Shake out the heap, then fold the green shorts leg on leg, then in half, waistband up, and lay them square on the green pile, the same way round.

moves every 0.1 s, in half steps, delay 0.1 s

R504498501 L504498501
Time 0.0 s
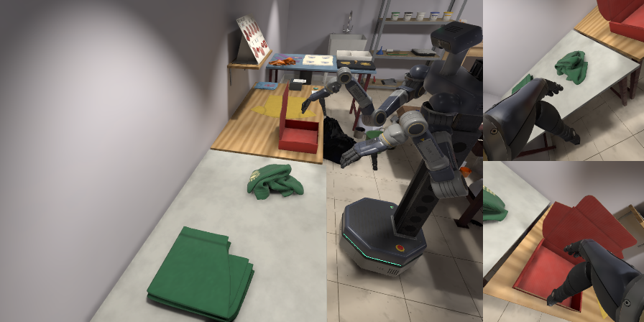C536 R599647561500600500406500534096t515488623i521606624m504606625r487607622l472604602e677651548 L613647441500600500594500465096t515512623i521394624m504394625r487393622l472396602e686652415

B502502504
B509508513
R500500500 L500500500 B517517527
B525526540
B532534551
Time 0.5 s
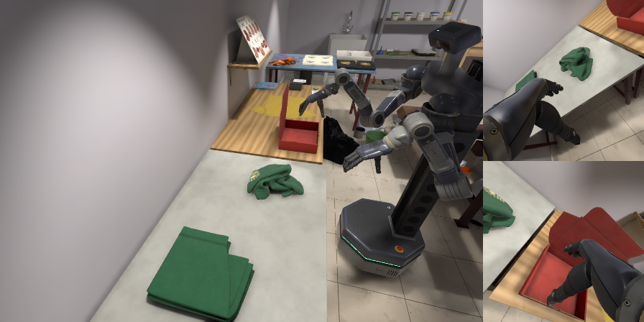C536 R591647551500600500404500528096t515488623i521606624m504606625r487607622l472604602e672651543 L612647431499600500596501471096t515512623i521394624m504394625r487393622l472396602e686652411

B538539560
B541544567
B543546571
B543548572
B543547572
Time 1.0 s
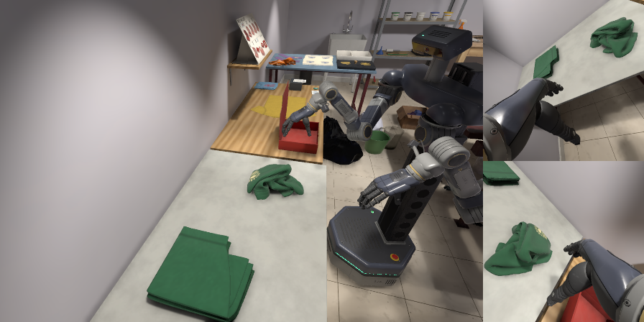C536 R561647498500600500400500504096t515488623i521606624m504606625r487607622l472604602e643651512 L611648386500600500600500495096t515512623i521394624m504394625r487393622l472396602e688653387

B541544568
B537539561
B532534552
B526527542
B519519530
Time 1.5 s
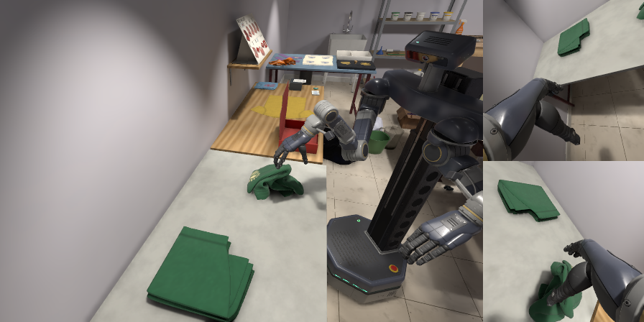C536 R547647442500600501402500481096t515488623i521606624m504606625r487607622l472604602e623651473 L620648345500600500598500518096t515512623i521394624m504394625r487393622l472396602e696653362

B510510517
hold
hold
hold
hold
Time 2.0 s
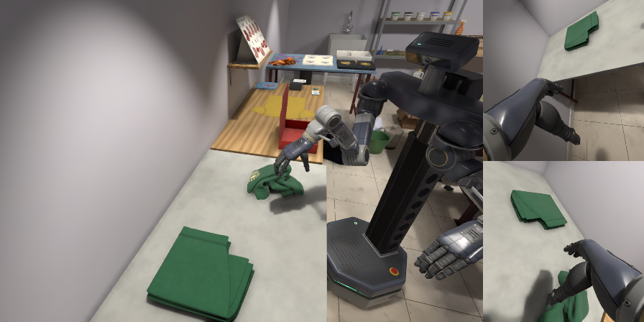C536 R546647433500600500403500477096t515488623i521606624m504606625r487607622l472604602e619651463 L624647339499600500598501522096t515512623i521394624m504394625r487393622l472396602e699652357

hold
hold
hold
hold
hold
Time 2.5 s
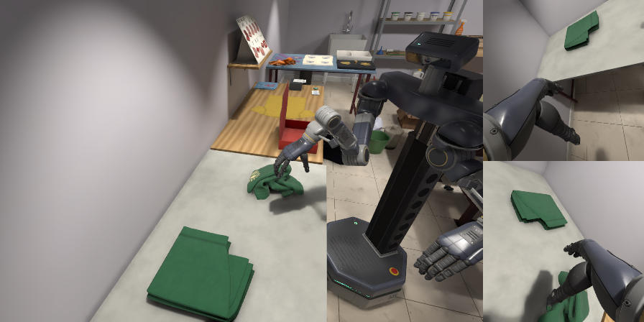C536 R546647432500600500403500477096t515488623i521606624m504606625r487607622l472604602e619651463 L624648338500600500598500522096t515512623i521394624m504394625r487393622l472396602e699653357

hold
R489498514500496500500t500507501i500493501m500492500r500493500l500495503 L485500526t500493501i500507501m500508500r500508500l500505503
R477494526500492500500t500512501i500488501m500488500r500488500l500491505 L469500549500498500500t500489501i500512501m500512500r500512500l500509505
R471494536500488500500t500512501i500486501m500488500r500488500l500491504 L459500562500496500500t500488501i500514501m500512500r500512500l500509504
R471496538500488500500t500504500i500499500m500501500r500494500 L458500566500496500500t500496500i500501500m500499500r500506500
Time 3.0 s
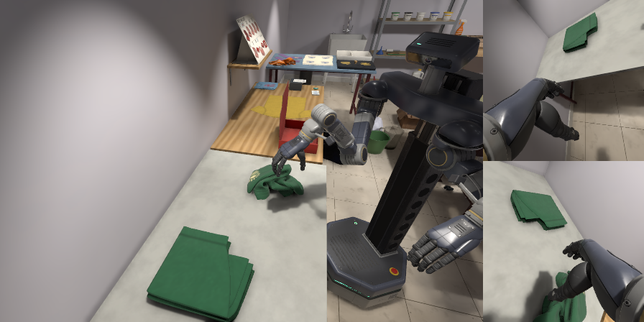C536 R543646435500600501404500473084t515497624i521596626m504597625r488597622l472598606e617650464 L619648345500600500597500523084t515503624i521404626m504403625r488403622l472402606e697653356

R469494539498488502500t500512501i500495501m500497500r500494500l501496502 L457504570500496500500t500487501i500505501m500503500r500506500l501504502e467494490
R469494539498486502500t500503500i500498500m500496500r500497500 L455504571t500497500i500502500m500504500r500503500e466490488
R466494541500486500500t500503500m500495500r500497500 L453506573500496502500t500497500m500505500r500503500e466478486
R464496544500486500500i500499499m500496500 L452506577i500501499m500504500e466468484
R463496546500486500500t500509500i500497500 L451508581500496500500t500489500i500503500m500503500e452470483
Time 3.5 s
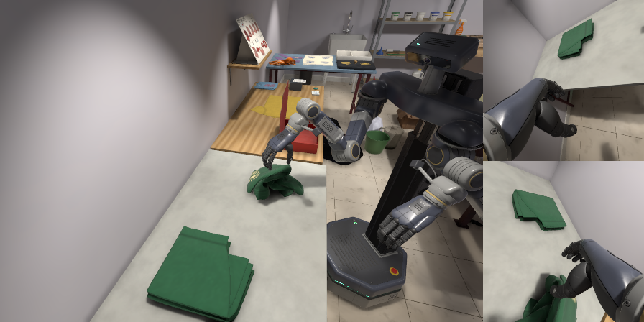C536 R533645445500600500408500461071t515505625i521590626m504592625r488590622l473592608e610649468 L606650363500600500596500527071t515495625i521410626m504408625r488410622l473408608e688650353

R463498546500486500500t501524498i500490500m500494499 L451510583500496500500t501475497i500511500m500507499e435478489
R463498546500486500500t500498500i500500499m500499500 L451512583500496502500t500503500i500500499m500501500e424482495
R463498546500484500500i500503500 L451512583500496502500i500497500m500499500e417482500
R465498547500484502500 L451514583500494500500i500494500e410482504
R465498549498486502500i500502500 L451516585500494500500e409482510
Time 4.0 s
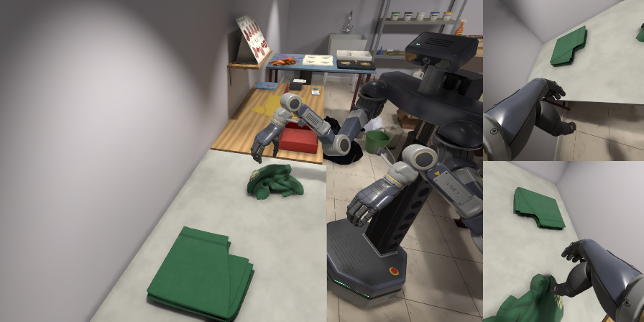C536 R523645457500600501415501448066t515508625i521589625m504589625r488590622l473592608e601645474 L592653385500600500595500530066t515493625i521412625m504412625r488410622l473408608e670643350

R465500549498486500500 L453518583500494502500e409486521
R465502547500486500500 L455520581500492502500e412490525
R466502545500486500500 L456524579502492502500e415492534
R466502545500486502500 L458526578502494500500e420498539
R468502543500486502500 L460526576500494500500e423500543
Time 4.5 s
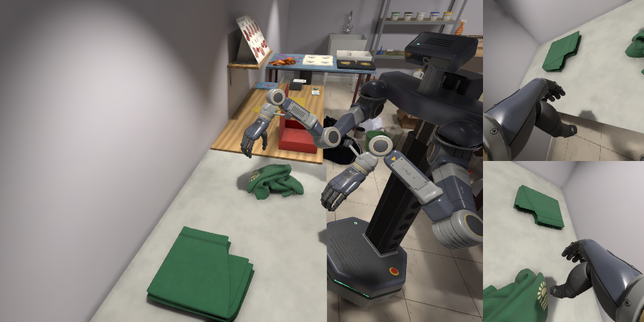C536 R512646469500600500422500437069t515505625i521589625m504589625r488590622l473592608e593640483 L578659407500600500593500537070t515496625i521411626m504411625r488410622l473408608e646639356

R470502541500486500500 L463528573500494502500e431500547
R473504540500488500500 L465528569500496502500e439502548
R475504538500488502500 L468528565500496500500e445504547
R477504537500488500500 L469526560500496500500
R478502531500490500500 L475522552500496500500
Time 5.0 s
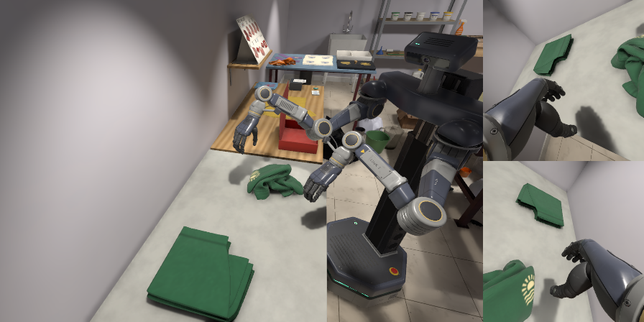C536 R505647479500600500430500429069t515505625i521589625m504589625r488590622l473592608e586635492 L569667424500600500591500541070t515496625i521411626m504411625r488410622l473408608e627639368

R489502518 L486514532
L496504511502498502500
hold
L504498499
R502498500
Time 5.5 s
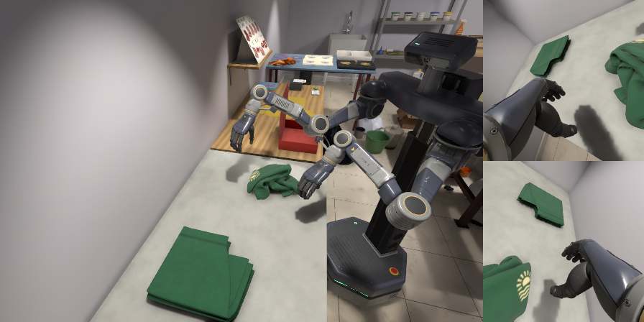C536 R501648483500600500433500425069t515505625i521589625m504589625r488590622l473592608e583632497 L565670431500600500590500543070t515496625i521411626m504411625r488410622l473408608e621640374

hold
hold
L504498501
hold
hold
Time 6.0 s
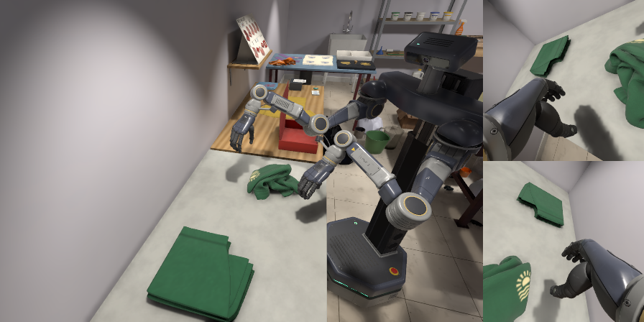C536 R501648483500600500433500426069t515505625i521589625m504589625r488590622l473592608e583632497 L565670431500600500590500543070t515496625i521411626m504411625r488410622l473408608e622640374

hold
L488510508t500494500i500504500m500505500r500505500l500507501
L475522514500502500500t500491500
L471530515i500504500m500505500r500505500l500506500
L471532517500502500500t500498500i500504500m500505500r500505500l500503500
L470532521t500498500i500505500e486504522
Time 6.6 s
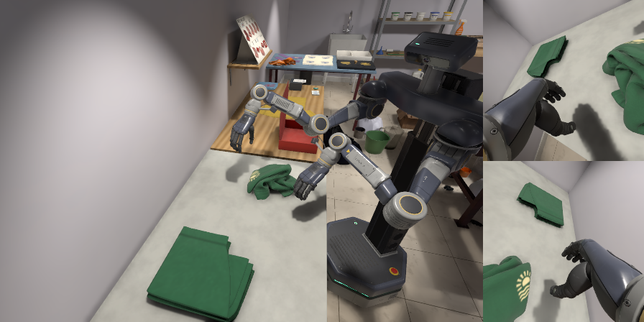C536 R501648483500600500433500426069t515505625i521589625m504589625r488590622l473592608e583632497 L561674433500600500591500542058t515488625i521415626m504416625r488415622l473415609e620642377

L470534523500502500500i500501500m500501500
L471534525500502502500t501485498i500507499m500503499
L473536528t500497500i500503500m500501500
L473534528500502502500t500503500i500501500
L475534528500502500500
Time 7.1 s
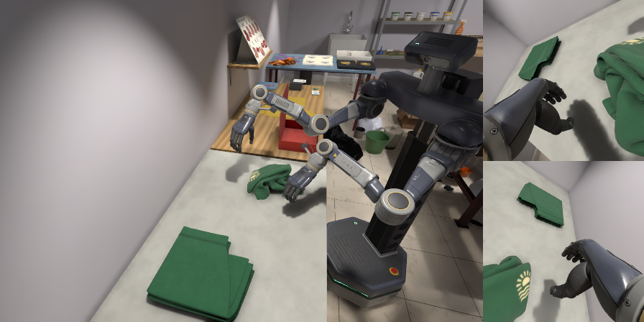C536 R501648483500600500433500426069t515505625i521589625m504589625r488590622l473592608e583632497 L552684439500600500591500541043t516479624i521422625m504421625r488419622l473417609e616644383

L478534531500502500500
L482534533i500499500
L485534538500502502500e486508534
L489530541500502502500e486504534
L493524541500502500500
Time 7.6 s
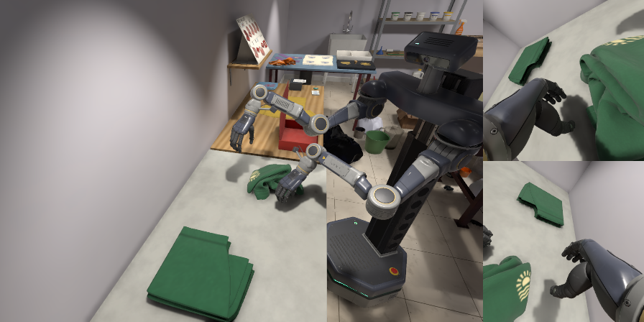C536 R501648483500600500433500426069t515505625i521589625m504589625r488590622l473592608e583632497 L545694448500600500592500539052t515487625i521420625m504420625r488419622l473417609e613648392

L499518540500502500500
L503514541
L504508537
L504504521
L503500507
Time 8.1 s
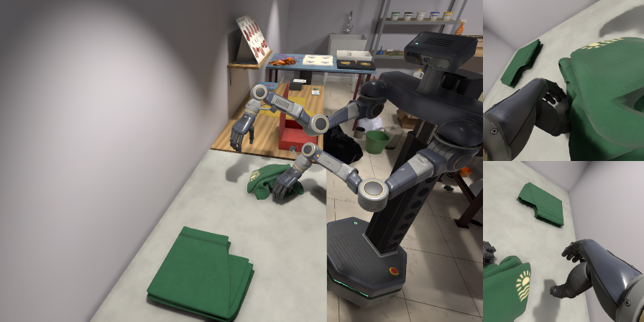C536 R501648483500600500433500426069t515505625i521589625m504589625r488590622l473592608e583632497 L544699459500600500593500538052t515487625i521420625m504420625r488419622l473417609e610649401

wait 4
L502498498
Lt500500499
hold
hold
L502502500
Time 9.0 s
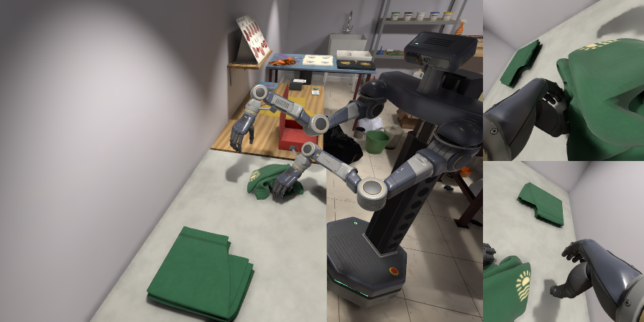C536 R501648483500600500433500426069t515505625i521589625m504589625r488590622l473592608e583632497 L544699459500600500593500538051t515486624i521420625m504420625r488419622l473417609e609649402

L502508502
L502512502t500500501
L502512502
L502510502
L502508500
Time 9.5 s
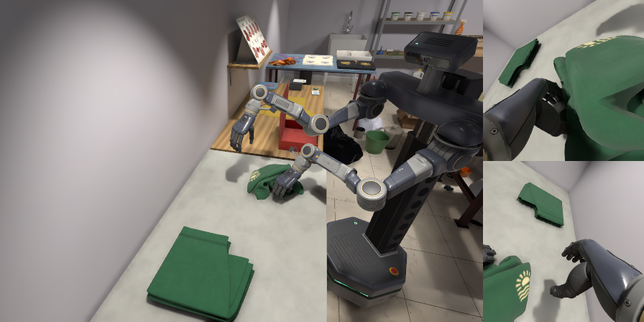C536 R501648483500600500433500426069t515505625i521589625m504589625r488590622l473592608e583632497 L544701460500600500593500538052t515487624i521420625m504420625r488419622l473417609e610650402

L504506501t500501500
L504506501
hold
Lt501501500
hold
hold
Lt502501500
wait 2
Lt502499501i500502500m500501500r500502500l500501500
Lt501496500i500505500m500505500r500505500l500505500
Lt501495500r500505500
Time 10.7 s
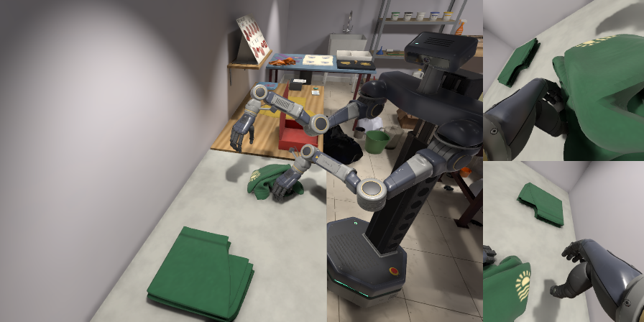C536 R501648483500600500433500426069t515505625i521589625m504589625r488590622l473592608e583632497 L544702460500600500593500538050t514486624i521421625m504421625r488420622l473418609e610651403

Li500505500m500505500r500505500l500504500
Lt501495500i500505500m500505500r500505500l500504500
Li500505500m500505500r500505500l500505500
Lt501500500i500505500m500505500r500505500
Li500505500m500505500r500505500l500505500
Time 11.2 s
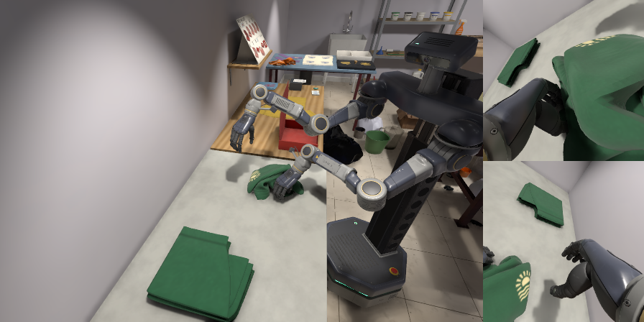C536 R501647483500600500433500426069t515505625i521589625m504589625r488590622l473592608e583632497 L544702460500600500593500538040t514484624i521429625m504429625r488428622l473426609e610651403

Li500505500m500505500r500505500l500505500
Li500505500m500505500r500505500l500505500
L502504498i500505500m500505500r500505500l500505500
Li500505500m500505500r500505500l500505500
Li500505500m500505500r500505500l500505500
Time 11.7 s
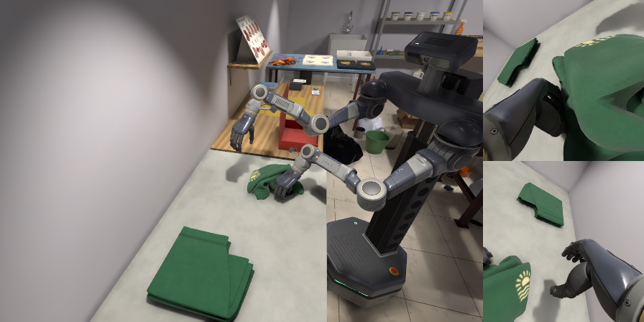C536 R501647483500600500433500426069t515505625i521589625m504589625r488590622l473592608e583632497 L544702460500600500593500538033t514485624i521437625m504437625r488436622l473433609e610651403

Li500505500m500505500r500505500l500505500
Li500505500m500505500r500505500l500505500
Li500506500m500505500r500505500l500505500
Li500506500m500505500r500505500l500505500
Li500506500m500505500r500505500l500505500
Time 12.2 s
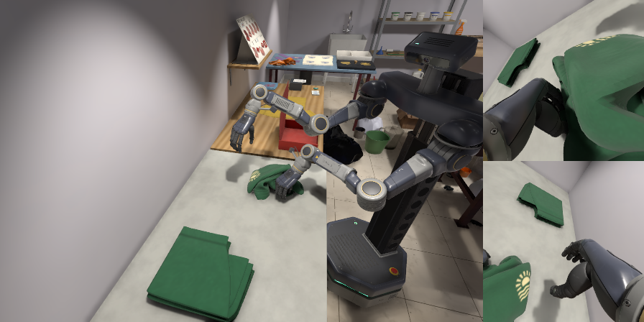C536 R501648483500600500433500426069t515505625i521589625m504589625r488590622l473592608e583632497 L544702460500600500593500538026t514485624i521445626m504445625r488444622l472441609e610651403

Li500507499m500505500r500505500l500505500
Li500507498m500505500r500506500l500506500
Lt501492500i500503499m500501500r500505500l500506500
Lt502476496i499509496m500504497
L502506500t504461489i498516492m500508495
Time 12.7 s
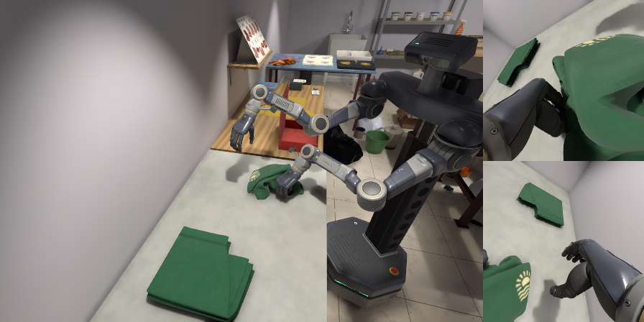C536 R501647483500600500433500426069t515505625i521589625m504589625r488590622l473592608e583632497 L544702460500600500593500538017t514483624i521452625m504451625r488452622l472450610e610651403

Lt505457483i497520489m501511494
Lt504465485m501511495
Lm502510495
Lt504467485
Lt504467484m500511494
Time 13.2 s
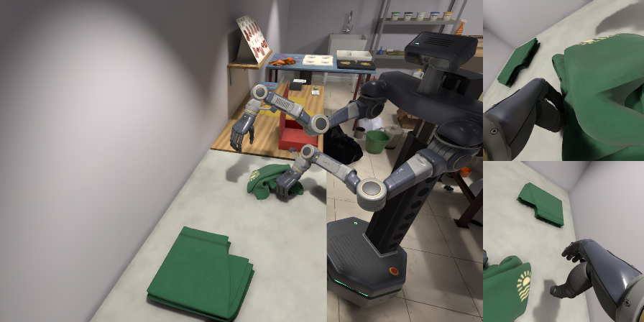C536 R501647483500600500433500426069t515505625i521589625m504589625r488590622l473592608e583632497 L544702460500600500593500538000t515466622i521454624m505453625r488453622l472451609e610651403

L502504498t504466484
hold
hold
hold
Lt504467484
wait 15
L499494492
L498486487
L499482484
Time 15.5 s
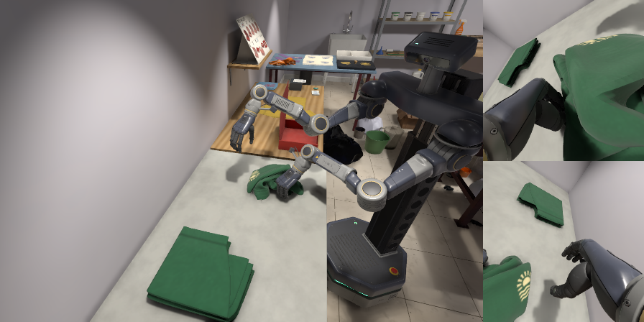C536 R501648483500600500433500426069t515505625i521589625m504589625r488590622l473592608e583632497 L544702459500600500592500538000t515464622i521453625m504454625r488453622l472451609e610651402

L501480482
L502480478
L500482476
L499486473
L501488474
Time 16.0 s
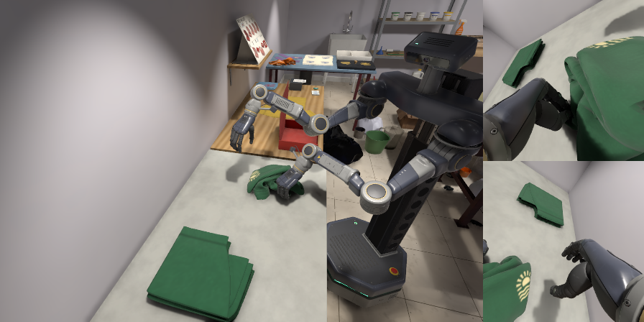C536 R501647483500600500433500426069t515505625i521589625m504589625r488590622l473592608e583632497 L544697454500600500592500538000t515464622i522453625m504454625r488453622l472451609e611649398

L503490474
L502492478
L502496486
hold
hold
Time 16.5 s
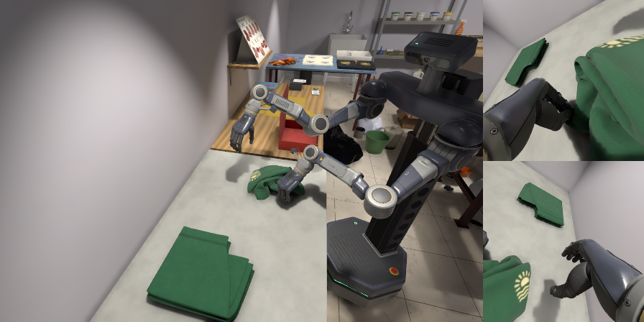C536 R501648483500600500433500426069t515505625i521589625m504589625r488590622l473592608e583632497 L544696449500600500593500538000t515464622i522453625m504454625r488453622l472451609e613649394

hold
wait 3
R506508487500496500500t500501500i500496500m500497500r500497500l500495501 L506496491e502494490
R508516475500494500500t500503500i500494500m500495500r500495500l500493501 L509496483
R510522467500494500500m500495500r500495500l500494501 L510494479500502500500
R511522463500492500500t500503500i500495500m500495500r500495500l500497500 L512496480
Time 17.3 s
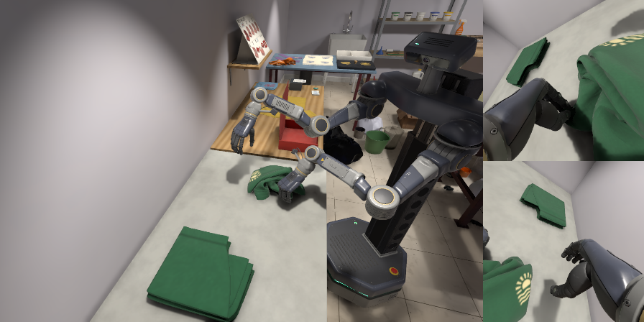C536 R502650480500600500435500424065t515506625i521586625m504586625r488587622l473587609e584633496 L544695447500600500592500538000t515464622i522453625m504454625r488453622l472451609e613649392

R513526462500492500500t500503500i500497500r500496500 L512494478
R513526462500492500500t500503500 L514494476
R511526459500490502500t500503500 L515494474500502500500
R511528459500490500500t500500499i500499500 L513494474
R511528459500490500500t500506500i500496500m500498500 L512494476
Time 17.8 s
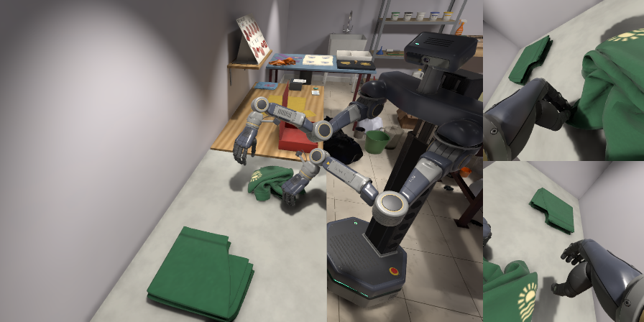C536 R504657469500600500442500419056t515511625i521581625m504582625r488582622l473584609e586637492 L548694440500600500593500536000t515464622i522453625m504454625r488453622l472451609e617650386

R511528459500492500500t500502500i500500501m500499500 L512494476e512496478
R513528462500492500500i500501500m500501500 L514494476500502500500e514494476
R513526462498492500500m500501500 L512492476
R511524463498492502500 L512494478
R510524465500492502500 L512496478
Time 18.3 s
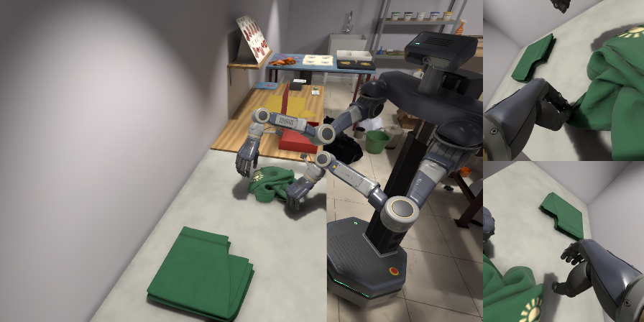C536 R507665458500600500449500414053t515513625i521581625m504581625r488582622l473584609e589640489 L551693433500600500594500535000t515464622i522452625m504454625r488453622l472451609e621649379

R510522467500492500500 L511494482500502500500
R509518473500494500500 L509494483
R505510485 L506496491
hold
hold
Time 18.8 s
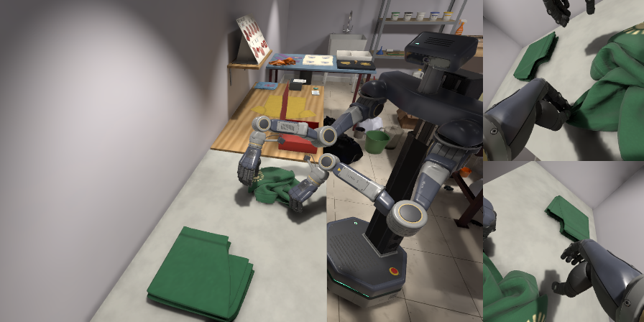C536 R508670451500600500453500412053t515513625i521581625m504581625r488582622l473584609e590641487 L553692429500600500594500535000t515464622i522452625m504454625r488453622l472451609e624650376

hold
R504498503
R504500501
R507514497500498500500
R511530496500496500500
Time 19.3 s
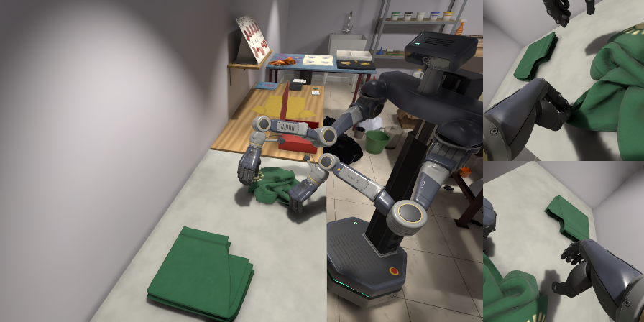C536 R508671451500600500453500412053t515513625i521581625m504581625r488582622l473584609e590641487 L553692429500600500594500535000t515464622i522452625m504454625r488453622l472451609e624650376

R513540494500494500500
R515544495500494500500
R515546495500494500500
R515548497500494500500
R513548498500494500500
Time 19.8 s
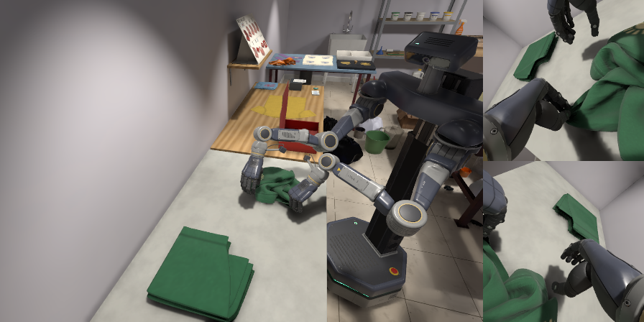C536 R512682449500600500458500409053t515513625i521581625m504581625r488582622l473584609e593648486 L553692429500600500594500535000t515464622i522452625m504454625r488453622l472451609e624650376

R513548498500494500500e508516499
R514546502500494500500
R513542506
R514540511
R514534513500498500500
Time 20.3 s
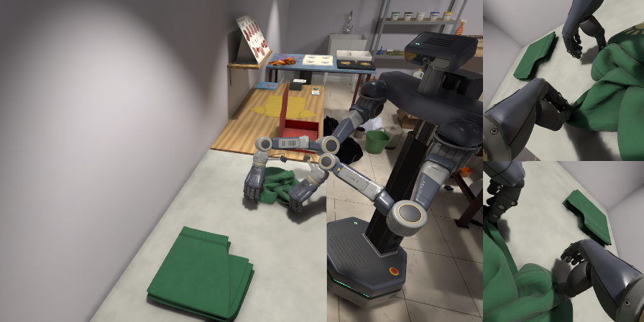C536 R514695449500600500462500407053t515513625i521581625m504581625r488582622l473584609e596654486 L553692429500600500594500535000t515464622i522452625m504454625r488453622l472451609e624650376

R508520510
hold
Rt500499500
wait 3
R504496501
hold
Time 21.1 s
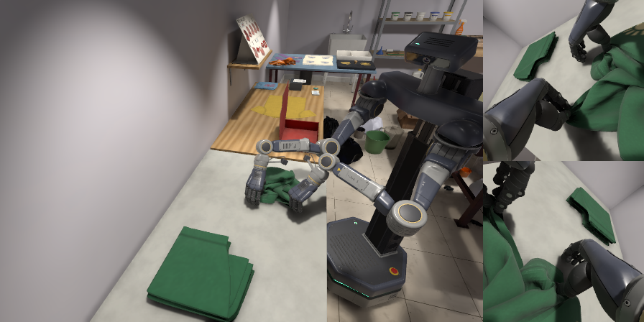C536 R515699451500600500463500407054t515512625i521581625m504581625r488582622l473584609e597657487 L553692429500600500594500535000t515464622i522452625m504454625r488453622l472451609e624650376

hold
R504498503
hold
hold
hold
R504502501
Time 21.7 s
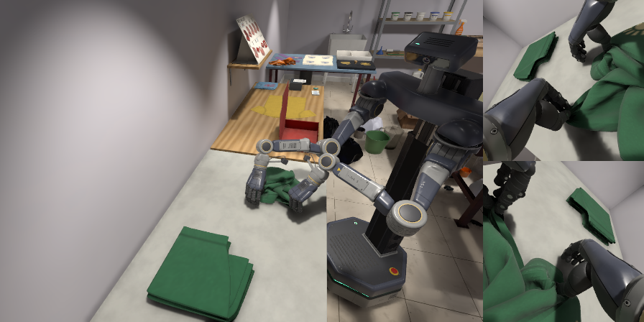C536 R516699451500600500463500407054t515512625i521581625m504581625r488582622l473584609e597657487 L553692429500600500594500535000t515464622i522452625m504454625r488453622l472451609e624650376

R504508501
R502512500
R502510502
R502504502
hold
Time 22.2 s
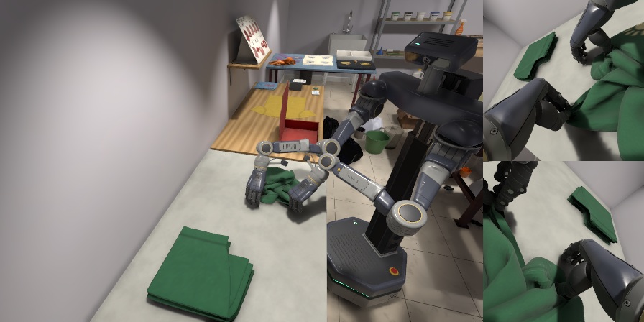C536 R516701451500600500463501407054t515512625i521581625m504581625r488582622l473584609e598658487 L553692429500600500594500535000t515464622i522452625m504454625r488453622l472451609e624650376

hold
R502502500
hold
Rt499501500
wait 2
R502504502
R502506502
R504506503t499501499
hold
R502506500
R502504500
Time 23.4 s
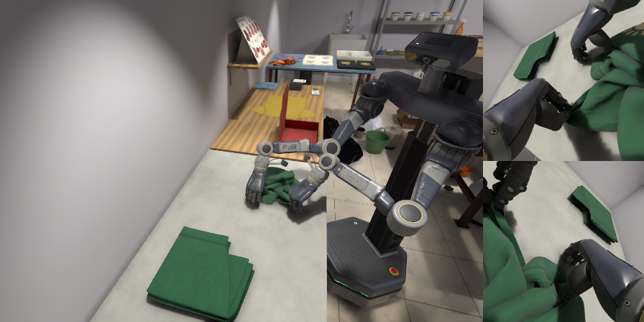C536 R516702451500600501463501407054t515512624i521581625m504581625r488582622l473584609e598658487 L553692429500600500594500535000t515464622i522452625m504454625r488453622l472451609e624650376

hold
Rt499502501
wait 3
Rt500505500i500495500m500495500r500495500l500495500
hold
Ri500495500m500495500r500495500l500496500
R502504500t500505500i500495500m500495500r500495500l500496500
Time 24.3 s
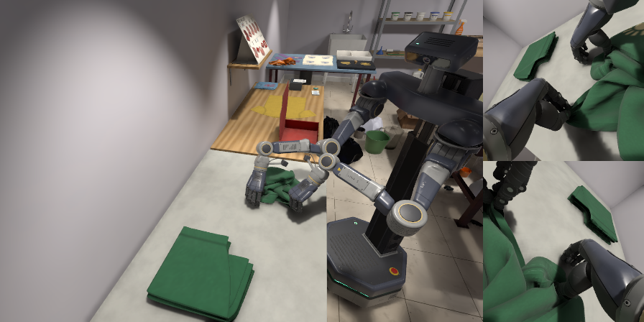C536 R516701451500600501463501407050t515513624i521577625m504578625r488578622l473580609e597658487 L553692429500600500594500535000t515464622i522452625m504454625r488453622l472451609e624650376

Ri500495500m500495500r500495500l500496500
Rt500505500i500495500m500495500r500495500l500496500
R504502501t500505500i500495500m500495500r500495500l500496500
Rt500506500i500495500m500495500r500495500l500495500
Rt500506500i500495500m500495500r500495500l500495500
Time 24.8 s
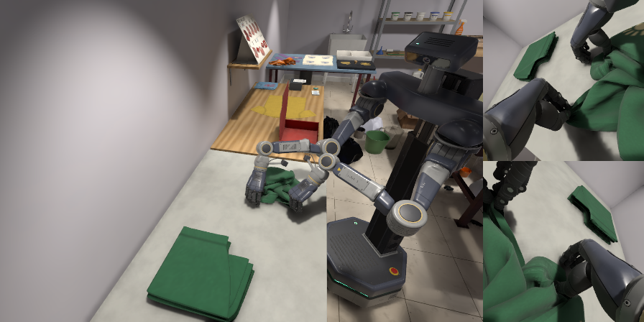C536 R516701451500600501463501407039t515515625i521569625m504569625r488570622l473573609e597658487 L553692429500600500594500535000t515464622i522452625m504454625r488453622l472451609e624650376

Rt500506500i500495500m500495500r500495500l500495500
Rt500507500i500495500m500495500r500495500l500495500
Rt500507500i500495500m500495500r500495500l500495500
Rt500508500i500495500m500495500r500495500l500495500
Rt500509499i500495500m500495500r500495500l500495500
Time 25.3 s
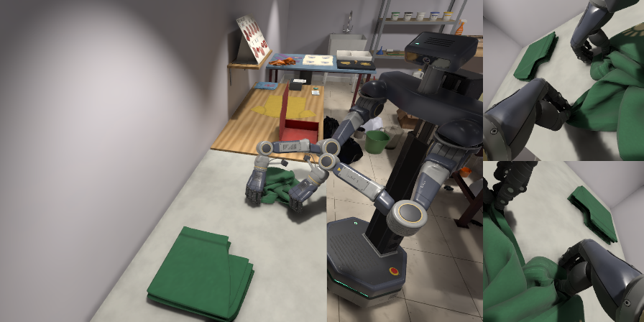C536 R516701451500600501463501407027t515519625i521562625m504562626r488562622l473565609e598658487 L553692429500600500594500535000t515464622i522452625m504454625r488453622l472451609e624650376

R502504498t500509499i500494500m500494500r500495500l500495500
Rt500509500i500494500m500494500r500495500l500495500
Rt501503500i500494500m500494500r500495500l500495500
Ri500493499m500494499r500494500l500495500
Ri500493499m500494500r500494500l500495500
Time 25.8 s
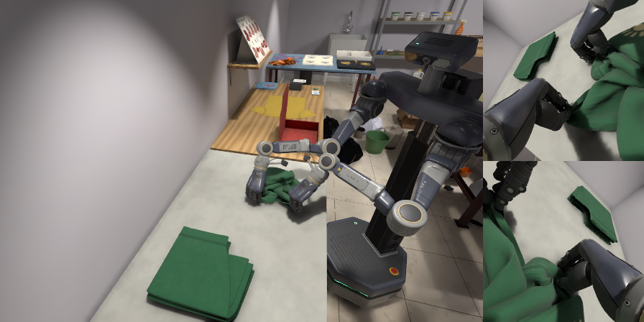C536 R516701451500600501463501407015t514525625i521555626m504554626r488555622l472558609e597658487 L553692429500600500594500535000t515464622i522452625m504454625r488453622l472451609e624650376

Ri500493498m500494499r500494500l500494500
Rt502521495i499492497m500497498l500494500
Rt504536487i498486493m500494495
R504502501t505544479i498482490m501492494
Rt505539481i497481490m501491495
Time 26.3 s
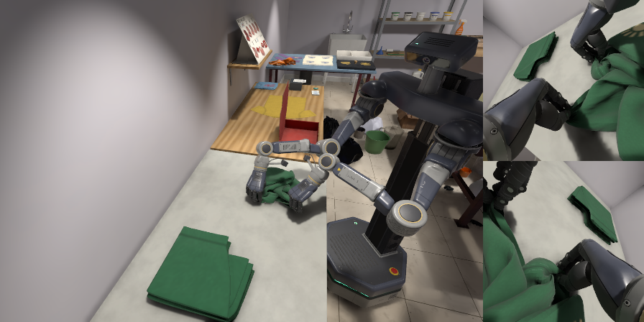C536 R516701451500600501463501407000t515533624i523548625m504548624r488547622l472549609e598658487 L553692429500600500594500535000t515464622i522452625m504454625r488453622l472451609e624650376

R502502500
R502504500t505538481i497479489m499490495
Rt505538480i497478488m499489494
Rt505539480i497477488m501488494
hold
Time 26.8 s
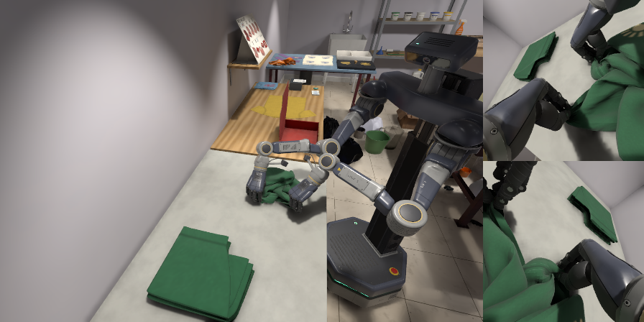C536 R516701451500600500463500407000t515534624i521549625m504548624r488547622l472549609e597658487 L553692429500600500594500535000t515464622i522452625m504454625r488453622l472451609e624650376

hold
hold
Rt505540479
hold
hold
hold
R504502501
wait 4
R500484500500502500500 L504486499
R498462498498504502500 L504472499
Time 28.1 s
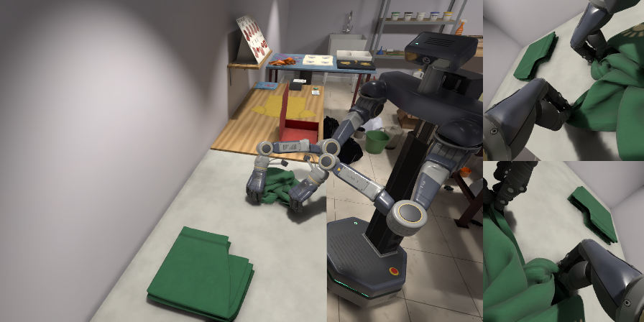C536 R516701451500600500463500407000t515534624i521549625m503547625r488547622l472549609e598658487 L553692429500600500594500535000t515464622i522452625m504454625r488453622l472451609e624650376

R496448497498504502500 L504464499500498500500
R496444499500504500500 L506462499e492478497
R494442501500506500500i497476487 L508460501500498500500
R495442503500506500500 L506460499
R495442507498506502500 L506458501500500502500
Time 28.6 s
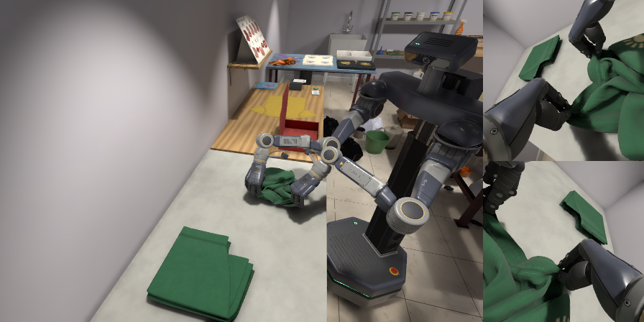C536 R514689450500600500459500409000t515535624i521549625m503547624r488547622l472549609e596654486 L554683429500600500593500536000t515464622i522452625m504454625r488453622l472451609e623645375

R494442509495508503500 L508454501497500504500
R496440513495510503500 L510452504497498504500
R497438518498510502500 L509452506499498504500e489472502
R496438524498508502500 L511450506499500504500
R495440530496508501500 L511450506497500504500
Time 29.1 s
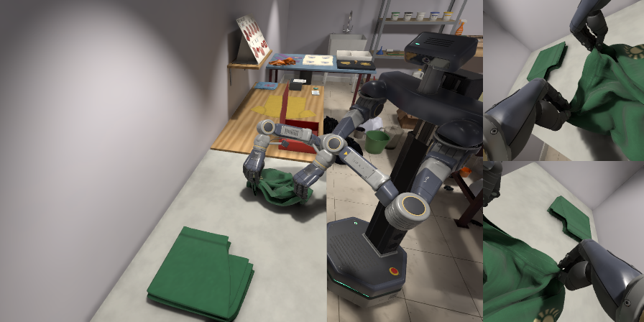C536 R512673453498600497452496412000t515535624i521549625m503547625r488547622l472549609e595649485 L555671429497600499593503537000t515464622i522452625m504454625r488453622l472451609e621640375

R496440534495510503500 L512450510497500504500
R496442536497510504500 L512450512499500504500
R497442540498510502500e487472504 L512448512499500504500
R496444544496510501500 L514450513497500504500
R498446546496508501500 L514452515497500504500e488468508
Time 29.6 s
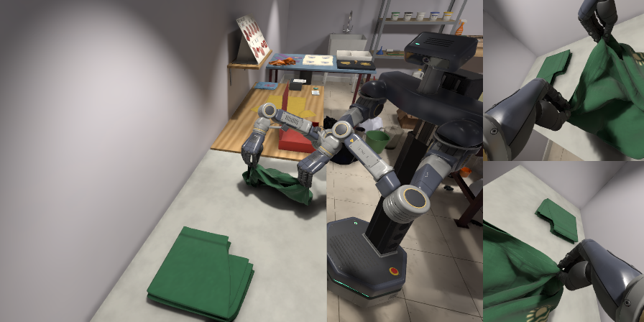C536 R510657462495600494445492417000t515535624i521549625m503547625r488547622l472549609e592644486 L558657432493600498593507537000t515464622i522452625m504454625r488453622l472451609e618633376

R500450549498508502500 L513452517499500504500e488468512
R499452551497508504500 L513452517499498504500e490460508
R497454552497508504500 L514454515497498504500
R497456552498508502500 L516458515497500504500t504468484e500438502
R494458556498510502500 L516462513e507430495
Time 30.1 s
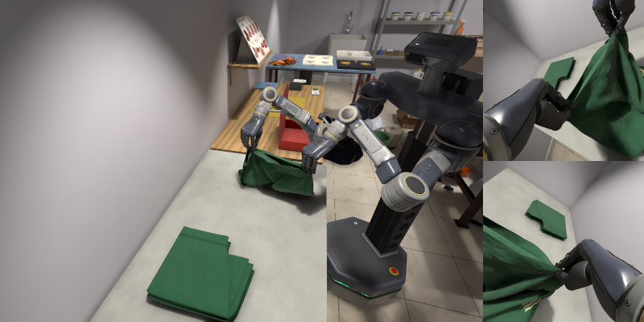C536 R510644474493599491439489422000t515535624i521549625m503546624r488547622l472549609e588639489 L560644436489599496592511538000t516463622i522451625m504454625r488453622l472451609e615624379

R494462560497510504500 L517462509498500502500i496524487e509436497
R492468557497508504500 L517468507e508446503
R490478543499506504500 L514482498496498499500
L512496490496498497500t501474485i495530485
Rt503538480
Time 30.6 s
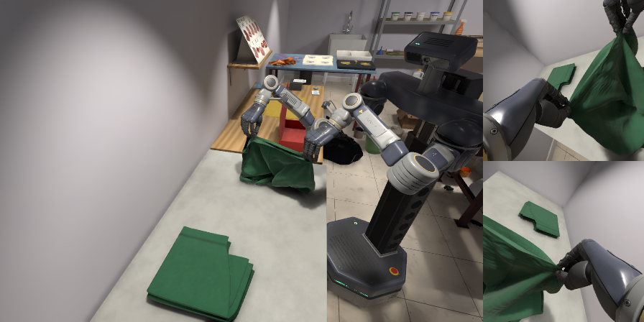C536 R510636484492599488435486425000t518536624i522551626m503546624r488547622l472549609e586635492 L562635441486599496592515537000t520458621i523444627m504455625r488453622l472451609e616608380

R489498514m502490495
hold
hold
hold
hold
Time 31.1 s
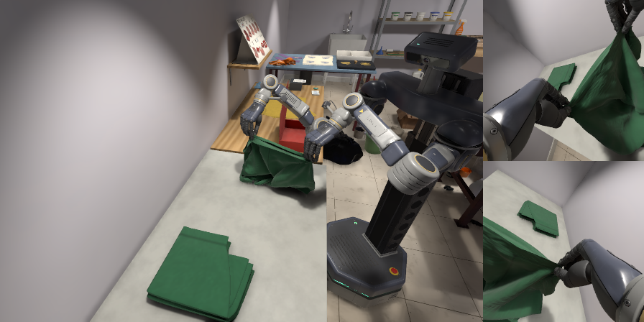C536 R509636485492599489435486425000t523541623i522554627m505542623r488547622l472549609e585634493 L562635440486599496592515537000t520458621i523445627m504455625r488453622l472451609e616608380

hold
hold
hold
hold
hold
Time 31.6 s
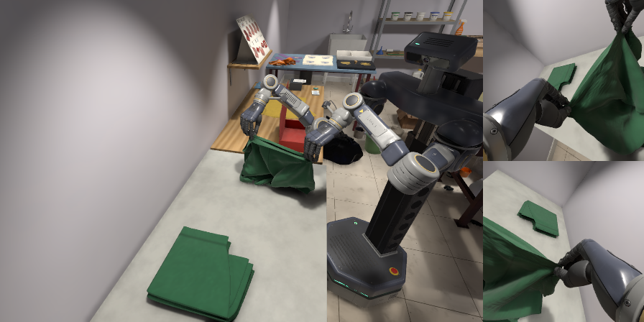C536 R509636485492599489435486425000t524541623i522554627m505541623r488547622l472549609e585634493 L562635440486599496592514537000t520458621i523445627m504455625r488453622l472451609e616608380

hold
hold
hold
Rm500499499
hold
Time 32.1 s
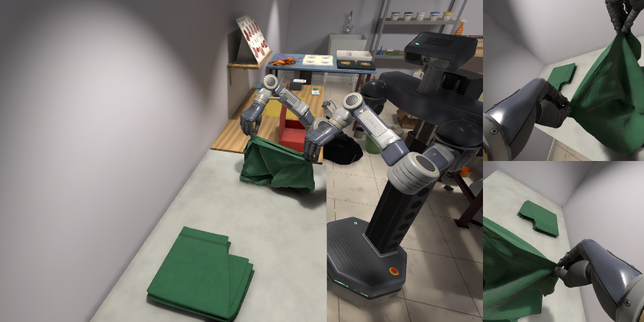C536 R509636485492599489435486425000t524541623i522555627m505537620r488547622l472549609e585634493 L562635440486599496592514537000t520458621i523445627m504455625r488453622l472451609e616608380

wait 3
R499488516499502504500 L507494497496498499500e502488500
R504480521497504508500 L504484503495496503500e503472507
R508474524494504509500 L503478507495496505500e504462511
R510472522495502507500 L502478511495496507500e501466516
R513470521495502507500 L500476512495494507500
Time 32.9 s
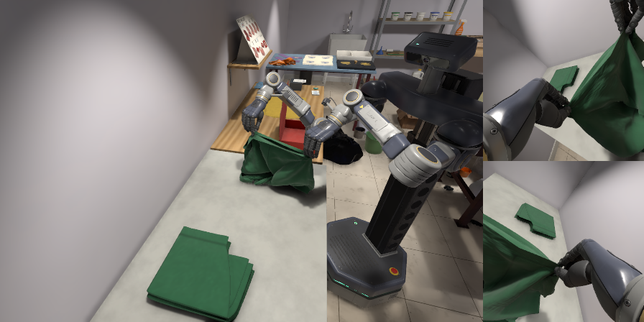C536 R511632487487598486435481427000t523541623i522555627m505537620r488547622l472549609e585635493 L561631442483598493590519538000t520458621i522445627m504455625r488453622l472451609e616603382

R513472519495502507500 L498476512495494507500
R513474517495502507500 L498478512497496508500
R512478514495500505500 L498480512497498506500
R509486506 L499486506497498504500
R504494501
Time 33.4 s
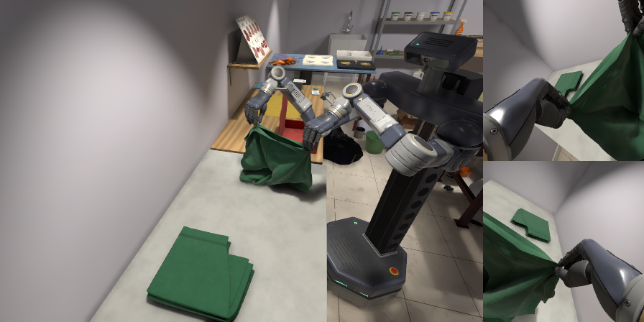C536 R513626491482597481435474428000t523541623i522555627m505537620r488547622l472549609e585633493 L560626445477597489588525541000t519458621i522446627m504455625r488453622l472451609e615598388

hold
hold
hold
hold
L504500501
hold
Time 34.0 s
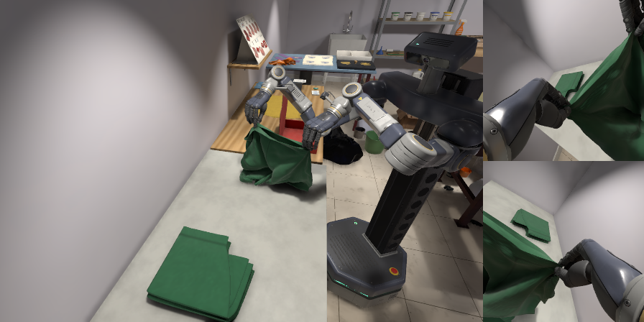C536 R513625492482597481435474428000t523541623i522555627m505537620r488547622l472549609e585633493 L560626445477597489587526541000t519458621i522446627m504455625r488453622l472451609e615597388

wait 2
L504498501
R504496501 L504496501
R504490501e500492498 L504490501e500492498
R504482501e500484498 L502482498e500484498
R502474500500500502500e500476500 L502474498e500476498
R502466500e500470500 L504468501e500470500
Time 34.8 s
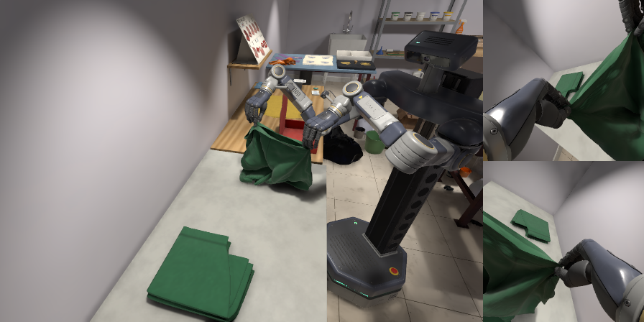C536 R513623492482597481435474428000t523541623i522555627m505537620r488547622l472549609e585631493 L560624446477597489587526541000t519458621i522446627m504455625r488453622l472451609e615596388

R504458499e500462502 L504460501e500466500
R504452499e497456504 L504452501e500462500
R502450500e497454504 L502450498e500460500
R502456500e500458502 L502458498e500462500
R504462501e500462502 L502462498e498464500
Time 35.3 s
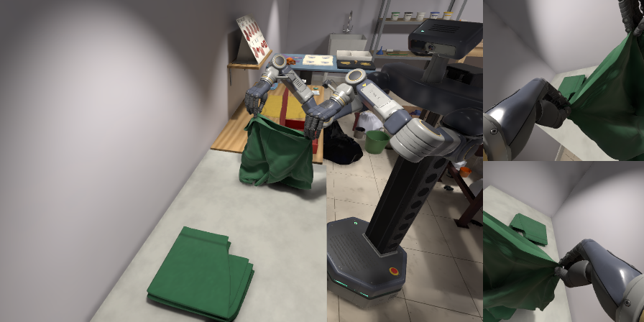C536 R513612491481596481436473428000t523541623i522555627m505537620r488547622l472549609e585621493 L560613446477597489587526541000t519458621i522446627m504455625r488453622l472451609e615585388

R504460501e500460502 L504458501e498462500
R502456500e500456502 L504456501e500458500
R502454500e500456502 L504456501e500458500
R504454501e500456502 L502456500e500460500
R504458501e500460502 L502458500e500462500
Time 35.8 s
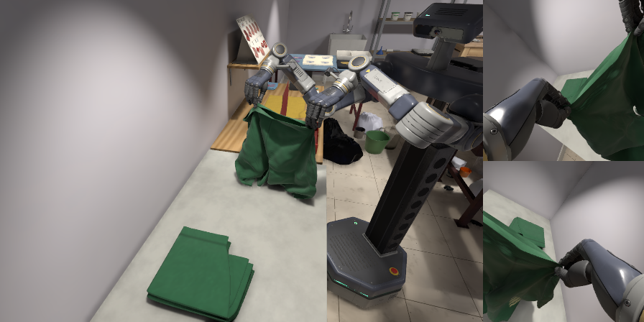C536 R513601492481596481436473428000t523541623i522555627m505537620r488547622l472549609e585609493 L560602446477597489587526541000t519458621i522446627m504455625r488453622l472451609e615574388

R504460501e500462502 L504460499e500464498
R502460500e500462502 L504462499e500464498
R502460500e500460502 L504462501e500464500
R504460499e500462502 L502460500e498464500
R504456499e500458502 L502456500e498462500
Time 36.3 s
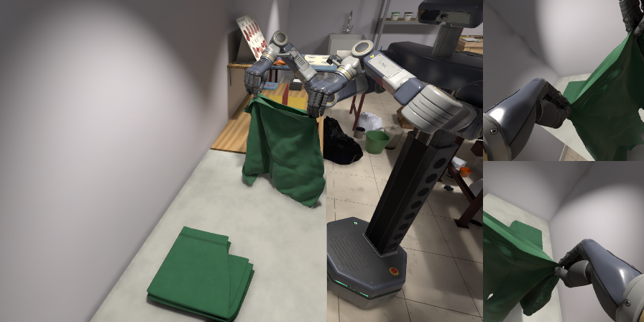C536 R513590492481596481436473428000t523541623i522555627m505537620r488547622l472549609e585599493 L560591446477597489587526541000t519458621i522446627m504455625r488453622l472451609e615563388

R504456501e500458502 L504458499e500460498
R504458501e500460502 L504460499e500462498
R504458501e500458502 L504458501e500462500
R502458500e500458502 L504458501e500462500
R502460500e500460502 L504460501e500464500
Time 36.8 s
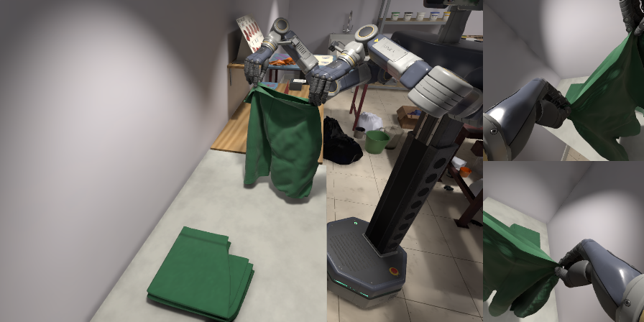C536 R513579492481596481436473428000t523541623i522555627m505537620r488547622l472549609e585588493 L560580446477597489587526541000t519458621i522446627m504455625r488453622l472451609e615552388

R504462501e500464502 L502462498e500466498
R504462501e500464502 L502462498e498466498
R504456499e500458502 L504458499e498462500
R504454499e500454502 L504454501e500458500
R504456501e500458502 L504458501e500460500
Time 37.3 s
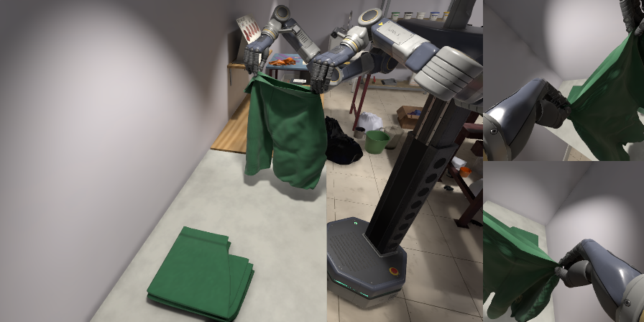C536 R513570492481596481436473428000t523541623i522555627m505537620r488547622l472549609e585577493 L560571445477597489587526541000t519458621i522446627m504455625r488453622l472451609e615542388

R504458501e500460502 L504460501e500462500
R502460500e500460502 L504460501e500464500
R502460500e500462502 L504460501e500464500
R504462501e500464502 L504462499e498466498
R504462501e500462502 L504464499e498464498
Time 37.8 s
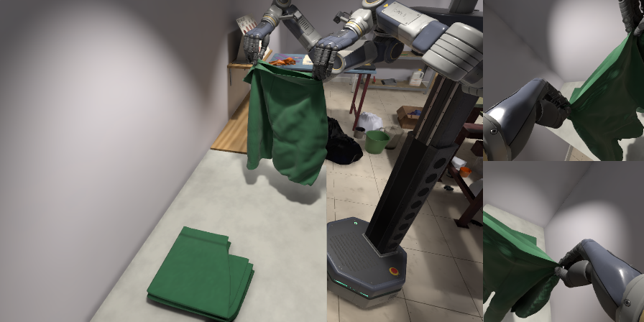C536 R513558492481596481436473428000t523541623i522555627m505537620r488547622l472549609e585566493 L560559446477597489587526541000t519458621i522446627m504455625r488453622l472451609e615531388

R504466499e500464500 L504466501e498464498
R504472499e500472500 L504474501e498470498
R504482501e500482502 L504482501e500482498
R504490501 L502490498
L502494498
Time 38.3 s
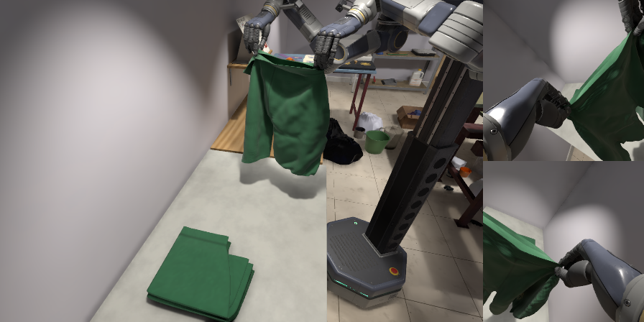C536 R513551492481596481436473428000t523541623i522555627m505537620r488547622l472549609e585559493 L560551446477597489587526541000t519458621i522446627m504455625r488453622l472451609e615522388

hold
hold
R504496501
hold
hold
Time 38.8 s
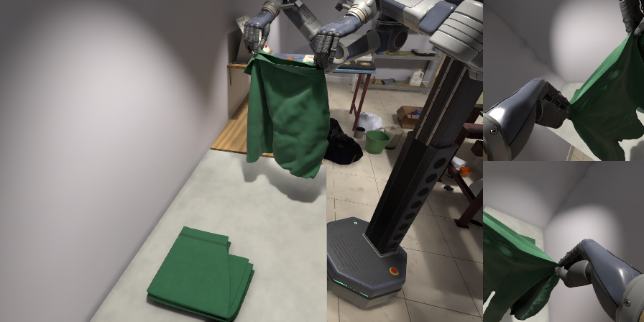C536 R513550491481596481436473428000t523541623i522555627m505537620r488547622l472549609e585558493 L560551445477597489587526541000t519458621i522446627m504455625r488453622l472451609e615522388

hold
hold
hold
hold
hold
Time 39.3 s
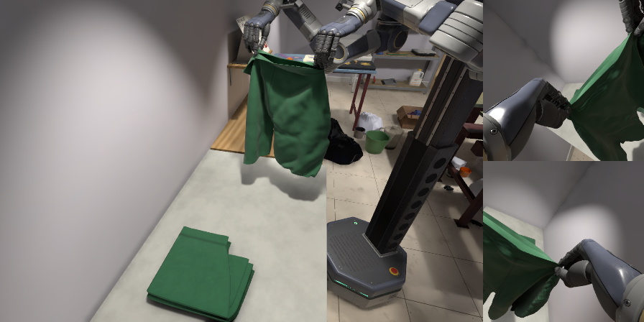C536 R513550492481596481436473428000t523541623i522555627m505537620r488547622l472549609e585558493 L560551446477597489587526541000t519458621i522446627m504455625r488453622l472451609e615522388

hold
hold
hold
hold
hold
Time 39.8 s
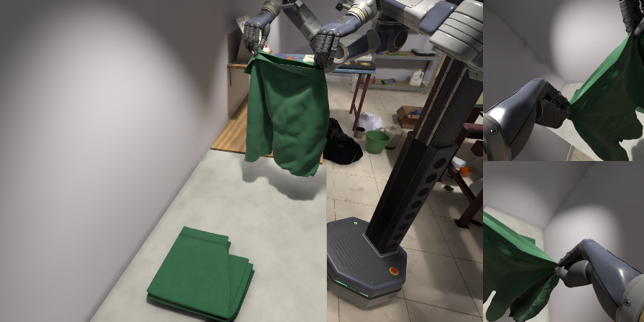C536 R513550492481596481436473428000t523541623i522555627m505537620r488547622l472549609e585558493 L560551446477597489587526541000t519458621i522446627m504455625r488453622l472451609e615522388

hold
hold
hold
hold
hold
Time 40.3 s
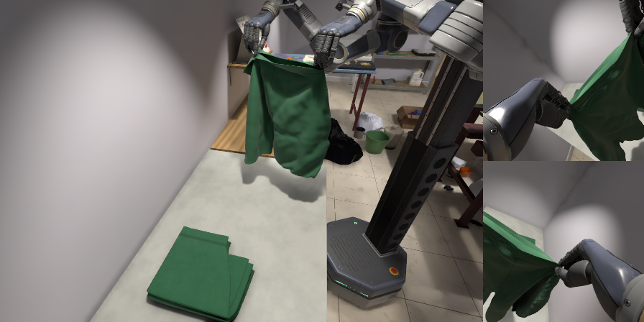C536 R513550492481596481436473428000t523541623i522555627m505537620r488547622l472549609e585558493 L560551446477597489587526541000t519458621i522446627m504455625r488453622l472451609e615522388

hold
hold
hold
hold
hold
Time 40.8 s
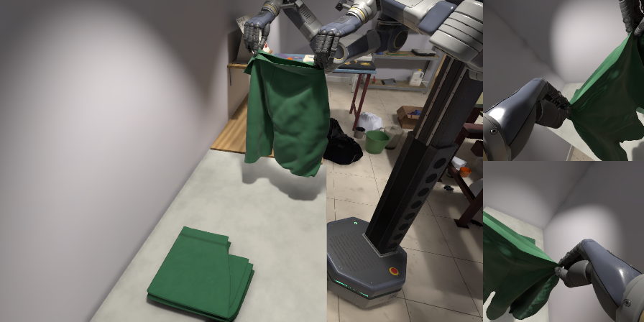C536 R513550492481596481436473428000t523541623i522555627m505537620r488547622l472549609e585558493 L560551446477597489587526541000t519458621i522446627m504455625r488453622l472451609e615522388

hold
hold
hold
hold
hold
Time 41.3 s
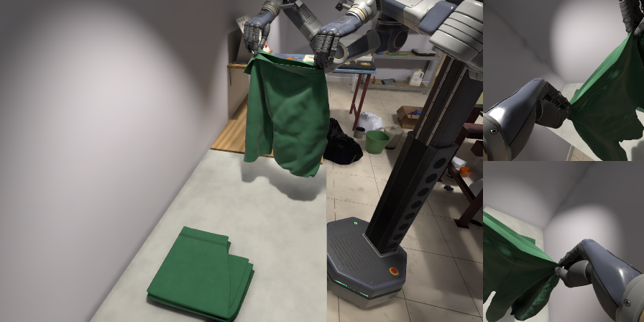C536 R513550492481596481436473428000t523541623i522555627m505537620r488547622l472549609e585558493 L560551446477597489587526541000t519458621i522446627m504455625r488453622l472451609e615522388

hold
hold
hold
hold
hold
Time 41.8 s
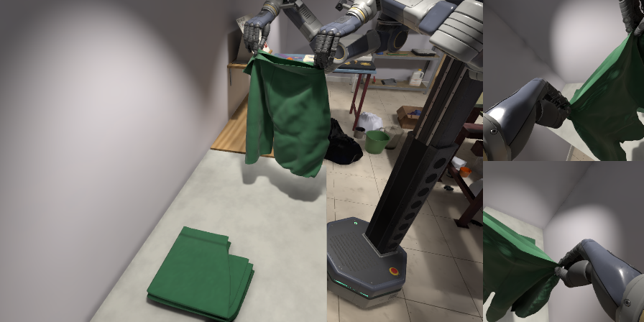C536 R513550492481596481436473428000t523541623i522555627m505537620r488547622l472549609e585558493 L560551446477597489587526541000t519458621i522446627m504455625r488453622l472451609e615522388

hold
hold
hold
hold
hold
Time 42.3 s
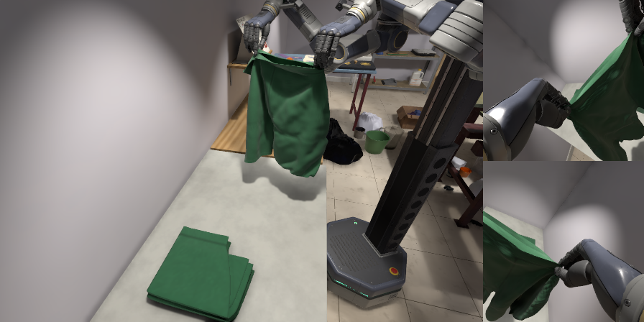C536 R513550492481596481436473428000t523541623i522555627m505537620r488547622l472549609e585558493 L560551446477597489587526541000t519458621i522446627m504455625r488453622l472451609e615522388

hold
hold
hold
hold
hold
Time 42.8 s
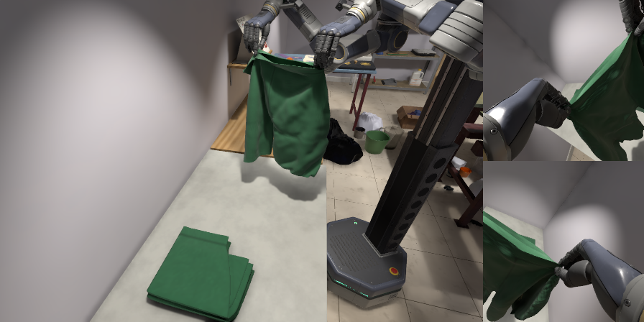C536 R513550492481596481436473428000t523541623i522555627m505537620r488547622l472549609e585558493 L560551446477597489587526541000t519458621i522446627m504455625r488453622l472451609e615522388

hold
hold
hold
hold
hold
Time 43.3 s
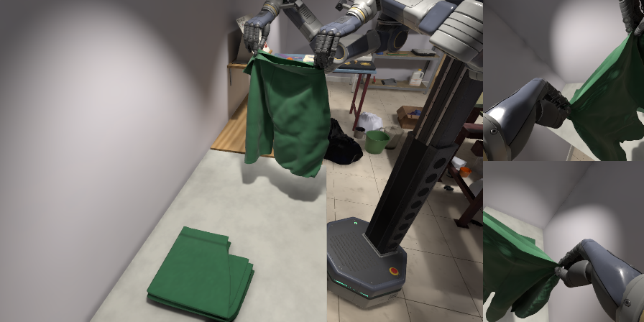C536 R513550492481596481436473428000t523541623i522555627m505537620r488547622l472549609e585558493 L560551446477597489587526541000t519458621i522446627m504455625r488453622l472451609e615522388

hold
hold
hold
hold
hold
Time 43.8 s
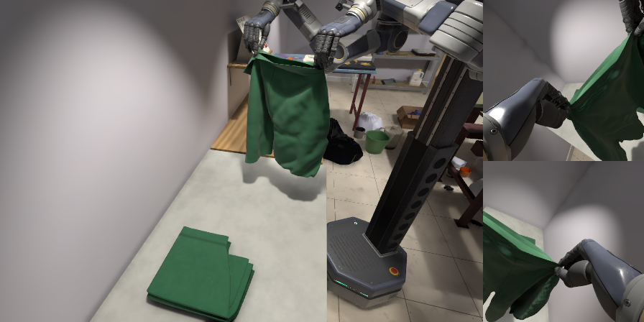C536 R513550492481596481436473428000t523541623i522555627m505537620r488547622l472549609e585558493 L560551446477597489587526541000t519458621i522446627m504455625r488453622l472451609e615522388

hold
hold
hold
hold
hold
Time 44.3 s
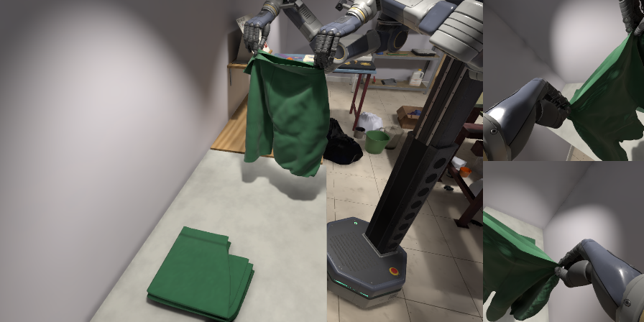C536 R513550492481596481436473428000t523541623i522555627m505537620r488547622l472549609e585558493 L560551446477597489587526541000t519458621i522446627m504455625r488453622l472451609e615522388

hold
hold
hold
hold
hold
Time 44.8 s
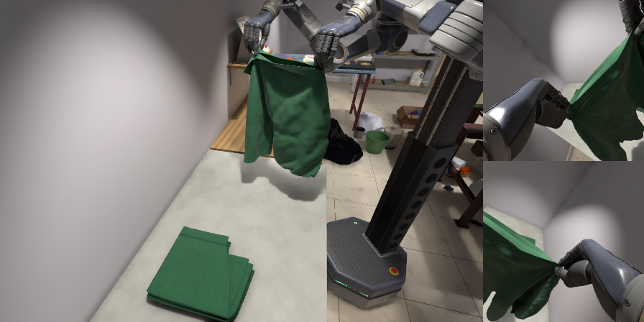C536 R513550492481596481436473428000t523541623i522555627m505537620r488547622l472549609e585558493 L560551446477597489587526541000t519458621i522446627m504455625r488453622l472451609e615522388

hold
hold
hold
hold
hold
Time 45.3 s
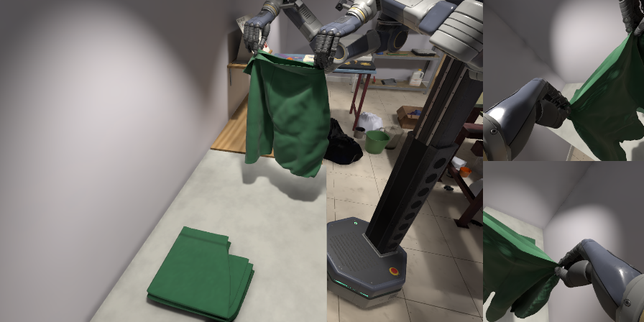C536 R513550492481596481436473428000t523541623i522555627m505537620r488547622l472549609e585558493 L560551446477597489587526541000t519458621i522446627m504455625r488453622l472451609e615522388

hold
hold
hold
hold
hold
hold
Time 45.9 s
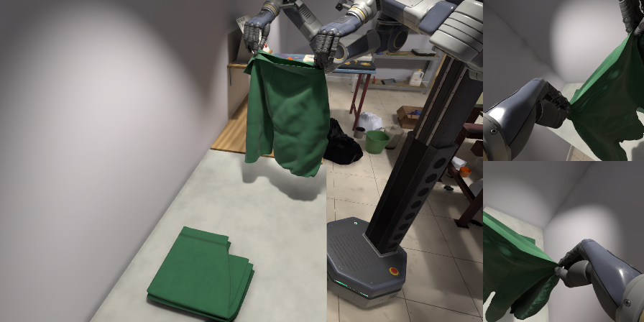C536 R513550492481596481436473428000t523541623i522555627m505537620r488547622l472549609e585558493 L560551446477597489587526541000t519458621i522446627m504455625r488453622l472451609e615522388

hold
hold
hold
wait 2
R507510519502502498500 L507510519502502498500
R509524540505502495500 L509524540503504496500
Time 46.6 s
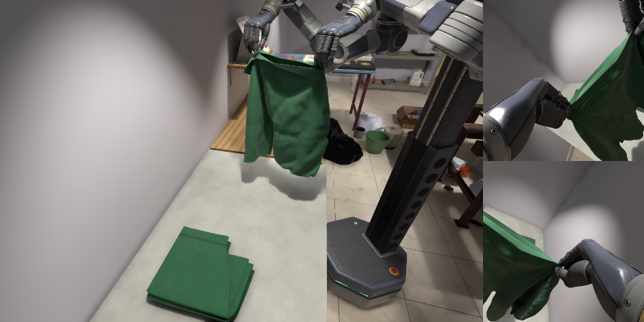C536 R513550492481596481436474428000t523541623i522555627m505537620r488547622l472549609e585558493 L560551446477597489587526541000t519458621i522446627m504455625r488453622l472451609e615522388

R511534551505502495500 L509534552503506494500
R511540553503502494500 L507538552503508492500
R510546546505502493500 L508544548503508492500e481522525
R509548540505502493500 L507548540503508492500e484522522
R509552530505502493500 L507552532503506494500e487524518
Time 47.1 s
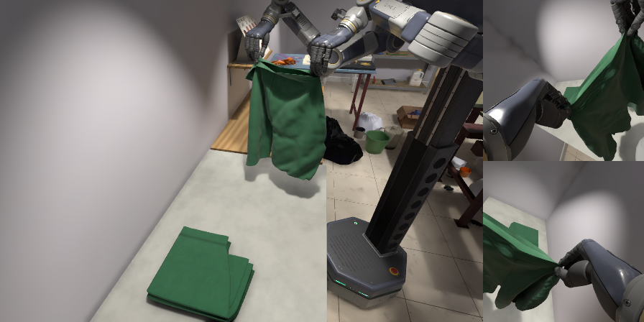C536 R515562505487598486433481429000t523541623i522555627m505537620r488547622l472549609e584564498 L561562459482598493591519536000t519458621i522446627m504455625r488453622l472451609e610527396

R506558525505500495500 L506556525503504494500
R504560521507498497500 L504560523503502494500
R504564521505498497500 L502564521503500494500
R503566519505498495500 L503568519501500494500e489536514
R503566517505498495500 L503568517501500494500e492532511
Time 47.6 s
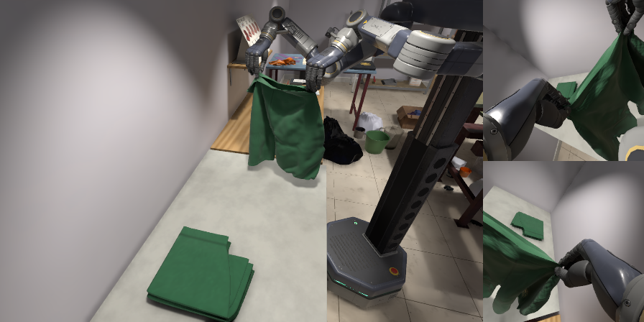C536 R516579512491599491432487427000t523541623i522555627m505537620r488547622l472549609e586574502 L562579466488599496593513534000t519458621i522446627m504455625r488453622l472451609e606536400

R504566511505498497500 L504566511503500494500e495534507
R503564507505498497500 L503564507e495538503
R504560503 L504562503503500496500e497532506
R502552500502500498500 L504556501503500496500
R504532499502500498500 L504534499
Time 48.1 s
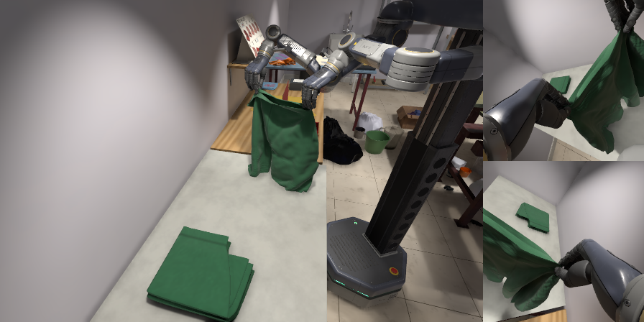C536 R516595515494600494433492426000t523541623i522555627m505537620r488547622l472549609e590582504 L562595469492600497593509534000t519458621i522446627m504455625r488453622l472451609e604544403

R502506498
hold
hold
hold
L502498498
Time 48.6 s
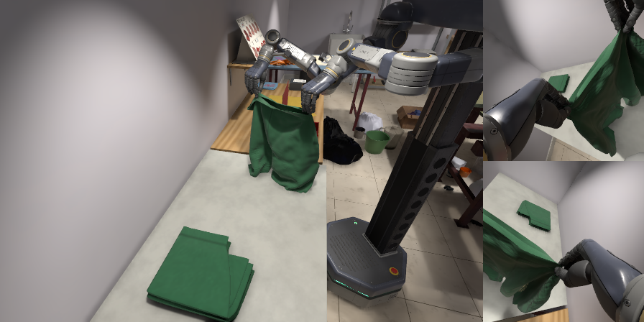C536 R516600515495600495433493426000t523541623i522555627m505537620r488547622l472549609e591585504 L562600469493600498594508535000t519458621i522446627m504455625r488453622l472451609e604547403

hold
R503496496
hold
R504496499
hold
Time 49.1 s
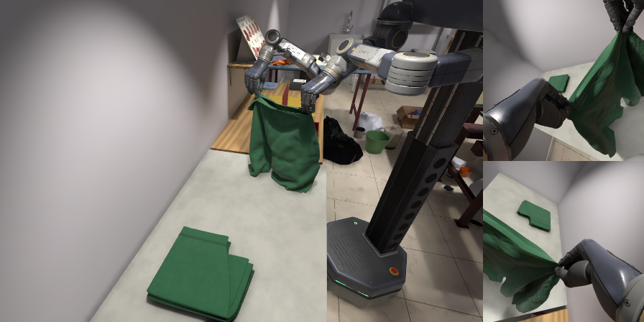C536 R516600515495600495433493426000t523541623i522555627m505537620r488547622l472549609e591585504 L562600469493600498594507535000t519458621i522446627m504455625r488453622l472451609e604547403

hold
hold
hold
hold
hold
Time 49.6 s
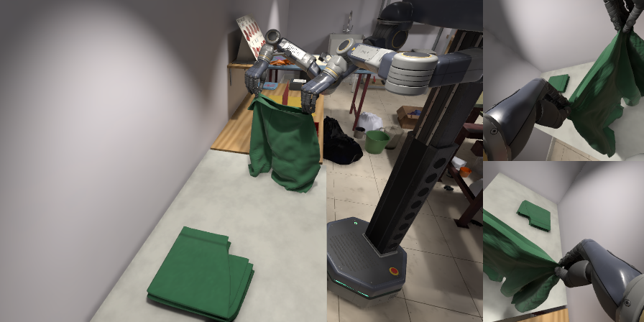C536 R516600515495600495433493426000t523541623i522555627m505537620r488547622l472549609e591585504 L562600469493600498594507535000t519458621i522446627m504455625r488453622l472451609e604547403

R504500499 L504500499
R504506499e496502497 L504508499e500510500
R502516498e496512497 L504518499e500520500
R502524498e496524499 L502526498e500530500
R502532498e496532501 L502532498e500538500
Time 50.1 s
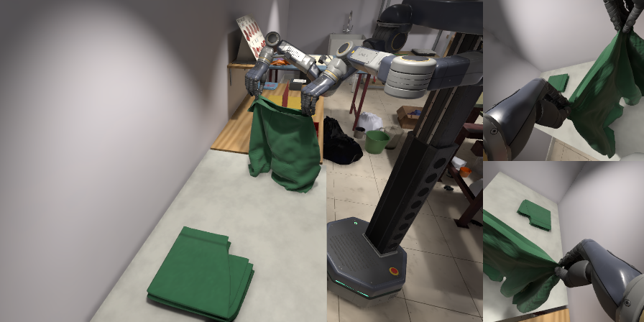C536 R516603515495600495433493426000t523541623i522555627m505537620r488547622l472549609e591586503 L562603469493600498594508535000t519458621i522446627m504455625r488453622l472451609e604549403

R502540498e498540502 L502540498e500544500
R504548499e500544502 L502548498e500548500
R504548499e502544502 L504550499e500548500
R504542499e500540502 L504544499e500544500
R504538499e498538502 L504538499500500500500e500540500
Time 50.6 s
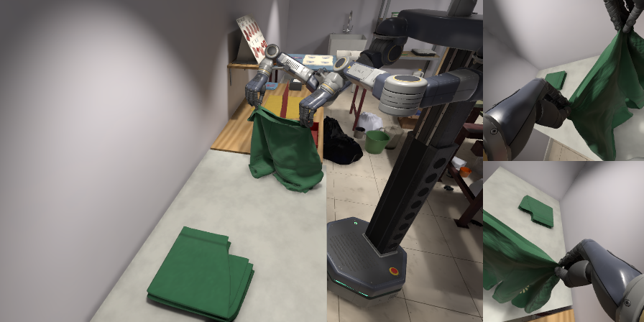C536 R516615515495600495433493426000t523541623i522555627m505537620r488547622l472549609e591598503 L562616469493600498594507535000t519458621i522446627m504455625r488453622l472451609e604561403

R502538498e498538502 L502538498e500540500
R502536498e495536503 L502536498e500540500
R502536500e498536502 L502538500e500542500
R504536501e498536502 L502536500e500540500
R504536499e498536502 L502534498e500538500
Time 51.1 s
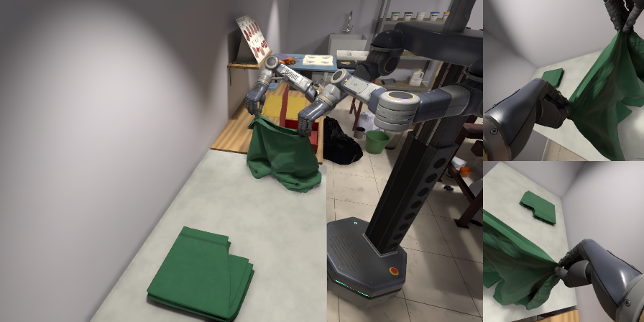C536 R516626515495600495433493426000t523541623i522555627m505537620r488547622l472549609e591609503 L562627469493600498594507535000t519458621i522446627m504455625r488453622l472451609e604572403

R504534499e498536502 L504534499e500538498
R502538498e498538502 L504538499e500540498
R502538498e498538502 L502540498e500542500
R502536498e498536502 L502536498e500540500
R502536498e498536502 L502538498e500540500
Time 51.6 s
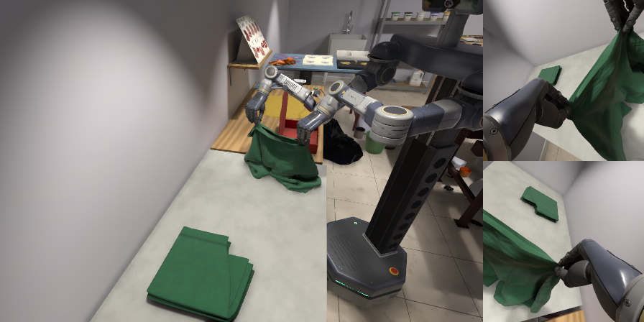C536 R516637515495600495433493426000t523541623i522555627m505537620r488547622l472549609e591620503 L562637469493600498594507535000t519458621i522446627m504455625r488453622l472451609e604583403

R504536499e498538502 L504538499e500540498
R504538499e498540502 L502538498e500542500
R502538498e498538502 L502538498e500542500
R502538498e498536502 L502538498e500540500
R502536500e498536502 L504536499e500538500
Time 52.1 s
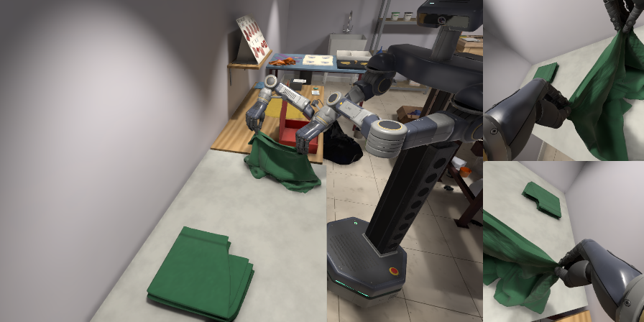C536 R516648515495600495433493426000t523541623i522555627m505537620r488547622l472549609e591631503 L562648469493600498594507535000t519458621i522446627m504455625r488453622l472451609e604594403

R504536501e497538504 L504538499e500540500
R504538499e498538502 L502540498e500542500
R502538498e498538502 L502538498e500542500
R502538498e498538502 L502538498e500542500
R502534500e498536502 L502534500e500538500
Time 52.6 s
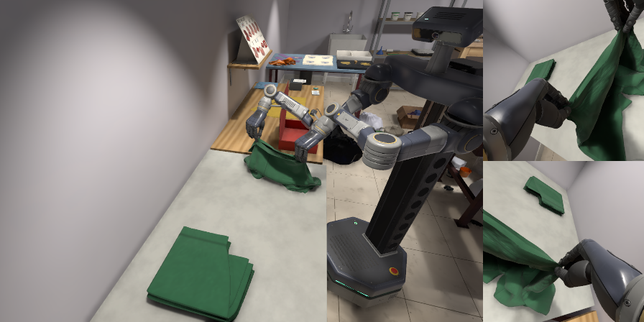C536 R516659515495600495433493426000t523541623i522555627m505537620r488547622l472549609e591641503 L562659469493600498594507535000t519458621i522446627m504455625r488453622l472451609e604605403

R502526498e496532501 L502528500e500534500
R502518498e494524501 L502518498e500526500
Re496512501 L504510499
hold
R504498501
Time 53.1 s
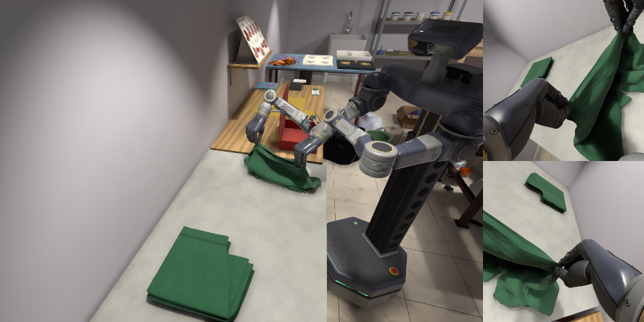C536 R516665515495600495433493426000t523541623i522555627m505537620r488547622l472549609e590649503 L562665469493600498594507535000t519458621i522446627m504455625r488453622l472451609e604612403

hold
hold
hold
hold
R493514484502498498500 L496514489500498498500
R484530473 L489530480501496496500
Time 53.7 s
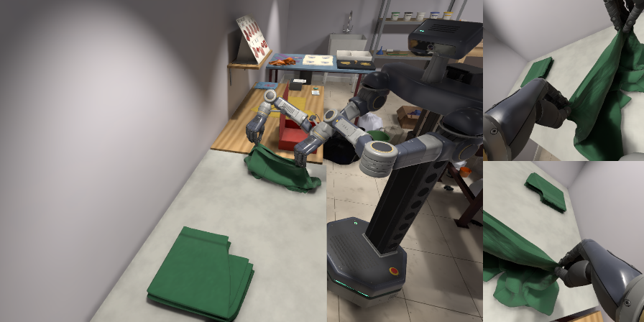C536 R516665515495600495433493426000t523541623i522555627m505537619r488547622l472549609e590649503 L562665469493600498594507535000t519458621i522446627m504455625r488453622l472451609e604612403

R480538464502496498500 L486538473501496496500
R478538462502496498500 L487538471502496498500
R481538458502496498500 L487538467502494498500e508518477
R483540456502496498500 L488538463501494496500e508514479
R482538454504496499500 L487538461501494496500e510518475
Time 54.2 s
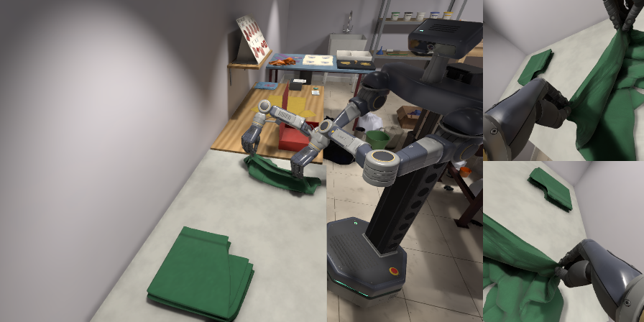C536 R510675505498600497436496423000t523541623i522555627m505537619r488547622l472549609e592650502 L558675462497600499592504539000t519458621i522446627m504455625r488453622l472451609e606617398

R482538452505496497500 L485538459501494496500e510520477
R483534448502496498500 L484536454501494496500e513520472
R483534444502496498500 L484536451503492496500e513518474
R486530441502496500500 L487534445500492498500e515514470
R491532437500496500500 L492532440500492500500e518514467
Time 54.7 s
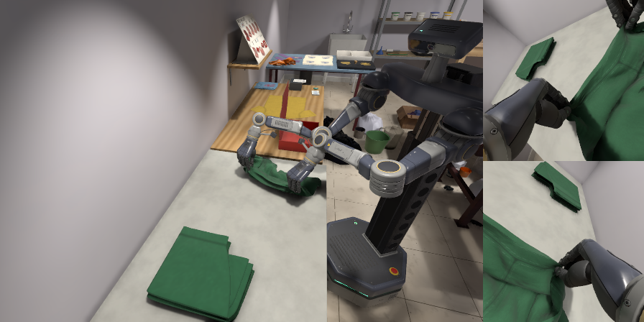C536 R505686491501600500439501421000t523542623i522555627m505537619r488547622l472549609e591649500 L553686449500600500589500545000t519458621i522446627m504455625r488453622l472451609e609622391

R499528435500496500500 L497528435500490500500e523516459
R506526432500496502500 L504528432500490500500e525516460
R510522433500494502500 L508522432500492502500e528510458
R513518437 L511514435500492502500e527504460
R516512442500498500500 L516510442e530500459
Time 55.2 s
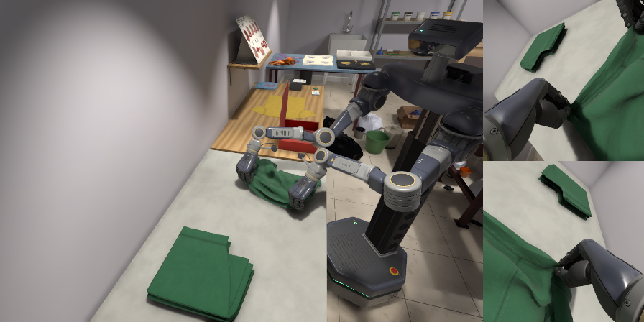C536 R505693473501600500443501418000t523542623i522555627m505537619r488547622l472549609e593648496 L554693431500600500585500552000t519458621i522446627m504455625r488453622l472451609e615625381

R522512447 L520506445e532498459
R525508450 L524502447e533500461
R529506450 L527502450e535498462
R533504453 L530502455e535498465
R531502461 L529500460e534496467
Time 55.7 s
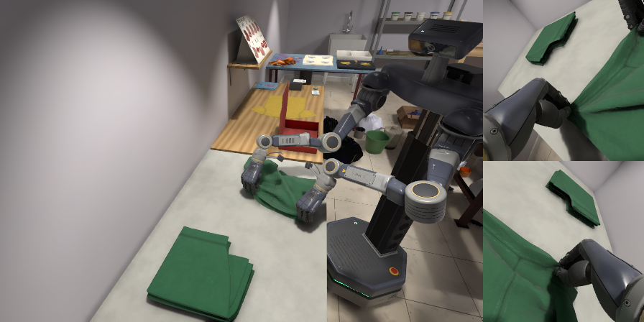C536 R510696460500600501443501418000t523542623i522555627m505537619r488547622l472549609e598651489 L559695418500600500585500553000t519458621i522446627m504455625r488453622l472451609e625625369

R520500477 L520498477e522496479
L508498491
hold
hold
hold
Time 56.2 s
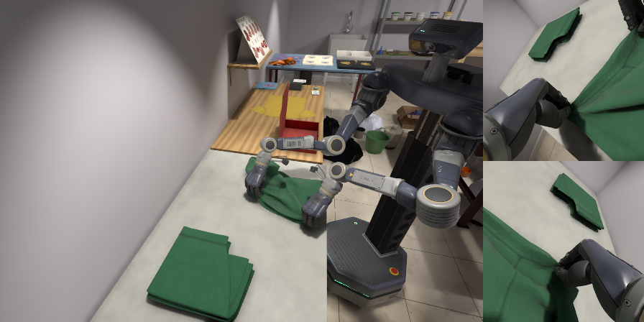C536 R514697454501600500443501418000t523542623i522555627m505537619r488547622l472549609e602653486 L563695412500600500585500553000t519458621i522446627m504455625r488453622l472451609e630624365

hold
hold
R501498504
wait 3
Rt497528485i497475489m500504502r499503500l499503501
Rt494506496i499496497m499517505r499515502l497514502
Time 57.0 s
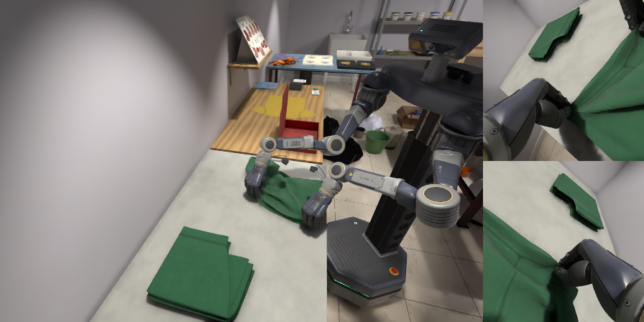C536 R514697454501600500443501418000t523542623i522555627m505537619r488547622l472549609e602653486 L563695412500600500585500553000t519458621i522446627m504455625r488453622l472451609e630624365

Rt492478502i500520500m499540507r499531501l498528502
Rt492467502i499524499m499543505r500529500l500529500
Rt494464502i499528498m500533500r501517498l503522498
Rt497473498i500515498m500515498r501510498
Rt498483497i500506499m500504499r501506499l502506498
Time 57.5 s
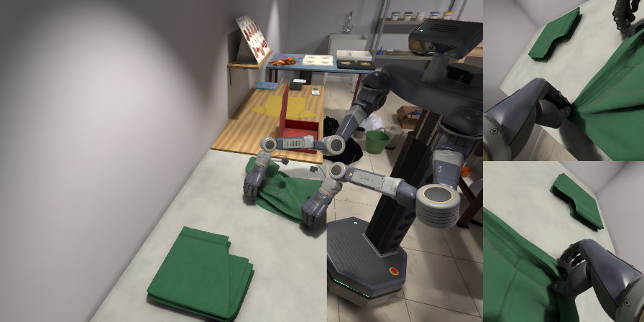C536 R514697454501600500443501418058t515510624i521582626m504584625r487579622l471583610e602653486 L563695412500600500585500553000t519458621i522446627m504455625r488453622l472451609e630624365

Rt500499499
Rt501507501r500502500
Rt501509502m500499501
hold
hold
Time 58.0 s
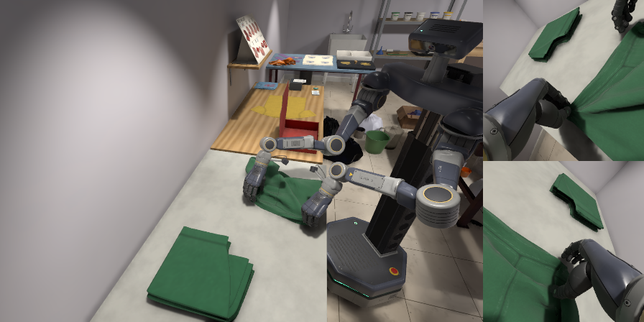C536 R514697454501600500443501418062t514507624i521585625m504585625r488585622l473587609e602653486 L563695412500600500585500553000t519458621i522446627m504455625r488453622l472451609e630624365

hold
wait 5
R502488502
R500470502
R495454503
R493448505
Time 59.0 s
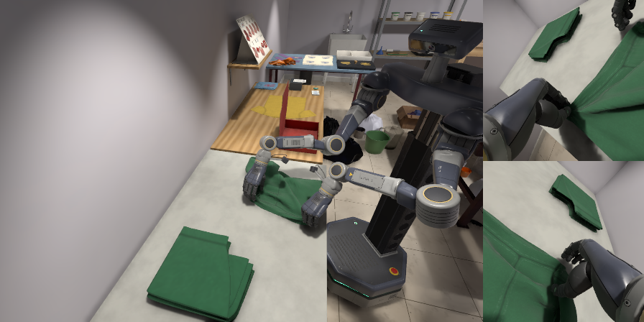C536 R514694454501600500443501418061t515509624i521585625m504584626r488585622l473587609e601652486 L563695412500600500585500553000t519458621i522446627m504455625r488453622l472451609e630624365

R491450506
R488454508
R481458513500502500500
R478460522500504500500
R472462530
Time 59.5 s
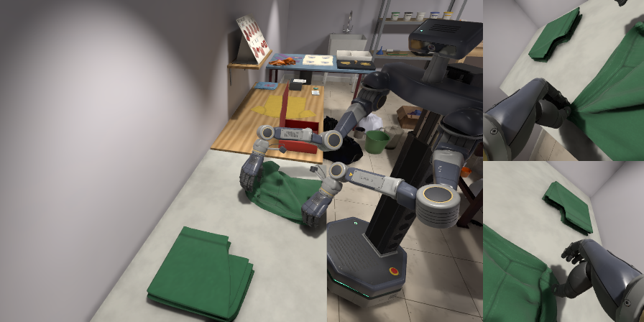C536 R510681456501600500443501418061t515509624i521585625m504584626r488585622l473587609e597646486 L563695412500600500585500553000t519458621i522446627m504455625r488453622l472451609e630624365

R470464533500504500500
R467468539
R464474542500502502500
R464480544500502502500
R466484543500504500500
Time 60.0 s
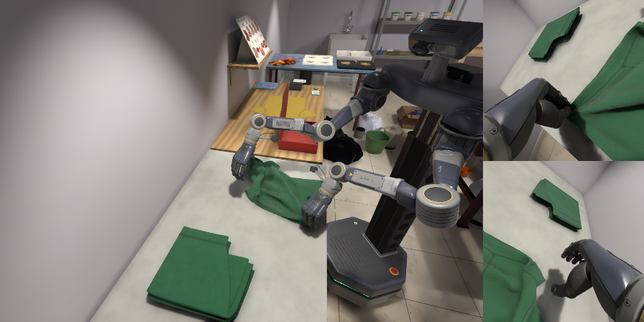C536 R500673465500600501440501420061t515509624i521585625m504584626r488585622l473587609e588636493 L563695412500600500585500553000t519458621i522446627m504455625r488453622l472451609e630624365

R476488532
R491494517
hold
hold
hold
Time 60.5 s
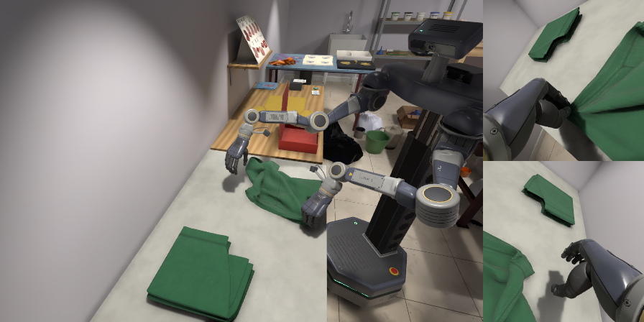C536 R495670472501600501439501421061t515509624i521585625m504584626r488585622l473587609e584630500 L563695412500600500585500553000t519458621i522446627m504455625r488453622l472451609e630624365

hold
R504500501
R506500501
hold
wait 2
R507508493500510500500t501501500i500499500m500499500r500496500l500496500
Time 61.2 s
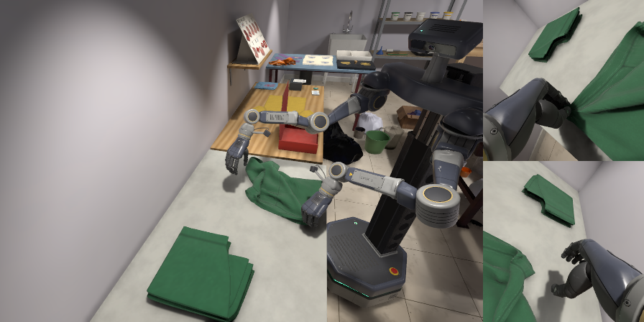C536 R495671472500600501439501421061t515509624i521585625m504584626r488585622l473587609e584630499 L563695412500600500585500553000t519458621i522446627m504455625r488453622l472451609e630624365

R509518485500520500500t501511499i500494500m500497499
R511524482500526500500t500503500i500496500m500496500r500497500
R513526484500530502500t500510500i500494500m500496500e529538464
R513534486500532502500t500498500i500500501m500499500
R513538486500532500500i500501500
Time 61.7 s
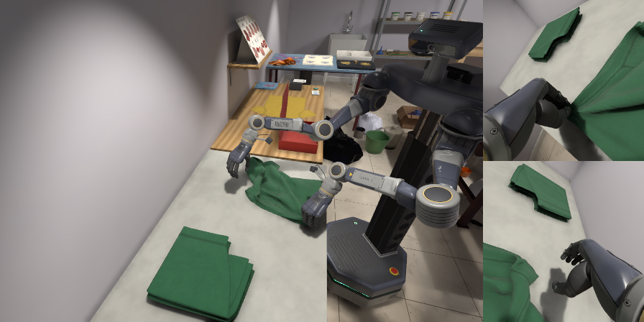C536 R496676468500600500425500433050t515515624i521580625m504581625r488581622l473583609e590639493 L563695412500600500585500553000t519458621i522446627m504455625r488453622l472451609e630624365

R512540488500534500500t500496500
R514542490500534500500
R516544493500534500500
R515544495500532500500
R513544496502526500500
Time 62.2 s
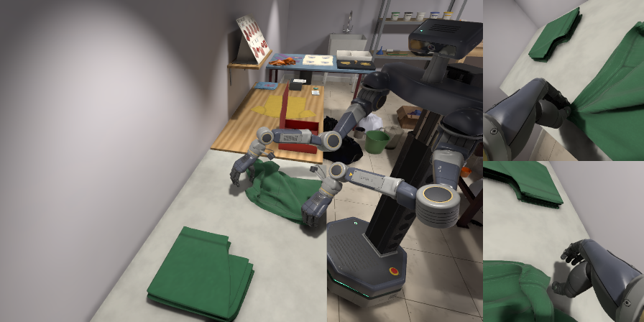C536 R500687465500600500408500460053t515513624i521581625m504581625r488581622l473583609e598649487 L563695412500600500585500553000t519458621i522446627m504455625r488453622l472451609e630624365

R512544500502518500500
R512542500500514500500
R511538504500512500500
R508522501500508500500
hold
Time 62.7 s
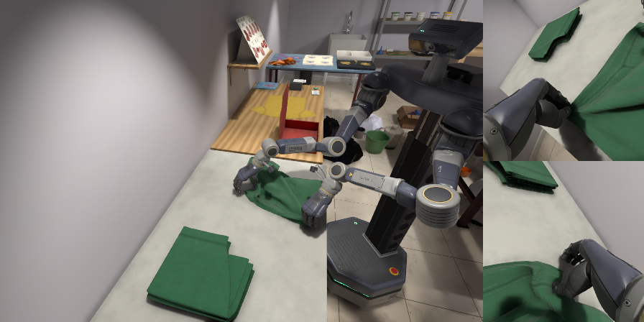C536 R502699464501600500403501477053t515513624i521581625m504581625r488581622l473583609e603655487 L563695412500600500585500553000t519458621i522446627m504455625r488453622l472451609e630624365

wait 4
R502498502
hold
hold
hold
R502500502
R502506502
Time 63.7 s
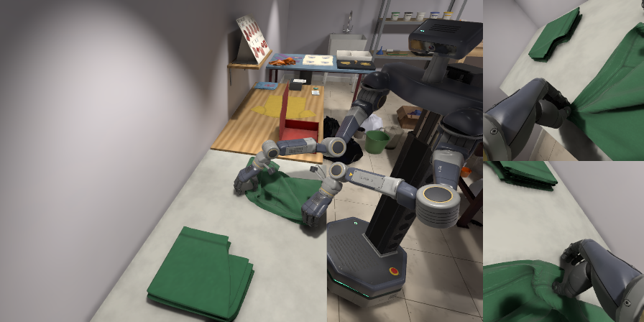C536 R503700464501600501402501479053t515513624i521581625m504581625r488581622l473583609e604655487 L563695412500600500585500553000t519458621i522446627m504455625r488453622l472451609e630624365

R502510502
R502514502
R502514502
R504510503
R504508503t500502501
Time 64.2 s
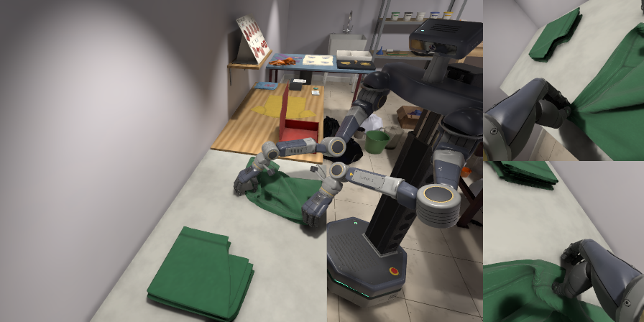C536 R502702464501600500402501479053t515512624i521581625m504581625r488581622l473583609e603655487 L563695412500600500585500553000t519458621i522446627m504455625r488453622l472451609e630624365

hold
R504506503
R504506503
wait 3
Rt500502499
R504506503t500505499i500495500m500495500r500495500l500494500
hold
Rt500505500i500495500m500495500r500495500l500494500
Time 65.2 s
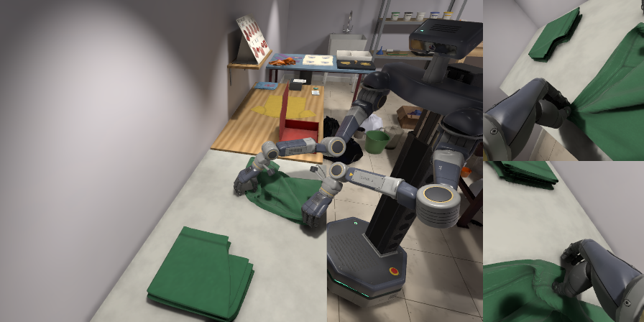C536 R502702464501600501402501479051t515513624i521580625m504580625r488580622l473582609e603655487 L563695412500600500585500553000t519458621i522446627m504455625r488453622l472451609e630624365

Rt500505500i500495500m500495500r500495500l500494500
Ri500495500m500495500r500495500l500494500
Rt500505500i500495500m500495500r500495500l500495500
Rt500505500i500495500m500495500r500495500l500495500
Rt500506500i500496500m500495500r500495500l500495500
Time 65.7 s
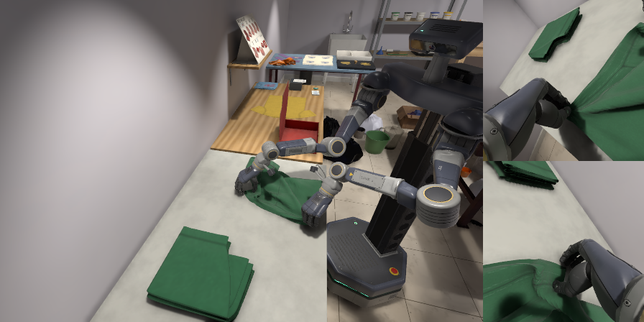C536 R502702464501600501402501479040t515516624i521571625m504571625r488572622l472571609e603655487 L563695412500600500585500553000t519458621i522446627m504455625r488453622l472451609e630624365

Ri500496500m500495500r500495500l500495500
Rt500506500i500495500m500495500r500495500l500495500
Rt500507500m500495500r500495500l500495500
Rt500507500i500495500m500495500r500495500l500495500
Rt501508500i500495500m500495500r500495500l500495500
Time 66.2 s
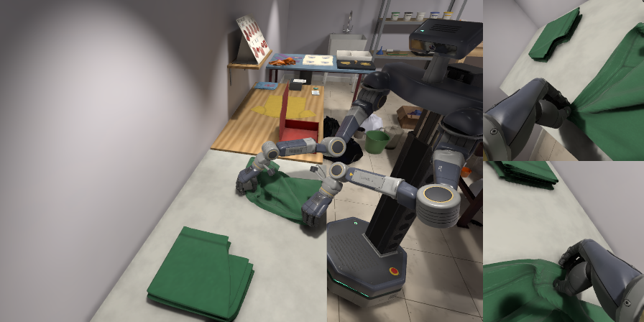C536 R502701464501600501402501479030t514518625i521564625m504563625r488564622l472564609e603655487 L563695412500600500585500553000t519458621i522446627m504455625r488453622l472451609e630624365

Rt501509499i500495500m500495500r500495500l500495500
Rt501504499i500495500m500495500r500495500l500495500
Ri500495500m500495500r500495500l500495500
Ri500494500m500495500r500495500l500495500
Ri500494500m500494500r500495500l501495500
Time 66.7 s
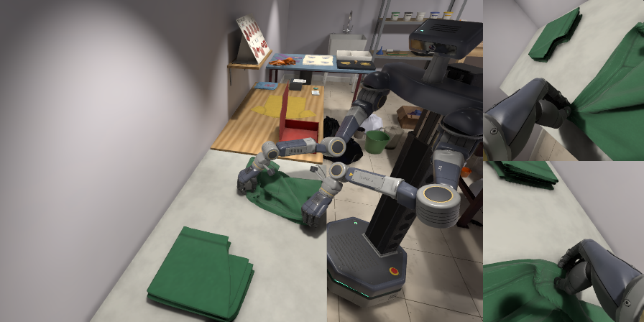C536 R502702464501600501402501479020t515523624i521558626m504557626r488557622l472556609e603655487 L563695412500600500585500553000t519458621i522446627m504455625r488453622l472451609e630624365

Ri500493499m500494499r500495500l501495500
Ri500493498m500494499r500495500
Rt501511499i500494498m500497499r500496500
Rt503526493i499488495m500494497
Rt505540485i498482491m501490494
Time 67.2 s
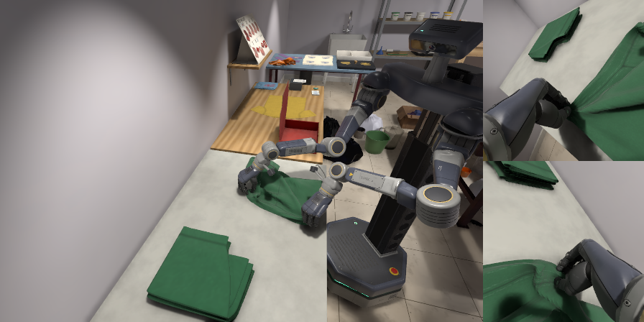C536 R502702464501600500402501479012t514522624i521549625m504550625r487549622l473549609e603656487 L563695412500600500585500553000t519458621i522446627m504455625r488453622l472451609e630624365

Rt505538482i497481490m501489494
R504506503t505536483i497481490m501489494
R504508503i497479489
Rt505536482m499488494
R504508503t505537482
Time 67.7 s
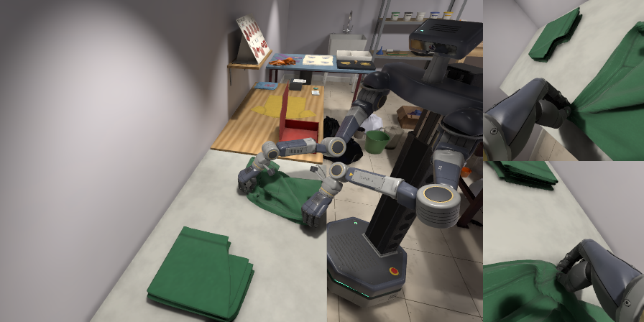C536 R502701464500600500402500479000t515533623i521547624m505547625r488547622l473549609e603656487 L563695412500600500585500553000t519458621i522446627m504455625r488453622l472451609e630624365

Rt505538482
R504508503t505538481
Rt505538481
hold
R504506503
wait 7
R503486507500498500500 L501480504
R503466509500494500500 L501460506500502500500
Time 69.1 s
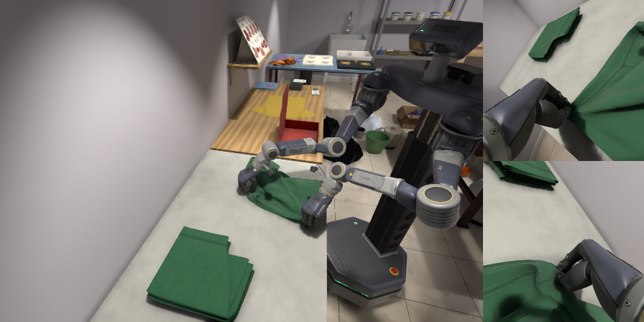C536 R502701464500600500402500479000t515534623i521547625m505547625r488547622l473549609e603656487 L563695412500600500585500553000t519458621i522446627m504455625r488453622l472451609e630624365

R500448512500494502500t505538481 L500450510500504500500
R502440513500494502500 L502448511500504500500e493472503
R503438515500492502500 L502444513500504500500e494464501
R505440517498492502500 L502444514500504502500
R504438521498492502500 L503444517497506504500
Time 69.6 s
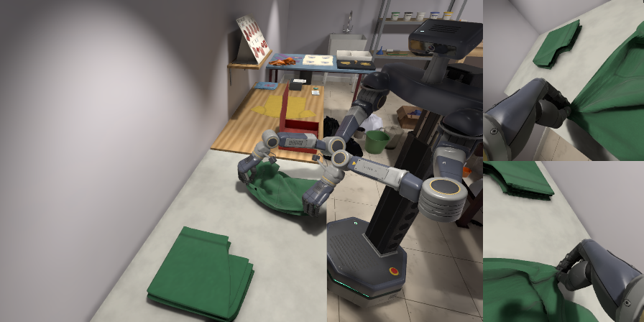C536 R502687467499600500404499472000t515534624i521547625m505547626r488547622l473549609e602654486 L562681415500600500586500551000t519458621i522446627m504455625r488453622l472451609e629617364

R506436523497490504500 L503442519497506506500
R507436528497490508500 L504440521497506506500e495468505
R507436530497490508500 L506440525497508506500e493466507
R509436532497490506500m500488493 L507442528497508506500e493472507
R510436534497490506500 L505442527497508508500e492476509
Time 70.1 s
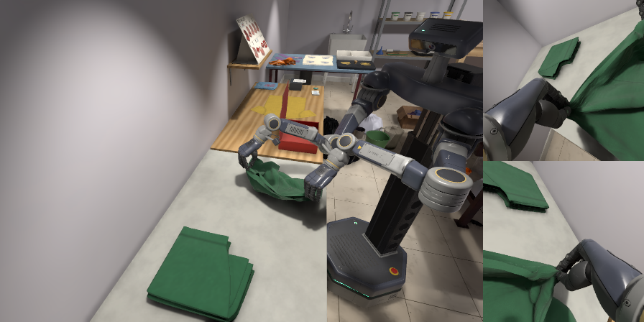C536 R503672473494600497407494465000t515534624i521547625m505547626r488547622l473549609e601651486 L563667420495600498589505546000t519458621i522446627m504455625r488453622l472451609e628609365

R510434536497490508500 L507442530497508508500e489472514
R511438539497492508500 L509444532497506506500e490470512
R513440541497492506500t505538480 L509446532497506506500e489470514
R515440541497490506500 L508448534497508508500
R515444541497490506500 L510450534497508508500
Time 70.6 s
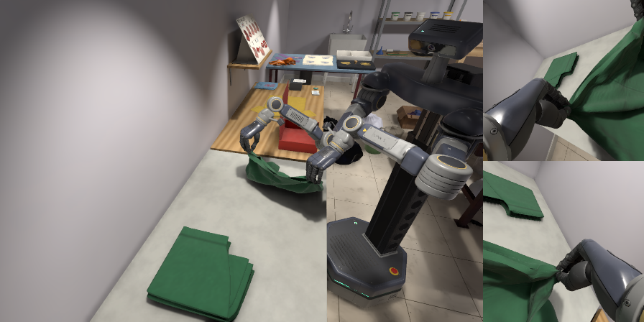C536 R506653484488599493411487456000t515535623i521548625m504547625r488547622l473549609e597648488 L564650428488599495591513538000t519458621i522446627m504455625r488453622l472451609e625601368

R513448541497492506500 L510452534499506506500
R513452541497492506500e480476511 L510456534499506506500
R515454541499492506500 L509460532497506506500
R515456539499492504500 L509464532497506504500
R512462535497494504500 L509468528499504504500e490478521
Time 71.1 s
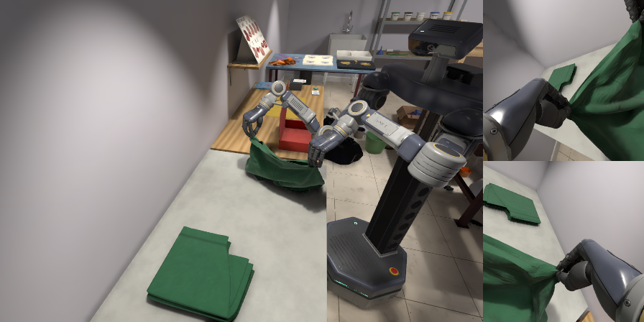C536 R509640495483598490416481449000t515535623i521548625m504547625r488547622l473549609e592643491 L565639437482598494593519532000t519458621i522446627m504455625r488453622l472451609e622596374

R508478522 L507480519
R505492509500498500500
hold
hold
hold
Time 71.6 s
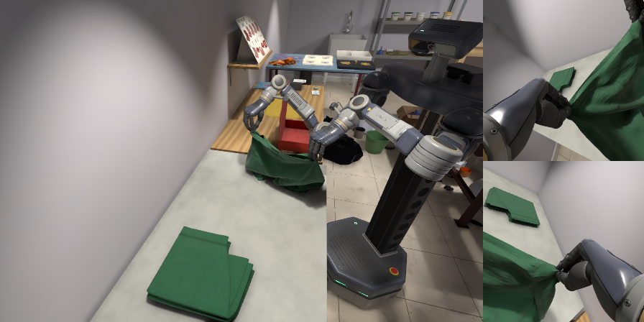C536 R510636499483598489417480447000t515535623i521548625m504547625r488547622l473549609e590640493 L566635441481598494593520531000t519458621i522446627m504455625r488453622l472451609e621593376

hold
L504498501
hold
hold
hold
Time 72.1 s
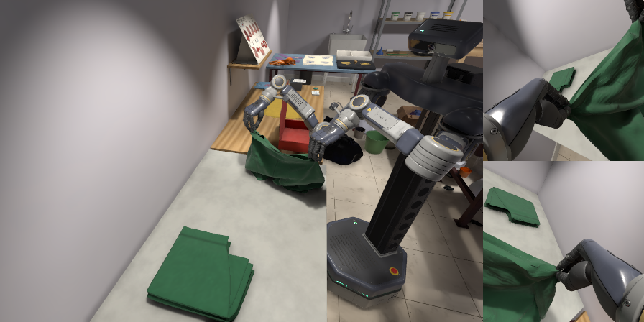C536 R510636499483598489417480447000t515535623i521548625m504547625r488547622l473549609e590640493 L566635441481598494593520531000t519458621i522446627m504455625r488453622l472451609e621593376

hold
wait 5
R504494501 L502494500
R504488501e500490498 L502488500e500490500
R502478500e500480498 L504480501e500482500
R502470498e500472500 L504472501e500474500
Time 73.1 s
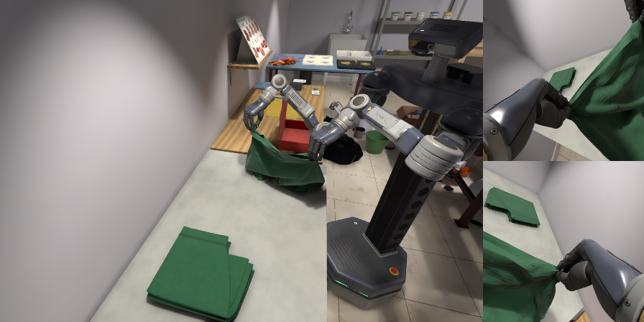C536 R510635499483598489417480448000t515535623i521548625m504547625r488547622l473549609e590639493 L566634441481598494593520531000t519458621i522446627m504455625r488453622l472451609e621592376

R504464501e500466502 L504464501e500468500
R504458501e500460502 L502456500e500462500
R502450500e498454502 L502450498e500458500
R502448500e498454502 L502450498e500458500
R502452500e498456502 L502452500e500458500
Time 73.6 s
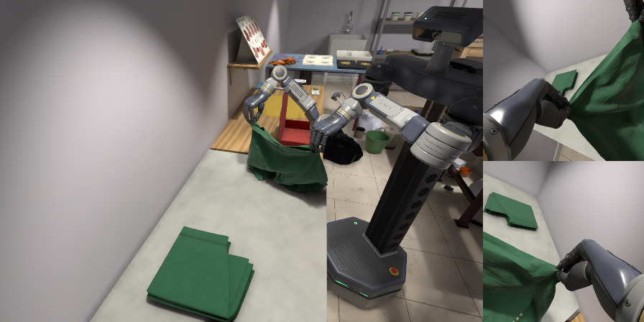C536 R510625498483598489417480447000t515535623i521548625m504547625r488547622l473549609e590629493 L566624441481598494593520531000t519458621i522446627m504455625r488453622l472451609e621582376

R502458500e500460500 L504456501e500460502
R502462500e500462500 L504460501e498464500
R504460501e500462500 L504460501e498464500
R504460501e500462500 L502462500e498462500
R504456501e500460500 L502460500e500460500
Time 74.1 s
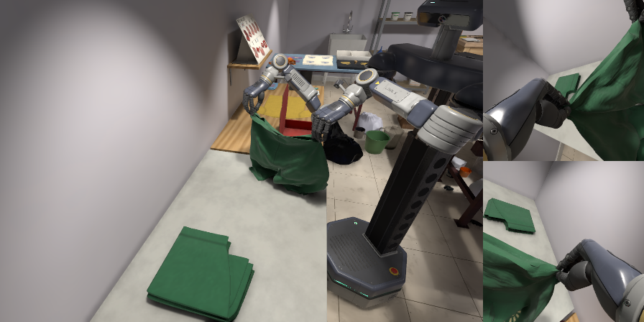C536 R510615498483598489417480448000t515535623i521548625m504547625r488547622l473549609e589618493 L566613441481598494593520531000t519458621i522446627m504455625r488453622l472451609e621571376

R502458500e500460500 L504458501e500462500
R502460500e500462500 L504460501i496529486e500464500
R502460500e500462500 L504462501e498464500
R504456501e500458502 L502458500e500462500
R504456501e500458502 L502456500e500460500
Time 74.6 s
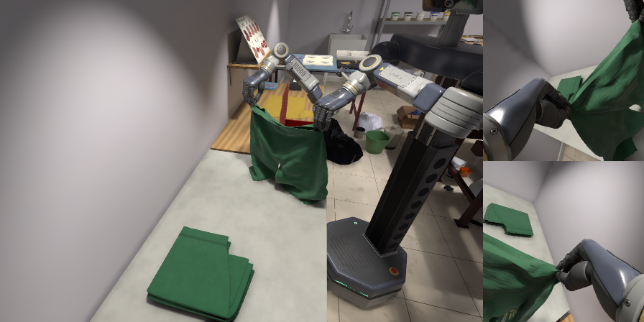C536 R510603498483598489417480448000t515535623i521548625m504547625r488547622l473549609e589607493 L566602441481598494593520531000t519459621i522446627m504455625r488453622l472451609e621560376

R504458501e500460500 L504458501e500462500
R502460500e500462500 L504460501e500464500
R502460500e500462502 L504460501e500464500
R502460500e500462502 L502460498e498464500
R504458501e500460500 L502460498e498462500
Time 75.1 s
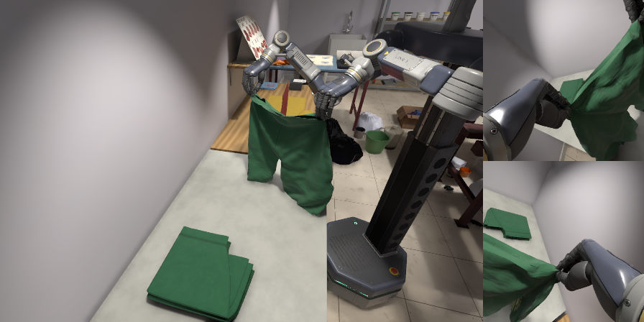C536 R510592498483598489417480447000t515535623i521548625m504547625r488547622l473549609e589596493 L566591441481598494593520531000t519459621i522446627m504456625r488453622l472451609e621549376

R504456501e500458500 L504458501e500460500
R504456501e500458500 L504456501e500460500
R504458501e500458500 L504456501e500460500
R504456501e500458502 L504456501e500460500
R502456500e500458502 L504456501e500460500
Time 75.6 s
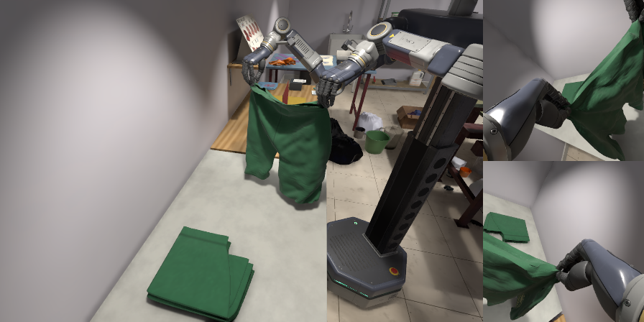C536 R510581498483598489417480448000t515535623i521548625m504547625r488547622l473549609e590585493 L566580441481598494593520531000t519459621i522446627m504456625r488453622l472451609e621538376

R502458502e500458502 L502458500e498460500
R504456501e500458500 L502456500e498460500
R504456501e500458500 L504458501e500460500
R504458501e500460500 L504460501e500462500
R504464501e500464500 L504464501e498464500
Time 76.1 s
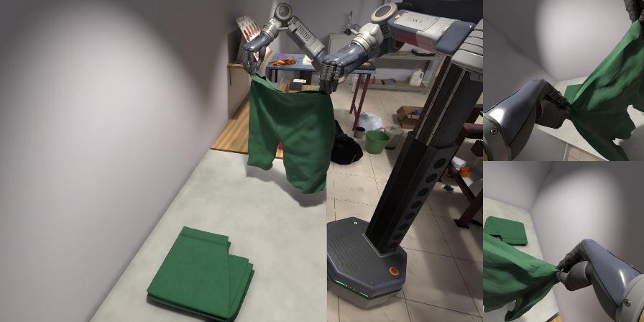C536 R510570498483598489417480448000t515535623i521548625m504547625r488547622l473549609e590574493 L566569441481598494593520531000t519459621i522446627m504456625r488453622l472451609e621527376

R502472500e504468501 L504470501e498468500
R502480500e502478500 L504480501e498478500
R504488501
hold
hold
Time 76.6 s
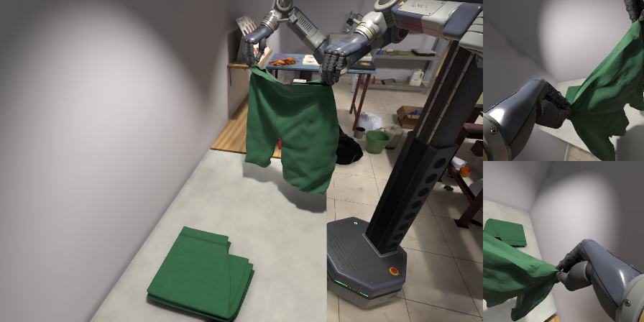C536 R510563499483598489417480447000t515535623i521548625m504547625r488547622l473549609e590567493 L566562441481598494593520531000t519459621i522446627m504456625r488453622l472451609e621520376

hold
hold
L504496501
hold
hold
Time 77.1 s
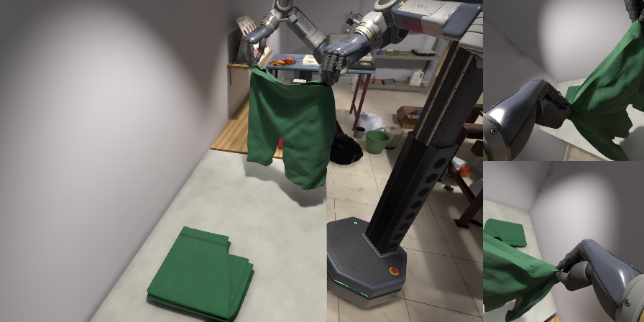C536 R510563499483598489417480447000t515535623i521548625m504547625r488547622l473549609e590567493 L566562441481598494593520531000t519459621i522446627m504456625r488453622l472451609e621520376

hold
hold
R502498502 L504498499
R499498504 L507498497
R499496506 L509496495
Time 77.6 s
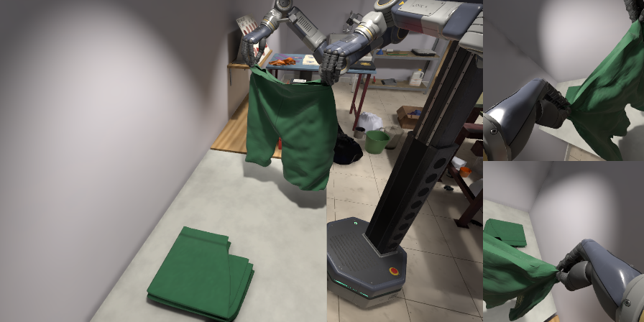C536 R510563499483598489417480447000t515535623i521548625m504547625r488547622l473549609e590567493 L566562440481598494593520531000t519459621i522446627m504456625r488453622l472451609e621520376

R499496506 L509496495
R499498506 L509498495
R499498506 L509498494
R499496506 L507498493
R499496506 L507498495
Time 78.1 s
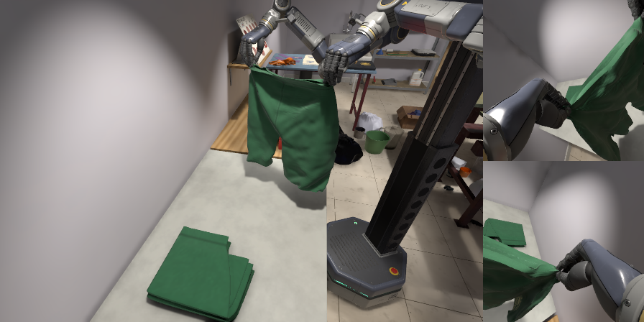C536 R508563500483598489417480447000t515535623i521548625m504547625r488547622l473549609e589566494 L567562439481598494593520531000t519459621i522446627m504455625r488453622l472451609e622520375

R497498506 L509498495
R497498506 L509498495
R499496506 L509498495
R499496508 L509498495498500500500
R499496508 L509498494
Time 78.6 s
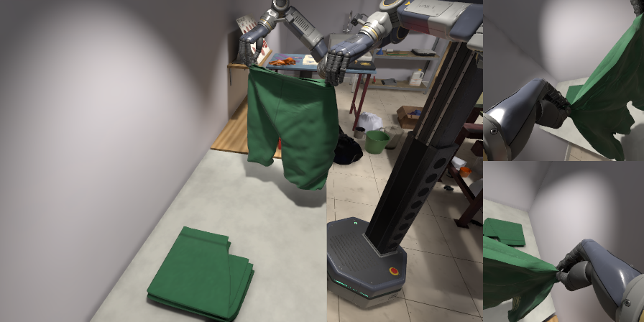C536 R507563501483598489417480447000t515535623i521548625m504547625r488547622l473549609e588566495 L569562438481598494593520531000t519459621i522446627m504455625r488453622l472451609e623520373

R504498501 L502498500500500500500
R506498499
hold
hold
hold
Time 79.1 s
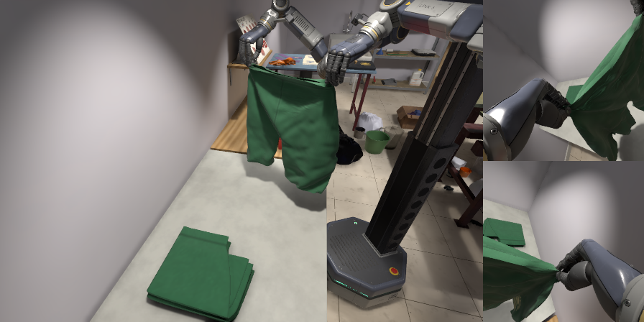C536 R507563501483598489417480447000t515535623i521548625m504547625r488547622l473549609e588566495 L569562438481598494593520531000t519459621i522446627m504455625r488453622l472451609e623520373

hold
hold
hold
hold
hold
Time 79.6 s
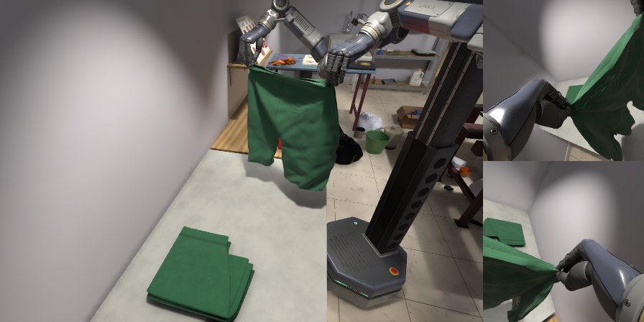C536 R507563501483598489417480447000t515535623i521548625m504547625r488547622l473549609e588566495 L569562438481598494593520531000t519459621i522446627m504455625r488453622l472451609e623520373

hold
hold
hold
hold
hold
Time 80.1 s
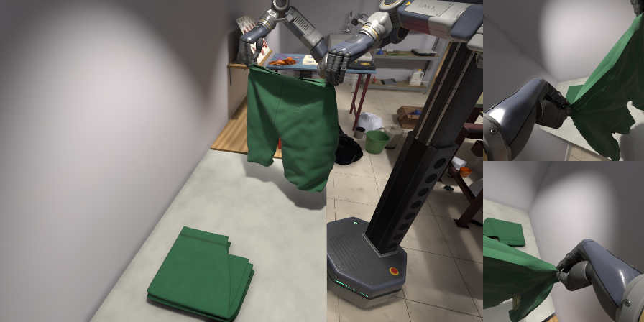C536 R507563501483598489417480447000t515535623i521548625m504547625r488547622l473549609e588566495 L569562438481598494593520531000t519459621i522446627m504455625r488453622l472451609e623520373

hold
hold
hold
hold
hold
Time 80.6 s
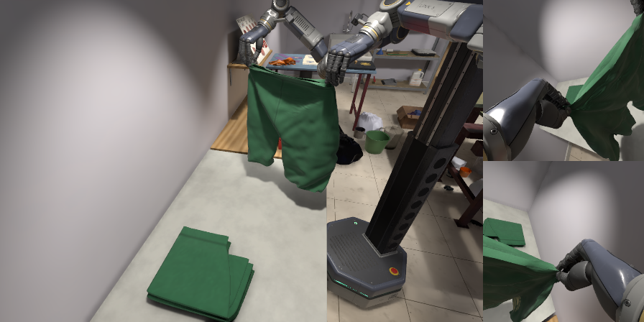C536 R507563501483598489417480447000t515535623i521548625m504547625r488547622l473549609e588566495 L569562438481598494593520531000t519459621i522446627m504455625r488453622l472451609e623520373

hold
hold
hold
hold
hold
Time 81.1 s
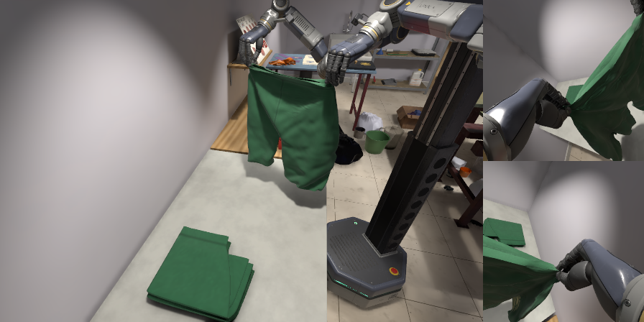C536 R507563501483598489417480447000t515535623i521548625m504547625r488547622l473549609e588566495 L569562438481598494593520531000t519459621i522446627m504455625r488453622l472451609e623520373

hold
hold
hold
hold
hold
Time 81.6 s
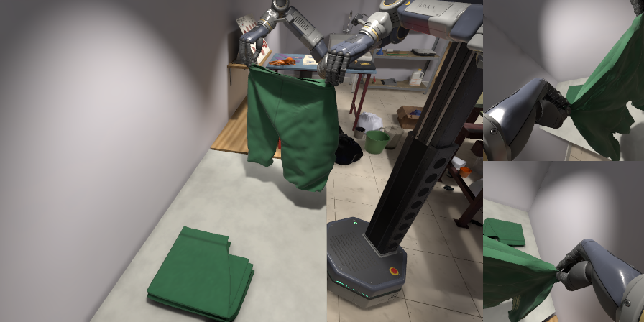C536 R507563501483598489417480447000t515535623i521548625m504547625r488547622l473549609e588566495 L569562438481598494593520531000t519459621i522446627m504455625r488453622l472451609e623520373

hold
hold
hold
hold
hold
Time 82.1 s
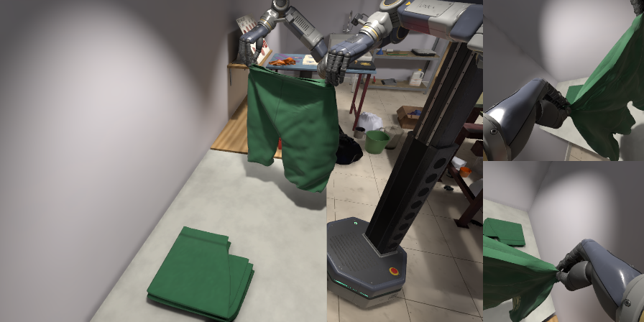C536 R507563501483598489417480447000t515535623i521548625m504547625r488547622l473549609e588566495 L569562438481598494593520531000t519459621i522446627m504455625r488453622l472451609e623520373

hold
hold
hold
hold
hold
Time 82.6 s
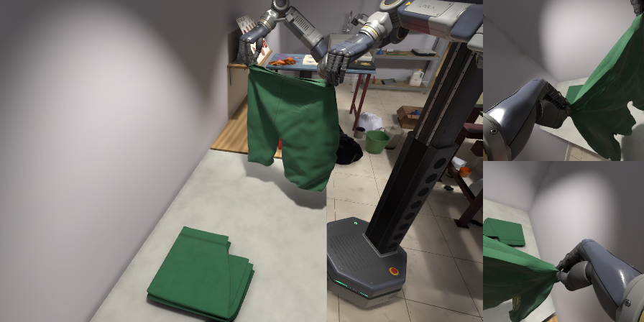C536 R507563501483598489417480447000t515535623i521548625m504547625r488547622l473549609e588566495 L569562438481598494593520531000t519459621i522446627m504455625r488453622l472451609e623520373

hold
hold
hold
hold
hold
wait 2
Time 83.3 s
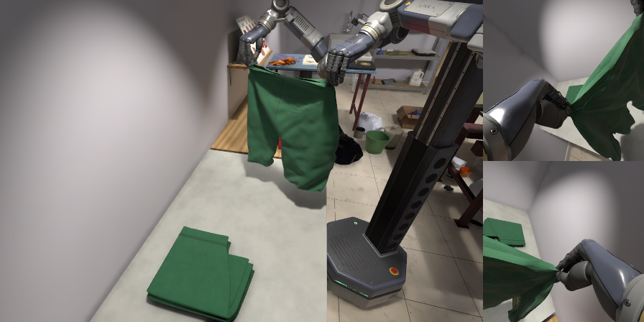C536 R507563501483598489417480447000t515535623i521548625m504547625r488547622l473549609e588566495 L569562438481598494593520531000t519459621i522446627m504455625r488453622l472451609e623520373

hold
hold
hold
hold
hold
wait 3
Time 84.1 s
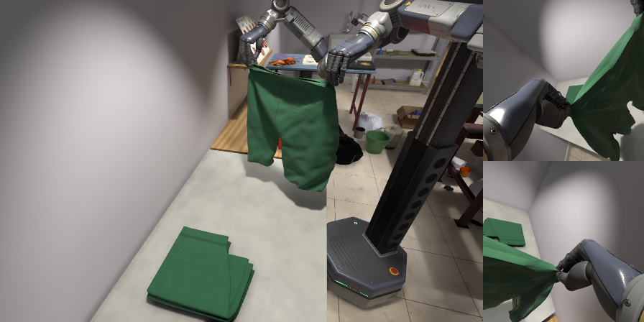C536 R507563501483598489417480447000t515535623i521548625m504547625r488547622l473549609e588566495 L569562438481598494593520531000t519459621i522446627m504455625r488453622l472451609e623520373

hold
hold
hold
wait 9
R487464479 L482466485
R472434461 L462436471498500500500
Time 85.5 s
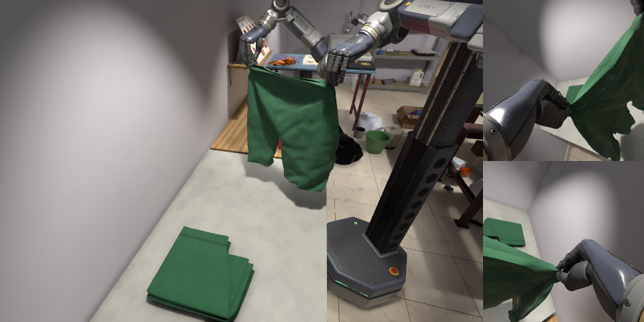C536 R507563501483598489417480447000t515535623i521548625m504547625r488547622l473549609e588566495 L569562438481598494593520531000t519459621i522446627m504455625r488453622l472451609e623520373

R469430458 L461432467
R482454475 L478454476e505500495
R528518523 L526518523e486512510
R577584572 L577584572
R580590577 L580586577500500502500
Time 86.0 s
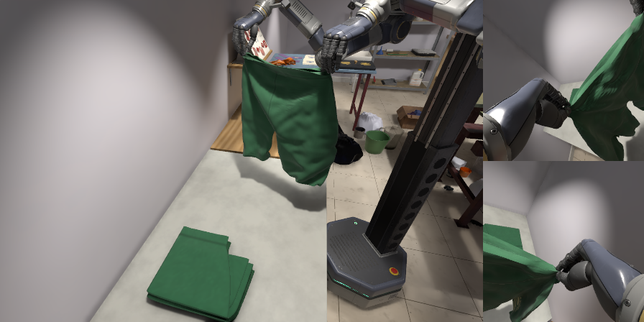C536 R503553495483598489417480447000t515535623i521548625m504547625r488547622l473549609e586558495 L563553434481598494593520531000t519459621i522446627m504456625r488453622l472451609e624519373

R545544544 L543540544
R492484490 L490482490
R440426437e473420493 L438424436e539478462
R418396410e466388496 L417398408e546472459
R446426436 L445428433
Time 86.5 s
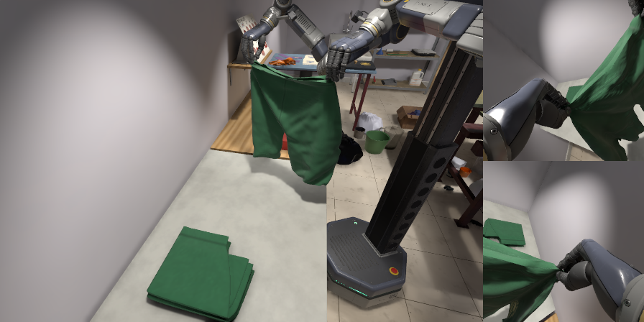C536 R507558501483598488417479448000t515535623i521548625m504547625r488547622l473549609e587563495 L567557440480598493593521531000t519459621i522446627m504456625r488453622l472451609e622520374

R492480486 L491480482500500500500
R545546546 L545542546
R586594588 L586592590e459522537
R581590583 L581586583500500502500e458522541
R543544542 L542542540e480510523
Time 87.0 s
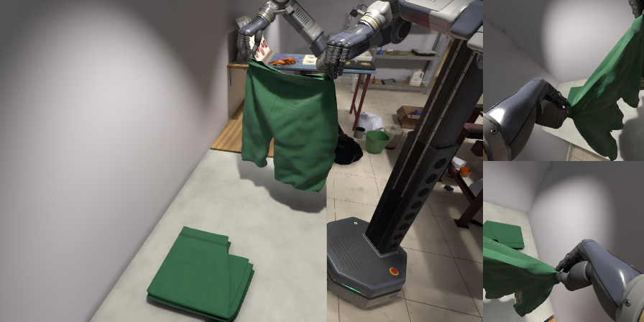C536 R508560500483598489417480448000t515535623i521548625m504547625r488547622l473549609e588564495 L568559439481598494593520531000t519459621i522446627m504456625r488453622l472451609e621520375

R492492486 L490490486
R446446440 L446446440
R450446440 L450448438
R496490487 L493490483500500500500
R525518521 L523516520
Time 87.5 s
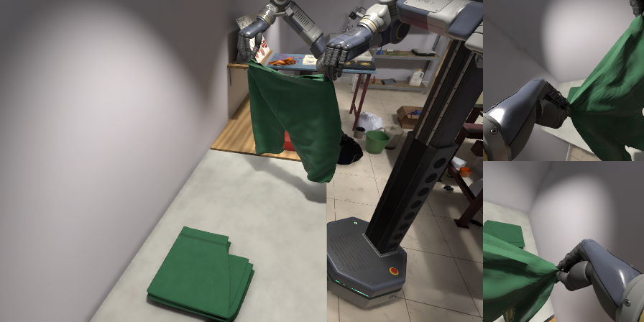C536 R505558498483598489417480447000t515535623i521548625m504547625r488547622l473549609e587562495 L565557436481598494593520531000t519459621i522446627m504456625r488453622l472451609e623521373

R520512524 L522510524
L510500514
hold
hold
hold
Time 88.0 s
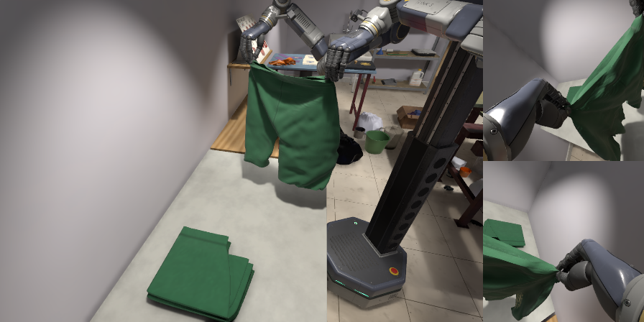C536 R508560501483598489417479448000t515535623i521548625m504547625r488547622l473549609e588565495 L568559440480598493593521531000t519459621i522446627m504456625r488453622l472451609e622521375

hold
hold
R507496505
R509496506 L507496505
L507496505
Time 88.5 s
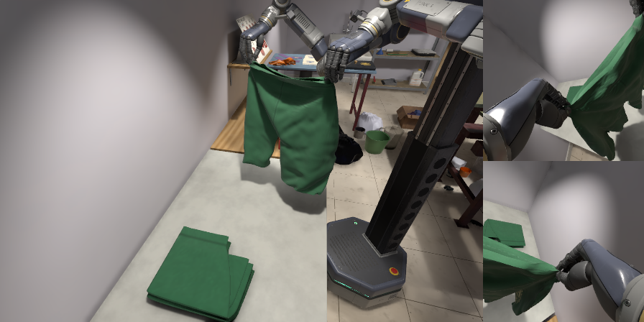C536 R508560500483598489417480447000t515535623i521548625m504547625r488547622l473549609e588565495 L568560438481598493593521531000t519459621i522446627m504456625r488453622l472451609e622521375

hold
R502498500
hold
hold
hold
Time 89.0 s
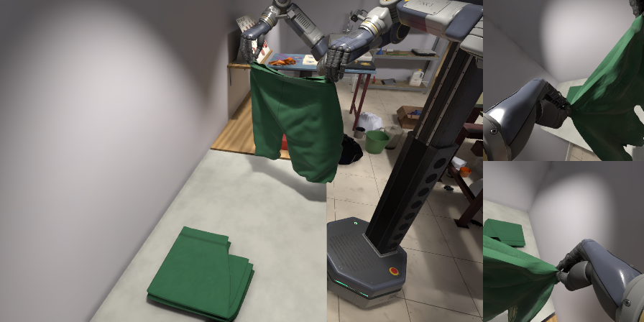C536 R508560501483598489417480447000t515535623i521548625m504547625r488547622l473549609e588565495 L568559439481598493593521531000t519459621i522446627m504456625r488453622l472451609e621521375

hold
hold
hold
hold
hold
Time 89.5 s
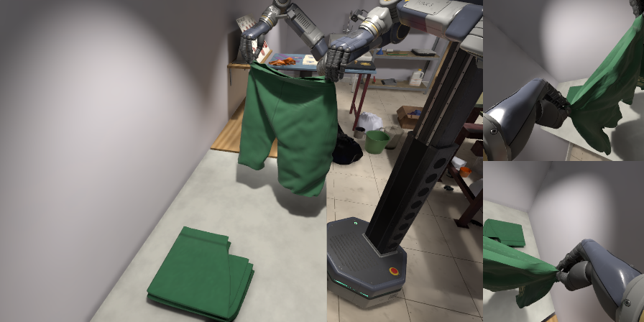C536 R508560501483598489417480447000t515535623i521548625m504547625r488547622l473549609e588565495 L568559439480598493593521531000t519459621i522446627m504456625r488453622l472451609e621521375

hold
hold
hold
hold
hold
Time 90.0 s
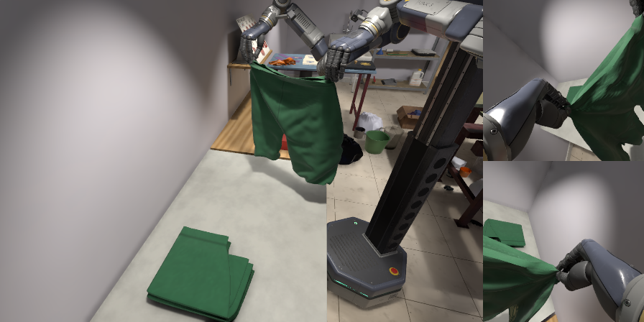C536 R508560501483598489417480447000t515535623i521548625m504547625r488547622l473549609e588565495 L568559439481598493593521531000t519459621i522446627m504456625r488453622l472451609e621521375

hold
hold
hold
hold
hold
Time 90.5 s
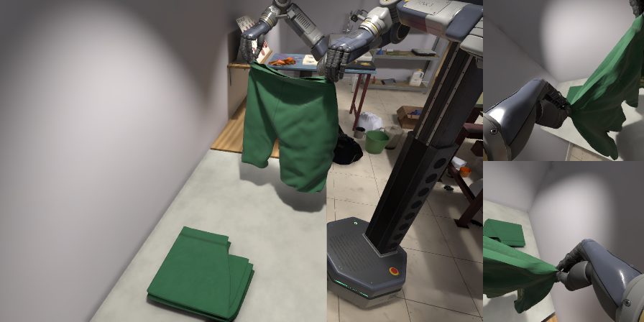C536 R508560501483598489417480447000t515535623i521548625m504547625r488547622l473549609e588565495 L568559439481598493593521531000t519459621i522446627m504456625r488453622l472451609e621521375

hold
hold
hold
hold
hold
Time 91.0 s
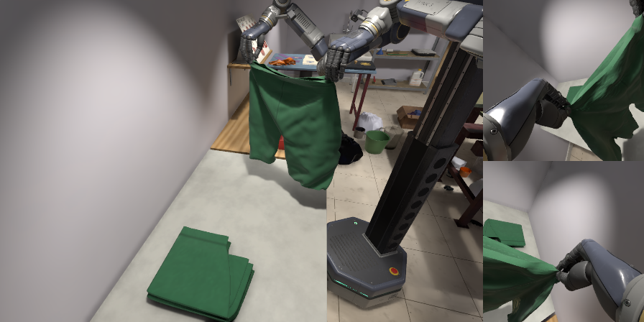C536 R508560501483598489417480447000t515535623i521548625m504547625r488547622l473549609e588565495 L568559439481598493593521531000t519459621i522446627m504456625r488453622l472451609e621521375

hold
hold
hold
hold
hold
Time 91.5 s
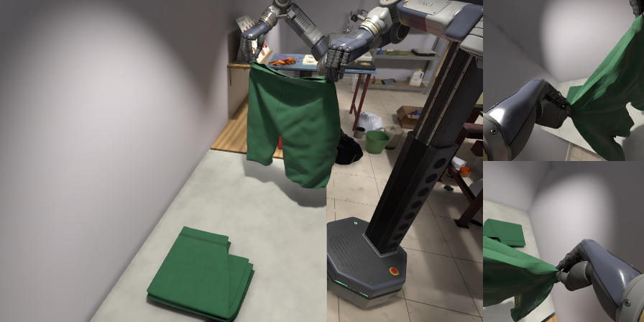C536 R508560501483598489417480447000t515535623i521548625m504547625r488547622l473549609e588565495 L568559439481598493593521531000t519459621i522446627m504456625r488453622l472451609e621521375

hold
hold
hold
hold
hold
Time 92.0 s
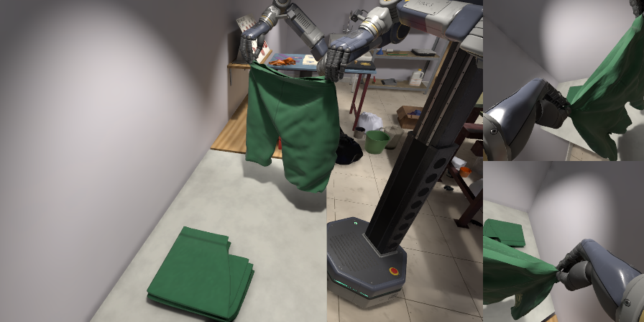C536 R508560501483598489417480447000t515535623i521548625m504547625r488547622l473549609e588565495 L568559439481598493593521531000t519459621i522446627m504456625r488453622l472451609e621521375

hold
hold
hold
hold
hold
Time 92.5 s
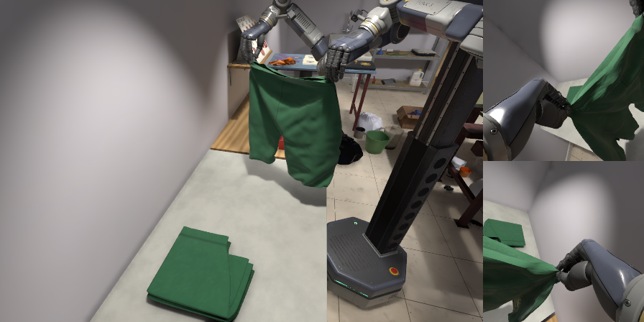C536 R508560501483598489417480447000t515535623i521548625m504547625r488547622l473549609e588565495 L568559439481598493593521531000t519459621i522446627m504456625r488453622l472451609e621521375

hold
hold
hold
hold
hold
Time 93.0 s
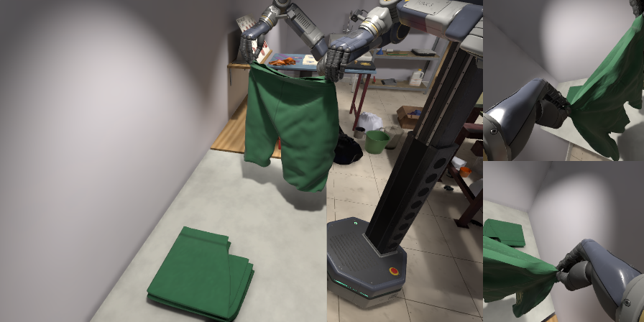C536 R508560501483598489417480447000t515535623i521548625m504547625r488547622l473549609e588565495 L568559439481598493593521531000t519459621i522446627m504456625r488453622l472451609e621521375

hold
hold
hold
hold
hold
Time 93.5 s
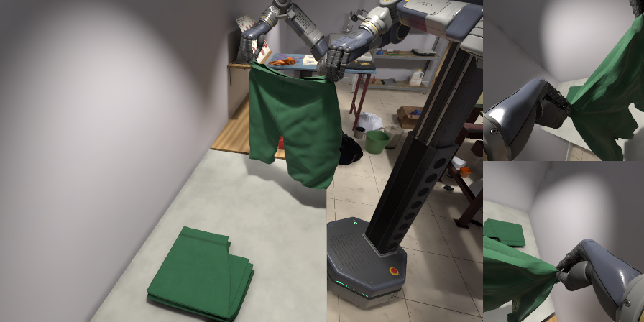C536 R508560501483598489417480447000t515535623i521548625m504547625r488547622l473549609e588565495 L568559439481598493593521531000t519459621i522446627m504456625r488453622l472451609e621521375

hold
hold
hold
hold
hold
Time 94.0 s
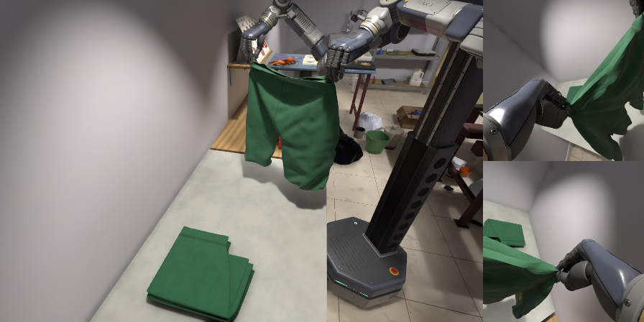C536 R508560501483598489417480447000t515535623i521548625m504547625r488547622l473549609e588565495 L568559439481598493593521531000t519459621i522446627m504456625r488453622l472451609e621521375

hold
hold
hold
hold
hold
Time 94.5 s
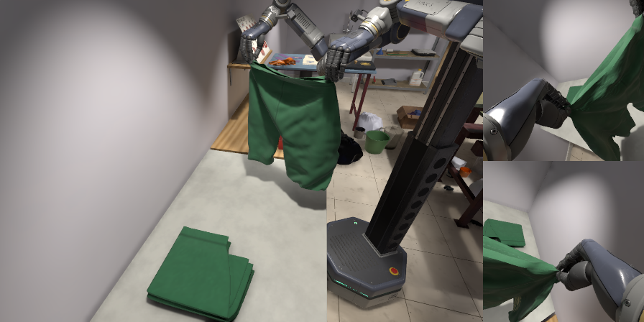C536 R508560501483598489417480447000t515535623i521548625m504547625r488547622l473549609e588565495 L568559439481598493593521531000t519459621i522446627m504456625r488453622l472451609e621521375

hold
hold
hold
hold
hold
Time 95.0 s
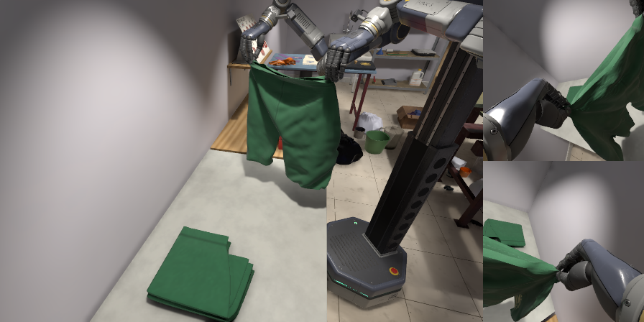C536 R508560501483598489417480447000t515535623i521548625m504547625r488547622l473549609e588565495 L568559439481598493593521531000t519459621i522446627m504456625r488453622l472451609e621521375

hold
hold
hold
hold
hold
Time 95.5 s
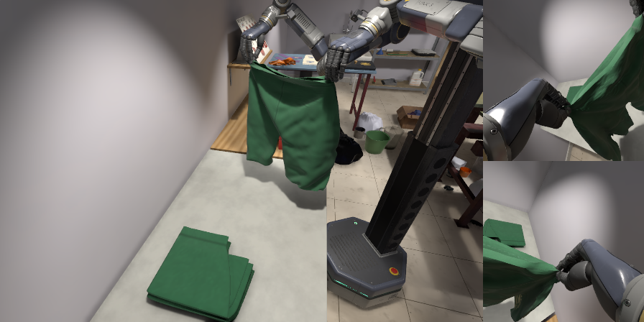C536 R508560501483598489417480447000t515535623i521548625m504547625r488547622l473549609e588565495 L568559439481598493593521531000t519459621i522446627m504456625r488453622l472451609e621521375

hold
hold
hold
hold
hold
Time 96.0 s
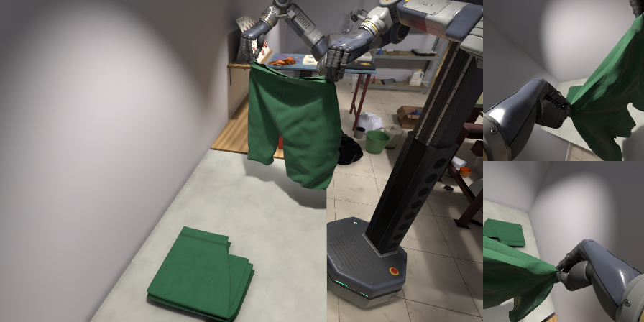C536 R508560501483598489417480447000t515535623i521548625m504547625r488547622l473549609e588565495 L568559439481598493593521531000t519459621i522446627m504456625r488453622l472451609e621521375

hold
hold
hold
hold
hold
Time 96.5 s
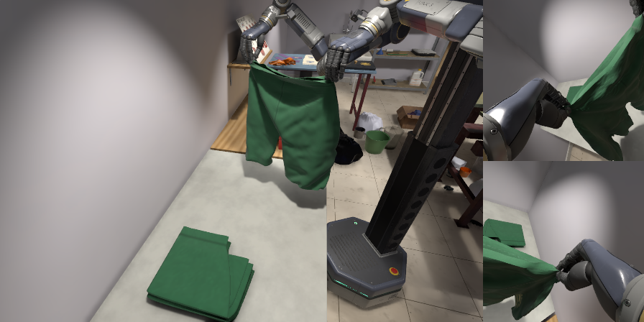C536 R508560501483598489417480447000t515535623i521548625m504547625r488547622l473549609e588565495 L568559439481598493593521531000t519459621i522446627m504456625r488453622l472451609e621521375

hold
hold
hold
hold
hold
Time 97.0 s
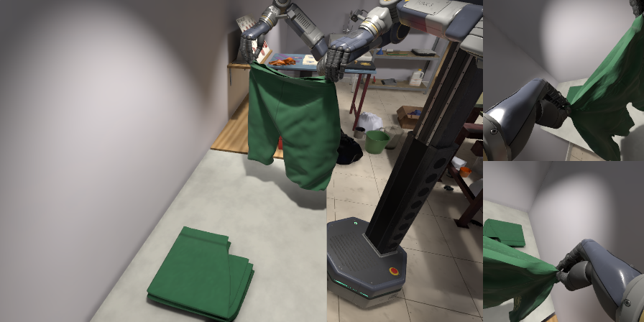C536 R508560501483598489417480447000t515535623i521548625m504547625r488547622l473549609e588565495 L568559439481598493593521531000t519459621i522446627m504456625r488453622l472451609e621521375

hold
hold
hold
hold
hold
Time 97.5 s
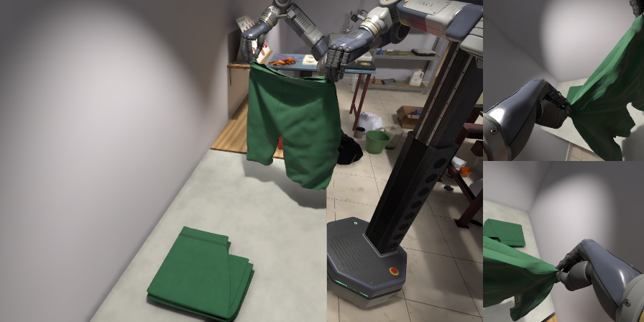C536 R508560501483598489417480447000t515535623i521548625m504547625r488547622l473549609e588565495 L568559439481598493593521531000t519459621i522446627m504456625r488453622l472451609e621521375

hold
hold
hold
hold
hold
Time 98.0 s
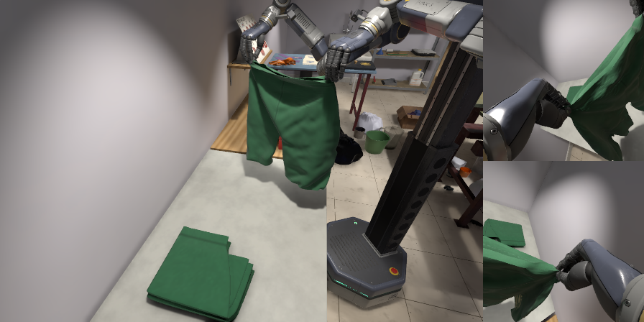C536 R508560501483598489417480447000t515535623i521548625m504547625r488547622l473549609e588565495 L568559439481598493593521531000t519459621i522446627m504456625r488453622l472451609e621521375

hold
hold
hold
hold
hold
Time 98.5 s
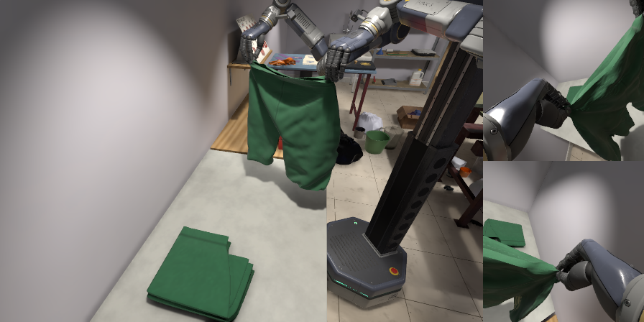C536 R508560501483598489417480447000t515535623i521548625m504547625r488547622l473549609e588565495 L568559439481598493593521531000t519459621i522446627m504456625r488453622l472451609e621521375

hold
hold
hold
hold
hold
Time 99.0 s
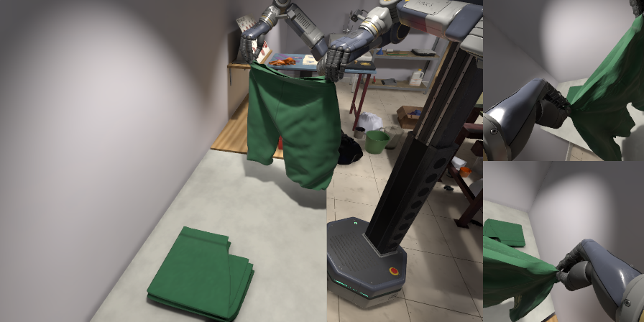C536 R508560501483598489417480447000t515535623i521548625m504547625r488547622l473549609e588565495 L568559439481598493593521531000t519459621i522446627m504456625r488453622l472451609e621521375

hold
hold
hold
hold
hold
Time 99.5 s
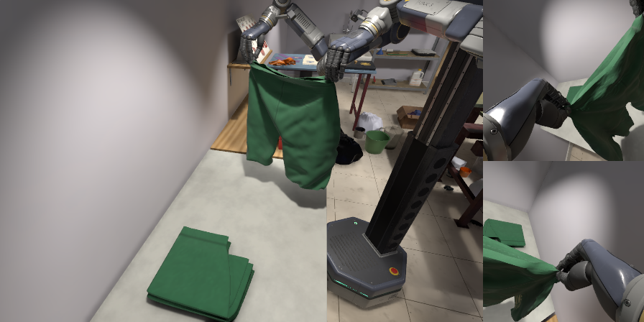C536 R508560501483598489417480447000t515535623i521548625m504547625r488547622l473549609e588565495 L568559439481598493593521531000t519459621i522446627m504456625r488453622l472451609e621521375

hold
hold
hold
hold
hold
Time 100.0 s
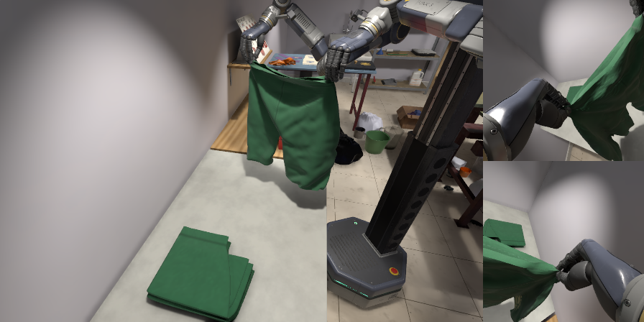C536 R508560501483598489417480447000t515535623i521548625m504547625r488547622l473549609e588565495 L568559439481598493593521531000t519459621i522446627m504456625r488453622l472451609e621521375

hold
hold
hold
hold
hold
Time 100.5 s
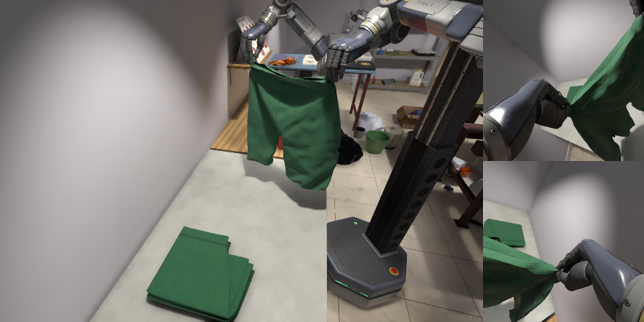C536 R508560501483598489417480447000t515535623i521548625m504547625r488547622l473549609e588565495 L568559439481598493593521531000t519459621i522446627m504456625r488453622l472451609e621521375

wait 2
R498496512502500500500 L505500519505500497500e492498509
R492494523504498501500 L506502538511500494500e482504523
R487494530504498501500 L506500548513500494500e479504527
R486496532504498501500 L507498550514500492500
R488496532506498501500 L507498552514498492500
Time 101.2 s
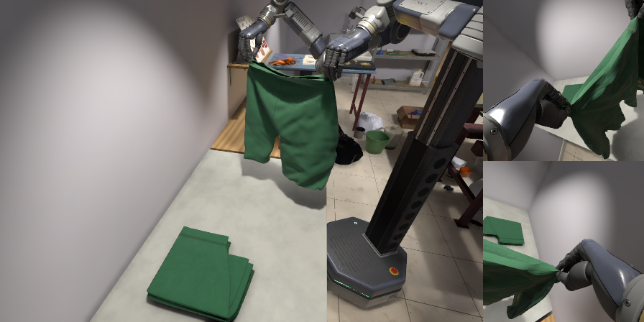C536 R506560504483598491418481446000t515535623i521548625m504547625r488547622l473549609e586563498 L569560446484599500593516532000t519459621i522446627m504456625r488453622l472451609e618521378

R489498530506498501500 L507498552514498492500
R489498529506498501500 L509498552516500491500
R489496529506496499500 L509500552516500491500
R489496530506496499500e488478520 L509500554516498491500e480508531
R488496532508498501500 L508498556516498491500
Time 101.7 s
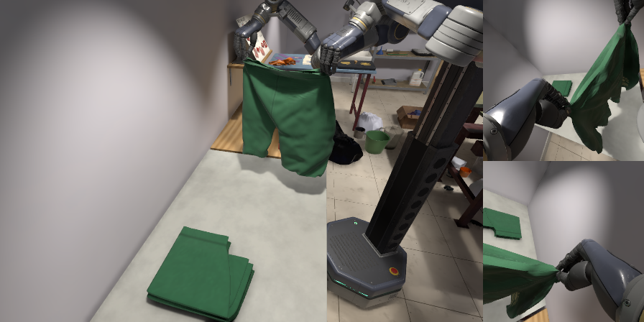C536 R502560513483598496419484443000t515535623i521548625m504547625r488547622l473549609e583560505 L570560461492599513594503535000t519459621i522446627m504456625r488453622l472451609e612524387

R489496530508498501500 L508498558518500491500
R491498531506496501500 L508500558518500491500
R491498531506496501500 L508500558518498491500
R491496531508496501500 L510500561518498491500e486512536
R491496531506494501500 L511500563517498493500e487508538
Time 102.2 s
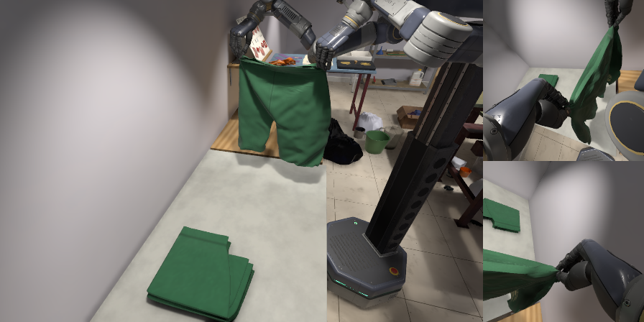C536 R498560522483599501421487440000t515535623i521548625m504547625r488547622l473549609e581556511 L571560478500596529593489535000t519459621i522446627m504456625r488453622l472451609e607528398

R492500533502490500500 L511502565515496495500e486512542
R491504537498486502500 L511506573513494496500e486512554
R491510539496482501500 L514512582513494498500e489508565
R493516541494480501500 L514518582513494498500e491512563
R493520537494480501500 L513522577511492498500e493516562
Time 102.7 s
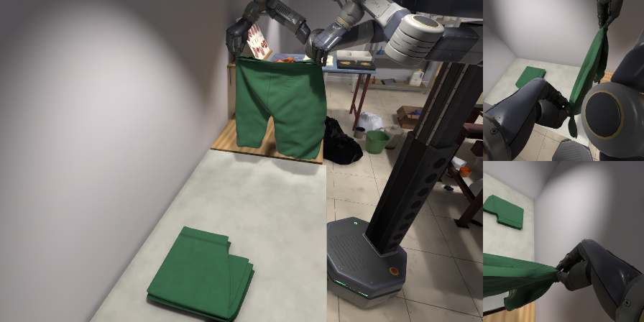C536 R494561532482598500428487431000t515535623i521548625m504547625r488547622l473549609e578551521 L573562498503591542591480537000t519459621i522446627m504456625r488453622l472451609e603530412

R495524530496480501500 L513528567510492500500e495522550
R498528522496480501500 L511532551510492500500e498524536
R500530510495484503500 L508534524510492500500e499522518
R501536496496490501500t505537481 L506538501508494499500
R500546480 L500546480504496501500
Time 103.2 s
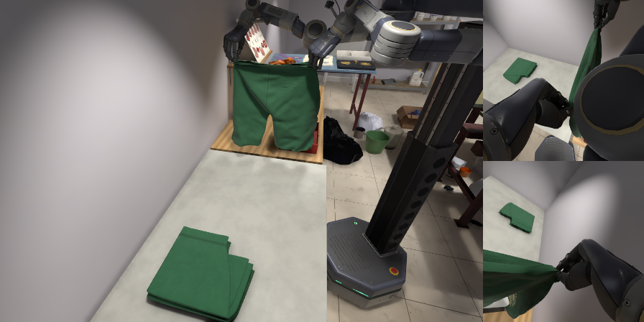C536 R492569540483598492442483420000t515535623i521548625m504547625r488547622l473549609e578546534 L574570515500587550587476542000t519459621i522446627m504455625r488453622l472451609e602535424

R496556465 L496556465502496500500
R492562454 L494562454500496500500
R490562454502500502500 L491564450500494500500e504534456
R492558454503500505500 L490560452500494500500e505530458
R494554456505504507500 L492554454498494500500e507528463
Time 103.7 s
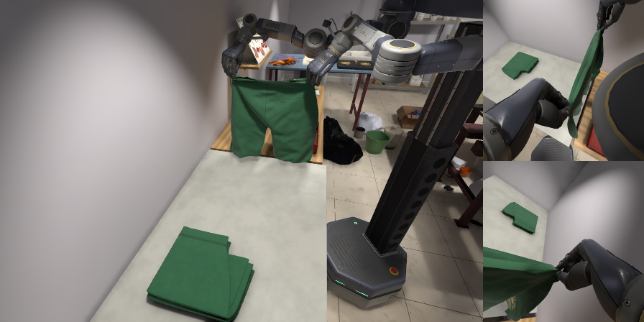C536 R489585531483598491443482419000t515535623i521548625m504547625r488547622l473549609e579554530 L572586507498586552585475545000t519459621i522446627m504455625r488453622l472451609e602544416

R495550457506506509500 L494550454496494499500e507522463
R496546455508508512500 L494546454496492497500
R494544454508508514500 L492544454496490497500
R492542454508508514500 L492544456496492497500
R492542454510508514500 L492542456496492497500
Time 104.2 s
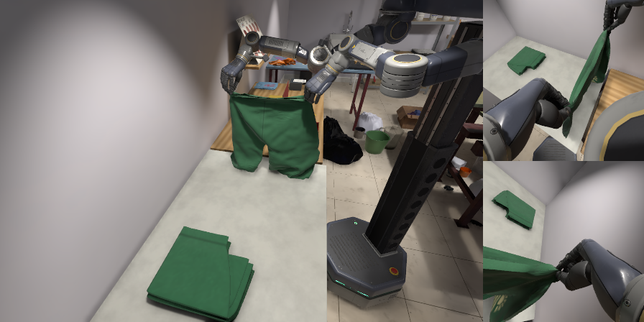C536 R486599519474597497441482422000t515535623i521548625m504547626r488547622l473549609e583567517 L569600495496587549582475552000t519459621i522446627m504455625r488453622l472451609e604551407

R492540454510508512500 L492540456496492497500e509514471
R494536456508508512500 L492538454498492498500
R494534456508508512500 L490536454498492500500
R492534456508508512500 L492532456496492499500
R492532456506506511500 L491530458496492497500
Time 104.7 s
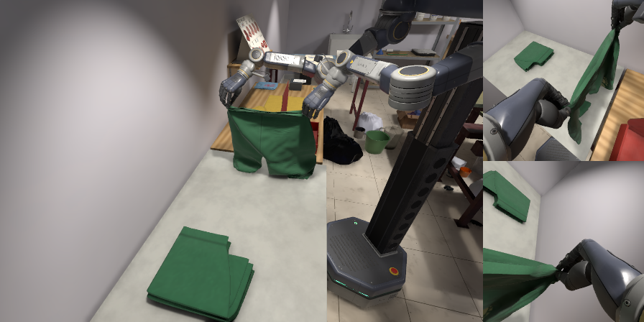C536 R483610509465593506437481425000t515535623i521548625m504547626r488547622l473549609e589577508 L566610484494588547577474558000t519459621i522446627m504455625r488453622l472451609e607556400

R492530456506506511500 L491530458496494497500
R491526458506506511500 L491528458496494497500e510506475
R493526458506506511500 L491526458496494497500e510504477
R492522464506506509500 L492522462498494500500e509504481
R496512477505504507500 L498514475498496500500
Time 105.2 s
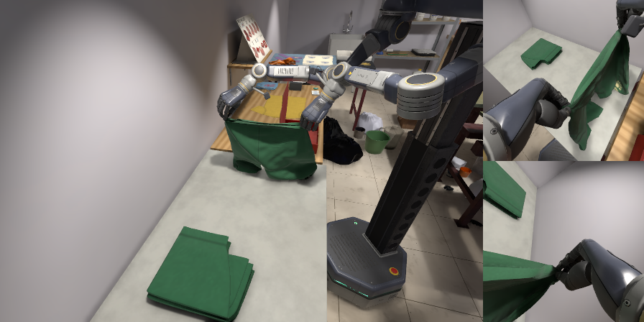C536 R479619496456588515434479428000t515536623i521548625m504547626r488547622l473549609e594581502 L562619472493590544573475564000t519459621i522446627m504455625r488453622l472451609e610559394

hold
hold
R503496505
hold
hold
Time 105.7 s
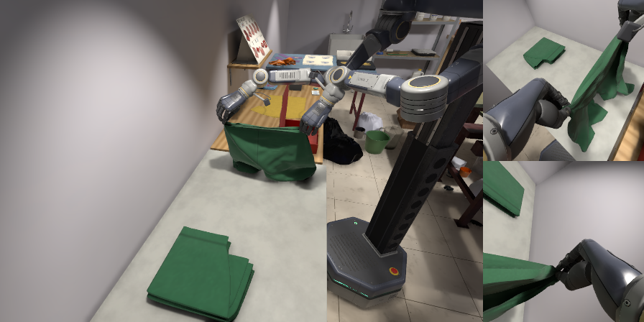C536 R478621493454587517434479428000t515536623i521548625m504547626r488547622l473549609e595582501 L561621469492590543572475565000t519459621i522446627m504455625r488453622l472451609e611559392

hold
hold
hold
hold
hold
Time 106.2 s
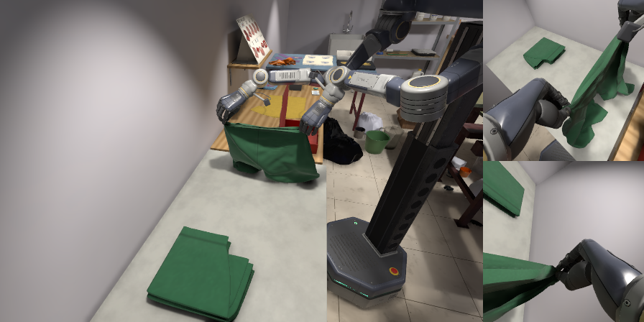C536 R478621493454587517434479428000t515536623i521548625m504547626r488547622l473549609e595582501 L561621469492590543572475565000t519459621i522446627m504455625r488453622l472451609e611559392

hold
hold
hold
hold
hold
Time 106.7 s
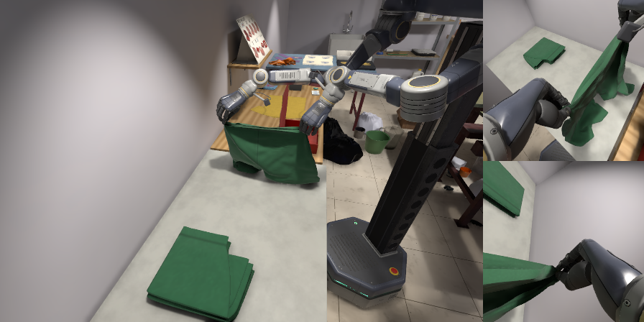C536 R478621493454587517434479428000t515536623i521548625m504547626r488547622l473549609e595582501 L561621469492590543572475565000t519459621i522446627m504455625r488453622l472451609e611559392

hold
hold
hold
hold
hold
hold
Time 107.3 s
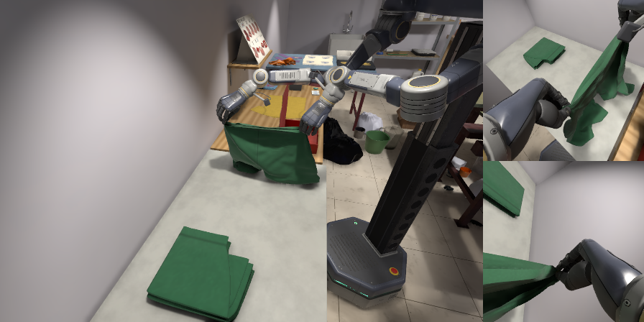C536 R478621493454587517434479428000t515536623i521548625m504547626r488547622l473549609e595582501 L561621469492590543572475565000t519459621i522446627m504455625r488453622l472451609e611559392

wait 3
L504498499
R502502502e492496499 L504504499e500508498
R502512502e492506499 L504514499e500518498
R504524501e493520503 L504524499e500528500
R504532503e495528505 L502532498e500534500
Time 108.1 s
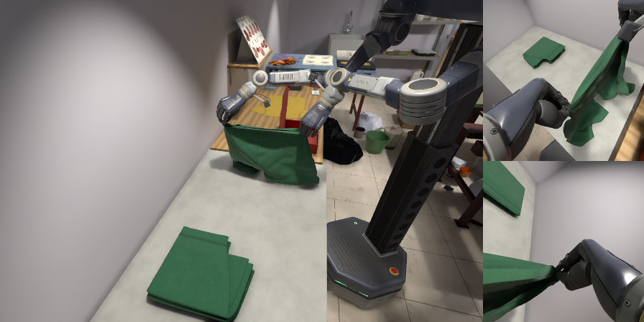C536 R478623493454587517434479428000t515536623i521548625m504547626r488547622l473549609e595583500 L561624469492590543572475565000t519459621i522446627m504455625r488453622l472451609e611561392

R504540503e495532505 L502540498e500540500
R502542502e493534507 L504544501e500542500
R502542502e493536505 L504542501e500542500
R504540503e493536505 L504540499e500544500
R504534503e495534503 L504536499e500540498
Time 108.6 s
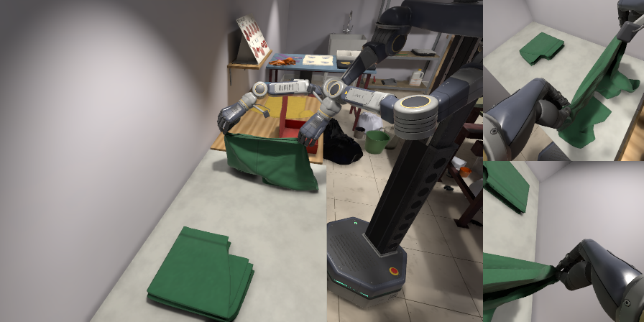C536 R478636493454587517434479428000t515536623i521548625m504547626r488547622l473549609e595593501 L561636469492590543572475565000t519459621i522446627m504455625r488453622l472451609e611572392

R504534503e493534505 L504536499e500538500
R502536502e493534505 L504538499e500538500
R502536502e493534505 L504536499e500540500
R502536502e495534503 L504538499e500540500
R504536503e495534503 L504538499e500540500
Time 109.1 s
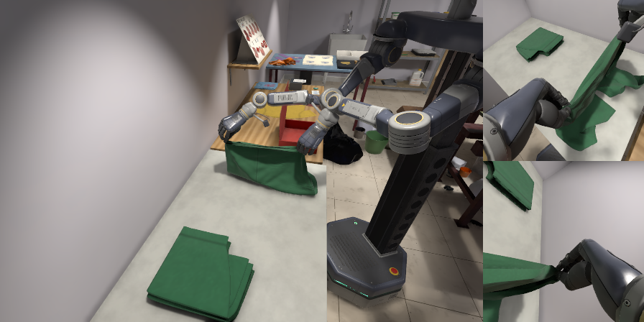C536 R478646493454587517434479428000t515536623i521548625m504547626r488547622l473549609e595604501 L561647469492590543572475565000t519459621i522446627m504455625r488453622l472451609e611583392

R504534503e495534503 L504536499e500538500
R502532502e493534505 L504534499e500538500
R502536502e493534505 L504538499e500540500
R504536503e495534503 L502536498e500538500
R504534503e495534503 L502534498e500536500
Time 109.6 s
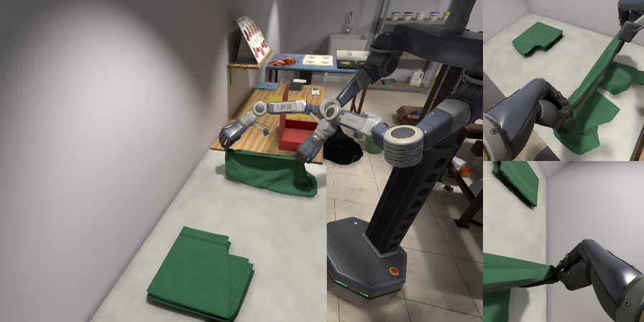C536 R478657493454587517434479428000t515536623i521548625m504547626r488547622l473549609e595615501 L562658469492590543572475565000t519459621i522446627m504455625r488453622l472451609e611594392

R502536502e495534505 L504536499e500538500
R502538502e493534505 L504538499e500540500
R502536502e493534503 L504538499e500540500
R502536500e495536503 L502538498e500540500
R504536501e495536503 L504538499e500540500
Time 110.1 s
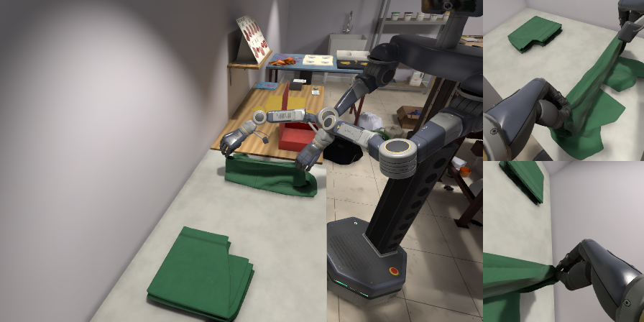C536 R478667494454587517434479428000t515536623i521548625m504547626r488547622l473549609e595625501 L561667469492590543572475565000t519459621i522446627m504455625r488453622l472451609e611604392

R504534503e495534503 L504536499e500538500
R502534502e495532505 L504534501e500536500
R502532502e493532505 L502532500e500536500
R502530502e493532503 L502530498e498534500
R502522502e494532501 L502524498e498530498
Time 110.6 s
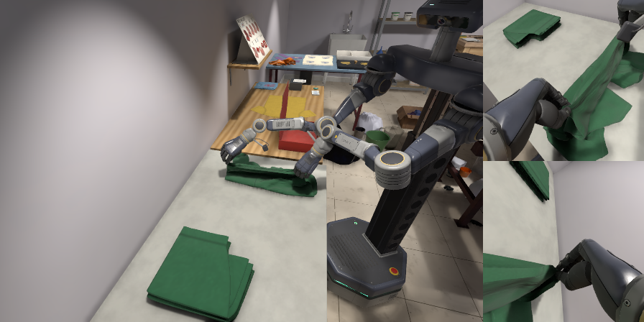C536 R478678493454587518434479428000t515536623i521548625m504547626r488547622l473549609e595636501 L561678469492590543572475565000t519459621i522446627m504455625r488453622l472451609e611615392

R504514503e496522501 L504514499e498520498
L504504499
hold
hold
hold
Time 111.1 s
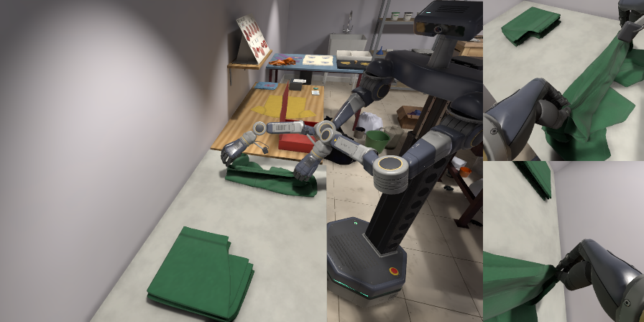C536 R478681493453587517434479428000t515536623i521548625m504547626r488547622l473549609e595641500 L561681469492590543572475565000t519459621i522446627m504455625r488453622l472451609e611619392

hold
B501502500
B505510500
R502498500 B512521500
B518531500
B522540500
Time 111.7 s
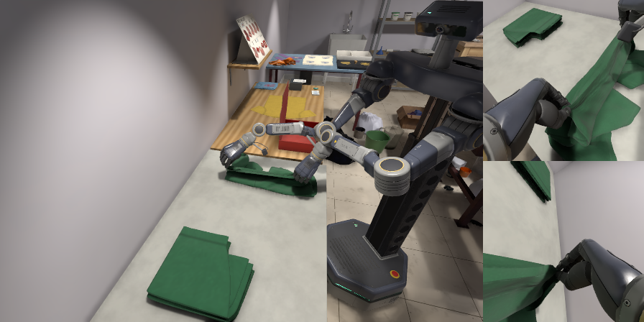C536 R477680488453587517434478429000t515536623i521548625m504547626r488547622l473549609e594641496 L560681464492590543572476565000t519459621i522446627m504455625r488453622l472451609e609619387

B526547500
B529552500
B531555500
B531556500
B531555500
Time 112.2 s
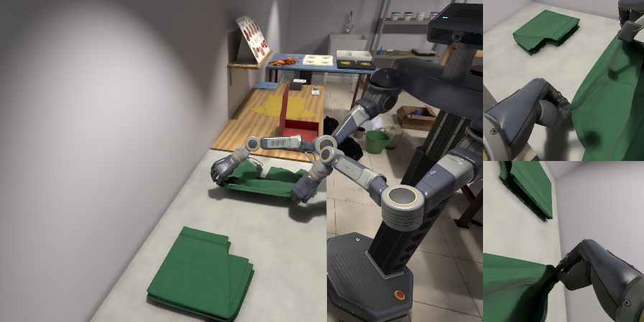C536 R468681457453587517434479428000t515536623i521548625m504547626r488547622l473549609e585641467 L551681432492590543572475565000t519459621i522446627m504455625r488453622l472451609e601619359

B529551501
B526546501
B521539500
B516531500
B511520500
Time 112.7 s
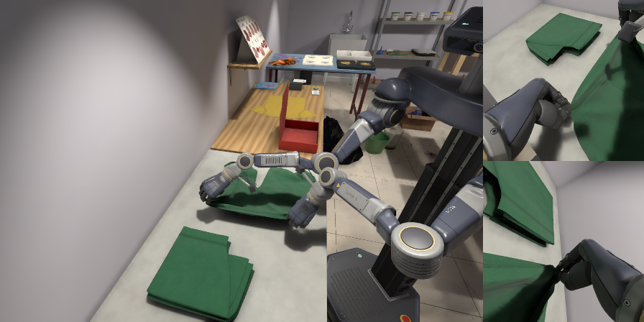C536 R460681428454587518434479428000t515536623i521548625m504547626r488547622l473549609e577641438 L543681404492590543571475565000t519459621i522446627m504455625r488453622l472451609e593619329

B506510500
hold
hold
hold
hold
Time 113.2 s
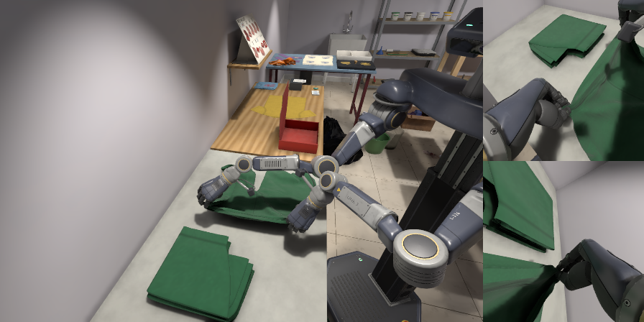C536 R459681425453587517434479428000t515536623i521548625m504547626r488547622l473549609e575641432 L542681401492590543572475565000t519459621i522446627m504455625r488453622l472451609e591619323

hold
R502498498
L502498500
hold
hold
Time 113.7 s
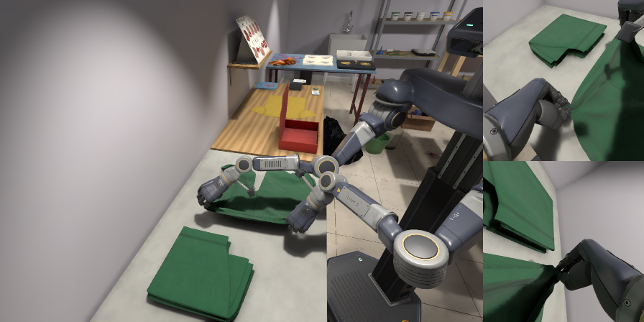C536 R459681424453587517434479428000t515536623i521548625m504547626r488547622l473549609e575641431 L542681400492590543571475565000t519459621i522446627m504455625r488453622l472451609e591619323

hold
R503508494 L501506494496498499500
R502518490 L500516490492498497500
R500524488 L500522488492498497500
R500526488 L500526488490498496500
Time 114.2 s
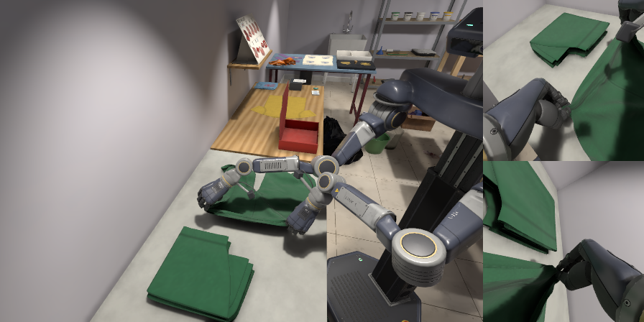C536 R459684423453587517434479428000t515536623i521548625m504547626r488547622l473549609e575641432 L542684399493591540570476567000t519459621i522446627m504455625r488453622l472451609e591619324

R500528486500500500500 L500528488489496494500
R500530486 L502530488489496494500
R500528488 L500530488489498494500e495504517
R502530488 L500530490489498494500e495504519
R502528490500500500500 L501530492489498494500e494504521
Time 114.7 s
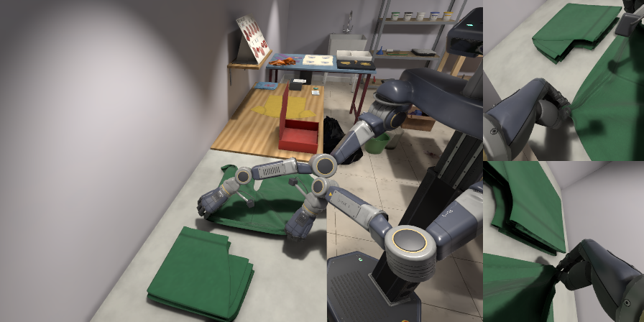C536 R458692419454587517434479428000t515536623i521548625m504547626r488547622l473549609e574640433 L541692395497595531568479571000t519459621i522446627m504455625r488453622l472451609e590621328

R501528492 L503530492489498494500
R501524492 L501526494490498496500
R503522494 L503522494492498497500
R505512497 L503512496494500497500
hold
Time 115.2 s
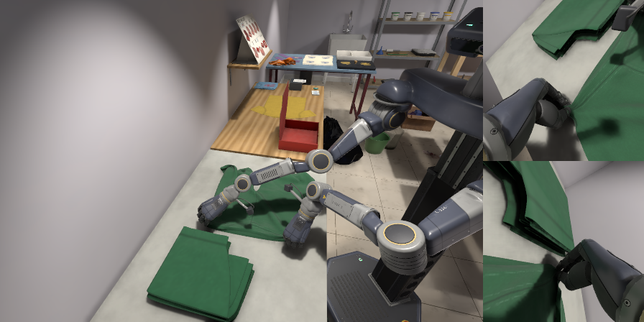C536 R458700417454587517433479428000t515536623i521548625m504547626r488547622l473549609e571638436 L541699393500597523565483574000t519459621i522447627m504455625r488453622l472451609e589623333

hold
R504498501
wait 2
Rt505536482m502489493 Lt500474486
Rt503526489i498489494m501498496r499507501l498506501 Lt499484493i498517493m500499498r499493501l498494501
Rt501502499i500511502m501511499r499517501l497517502 Lt497506501i499494500m500485501r499483501l498483501
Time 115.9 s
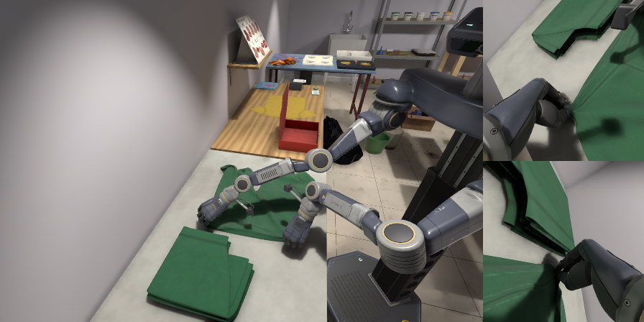C536 R458700417454587517433479428000t515536623i521548625m503547626r488547622l473549609e571637437 L541700393501598522566483573000t519459621i522447627m504455625r488453622l472451609e589623334

Rt500483501i500524501m499526500r500528501l499524500 Lt495522503i499481499m500471501r500475500l500475500
Rt500479502i501524500m501523500r500519500 Lt494525503i496478499m500474501r500482500l501482500
Rt500480501i500518498m501518499r501508498 Lt497519502i498482499m500483500r501491499l501490499
Rt500493500i500507499m501506500r501504498l502506499 Lt499507500i499493499r500494499l501494499
Rt500499500i500501500 Lt500501500m500499500
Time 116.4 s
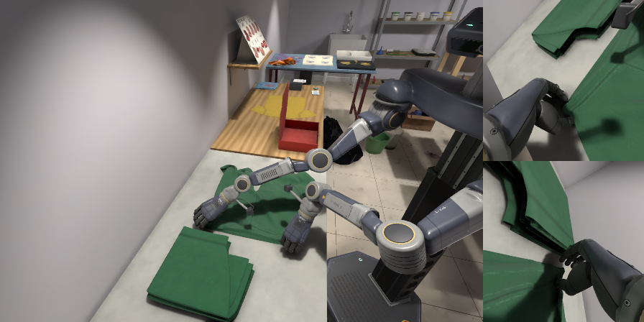C536 R458700417454587517433479428040t515519625i521574626m504574625r487573622l471574610e571637437 L541700393501598522566483573040t515481624i521426626m504426625r487428622l471427610e589623334

Rr500503500l501503500 Lr500497500
Ll501499500
hold
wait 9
R506492501 L502496498
R510468500 L503470496496502501500
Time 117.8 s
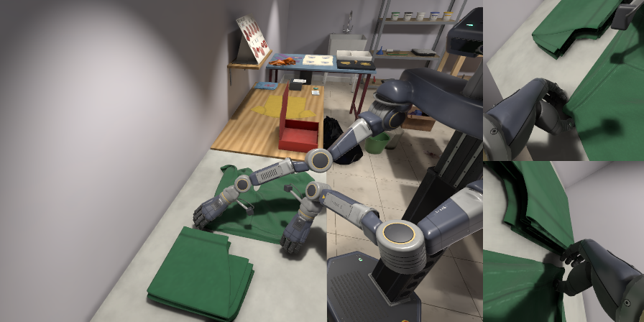C536 R458700417454587517434479428043t515518625i521575626m504576625r487576621l473578609e571637437 L541699393501598522566483573043t515482624i521424625m504425625r487424622l473422609e589623334

R514442500 L503444492491504503500e490468498
R520430502 L501432492489504504500e488458500
R522434504 L503436492487504502500e489462502
R525446508499502496500 L503446494490506500500e492466501
R528456515497504493500 L503454494494508501500e497476493
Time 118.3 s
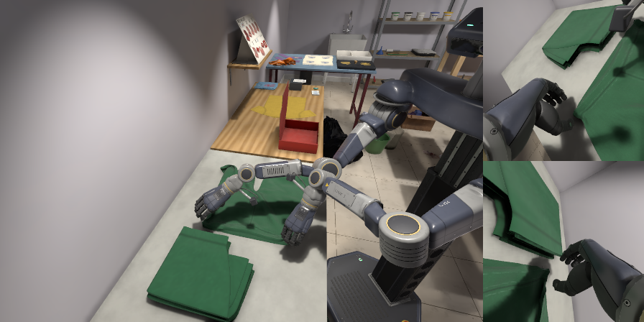C536 R462685418454587517433479428043t515518625i521575626m504576625r487576621l473578609e577643430 L541685391500599513569490572043t515482624i521424625m504425625r487424622l473422609e587616333

R535460520495506491500 L501458494496510501500e500480488
R544458526495508491500 L503460494496510501500e500478490
R555460534495508491500 L503462494496508501500e499478492
R560460541494508491500 L503464496496510501500e499478494
R567462548494508489500 L503468496496510501500e499478494
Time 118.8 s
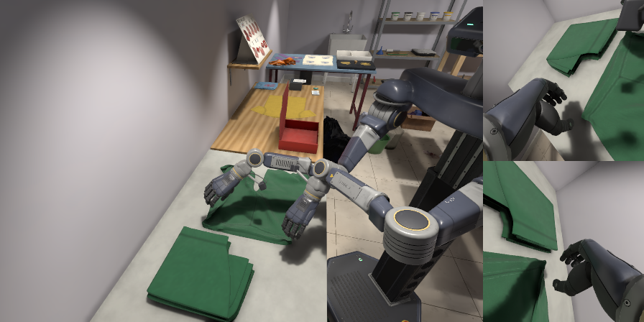C536 R473674425462591516428482433043t515518625i521575626m504576625r487576621l473578609e583647426 L541674390500600509575494566043t515482624i521424625m504425625r487424622l473422609e586609331

R574464554494508489500e519516495 L503468496496510499500
R579468559496508489500e519516497 L503470496494510499500
R583470561496508487500e516516503 L505472497494510501500
R586474564494508487500e513516508 L505472497496512501500
R587478562494508489500e512514510 L503472496496512501500
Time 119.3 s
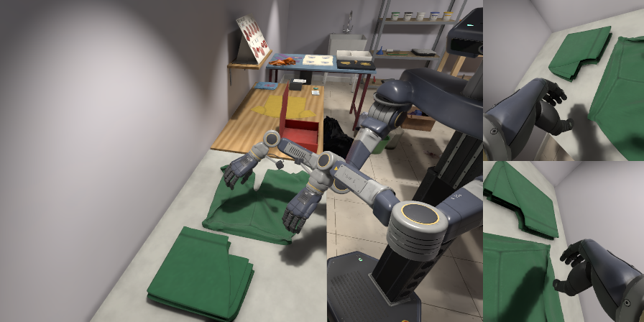C536 R494666441473595514421486440043t515518625i521575626m504576625r487576621l473578609e590653426 L542666389500600504581497559043t515482624i521424625m504425625r487424622l473422609e586603329

R587484560494508489500e512514510 L503474496496510501500
R587488558494508487500e508512512 L505476497496510501500
R584492553494508489500e510512512 L503476494496512501500
R581498547494510491500 L503476494498512500500
R579500544495510491500 L503478494500510500500
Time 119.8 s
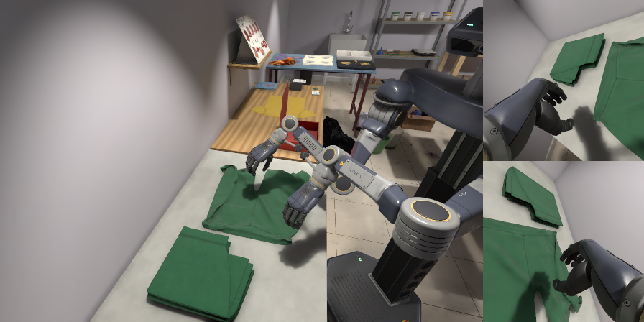C536 R517662456483598510416490447043t515518625i521575626m504576625r487576621l473578609e594658428 L542660388500600500587500550043t515482624i521424625m504425625r487424622l473422609e587598327

R578502542495510491500 L505478495500510500500
R578504540495510493500 L505478495500510500500
R579506538495510493500e518516511 L503480496500510500500
R579508536495510493500e517514509 L505480497500510500500
R577508534495508493500e518514513 L505482495500510500500
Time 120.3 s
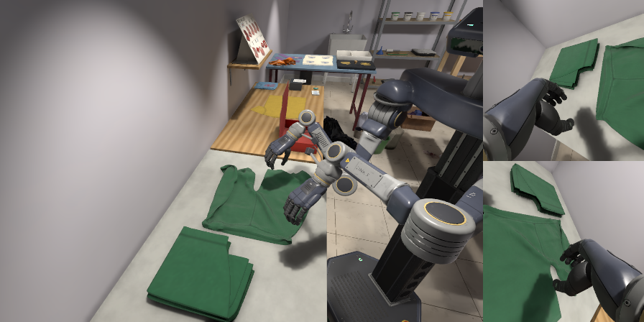C536 R539664467490599507410494456043t515518625i521575626m504576625r487576621l473578609e600663432 L542654387500600500591500541043t515482624i521424625m504425625r487424622l473422609e589595323

R576510532495508493500e522514516 L503484494500508500500
R576512532497508493500e529518519 L503484496500508500500
R572514531497508495500e553532546 L505484497500508500500
R570516529495508495500e576540564 L505486495500508500500
R571520525495508493500e580532555 L505488497500508500500
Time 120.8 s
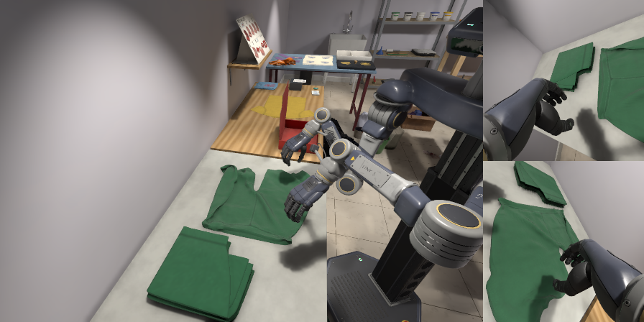C536 R559667476495600504407497464043t515518625i521575626m504576625r487576621l473578609e609669439 L543650385500600500594500533043t515482624i521424625m504425625r487424622l473422609e590593320

R567520522497508493500e571520533 L505490497500508500500
R563520521497508495500 L503492494500508500500
R557518520496506497500 L503492494500508500500
R535510510498504498500
R514504502
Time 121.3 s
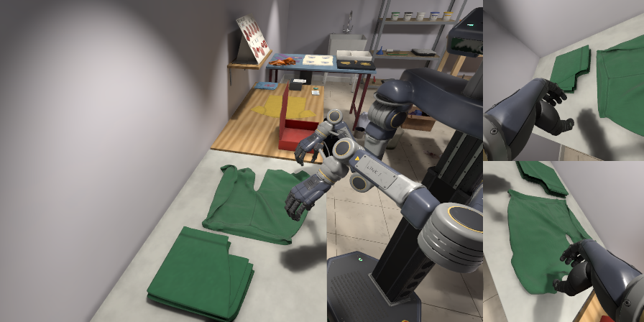C536 R575672482499600500405500470043t515518625i521575626m504576625r487576621l473578609e629674449 L543648384500600500596500526043t515482624i521424625m504425625r487424622l473422609e592592317

hold
R500500500
hold
hold
hold
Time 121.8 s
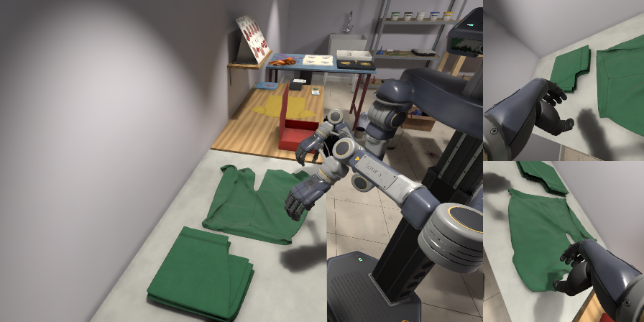C536 R576673482500600501405500470043t515518625i521575626m504576625r487576621l473578609e632674450 L543648384500600500596500526043t515482624i521424625m504425625r487424622l473422609e592592316

hold
R500500498
R498502498 L498500498
R500502498
R502500498
hold
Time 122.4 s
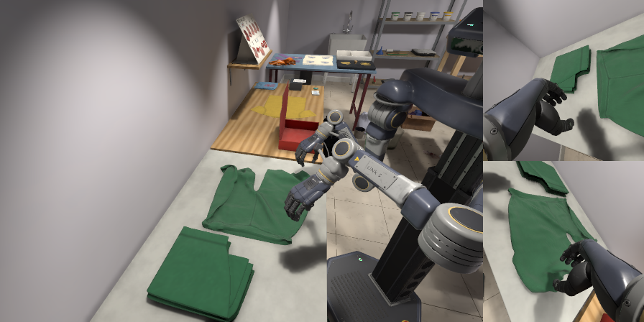C536 R575673482500600501405500470043t515518625i521575626m504576625r487576621l473578609e633674450 L543648384500600500596500526043t515482624i521424625m504425625r487424622l473422609e592592316

hold
R494510511500498500500t500495500i500505500m500505500r500505500l500505500
R486522524500496500500
R482530531500494500500t500496500
R480536531500494500500
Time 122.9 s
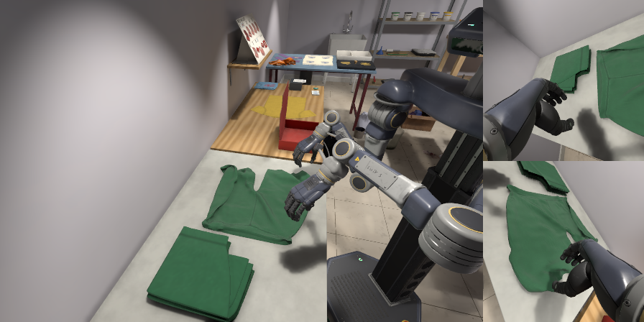C536 R573676485500600500405500468051t515514625i521579626m504580626r487580621l473582609e630674450 L543648384500600500596500526043t515482624i521424625m504425625r487424622l473422609e592592316

R483540529500494500500
R485542528500494502500
R486544524500494502500
R486544520502494500500
R489546514502492500500
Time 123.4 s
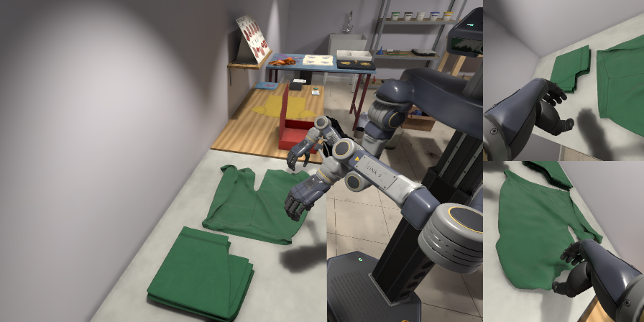C536 R568688492500600499407500463052t515513625i521580626m504580626r487581621l473583609e624674449 L543648384500600500596500526043t515482624i521424625m504425625r487424622l473422609e592592316

R492546511500490500500
R495542507500492500500
R495536505502494500500
R500522502502496500500
R502508500
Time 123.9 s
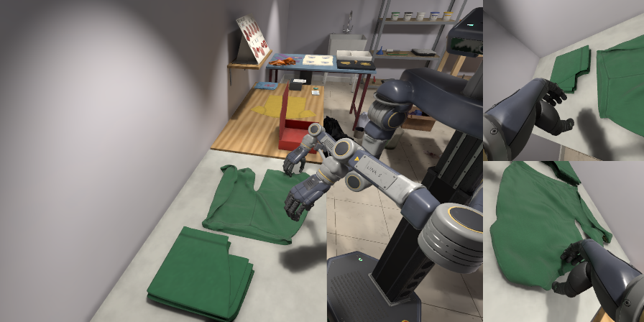C536 R565700495500600500410500456052t515513625i521580626m504580625r487581621l473583609e624674449 L543648384500600500596500526043t515482624i521424625m504425625r487424622l473422609e592592316

hold
hold
hold
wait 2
R502502498
R502508498
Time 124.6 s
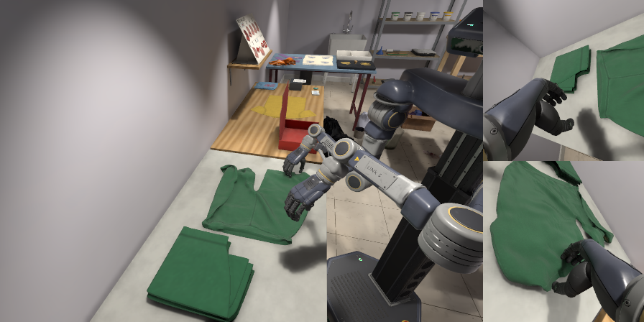C536 R566700495500600501410500456052t515513625i521581626m504580625r487581621l473583609e625674449 L543648384500600500596500526043t515482624i521424625m504425625r487424622l473422609e592592316

R502508500
R502504500
R502502500i499499499
hold
R502504500
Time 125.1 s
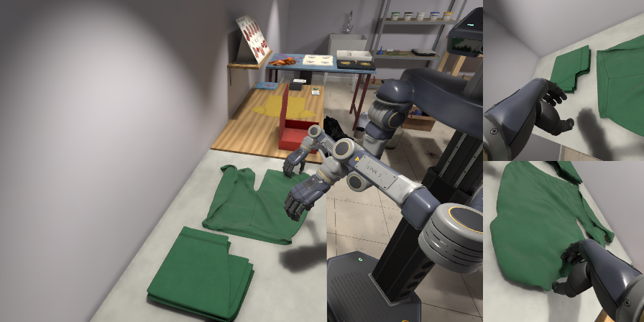C536 R566701495500600500410500456052t515513625i521580625m504580625r487581621l473583609e626674450 L543648384500600500596500526043t515482624i521424625m504425625r487424622l473422609e592592316

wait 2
Ri500500501
R502504500
Ri501500501
Rm499501501
Ri501501500
Rt500504500i500496500m500497501r500496500l500497500
Rt500505500i500495500m500495501r500495500l500496500
Rt500505500i500495500m500495500r500495500l500496500
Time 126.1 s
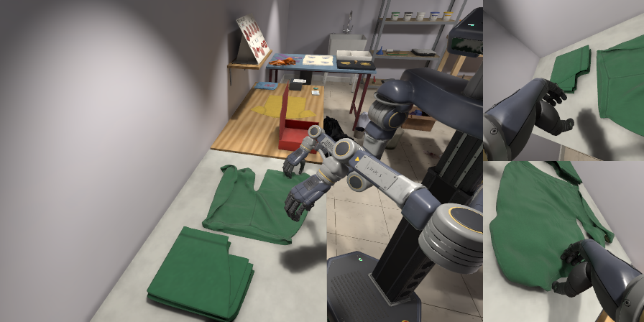C536 R565702495499600501410500456049t515515625i521578626m504579625r487579621l473581609e626674450 L543648384500600500596500526043t515482624i521424625m504425625r487424622l473422609e592592316

Rt500505500i500494500m500495500r500495500l500496500
Rt500504500i500494500m500495500r500495500l500496500
R506502501t500504500i500494500m500495500r500495500l500496500
Rt500505499i500493499m500495500r500495500l500496500
R504502501i500493499m500495500r500495500l500496500
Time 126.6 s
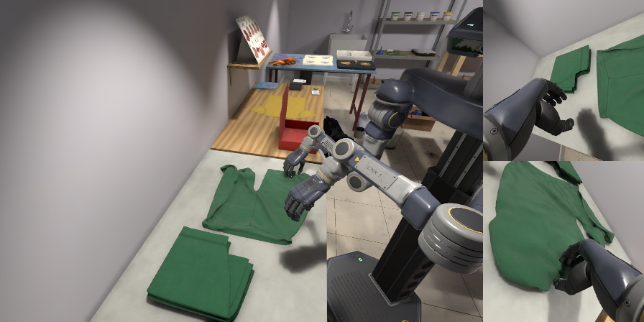C536 R565701495500600501410500456035t515521625i521571626m504572625r487571621l472575609e626674450 L543648384500600500596500526043t515482624i521424625m504425625r487424622l473422609e592592316

Rt500504500i500493500r500495500l500495500
Ri500495500m500496500r500495500l500495500
R504504501t500503501i500494500m500496501r500495500l500495500
Rt500504500i500493499m500496500r500495500l500495500
Rt500505500i500493500m500496501r500495500l500495500
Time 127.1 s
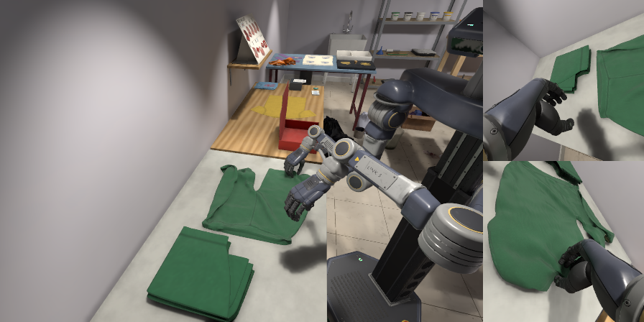C536 R565702495500600501410500456023t515526625i521564626m504565625r487563621l472567609e626674450 L543648384500600500596500526043t515482624i521424625m504425625r487424622l473422609e592592316

Rt500506499i500493499m500495500r500495500l500494500
Rt500505500i500493499m500496500r500495500l500494500
Rt500505500i500492499m500495500r500495500l500494500
Rm500496500r500495500l500494500
Rt500505500i499493499m500496500r500495500l500494500
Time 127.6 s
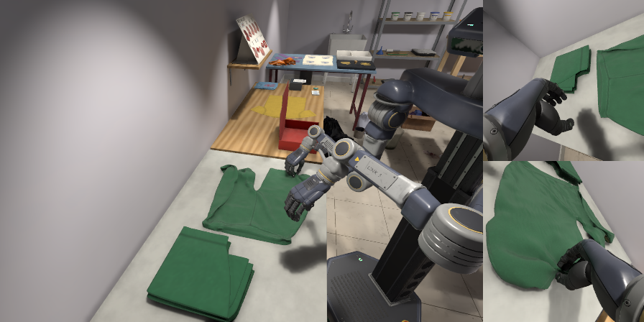C536 R565702495500600501410500456009t515534625i522557626m504558625r487555622l472558609e626674450 L543648384500600500596500526043t515482624i521424625m504425625r487424622l473422609e592592316

Rt500505500i499499499m500496500r500495500l501494500
Rt500506500m500496500r500495500l501494500
Rt500506499m500496500r500495500
R504504501t500507500m500495500
Rt500507500m500500499
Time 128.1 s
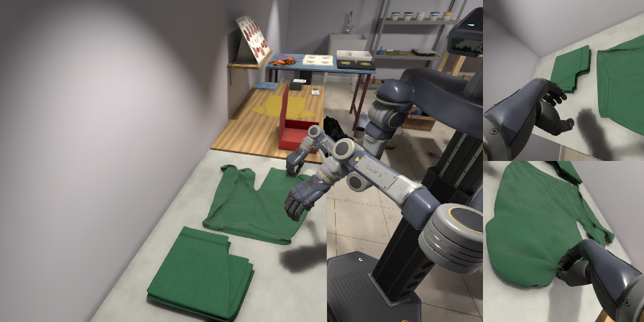C536 R565701495500600501410500456002t515539625i521557625m504555626r487548622l473550610e626674450 L543648384500600500596500526043t515482624i521424625m504425625r487424622l473422609e592592316

Rt500508499m500500499
R504504501t501518493i500491497m500494498r500501500l500501500
Rt503533484i499482493m501488496r500500499l500500499
R502502500t505542475i498475489m501484493
R504502501m501485493l500499500
hold
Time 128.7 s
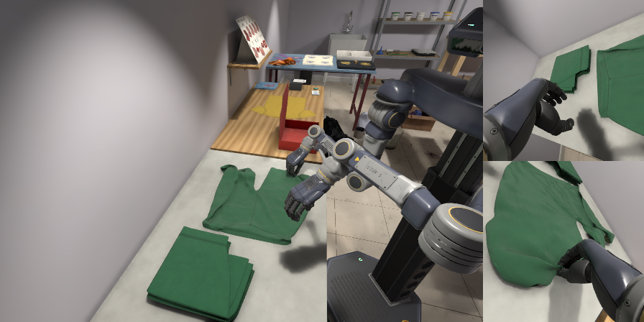C536 R565701495500600501410500456000t515542625i521556626m503554626r487547621l473549609e626674450 L543648384500600500596500526043t515482624i521424625m504425625r487424622l473422609e592592316

Rm503488494
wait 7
R504504501
hold
hold
hold
hold
R504488501498500500500
R504472499
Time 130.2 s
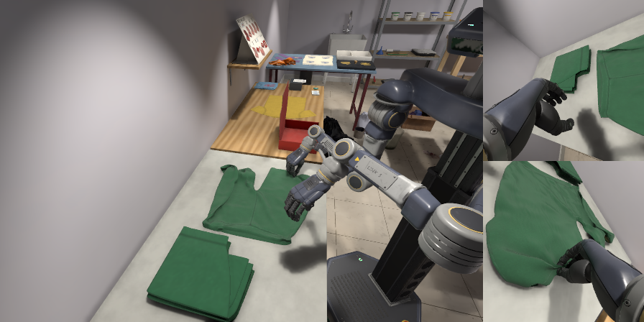C536 R565701495500600500410500456000t516542625i523556626m501551625r487547621l473549609e626674450 L543648384500600500596500526043t515482624i521424625m504425625r487424622l473422609e592592316

R504460499
R504456499
R503452496498500502500
R503452494497502504500
R503452494497504504500
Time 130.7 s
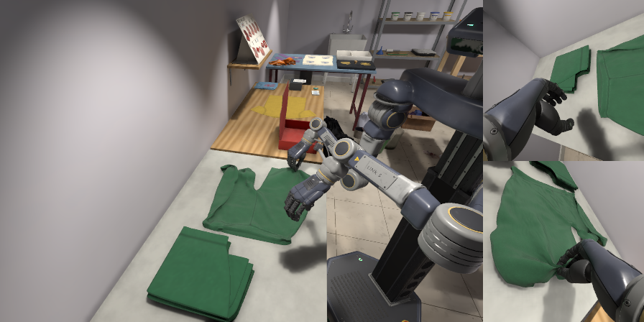C536 R566691495499600499410499456000t515544625i523557626m501550625r487547621l473548609e619673450 L543648384500600500596500526043t515482624i521424625m504425625r487424622l473422609e592592316

R503452494497502504500t505540477
R503452492499502504500e484496509
R501454492499502504500e514504525
R501460492497502504500e528508535
R503468492497502504500e529508532
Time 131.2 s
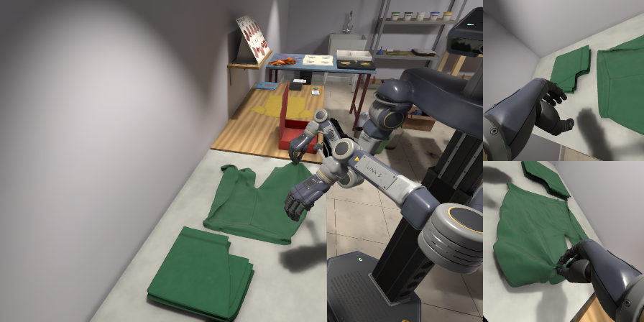C536 R566678493495600498409495458000t515544625i523557626m501551625r487547621l473548609e615672453 L543648384500600500596500526043t515482624i521424625m504425625r487424622l473422609e592592316

R503480492e517504517
hold
hold
hold
R502498500
hold
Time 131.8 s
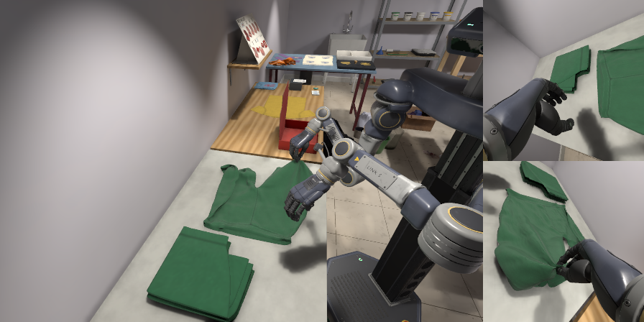C536 R566674491494600497409493459000t515544625i523557626m501551625r487547621l473548609e619673457 L543648384500600500596500526043t515482624i521424625m504425625r487424622l473422609e592592316

hold
hold
R492486499500504502500
R484474497499510504500
R478468496499512504500
R476466496497512506500
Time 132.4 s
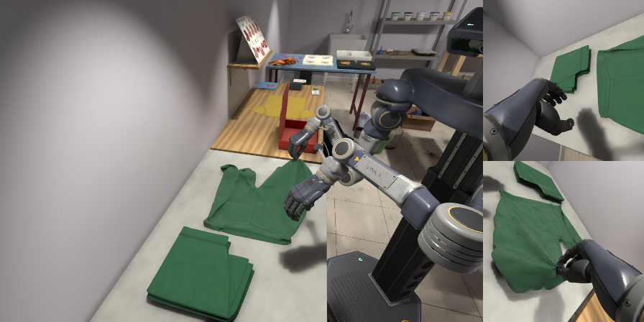C536 R563671491492600497407492463000t515544625i523557626m501550625r487547621l473548609e617673457 L543648384500600500596500526043t515482624i521424625m504425625r487424622l473422609e592592316

R474464497497512506500
R476464498499514506500
R478466496499512504500
R480470497499510504500
R490482498
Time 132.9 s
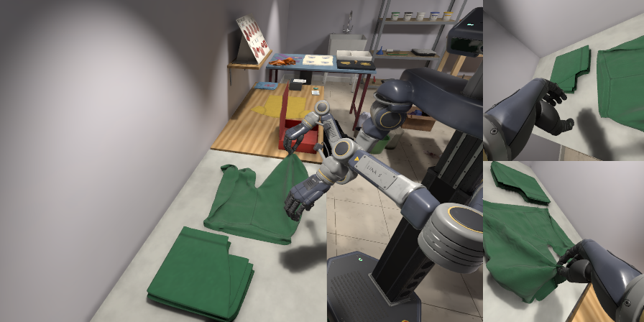C536 R556662490488599496404487474000t515545625i523557626m501550625r487547621l473548609e611671459 L543648384500600500596500526043t515482624i521424625m504425625r487424622l473422609e592592316

hold
R502498498
hold
hold
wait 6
R518502499500502500500
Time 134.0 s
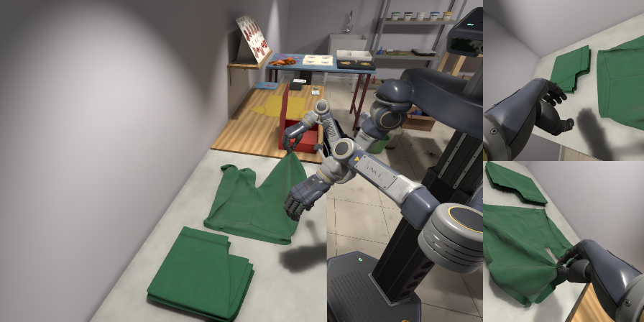C536 R555661490487599496404486475000t515545624i523557626m501550625r487547621l473548609e609670459 L543648384500600500596500526043t515482624i521424625m504425625r487424622l473422609e592592316

R533506498500504498500
R543510497500504498500
R545512496501504496500
R547512496501504496500
R547514496501504496500
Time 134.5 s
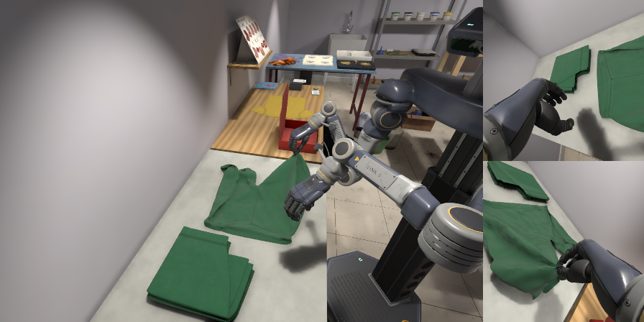C536 R564663490489599497403488479000t515545624i523557626m501550625r487547621l473548609e616672457 L543648384500600500596500526043t515482624i521424625m504425625r487424622l473422609e592592316

R549518497501504496500
R551520499501504496500
R551520499500504498500
R549520497500504498500
R547522496500504498500
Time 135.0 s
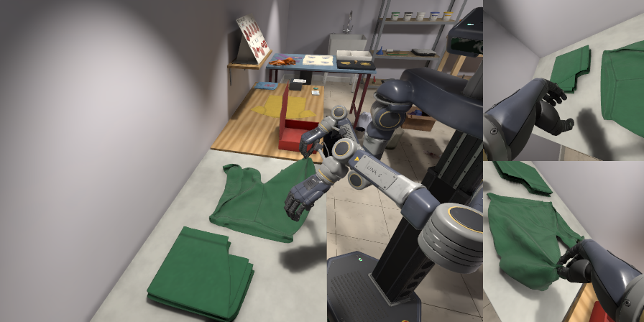C536 R576668490491600498402491482000t515545624i523557626m501551625r487547621l473548609e629674453 L543648384500600500596500526043t515482624i521424625m504425625r487424622l473422609e592592316

R545522498
R543522497500502498500
R541524499
R537524498500502498500
R533520498
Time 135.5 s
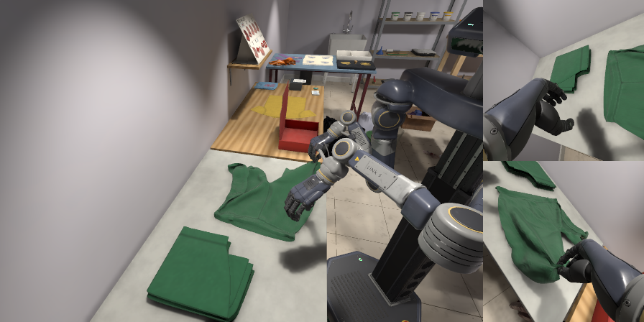C536 R588675489493600498401493485000t515545624i523557626m501551625r487547621l473548609e646673447 L543648384500600500596500526043t515482624i521424625m504425625r487424622l473422609e592592316

R520510500500502500500
hold
R502500500
hold
hold
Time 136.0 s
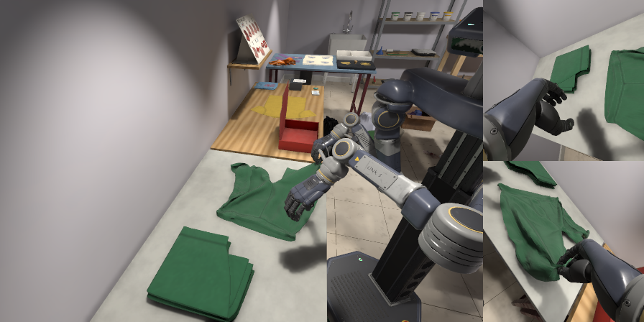C536 R591677489493600499401493486000t515545624i523557626m501551625r487547621l473548609e652671443 L543648384500600500596500526043t515482624i521424625m504425625r487424622l473422609e592592316

hold
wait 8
R487496504
R472494509500498498500
R465496514500496498500
R465498516500496498500
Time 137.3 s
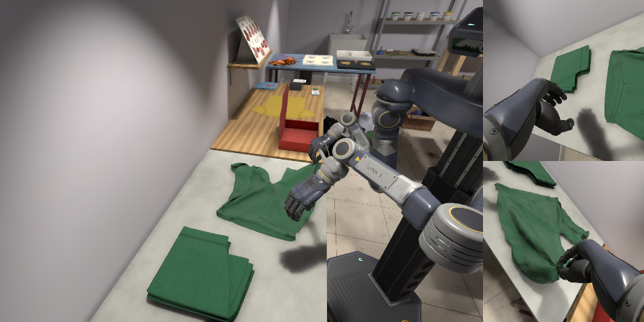C536 R587677490494600499401494485000t515545624i523557626m501551625r487547621l473548609e648672446 L543648384500600500596500526043t515482624i521424625m504425625r487424622l473422609e592592316

R463498514
R463500514500498500500
R463506514500496498500
R465514514
R465526512502496500500
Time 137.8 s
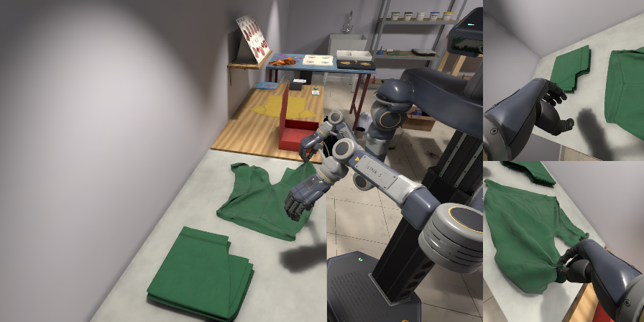C536 R577678494496600498402496481000t515545624i523557626m501551625r487547621l473548609e634674451 L543648384500600500596500526043t515482624i521424625m504425625r487424622l473422609e592592316

R465534512502496500500
R467536513500498498500
R470536511500498498500
R472534509502496498500
R474532510502496498500
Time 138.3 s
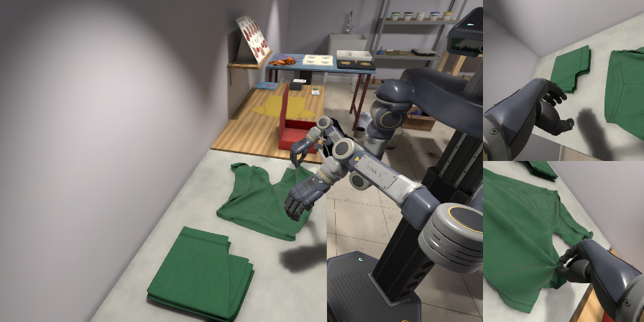C536 R567688498498600499402497478000t515545624i523557626m501551625r487547621l473548609e630674453 L543648384500600500596500526043t515482624i521424625m504425625r487424622l473422609e592592316

R476530510500498498500
R478530508500498498500
R481528507500498498500
R483526505502498498500
R491516503
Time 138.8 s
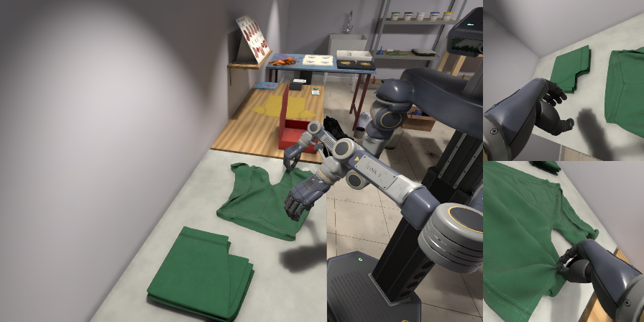C536 R561696500500600499403500476000t515545624i523557626m501551625r487547621l473548609e627674454 L543648384500600500596500526043t515482624i521424625m504425625r487424622l473422609e592592316

hold
R502498500
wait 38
Rr500500501
Rt504528485i497483492m503495497r499506502l498506501
Rt501500497i498502498m502512500r499518502l497520502
Rt500474501i499520499m501527501r499527501l499527501
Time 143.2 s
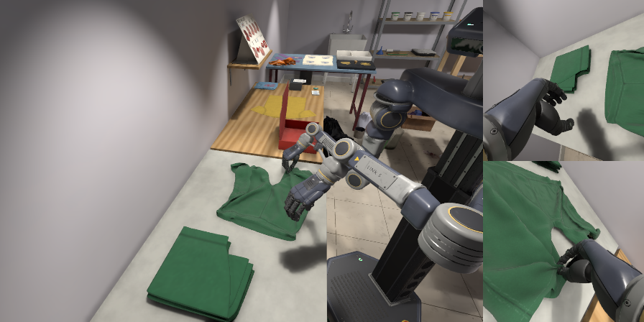C536 R560698500500600500403500476000t515545624i523558626m502551625r487548622l472550609e626674454 L543648384500600500596500526043t515482624i521424625m504425625r487424622l473422609e592592316

Rt500466501i498522499m501522500r500523499l501523500
Rt499469501i499519500m501517500r502512498
Rt500487499i499507500m501508499r501509499l502509498
Ri500501500
Rr500504500
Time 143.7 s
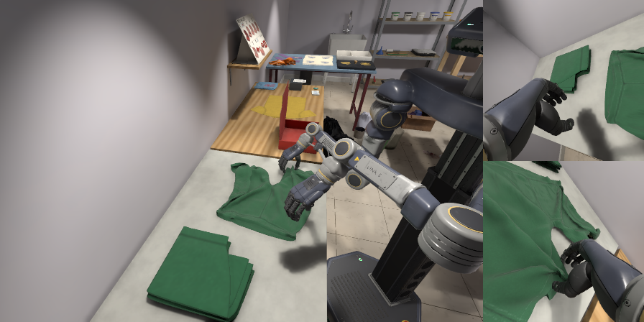C536 R560698500500600500403500476052t515513624i521581625m504579625r487577622l472580610e626674454 L543648384500600500596500526043t515482624i521424625m504425625r487424622l473422609e592592316

Rl500501500
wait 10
R502496498
R506480503
R508458510
R512448514
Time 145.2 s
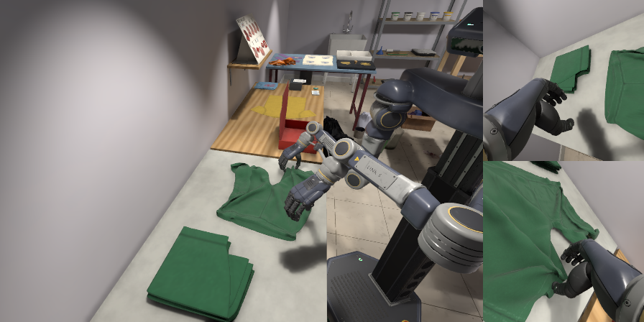C536 R560695501500600500403500476053t515513624i521580625m504581625r487581622l473583609e626674454 L543648384500600500596500526043t515482624i521424625m504425625r487424622l473422609e592592316

R516448515
R522454514498504500500
R530458513500510502500
R543462510500514502500
R556464506500516502500
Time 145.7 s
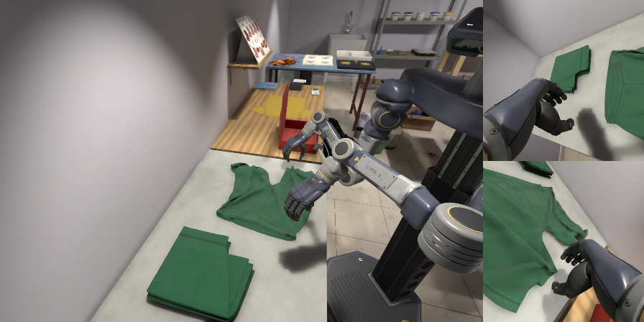C536 R565683505499600500402499479053t515513624i521580625m504581625r487581622l473583609e618673457 L543648384500600500596500526043t515482624i521424625m504425625r487424622l473422609e592592316

R563470501500514502500
R567476500500514502500
R569484498500514502500
R567490498500512502500
R545496498
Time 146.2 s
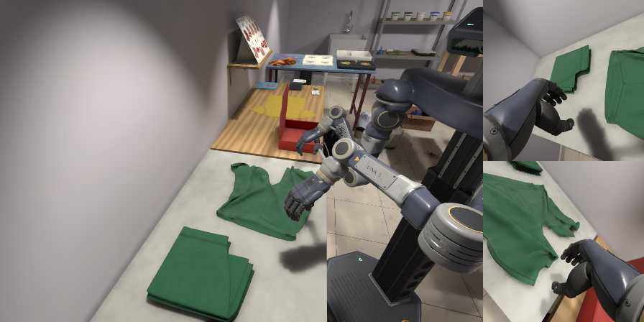C536 R583676506497600500400497494053t515513624i521580625m504581625r487581622l473583609e624674456 L543648384500600500596500526043t515482624i521424625m504425625r487424622l473422609e592592316

R519498497498502500500
hold
hold
R503504496500498500500 L505518507500506502500t500502500i500498500m500497500r500497500l500497500
R504508490 L510538514500512502500t500504500i500495500m500495500r500495500l500495500
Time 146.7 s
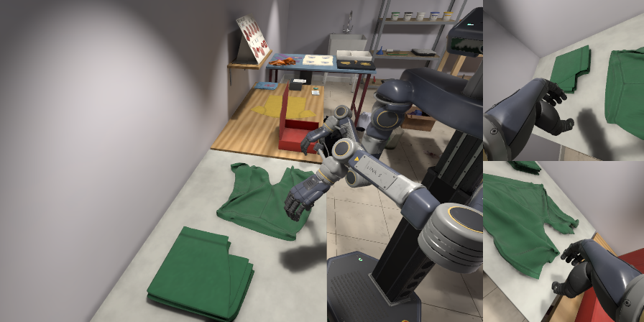C536 R587676505497600499400497496053t515513624i521580625m504581625r487581622l473583609e626674455 L543648384500600500597500526043t515482624i521424625m504425625r487424622l473422609e592592316

R504512487500498498500 L511550518500516500500e498522502
R506514487500496498500e529502485 L509554520500516500500
R506518487e542496481 L509558520500516500500
R504522487500498500500e549494478 L510560522502518500500
R505528485500496498500e546498482 L512566522502520500500
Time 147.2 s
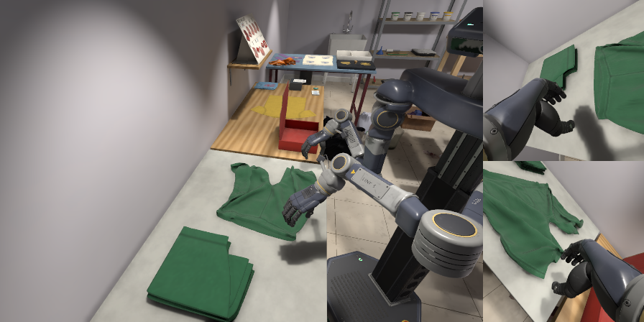C536 R588680502498600499400498494053t515513624i521580625m504581625r487581622l473583609e633674451 L545663390500600500599500511051t515486624i521420625m504420625r487419622l473417609e591597318

R504528487500496498500 L511566520500520500500
R506530489500498498500 L509566520500520500500
R504532489500496500500 L509566520500518502500
R504534489500496500500 L511566520500518502500
R504534489500498498500 L509564518500518500500e501532508
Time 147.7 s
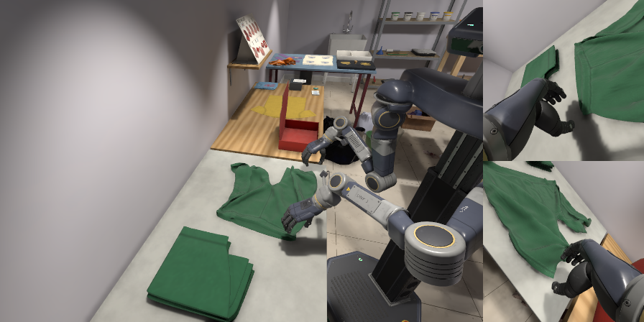C536 R588689499500600499401499490053t515513624i521580625m504581625r487581622l473583609e645673447 L547682396500600500600500493051t515486624i521420625m504420625r487419622l473417609e591608319

R504534490500498500500 L507560516502516500500e500526510
R503534492500496500500 L507556516502516500500
R503536492 L508552514500514500500
R503532494 L506546511500512500500
R503520496 L505526507
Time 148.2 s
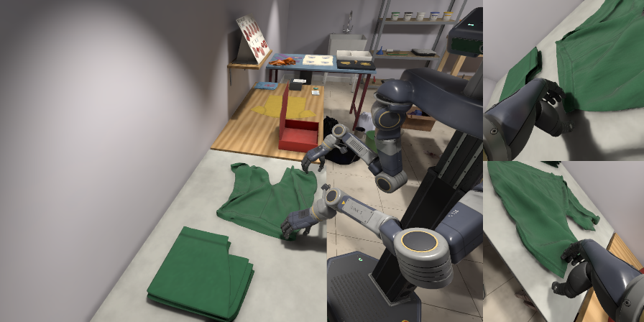C536 R589698496501600499401501488053t515513624i521580625m504581625r487581622l473583609e654671444 L549698400500600500598500478051t515486624i521420625m504420625r487419622l473417609e591617322

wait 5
R502498500 L500498498
hold
hold
hold
R500502500 L502502500
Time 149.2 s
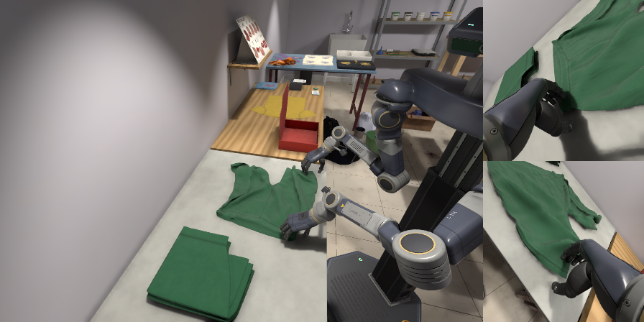C536 R589700496501600499401500488053t515513624i521580625m504581625r487581622l473583609e656670444 L549700400500600500597500477051t515486624i521420625m504420625r487419622l473417609e591619323

R500506500 L502508500
R502510498 L502512500
R502510498 L502514500
L502512500
Rm500500501 L502510498
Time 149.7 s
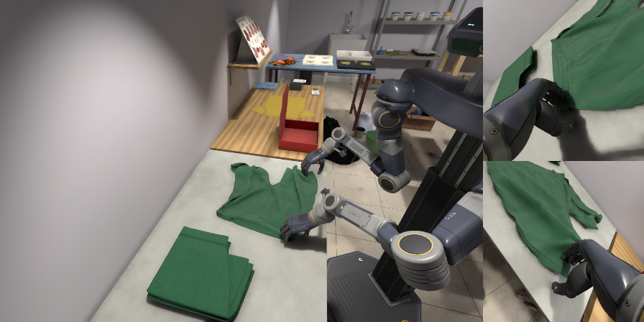C536 R589702496500600499401500488052t515513624i521580625m504580625r487581622l473583609e657670443 L548702400500600500597500477051t515486624i521419625m504420625r487419622l473417609e592621323

R502502500 Lm500499500
L502506498
Li500501501m500499501
R502504500
hold
Lm500498501
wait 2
Rt500506500i500495500m500495500r500495500l500496500 Lt500495500i500506500m500504500r500505500l500504500
L504504499m500505500
Ri500495500m500495500r500495500l500496500 Lt500495500m500505500r500505500l500504500
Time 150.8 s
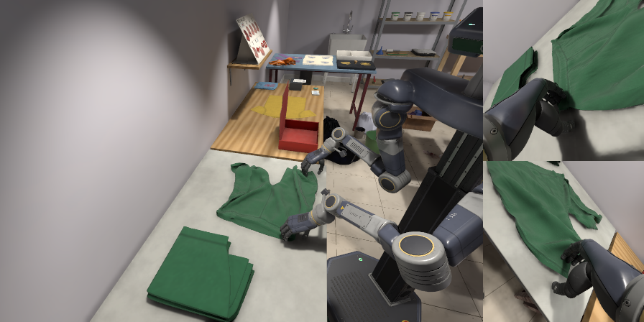C536 R589702496500600499401500488051t515514624i521579625m504579625r487580622l473582609e657670443 L548702400499600501597501476050t515486624i521420626m504421625r487420622l473418609e592621323

Rt500504500i500495500m500495500r500495500l500496500 Lt500496500i500506499m500505500r500506500l500504500
R506502501i500495500m500495500r500495500l500496500 Lt500496500i500506499m500505500l500504500
Rt500503500i500495500m500495500r500495500l500496500 Lt500496500i500506500m500505500r500506500l500504500
Rt499503500i500495500m500495500r500495500l500496500 Lt500496500m500505500r500506500l500504500
Rt499504500i500495500m500495500r500495500l500495500 Lt500496500i500505500m500505500r500506500l500504500
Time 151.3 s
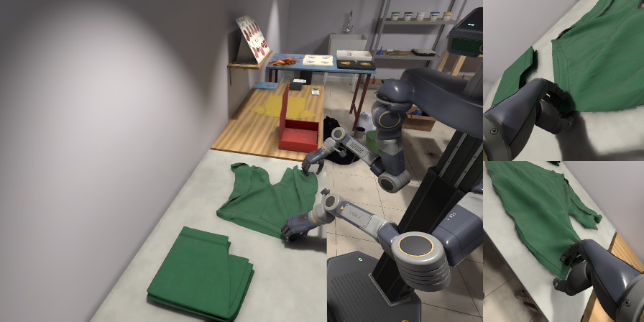C536 R589702496500600499401500488037t516521624i521574625m504572625r487571622l472575609e657670443 L548702400499600501597501477036t515478624i521427625m504428625r487429622l473425609e592621323

Ri500495500m500495500r500495500l500495500 Lt500496500i500506500m500505500r500506500l500505500
Rt500504500i500495500m500495500r500495500l500495500 Lt500496500i499506500m500505500r500506500l500505500
Rt500504500i500494500m500495500r500495500l500495500 Lt500496500i499506500m500505500r500506500l500505500
Rt500504500i500494500m500495500r500495500l500495500 Lt500495500i500507500m500505500r500506500l500505500
R504504499t500504500i500494500m500495500r500495500l500495500 Lt500495500i500507500m500505500r500506500l500505500
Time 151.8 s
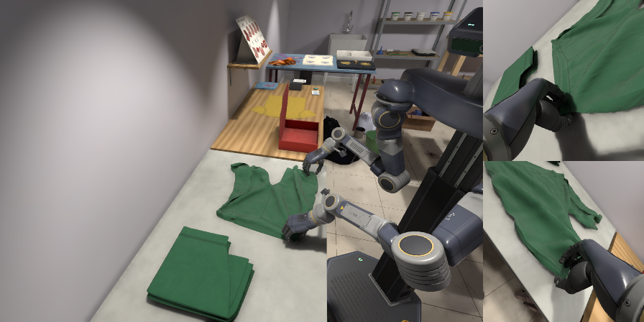C536 R589702496500600499401500488026t515525624i521568626m504565625r487563622l472568609e657670443 L548702400499600501597501477024t515473624i521432626m504434625r487439622l472433609e592621323

Rt500504500i500493500m500495500r500495500l500495500 L504504499t500495500i500508499m500506500r500506500l500506500
Rt500505500i500493499m500494500r500494500l500494500 Lt500495500i500503499m500506500r500506500l500506500
R504504501t500505500i500492499m500494500r500494500l500494500 Lt500495500m501506500r500506500l500506500
Rt500505500i500492499m500494500r500494500l500494500 Lt500495500m501506500r500506499l500506500
Rt500505500m500494500r500494500l500494500 Lt500494500m500506500r500505499l500506500
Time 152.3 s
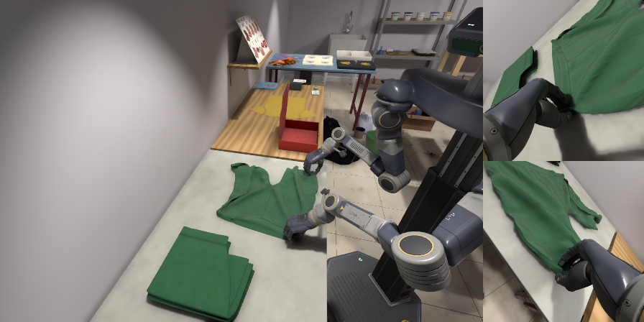C536 R588701496500600499401500488013t515531624i521560626m504558626r487555622l472559609e657670443 L548702400499600501597501477012t515466625i521437626m504442626r487448622l472442609e592621323

Rt500505500i500494500m500494500r500494500l500494500 Lt500494500m500507499l500506500
Rt500506500i500494500m500494500l501494500 Lt500493499m500502499l501506500
Rt500507499i500493499m500494499 L504506501t500492499
Rt500508499i500492498 Lt500492499
Rt500506499i500495498m500498499 L504504501t500494499
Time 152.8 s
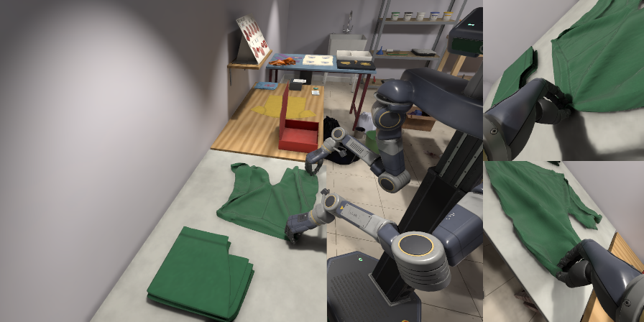C536 R589701496500600499401500488001t515536625i521553626m504550626r487547622l472550610e657670443 L548702400500600500597501477004t515460625i521437625m504445626r487453621l472451610e592621323

Rt502519493i499490496m500495497 Lt501484494i499508498m500506498r500495500l500495500
Rt504533485i498482492m501490495 Lt503470484i499516494m501511495
Rt506542476i497476488m501487493 Lt505461476i499522491m501514493
hold
hold
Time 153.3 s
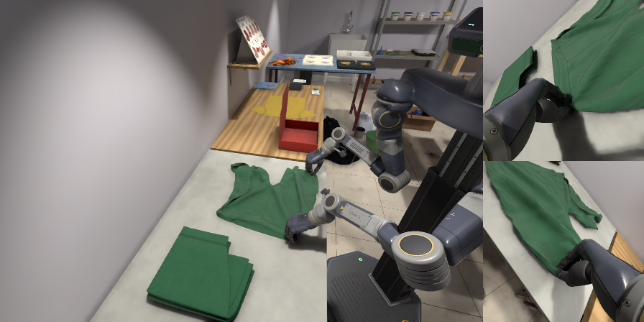C536 R589702496500600499401500488000t515538625i520551626m505549626r487547622l473549609e657670443 L548702400500600500597500477000t516454624i521440625m504445626r487449621l473447610e592621323

L504506499
hold
R502502498i497476488
L502504500
hold
Rt505541477
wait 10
R500482500500502502500 L502486500
R498460500501504504500 L500466500
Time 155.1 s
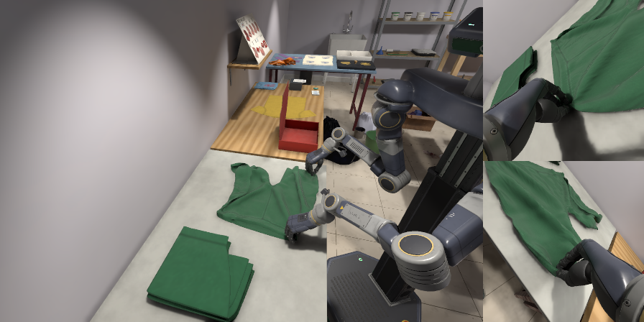C536 R589702496500600499401500488000t516539625i522551626m506549626r487547622l473549609e657670443 L548702400500600500597500477000t516453623i523440625m503446626r487448621l473446610e592621323

R494446501501506506500 L496454501t505466479
R493442503499506506500 L494452501498500500500e492468499
R489440504499506504500 L491456503e492468501
R485440505 L489458504500498502500e494474501
R481438507500504502500 L485458505e493476503
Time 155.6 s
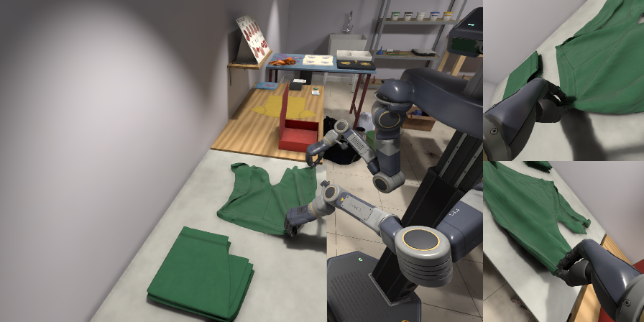C536 R587688497496600500400496493000t515539625i522551626m506549626r487547622l473549609e651672445 L547692401500600500597500477000t516453623i523440625m502446625r487448621l473446610e590614323

R476434508499506504500 L481458505502498502500e493474505
R470432511499506504500 L475458506501496504500
R467434513501504504500 L475460506
R470444511500504502500 L477468506500496502500
R472454509500504502500e441492536 L479474506
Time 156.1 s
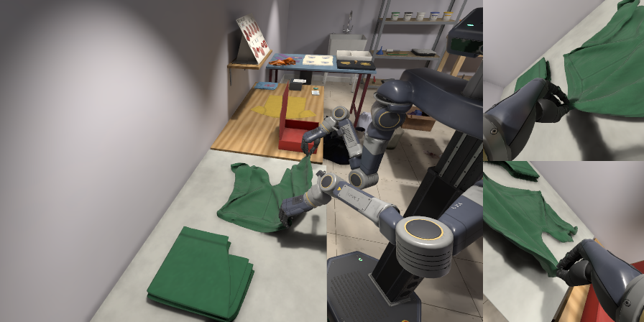C536 R579671499493600500400493497000t515539625i522551626m506549626r487547622l473549609e627675454 L540681403498600500598502479000t516453623i523440625m502446625r487448621l473446610e589608324

R472458509e478494545 L481476507500498502500
R472456511500504502500e494494558 L479474504502498502500
R467452513499504504500e494492566 L475472506502498502500
R461450511501504504500e486486567 L470472509500496502500
R455450512501504504500e477480563 L468470511500496502500
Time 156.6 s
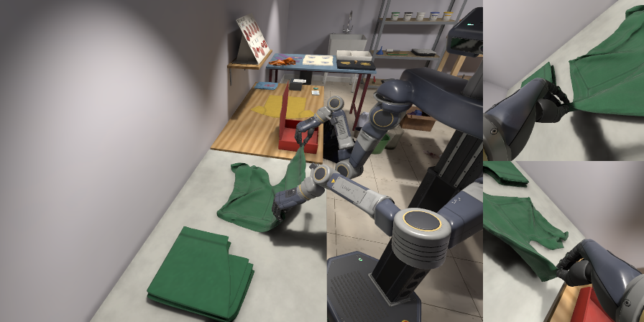C536 R570658503491600500400491501000t516539625i522551626m506549626r487547622l473549609e618672468 L533674405496600501598504481000t516453623i523440625m503447625r487448621l473446610e587605327

R451452514499504504500e466476555 L466472508501498504500
R451454516499504504500 L464472508501498504500
R449456515 L464474508
R447460515502504502500 L464476510500498502500
R447464515 L464478510
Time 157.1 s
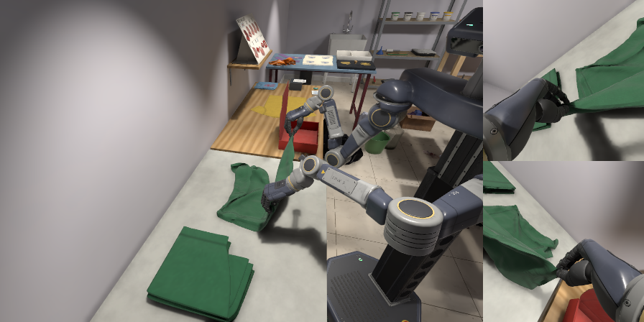C536 R557647507489599500401489504000t516539625i522551626m506549626r487547622l473549609e609665482 L524667407494600501599506484000t516453623i523440625m503447625r487448621l473446610e585602332

R447466515499504504500 L463480512e493494529
R449468515499504504500 L464482510502498502500e493492529
R449472513 L466482510
R451476514502502502500 L468484509500498502500
R451478514502504502500 L468486509
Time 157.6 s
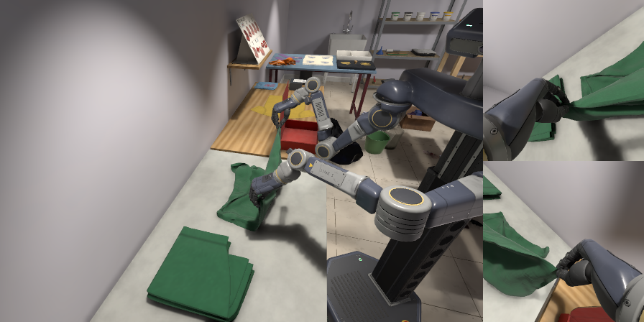C536 R541638511487599500401487508000t516539625i522551626m506549626r487547622l473549609e598657489 L512662411493600501599507485000t516453623i523440625m503447625r487448621l473446610e583601339

R466484510 L477490506
R486490502 L491496503502500502500
hold
L505498497
R504498499
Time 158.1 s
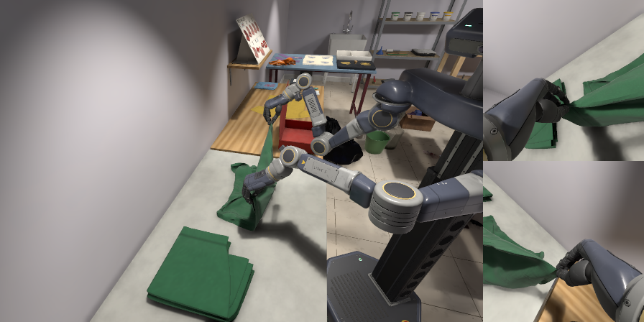C536 R532634514487599501401487509000t516539625i522551626m506549626r487547622l473549609e594653491 L507660413492600501599508486000t516453623i523440625m503447625r487448621l473446610e583601344

hold
hold
hold
hold
L505498497
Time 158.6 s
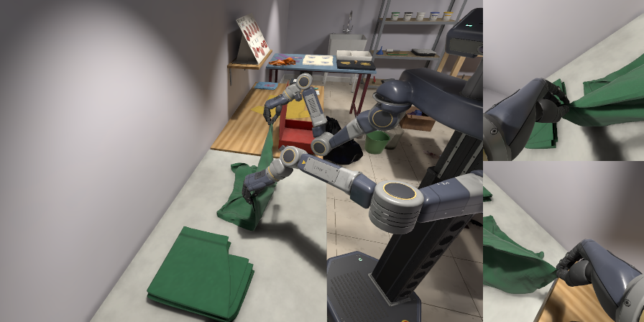C536 R532635514487599501401487509000t516539625i522551626m506549626r487547622l473549609e594654491 L507660412492600501599509486000t516453623i523440625m503447625r487448621l473446610e583601343

hold
hold
hold
hold
hold
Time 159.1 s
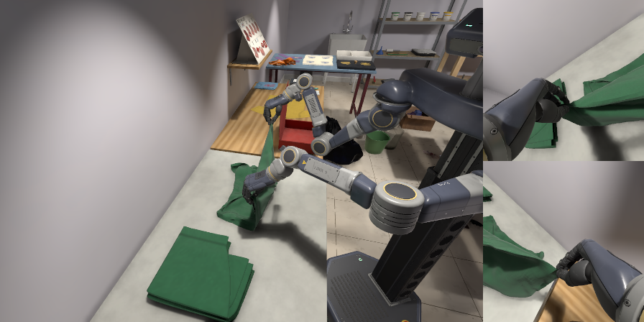C536 R532634514487599501401487509000t516539625i522551626m506549626r487547622l473549609e594654491 L507660412492600501599509486000t516453623i523440625m503447625r487448621l473446610e583601343

hold
hold
hold
hold
hold
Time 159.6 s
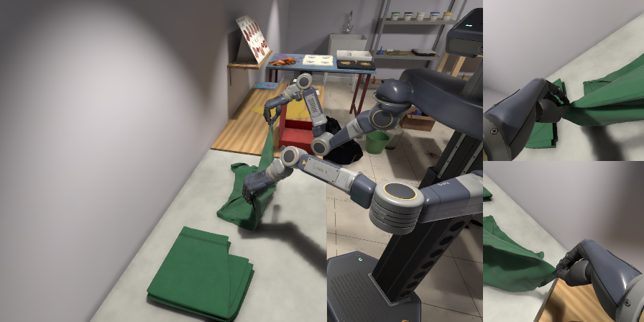C536 R532634514487599501401487509000t516539625i522551626m506549626r487547622l473549609e594654491 L507660412492600501599509486000t516453623i523440625m503447625r487448621l473446610e583601343

hold
hold
hold
hold
hold
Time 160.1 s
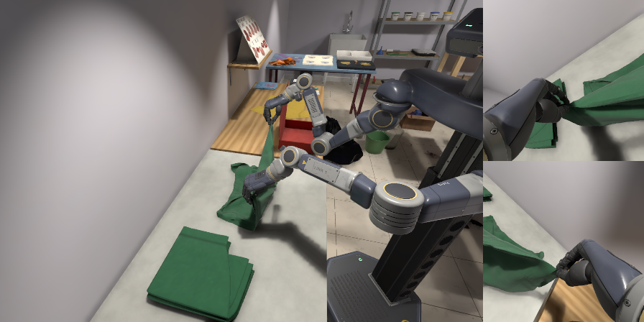C536 R532634514487599501401487509000t516539625i522551626m506549626r487547622l473549609e594654491 L507660412492600501599509486000t516453623i523440625m503447625r487448621l473446610e583601343

hold
hold
hold
hold
R477488506 L486492502
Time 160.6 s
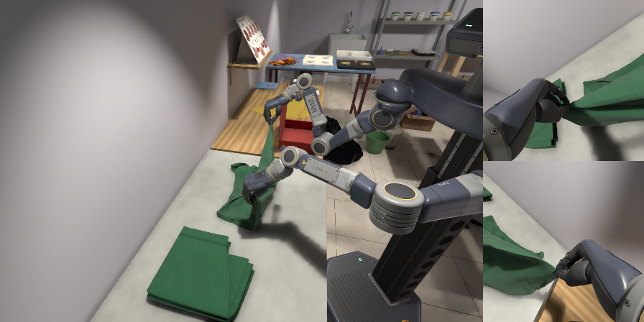C536 R532634514487599501401487509000t516539625i522551626m506549626r487547622l473549609e594654491 L507660412492600501599509486000t516453623i523440625m503447625r487448621l473446610e583601343

R451480514 L471486505
R449482515 L470488507
R459486511 L479492506
R479490504 L489494502
R498496500 L500496498500500502500
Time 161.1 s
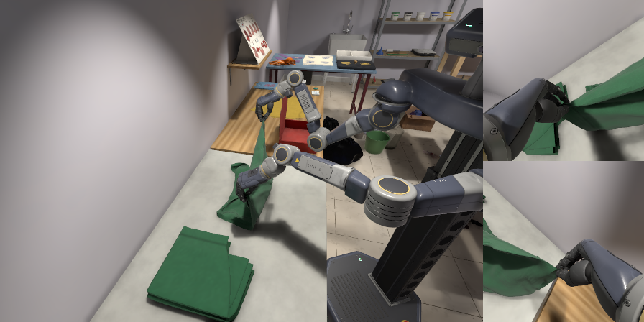C536 R522631517487599501401487509000t516539625i522551626m506549626r487547622l473549609e589648493 L500658414492600501599508486000t516453623i523440625m503447625r487448621l473446610e582602349

R522508492501500504500 L517504493499500504500
R543520487 L531512487501500504500e501496474
R556530483 L537518484501500504500
R558534482500500502500 L540520483501500504500
R556534481 L539522485
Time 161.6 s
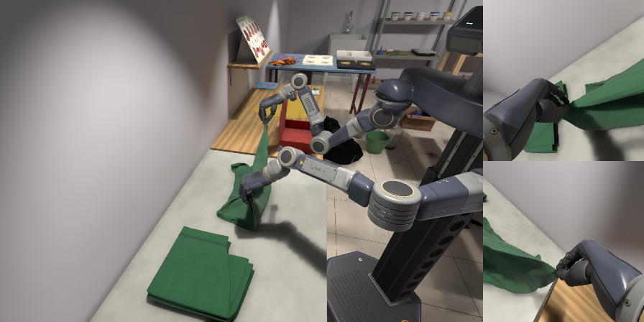C536 R528635515485599502402485509000t516539625i522551626m506549626r487547622l473549609e594653490 L505660412489599501598511486000t516453623i523440625m503447625r487448621l473446610e583601344

R554530483 L535518486500500502500
R551530485500500500500 L535518486499500504500
R552532483e538536478 L535518486
R554532483 L533518486502502502500e506504475
R554532481500500500500e542532469 L533516486e506500477
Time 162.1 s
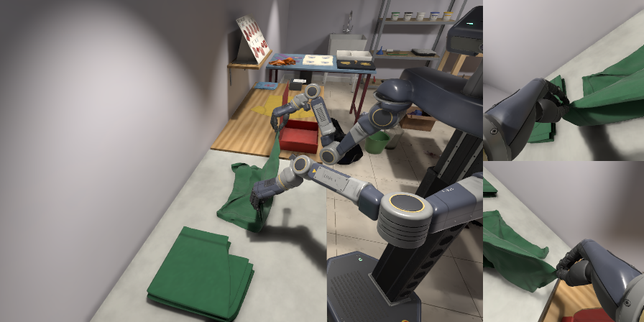C536 R542645511484599502402484509000t516539625i522551626m506549626r487547622l473549609e605663483 L514666409486599501598514486000t516453623i523440625m503447625r487448621l473446610e584604336

R554532481500500502500 L535516488500502502500
R554534483 L535518488500502502500
R554532483 L533518487500502502500
R554534483 L533520486502502502500
R554534483 L533520486502502502500
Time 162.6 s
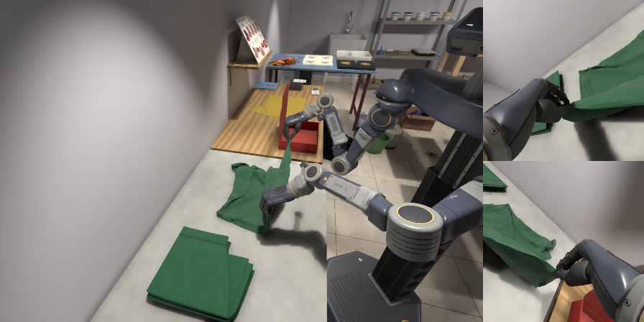C536 R556654506483599502402483510000t516539625i522551626m506549626r487547622l473549609e617671473 L523671406485599502598515484000t516452623i523440625m503447625r487448621l473446610e586605329

R554536483 L531518487
R552536481500500502500 L530518489500502502500e507508485
R552536483 L530520489e507508485
R554534483 L528518489500502502500e506510487
R552532483 L526518488500502502500e509514485
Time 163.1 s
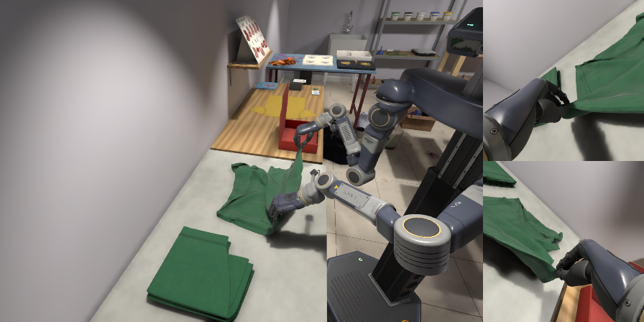C536 R570664502482598502402482510000t516539625i522551626m506549626r487547622l473549609e631675457 L531677403483599503597517483000t516452623i523440625m503447625r487448621l473446610e589609324

R551532485500500502500 L526518488502502502500e509512485
R549534484 L526518488502502502500e508512487
R547536484502500502500 L526518490
R545534486 L524518490500502502500
R543534485 L522520492
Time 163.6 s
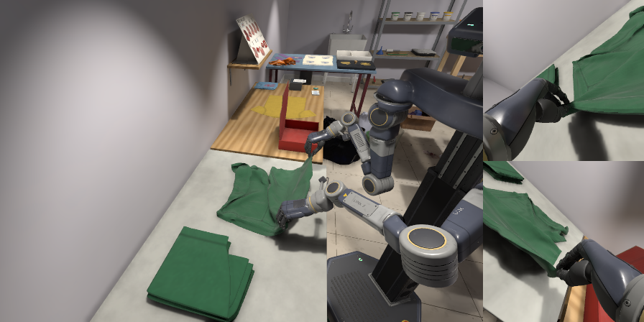C536 R584674498480598502402480510000t516539625i522551626m506549626r487547622l473549609e641673440 L538682400481598504596519481000t516452623i523440625m503447625r487448621l473446610e591612320

R541534487500500502500 L521518494500500502500
R539536489 L519520493500500502500
R534536490 L518520491
R530536491 L517520493
R528538493 L517520495
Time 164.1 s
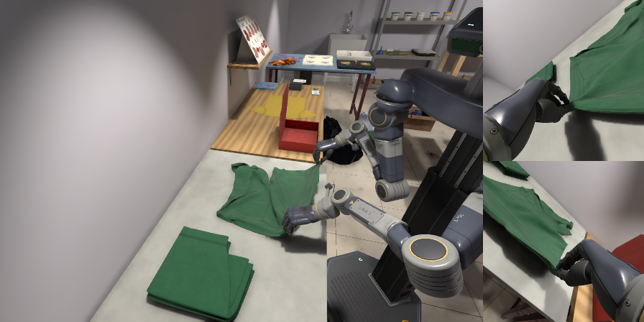C536 R594684495479598502403479509000t516539625i522551626m506549626r487547622l473549609e646667426 L543688398480598504596520480000t516452623i523440625m503447625r487448621l473446610e593617318

R526538492 L515520495
R522534492 L513518496e505510497
R515520497 L509510497e502504498
L504504499e500500498
Le500500498
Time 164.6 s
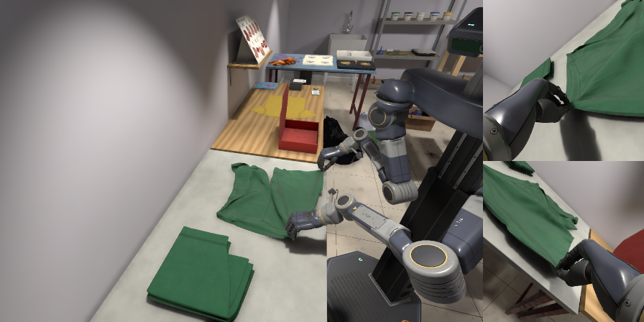C536 R599692493479598502403479510000t516539625i522551626m506549626r487547622l473549609e648664420 L546693397480598504596520480000t516452623i523440625m503447625r487448621l473446610e595621317

L502498500
hold
hold
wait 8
R504510499 L505508497
R506518499 L507516495
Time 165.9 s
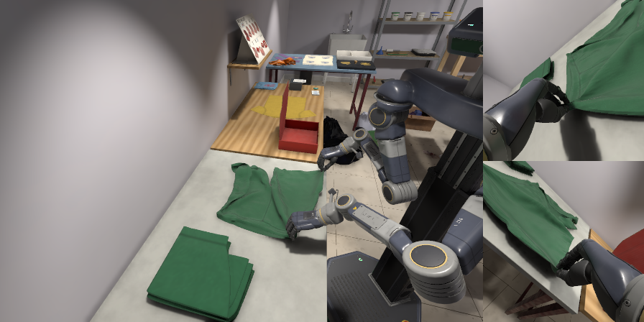C536 R599693493479598502403479510000t516539625i522551626m506549626r487547622l473549609e648664420 L546693397480598504596520480000t516452623i523440625m503447625r487448621l473446610e595621317

R509522497 L509520494
R509522497e495498495 L509518494
R508520499e495498495 L509520494502500500500e507508495
R506518501e498498498 L509518494
R504512499 L507510495
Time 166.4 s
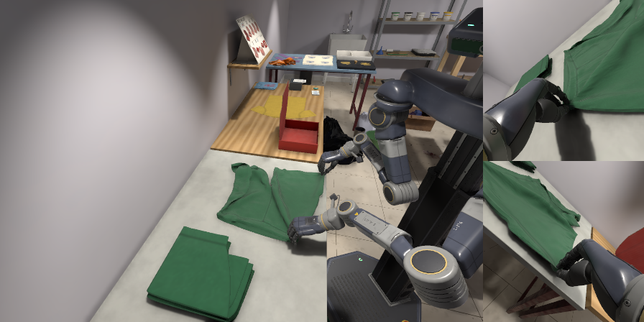C536 R601699493479598502403479510000t516539625i522551626m506549626r487547622l473549609e647663418 L548699395480598504596520480000t516452623i523440625m502447625r487448621l473446610e597624316

hold
L502500500
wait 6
Rt504536481i497481491m499491495r500503500l499502500 Lt504472483i497516493m502508495r500498501l499498500
Rt501513493i499499498m499507499r499510501l497513502 Lt501495496i498502498m501494499r500487502l499491501
Rt500485500i499521501m499528502r499526501l498526501 Lt499524502i498486501m501484500r500476501l499479501
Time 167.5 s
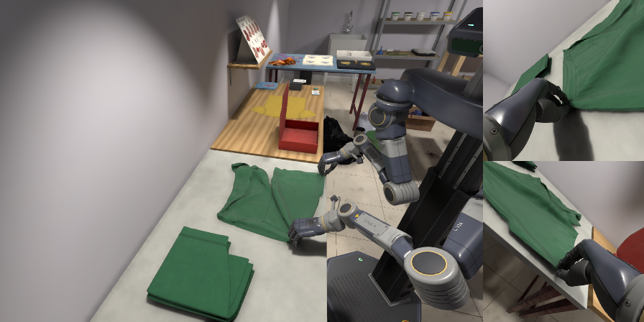C536 R601700492479598502403479510000t515539625i522551626m505549626r487548622l473550609e648663418 L549700395480598504596520480000t516452623i523439625m503446625r487448621l472446610e597625316

Rt500472500i500525500m501529500r499528500l500527500 Lt499533502i499481501m501480500r501480500l500476500
Rt500469501i499522499m500522499r501521499 Lt499536502i499480501m501482500r501489499l501485499
Rt500483500i499514498m500510498l502509498 Lt500518500i500490500m501486500r500491499l501490498
Rt500496500i499506500m500503500r501505499l501505499 Lt500506500i500498500m500493500
Rl501503499 Li500502500
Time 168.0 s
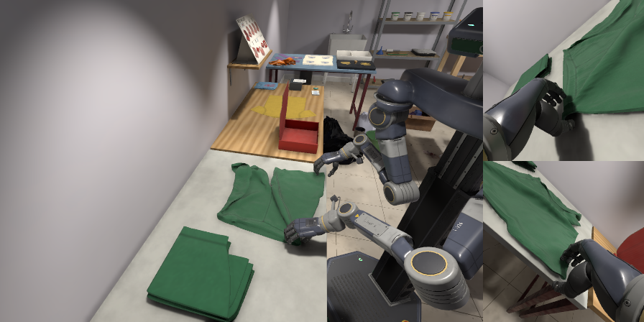C536 R601700492479598502403479510051t515513624i521578625m504579625r487579622l472580610e648663418 L549700395480598504596520480052t515487624i521418626m504422625r488424622l472420610e597625316

Lt500499500r500499500
hold
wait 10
R506488499 L504488501
R511466498 L511466498
R513448496 L513448496
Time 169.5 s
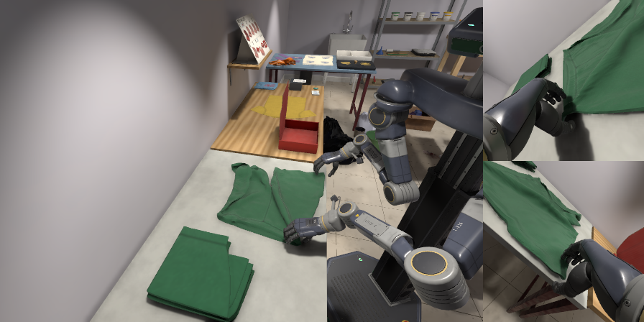C536 R601700492479598502403479510052t515513624i521580626m504580626r487581621l472583609e648663418 L549700395480598504596520480052t515487624i521420626m504419625r488419622l472417609e597625316

R511442496 L511440496e494462487
R505442497500496500500 L507440495498498498500e491456492
R496442499499494496500 L501440496499492496500e490460496
R486444500499492494500 L497442493499488494500e492466501
R474444495499490494500 L494444489499486492500e492462499
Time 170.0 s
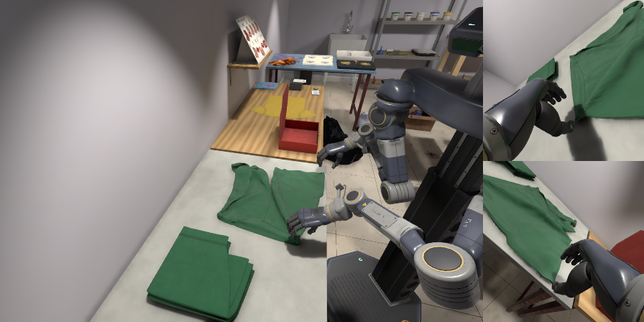C536 R603685491480598502402480508052t515513624i521580626m504580626r487581621l472583609e646666422 L551686394481598504596519482052t515487624i521420626m504419625r488419622l472417609e596615313

R463446493499488494500 L489446482499486492500e494458497
R453448492499490494500 L486450477499486492500
R443452490499490496500 L484454473499486492500
R437458489501490496500 L482458473497488493500
R435464491501492496500 L481462472499488494500
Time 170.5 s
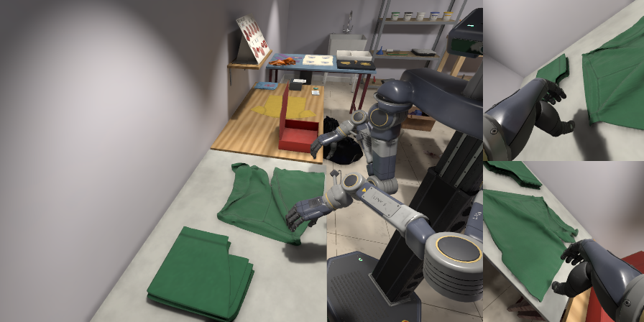C536 R593671490486599500401486499052t515513624i521580626m504580626r487581621l472583609e641673440 L548671389488599501599512494052t515487624i521420626m504419625r488419622l472417609e595606311

R435470491499492496500 L476468473499488494500
R448478493 L483480481499492496500
R476490496500498500500 L494490491
hold
hold
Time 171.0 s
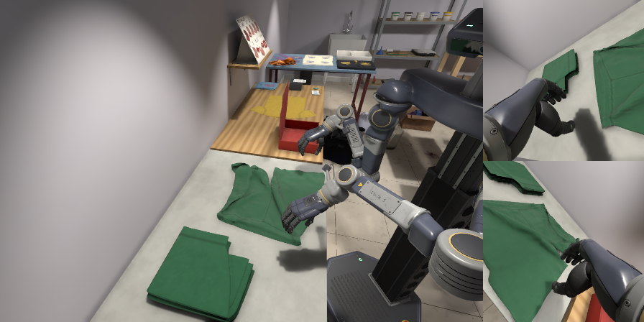C536 R577663487490600499401490492052t515513624i521580626m504580626r487581621l472583609e633675454 L543663383493600499600507504052t515487624i521420626m504419625r488419622l472417609e596602310

R504498501
hold
B500499499
B503498492
B507496479
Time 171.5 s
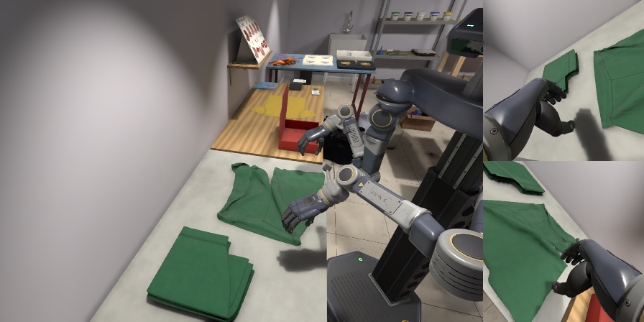C536 R578663487490599499401490492052t515513624i521580626m504580626r487581621l472583609e633675454 L543663383493600499600507503052t515487624i521420626m504419625r488419622l472417609e596602310

B512494464
B517492451
B521489441
B523487433
B524487429
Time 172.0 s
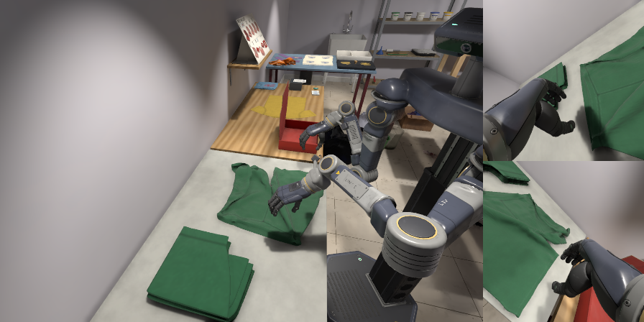C536 R582663501490599501401490507052t515513624i521580626m504580626r487581621l472583609e632675461 L533663403493600501599507489052t515487624i521420626m504419625r488419622l472417609e574602323

B524487428
B523487430
B522488436
B519490445
B515492456
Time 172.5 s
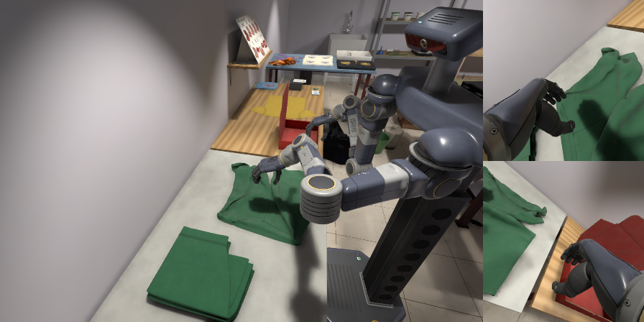C536 R595663525490599503406490533052t515513624i521580626m504580626r487581621l472583609e633675472 L522663443493600502593507463052t515487624i521420626m504419625r488419622l472417609e541602355

B510495470
B505498485
hold
hold
hold
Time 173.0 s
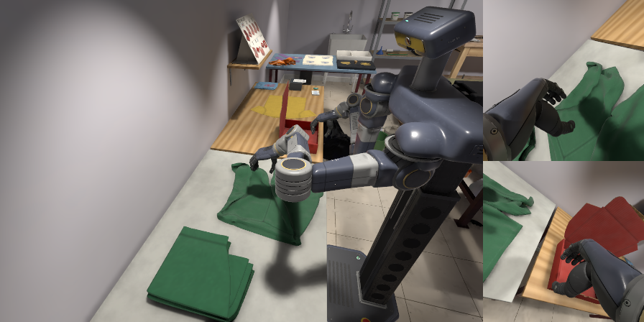C536 R602663532490599504410490542052t515513624i521580626m504580626r487581621l472583609e634675476 L521663458494600503589507454052t515487624i521420626m504419625r488419622l472417609e531601368

hold
hold
hold
hold
hold
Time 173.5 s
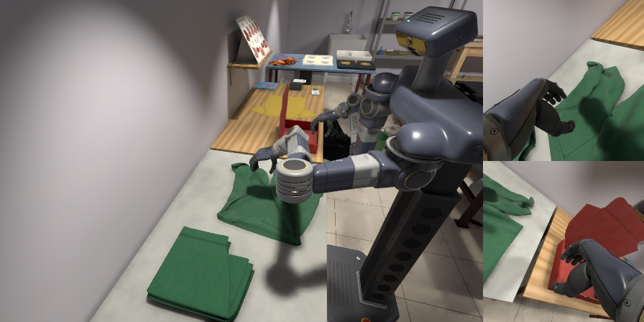C536 R601663532491599504410490542052t515513624i521580626m504580626r487581621l472583609e634675476 L521663458494600503589507454052t515487624i521420626m504419625r488419622l472417609e531602368

R474490487500494500500t500496500i500504500m500504500r500504500l500502500 L484494487
R445480476500488500500 L468490476
R430476471500486498500r500503500l500502500 L457490468500498498500
R426474471500486498500l500502500 L457490466
R420474470500484500500l500502500 L455488466498498498500e506488468
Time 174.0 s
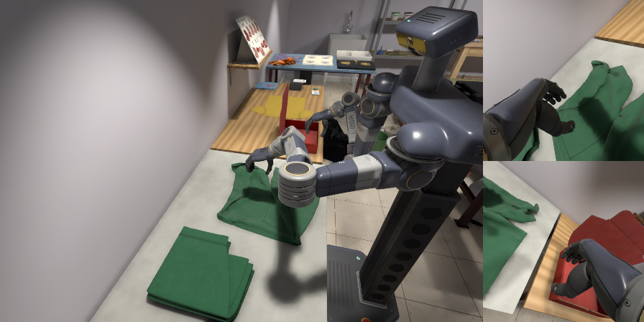C536 R592660528491600504407490535059t515510624i521584626m504584626r487585621l472585609e633675481 L515662454494600503589507455052t515487624i521420626m504419625r488419622l472417609e532601363

R418476471500482500500 L455488468
R413480475500482500500 L455488468
R409482476498482500500 L455488468500498498500
R406484479498482500500 L455488468498498498500e508488477
R403486483500480498500 L455490470e505490481
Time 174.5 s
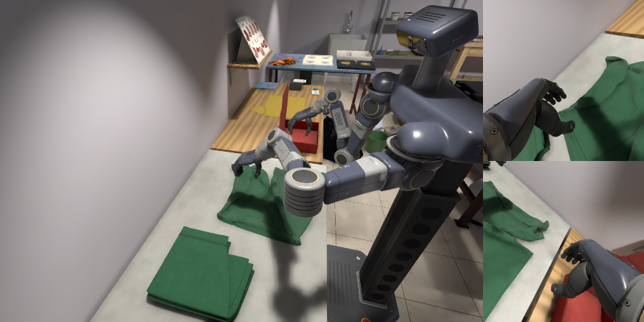C536 R568654521492600502402492520060t515509624i521584626m504584626r487585621l472587609e624672493 L502659445496600502590505456052t515487624i521420626m504419625r488419622l472417609e534599354

R403492485500480498500e448478540 L457492470e505494483
R403496487500478500500 L458492472500500498500
R402500491500478500500 L460494473
R399498494500476498500 L459490477498502498500
R401500495500476498500 L463494477
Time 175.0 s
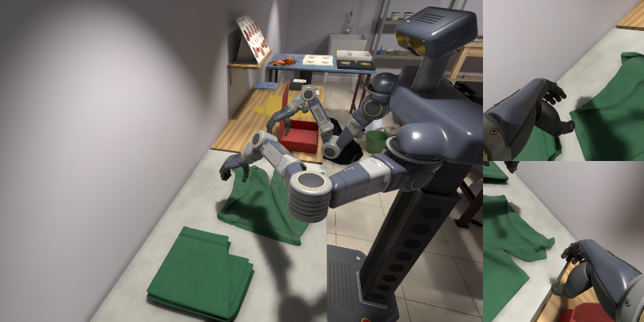C536 R541652517495600500400495500060t515509624i521584626m504584626r487585621l472587609e609666504 L490657437497600502590503456052t515487624i521420626m504419625r488419622l472417609e536597349

R403500497502478498500 L465494478
R406502502502480500500 L469496480500502500500
R410502504500480500500 L471494481498502498500
R416504505500480498500 L473494483498502498500e500494502
R419506508500482498500 L476496488
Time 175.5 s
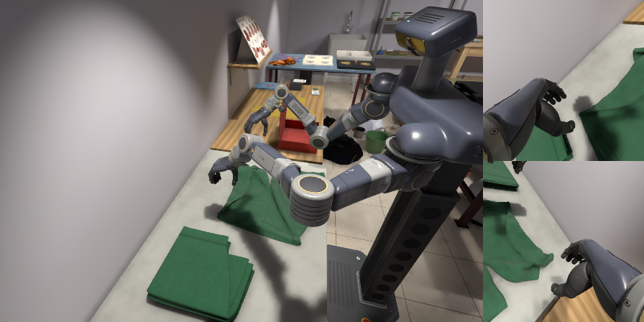C536 R514653516498600500402498479060t515509624i521584626m504584626r487585621l472587609e594654510 L480656431499600501589501455052t515487624i521420626m504419625r488419622l472417609e537598347

R423506509500482500500 L480498488
R433506511500484500500 L483498491500502498500
R462504508 L489498494
R489502504 L498498498
hold
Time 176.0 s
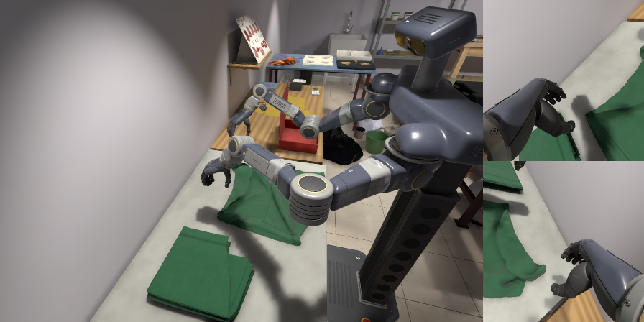C536 R495655517501600500406501466060t515509624i521584626m504584626r487585621l472587609e583642512 L474655428500600500588500453052t515487624i521420626m504419625r488419622l472417609e537598348

hold
R504498501
hold
R502502500 L502502500
R502514500e500512502 L502514500e499516504
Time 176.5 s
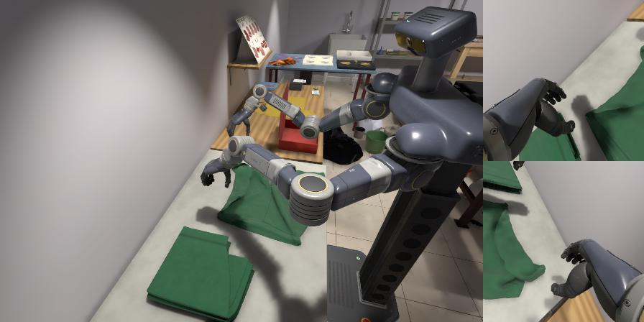C536 R495655518500600500406500466060t515509624i521584626m504584626r487585621l472587609e583642512 L474655428500600500588500453052t515487624i521420626m504419625r488419622l472417609e537598348

R504530499e500530502 L502530498e499532504
R504544499e500542500 L502542498e499546504
R502552500e500544498 L502550500e497550504
R502546500e500542500 L502546500e497548504
R502540498e498540500 L502542500e499544504
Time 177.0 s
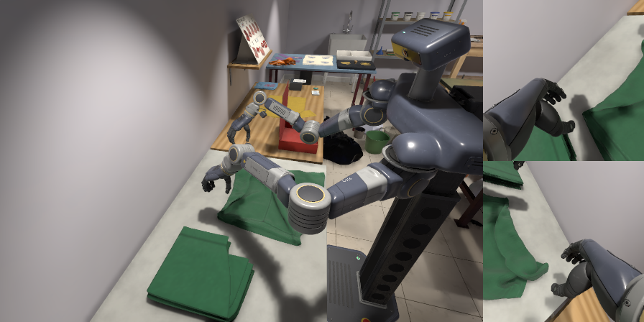C536 R496664518500600500406500466060t515509624i521584626m504584626r487585621l472587609e583651512 L474664428500600500588500453052t515487624i521420626m504419625r488419622l472417609e537607348

R502538500e498538500 L502538498e499544504
R502538500e498538500 L504538499e499542504
R502540498e498538500 L502540498e499544504
R502538498e498538500 L502538500e499542504
R502528498e496534501 L502528500e499536504
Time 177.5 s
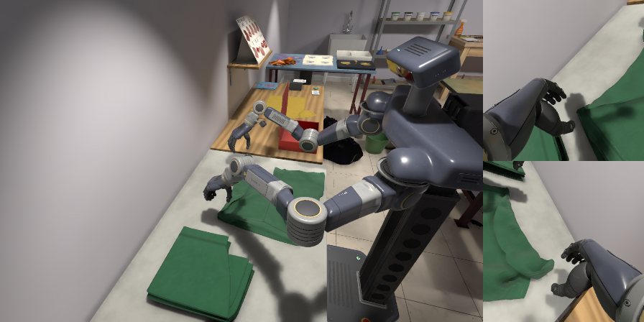C536 R496675518500600500406500466060t515509624i521584626m504584626r487585621l472587609e584662512 L474675428500600500588500453052t515487624i521420626m504419625r488419622l472417609e537618348

R502512500e493518503 L502512500e499522504
hold
hold
hold
hold
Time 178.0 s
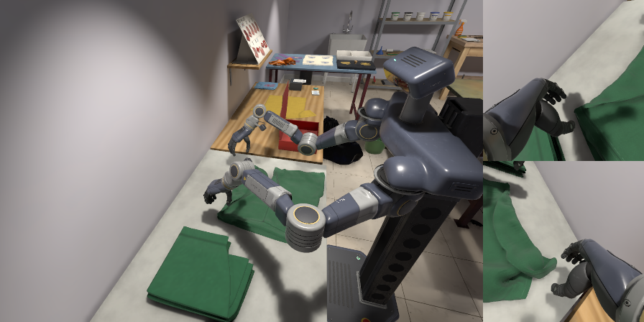C536 R496680518500600500406500466060t515509624i521584626m504584626r487585621l472587609e583667512 L474680428500600500588500453052t515487624i521420626m504419625r488419622l472417609e537623348

R490512500500494500500 L497514504
R480522500500490500500 L492526509
R476530500500490502500 L490534510
R476534500500488502500 L490538508
R482536499500488500500 L493540507500500502500
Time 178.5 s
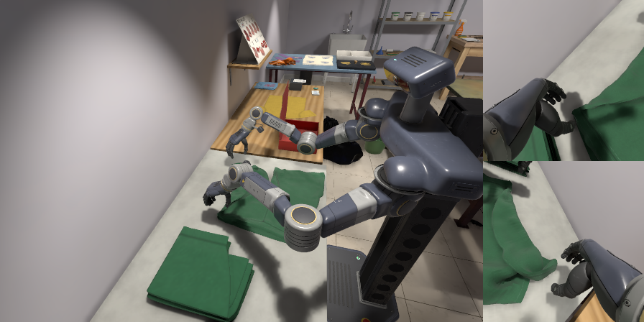C536 R492683518500600500408500462060t515509624i521584626m504584626r487585621l472587609e581665512 L473684430500600500588500453052t515487624i521420626m504419625r488419622l472417609e536626350

R486536500500488500500 L497540506
R490540498 L499538504e495516515
R496540497500496502500 L499538504
R500540498 L500534500
R500532500 L502530498
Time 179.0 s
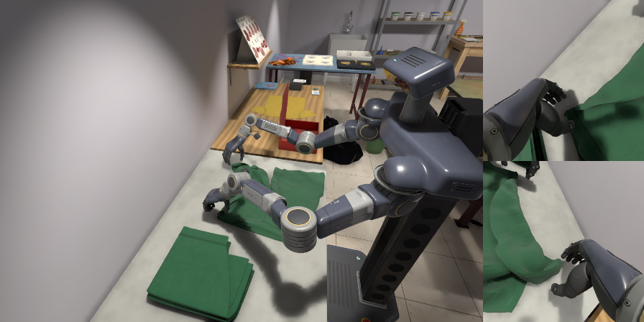C536 R488694518500600500412500453060t515509624i521584626m504584626r487585621l472587609e580664510 L471695431500600500588500453052t515487624i521420626m504419625r488419622l472417609e535631353

R502518498500498500500 L502516498
R502506498 L502504500
hold
hold
hold
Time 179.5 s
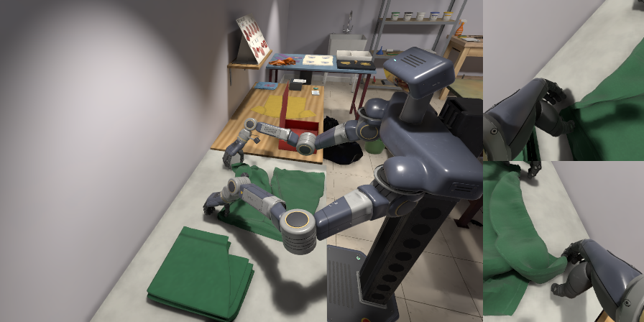C536 R487700517500600500412500452060t515509624i521584626m504584626r487585621l472587609e580665510 L471700431500600500588500453052t515487624i521420626m504419625r488419622l472417609e535634353

R502504500 L502504498
R502508500 L502508498
R502508498 L502508498
R502506498 L502508500
R504506499 L502508500
R502504500 L502506500
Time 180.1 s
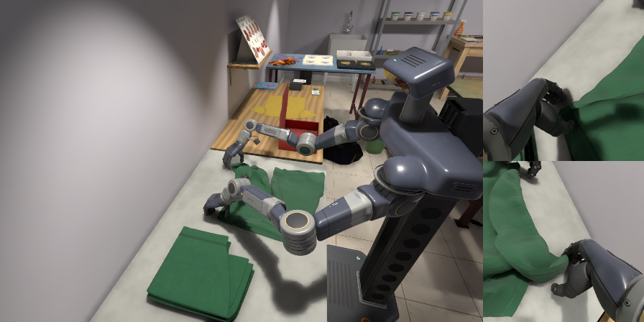C536 R487702517500600500412500452060t515509624i521584626m504584626r487585621l472587609e580665509 L470702431500600500588500453052t515487624i521420626m504419625r488419622l472417609e535635353

R502504500 L502508498
R502506500i500500499 L502506498
hold
Rm500501500
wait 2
Rt500505500i500494500m500495500r500495500l500494500 Lt500495500i500505499m500505500r500505500l500506500
R502504498 Li500505500
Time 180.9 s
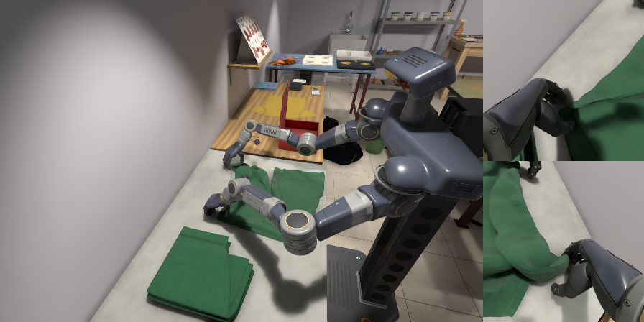C536 R487702517500600500412499452060t515509624i521584625m504584625r487585621l472587609e580665509 L471702431500600500588500453052t515487624i521420626m504419625r488419622l472417609e535635354

Ri500494500r500495500l500495500 Li500505500m500505500r500505500l500506500
Rt500505500i500496500m500495500r500495500l500494500 Li500504500m500505500r500505500l500506500
Ri500495500m500495500r500495500l500494500 Lt501495500i500505500m500505500r500505500l500506500
Rt500505500m500495500r500495500l500495500 L500504500t501500500i500505500m500505500r500505500l500506500
R502502500t500505500i500496500m500495500r500495500l500495500 Li500505500m500505500r500505500l500505500
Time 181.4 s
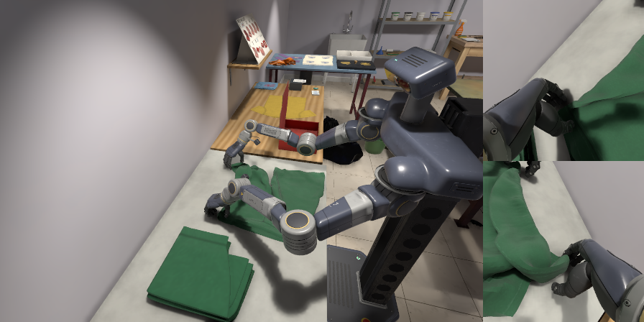C536 R487702517500600500412500452050t515512624i521576625m504577625r487577621l472577609e580666509 L471702431500600500588500453043t514486624i521427625m504427625r488427622l472427609e535635354

Rt500505500i500496500m500495500r500495500l500495500 Li500505500m500505500r500506500l500505500
Rt500506500i500496500m500495500r500495500l500495500 Li500505500m500505500r500506500l500505500
Rt500506500i500496500m500495500r500495500l500495500 Li500505500m500505500r500506500l500505500
R500504498t500506500i500496500m500495500r500495500l500495500 Li500505500m500505500r500506500l501505500
Rt500506500i500496500m500495500r500495500l500495500 Li500505500m500505500r500506500l501505500
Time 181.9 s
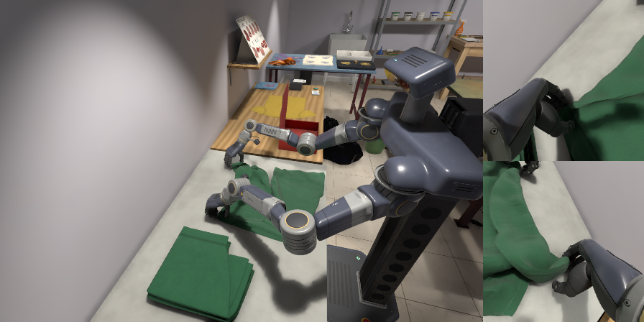C536 R487702518500600500412500452040t515515625i521569625m504570625r488569621l472569609e580665509 L471702431500600500588500453037t514487624i521435625m504435625r488436622l472435609e535635354

Rt500507499i500496500m500495500r500495500l500495500 Li500505500m500505500r500506500l500505500
Rt500508499i500496500m500495500r500495500l500495500 Li500505500m500505500r500506500l500504500
Rt500508500i500496500m500495500r500495500l500495500 Li500506500m500505500r500506500l500504500
R502502498t500506500i500496500m500495500r500495500l501495500 Li500506500m500505500r500506500l500505500
Rt500506500i500496500m500495500r500495500l501495500 Li500506500m500505500r500506500
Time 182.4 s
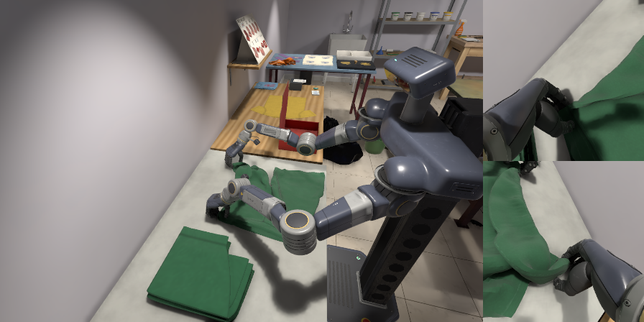C536 R487702518500600500412500452027t515521624i521564625m504562625r488561622l472561609e580665509 L470702431500600500588500453029t515487624i521443626m504443625r488445622l472442609e535635354

R502504498t500507500i500496500m500495500r500495500l500495500 Li500506499m500505500r500506499l500505500
Rt500507500i500496500m500495500r500495500l500495500 Li500506498m500505500l500505500
Rt500508500i500496500m500495500r500495500l500495500 Li500505499m500505500l500505500
Rt500509499i500496500m500495500r500495500l500495500 Lt501486499m500502499
Rt500510499i500495500m500495500r500495500l500496500 Lt502470495i499510496m500505497
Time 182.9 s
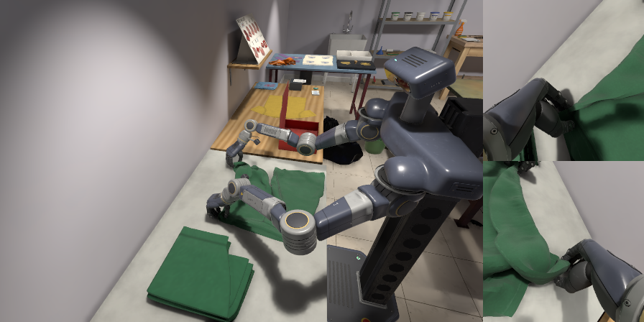C536 R487702518500600500412500452015t515526625i521558625m504554625r487553622l472553609e580665509 L471702431500600500588500453020t515486624i521452625m504451626r487453621l472450609e535635354

Rt500509499i500495500m500495500r500495500 Lt504456486i498518491m501509494
Rt500508500i500495500m500495500 Lt505459484i497519490m501511495
Rt500508500i500495500 L502504498t504464484m501510496
R502504498t500508500i500495499 Lt505464484i497519489
Rt500510499 Lt505462482
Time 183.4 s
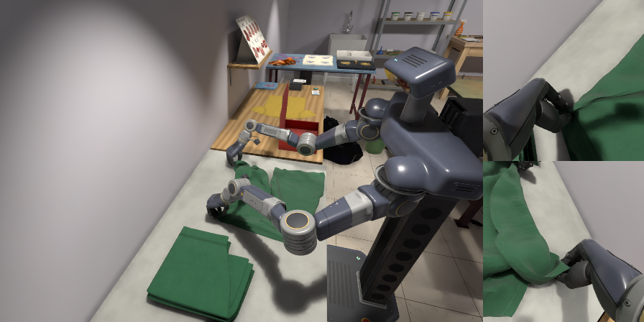C536 R487702518500600500412500452000t515534625i521551626m504547626r487547622l472549609e580665509 L471702431500600500588500453000t515470623i521455624m505456624r487453621l472451609e535635354

R500504498t500510499
Rt501511498 L500506500
R500504500t502520493i499491497m500496498
Rt504534484i498483492m501492495
Rt506544475i497476488m501489493 L500504498
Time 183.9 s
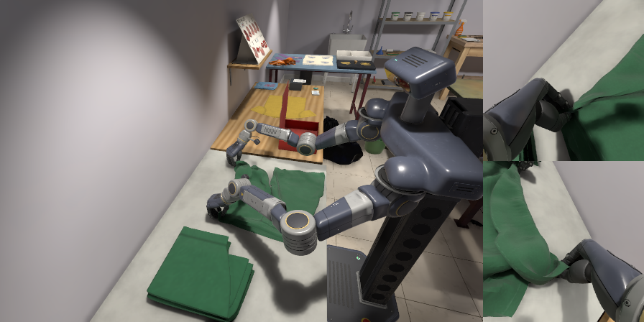C536 R487702518500600500412500452000t514539626i521550626m504547626r487547622l472549609e580665509 L471702431500600500588500453000t515468623i521454624m504456624r487453621l472451609e535635354

Rt506541475
R502504498t506538477i496477488
hold
Rt507536478
R502504500
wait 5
R502506500
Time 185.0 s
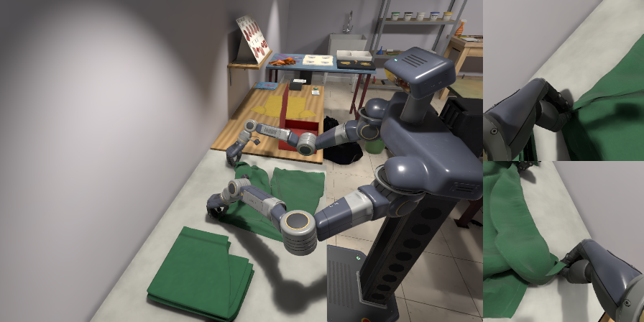C536 R487702517500600500412499452000t513546624i522550626m504547625r487547622l472549609e580665509 L471702431500600500588500453000t515468623i521454624m504456624r487453621l472451609e535635354

hold
R504504501
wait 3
R504486501502506498500 L500490498498498500500
R504466501502512498500 L501474496
R506452503500514500500 L503462496500498500500
R510446502500514500500 L503456494500496502500
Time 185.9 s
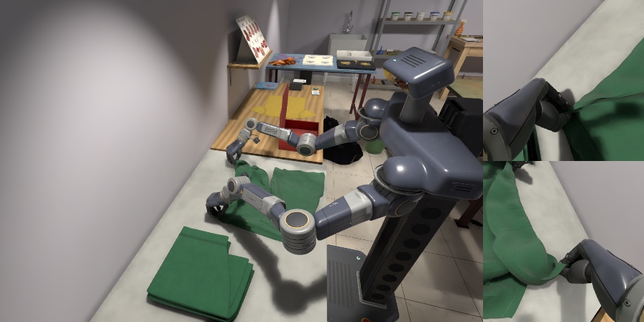C536 R487698518500600500410500457000t513546624i522550626m504547625r487547622l472549609e581666509 L470699431500600499589499454000t515468623i521454624m504456624r487453621l472451609e535634353

R512444502500516502500 L505458495
R512444500499518504500 L505462493500498502500e501476492
R516446501499520504500 L508466489502496502500
R520442502499522504500 L509466485502494502500
R526440503499524504500 L511466482502496502500
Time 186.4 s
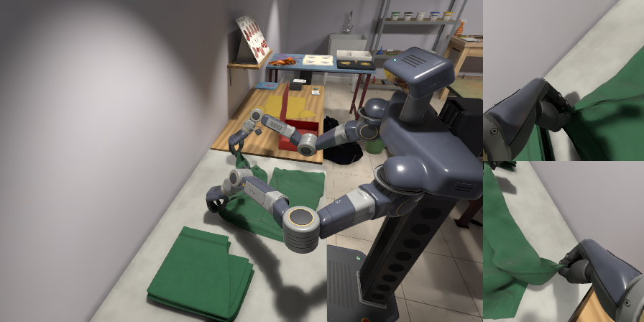C536 R491683518498600500404498472000t513546623i522550626m504547625r487547622l472549609e582667510 L472689429499600500590501457000t515468623i521454624m504456624r487453621l472451609e536628350

R528440501499524504500 L515466482502496502500
R533440500499524506500 L518468479502496502500
R535440498499524506500 L520468477502496502500
R535442496499524506500e500500500 L522468478502496502500e510478477
R536442494499524504500e500498502 L524470478500496502500
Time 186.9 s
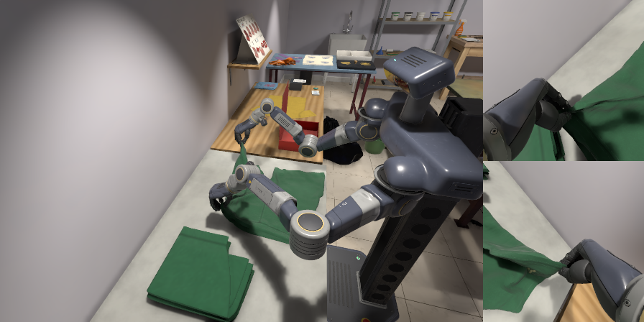C536 R498667519492600500400492495000t513546623i522550626m504547625r487547622l472549609e584669511 L476680424496600501592504461000t515468623i521454624m504456624r487453621l472451609e538624344

R536444492501524504500 L524472478500496502500
R534446490501524504500 L524470480502494502500
R535450488501522504500 L524470478502494502500
R535452486501518504500 L526472478500496502500
R537454486501518504500 L528474481500496502500
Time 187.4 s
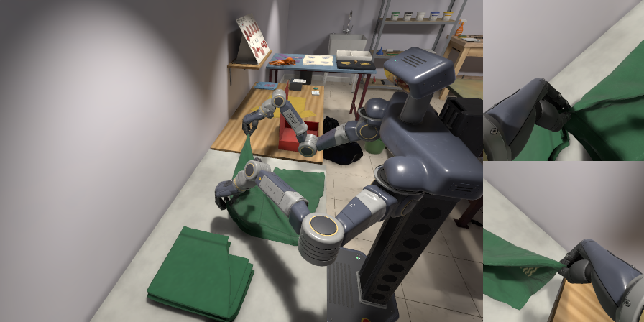C536 R507653516488599503402487517000t513546623i522550626m504547625r487547622l472549609e583668511 L482673418494600502594506466000t515468623i521454624m504456624r487453621l472451609e543619337

R539456489499518504500 L528474481500496502500e516482478
R537460488500518502500 L528476481502496502500e515482482
R537462488502516502500 L528478481e518484479
R535464486502514502500 L527480482500496502500
R531470487500514502500 L525482484
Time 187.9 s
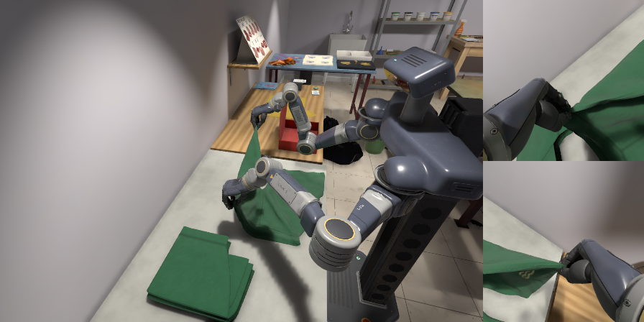C536 R517642513485599506407484532000t513546623i522550626m504547625r487547622l472549609e581665511 L489666413492600502595508469000t515468623i521453624m504456624r487453621l472451609e548614330

R519480493500508502500 L518488491500498500500
hold
L502498500
hold
hold
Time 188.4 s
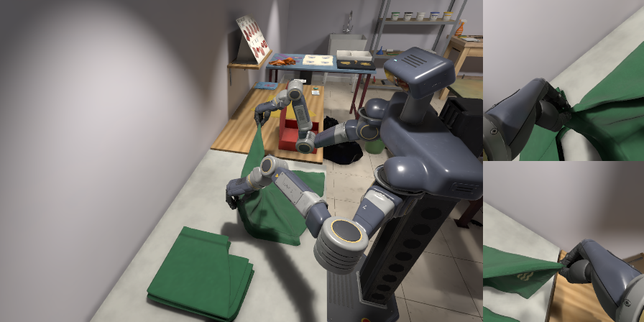C536 R520638512484599507409483537000t513546623i522550626m504547625r487547622l472549609e579663511 L492665411492600502595509470000t515468623i521453624m504456624r487453621l472451609e550613328

hold
hold
hold
hold
hold
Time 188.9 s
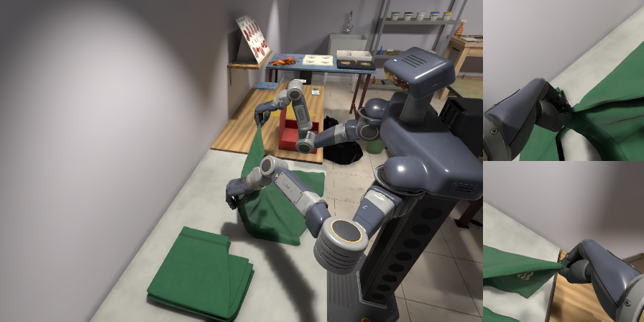C536 R520638512484599507409483537000t513546623i522550626m504547625r487547622l472549609e579663511 L492665411492600502595508470000t515468623i521453624m504456624r487453621l472451609e550613328

hold
hold
hold
hold
hold
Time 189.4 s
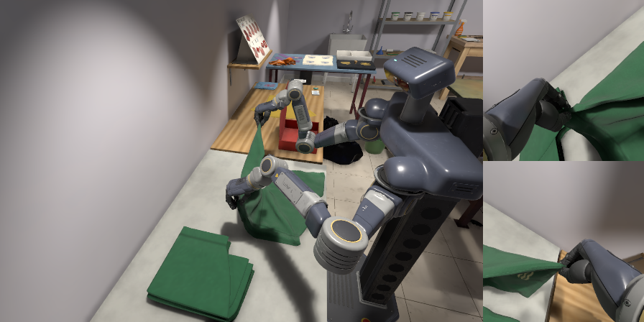C536 R520638512484599507409483537000t513546623i522550626m504547625r487547622l472549609e579663511 L492665411492600502595508470000t515468623i521453624m504456624r487453621l472451609e550613328

hold
hold
hold
hold
hold
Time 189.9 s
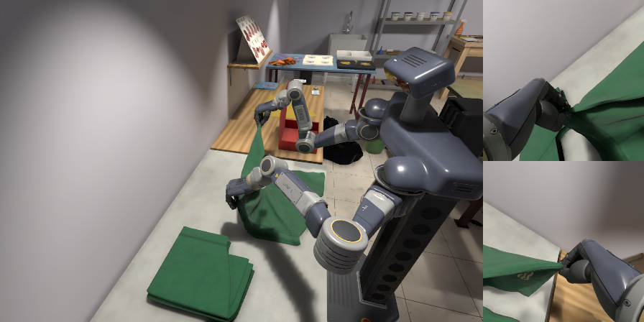C536 R520638512484599507409483537000t513546623i522550626m504547625r487547622l472549609e579663511 L492665411492600502595508470000t515468623i521453624m504456624r487453621l472451609e550613328

hold
hold
hold
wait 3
R485514505 L489508504
R465528512498502498500 L476520508500500498500
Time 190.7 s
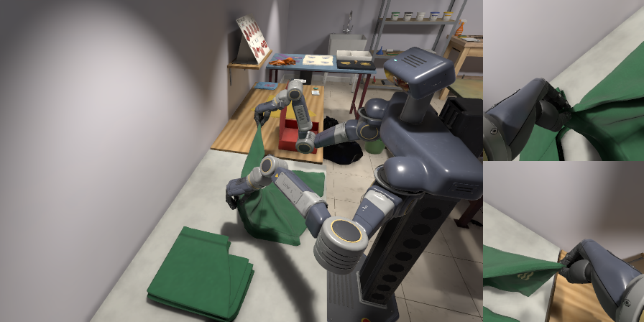C536 R520638512484599507409483537000t513546623i522550626m504547625r487547622l472549609e579663511 L492665411492600502595508470000t515468623i521453624m504456624r487453621l472451609e550613328

R455538514 L470526511
R453540516498502498500 L467528513498500498500
R450544518498500498500 L470528511498500498500
R450546518498500498500 L470528511498500498500e481512525
R448550517499502496500 L470530511498500498500
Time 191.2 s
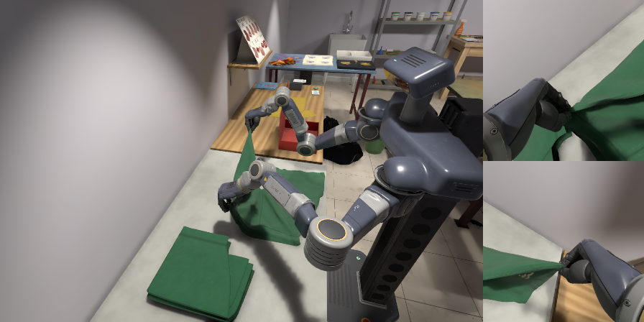C536 R509647515487599506409486538000t513546623i522550626m504547625r487547622l472549609e580666509 L484671414494600501595506470000t515468623i521454624m504456624r487453621l472451609e545618333

R446552517 L467530513498500498500
R444554519500502498500 L468530511499500496500
R446554521498502498500 L470530511499500496500
R444554521499500496500 L470528509499500496500
R444554521499500496500 L472528509497498493500
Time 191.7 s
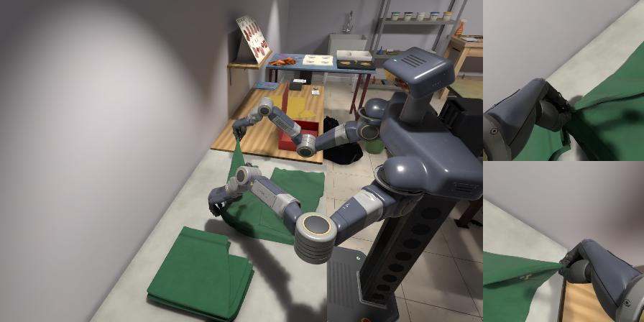C536 R492664521492600504408491539000t513546623i522550626m504547625r487547622l472549609e579666507 L474680417498600500595502470000t515468623i521454624m504456624r487453621l472451609e540623340

R446556519498500498500 L474528510497498491500
R448556519498500498500 L476528510497498493500e486510534
R454556518498500498500 L479526506499498494500
R461554515498500498500 L483526505499500494500
R467556513498500498500 L489526504499500494500
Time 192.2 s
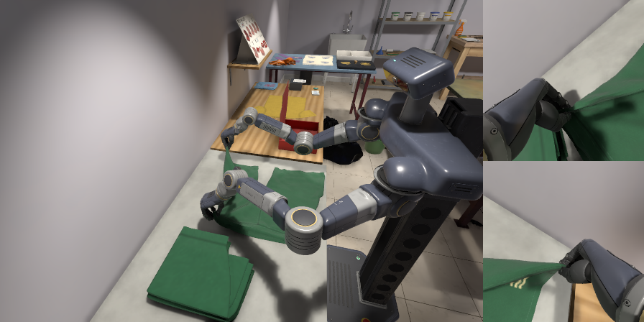C536 R477680526496600502408496539000t513546623i522550626m504547625r487547622l472549609e575661506 L467689419505600498596495472000t515468623i521454624m504456624r487453621l472451609e536626349

R472556511498500498500 L491528505497500495500
R478554508498502498500 L493528503
R484548507498502498500 L498526502498500498500
R493528503 L500514500
R502508500500500500500 L502504500500500498500
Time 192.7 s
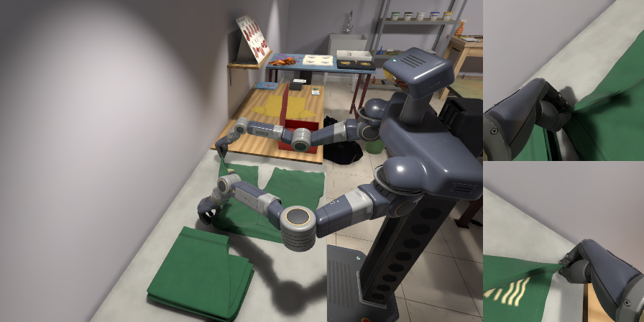C536 R470695528500600500408500539000t513546623i522550626m504547625r487547622l472549609e571655503 L464696420509600496595490472000t515468623i521454624m504456624r487453621l472451609e535631354

hold
hold
hold
hold
R509476497502500502500 L509482497501500504500
R517454493 L517466495501500506500e505480481
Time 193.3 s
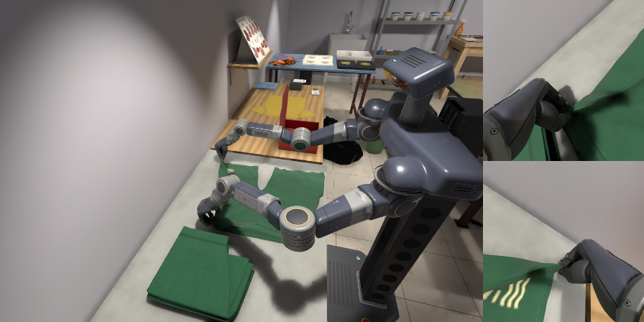C536 R470696529500600500408500539000t513546623i522550626m504547625r487547622l472549609e571654503 L464697420510599496595489472000t515468623i521454624m504456624r487453621l472451609e535632354

R524446492501500504500 L524456492501500506500e509474473
R528444491501500504500e506510503 L526456490503500507500e508476475
R530446491501500504500e514516513 L526460490503500507500e511480473
R530442491503498507500 L526460490501500506500e511480473
R537444488e509508508 L530462489501498504500e510480475
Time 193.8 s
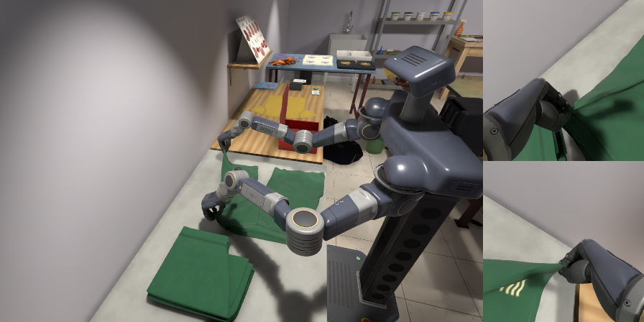C536 R475682527496600502408495539000t513546623i522550626m504547625r487547622l472549609e574659505 L469687418504600498596496471000t515468623i521454624m504456624r487453621l472451609e537625346

R541436487501498504500e509508508 L532456489501498504500
R547438486501496504500 L537458488501500504500
R549436486501496504500 L537460488501500506500
R551438485501496504500 L539462489501498506500
R556442483501496504500 L541464489501498504500e516478476
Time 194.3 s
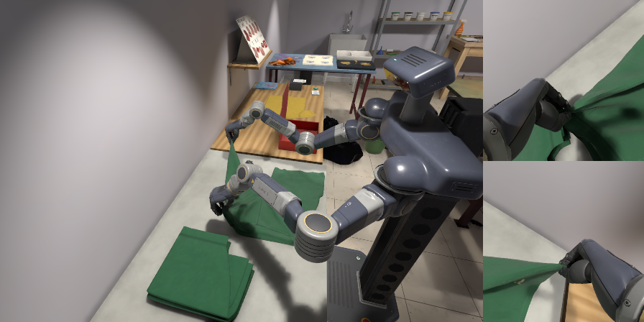C536 R484668524492600504407491537000t513546623i522550626m504547625r487547622l472549609e578663508 L477678416500600499596500472000t515468623i521453624m504456624r487453621l472451609e541620339

R558448484501498504500 L541468489501500504500e519476475
R560456484501498504500 L541472489501500504500
R560462482502494502500 L543478487501498504500
R562466482502494502500 L543482487502496502500
R562470482500494502500 L541484487502496502500
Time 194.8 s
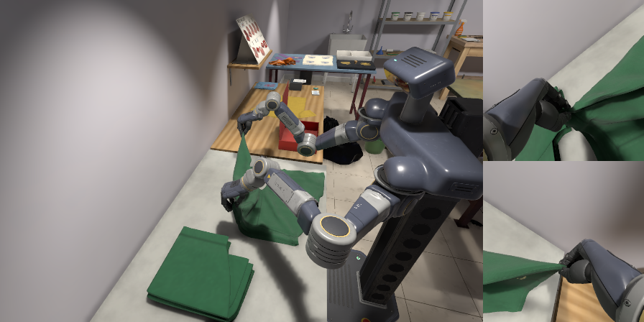C536 R501654519487599506407485533000t513546623i522550626m504547625r487547622l472549609e581667510 L489669412494600501596506474000t515468623i521453624m504456624r487453621l472451609e547614332

R564474483500494502500 L541486487502496502500e515488486
R564476481500494502500 L541488489500496502500
R564478481500494502500 L541488489499496504500e511506486
R562484482500494502500 L541490489e509526485
R562486484500494502500 L539492489502496502500
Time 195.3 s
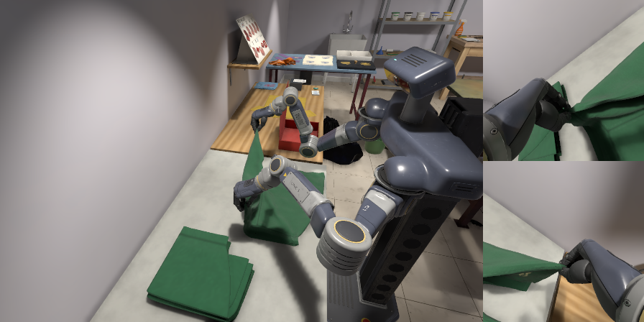C536 R518647514483598505406483528000t513546623i522550626m504547625r487547622l472549609e585670511 L499665409491600501597509478000t515468623i521453624m504456624r487453621l472451609e551613327

R560488484502494500500 L537494488
R553492485500496500500e518502524 L532496489500496502500
R532496491500498500500e518498525 L519498495
L508500499500500500500
R502500500 L502500500
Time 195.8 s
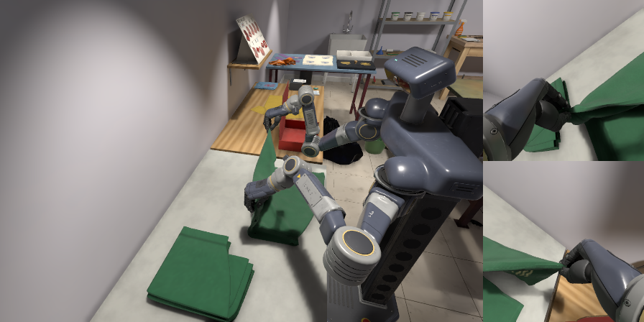C536 R532644510482598506405481524000t513546623i522550626m504547625r487547622l472549609e588671514 L507664407489599501597511480000t515468623i521453624m504456624r487453621l472451609e554615323

hold
hold
hold
R502498500
hold
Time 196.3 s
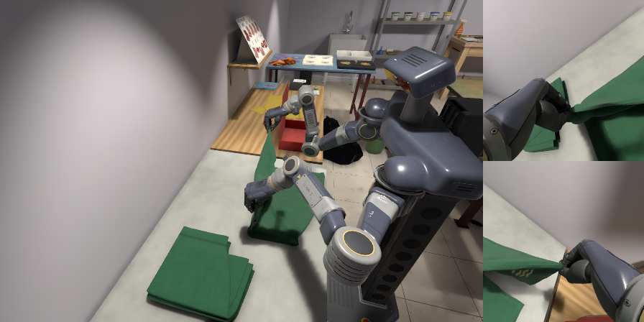C536 R532645510482598505405481524000t513546623i522550626m504547625r487547622l472549609e589671514 L507665407490599502597510480000t515468623i521453624m504456624r487453621l472451609e554615323

hold
hold
hold
hold
hold
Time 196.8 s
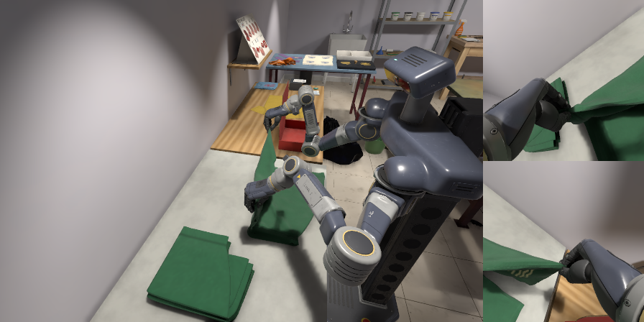C536 R531645510482598505405481524000t513546623i522550626m504547625r487547622l472549609e588671514 L507665407490599502597510480000t515468623i521453624m504456624r487453621l472451609e554615323

hold
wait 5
L502500500
R502500500e509500497 Le498494502
Re515500495 Le498490502
Re520498491 Le496488501
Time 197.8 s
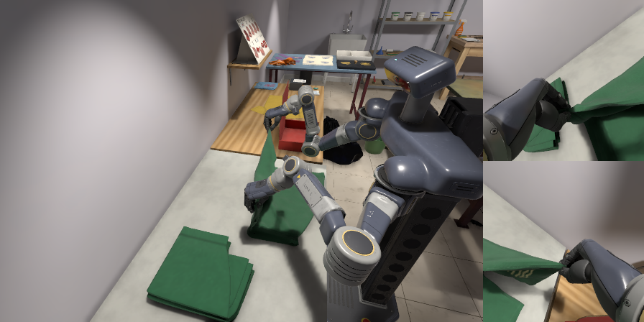C536 R531645510482598505405481524000t513546623i522550626m504547625r487547622l472549609e589671514 L507665407490599502597510480000t515468623i521453624m504456624r487453621l472451609e554615323

Re522498490 Le496488501
Re525496486 Le496486501
Re527494484 Le496486501
Re529492483 Le496484501
Re531492483 Le495484503
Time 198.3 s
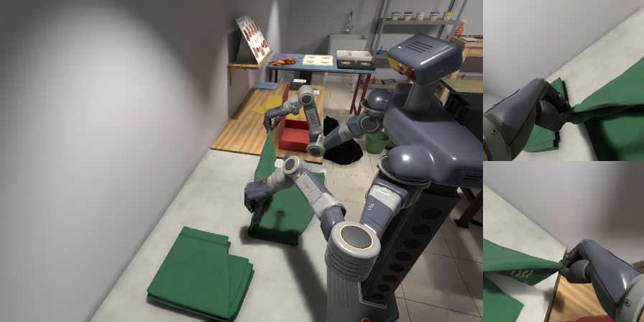C536 R531645510482598505405481524000t513546623i522550626m504547625r487547622l472549609e595669511 L507665407490599501597510480000t515468623i521453624m504456624r487453621l472451609e553611323

Re532490481 Le495484503
Re532488481 Le497484504
Re529488483 L502498500e497486504
Re525488484 Le497488504
Re521488485 Le498490502
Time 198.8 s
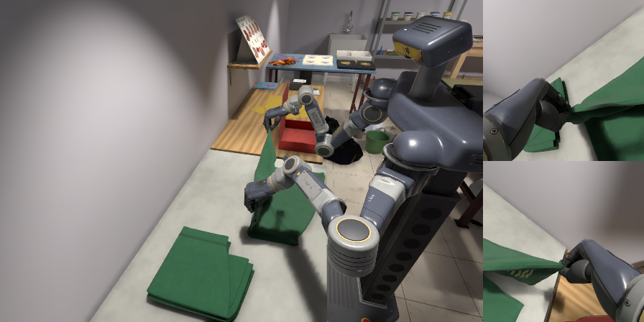C536 R531645510482598505405481524000t513546623i522550626m504547625r487547622l472549609e603666507 L507665407490599501597510480000t515468623i521453624m504456624r487453621l472451609e553606324

R502498500e516490489 Le500492502
Re512492492 L502496500e500494502
R502496498 Le498492502
hold
hold
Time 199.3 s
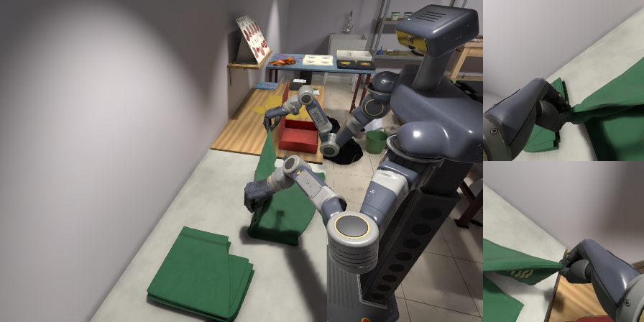C536 R531645510482598505405481524000t513546623i522550626m504547625r487547622l472549609e607664504 L507665407490599501597510480000t515468623i521453624m504456624r487453621l472451609e552604324

hold
R504498501
hold
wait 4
R504498503 L502498502 B499500501
R505498507 L499498508 B499500503
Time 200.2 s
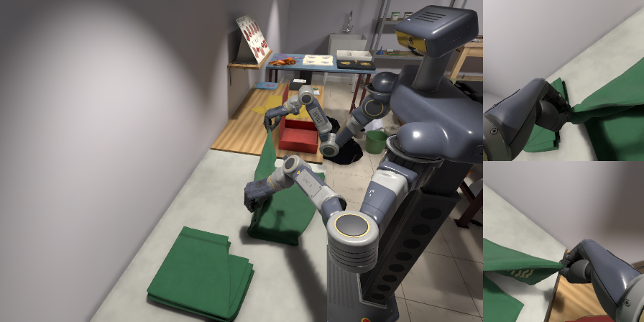C536 R531645510482598505405481524000t513546623i522550626m504547625r487547622l472549609e607664504 L507665407490599501597510480000t515468623i521453624m504456624r487453621l472451609e552604324

R506498511500502502500 L498498512500502500500 B498501505
R506498513 L497498516500504500500 B498501506
R507498516500504500500 L497500518 B497501508
R509498520 L496498522500504500500 B496502510
R510500524500506500500 L493498527500506500500 B496502512
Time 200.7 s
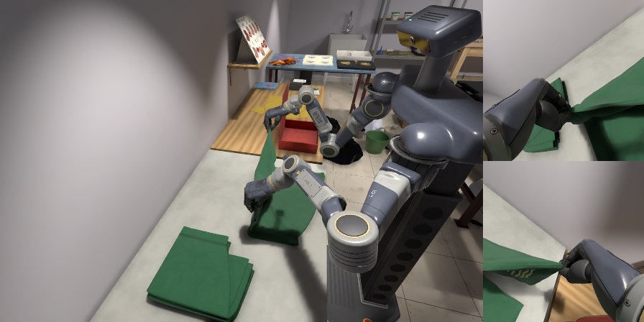C536 R531644511482598505405481524000t513546623i522550626m504547625r487547622l472549609e607664503 L507665407490599501598510480000t515468623i521453624m504456624r487453621l472451609e553604324

R512498524500506500500 L492498531500506500500 B495502513
R513498529500506500500 L492498533500504500500 B495502514
R514498533500506500500 L491498537502506502500 B494502515
R514498533500508500500 L491498541502508502500e476496534 B494502517
R514498535500508500500 L490498545500508500500e473496536 B493503519
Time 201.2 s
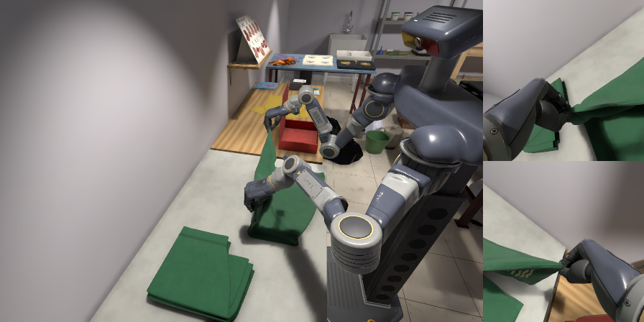C536 R532645511482598505405481524000t513546623i522550626m504547625r487547622l472549609e607664501 L507665407489599502597511480000t515468623i521453624m504456624r487453621l472451609e555606324

R515498539500508500500 L488498545500508500500e475500536 B493503520
R517498540500508500500 L488500547500508500500 B492503520
R519498542500508502500 L487498551500508500500 B492503521
R519500544500508502500 L487498552500508500500 B492504522
R518498546500510500500 L486498554500510500500 B492504523
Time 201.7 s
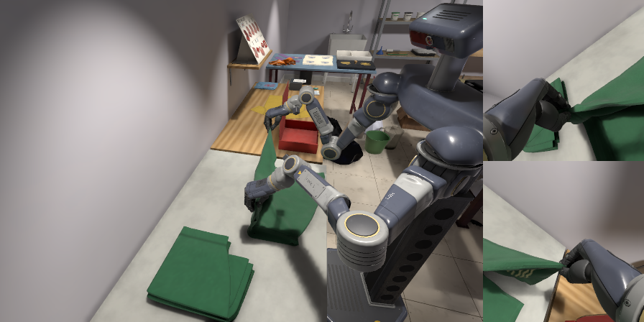C536 R532645511482598505405481524000t513546623i522550626m504547625r487547622l472549609e608664497 L508665408490599501597510480000t515468623i521453624m504456624r487453621l472451609e558605326

R516498546500510500500 L484500554500510500500e474500544 B491503524
R518498546500510500500 L484498554500510500500e474494546 B491503524
R520498546500510500500 L486496556500510502500e476498544 B491504524
R520496548502510500500 L486496558502510502500e478502545 B491504524
R520498546502510500500 L486500554502510500500 B491503524
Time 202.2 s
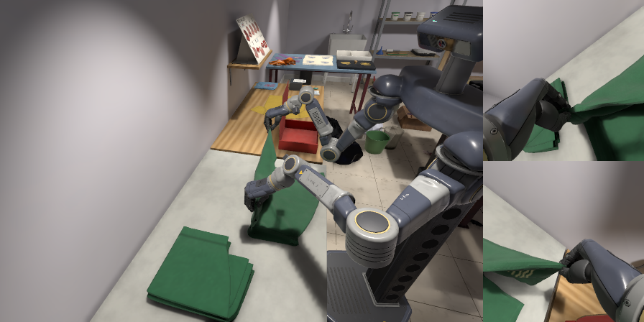C536 R532645511482598505405481524000t513546623i522550626m504547625r487547622l472549609e606664493 L507665408490599501597510479000t515468623i521453624m504456624r487453621l472451609e563605327

R520498546500510500500 L486498554500510500500 B491503524
R518500546500510500500 L486498556500508500500 B491504524
R518498546500508500500 L484498556500508500500e482502546 B491504524
R519498544500510500500 L487500552500510500500e481498548 B492503523
R519498542500510500500 L487498551500510502500e484498542 B492503522
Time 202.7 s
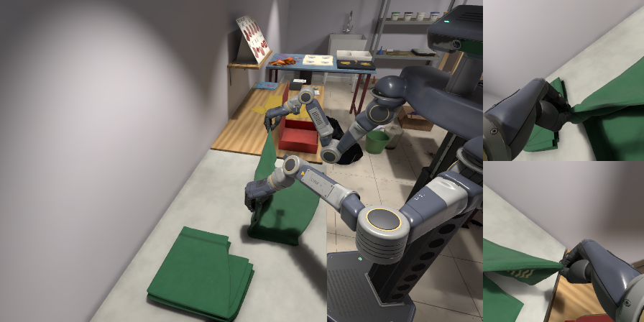C536 R532645511482598505405481524000t513546623i522550626m504547625r487547622l472549609e605663489 L508665408490600501597510480000t515468623i521453624m504456624r487453621l472451609e570606329

R517498542500508500500 L487498551500508502500e487502540 B492503522
R517496540500508500500 L487498549502508500500e487502540 B492503521
R516496537500508500500 L490498545502508500500 B493503520
R514498535500508500500 L489498541500508500500 B493503519
R514498533502506500500 L489498539500508500500 B493503518
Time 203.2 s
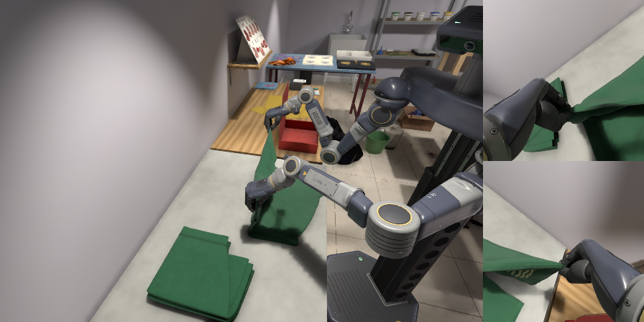C536 R532645511482598505405482524000t513546623i522550626m504547625r487547622l472549609e604663486 L508664408490599502597510480000t515468623i521453624m504456624r487453621l472451609e577606333

R515498531502506500500 L491500537500506500500 B494502516
R514498527500506502500 L494498533500506500500 B495502514
R510498524500506502500 L493498529 B495502513
R510498522500506500500 L494498525500504502500 B495502512
R511496518 L496498522502506502500e494498521 B496501511
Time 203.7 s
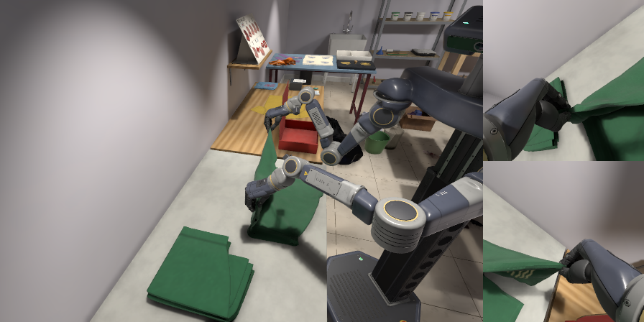C536 R532645511482598505405481524000t513546623i522550626m504547625r487547622l472549609e604663484 L508665408490600501598510480000t515468623i521453624m504456624r487453621l472451609e582607336

R509496516500502500500 L497498518e495496519 B497501509
R506498511500502500500 L498498514500502500500 B498501507
R505500509500502500500 L498498512 B498501505
R505498505500502500500 L499498506500502500500 B499501504
L502498502
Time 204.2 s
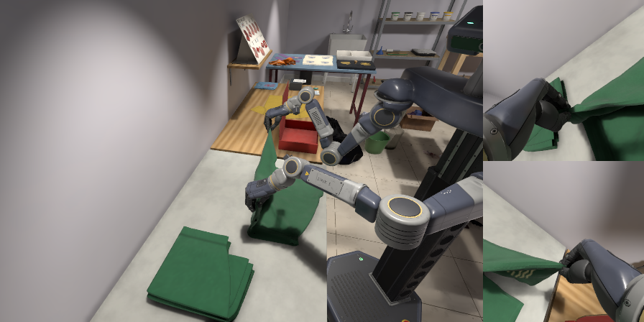C536 R532645511482598505405481524000t513546623i522550626m504547625r487547622l472549609e604662483 L508665408490599501597510480000t515468623i521453624m504456624r487453621l472451609e585607338

L502498498
R502498498
hold
hold
hold
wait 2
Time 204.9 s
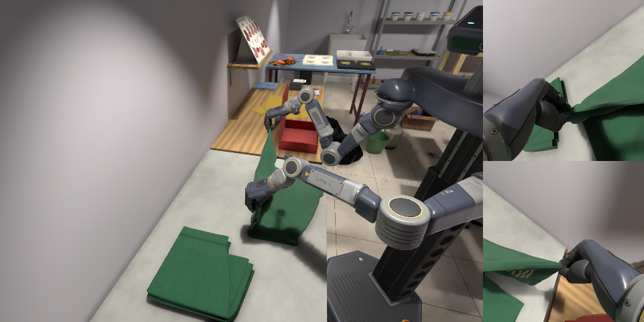C536 R532645511482598505405481524000t513546623i522550626m504547625r487547622l472549609e604662482 L508665407490599501597510480000t515468623i521453624m504456624r487453621l472451609e585607338

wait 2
R507496497 L504498499
R519486493 L515494495
R537476488500498502500 L526490488502500502500
R547474484500496502500 L531488485
R552482483 L533492486502500502500
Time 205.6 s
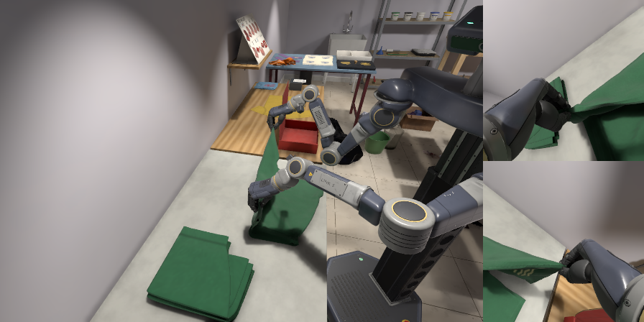C536 R535642510481598505405481523000t513546623i522550626m504547625r487547622l472549609e604662483 L510664407489599502597511480000t515468623i521453624m504456624r487453621l472451609e586607335

R552494483500496500500 L533498487502500502500
R554506483 L534504490501500504500
R556518483 L534508490e508500477
R558526482500498502500 L537512488500500502500
R562532482 L537516486502500502500
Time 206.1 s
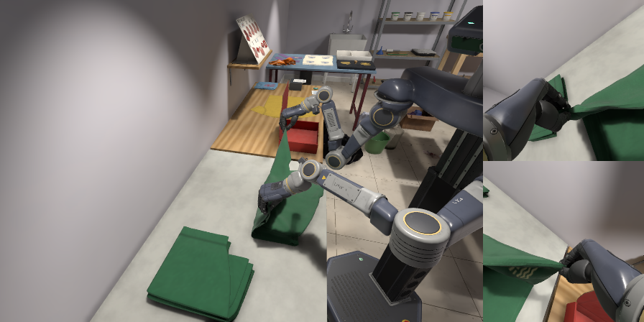C536 R551643505481598504404480521000t513547623i522550626m504547625r487547622l472549609e610666480 L520665404486599503597514480000t515468623i521453624m504456624r487453621l472451609e588607328

R562538482500496500500 L537520488502500502500
R560542482 L537522488501500504500
R560542484500498500500 L534524490
R558542484500498502500 L534522490500500502500
R558542484 L535522488499500504500
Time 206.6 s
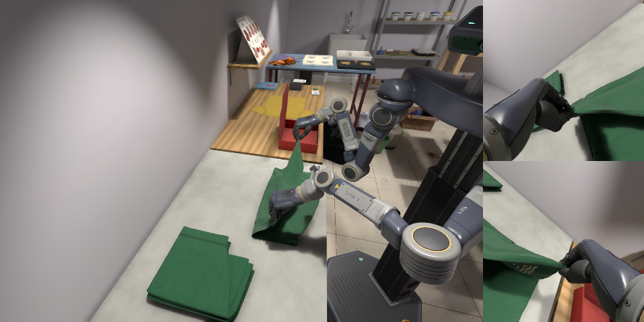C536 R567654501479598504404479518000t513547623i522550626m504547625r487547622l472549609e626673465 L529671401483599504597517480000t515468623i521453624m504456624r487453621l472451609e591612322

R555544485500498500500 L533522487501500504500e513518484
R553546485500496500500 L530522489e513516482
R551548485 L530524491502500502500e513518486
R549550486 L530526491501500504500e512520488
R545550486500498502500 L528526491
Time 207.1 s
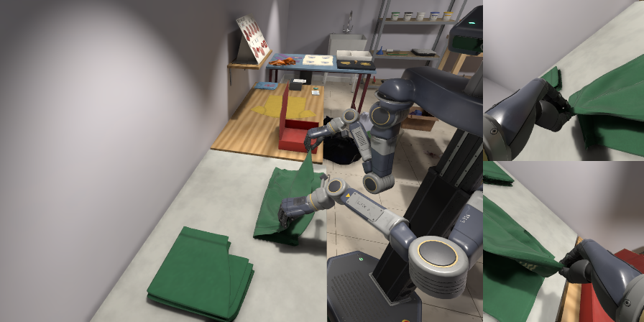C536 R581667497479598504404478516000t513547623i522550625m504547625r487547622l472549609e641672444 L537678398480598504596520480000t515467623i521453624m504456624r487453621l472451609e595617317

R545550488 L526524490500500502500
R543548489500498500500 L526524492499500504500
R541546489500498500500 L523524494
R537544488500498502500 L521524496502500502500
R534542490e503476458 L519524495
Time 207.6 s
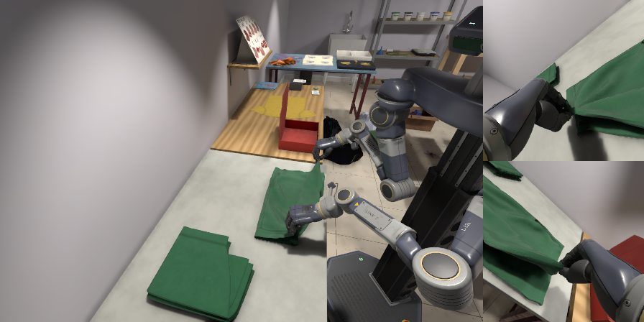C536 R592680494477597503404477515000t513547623i522550625m504547625r487547622l472549609e649666426 L543685397478597504595523480000t515467623i521453624m504456624r487453621l472451609e599623315

R532540491502498502500 L517524495500500502500
R526538492 L515522497500500502500
R517524497500498500500 L511514498
hold
hold
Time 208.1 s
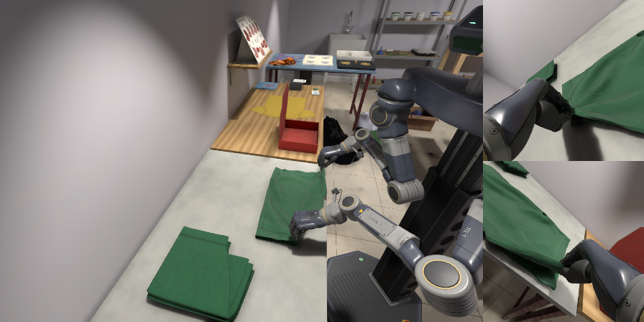C536 R598689492476597504404476513000t513547623i522550625m504547625r487547622l472549609e650661417 L547690396477597505595524480000t515467623i521453624m504456624r487453621l472451609e602628314

L502498500
hold
hold
R504506501500500502500 L504506501
R506514503 L504512503500500502500e499506504
R505520505 L504518503e501508504
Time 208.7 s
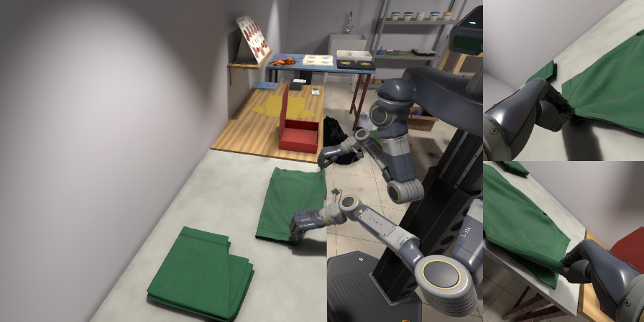C536 R599690492476597503404475513000t513547623i522550625m504547625r487547622l472549609e650661418 L547691396476597505595524480000t515467623i521453624m504456624r487453621l472451609e602628314

R505522507500500502500 L506518503e503512505
R505522507 L506520503502500502500e506514503
R507522507 L506518503
R505518507 L506518501
R503516505 L504516501
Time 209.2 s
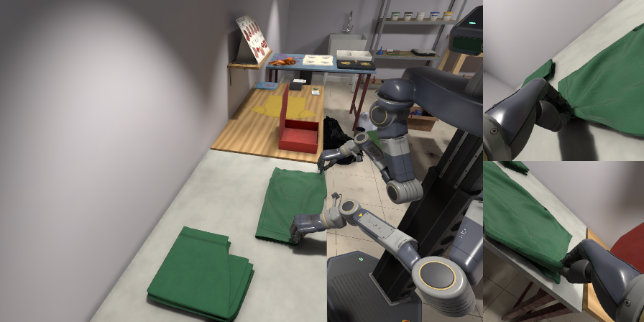C536 R600696494475597503404475513000t513547623i522550625m504547625r487547622l472549609e650661418 L548696396475597505595526480000t515467623i521453624m504456624r487453621l472451609e603631315

R504510503 L502508500
R502502500500500502500
hold
hold
Rt507534479 Lt505465484i497520489m502508495l500499500
Rt505520489i498491496m500500498r499508501l498507502 Lt503475491i498509496m501498499r499492502l498492502
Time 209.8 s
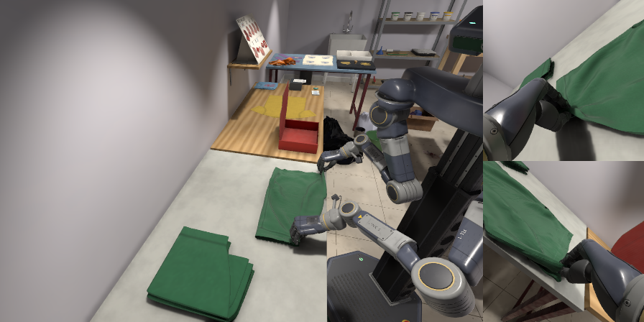C536 R600698494474597503404474513000t513547623i522550625m504547626r487547622l472549609e650662418 L548698396475597505595526480000t515467623i521453624m504456624r487453621l472451609e603633315

Rt502489500i500513501m500515500r499520502l496520502 Lt501500500i500485502m499479502r499478502l497480502
Rt502472502i500529500m499526500r499530501l500530500 Lt500519501i500469501m500469501r498469501l499473501
Rt504469503m499529502r500521499l502523499 Lt500525502i501469500m501474501r500479500l502475498
Rt502472501i499521499m501517500r502510498l503511499 Lt500520501m501485499r502491498l503485498
Rt500487499i499508499m501509499r501507499l502506499 Lt500507500i500493499m501492500r502494499l502493499
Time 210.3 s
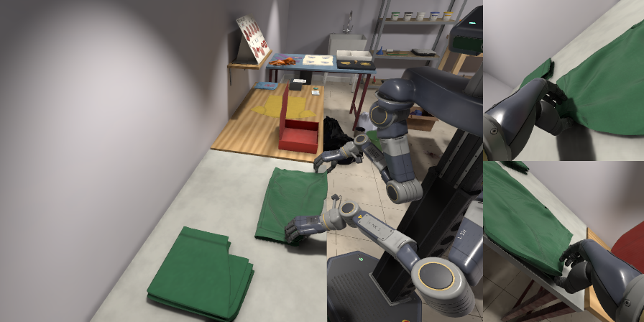C536 R600698494474597503404474513040t516521625i522576626m503575627r486575622l471579610e650662418 L548698396475597505595526480045t515484625i521423626m504425626r486424623l471421610e603633315

Rt499495500i499502500
Rt499500500 Lr500496500
Ri500499500
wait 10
R504494501 L504494501
R508472499 L508470499
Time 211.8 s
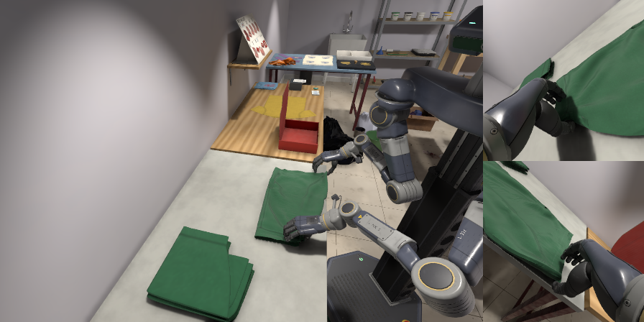C536 R600698494474597503404474513052t515513624i521580625m504581625r487581622l473583610e650662418 L548698396475597505595526480053t515487624i521419625m504420626r488419622l472417610e603633315

R515446497 L511444496e494472487
R513438494500498500500 L513438494e492466486
R507440497500496498500 L511444494500498500500e492470488
R493442495501492496500 L507456495499494496500
R479444492501488496500 L505466495499492494500
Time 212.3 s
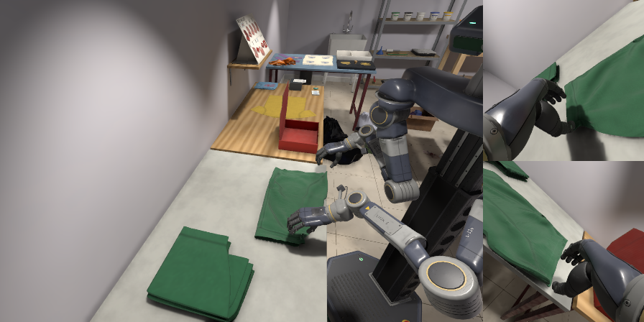C536 R602684493475597503404475511052t515513624i521580625m504581625r487581622l473583610e649663420 L551685395475597505595525482053t515487624i521419625m504420626r488419622l472417610e602627312

R462444487499484496500 L502472490499492494500
R447442480499482494500 L498474486499490494500
R432444474499482494500 L497476481499490492500
R420448468499482494500 L498478479499490492500
R413452464501482494500 L496480477499488492500e497480495
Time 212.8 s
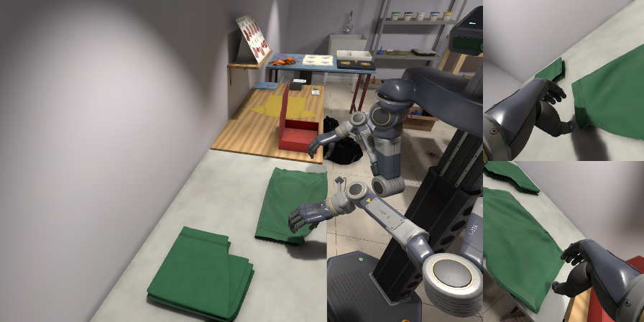C536 R588669488480598500402480496052t515513624i521580625m504581625r487581622l473583610e646670436 L550677392482598503598519490053t515487624i521419625m504420626r488419622l472417610e601623311

R410458460501482496500 L496480477497488491500
R410468458499482496500 L496480479497490491500
R414478456499482496500 L498482479499490492500
R421488456501480496500 L498482479499490494500
R426496457503478496500 L501482482501490496500
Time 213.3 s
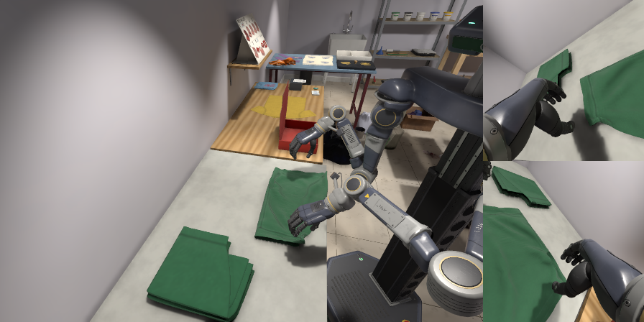C536 R563660476486599497403486479052t515513624i521580625m504581625r487581622l473583610e632674457 L549672386489599500599511500053t515487624i521419625m504420626r488419622l472417610e601618309

R429498455502478498500 L503482484500492498500
R429498453500478498500 L503484484500492498500
R429498451500478498500 L503484484500492498500
R430500449502478498500e449486524 L503484484500492498500
R432500447502478498500 L503484484500492498500e501488496
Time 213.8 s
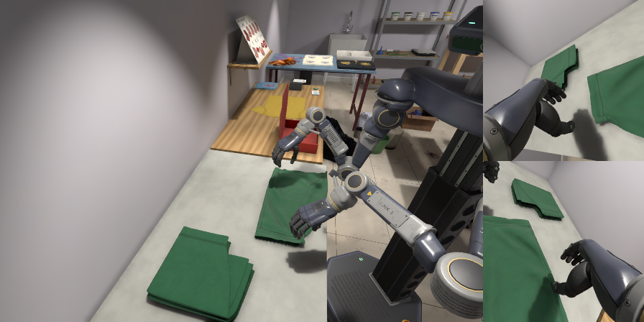C536 R543660463491600497409490459052t515513624i521580625m504581625r487581622l473583610e617671465 L549668381492600500599508508053t515487624i521419625m504420626r488419622l472417610e601617308

R434500448500480498500 L502486486500492498500e499484496
R434500446500480498500 L502486486498494498500e501492494
R436502446502480498500 L504488487501494496500e503496496
R438502446502482500500 L504490489500494498500
R442502447500482500500 L504490489500494498500
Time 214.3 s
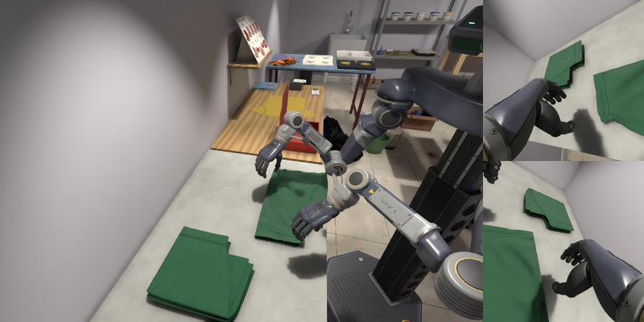C536 R525661448495600497419494442052t515513624i521580625m504581625r487581622l473583610e602666468 L550665378494600500599506515053t515487624i521419625m504420626r488419622l472417610e602614306

R446502450500482498500 L504490489500494498500
R446504450500484498500 L504492490500494498500
R449504453500484500500 L504494490500494498500
R455504456500486500500 L503494492500494498500
R474502473500492500500 L505496495
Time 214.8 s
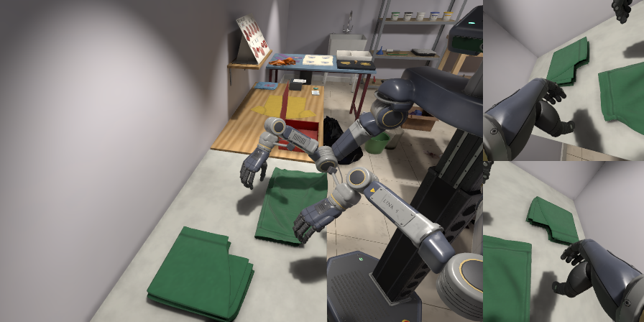C536 R510662435497600497429496429052t515513624i521580625m504581625r487581622l473583610e589658467 L550663375496600500598504520053t515487624i521419625m504420626r488419622l472417610e602613305

hold
L502498500
hold
R505498497500498500500t500496500i500504500m500504500r500504500l500504500
R514504476502492500500t500495500i500505500m500505500r500505500
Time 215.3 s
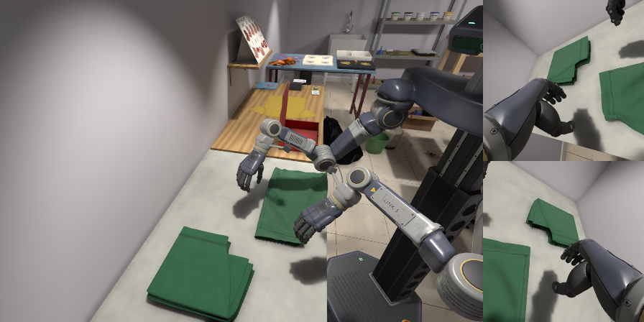C536 R508662432498600497431496428052t515513624i521580625m504581625r487581622l473583610e587656466 L551663375497600500598503521053t515487624i521419625m504420626r488419622l472417610e603613305

R529510452502484500500l500504500
R537516440502478498500
R539520438502474498500
R539526438502474498500l500501499
R539532440502472498500l500502499
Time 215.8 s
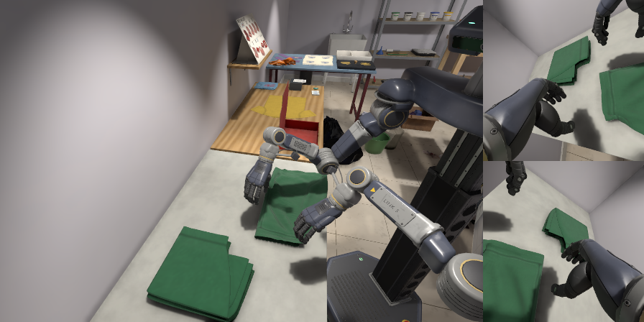C536 R516667419499600499445499416061t515509624i521585625m504585625r487586622l472588610e588658463 L550663374497600500598503521053t515487624i521419625m504420626r488419622l472417610e603613305

R536538443502472498500
R536542447504472499500l499502499
R535544451502470498500
R534548457502470498500l499502499
R531548463502472498500
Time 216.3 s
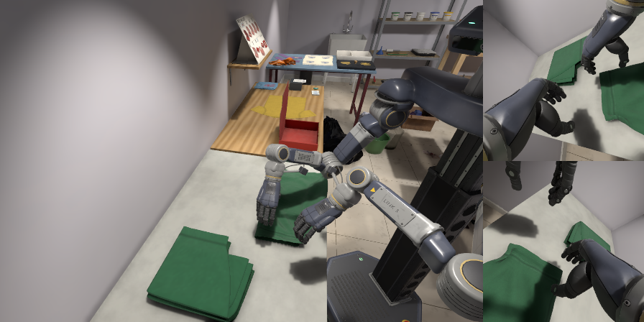C536 R525678404500600502470502405062t515508624i521585625m504585625r487586622l473585610e591660459 L550663374497600500598503521053t515487624i521419625m504420626r488419622l472417610e602613305

R528550468502476498500
R525552476502482500500
R522554481502486500500
R519556485502488500500
R516552491502490500500
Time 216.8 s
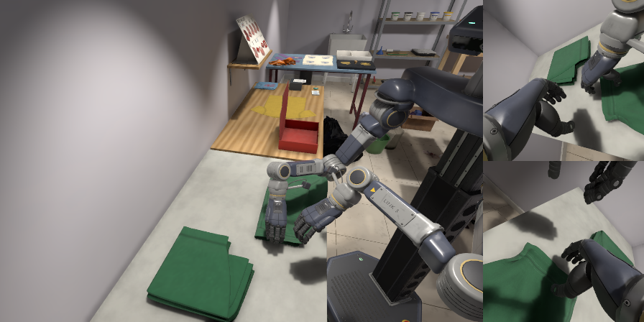C536 R532693397501600505489505401062t515508624i521585625m504585625r487586622l473585610e595662457 L550663374497600500598503521053t515487624i521419625m504420626r488419622l472417610e602613305

R509530495
R504508499
hold
R502498502
hold
R502500500
R502504500
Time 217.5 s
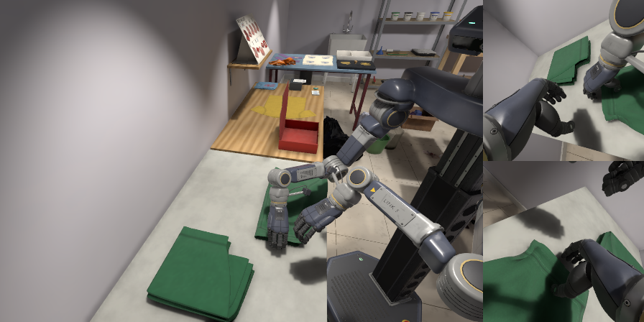C536 R533698396500600505492505400062t515508624i521585625m504585625r487586622l473585610e597664456 L550663374497600500598503521053t515487624i521419625m504420626r488419622l472417610e603613305

R502508500
R502508500
R502506500
hold
R502500500
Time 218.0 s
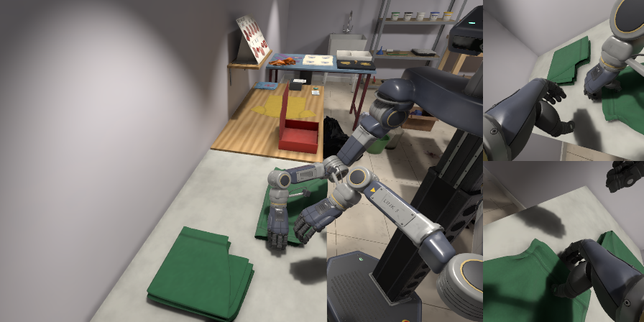C536 R533700396500600505492505400062t515508624i521585625m504585625r487586622l473585610e597664456 L550663374497600500598503521053t515487624i521419625m504420626r488419622l472417610e603613305

R502502500
hold
R502502502
R502502502
hold
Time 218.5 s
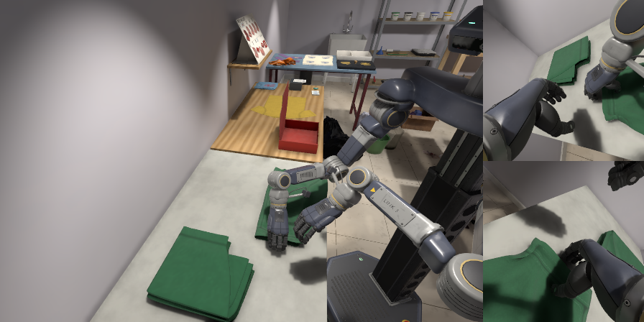C536 R533701396500600505492505400062t515508624i521585625m504585625r487586622l473585610e597664456 L550663374497600500598503521053t515487624i521419625m504420626r488419622l472417610e603613305

hold
R502500500
R502504500
R502506500
hold
Ri500501500
R502506500t501500500
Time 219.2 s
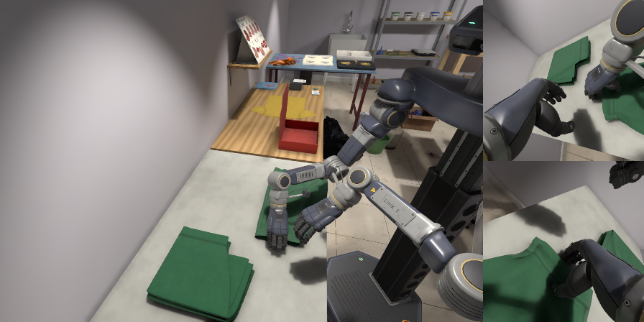C536 R533702396500600505492505400062t515508624i521584625m504585625r487586622l473585610e597664456 L551663374497600500598503521053t515487624i521419625m504420626r488419622l472417610e603613305

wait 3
Ri500502500
hold
Rm500501501
hold
Rt500505500i500496500m500496500r500496500l499502499
Ri500495500m500495500r500495500l499501499
Rt500506500i500495500l499501499
Ri500495500m500495500r500495500l500503498
Rt500505500m500495500r500495500l499503498
Rt500505500i500495500m500495500r500495500l499504498
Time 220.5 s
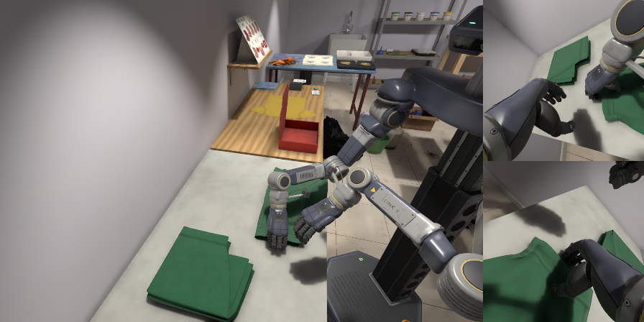C536 R533702396500600505492505400055t515510624i521582625m504579625r487579622l473582611e597664456 L551663374497600500598503521053t515487624i521419625m504420626r488419622l472417610e603613305

Rt500505500i500495500m500495500r500494500l499508498
Rt500505500i500495500m500495500r500494500
Rt500506500i500495500m500495500r500494500
R504504503t500501500i500495500m500495500r500494500
Ri500495500m500495500r500494500
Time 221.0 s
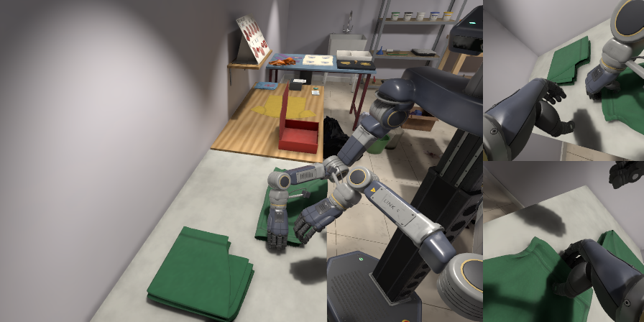C536 R533702396500600505492505400048t515512624i521578625m504571625r487570622l472590609e597664456 L551663374497600500598503521053t515487624i521419625m504420626r488419622l472417610e603613305

Ri500495500m500495500r500494500
Ri500495500m500495500r500494500
Ri500495500m500495500r500494500
Ri500495500m500495500r500494500
Ri500495500m500495500r500494500
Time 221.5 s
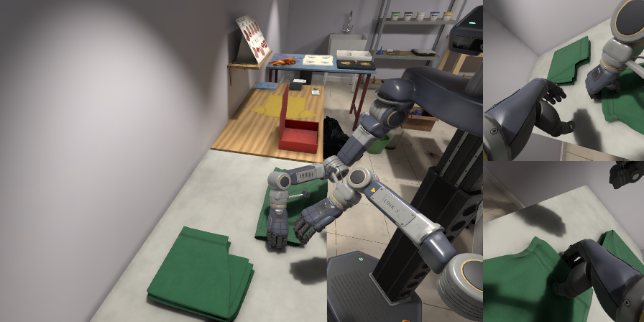C536 R533702396500600505492505400041t514511624i521572625m504563625r487561622l472590609e597664456 L551663374497600500598503521053t515487624i521419625m504420626r488419622l472417610e603613305

Ri500495500m500495500r500494499
Ri500494500m500495500r500494499
Ri500494500m500495500r500494500
R502506502i500494500m500495500r500495500
Ri500494500m500495500r500495500
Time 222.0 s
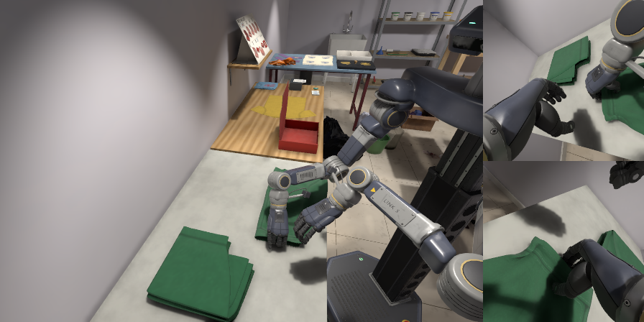C536 R533702396500600505492505400034t514512624i521565626m504556626r488552622l472590609e597664456 L551663374497600500598503521053t515487624i521419625m504420626r488419622l472417610e603613305

Ri500493499m500494499r500496500
Ri500493499m500494499
R502504502i500494500m500494500
Ri500495500m500496500
Ri500495500
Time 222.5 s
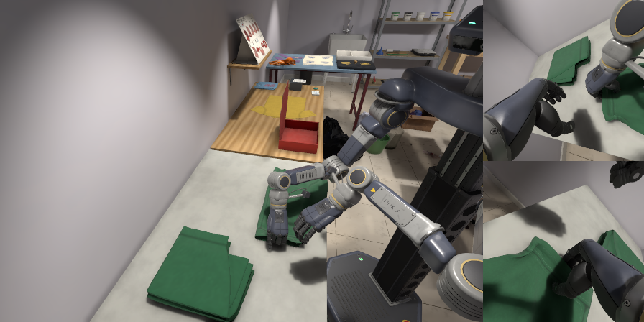C536 R533702396500600506492506401026t515512624i521557625m504549626r488547622l472590609e597664456 L551663374497600500598503521053t515487624i521419625m504420626r488419622l472417610e603613305

R504506503i500494499
Ri500494499
R502504502i500494499
hold
Rt501515499m500498499
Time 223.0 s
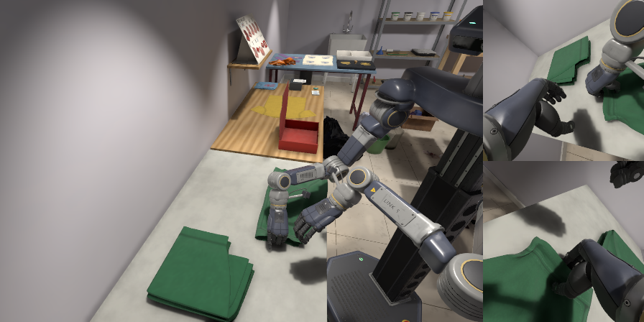C536 R533702396500600506492506401022t515512624i521550625m504547625r488547622l472590609e597664456 L551663374497600500598503521053t515487624i521419625m504420626r488419622l472417610e603613305

R504506503t502531495i499489495m501494497l500499500
Rt504545487i498482490m501490494
Rt505544484i497481490m501491494l500498501
Rl500497501
R503506496i497481490
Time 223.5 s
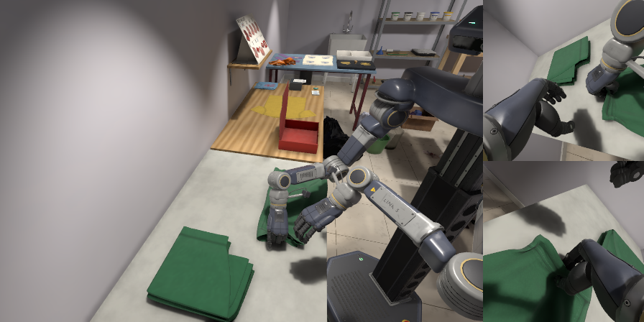C536 R533702397500600506492506401004t515526623i521545624m505544624r488547622l472589609e597664456 L551662375497600500598503521053t515487624i521419625m504420626r488419622l472417610e602613305

Rt504537484i497480489m501492495l501499500
R502504498t504538484
hold
hold
R504504499t505538483l500499500
hold
hold
R502502498
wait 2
R504504499
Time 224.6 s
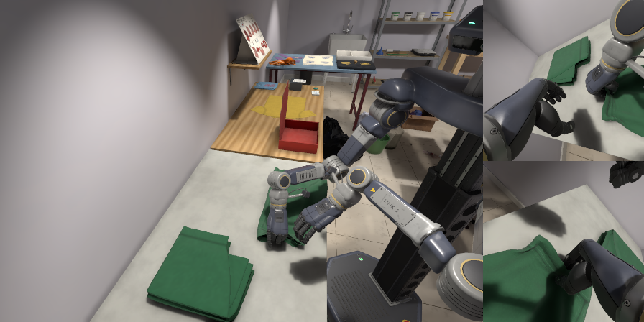C536 R533702397500600506492506401003t515528623i521546624m505545624r488547622l473586610e597664456 L550663375497600500598503521053t515487624i521419625m504420626r488419622l472417610e603613305

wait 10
R504488501498500500500
R504472503496500499500
R503462505
R503456507496500499500
R505452509496502501500
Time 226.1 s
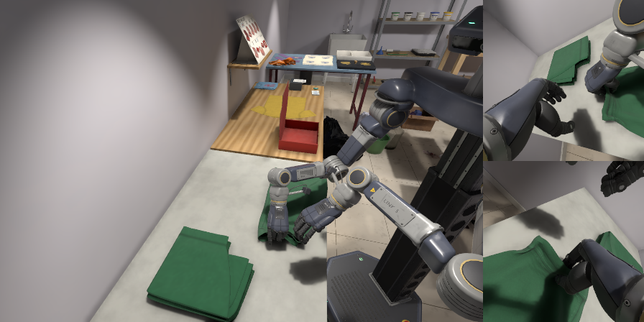C536 R533697397500600504492504400002t515528623i521546624m505545625r488547622l473586610e597664457 L550663374497600500598503521053t515487624i521419625m504420626r488419622l472417610e602613305

R506452513496502501500
R505454515496502499500
R505456517498502500500
R505462519498502500500
R505468517498502500500
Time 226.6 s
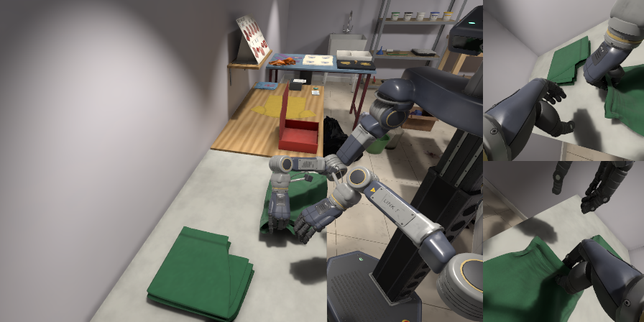C536 R534685401500600501490501401002t515528623i521546624m505545625r488547622l473586610e596663458 L550663374497600500598503521053t515487624i521419625m504420626r488419622l472417610e602613305

R504480511
hold
hold
hold
hold
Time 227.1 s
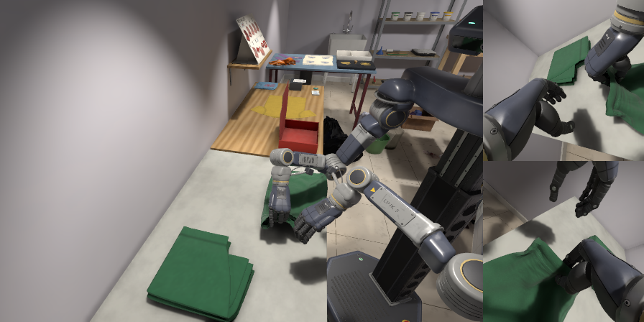C536 R535681403500600500489500401002t515528623i521546624m505545625r488547622l473586610e596663459 L550663374497600500598503521053t515487624i521419625m504420626r488419622l472417610e602613305

hold
R502498498
hold
hold
hold
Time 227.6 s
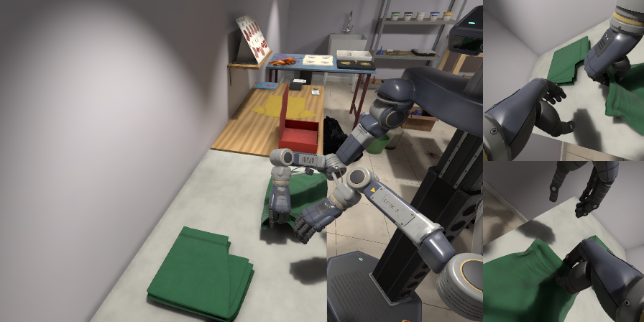C536 R535681403500600500489500401002t515528623i521546624m505545625r488547622l473586610e596663459 L550663374497600500598503521053t515487624i521419625m504420626r488419622l472417610e603613305

hold
hold
R505484515498502502500
R511470530498504502500
R514464537498504500500
R511462541498504500500
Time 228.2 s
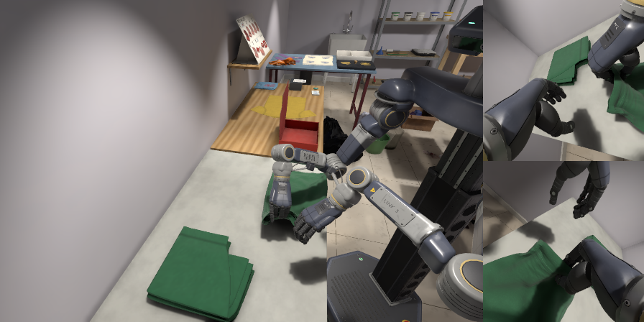C536 R536677407500600498487498401002t515528623i521546624m505546625r488547622l473586610e597664460 L550663374497600500598503521053t515487624i521419625m504420626r488419622l472417610e603613305

R511462543498504500500
R512464545496504499500
R514468547496504501500
R516470549498504502500
R517472554498506500500
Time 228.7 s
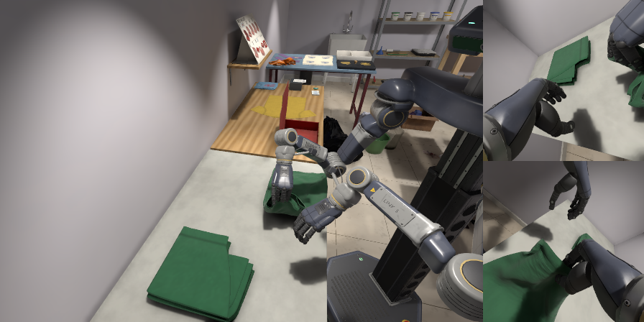C536 R538668417499600495484495401002t515529623i521546624m505546625r488547622l473586610e598664463 L550663374497600500598503521053t515487624i521419625m504420626r488419622l472417610e602613305

R517474556496506499500
R518476558496506501500
R519478562496506501500e509500528
R521480567496506499500e511498543
R520482569496508499500e514496549
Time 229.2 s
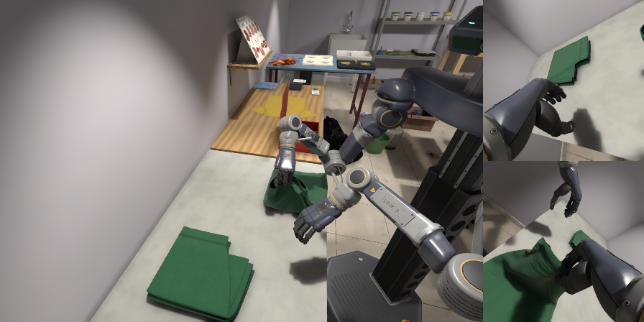C536 R543661435498600491477491403002t515529623i521546624m505546625r488547622l473586610e601665468 L550663374497600500598503521053t515487624i521419625m504420626r488419622l472417610e603613305

R520484569496508501500e520496548
R520490569496508501500e524496547
R520496569496508501500e529496546
R521502567496506501500e533498542
R521510567496506501500e538498537
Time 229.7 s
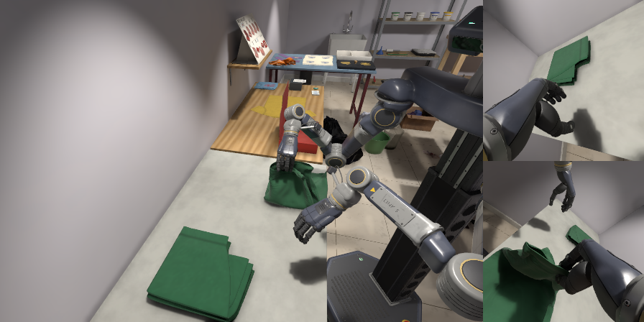C536 R547659452496599487471487405002t515529623i521546624m505546625r488547622l473586610e607664481 L550663375497600500598503521053t515487624i521419625m504420626r488419622l472417610e603613305

R520518569496506501500e543498534
R521522567494508501500e545498530
R519524564494508501500e544498528
R519526562496506501500e542496526
R518528558498506502500e542494526
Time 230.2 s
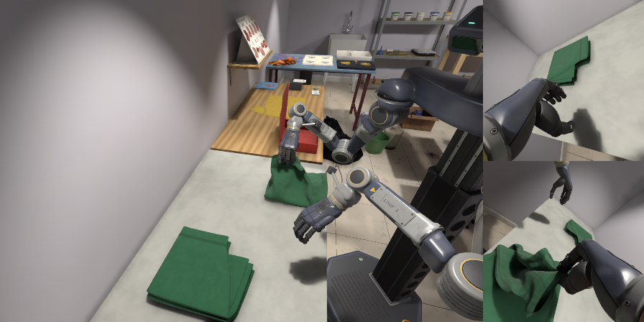C536 R552665472493598482465480409002t514529623i521546624m505546625r488547622l473586610e619664490 L550663375497600500598503521053t515487624i521419625m504420626r488419622l472417610e603613305

R517530554496506501500e537496519
R517532552496506501500e527500507
R516534547495504503500e521504498
R514538545495504503500
R513540541496504501500
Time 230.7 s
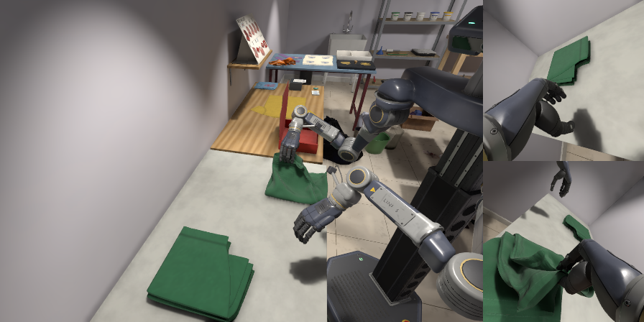C536 R556674486490597477461475411002t514529623i521546624m505546625r488547622l473586610e628664493 L550663375497600500598503521053t515487624i521419625m504420626r488419622l472417610e602613305

R514542537498504502500
R513540533498504502500
R511540530498504502500
R508540526498502502500
R506536521498502502500
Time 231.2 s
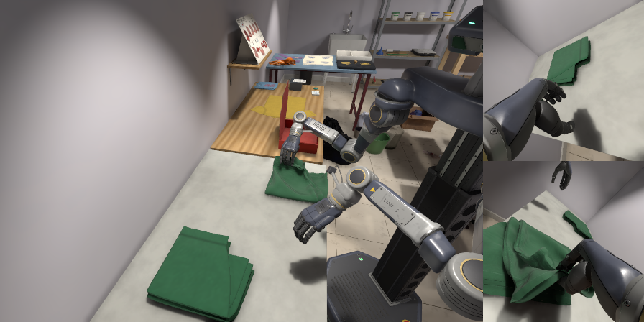C536 R559686496488596474458471414002t514529623i521546624m505547625r488547622l473586610e631665491 L550663375497600500598503521053t515487624i521419625m504420626r488419622l472417610e602613305

R506520513
hold
hold
R502498498
hold
hold
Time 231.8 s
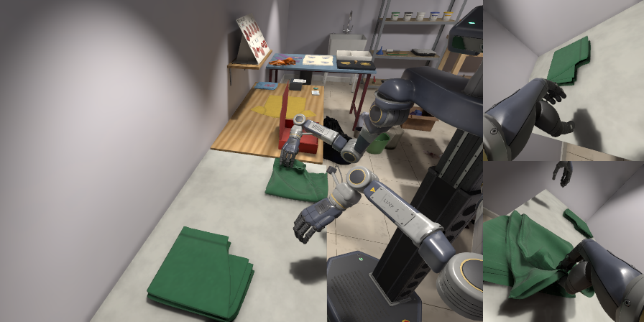C536 R559690498487596473457471414002t514529623i521546624m505547625r488547622l473586610e632665491 L550663375497600500598503521053t515487624i521419625m504420626r488419622l472417610e602613305

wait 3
R502506500500500502500
R504514503498500502500
R504516503498502502500
R504516503498502502500
R504518503498500502500
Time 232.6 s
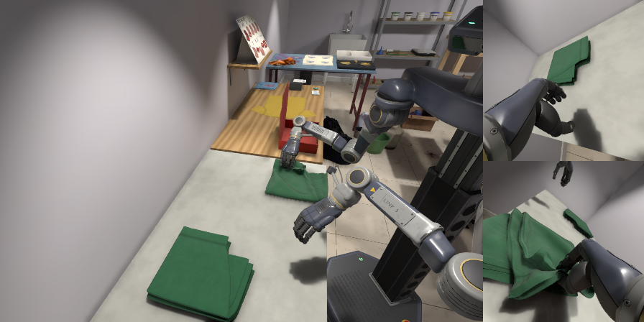C536 R559692498486595472457469415002t514529623i521546624m505547625r488547622l473586610e632665491 L550663375497600500598503521053t515487624i521419625m504420626r488419622l472417610e602613305

R504516503
R504508503
R502502500500500500500
hold
R502498498
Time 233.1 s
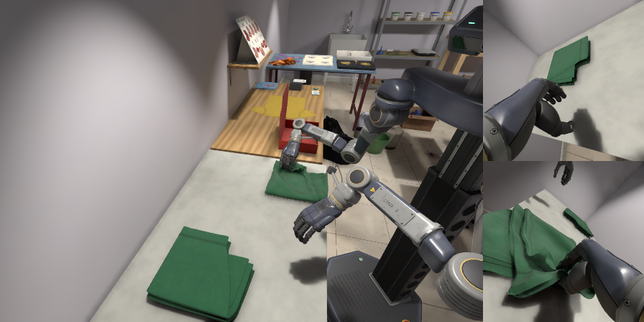C536 R559696499486595471457467416002t514529623i521546624m505547625r488547622l473586610e632666490 L550663375497600500598503521053t515487624i521419625m504420626r488419622l472417610e602613305

hold
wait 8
R504498503
R505498507t504530488i498487493m500495496r499505501l500499500
R506498509t502509498i500508501m499512501r499515502
R506498509t501487501i500529502m499531502r499530501
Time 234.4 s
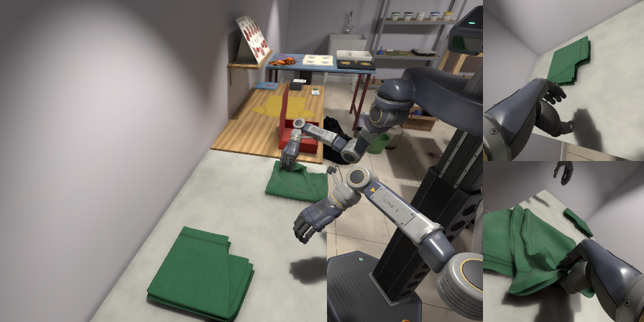C536 R560696500486595471457467416003t514531623i521548625m504549625r487549622l473585610e632665491 L550663375497600500598503521053t515487624i521419625m504420626r488419622l472417610e602613305

R505496507t501480502i500534501m500532501l500501499
R505496507t501475501i499525498m500521498r500521499
R505498507t500489500i499511498m500508498r501508498l500500499
R505498509t500497500i500502499m500502499r501505499l500499500
R505498509t500502500r501502499
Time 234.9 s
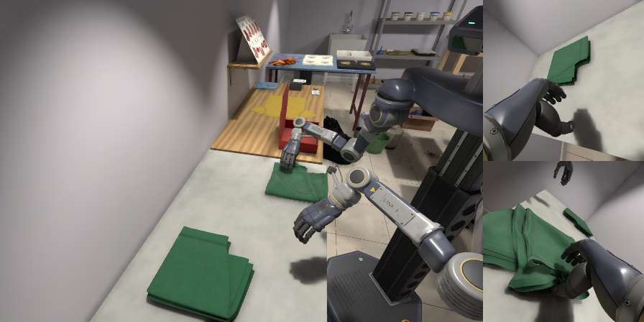C536 R561696503486595471457467416057t515510624i521582625m504581625r487581622l472585609e632665492 L550663375497600500598503521053t515487624i521419625m504420626r488419622l472417610e602613305

R505498507
R507496507t500501500
R507496507
R505498507
R505498509
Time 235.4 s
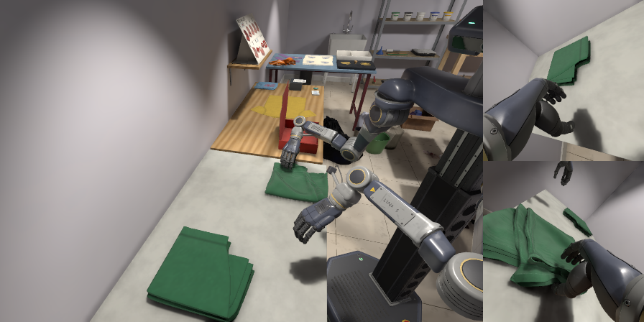C536 R562695505486595471457467416055t515512624i521582625m504582625r488582621l472584609e632664493 L550663375497600500598503521053t515487624i521419625m504420626r488419622l472417610e602613305

R505496509
R505496507
hold
hold
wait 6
R504480501t500492500i500508500m500509500r500508500l500508499 L506498509500510500500t500508500i500492500m500492500r500492500l500492499
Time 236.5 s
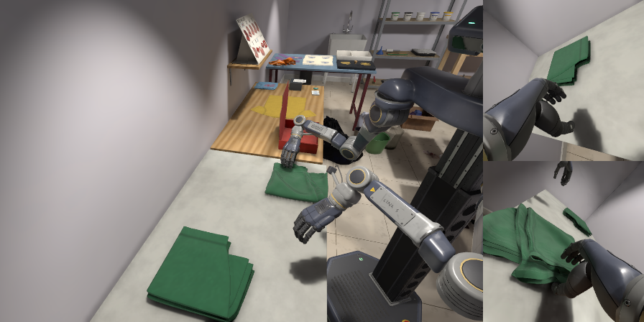C536 R562695507486595471457468416055t515512624i521582625m504582625r488582621l472584609e632663495 L550663375497600500598503521053t515487624i521419625m504420626r488419622l472417610e602613305

R507462505502500500500t500491500i500509500m500510500r500509500l500509499 L511500520498522498500t500510500i500489500m500489500r500489500l500489498
R507454507502500498500 L514500527499526496500t500509500l500492498
R505456505502500498500r500503500 L515498529501528496500e498490500
R502460502504500499500 L514498533500530498500
R502464498504500499500 L514500533500530498500
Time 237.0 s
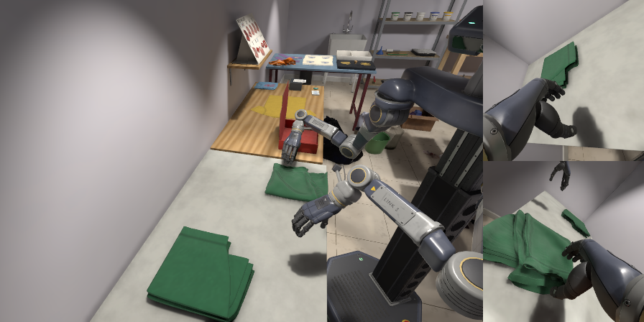C536 R563686509486595472457469415073t515503624i521591625m504591625r488591621l472593608e631662497 L553662380499600500600501503073t515497624i521409625m504409626r488408622l472407608e602612306

R499468494505500497500 L516500535502532498500l501501501
R495470491505498497500 L516500535502534500500
R490472486505498497500 L518500536502534502500l501500500
R485472481507500497500 L518500538502536502500l500499500e498494502
R480474476507500497500 L518502538502536502500e495490503
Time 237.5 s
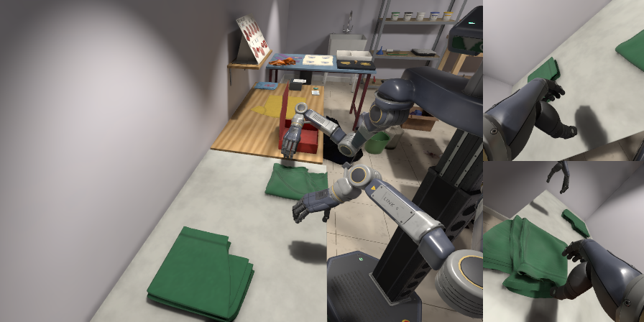C536 R562678507489597477457474413073t515503624i521591625m504591625r488592622l472593608e630661499 L556663390499600501596501473074t515498624i521409625m504409626r488408622l473408608e602612306

R476474473507498497500 L518502538502536502500e495496505
R473476469507500497500 L519502540502538502500
R470478464507500497500 L519502542502538500500
R470480462507500497500 L519504544502538500500
R470482460507500497500e483492507 L521504544502538502500
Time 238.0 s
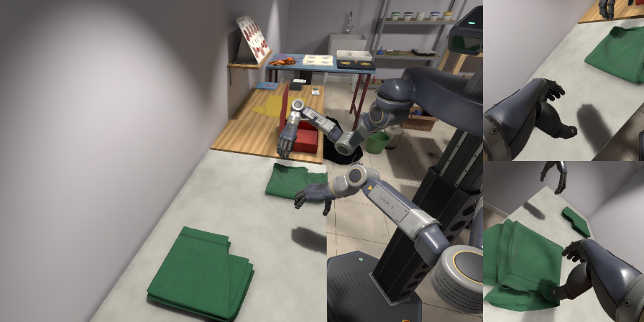C536 R555672500492598483457481412073t515503624i521591625m504591625r488592622l472593608e625659500 L560663402498600502581503441074t515498624i521409625m504409626r488408622l473407608e600611308

R471486458507498497500e488488512 L523504545502538502500
R473490459507498497500e489486514 L520504546502538502500
R477492457507500497500e486490508 L522506549502538502500
R481496458507500497500e484496501 L522508549502536500500
R481504458509498497500 L522512551502536500500
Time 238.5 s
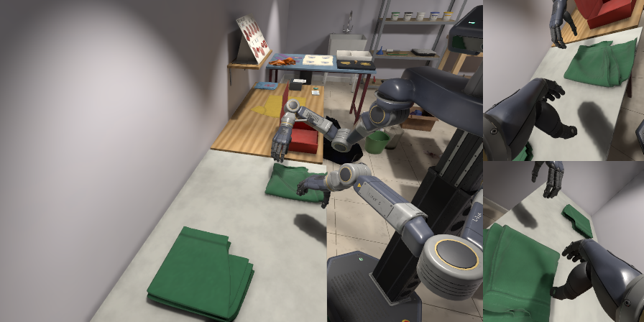C536 R547669489496599489457489411073t515503624i521591625m504591625r488592622l472593608e621657502 L565665415497600504554505416074t515498624i521409625m504409626r488408622l473407608e595611314

R481510456509496497500 L522518551504536501500
R481516456509496497500 L523524553506534501500
R482520454509498497500 L523528553504534501500
R482524454511498498500 L521532552504534501500
R484528454509498495500 L519534552504532501500
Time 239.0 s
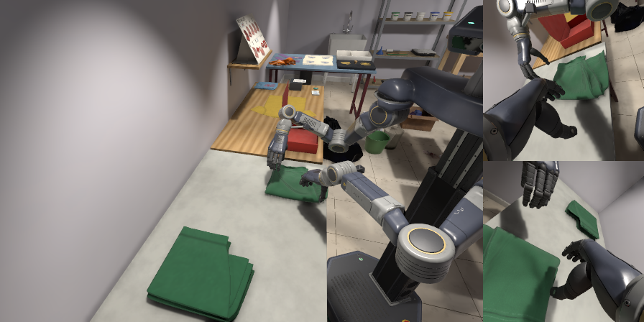C536 R541672478499600498459497409073t515503624i521591625m504591625r488592622l472593608e616657500 L570671430499600508524508403074t515498624i521409625m504409626r488408622l473407608e591615325

R484532454509498495500 L519534552504530501500e491528551
R485532457509498497500 L520534550504528501500
R487530457507496497500 L518534548504526501500
R489528459506498499500 L517530542504524503500
R494518475 L512518524502514502500
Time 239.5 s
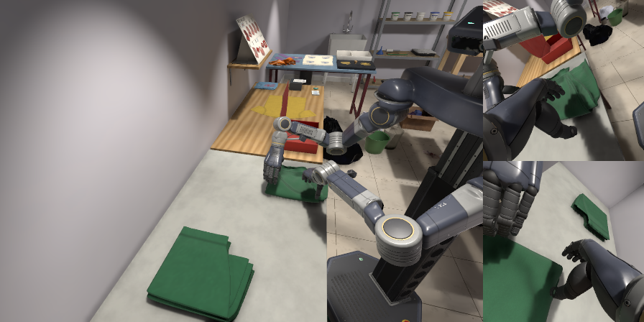C536 R536681466503600506461507408073t515503624i521591625m504591625r488592622l472593608e611658497 L574680445501599511497511401074t515498624i521409625m504409626r488408622l473407608e589624339

R499504492502500500500 L505504507
L502498498502500500500
hold
L502500498500500500500
hold
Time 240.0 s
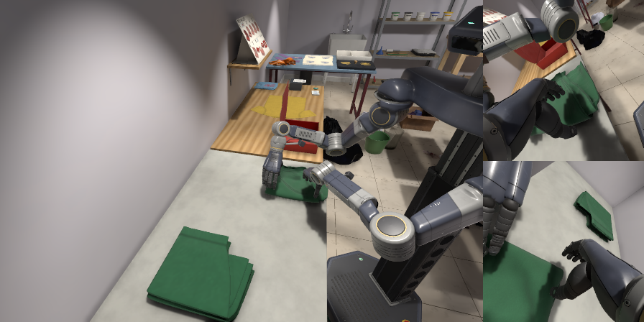C536 R535684463504600508462509408073t515503624i521591625m504591625r488592622l472593608e610658496 L575683448501599512490512401074t515498624i521409625m504409626r488408622l473407608e589626342

R502500498 L502500498
R502512498 L502512500500502500500
R501526496500498500500 L504526503
R501536496 L505536505500504500500
R501540496e507506495 L503540505500504500500e508520514
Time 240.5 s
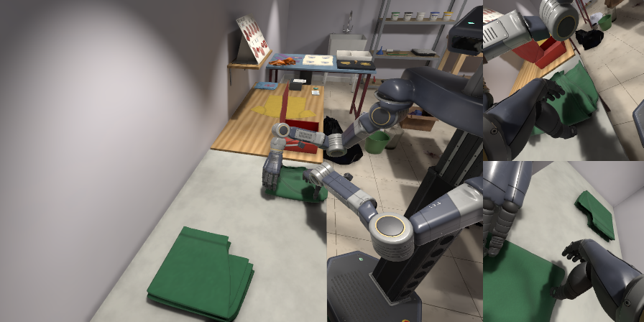C536 R535686463504600508462509408073t515503624i521591625m504591625r488592622l472593608e611659495 L575685448501599512489512401074t515498624i521409625m504409626r488408622l473407608e590628343

R503540496 L503542505500504500500e508518514
R503538496500498500500 L505542505500504500500
R501536496 L505536505
R501530496 L504530503502502500500
R503518496 L502518500
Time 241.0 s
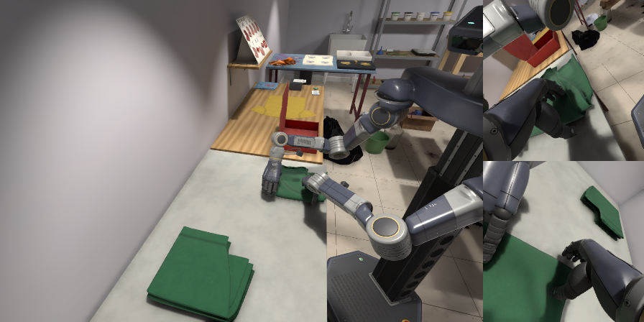C536 R535698463504600508463509407074t515503624i521591625m504591625r488592622l472593608e613661493 L576697450502599512486512402074t515498624i521409625m504409626r488408622l473407608e592634347

R502504498502500500500 L504506499500502502500
R502498500
L502498498500500500500
hold
hold
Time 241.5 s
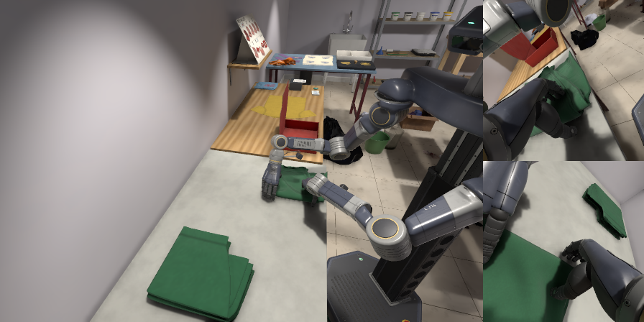C536 R535700462504600509463509407074t515502624i521591625m504591625r488592622l472593608e614662492 L576699450502599512485512402074t515498624i521409625m504409626r488408622l473407608e593636348

R502500498
R502504498 L502506500
R502510498 L502512500
R502514498 L504514501
R502514498 L504514501
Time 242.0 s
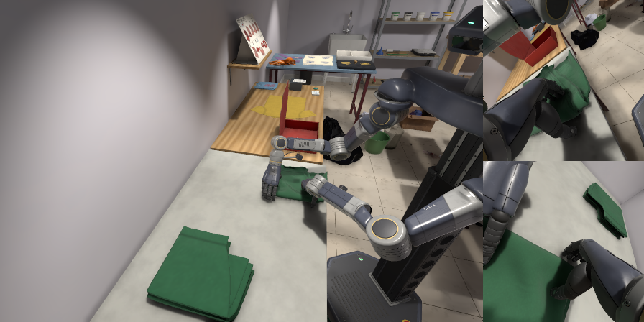C536 R535701462504600508463509407074t515502624i521591625m504591625r488592622l472593608e614662492 L576701451502599512485512402074t515498624i521409625m504409626r488408622l473407608e593636349

R504510501t501500501 L502516498
R504508501 L501512496
R502506500i500501501 L501510496m499499499
Lt501498500
L503508496
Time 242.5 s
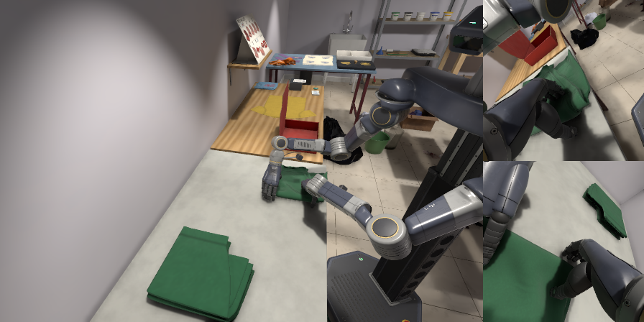C536 R535701462503600508463509407074t515502625i521591625m504591625r488592622l472593608e614662491 L576701451502599511485512402075t515499624i521409625m504409625r488408622l473407608e593636349

R502506498m501501501 L503506496
R502504498 Lt501498501
Lm500500501
Rt501501499i500501499 Li500501500
Ri500501499
Rm500502500
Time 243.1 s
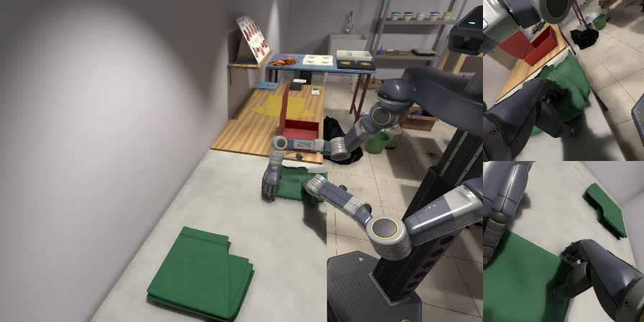C536 R535701462503600508463509407074t515502625i521591625m504591625r488592622l472593608e614662491 L576701451502599512485512402074t515498625i521409625m504408625r488408622l473407608e593636349

hold
Rt500506500i500494500m500497500r500496500l500496501 Lt500496500i500505500m500504500r500503500l500504501
Rt500507500m500495500r500495500l500495501 Li500506500m500505500r500504500l500505501
Rt500507500i500494500r500495500l500494501 Li500506500m500505500r500504500l500505501
Rt500507500i500494500m500495500r500495500l500499499 Lt500495500i500506500m500505500r500504500l499501499
Rt500507500i500494500m500495500r500495500l499501499 Li500506500m500505500r500504500l499498499
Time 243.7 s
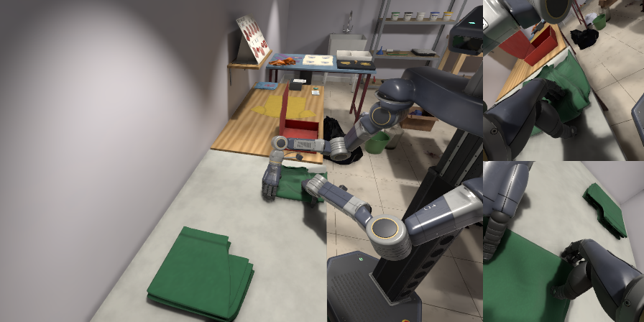C536 R535701462503600508463509407068t515505624i521587625m504589625r488588622l473586610e614662491 L576701451502599512485512402071t515498624i521413625m504412625r488411622l474415610e593637349

Ri500494500m500495500r500495500l499503498 Lt500494500i500506500m500505500r500505500l499497498
Rt500507500i500495500m500495500r500495500l499503498 Li500505500m500505500r500505500l499497498
Ri500495500m500495500r500495500l499503498 Lt500493500i500505500m500505500r500505500l499497498
Ri500495500m500495500r500495500l499507498 L503504496t500493500i500505500m500505500r500505500l499492498
Rt500507500i500496500m500496500r500495500l499508498 Lt500493500i500505500m500505500r500505500
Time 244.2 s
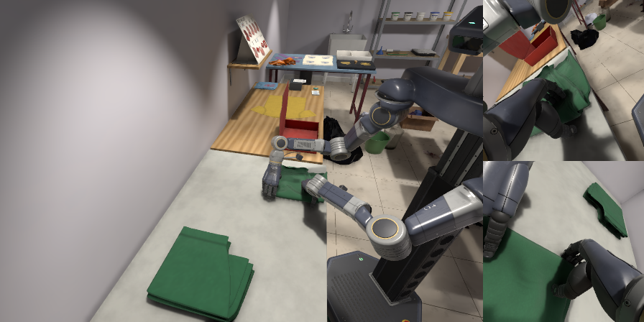C536 R535701463504600509463510408056t515509624i521578625m504582625r488579622l473582611e614662491 L576701451502599512485512402062t515495624i521420625m504417625r488419622l474418611e593637349

Ri500496500m500496500r500495500 Lt500494500i500505500m500505500r500505500
Rt500502500i500496500m500496500r500495500 Lt500494500i500505500m500505500r500505500
Ri500496500m500496500r500495500 Lt500494500i500505500m500505500r500506500
R502504498i500496500m500496500r500495500 Lt500495500i500505500m500506500r500506500
Ri500496500m500496500r500495500 L501506496t500495500i500505500m500506500r500506500
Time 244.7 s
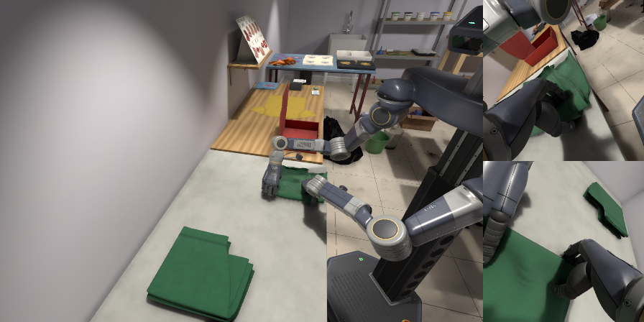C536 R535701463504600509463510408050t515509624i521571625m504575625r488572622l472590609e614662491 L576701451502599513485513402048t515486624i521424626m504423626r488427622l472410609e594637349

R502502498i500496500m500496500r500495500 Li500506500m500506500r500506500
Ri500496500m500496500r500495500 L503508496t500496500m500506499r500506500
R502504498i500496500m500496500r500494500 Lt500496500i500507499m500506499r500506500
Ri500496500m500496500r500494500 L501508494t500496500i500507499m500506499r500506499
Ri500495500m500496500r500494500 Lm500506500r500506499
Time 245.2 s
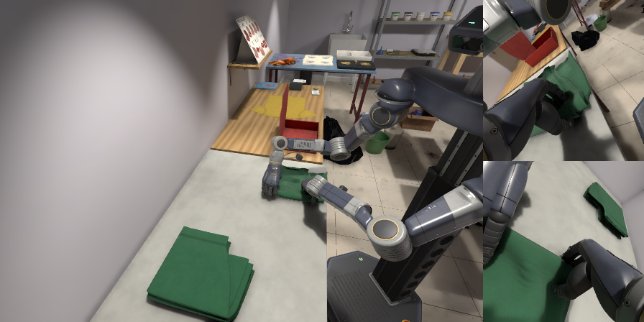C536 R535702463504600509463510407044t515508624i521566625m504569625r488565622l472590609e614662491 L576701451502599513485514402037t515480624i521428626m504428625r488435622l472410609e594637349

Rt500503501i500495500m500496501r500494499 Lt500496500i500506500r500506500
Ri500495500m500496501r500493499 Lt500496500m500505500r500505500
Ri500495500m500495500r500494499 Lt500496500i500506500m500506500r500505500
Ri500494500m500494500r500495500 Lt500496500i500503499m500506499r500506499
Ri500494500m500494500r500495500 Lt500496500m501504499r500506499
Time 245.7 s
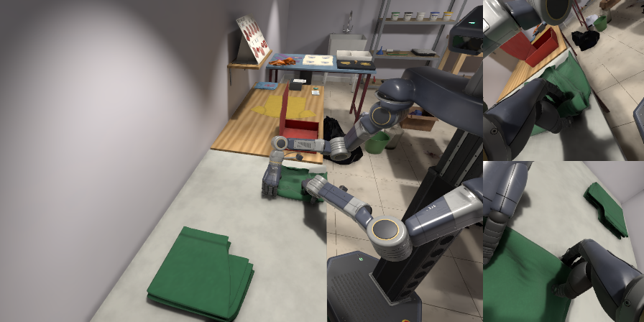C536 R535701462504600509463510407038t515508624i521559626m504562626r488557622l472590609e614662491 L576701451502599514485514402029t515476624i521432626m503432626r488442622l472410609e594637349

Ri500493500m500495500r500495500 Lt500495500m501501499r500506499
Ri500493499m500494499r500494499 Lt500495500r500506499
Ri500492498m499494499r500494499 Lt500494500i500501500r500506499
R502504500m500495500r500494499 Lt500494500r500502499
Rm500495500 L501510494t501493499
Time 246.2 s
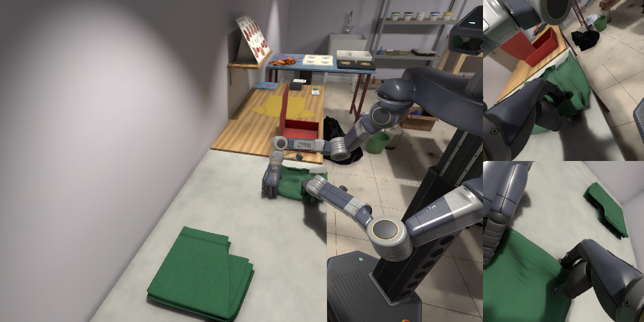C536 R535701462504600509463510407030t514507625i521551626m504554625r487551622l472590609e614662491 L576701451502599513485514402025t514473625i521432626m504434625r487446623l472410609e594637349

Rm500495500 Lt501492499
Rt501513500i499496499m500498499 L501508494
Rt502530496i498488495m500495497l501499500 Lt500493499m499500500
Rt504545489i497480490m501490494 Lt502484495i500509498m500504499r501493499
Rt504547485i497480489m501487494l500498501 Lt504470488i500517495m500508498r501494499l501502500
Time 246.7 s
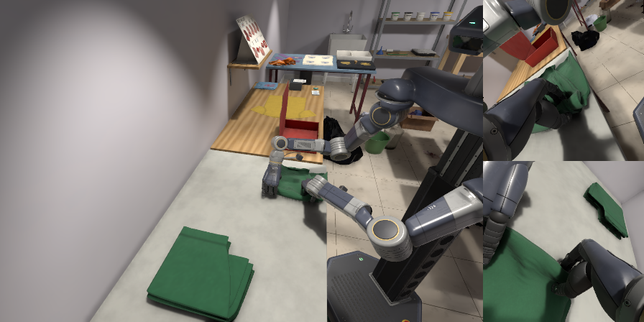C536 R535701462504600509463510407021t515512625i520546624m504549625r487548622l472590609e614662491 L576701451502599513485514402021t515469625i521432626m504433625r487446623l472409609e594637349

Rt505541485l500498501 Lt506461480i500523492m501512496l501502501
Rt505539485 Lt504467481r500501499l500502501
R501504496t505540485l501499500 Lt504469482i499521492m500511496r500505498l500503501
Rt505541484i497484491l501501500 Ll500501500
Lr500504499
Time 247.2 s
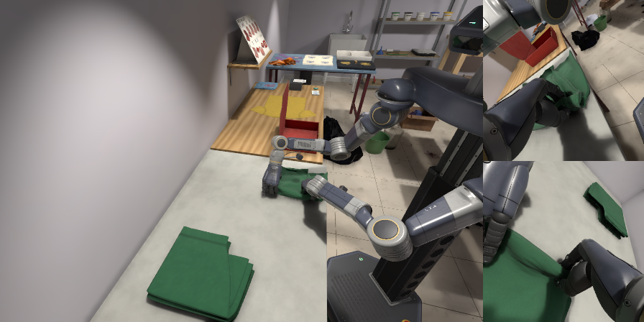C536 R535701463504599509463510408006t515522624i521542623m505544624r487548622l472587610e614662491 L576701451502599513485513402008t516458622i522435625m505435625r488441621l472413610e594637349

R500504498
Ll500496499
Rl500499500
Rt505541483
hold
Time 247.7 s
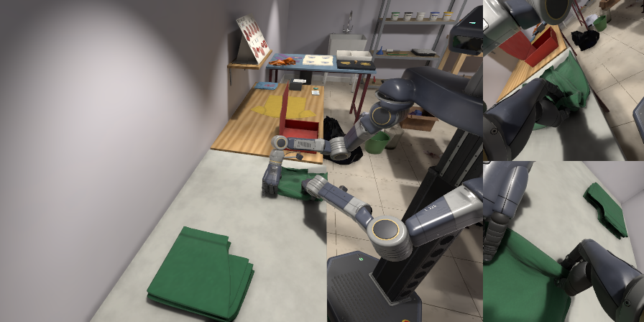C536 R535701463504600509463510408006t515523624i521543623m505544624r487548622l472588610e614662492 L576701451502599513485513402008t516458622i521435625m504436625r487442621l472413610e594637349

Rl500499500
hold
hold
Rl500499500
hold
R500502498
R500504498
Rl500499500
hold
hold
L501506496
Rl500499500
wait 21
R500490498 L501492496
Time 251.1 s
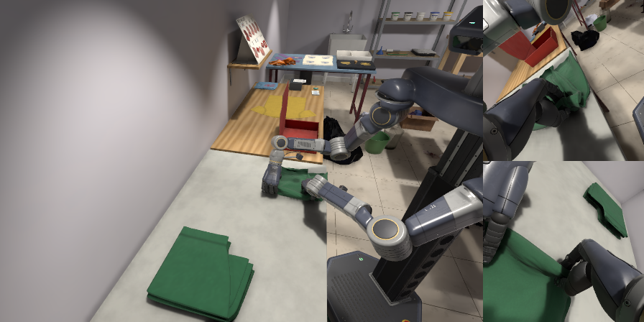C536 R535701463504600509463510407006t515523624i521543623m505545624r487548622l472583610e614662491 L576701451502599513485513402008t516458622i521435625m504436625r487442621l472412610e594637349

R502474500 L503478496
R502462500 L502466500i499521492m501511496
R504456503 L506458503
R505454505498500502500 L507454505498498502500r501504499
R506454509 L507454507e483466507
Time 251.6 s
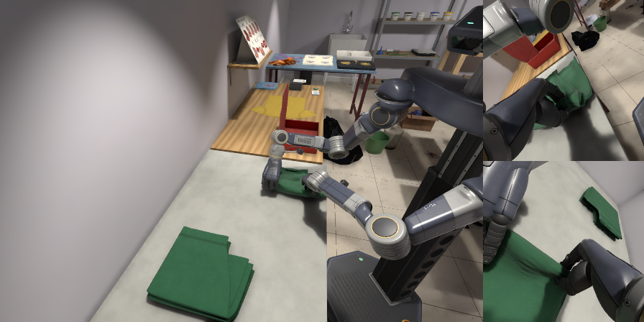C536 R535693463504600508463509407005t515524624i521544623m505545624r487548622l472583610e613661493 L576693452502599512485512402007t516458622i520435625m504437624r487442621l472412610e592634348

R506452511498502502500 L506454511496500499500
R506454513498502502500 L506454513496500499500
R505456515496502501500 L505456515498498502500
R505458515 L508458514498498502500
R506462513 L508462514
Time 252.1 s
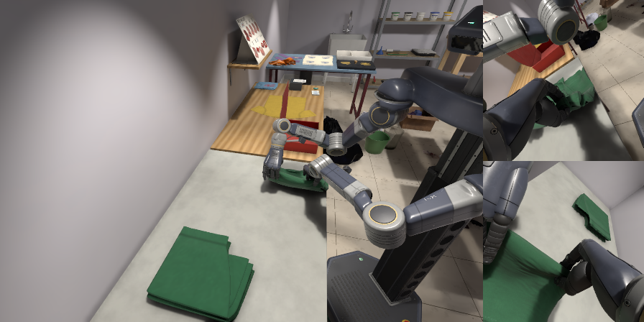C536 R536681467502600505462506408005t515524624i521544623m505545624r487548622l472583610e612658496 L577682455501600509486509401007t516458622i520435625m505437624r488443621l472412610e588626350

R506466513498500502500 L506468513498498500500
R505480507 L505480507
R504492501500500500500
hold
hold
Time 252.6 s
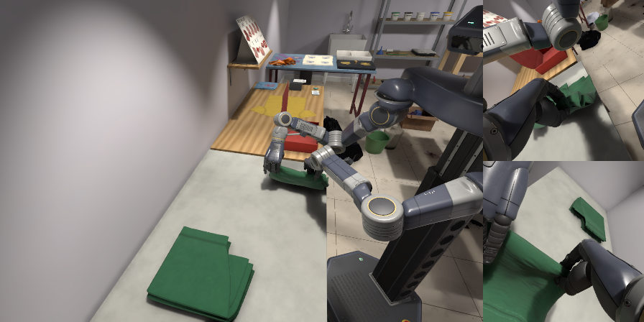C536 R537675469502600504462504408005t515524624i521544623m505545624r487548622l472583610e611657498 L578676458501600508487508401007t516458622i520435625m505437624r488443621l472412610e587622353

hold
hold
L504500499
L505500497
hold
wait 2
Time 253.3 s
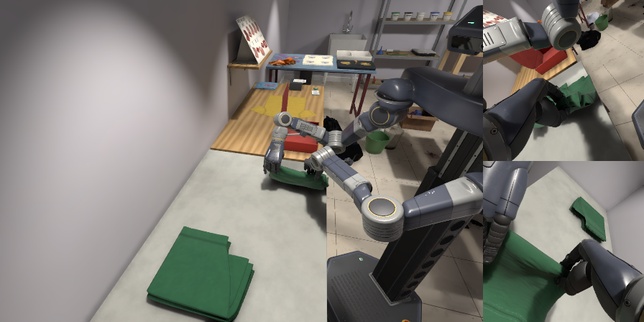C536 R537675469502600504462504408005t515525624i521544624m505545624r487548622l472583610e611657498 L578676457501600508487508401007t516458622i520435625m505437624r488443621l472412610e587622353

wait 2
R505478509500502500500 L505478509e494480511
R507458519 L507458519
R506448525e489476527 L508448524
R504448525498502500500e487472528 L506448525500498500500
R499444526 L502444525
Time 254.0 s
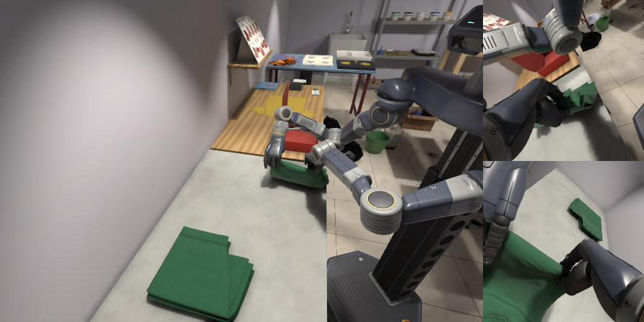C536 R538669473502600504461504408005t515525624i521544624m505545624r487548622l472583610e610654501 L578669461501600508487508401007t516458622i520435625m505437624r488443621l472412610e585617356

R496442524 L498440524500498500500
R490438523500502502500e482454535 L492440521500496500500
R484436524e481446539 L486438524
R477436526498504500500e470446529 L477436524500496500500
R469436527498504500500e464448520 L471438525500496500500
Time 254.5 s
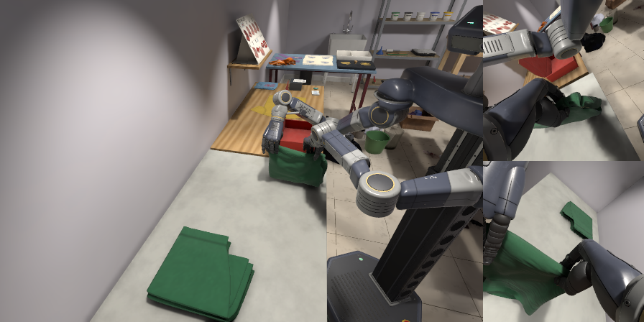C536 R535653480501600503459503409005t515525624i521544624m505545624r487548622l472583610e605643509 L576654468501600508489508401007t516458622i520435625m505437624r488442621l472412610e584609363

R461444524500502502500e461448513 L463446524
R458452521500502502500 L460454521500496500500
R454462518500504502500 L456462519
R452468518500504502500 L454470516
R450474518500504502500 L453476516i500521492
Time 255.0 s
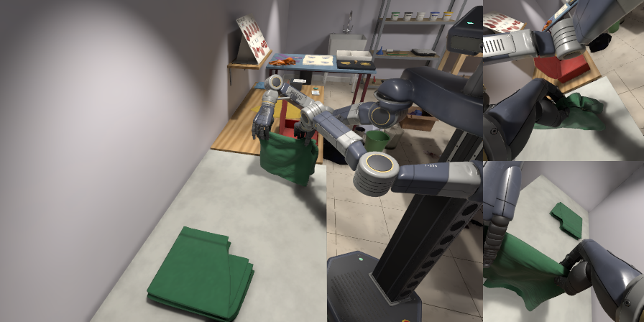C536 R524639487501600501456501410005t515525624i521544624m505545624r487548622l472583610e595630512 L565640475501600508492508401007t516458622i520436625m505437624r488442621l472412610e585601373

R451478516 L451480516500498500500
R451484514500502502500 L449486515
R453488512500502502500 L455492512500498502500
R472492507 L477496506
hold
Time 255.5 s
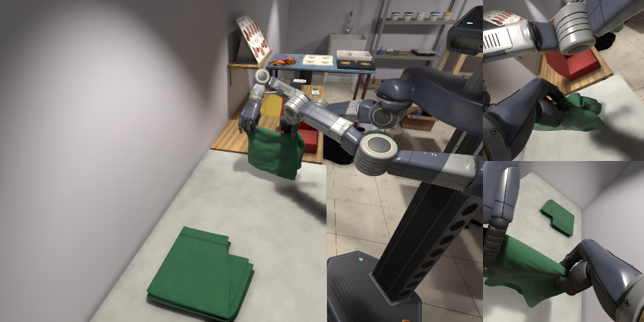C536 R509635491500600499454499411005t515525624i521544624m505545624r487548622l472583610e585619510 L550635479501600508493508401007t515458622i519436625m505437624r488442621l472412610e591597389

L503498494
hold
hold
hold
hold
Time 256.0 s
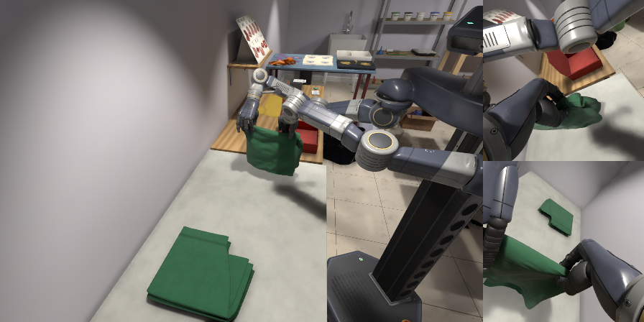C536 R508635491500600500454499411005t515525624i521544624m505545624r487548622l472583610e585618509 L549635480500600508493508401007t515458622i519436625m505437624r488442621l472412610e592596391

hold
hold
hold
hold
hold
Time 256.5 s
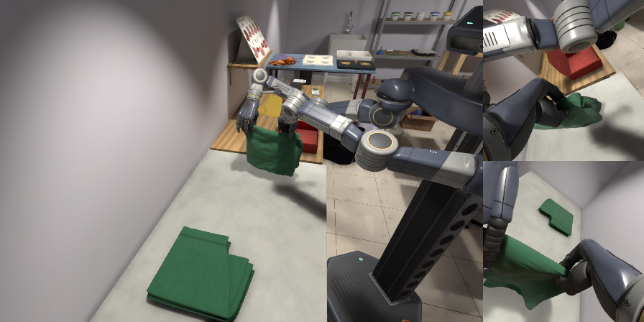C536 R508635491500600500454499411005t515525624i521544624m505545624r487548622l472583610e585619509 L549635480500600508493508401007t515458622i519436625m505437624r488442621l472412610e592596391

hold
hold
hold
hold
hold
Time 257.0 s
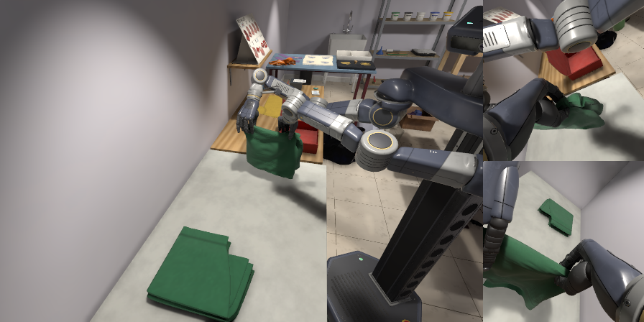C536 R508635491500600500454499411005t515525624i521544624m505545624r487548622l472583610e585619509 L549635480500600508493508401007t515458622i519436625m505437624r488442621l472412610e592596391

hold
hold
hold
hold
hold
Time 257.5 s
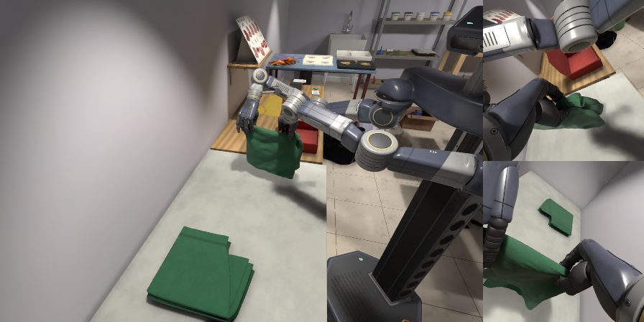C536 R508635491500600500454499411005t515525624i521544624m505545624r487548622l472583610e585619509 L549635480500600508493508401007t515458622i519436625m505437624r488442621l472412610e592596391

hold
hold
hold
hold
hold
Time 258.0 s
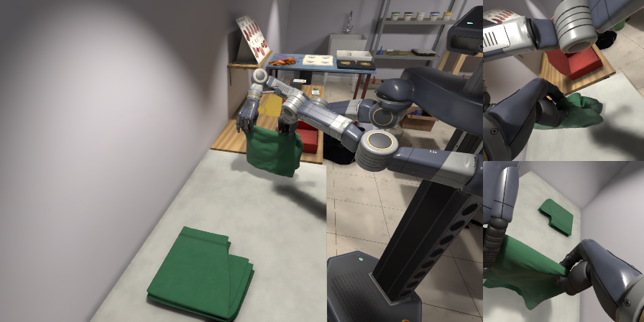C536 R508635491500600500454499411005t515525624i521544624m505545624r487548622l472583610e585619509 L549635480500600508493508401007t515458622i519436625m505437624r488442621l472412610e592596391

hold
hold
hold
hold
hold
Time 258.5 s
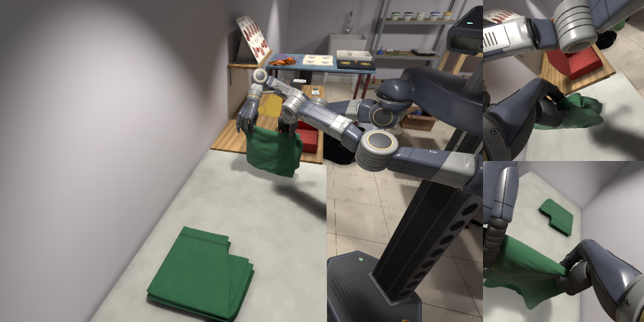C536 R508635491500600500454499411005t515525624i521544624m505545624r487548622l472583610e585619509 L549635480500600508493508401007t515458622i519436625m505437624r488442621l472412610e592596391

hold
hold
hold
hold
hold
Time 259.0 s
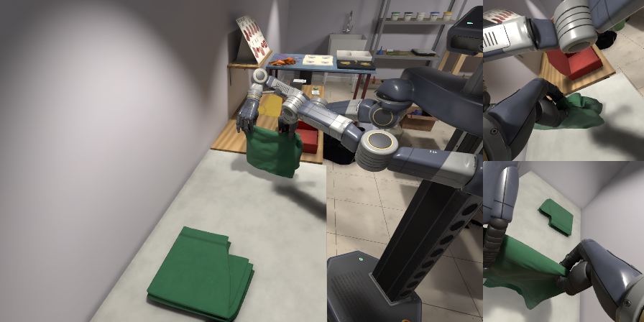C536 R508635491500600500454499411005t515525624i521544624m505545624r487548622l472583610e585619509 L549635480500600508493508401007t515458622i519436625m505437624r488442621l472412610e592596391

hold
hold
hold
hold
hold
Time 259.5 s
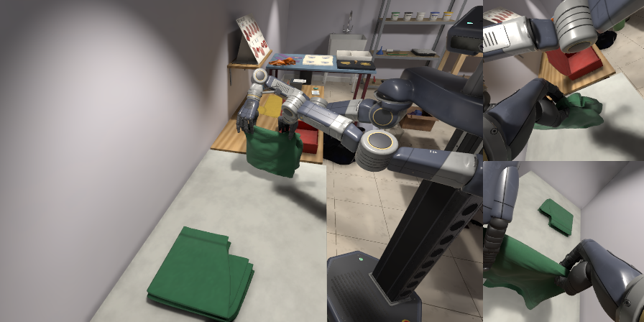C536 R508635491500600500454499411005t515525624i521544624m505545624r487548622l472583610e585619509 L549635480500600508493508401007t515458622i519436625m505437624r488442621l472412610e592596391

hold
hold
hold
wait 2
B501501500
B506506500
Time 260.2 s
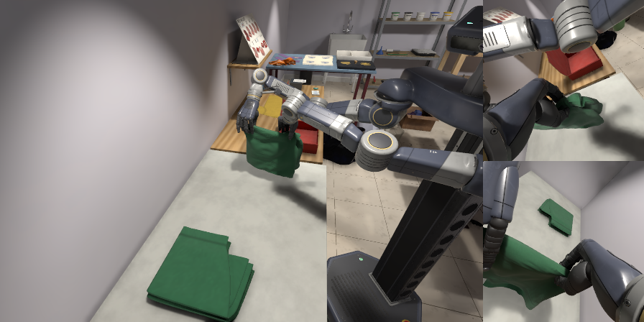C536 R508635491500600500454499411005t515525624i521544624m505545624r487548622l472583610e585619509 L549635480500600508493508401007t515458622i519436625m505437624r488442621l472412610e592596391

B514513500
B523520500
B530526500
B536532500
B541537500
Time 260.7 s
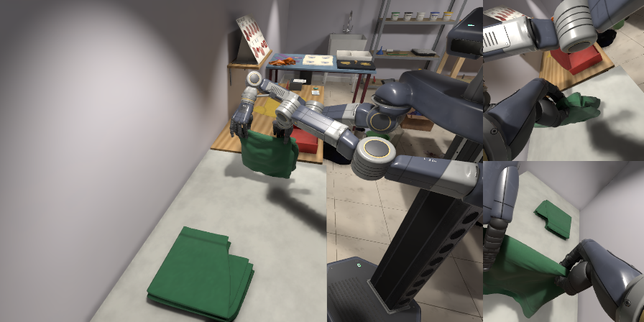C536 R502635482499600499454499411005t515525624i521544624m505545624r487548622l472583610e577618499 L542635470500600507493507400007t515458622i519436625m505437624r488442621l472412610e585596380

B545540500
B547542500
B549544500
B550545500
B549544500
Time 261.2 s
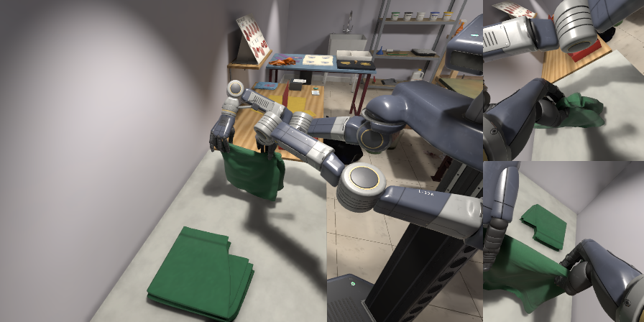C536 R480635451499600500454499411005t515525624i521544624m505545624r487548622l472583610e559619472 L521635440500600508493508401007t515458622i519436625m505437624r488442621l472412610e566596354

B547542500
B543539500
B539535500
B533529500
B527524500
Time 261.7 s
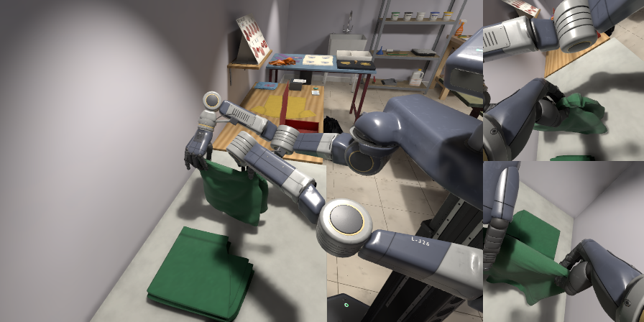C536 R462635425500600500454500411005t515525624i521544624m505545624r487548622l472583610e540619445 L502635413500600508493508401007t515458622i519436625m505437624r488442621l472412610e547596327

B519517500
B512511500
hold
hold
hold
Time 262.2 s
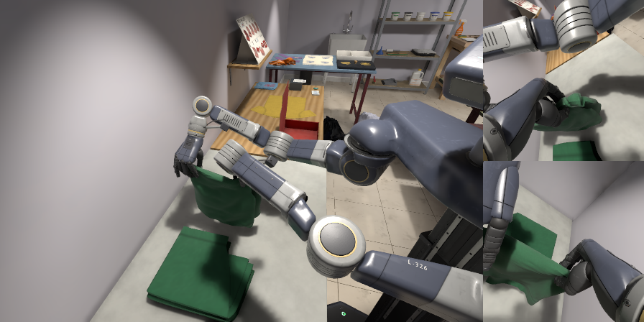C536 R456635417500600500454500411005t515525624i521544624m505545624r487548622l472583610e533619435 L497635405500600508493508401007t515458622i519436625m505437624r488442621l472412610e540596316

hold
hold
R501498494 L501498492
hold
hold
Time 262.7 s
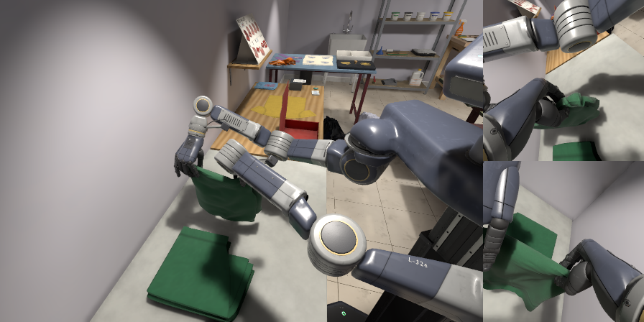C536 R456635417500600500454500411005t515525624i521544624m505545624r487548622l472583610e533619435 L497635405500600508493508401007t515458622i519436625m505437624r488442621l472412610e540596316

hold
hold
hold
hold
hold
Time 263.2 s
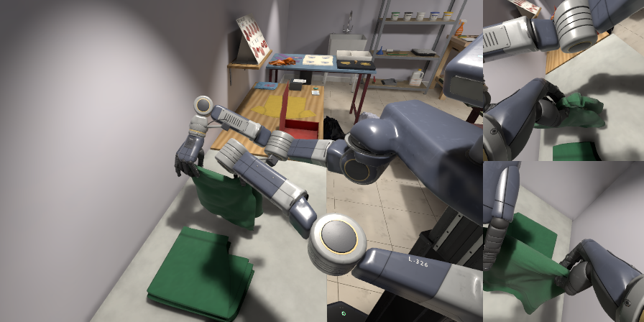C536 R456635417500600500454499411005t515525624i521544624m505545624r487548622l472583610e533619435 L497635406500600508493508401007t515458622i519436625m505437624r488442621l472412610e540596317

hold
hold
hold
hold
hold
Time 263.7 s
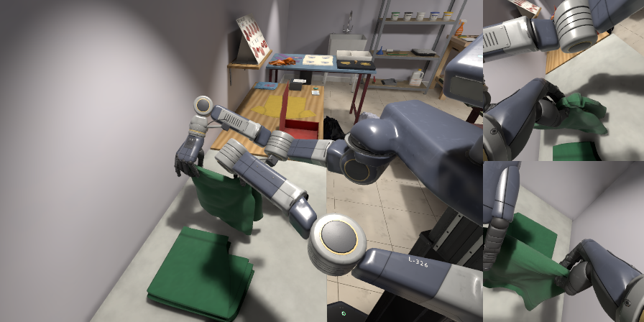C536 R456635417500600500454499411005t515525624i521544624m505545624r487548622l472583610e533619435 L497635406500600508493508401007t515458622i519436625m505437624r488442621l472412610e540596317

hold
hold
hold
hold
hold
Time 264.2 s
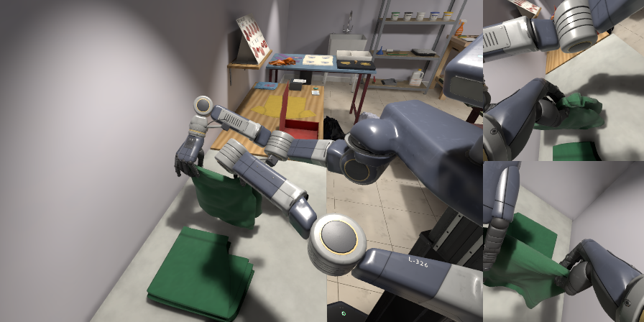C536 R456635417500600500454499411005t515525624i521544624m505545624r487548622l472583610e533619435 L497635406500600508493508401007t515458622i519436625m505437624r488442621l472412610e540596317

hold
hold
hold
hold
hold
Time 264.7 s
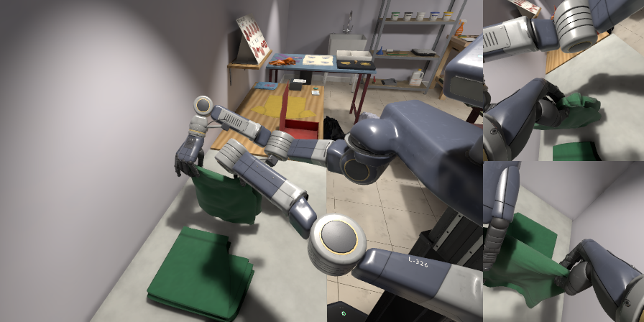C536 R456635417500600500454499411005t515525624i521544624m505545624r487548622l472583610e533619435 L497635406500600508493508401007t515458622i519436625m505437624r488442621l472412610e540596317

hold
hold
hold
hold
hold
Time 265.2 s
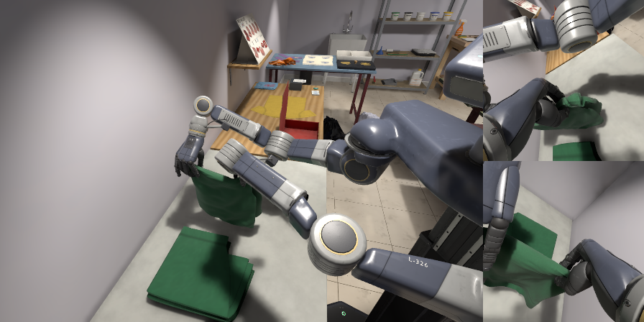C536 R456635417500600500454499411005t515525624i521544624m505545624r487548622l472583610e533619435 L497635406500600508493508401007t515458622i519436625m505437624r488442621l472412610e540596317

hold
hold
hold
hold
hold
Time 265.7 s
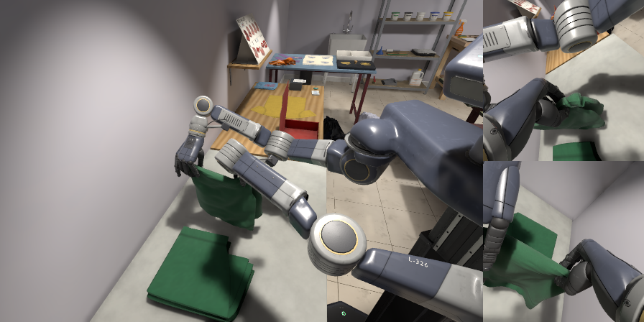C536 R456635417500600500454499411005t515525624i521544624m505545624r487548622l472583610e533619435 L497635406500600508493508401007t515458622i519436625m505437624r488442621l472412610e540596317

hold
hold
hold
hold
hold
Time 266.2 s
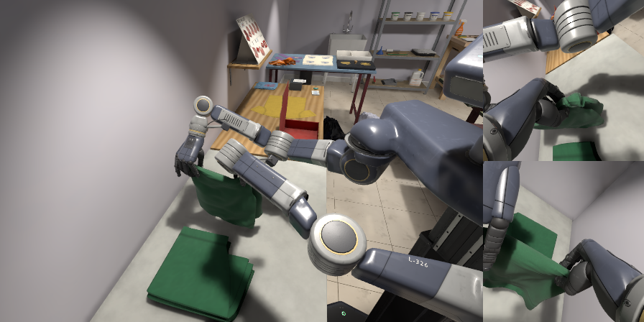C536 R456635417500600500454499411005t515525624i521544624m505545624r487548622l472583610e533619435 L497635406500600508493508401007t515458622i519436625m505437624r488442621l472412610e540596317

hold
hold
hold
hold
hold
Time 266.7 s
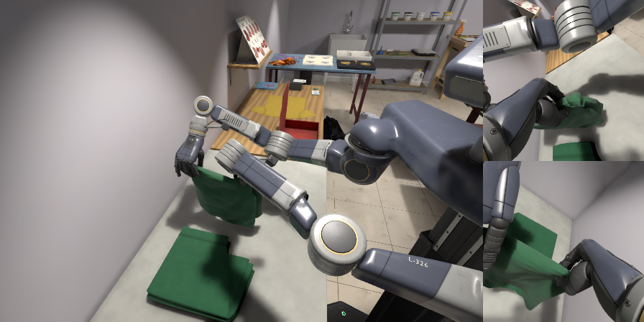C536 R456635417500600500454499411005t515525624i521544624m505545624r487548622l472583610e533619435 L497635406500600508493508401007t515458622i519436625m505437624r488442621l472412610e540596317

R501514496502502500500 L505514495502500500500
R501532496502504500500 L503530494502498500500
R499538494500504500500 L501538492504498499500
R497536491500504500500 L500536490504498499500
R496534487 L498534486502498500500
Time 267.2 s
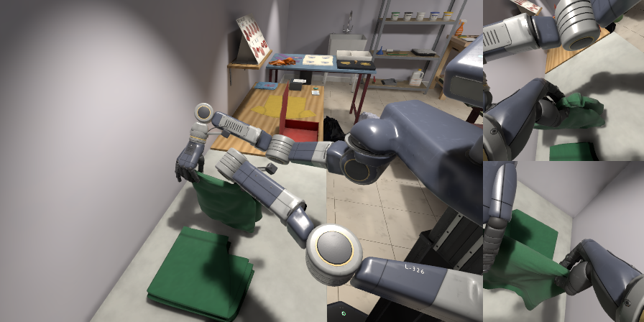C536 R456641417500600500452500412005t515525624i521544624m505545624r487548622l472583610e534623435 L497641405501600509494509401007t515458622i519436625m505437624r488442621l472412610e539600314

R495532483502502500500 L497532483502498500500
R492530476 L494532475
R487530467 L490530466
R485526459 L485526459
R484524454 L484522454
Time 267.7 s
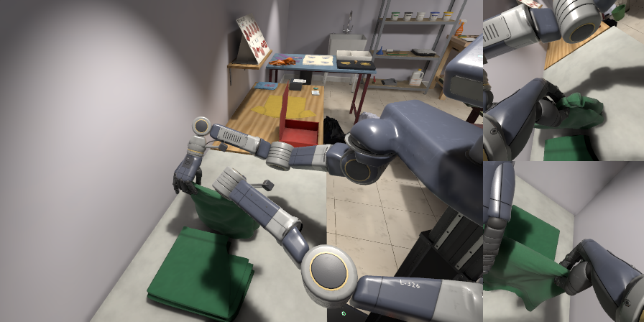C536 R453651411500600501451500413005t515525624i521544624m505545624r487548622l472583610e534628432 L494651399501599511495511401007t515458622i519436625m505437624r488442621l472412610e536607308

R484518454 L484518451
R484512453 L484514451e490506466
R482508450 L485510449
R481508448e479494480 L483508446
R483510446 L483510446
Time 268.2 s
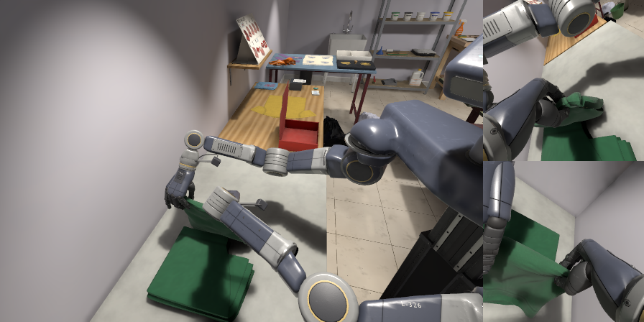C536 R447656398500600501451500413005t515525624i521544624m505545624r487548622l472583610e530630426 L488656386500599511495511401007t515458622i519436625m505437624r488442621l472412610e534611297

R485510449 L485512449
R486518451 L486518451
R488524453 L488524453
R488530455 L488530455
R489532457 L490534456
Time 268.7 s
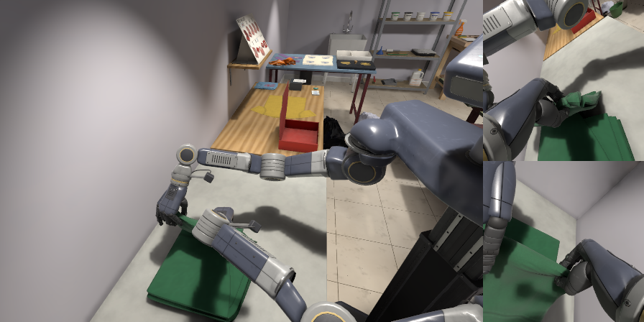C536 R443662384500600501451500413005t515525624i521544624m505545624r487548622l472583610e526631420 L484662373501599511495511401007t515458622i519436625m505437624r488442621l472412610e533615287

R489534457 L490534456
R489534457 L491534458
R491534458 L491534460
R493532460 L491536460
R492532462 L491534460e504512487
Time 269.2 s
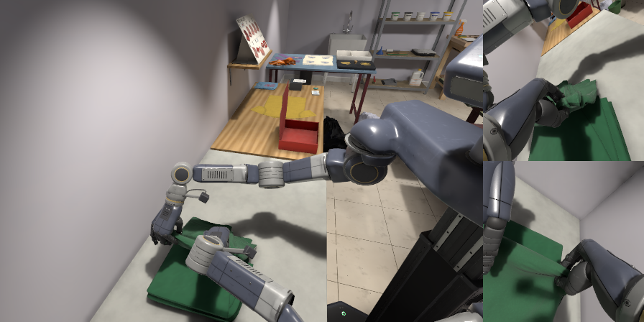C536 R439672373500600501451501413005t515525624i521544624m505545624r487548622l472583610e524634413 L480672362501599511495511401007t515458622i519436625m505437625r488442621l472412610e534621282

R492532464 L492534462e504510489
R492532464 L492532464e503510492
R492530464 L492530464
R492528464 L494528464
R492526464 L494526466
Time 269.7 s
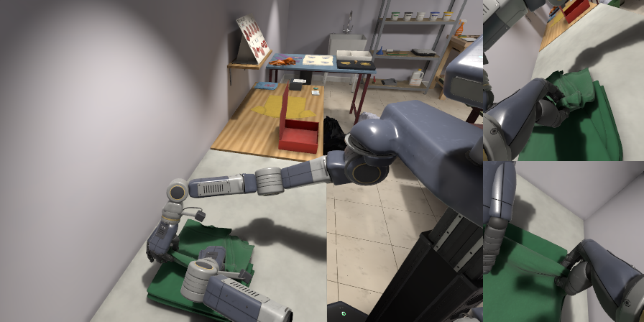C536 R436681364500600501451501413005t515525624i521544624m505545625r487548622l472583610e521636406 L477681352501599510495510401007t515458622i519436625m505437625r488442621l472412610e535624278

R492522466 L492524466
R493520468 L492522466
R493518468 L494520466
R493518468 L495518469
R496510479 L498510479
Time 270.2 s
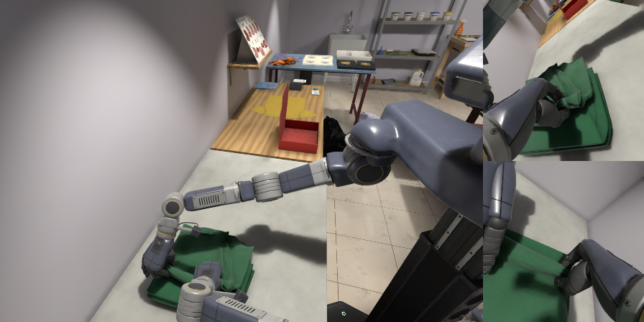C536 R434688355500600501451501413006t515525624i521545624m505546625r487548622l472583610e519635399 L475688344500599511495511401007t516458622i519436625m505437624r488442621l472412610e536627276

hold
R503504496498500500500 L501504496
R502504498
hold
hold
hold
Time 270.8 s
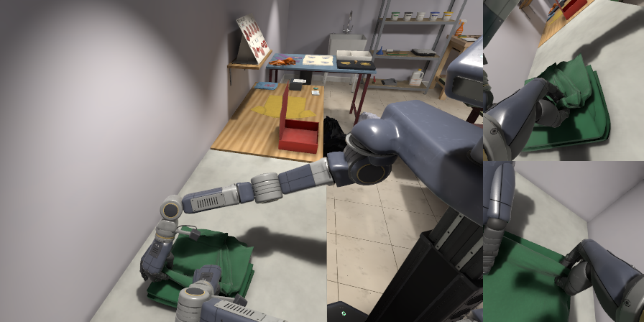C536 R433688354500600501451501413006t515525623i521545624m505546625r487549622l472583610e518635397 L474688342500599511495511401007t516458622i519436625m505437624r488442621l472412610e536627277

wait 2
R501500494t504537485i497482490m500491494r500499500 L501500492t504471484i501519493m500509497r500503499
R500496490t503523493i499499498m499505499r499510501l500501500 L500498490t502489494i501507498m500499499r500494501
R500496490t501498501i500523503m499525503r498528502l500503500 L498496487t499517502i501488501m499485501r500484501l500498499
R500494490t501484501i500534502m500532501r501531499 L500496490t499534502i500478501m499480501r499473500l500499500
R500492490t500479501i500535499m501527499r501527498l501502500 L502494490500500500500t499537501i501477500m500480500r500476499
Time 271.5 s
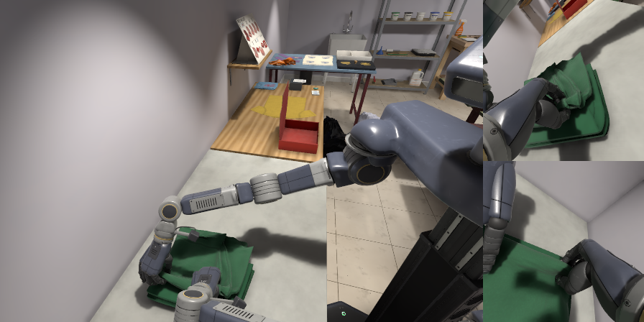C536 R432688352500600501451501413019t515527624i521559626m504562627r485567624l471586610e517634396 L473688340500599510495510401021t516465623i521430625m504428625r488431622l473412610e536627276

R502494490t500481500i500521498m500516498r501512498 L502494490t499524500i501482499m500485500r500487499
R502496490t500493500i500507499r501504499 L502494490t500507499i500494499m500490499r500496500
R500496490t500499500 L502494488i500501500m500499500
R500496488t500503500 L502494486t500498500m500503500
R500496486 L503496484
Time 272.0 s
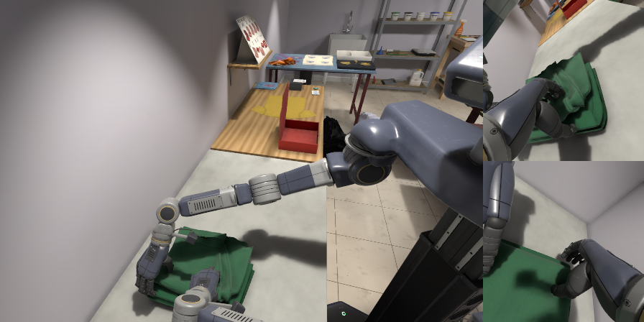C536 R431687350500600500451500413062t515507624i521585625m504584625r487585622l472587610e516633394 L473687338500599510495510401068t515494624i521411625m504410625r487413622l472411609e536627274

R500496486 L503496484i500501500
R500496488 L503498484
R500496488 L503498484
R500496488 L503496484
R500496488 L503496484
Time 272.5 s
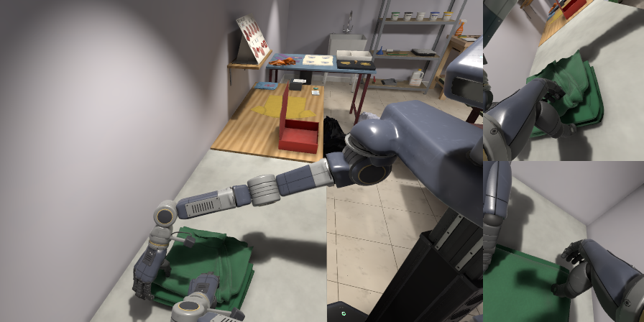C536 R431686346500600500451500413061t515509624i521585625m504584625r488585622l472587610e515632392 L473687334500599511495511401065t515493624i521413625m504413625r487413622l472411609e537627271

R500496488498500502500 L503498482
R500496486 L503498482
R502498488498500502500 L501498482
R500496488t500501500 L501498482m500501500
R500496488 L501498482
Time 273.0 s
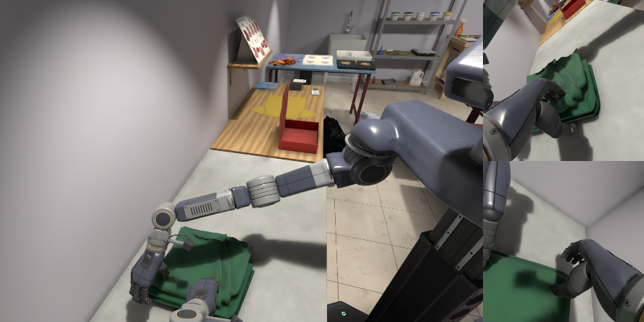C536 R430686343499600498451498413061t515509624i521585625m504584625r488585622l472587610e515631390 L472686330500599511495511401066t515493624i521413625m504412625r487413622l472411609e537627269

R500496486498500502500 L503498482
R502498488 L503498482e501494492
R503498492t500502500 L504498489e499492496
Lm500502500
hold
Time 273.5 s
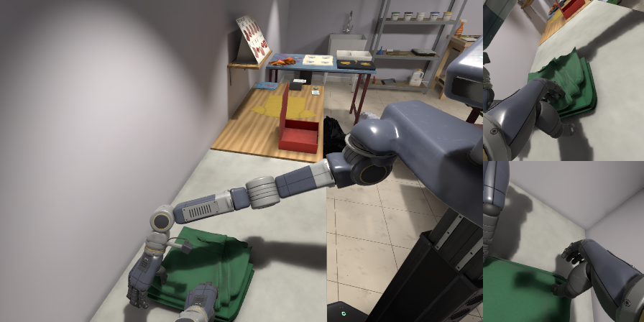C536 R429686341499600497451497413061t515509624i521585625m504584625r488585622l472587610e514630387 L472686326500599511495511401066t515493624i521413625m504412625r487413622l472411609e537627266

Li500501500
hold
hold
R506498499 L504498499
R508498499
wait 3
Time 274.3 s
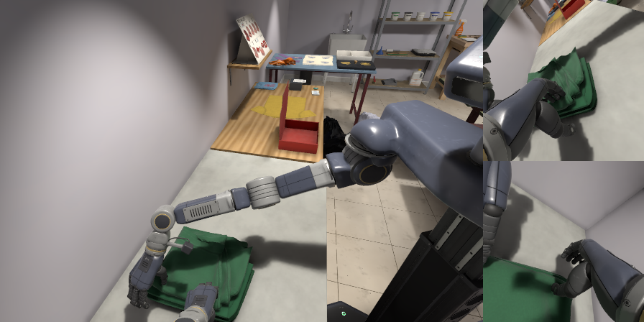C536 R429686341499600497451497413059t515510624i521585625m504584625r488585622l472587610e514631388 L472686326500599510495510401065t515493624i521413625m504413625r487413622l472411609e537626266

hold
R506472501t501500500e496490511 L505474497
R506448501e498484520 L505448497
R508440501t500499500 L507440495
R512444502 L509444495m500499500
R515448509500502500500 L511448494500498500500
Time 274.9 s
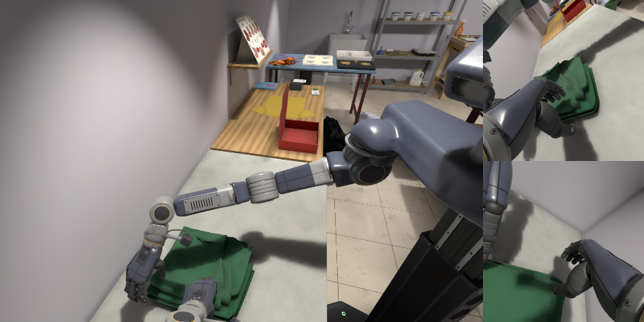C536 R430676341499600497451497413060t515510624i521585625m504584625r488585622l473587610e514629392 L473676325500599510495510401064t515493624i521413625m504414625r487413622l472411609e537624262

R519450518 L514454492500496500500
R530452528502502498500 L520458489500494500500
R538454539 L529462487500494500500
R546458551502502498500 L537464484500494500500e516494454
R553460558502502498500 L539466485500494500500e518494454
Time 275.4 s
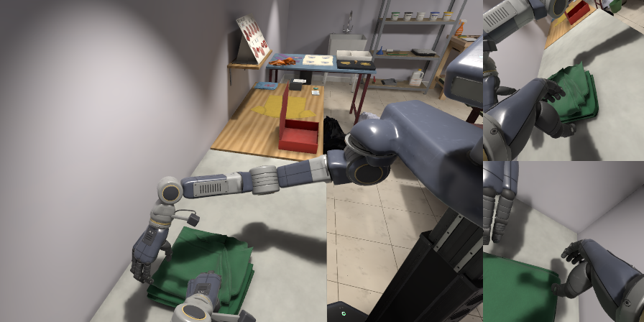C536 R437663349499600498449498414060t515509624i521585625m504584625r488585622l473587610e517630402 L478665323500599510499510401065t515493624i521413625m504413625r487413622l472411609e539622253

R554462562502502498500 L537466484502494500500e517496460
R552466562502502498500 L535470486502494500500
R548470559500504498500 L533472487500494500500
R547474555500504498500e529506542 L528472489500494500500
R547474555500504498500e530504540 L526472492500494500500
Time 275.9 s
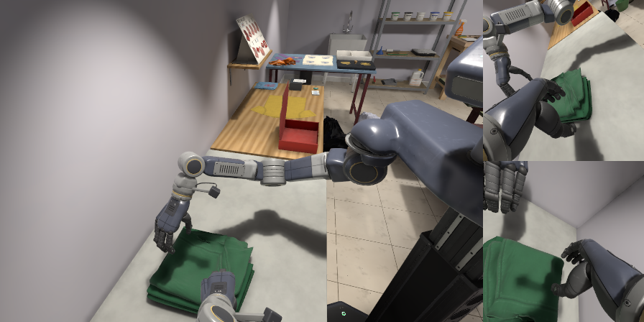C536 R449655364499600500447500415060t515509624i521585625m504584625r488585622l473587610e525634416 L487657320499599511505511401065t515493624i521413625m504413625r487413622l472411609e545621242

R545474555500506498500e530506536 L527472495500492500500
R545478555e531508532 L527474497500492500500
R546480553500504500500e531508530 L525476498500494500500
R544482552500504500500 L524480500500494500500
R542484550500506498500 L523480498500494500500
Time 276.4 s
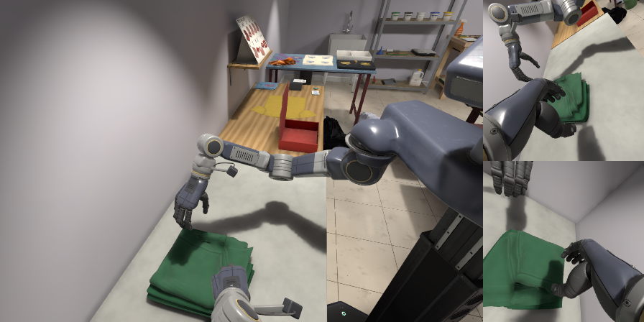C536 R462648381499600500443499418060t515509624i521585625m504584625r488585622l473587610e535637427 L494650320498599511511511401065t515493624i521413625m504413625r487413622l472411609e548619236

R541484544 L521482496500494500500
R540486539502504500500 L520482491500492500500
R538490537502504500500 L518484491502492500500
R533492530 L514486488e504486490
R522492512 L509492483502496500500e501490496
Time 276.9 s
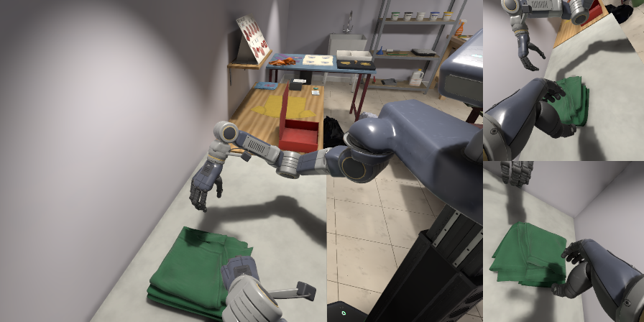C536 R472646396500600500439500421060t515509624i521585625m504584625r488585622l473587610e544639433 L499646323499599510516510402065t515493624i521413625m504413625r487413622l472411609e550618233

R501494482 L504498489502500500500 B500500500
L504500489
hold
hold
R501498492
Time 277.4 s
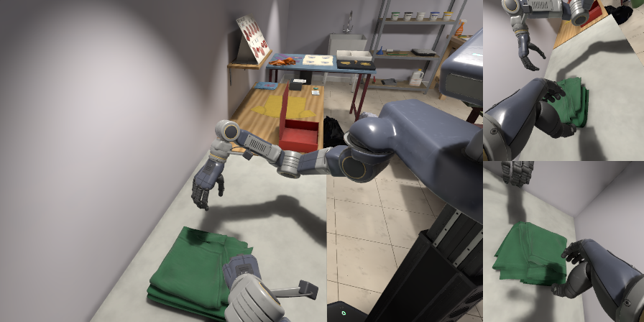C536 R472645396500600500439500421060t515509624i521585625m504584625r488585622l473587610e545639433 L500646323499599510516510402065t515493624i521413625m504413625r487413622l472411609e550618233

L504500490502500500500
Le493514515
L502498490e495526519
Le494530523
hold
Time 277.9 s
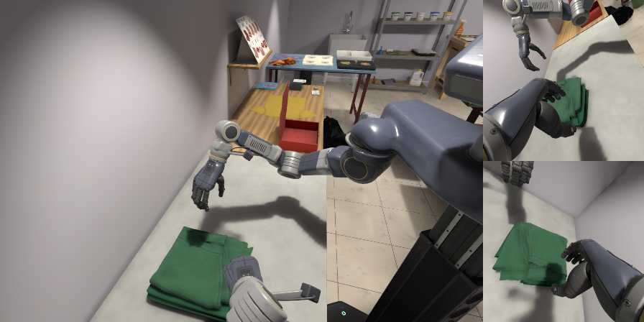C536 R473645395500600500439500420060t515509624i521585625m504584625r488585622l473587610e544640433 L500646322498599511516511402065t515493624i521413625m504413625r487413622l472411609e550621234

hold
R498508486500496500500t500501500r500498500l500498500 L502498513
R496522475500494500500t500508500i500496500m500498500 L505496529500498500500e483484515
R497532473500492500500t500502500i500497500 L509496540500496500500
R500534478500492502500t500509500i500495500m500497500 L512494545500496502500
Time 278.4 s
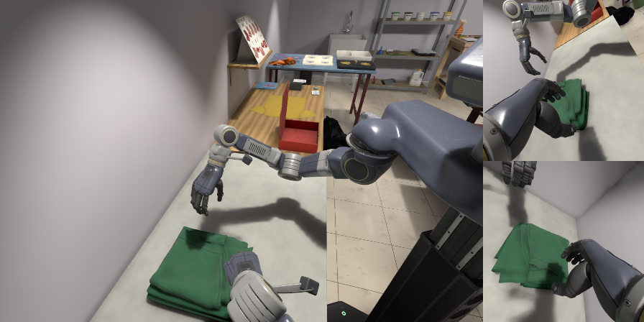C536 R472648393500600500441500419058t515511624i521584625m504584625r488583622l473585610e545641432 L500646325499599511516511402065t515493624i521413625m504413625r487413622l472411609e548619236

R502536478500490502500t500498500i500499500m500499500 L516494546498496502500
R502536476500490500500i500501500 L519492544500494502500
R501538472500490500500 L519492540500492502500
R499542471500488500500i500501500 L518492538502490500500
R499546469500488500500 L520490538502482500500e488482512
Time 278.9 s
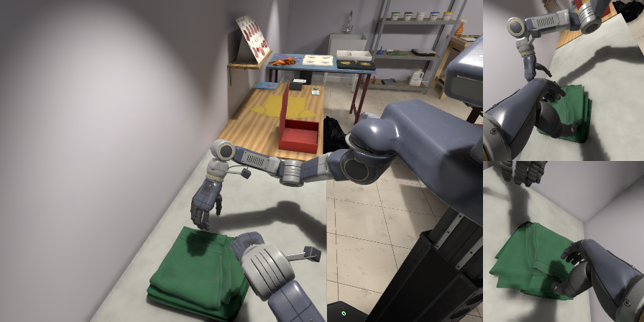C536 R471659386500600500450500414054t515512624i521582625m504582625r488583622l473585610e545646428 L504644339497599510522510403065t515493624i521413625m504413625r487413622l472411609e544617242

R501548470500488500500 L526490537502476500500e488478510
R503548472500490502500 L531490534504474503500e490480508
R502546478500490502500 L531490530506474503500
R503542484500490500500 L530490526506474503500
R502536490500492500500 L529492521504474501500
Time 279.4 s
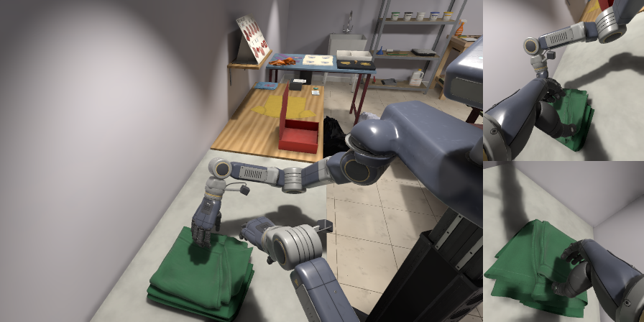C536 R471673379500600500459500409055t515512624i521582625m504582625r488583622l473585610e547651424 L510642348494599512543513411065t515493624i521413625m504413625r487413622l472411609e541612244

R501532492e505504495 L525494517504474501500
R503528494 L526494513504474503500
R505524497500498500500 L527494509504476503500
R504522499 L525494506504478503500
R502518498 L522496504502480500500
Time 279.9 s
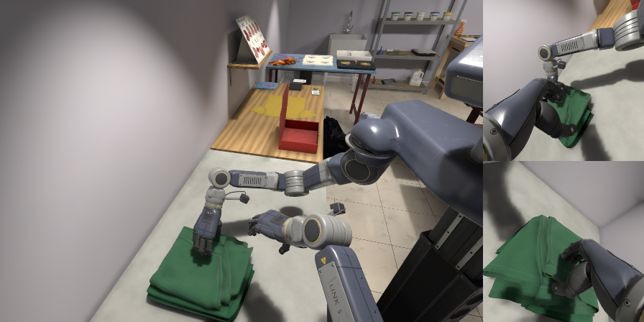C536 R471681378500600500462500407055t515512624i521582625m504582625r488583622l473585610e548653422 L517640353489599513562517423065t515493624i521413625m504413625r487413622l472411609e538610248

R500514498 L520498503502482500500e491490515
R502508498 L514498500502488500500e496492511
L506498499
R502498498
hold
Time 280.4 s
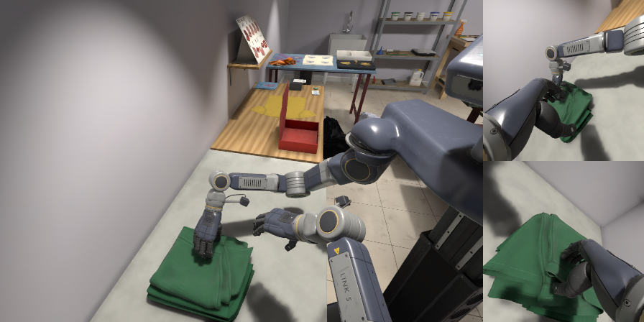C536 R471684378500600500463500407055t515512624i521582625m504582625r488583622l473585610e549654421 L520640353487598513570518431065t515493624i521413625m504413625r487413622l472411609e537608252

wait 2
R500498498 L502500498
R499498496 L503500496
hold
R502498498
hold
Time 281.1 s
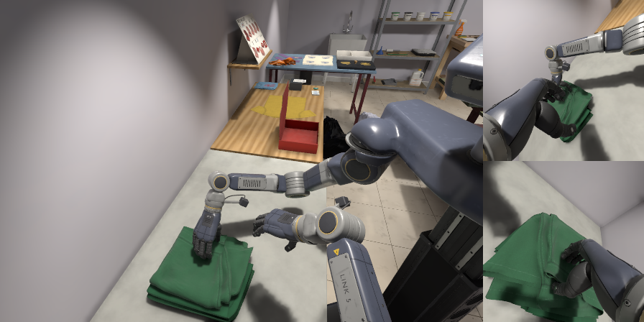C536 R470684377500600500462500407055t515512624i521582625m504582625r488583622l473585610e549653421 L520640353488598512570518431065t515493624i521413625m504413625r487413622l472411609e537609251

hold
R502500500t500505500i500495500m500495500r500495500l500497500
R502502500
R504504501t500505500i500495500m500495500r500495500l500497499
Rt500504500i500495500m500495500r500495500l500497499
Rt500504500i500495500m500495500r500495500l500496500
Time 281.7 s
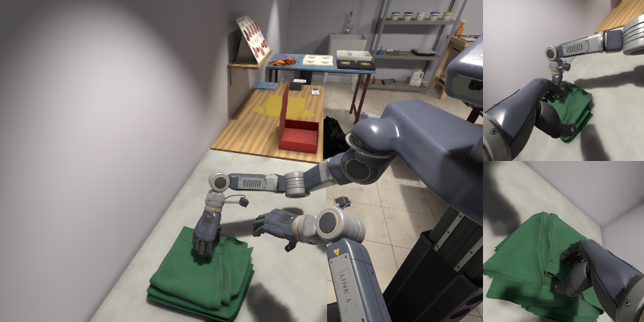C536 R471685378500600500462500407046t515516624i521577625m504577625r488578622l473581610e549654421 L520640353488598512570518431065t515493624i521413625m504413625r487413622l472411609e537609251

R502500498t500504500i500495500m500495500r500495500l500494500
Rt500504500i500495500m500495500r500495500l500494500
R502498498t500504500i500495500m500495500r500495500l500495500
Rt500504500i500495500m500495500r500495500l500495500
Rt500504500i500495500m500495500r500495500l500495500
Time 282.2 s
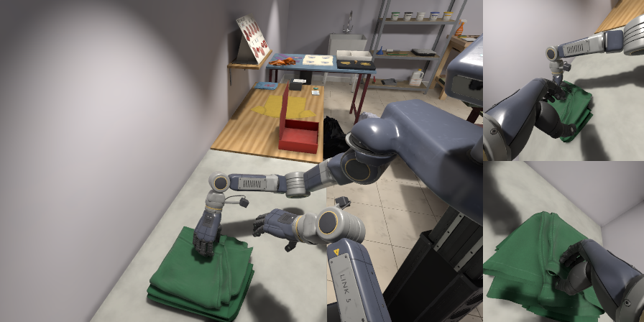C536 R471685378500600500462500407032t515522624i521569625m504569625r488570622l472573609e549654421 L520640353488598512570518431065t515493624i521413625m504413625r487413622l472411609e537609251

Rt500504500i500495500m500495500r500495500l500495500
Rt500505500i500495500m500495500r500495500l500495500
Rt500505500i500495500m500495500r500495500l500495500
Rt500505500i500495500m500495500r500495500l500495500
Rt500505500i500495500m500495500r500495500l500495500
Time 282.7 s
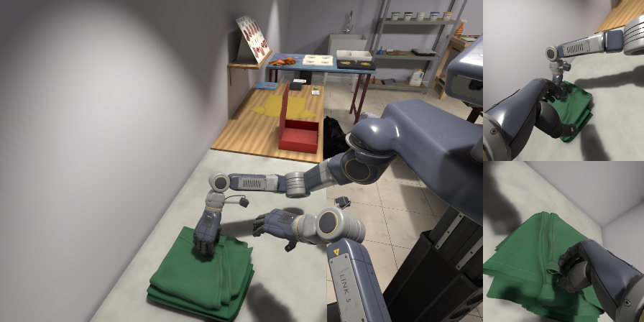C536 R471685378500600500462500407018t515528625i521561625m504561625r488562622l472565609e549654421 L520640353488598512570518431065t515493624i521413625m504413625r487413622l472411609e537609251

Rt500505500i500495500m500495500r500495500l500495500
Rt500505500i500494500m500495500r500495500l500495500
Rt500506500i500494500m500495500r500495500l500495500
Rt500506500i500494500m500494500r500494500l500495500
Rt500506500i500493499m500494500r500494500l501495500
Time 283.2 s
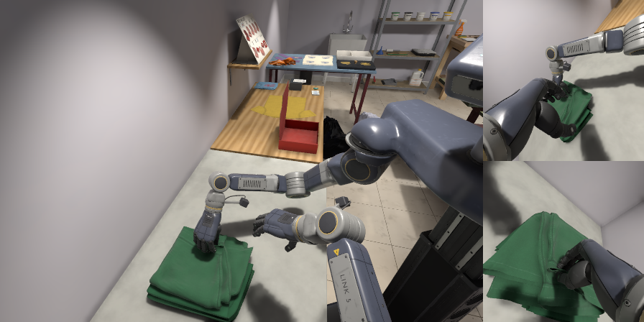C536 R471685378500600500462500407004t515535625i521554626m504553626r488554622l472558609e549654421 L520640353488598512570518431065t515493624i521413625m504413625r487413622l472411609e537609251

Rt500508499m500494499r500494500l501495500
Rt500511497i499493498m500496498l500494500
Rt502527489i498486494m501493495l500496500
Rt505540479i497478489m502489493
Rt506545475i497476487m502488493
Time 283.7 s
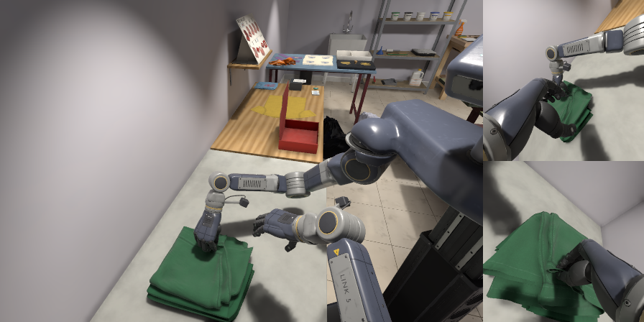C536 R471685378500600500462500407000t515536626i521550626m504549626r488547622l472549609e549654421 L520640353488598512570518431065t515493624i521413625m504413625r487413622l472411609e537609251

hold
hold
Ri496475487m502490494
hold
hold
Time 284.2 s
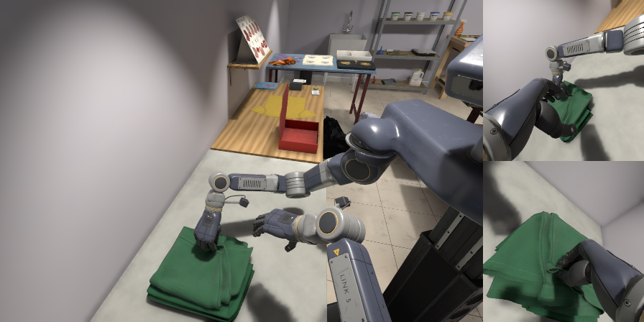C536 R471685378500600500462500407000t515539625i522551626m503547625r488547622l472549609e549654421 L520640353488598512570518431065t515493624i521413625m504413625r487413622l472411609e537609251

Rm500489494
hold
R503498505
R505496509
R506494513
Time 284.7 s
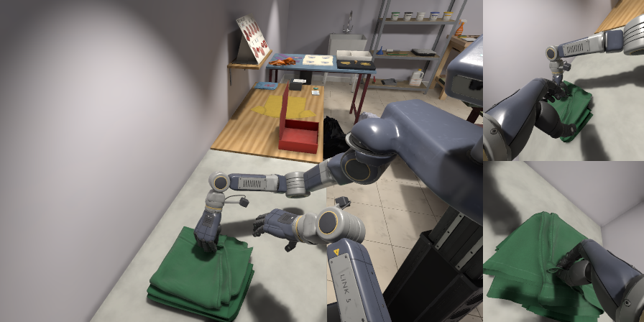C536 R471685378500600500462500407000t516539625i522551626m507549626r488547622l472549609e549654421 L520640353488598513570518431065t515493624i521413625m504413625r487413622l472411609e537609251

R505494515m498488493
R505494517
R507496517
R507496517
R507498517
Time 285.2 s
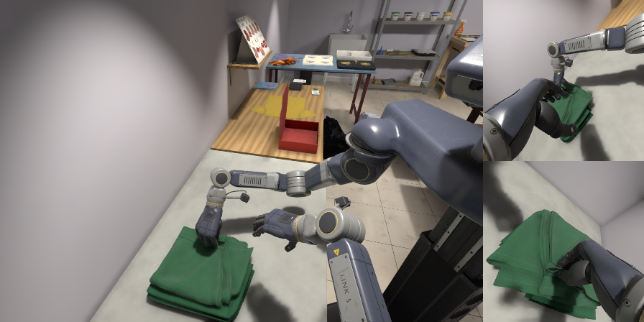C536 R472684383500600500462500407000t516539625i522552626m504548625r488547622l472549609e551654422 L520640353488598512570518431065t515493624i521413625m504413625r487413622l472411609e537609251

R505498519
R505498517
R507500517
R507500517
R505500515
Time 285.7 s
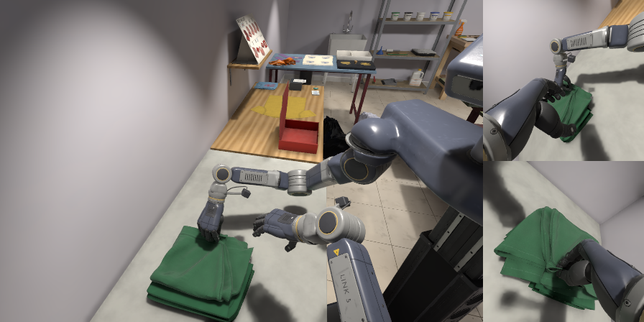C536 R473684388500600500462500407000t516539625i522552626m504548625r488547622l472549609e552654423 L520640353488598513570518431065t515493624i521413625m504413625r487413622l472411609e537609251

R506500513
R505502507
hold
hold
hold
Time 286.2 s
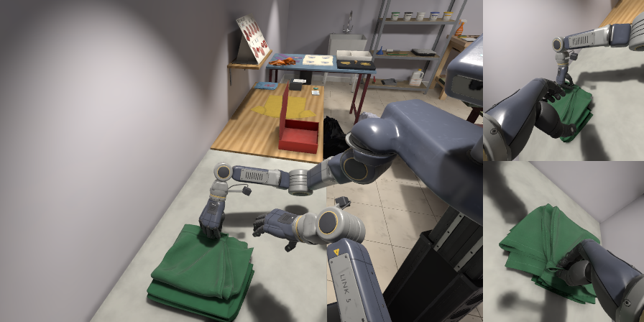C536 R473685391500600500462500407000t516539625i522552626m504548625r488547622l472549609e553654424 L520640353488598513570518431065t515493624i521413625m504413625r487413622l472411609e537609251

hold
R505498507t505539478i497476488m501490494r500502500l500501500
R509498516t502520490i498493496m500503498r499511501l496510502
R509498518t500492498i500514500m500518501r499522501l498523501
R509498516t500477500i500521500m500527501r499528500l500525500
R508498514t500472501i500526499m501523500r501521499
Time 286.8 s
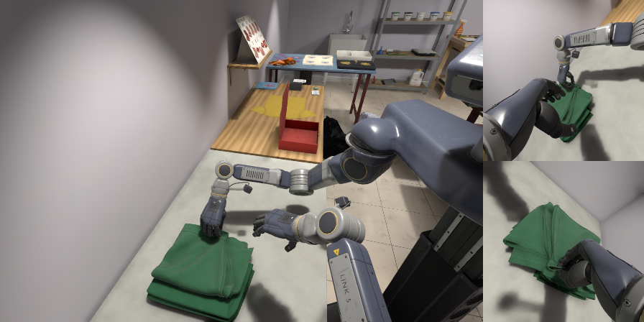C536 R474685394500600500462500407006t515538623i521559626m503559625r487562623l469565611e554654424 L520640353488598512570518431065t515493624i521413625m504413625r487413622l472411609e537609251

R508498512t500481501i500516499m501514500r501509499l501509499
R506498511t500494500i500506499m501505500r501503499l502505499e502496511
R506498511m500501500
R506498511t500501500i500499500
R506498509t500501500l500501500
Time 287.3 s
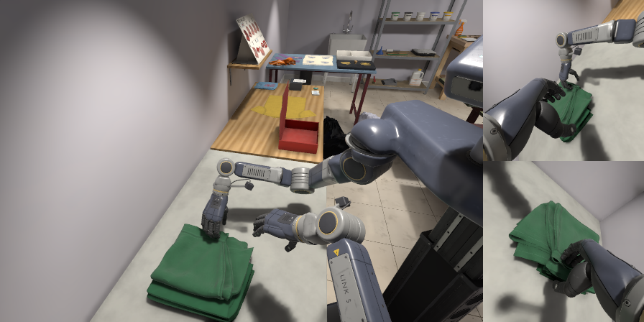C536 R476685398500600500462500407048t515515624i521578625m504577625r488578621l473579609e556654426 L520640353488598513570518431065t515493624i521413625m504413625r487413622l472411609e537609251

R506498509
R506498509i500499500
R506498509
R506496509
R506496509
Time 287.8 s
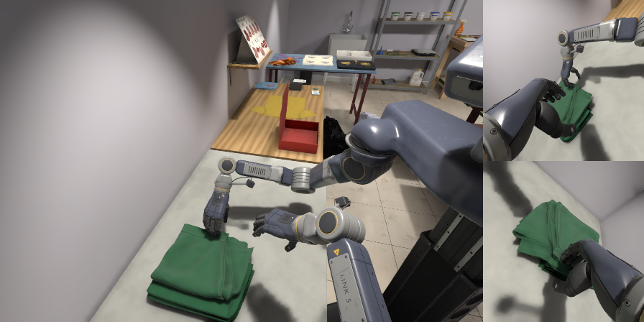C536 R477685401500600500462500407046t515516624i521578625m504577625r488578621l472580609e557654427 L520640353488598512570518431065t515493624i521413625m504413625r487413622l472411609e537609251

R506496509
R505496509
R505492507
R505472507
R505450505
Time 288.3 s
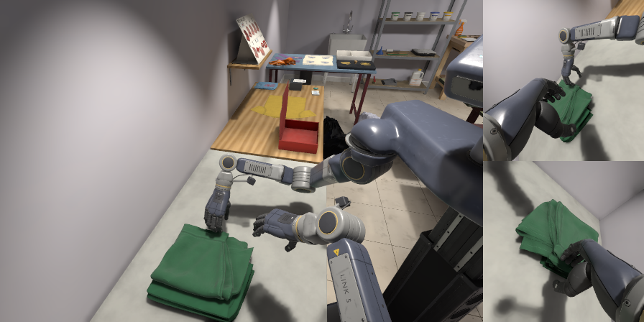C536 R478683403500600500462500407046t515516624i521577625m504577625r488578621l472580609e557653428 L520640353488598512570518431065t515493624i521413625m504413625r487413622l472411609e537609251

R506434503500502500500
R504428501500508500500
R500424498502514500500e487476518
R497424495500518500500e484472520
R493424495500520500500
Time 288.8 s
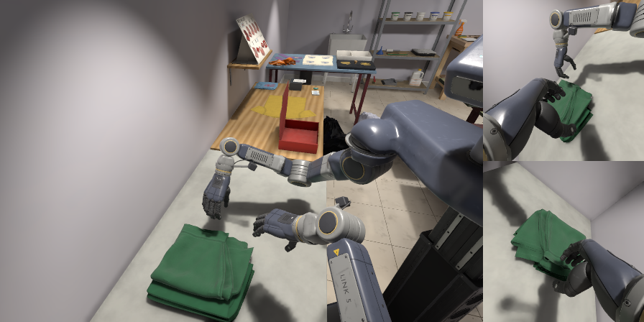C536 R478665404500600500456500410046t515516624i521577625m504577625r488578621l472580609e555648432 L520640353488598513570518431065t515493624i521413625m504413625r487413622l472411609e537609251

R491426492500520500500
R491432492500518500500
R491444492500514500500
R495466493500508500500
hold
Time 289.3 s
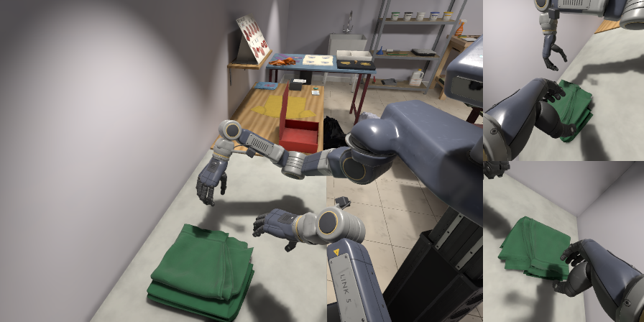C536 R475648402500600500442500419046t515516624i521577625m504577625r488578621l472580609e549641435 L520640353488598513570518431065t515493624i521413625m504413625r487413622l472411609e537609251

hold
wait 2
R515492509500504500500t500496500i500504500m500504500r500505500l500504500
R529488519500508500500t500487500i500513500m500513500r500513500l500512499
R538484527500508502500t500484500i500516500m500516500r500516500l500515497
R540482529500508500500i500512500
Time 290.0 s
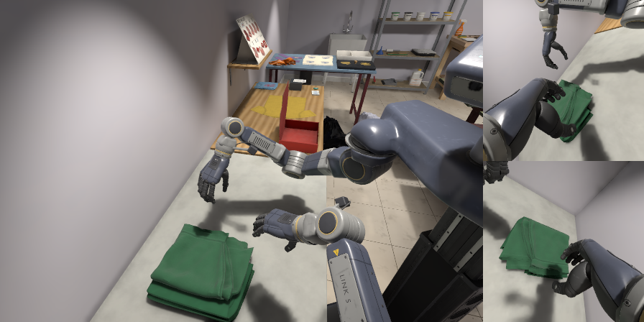C536 R477646405500600500439500421056t515512624i521582625m504582625r488583622l472586609e551641436 L520640353488598513570518431065t515493624i521413625m504413625r487413622l472411609e537609251

R540482529500510500500e528500515
R541482530500510500500e532498516
R543482532500510500500e537492521
R543482532500510500500e541488523
R541482532500510500500e537488521
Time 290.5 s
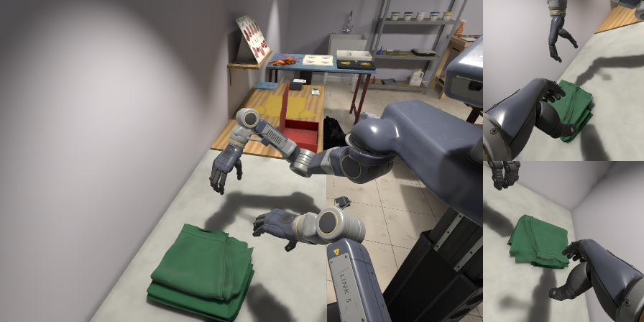C536 R488642413499600500432499426080t515499624i521594625m504594625r488595621l473593608e560642440 L520640353488598513570518431065t515493624i521413625m504413625r487413622l472411609e537609251

R540482529500510498500e537486521
R534484526500508500500e537482521
R531486522500506500500e530488513
R520490512500504500500e515494507
hold
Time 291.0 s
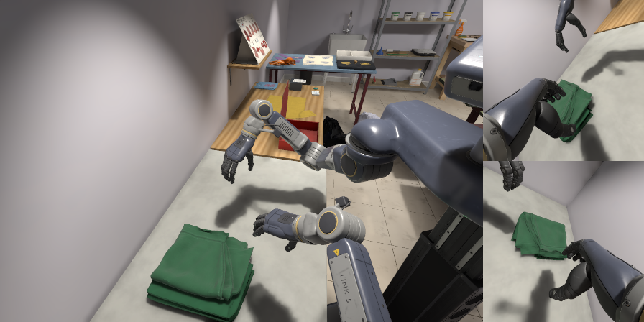C536 R497638421499600500426499432080t515499624i521594625m504594625r488595621l473593608e570638445 L520640353488598513570518431065t515493624i521413625m504413625r487413622l472411609e537609251

hold
hold
hold
hold
hold
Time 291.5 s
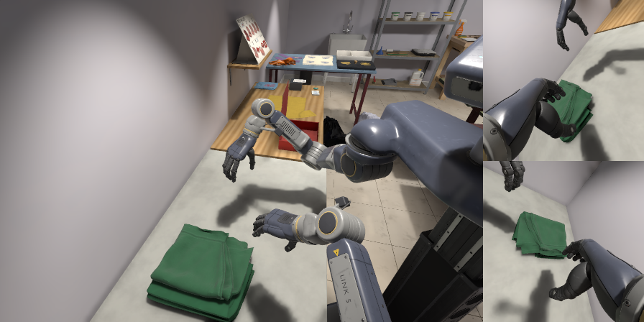C536 R498637422500600500426500433080t515499624i521594625m504594625r488595621l473593608e571638445 L520640353488598513570518431065t515493624i521413625m504413625r487413622l472411609e537609251

hold
hold
hold
hold
hold
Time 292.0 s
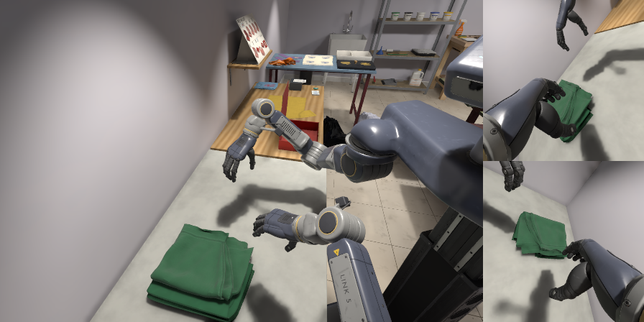C536 R498637422500600500426500433080t515499624i521594625m504594625r488595621l473593608e571638445 L520640353488598512570518431065t515493624i521413625m504413625r487413622l472411609e537609251

done
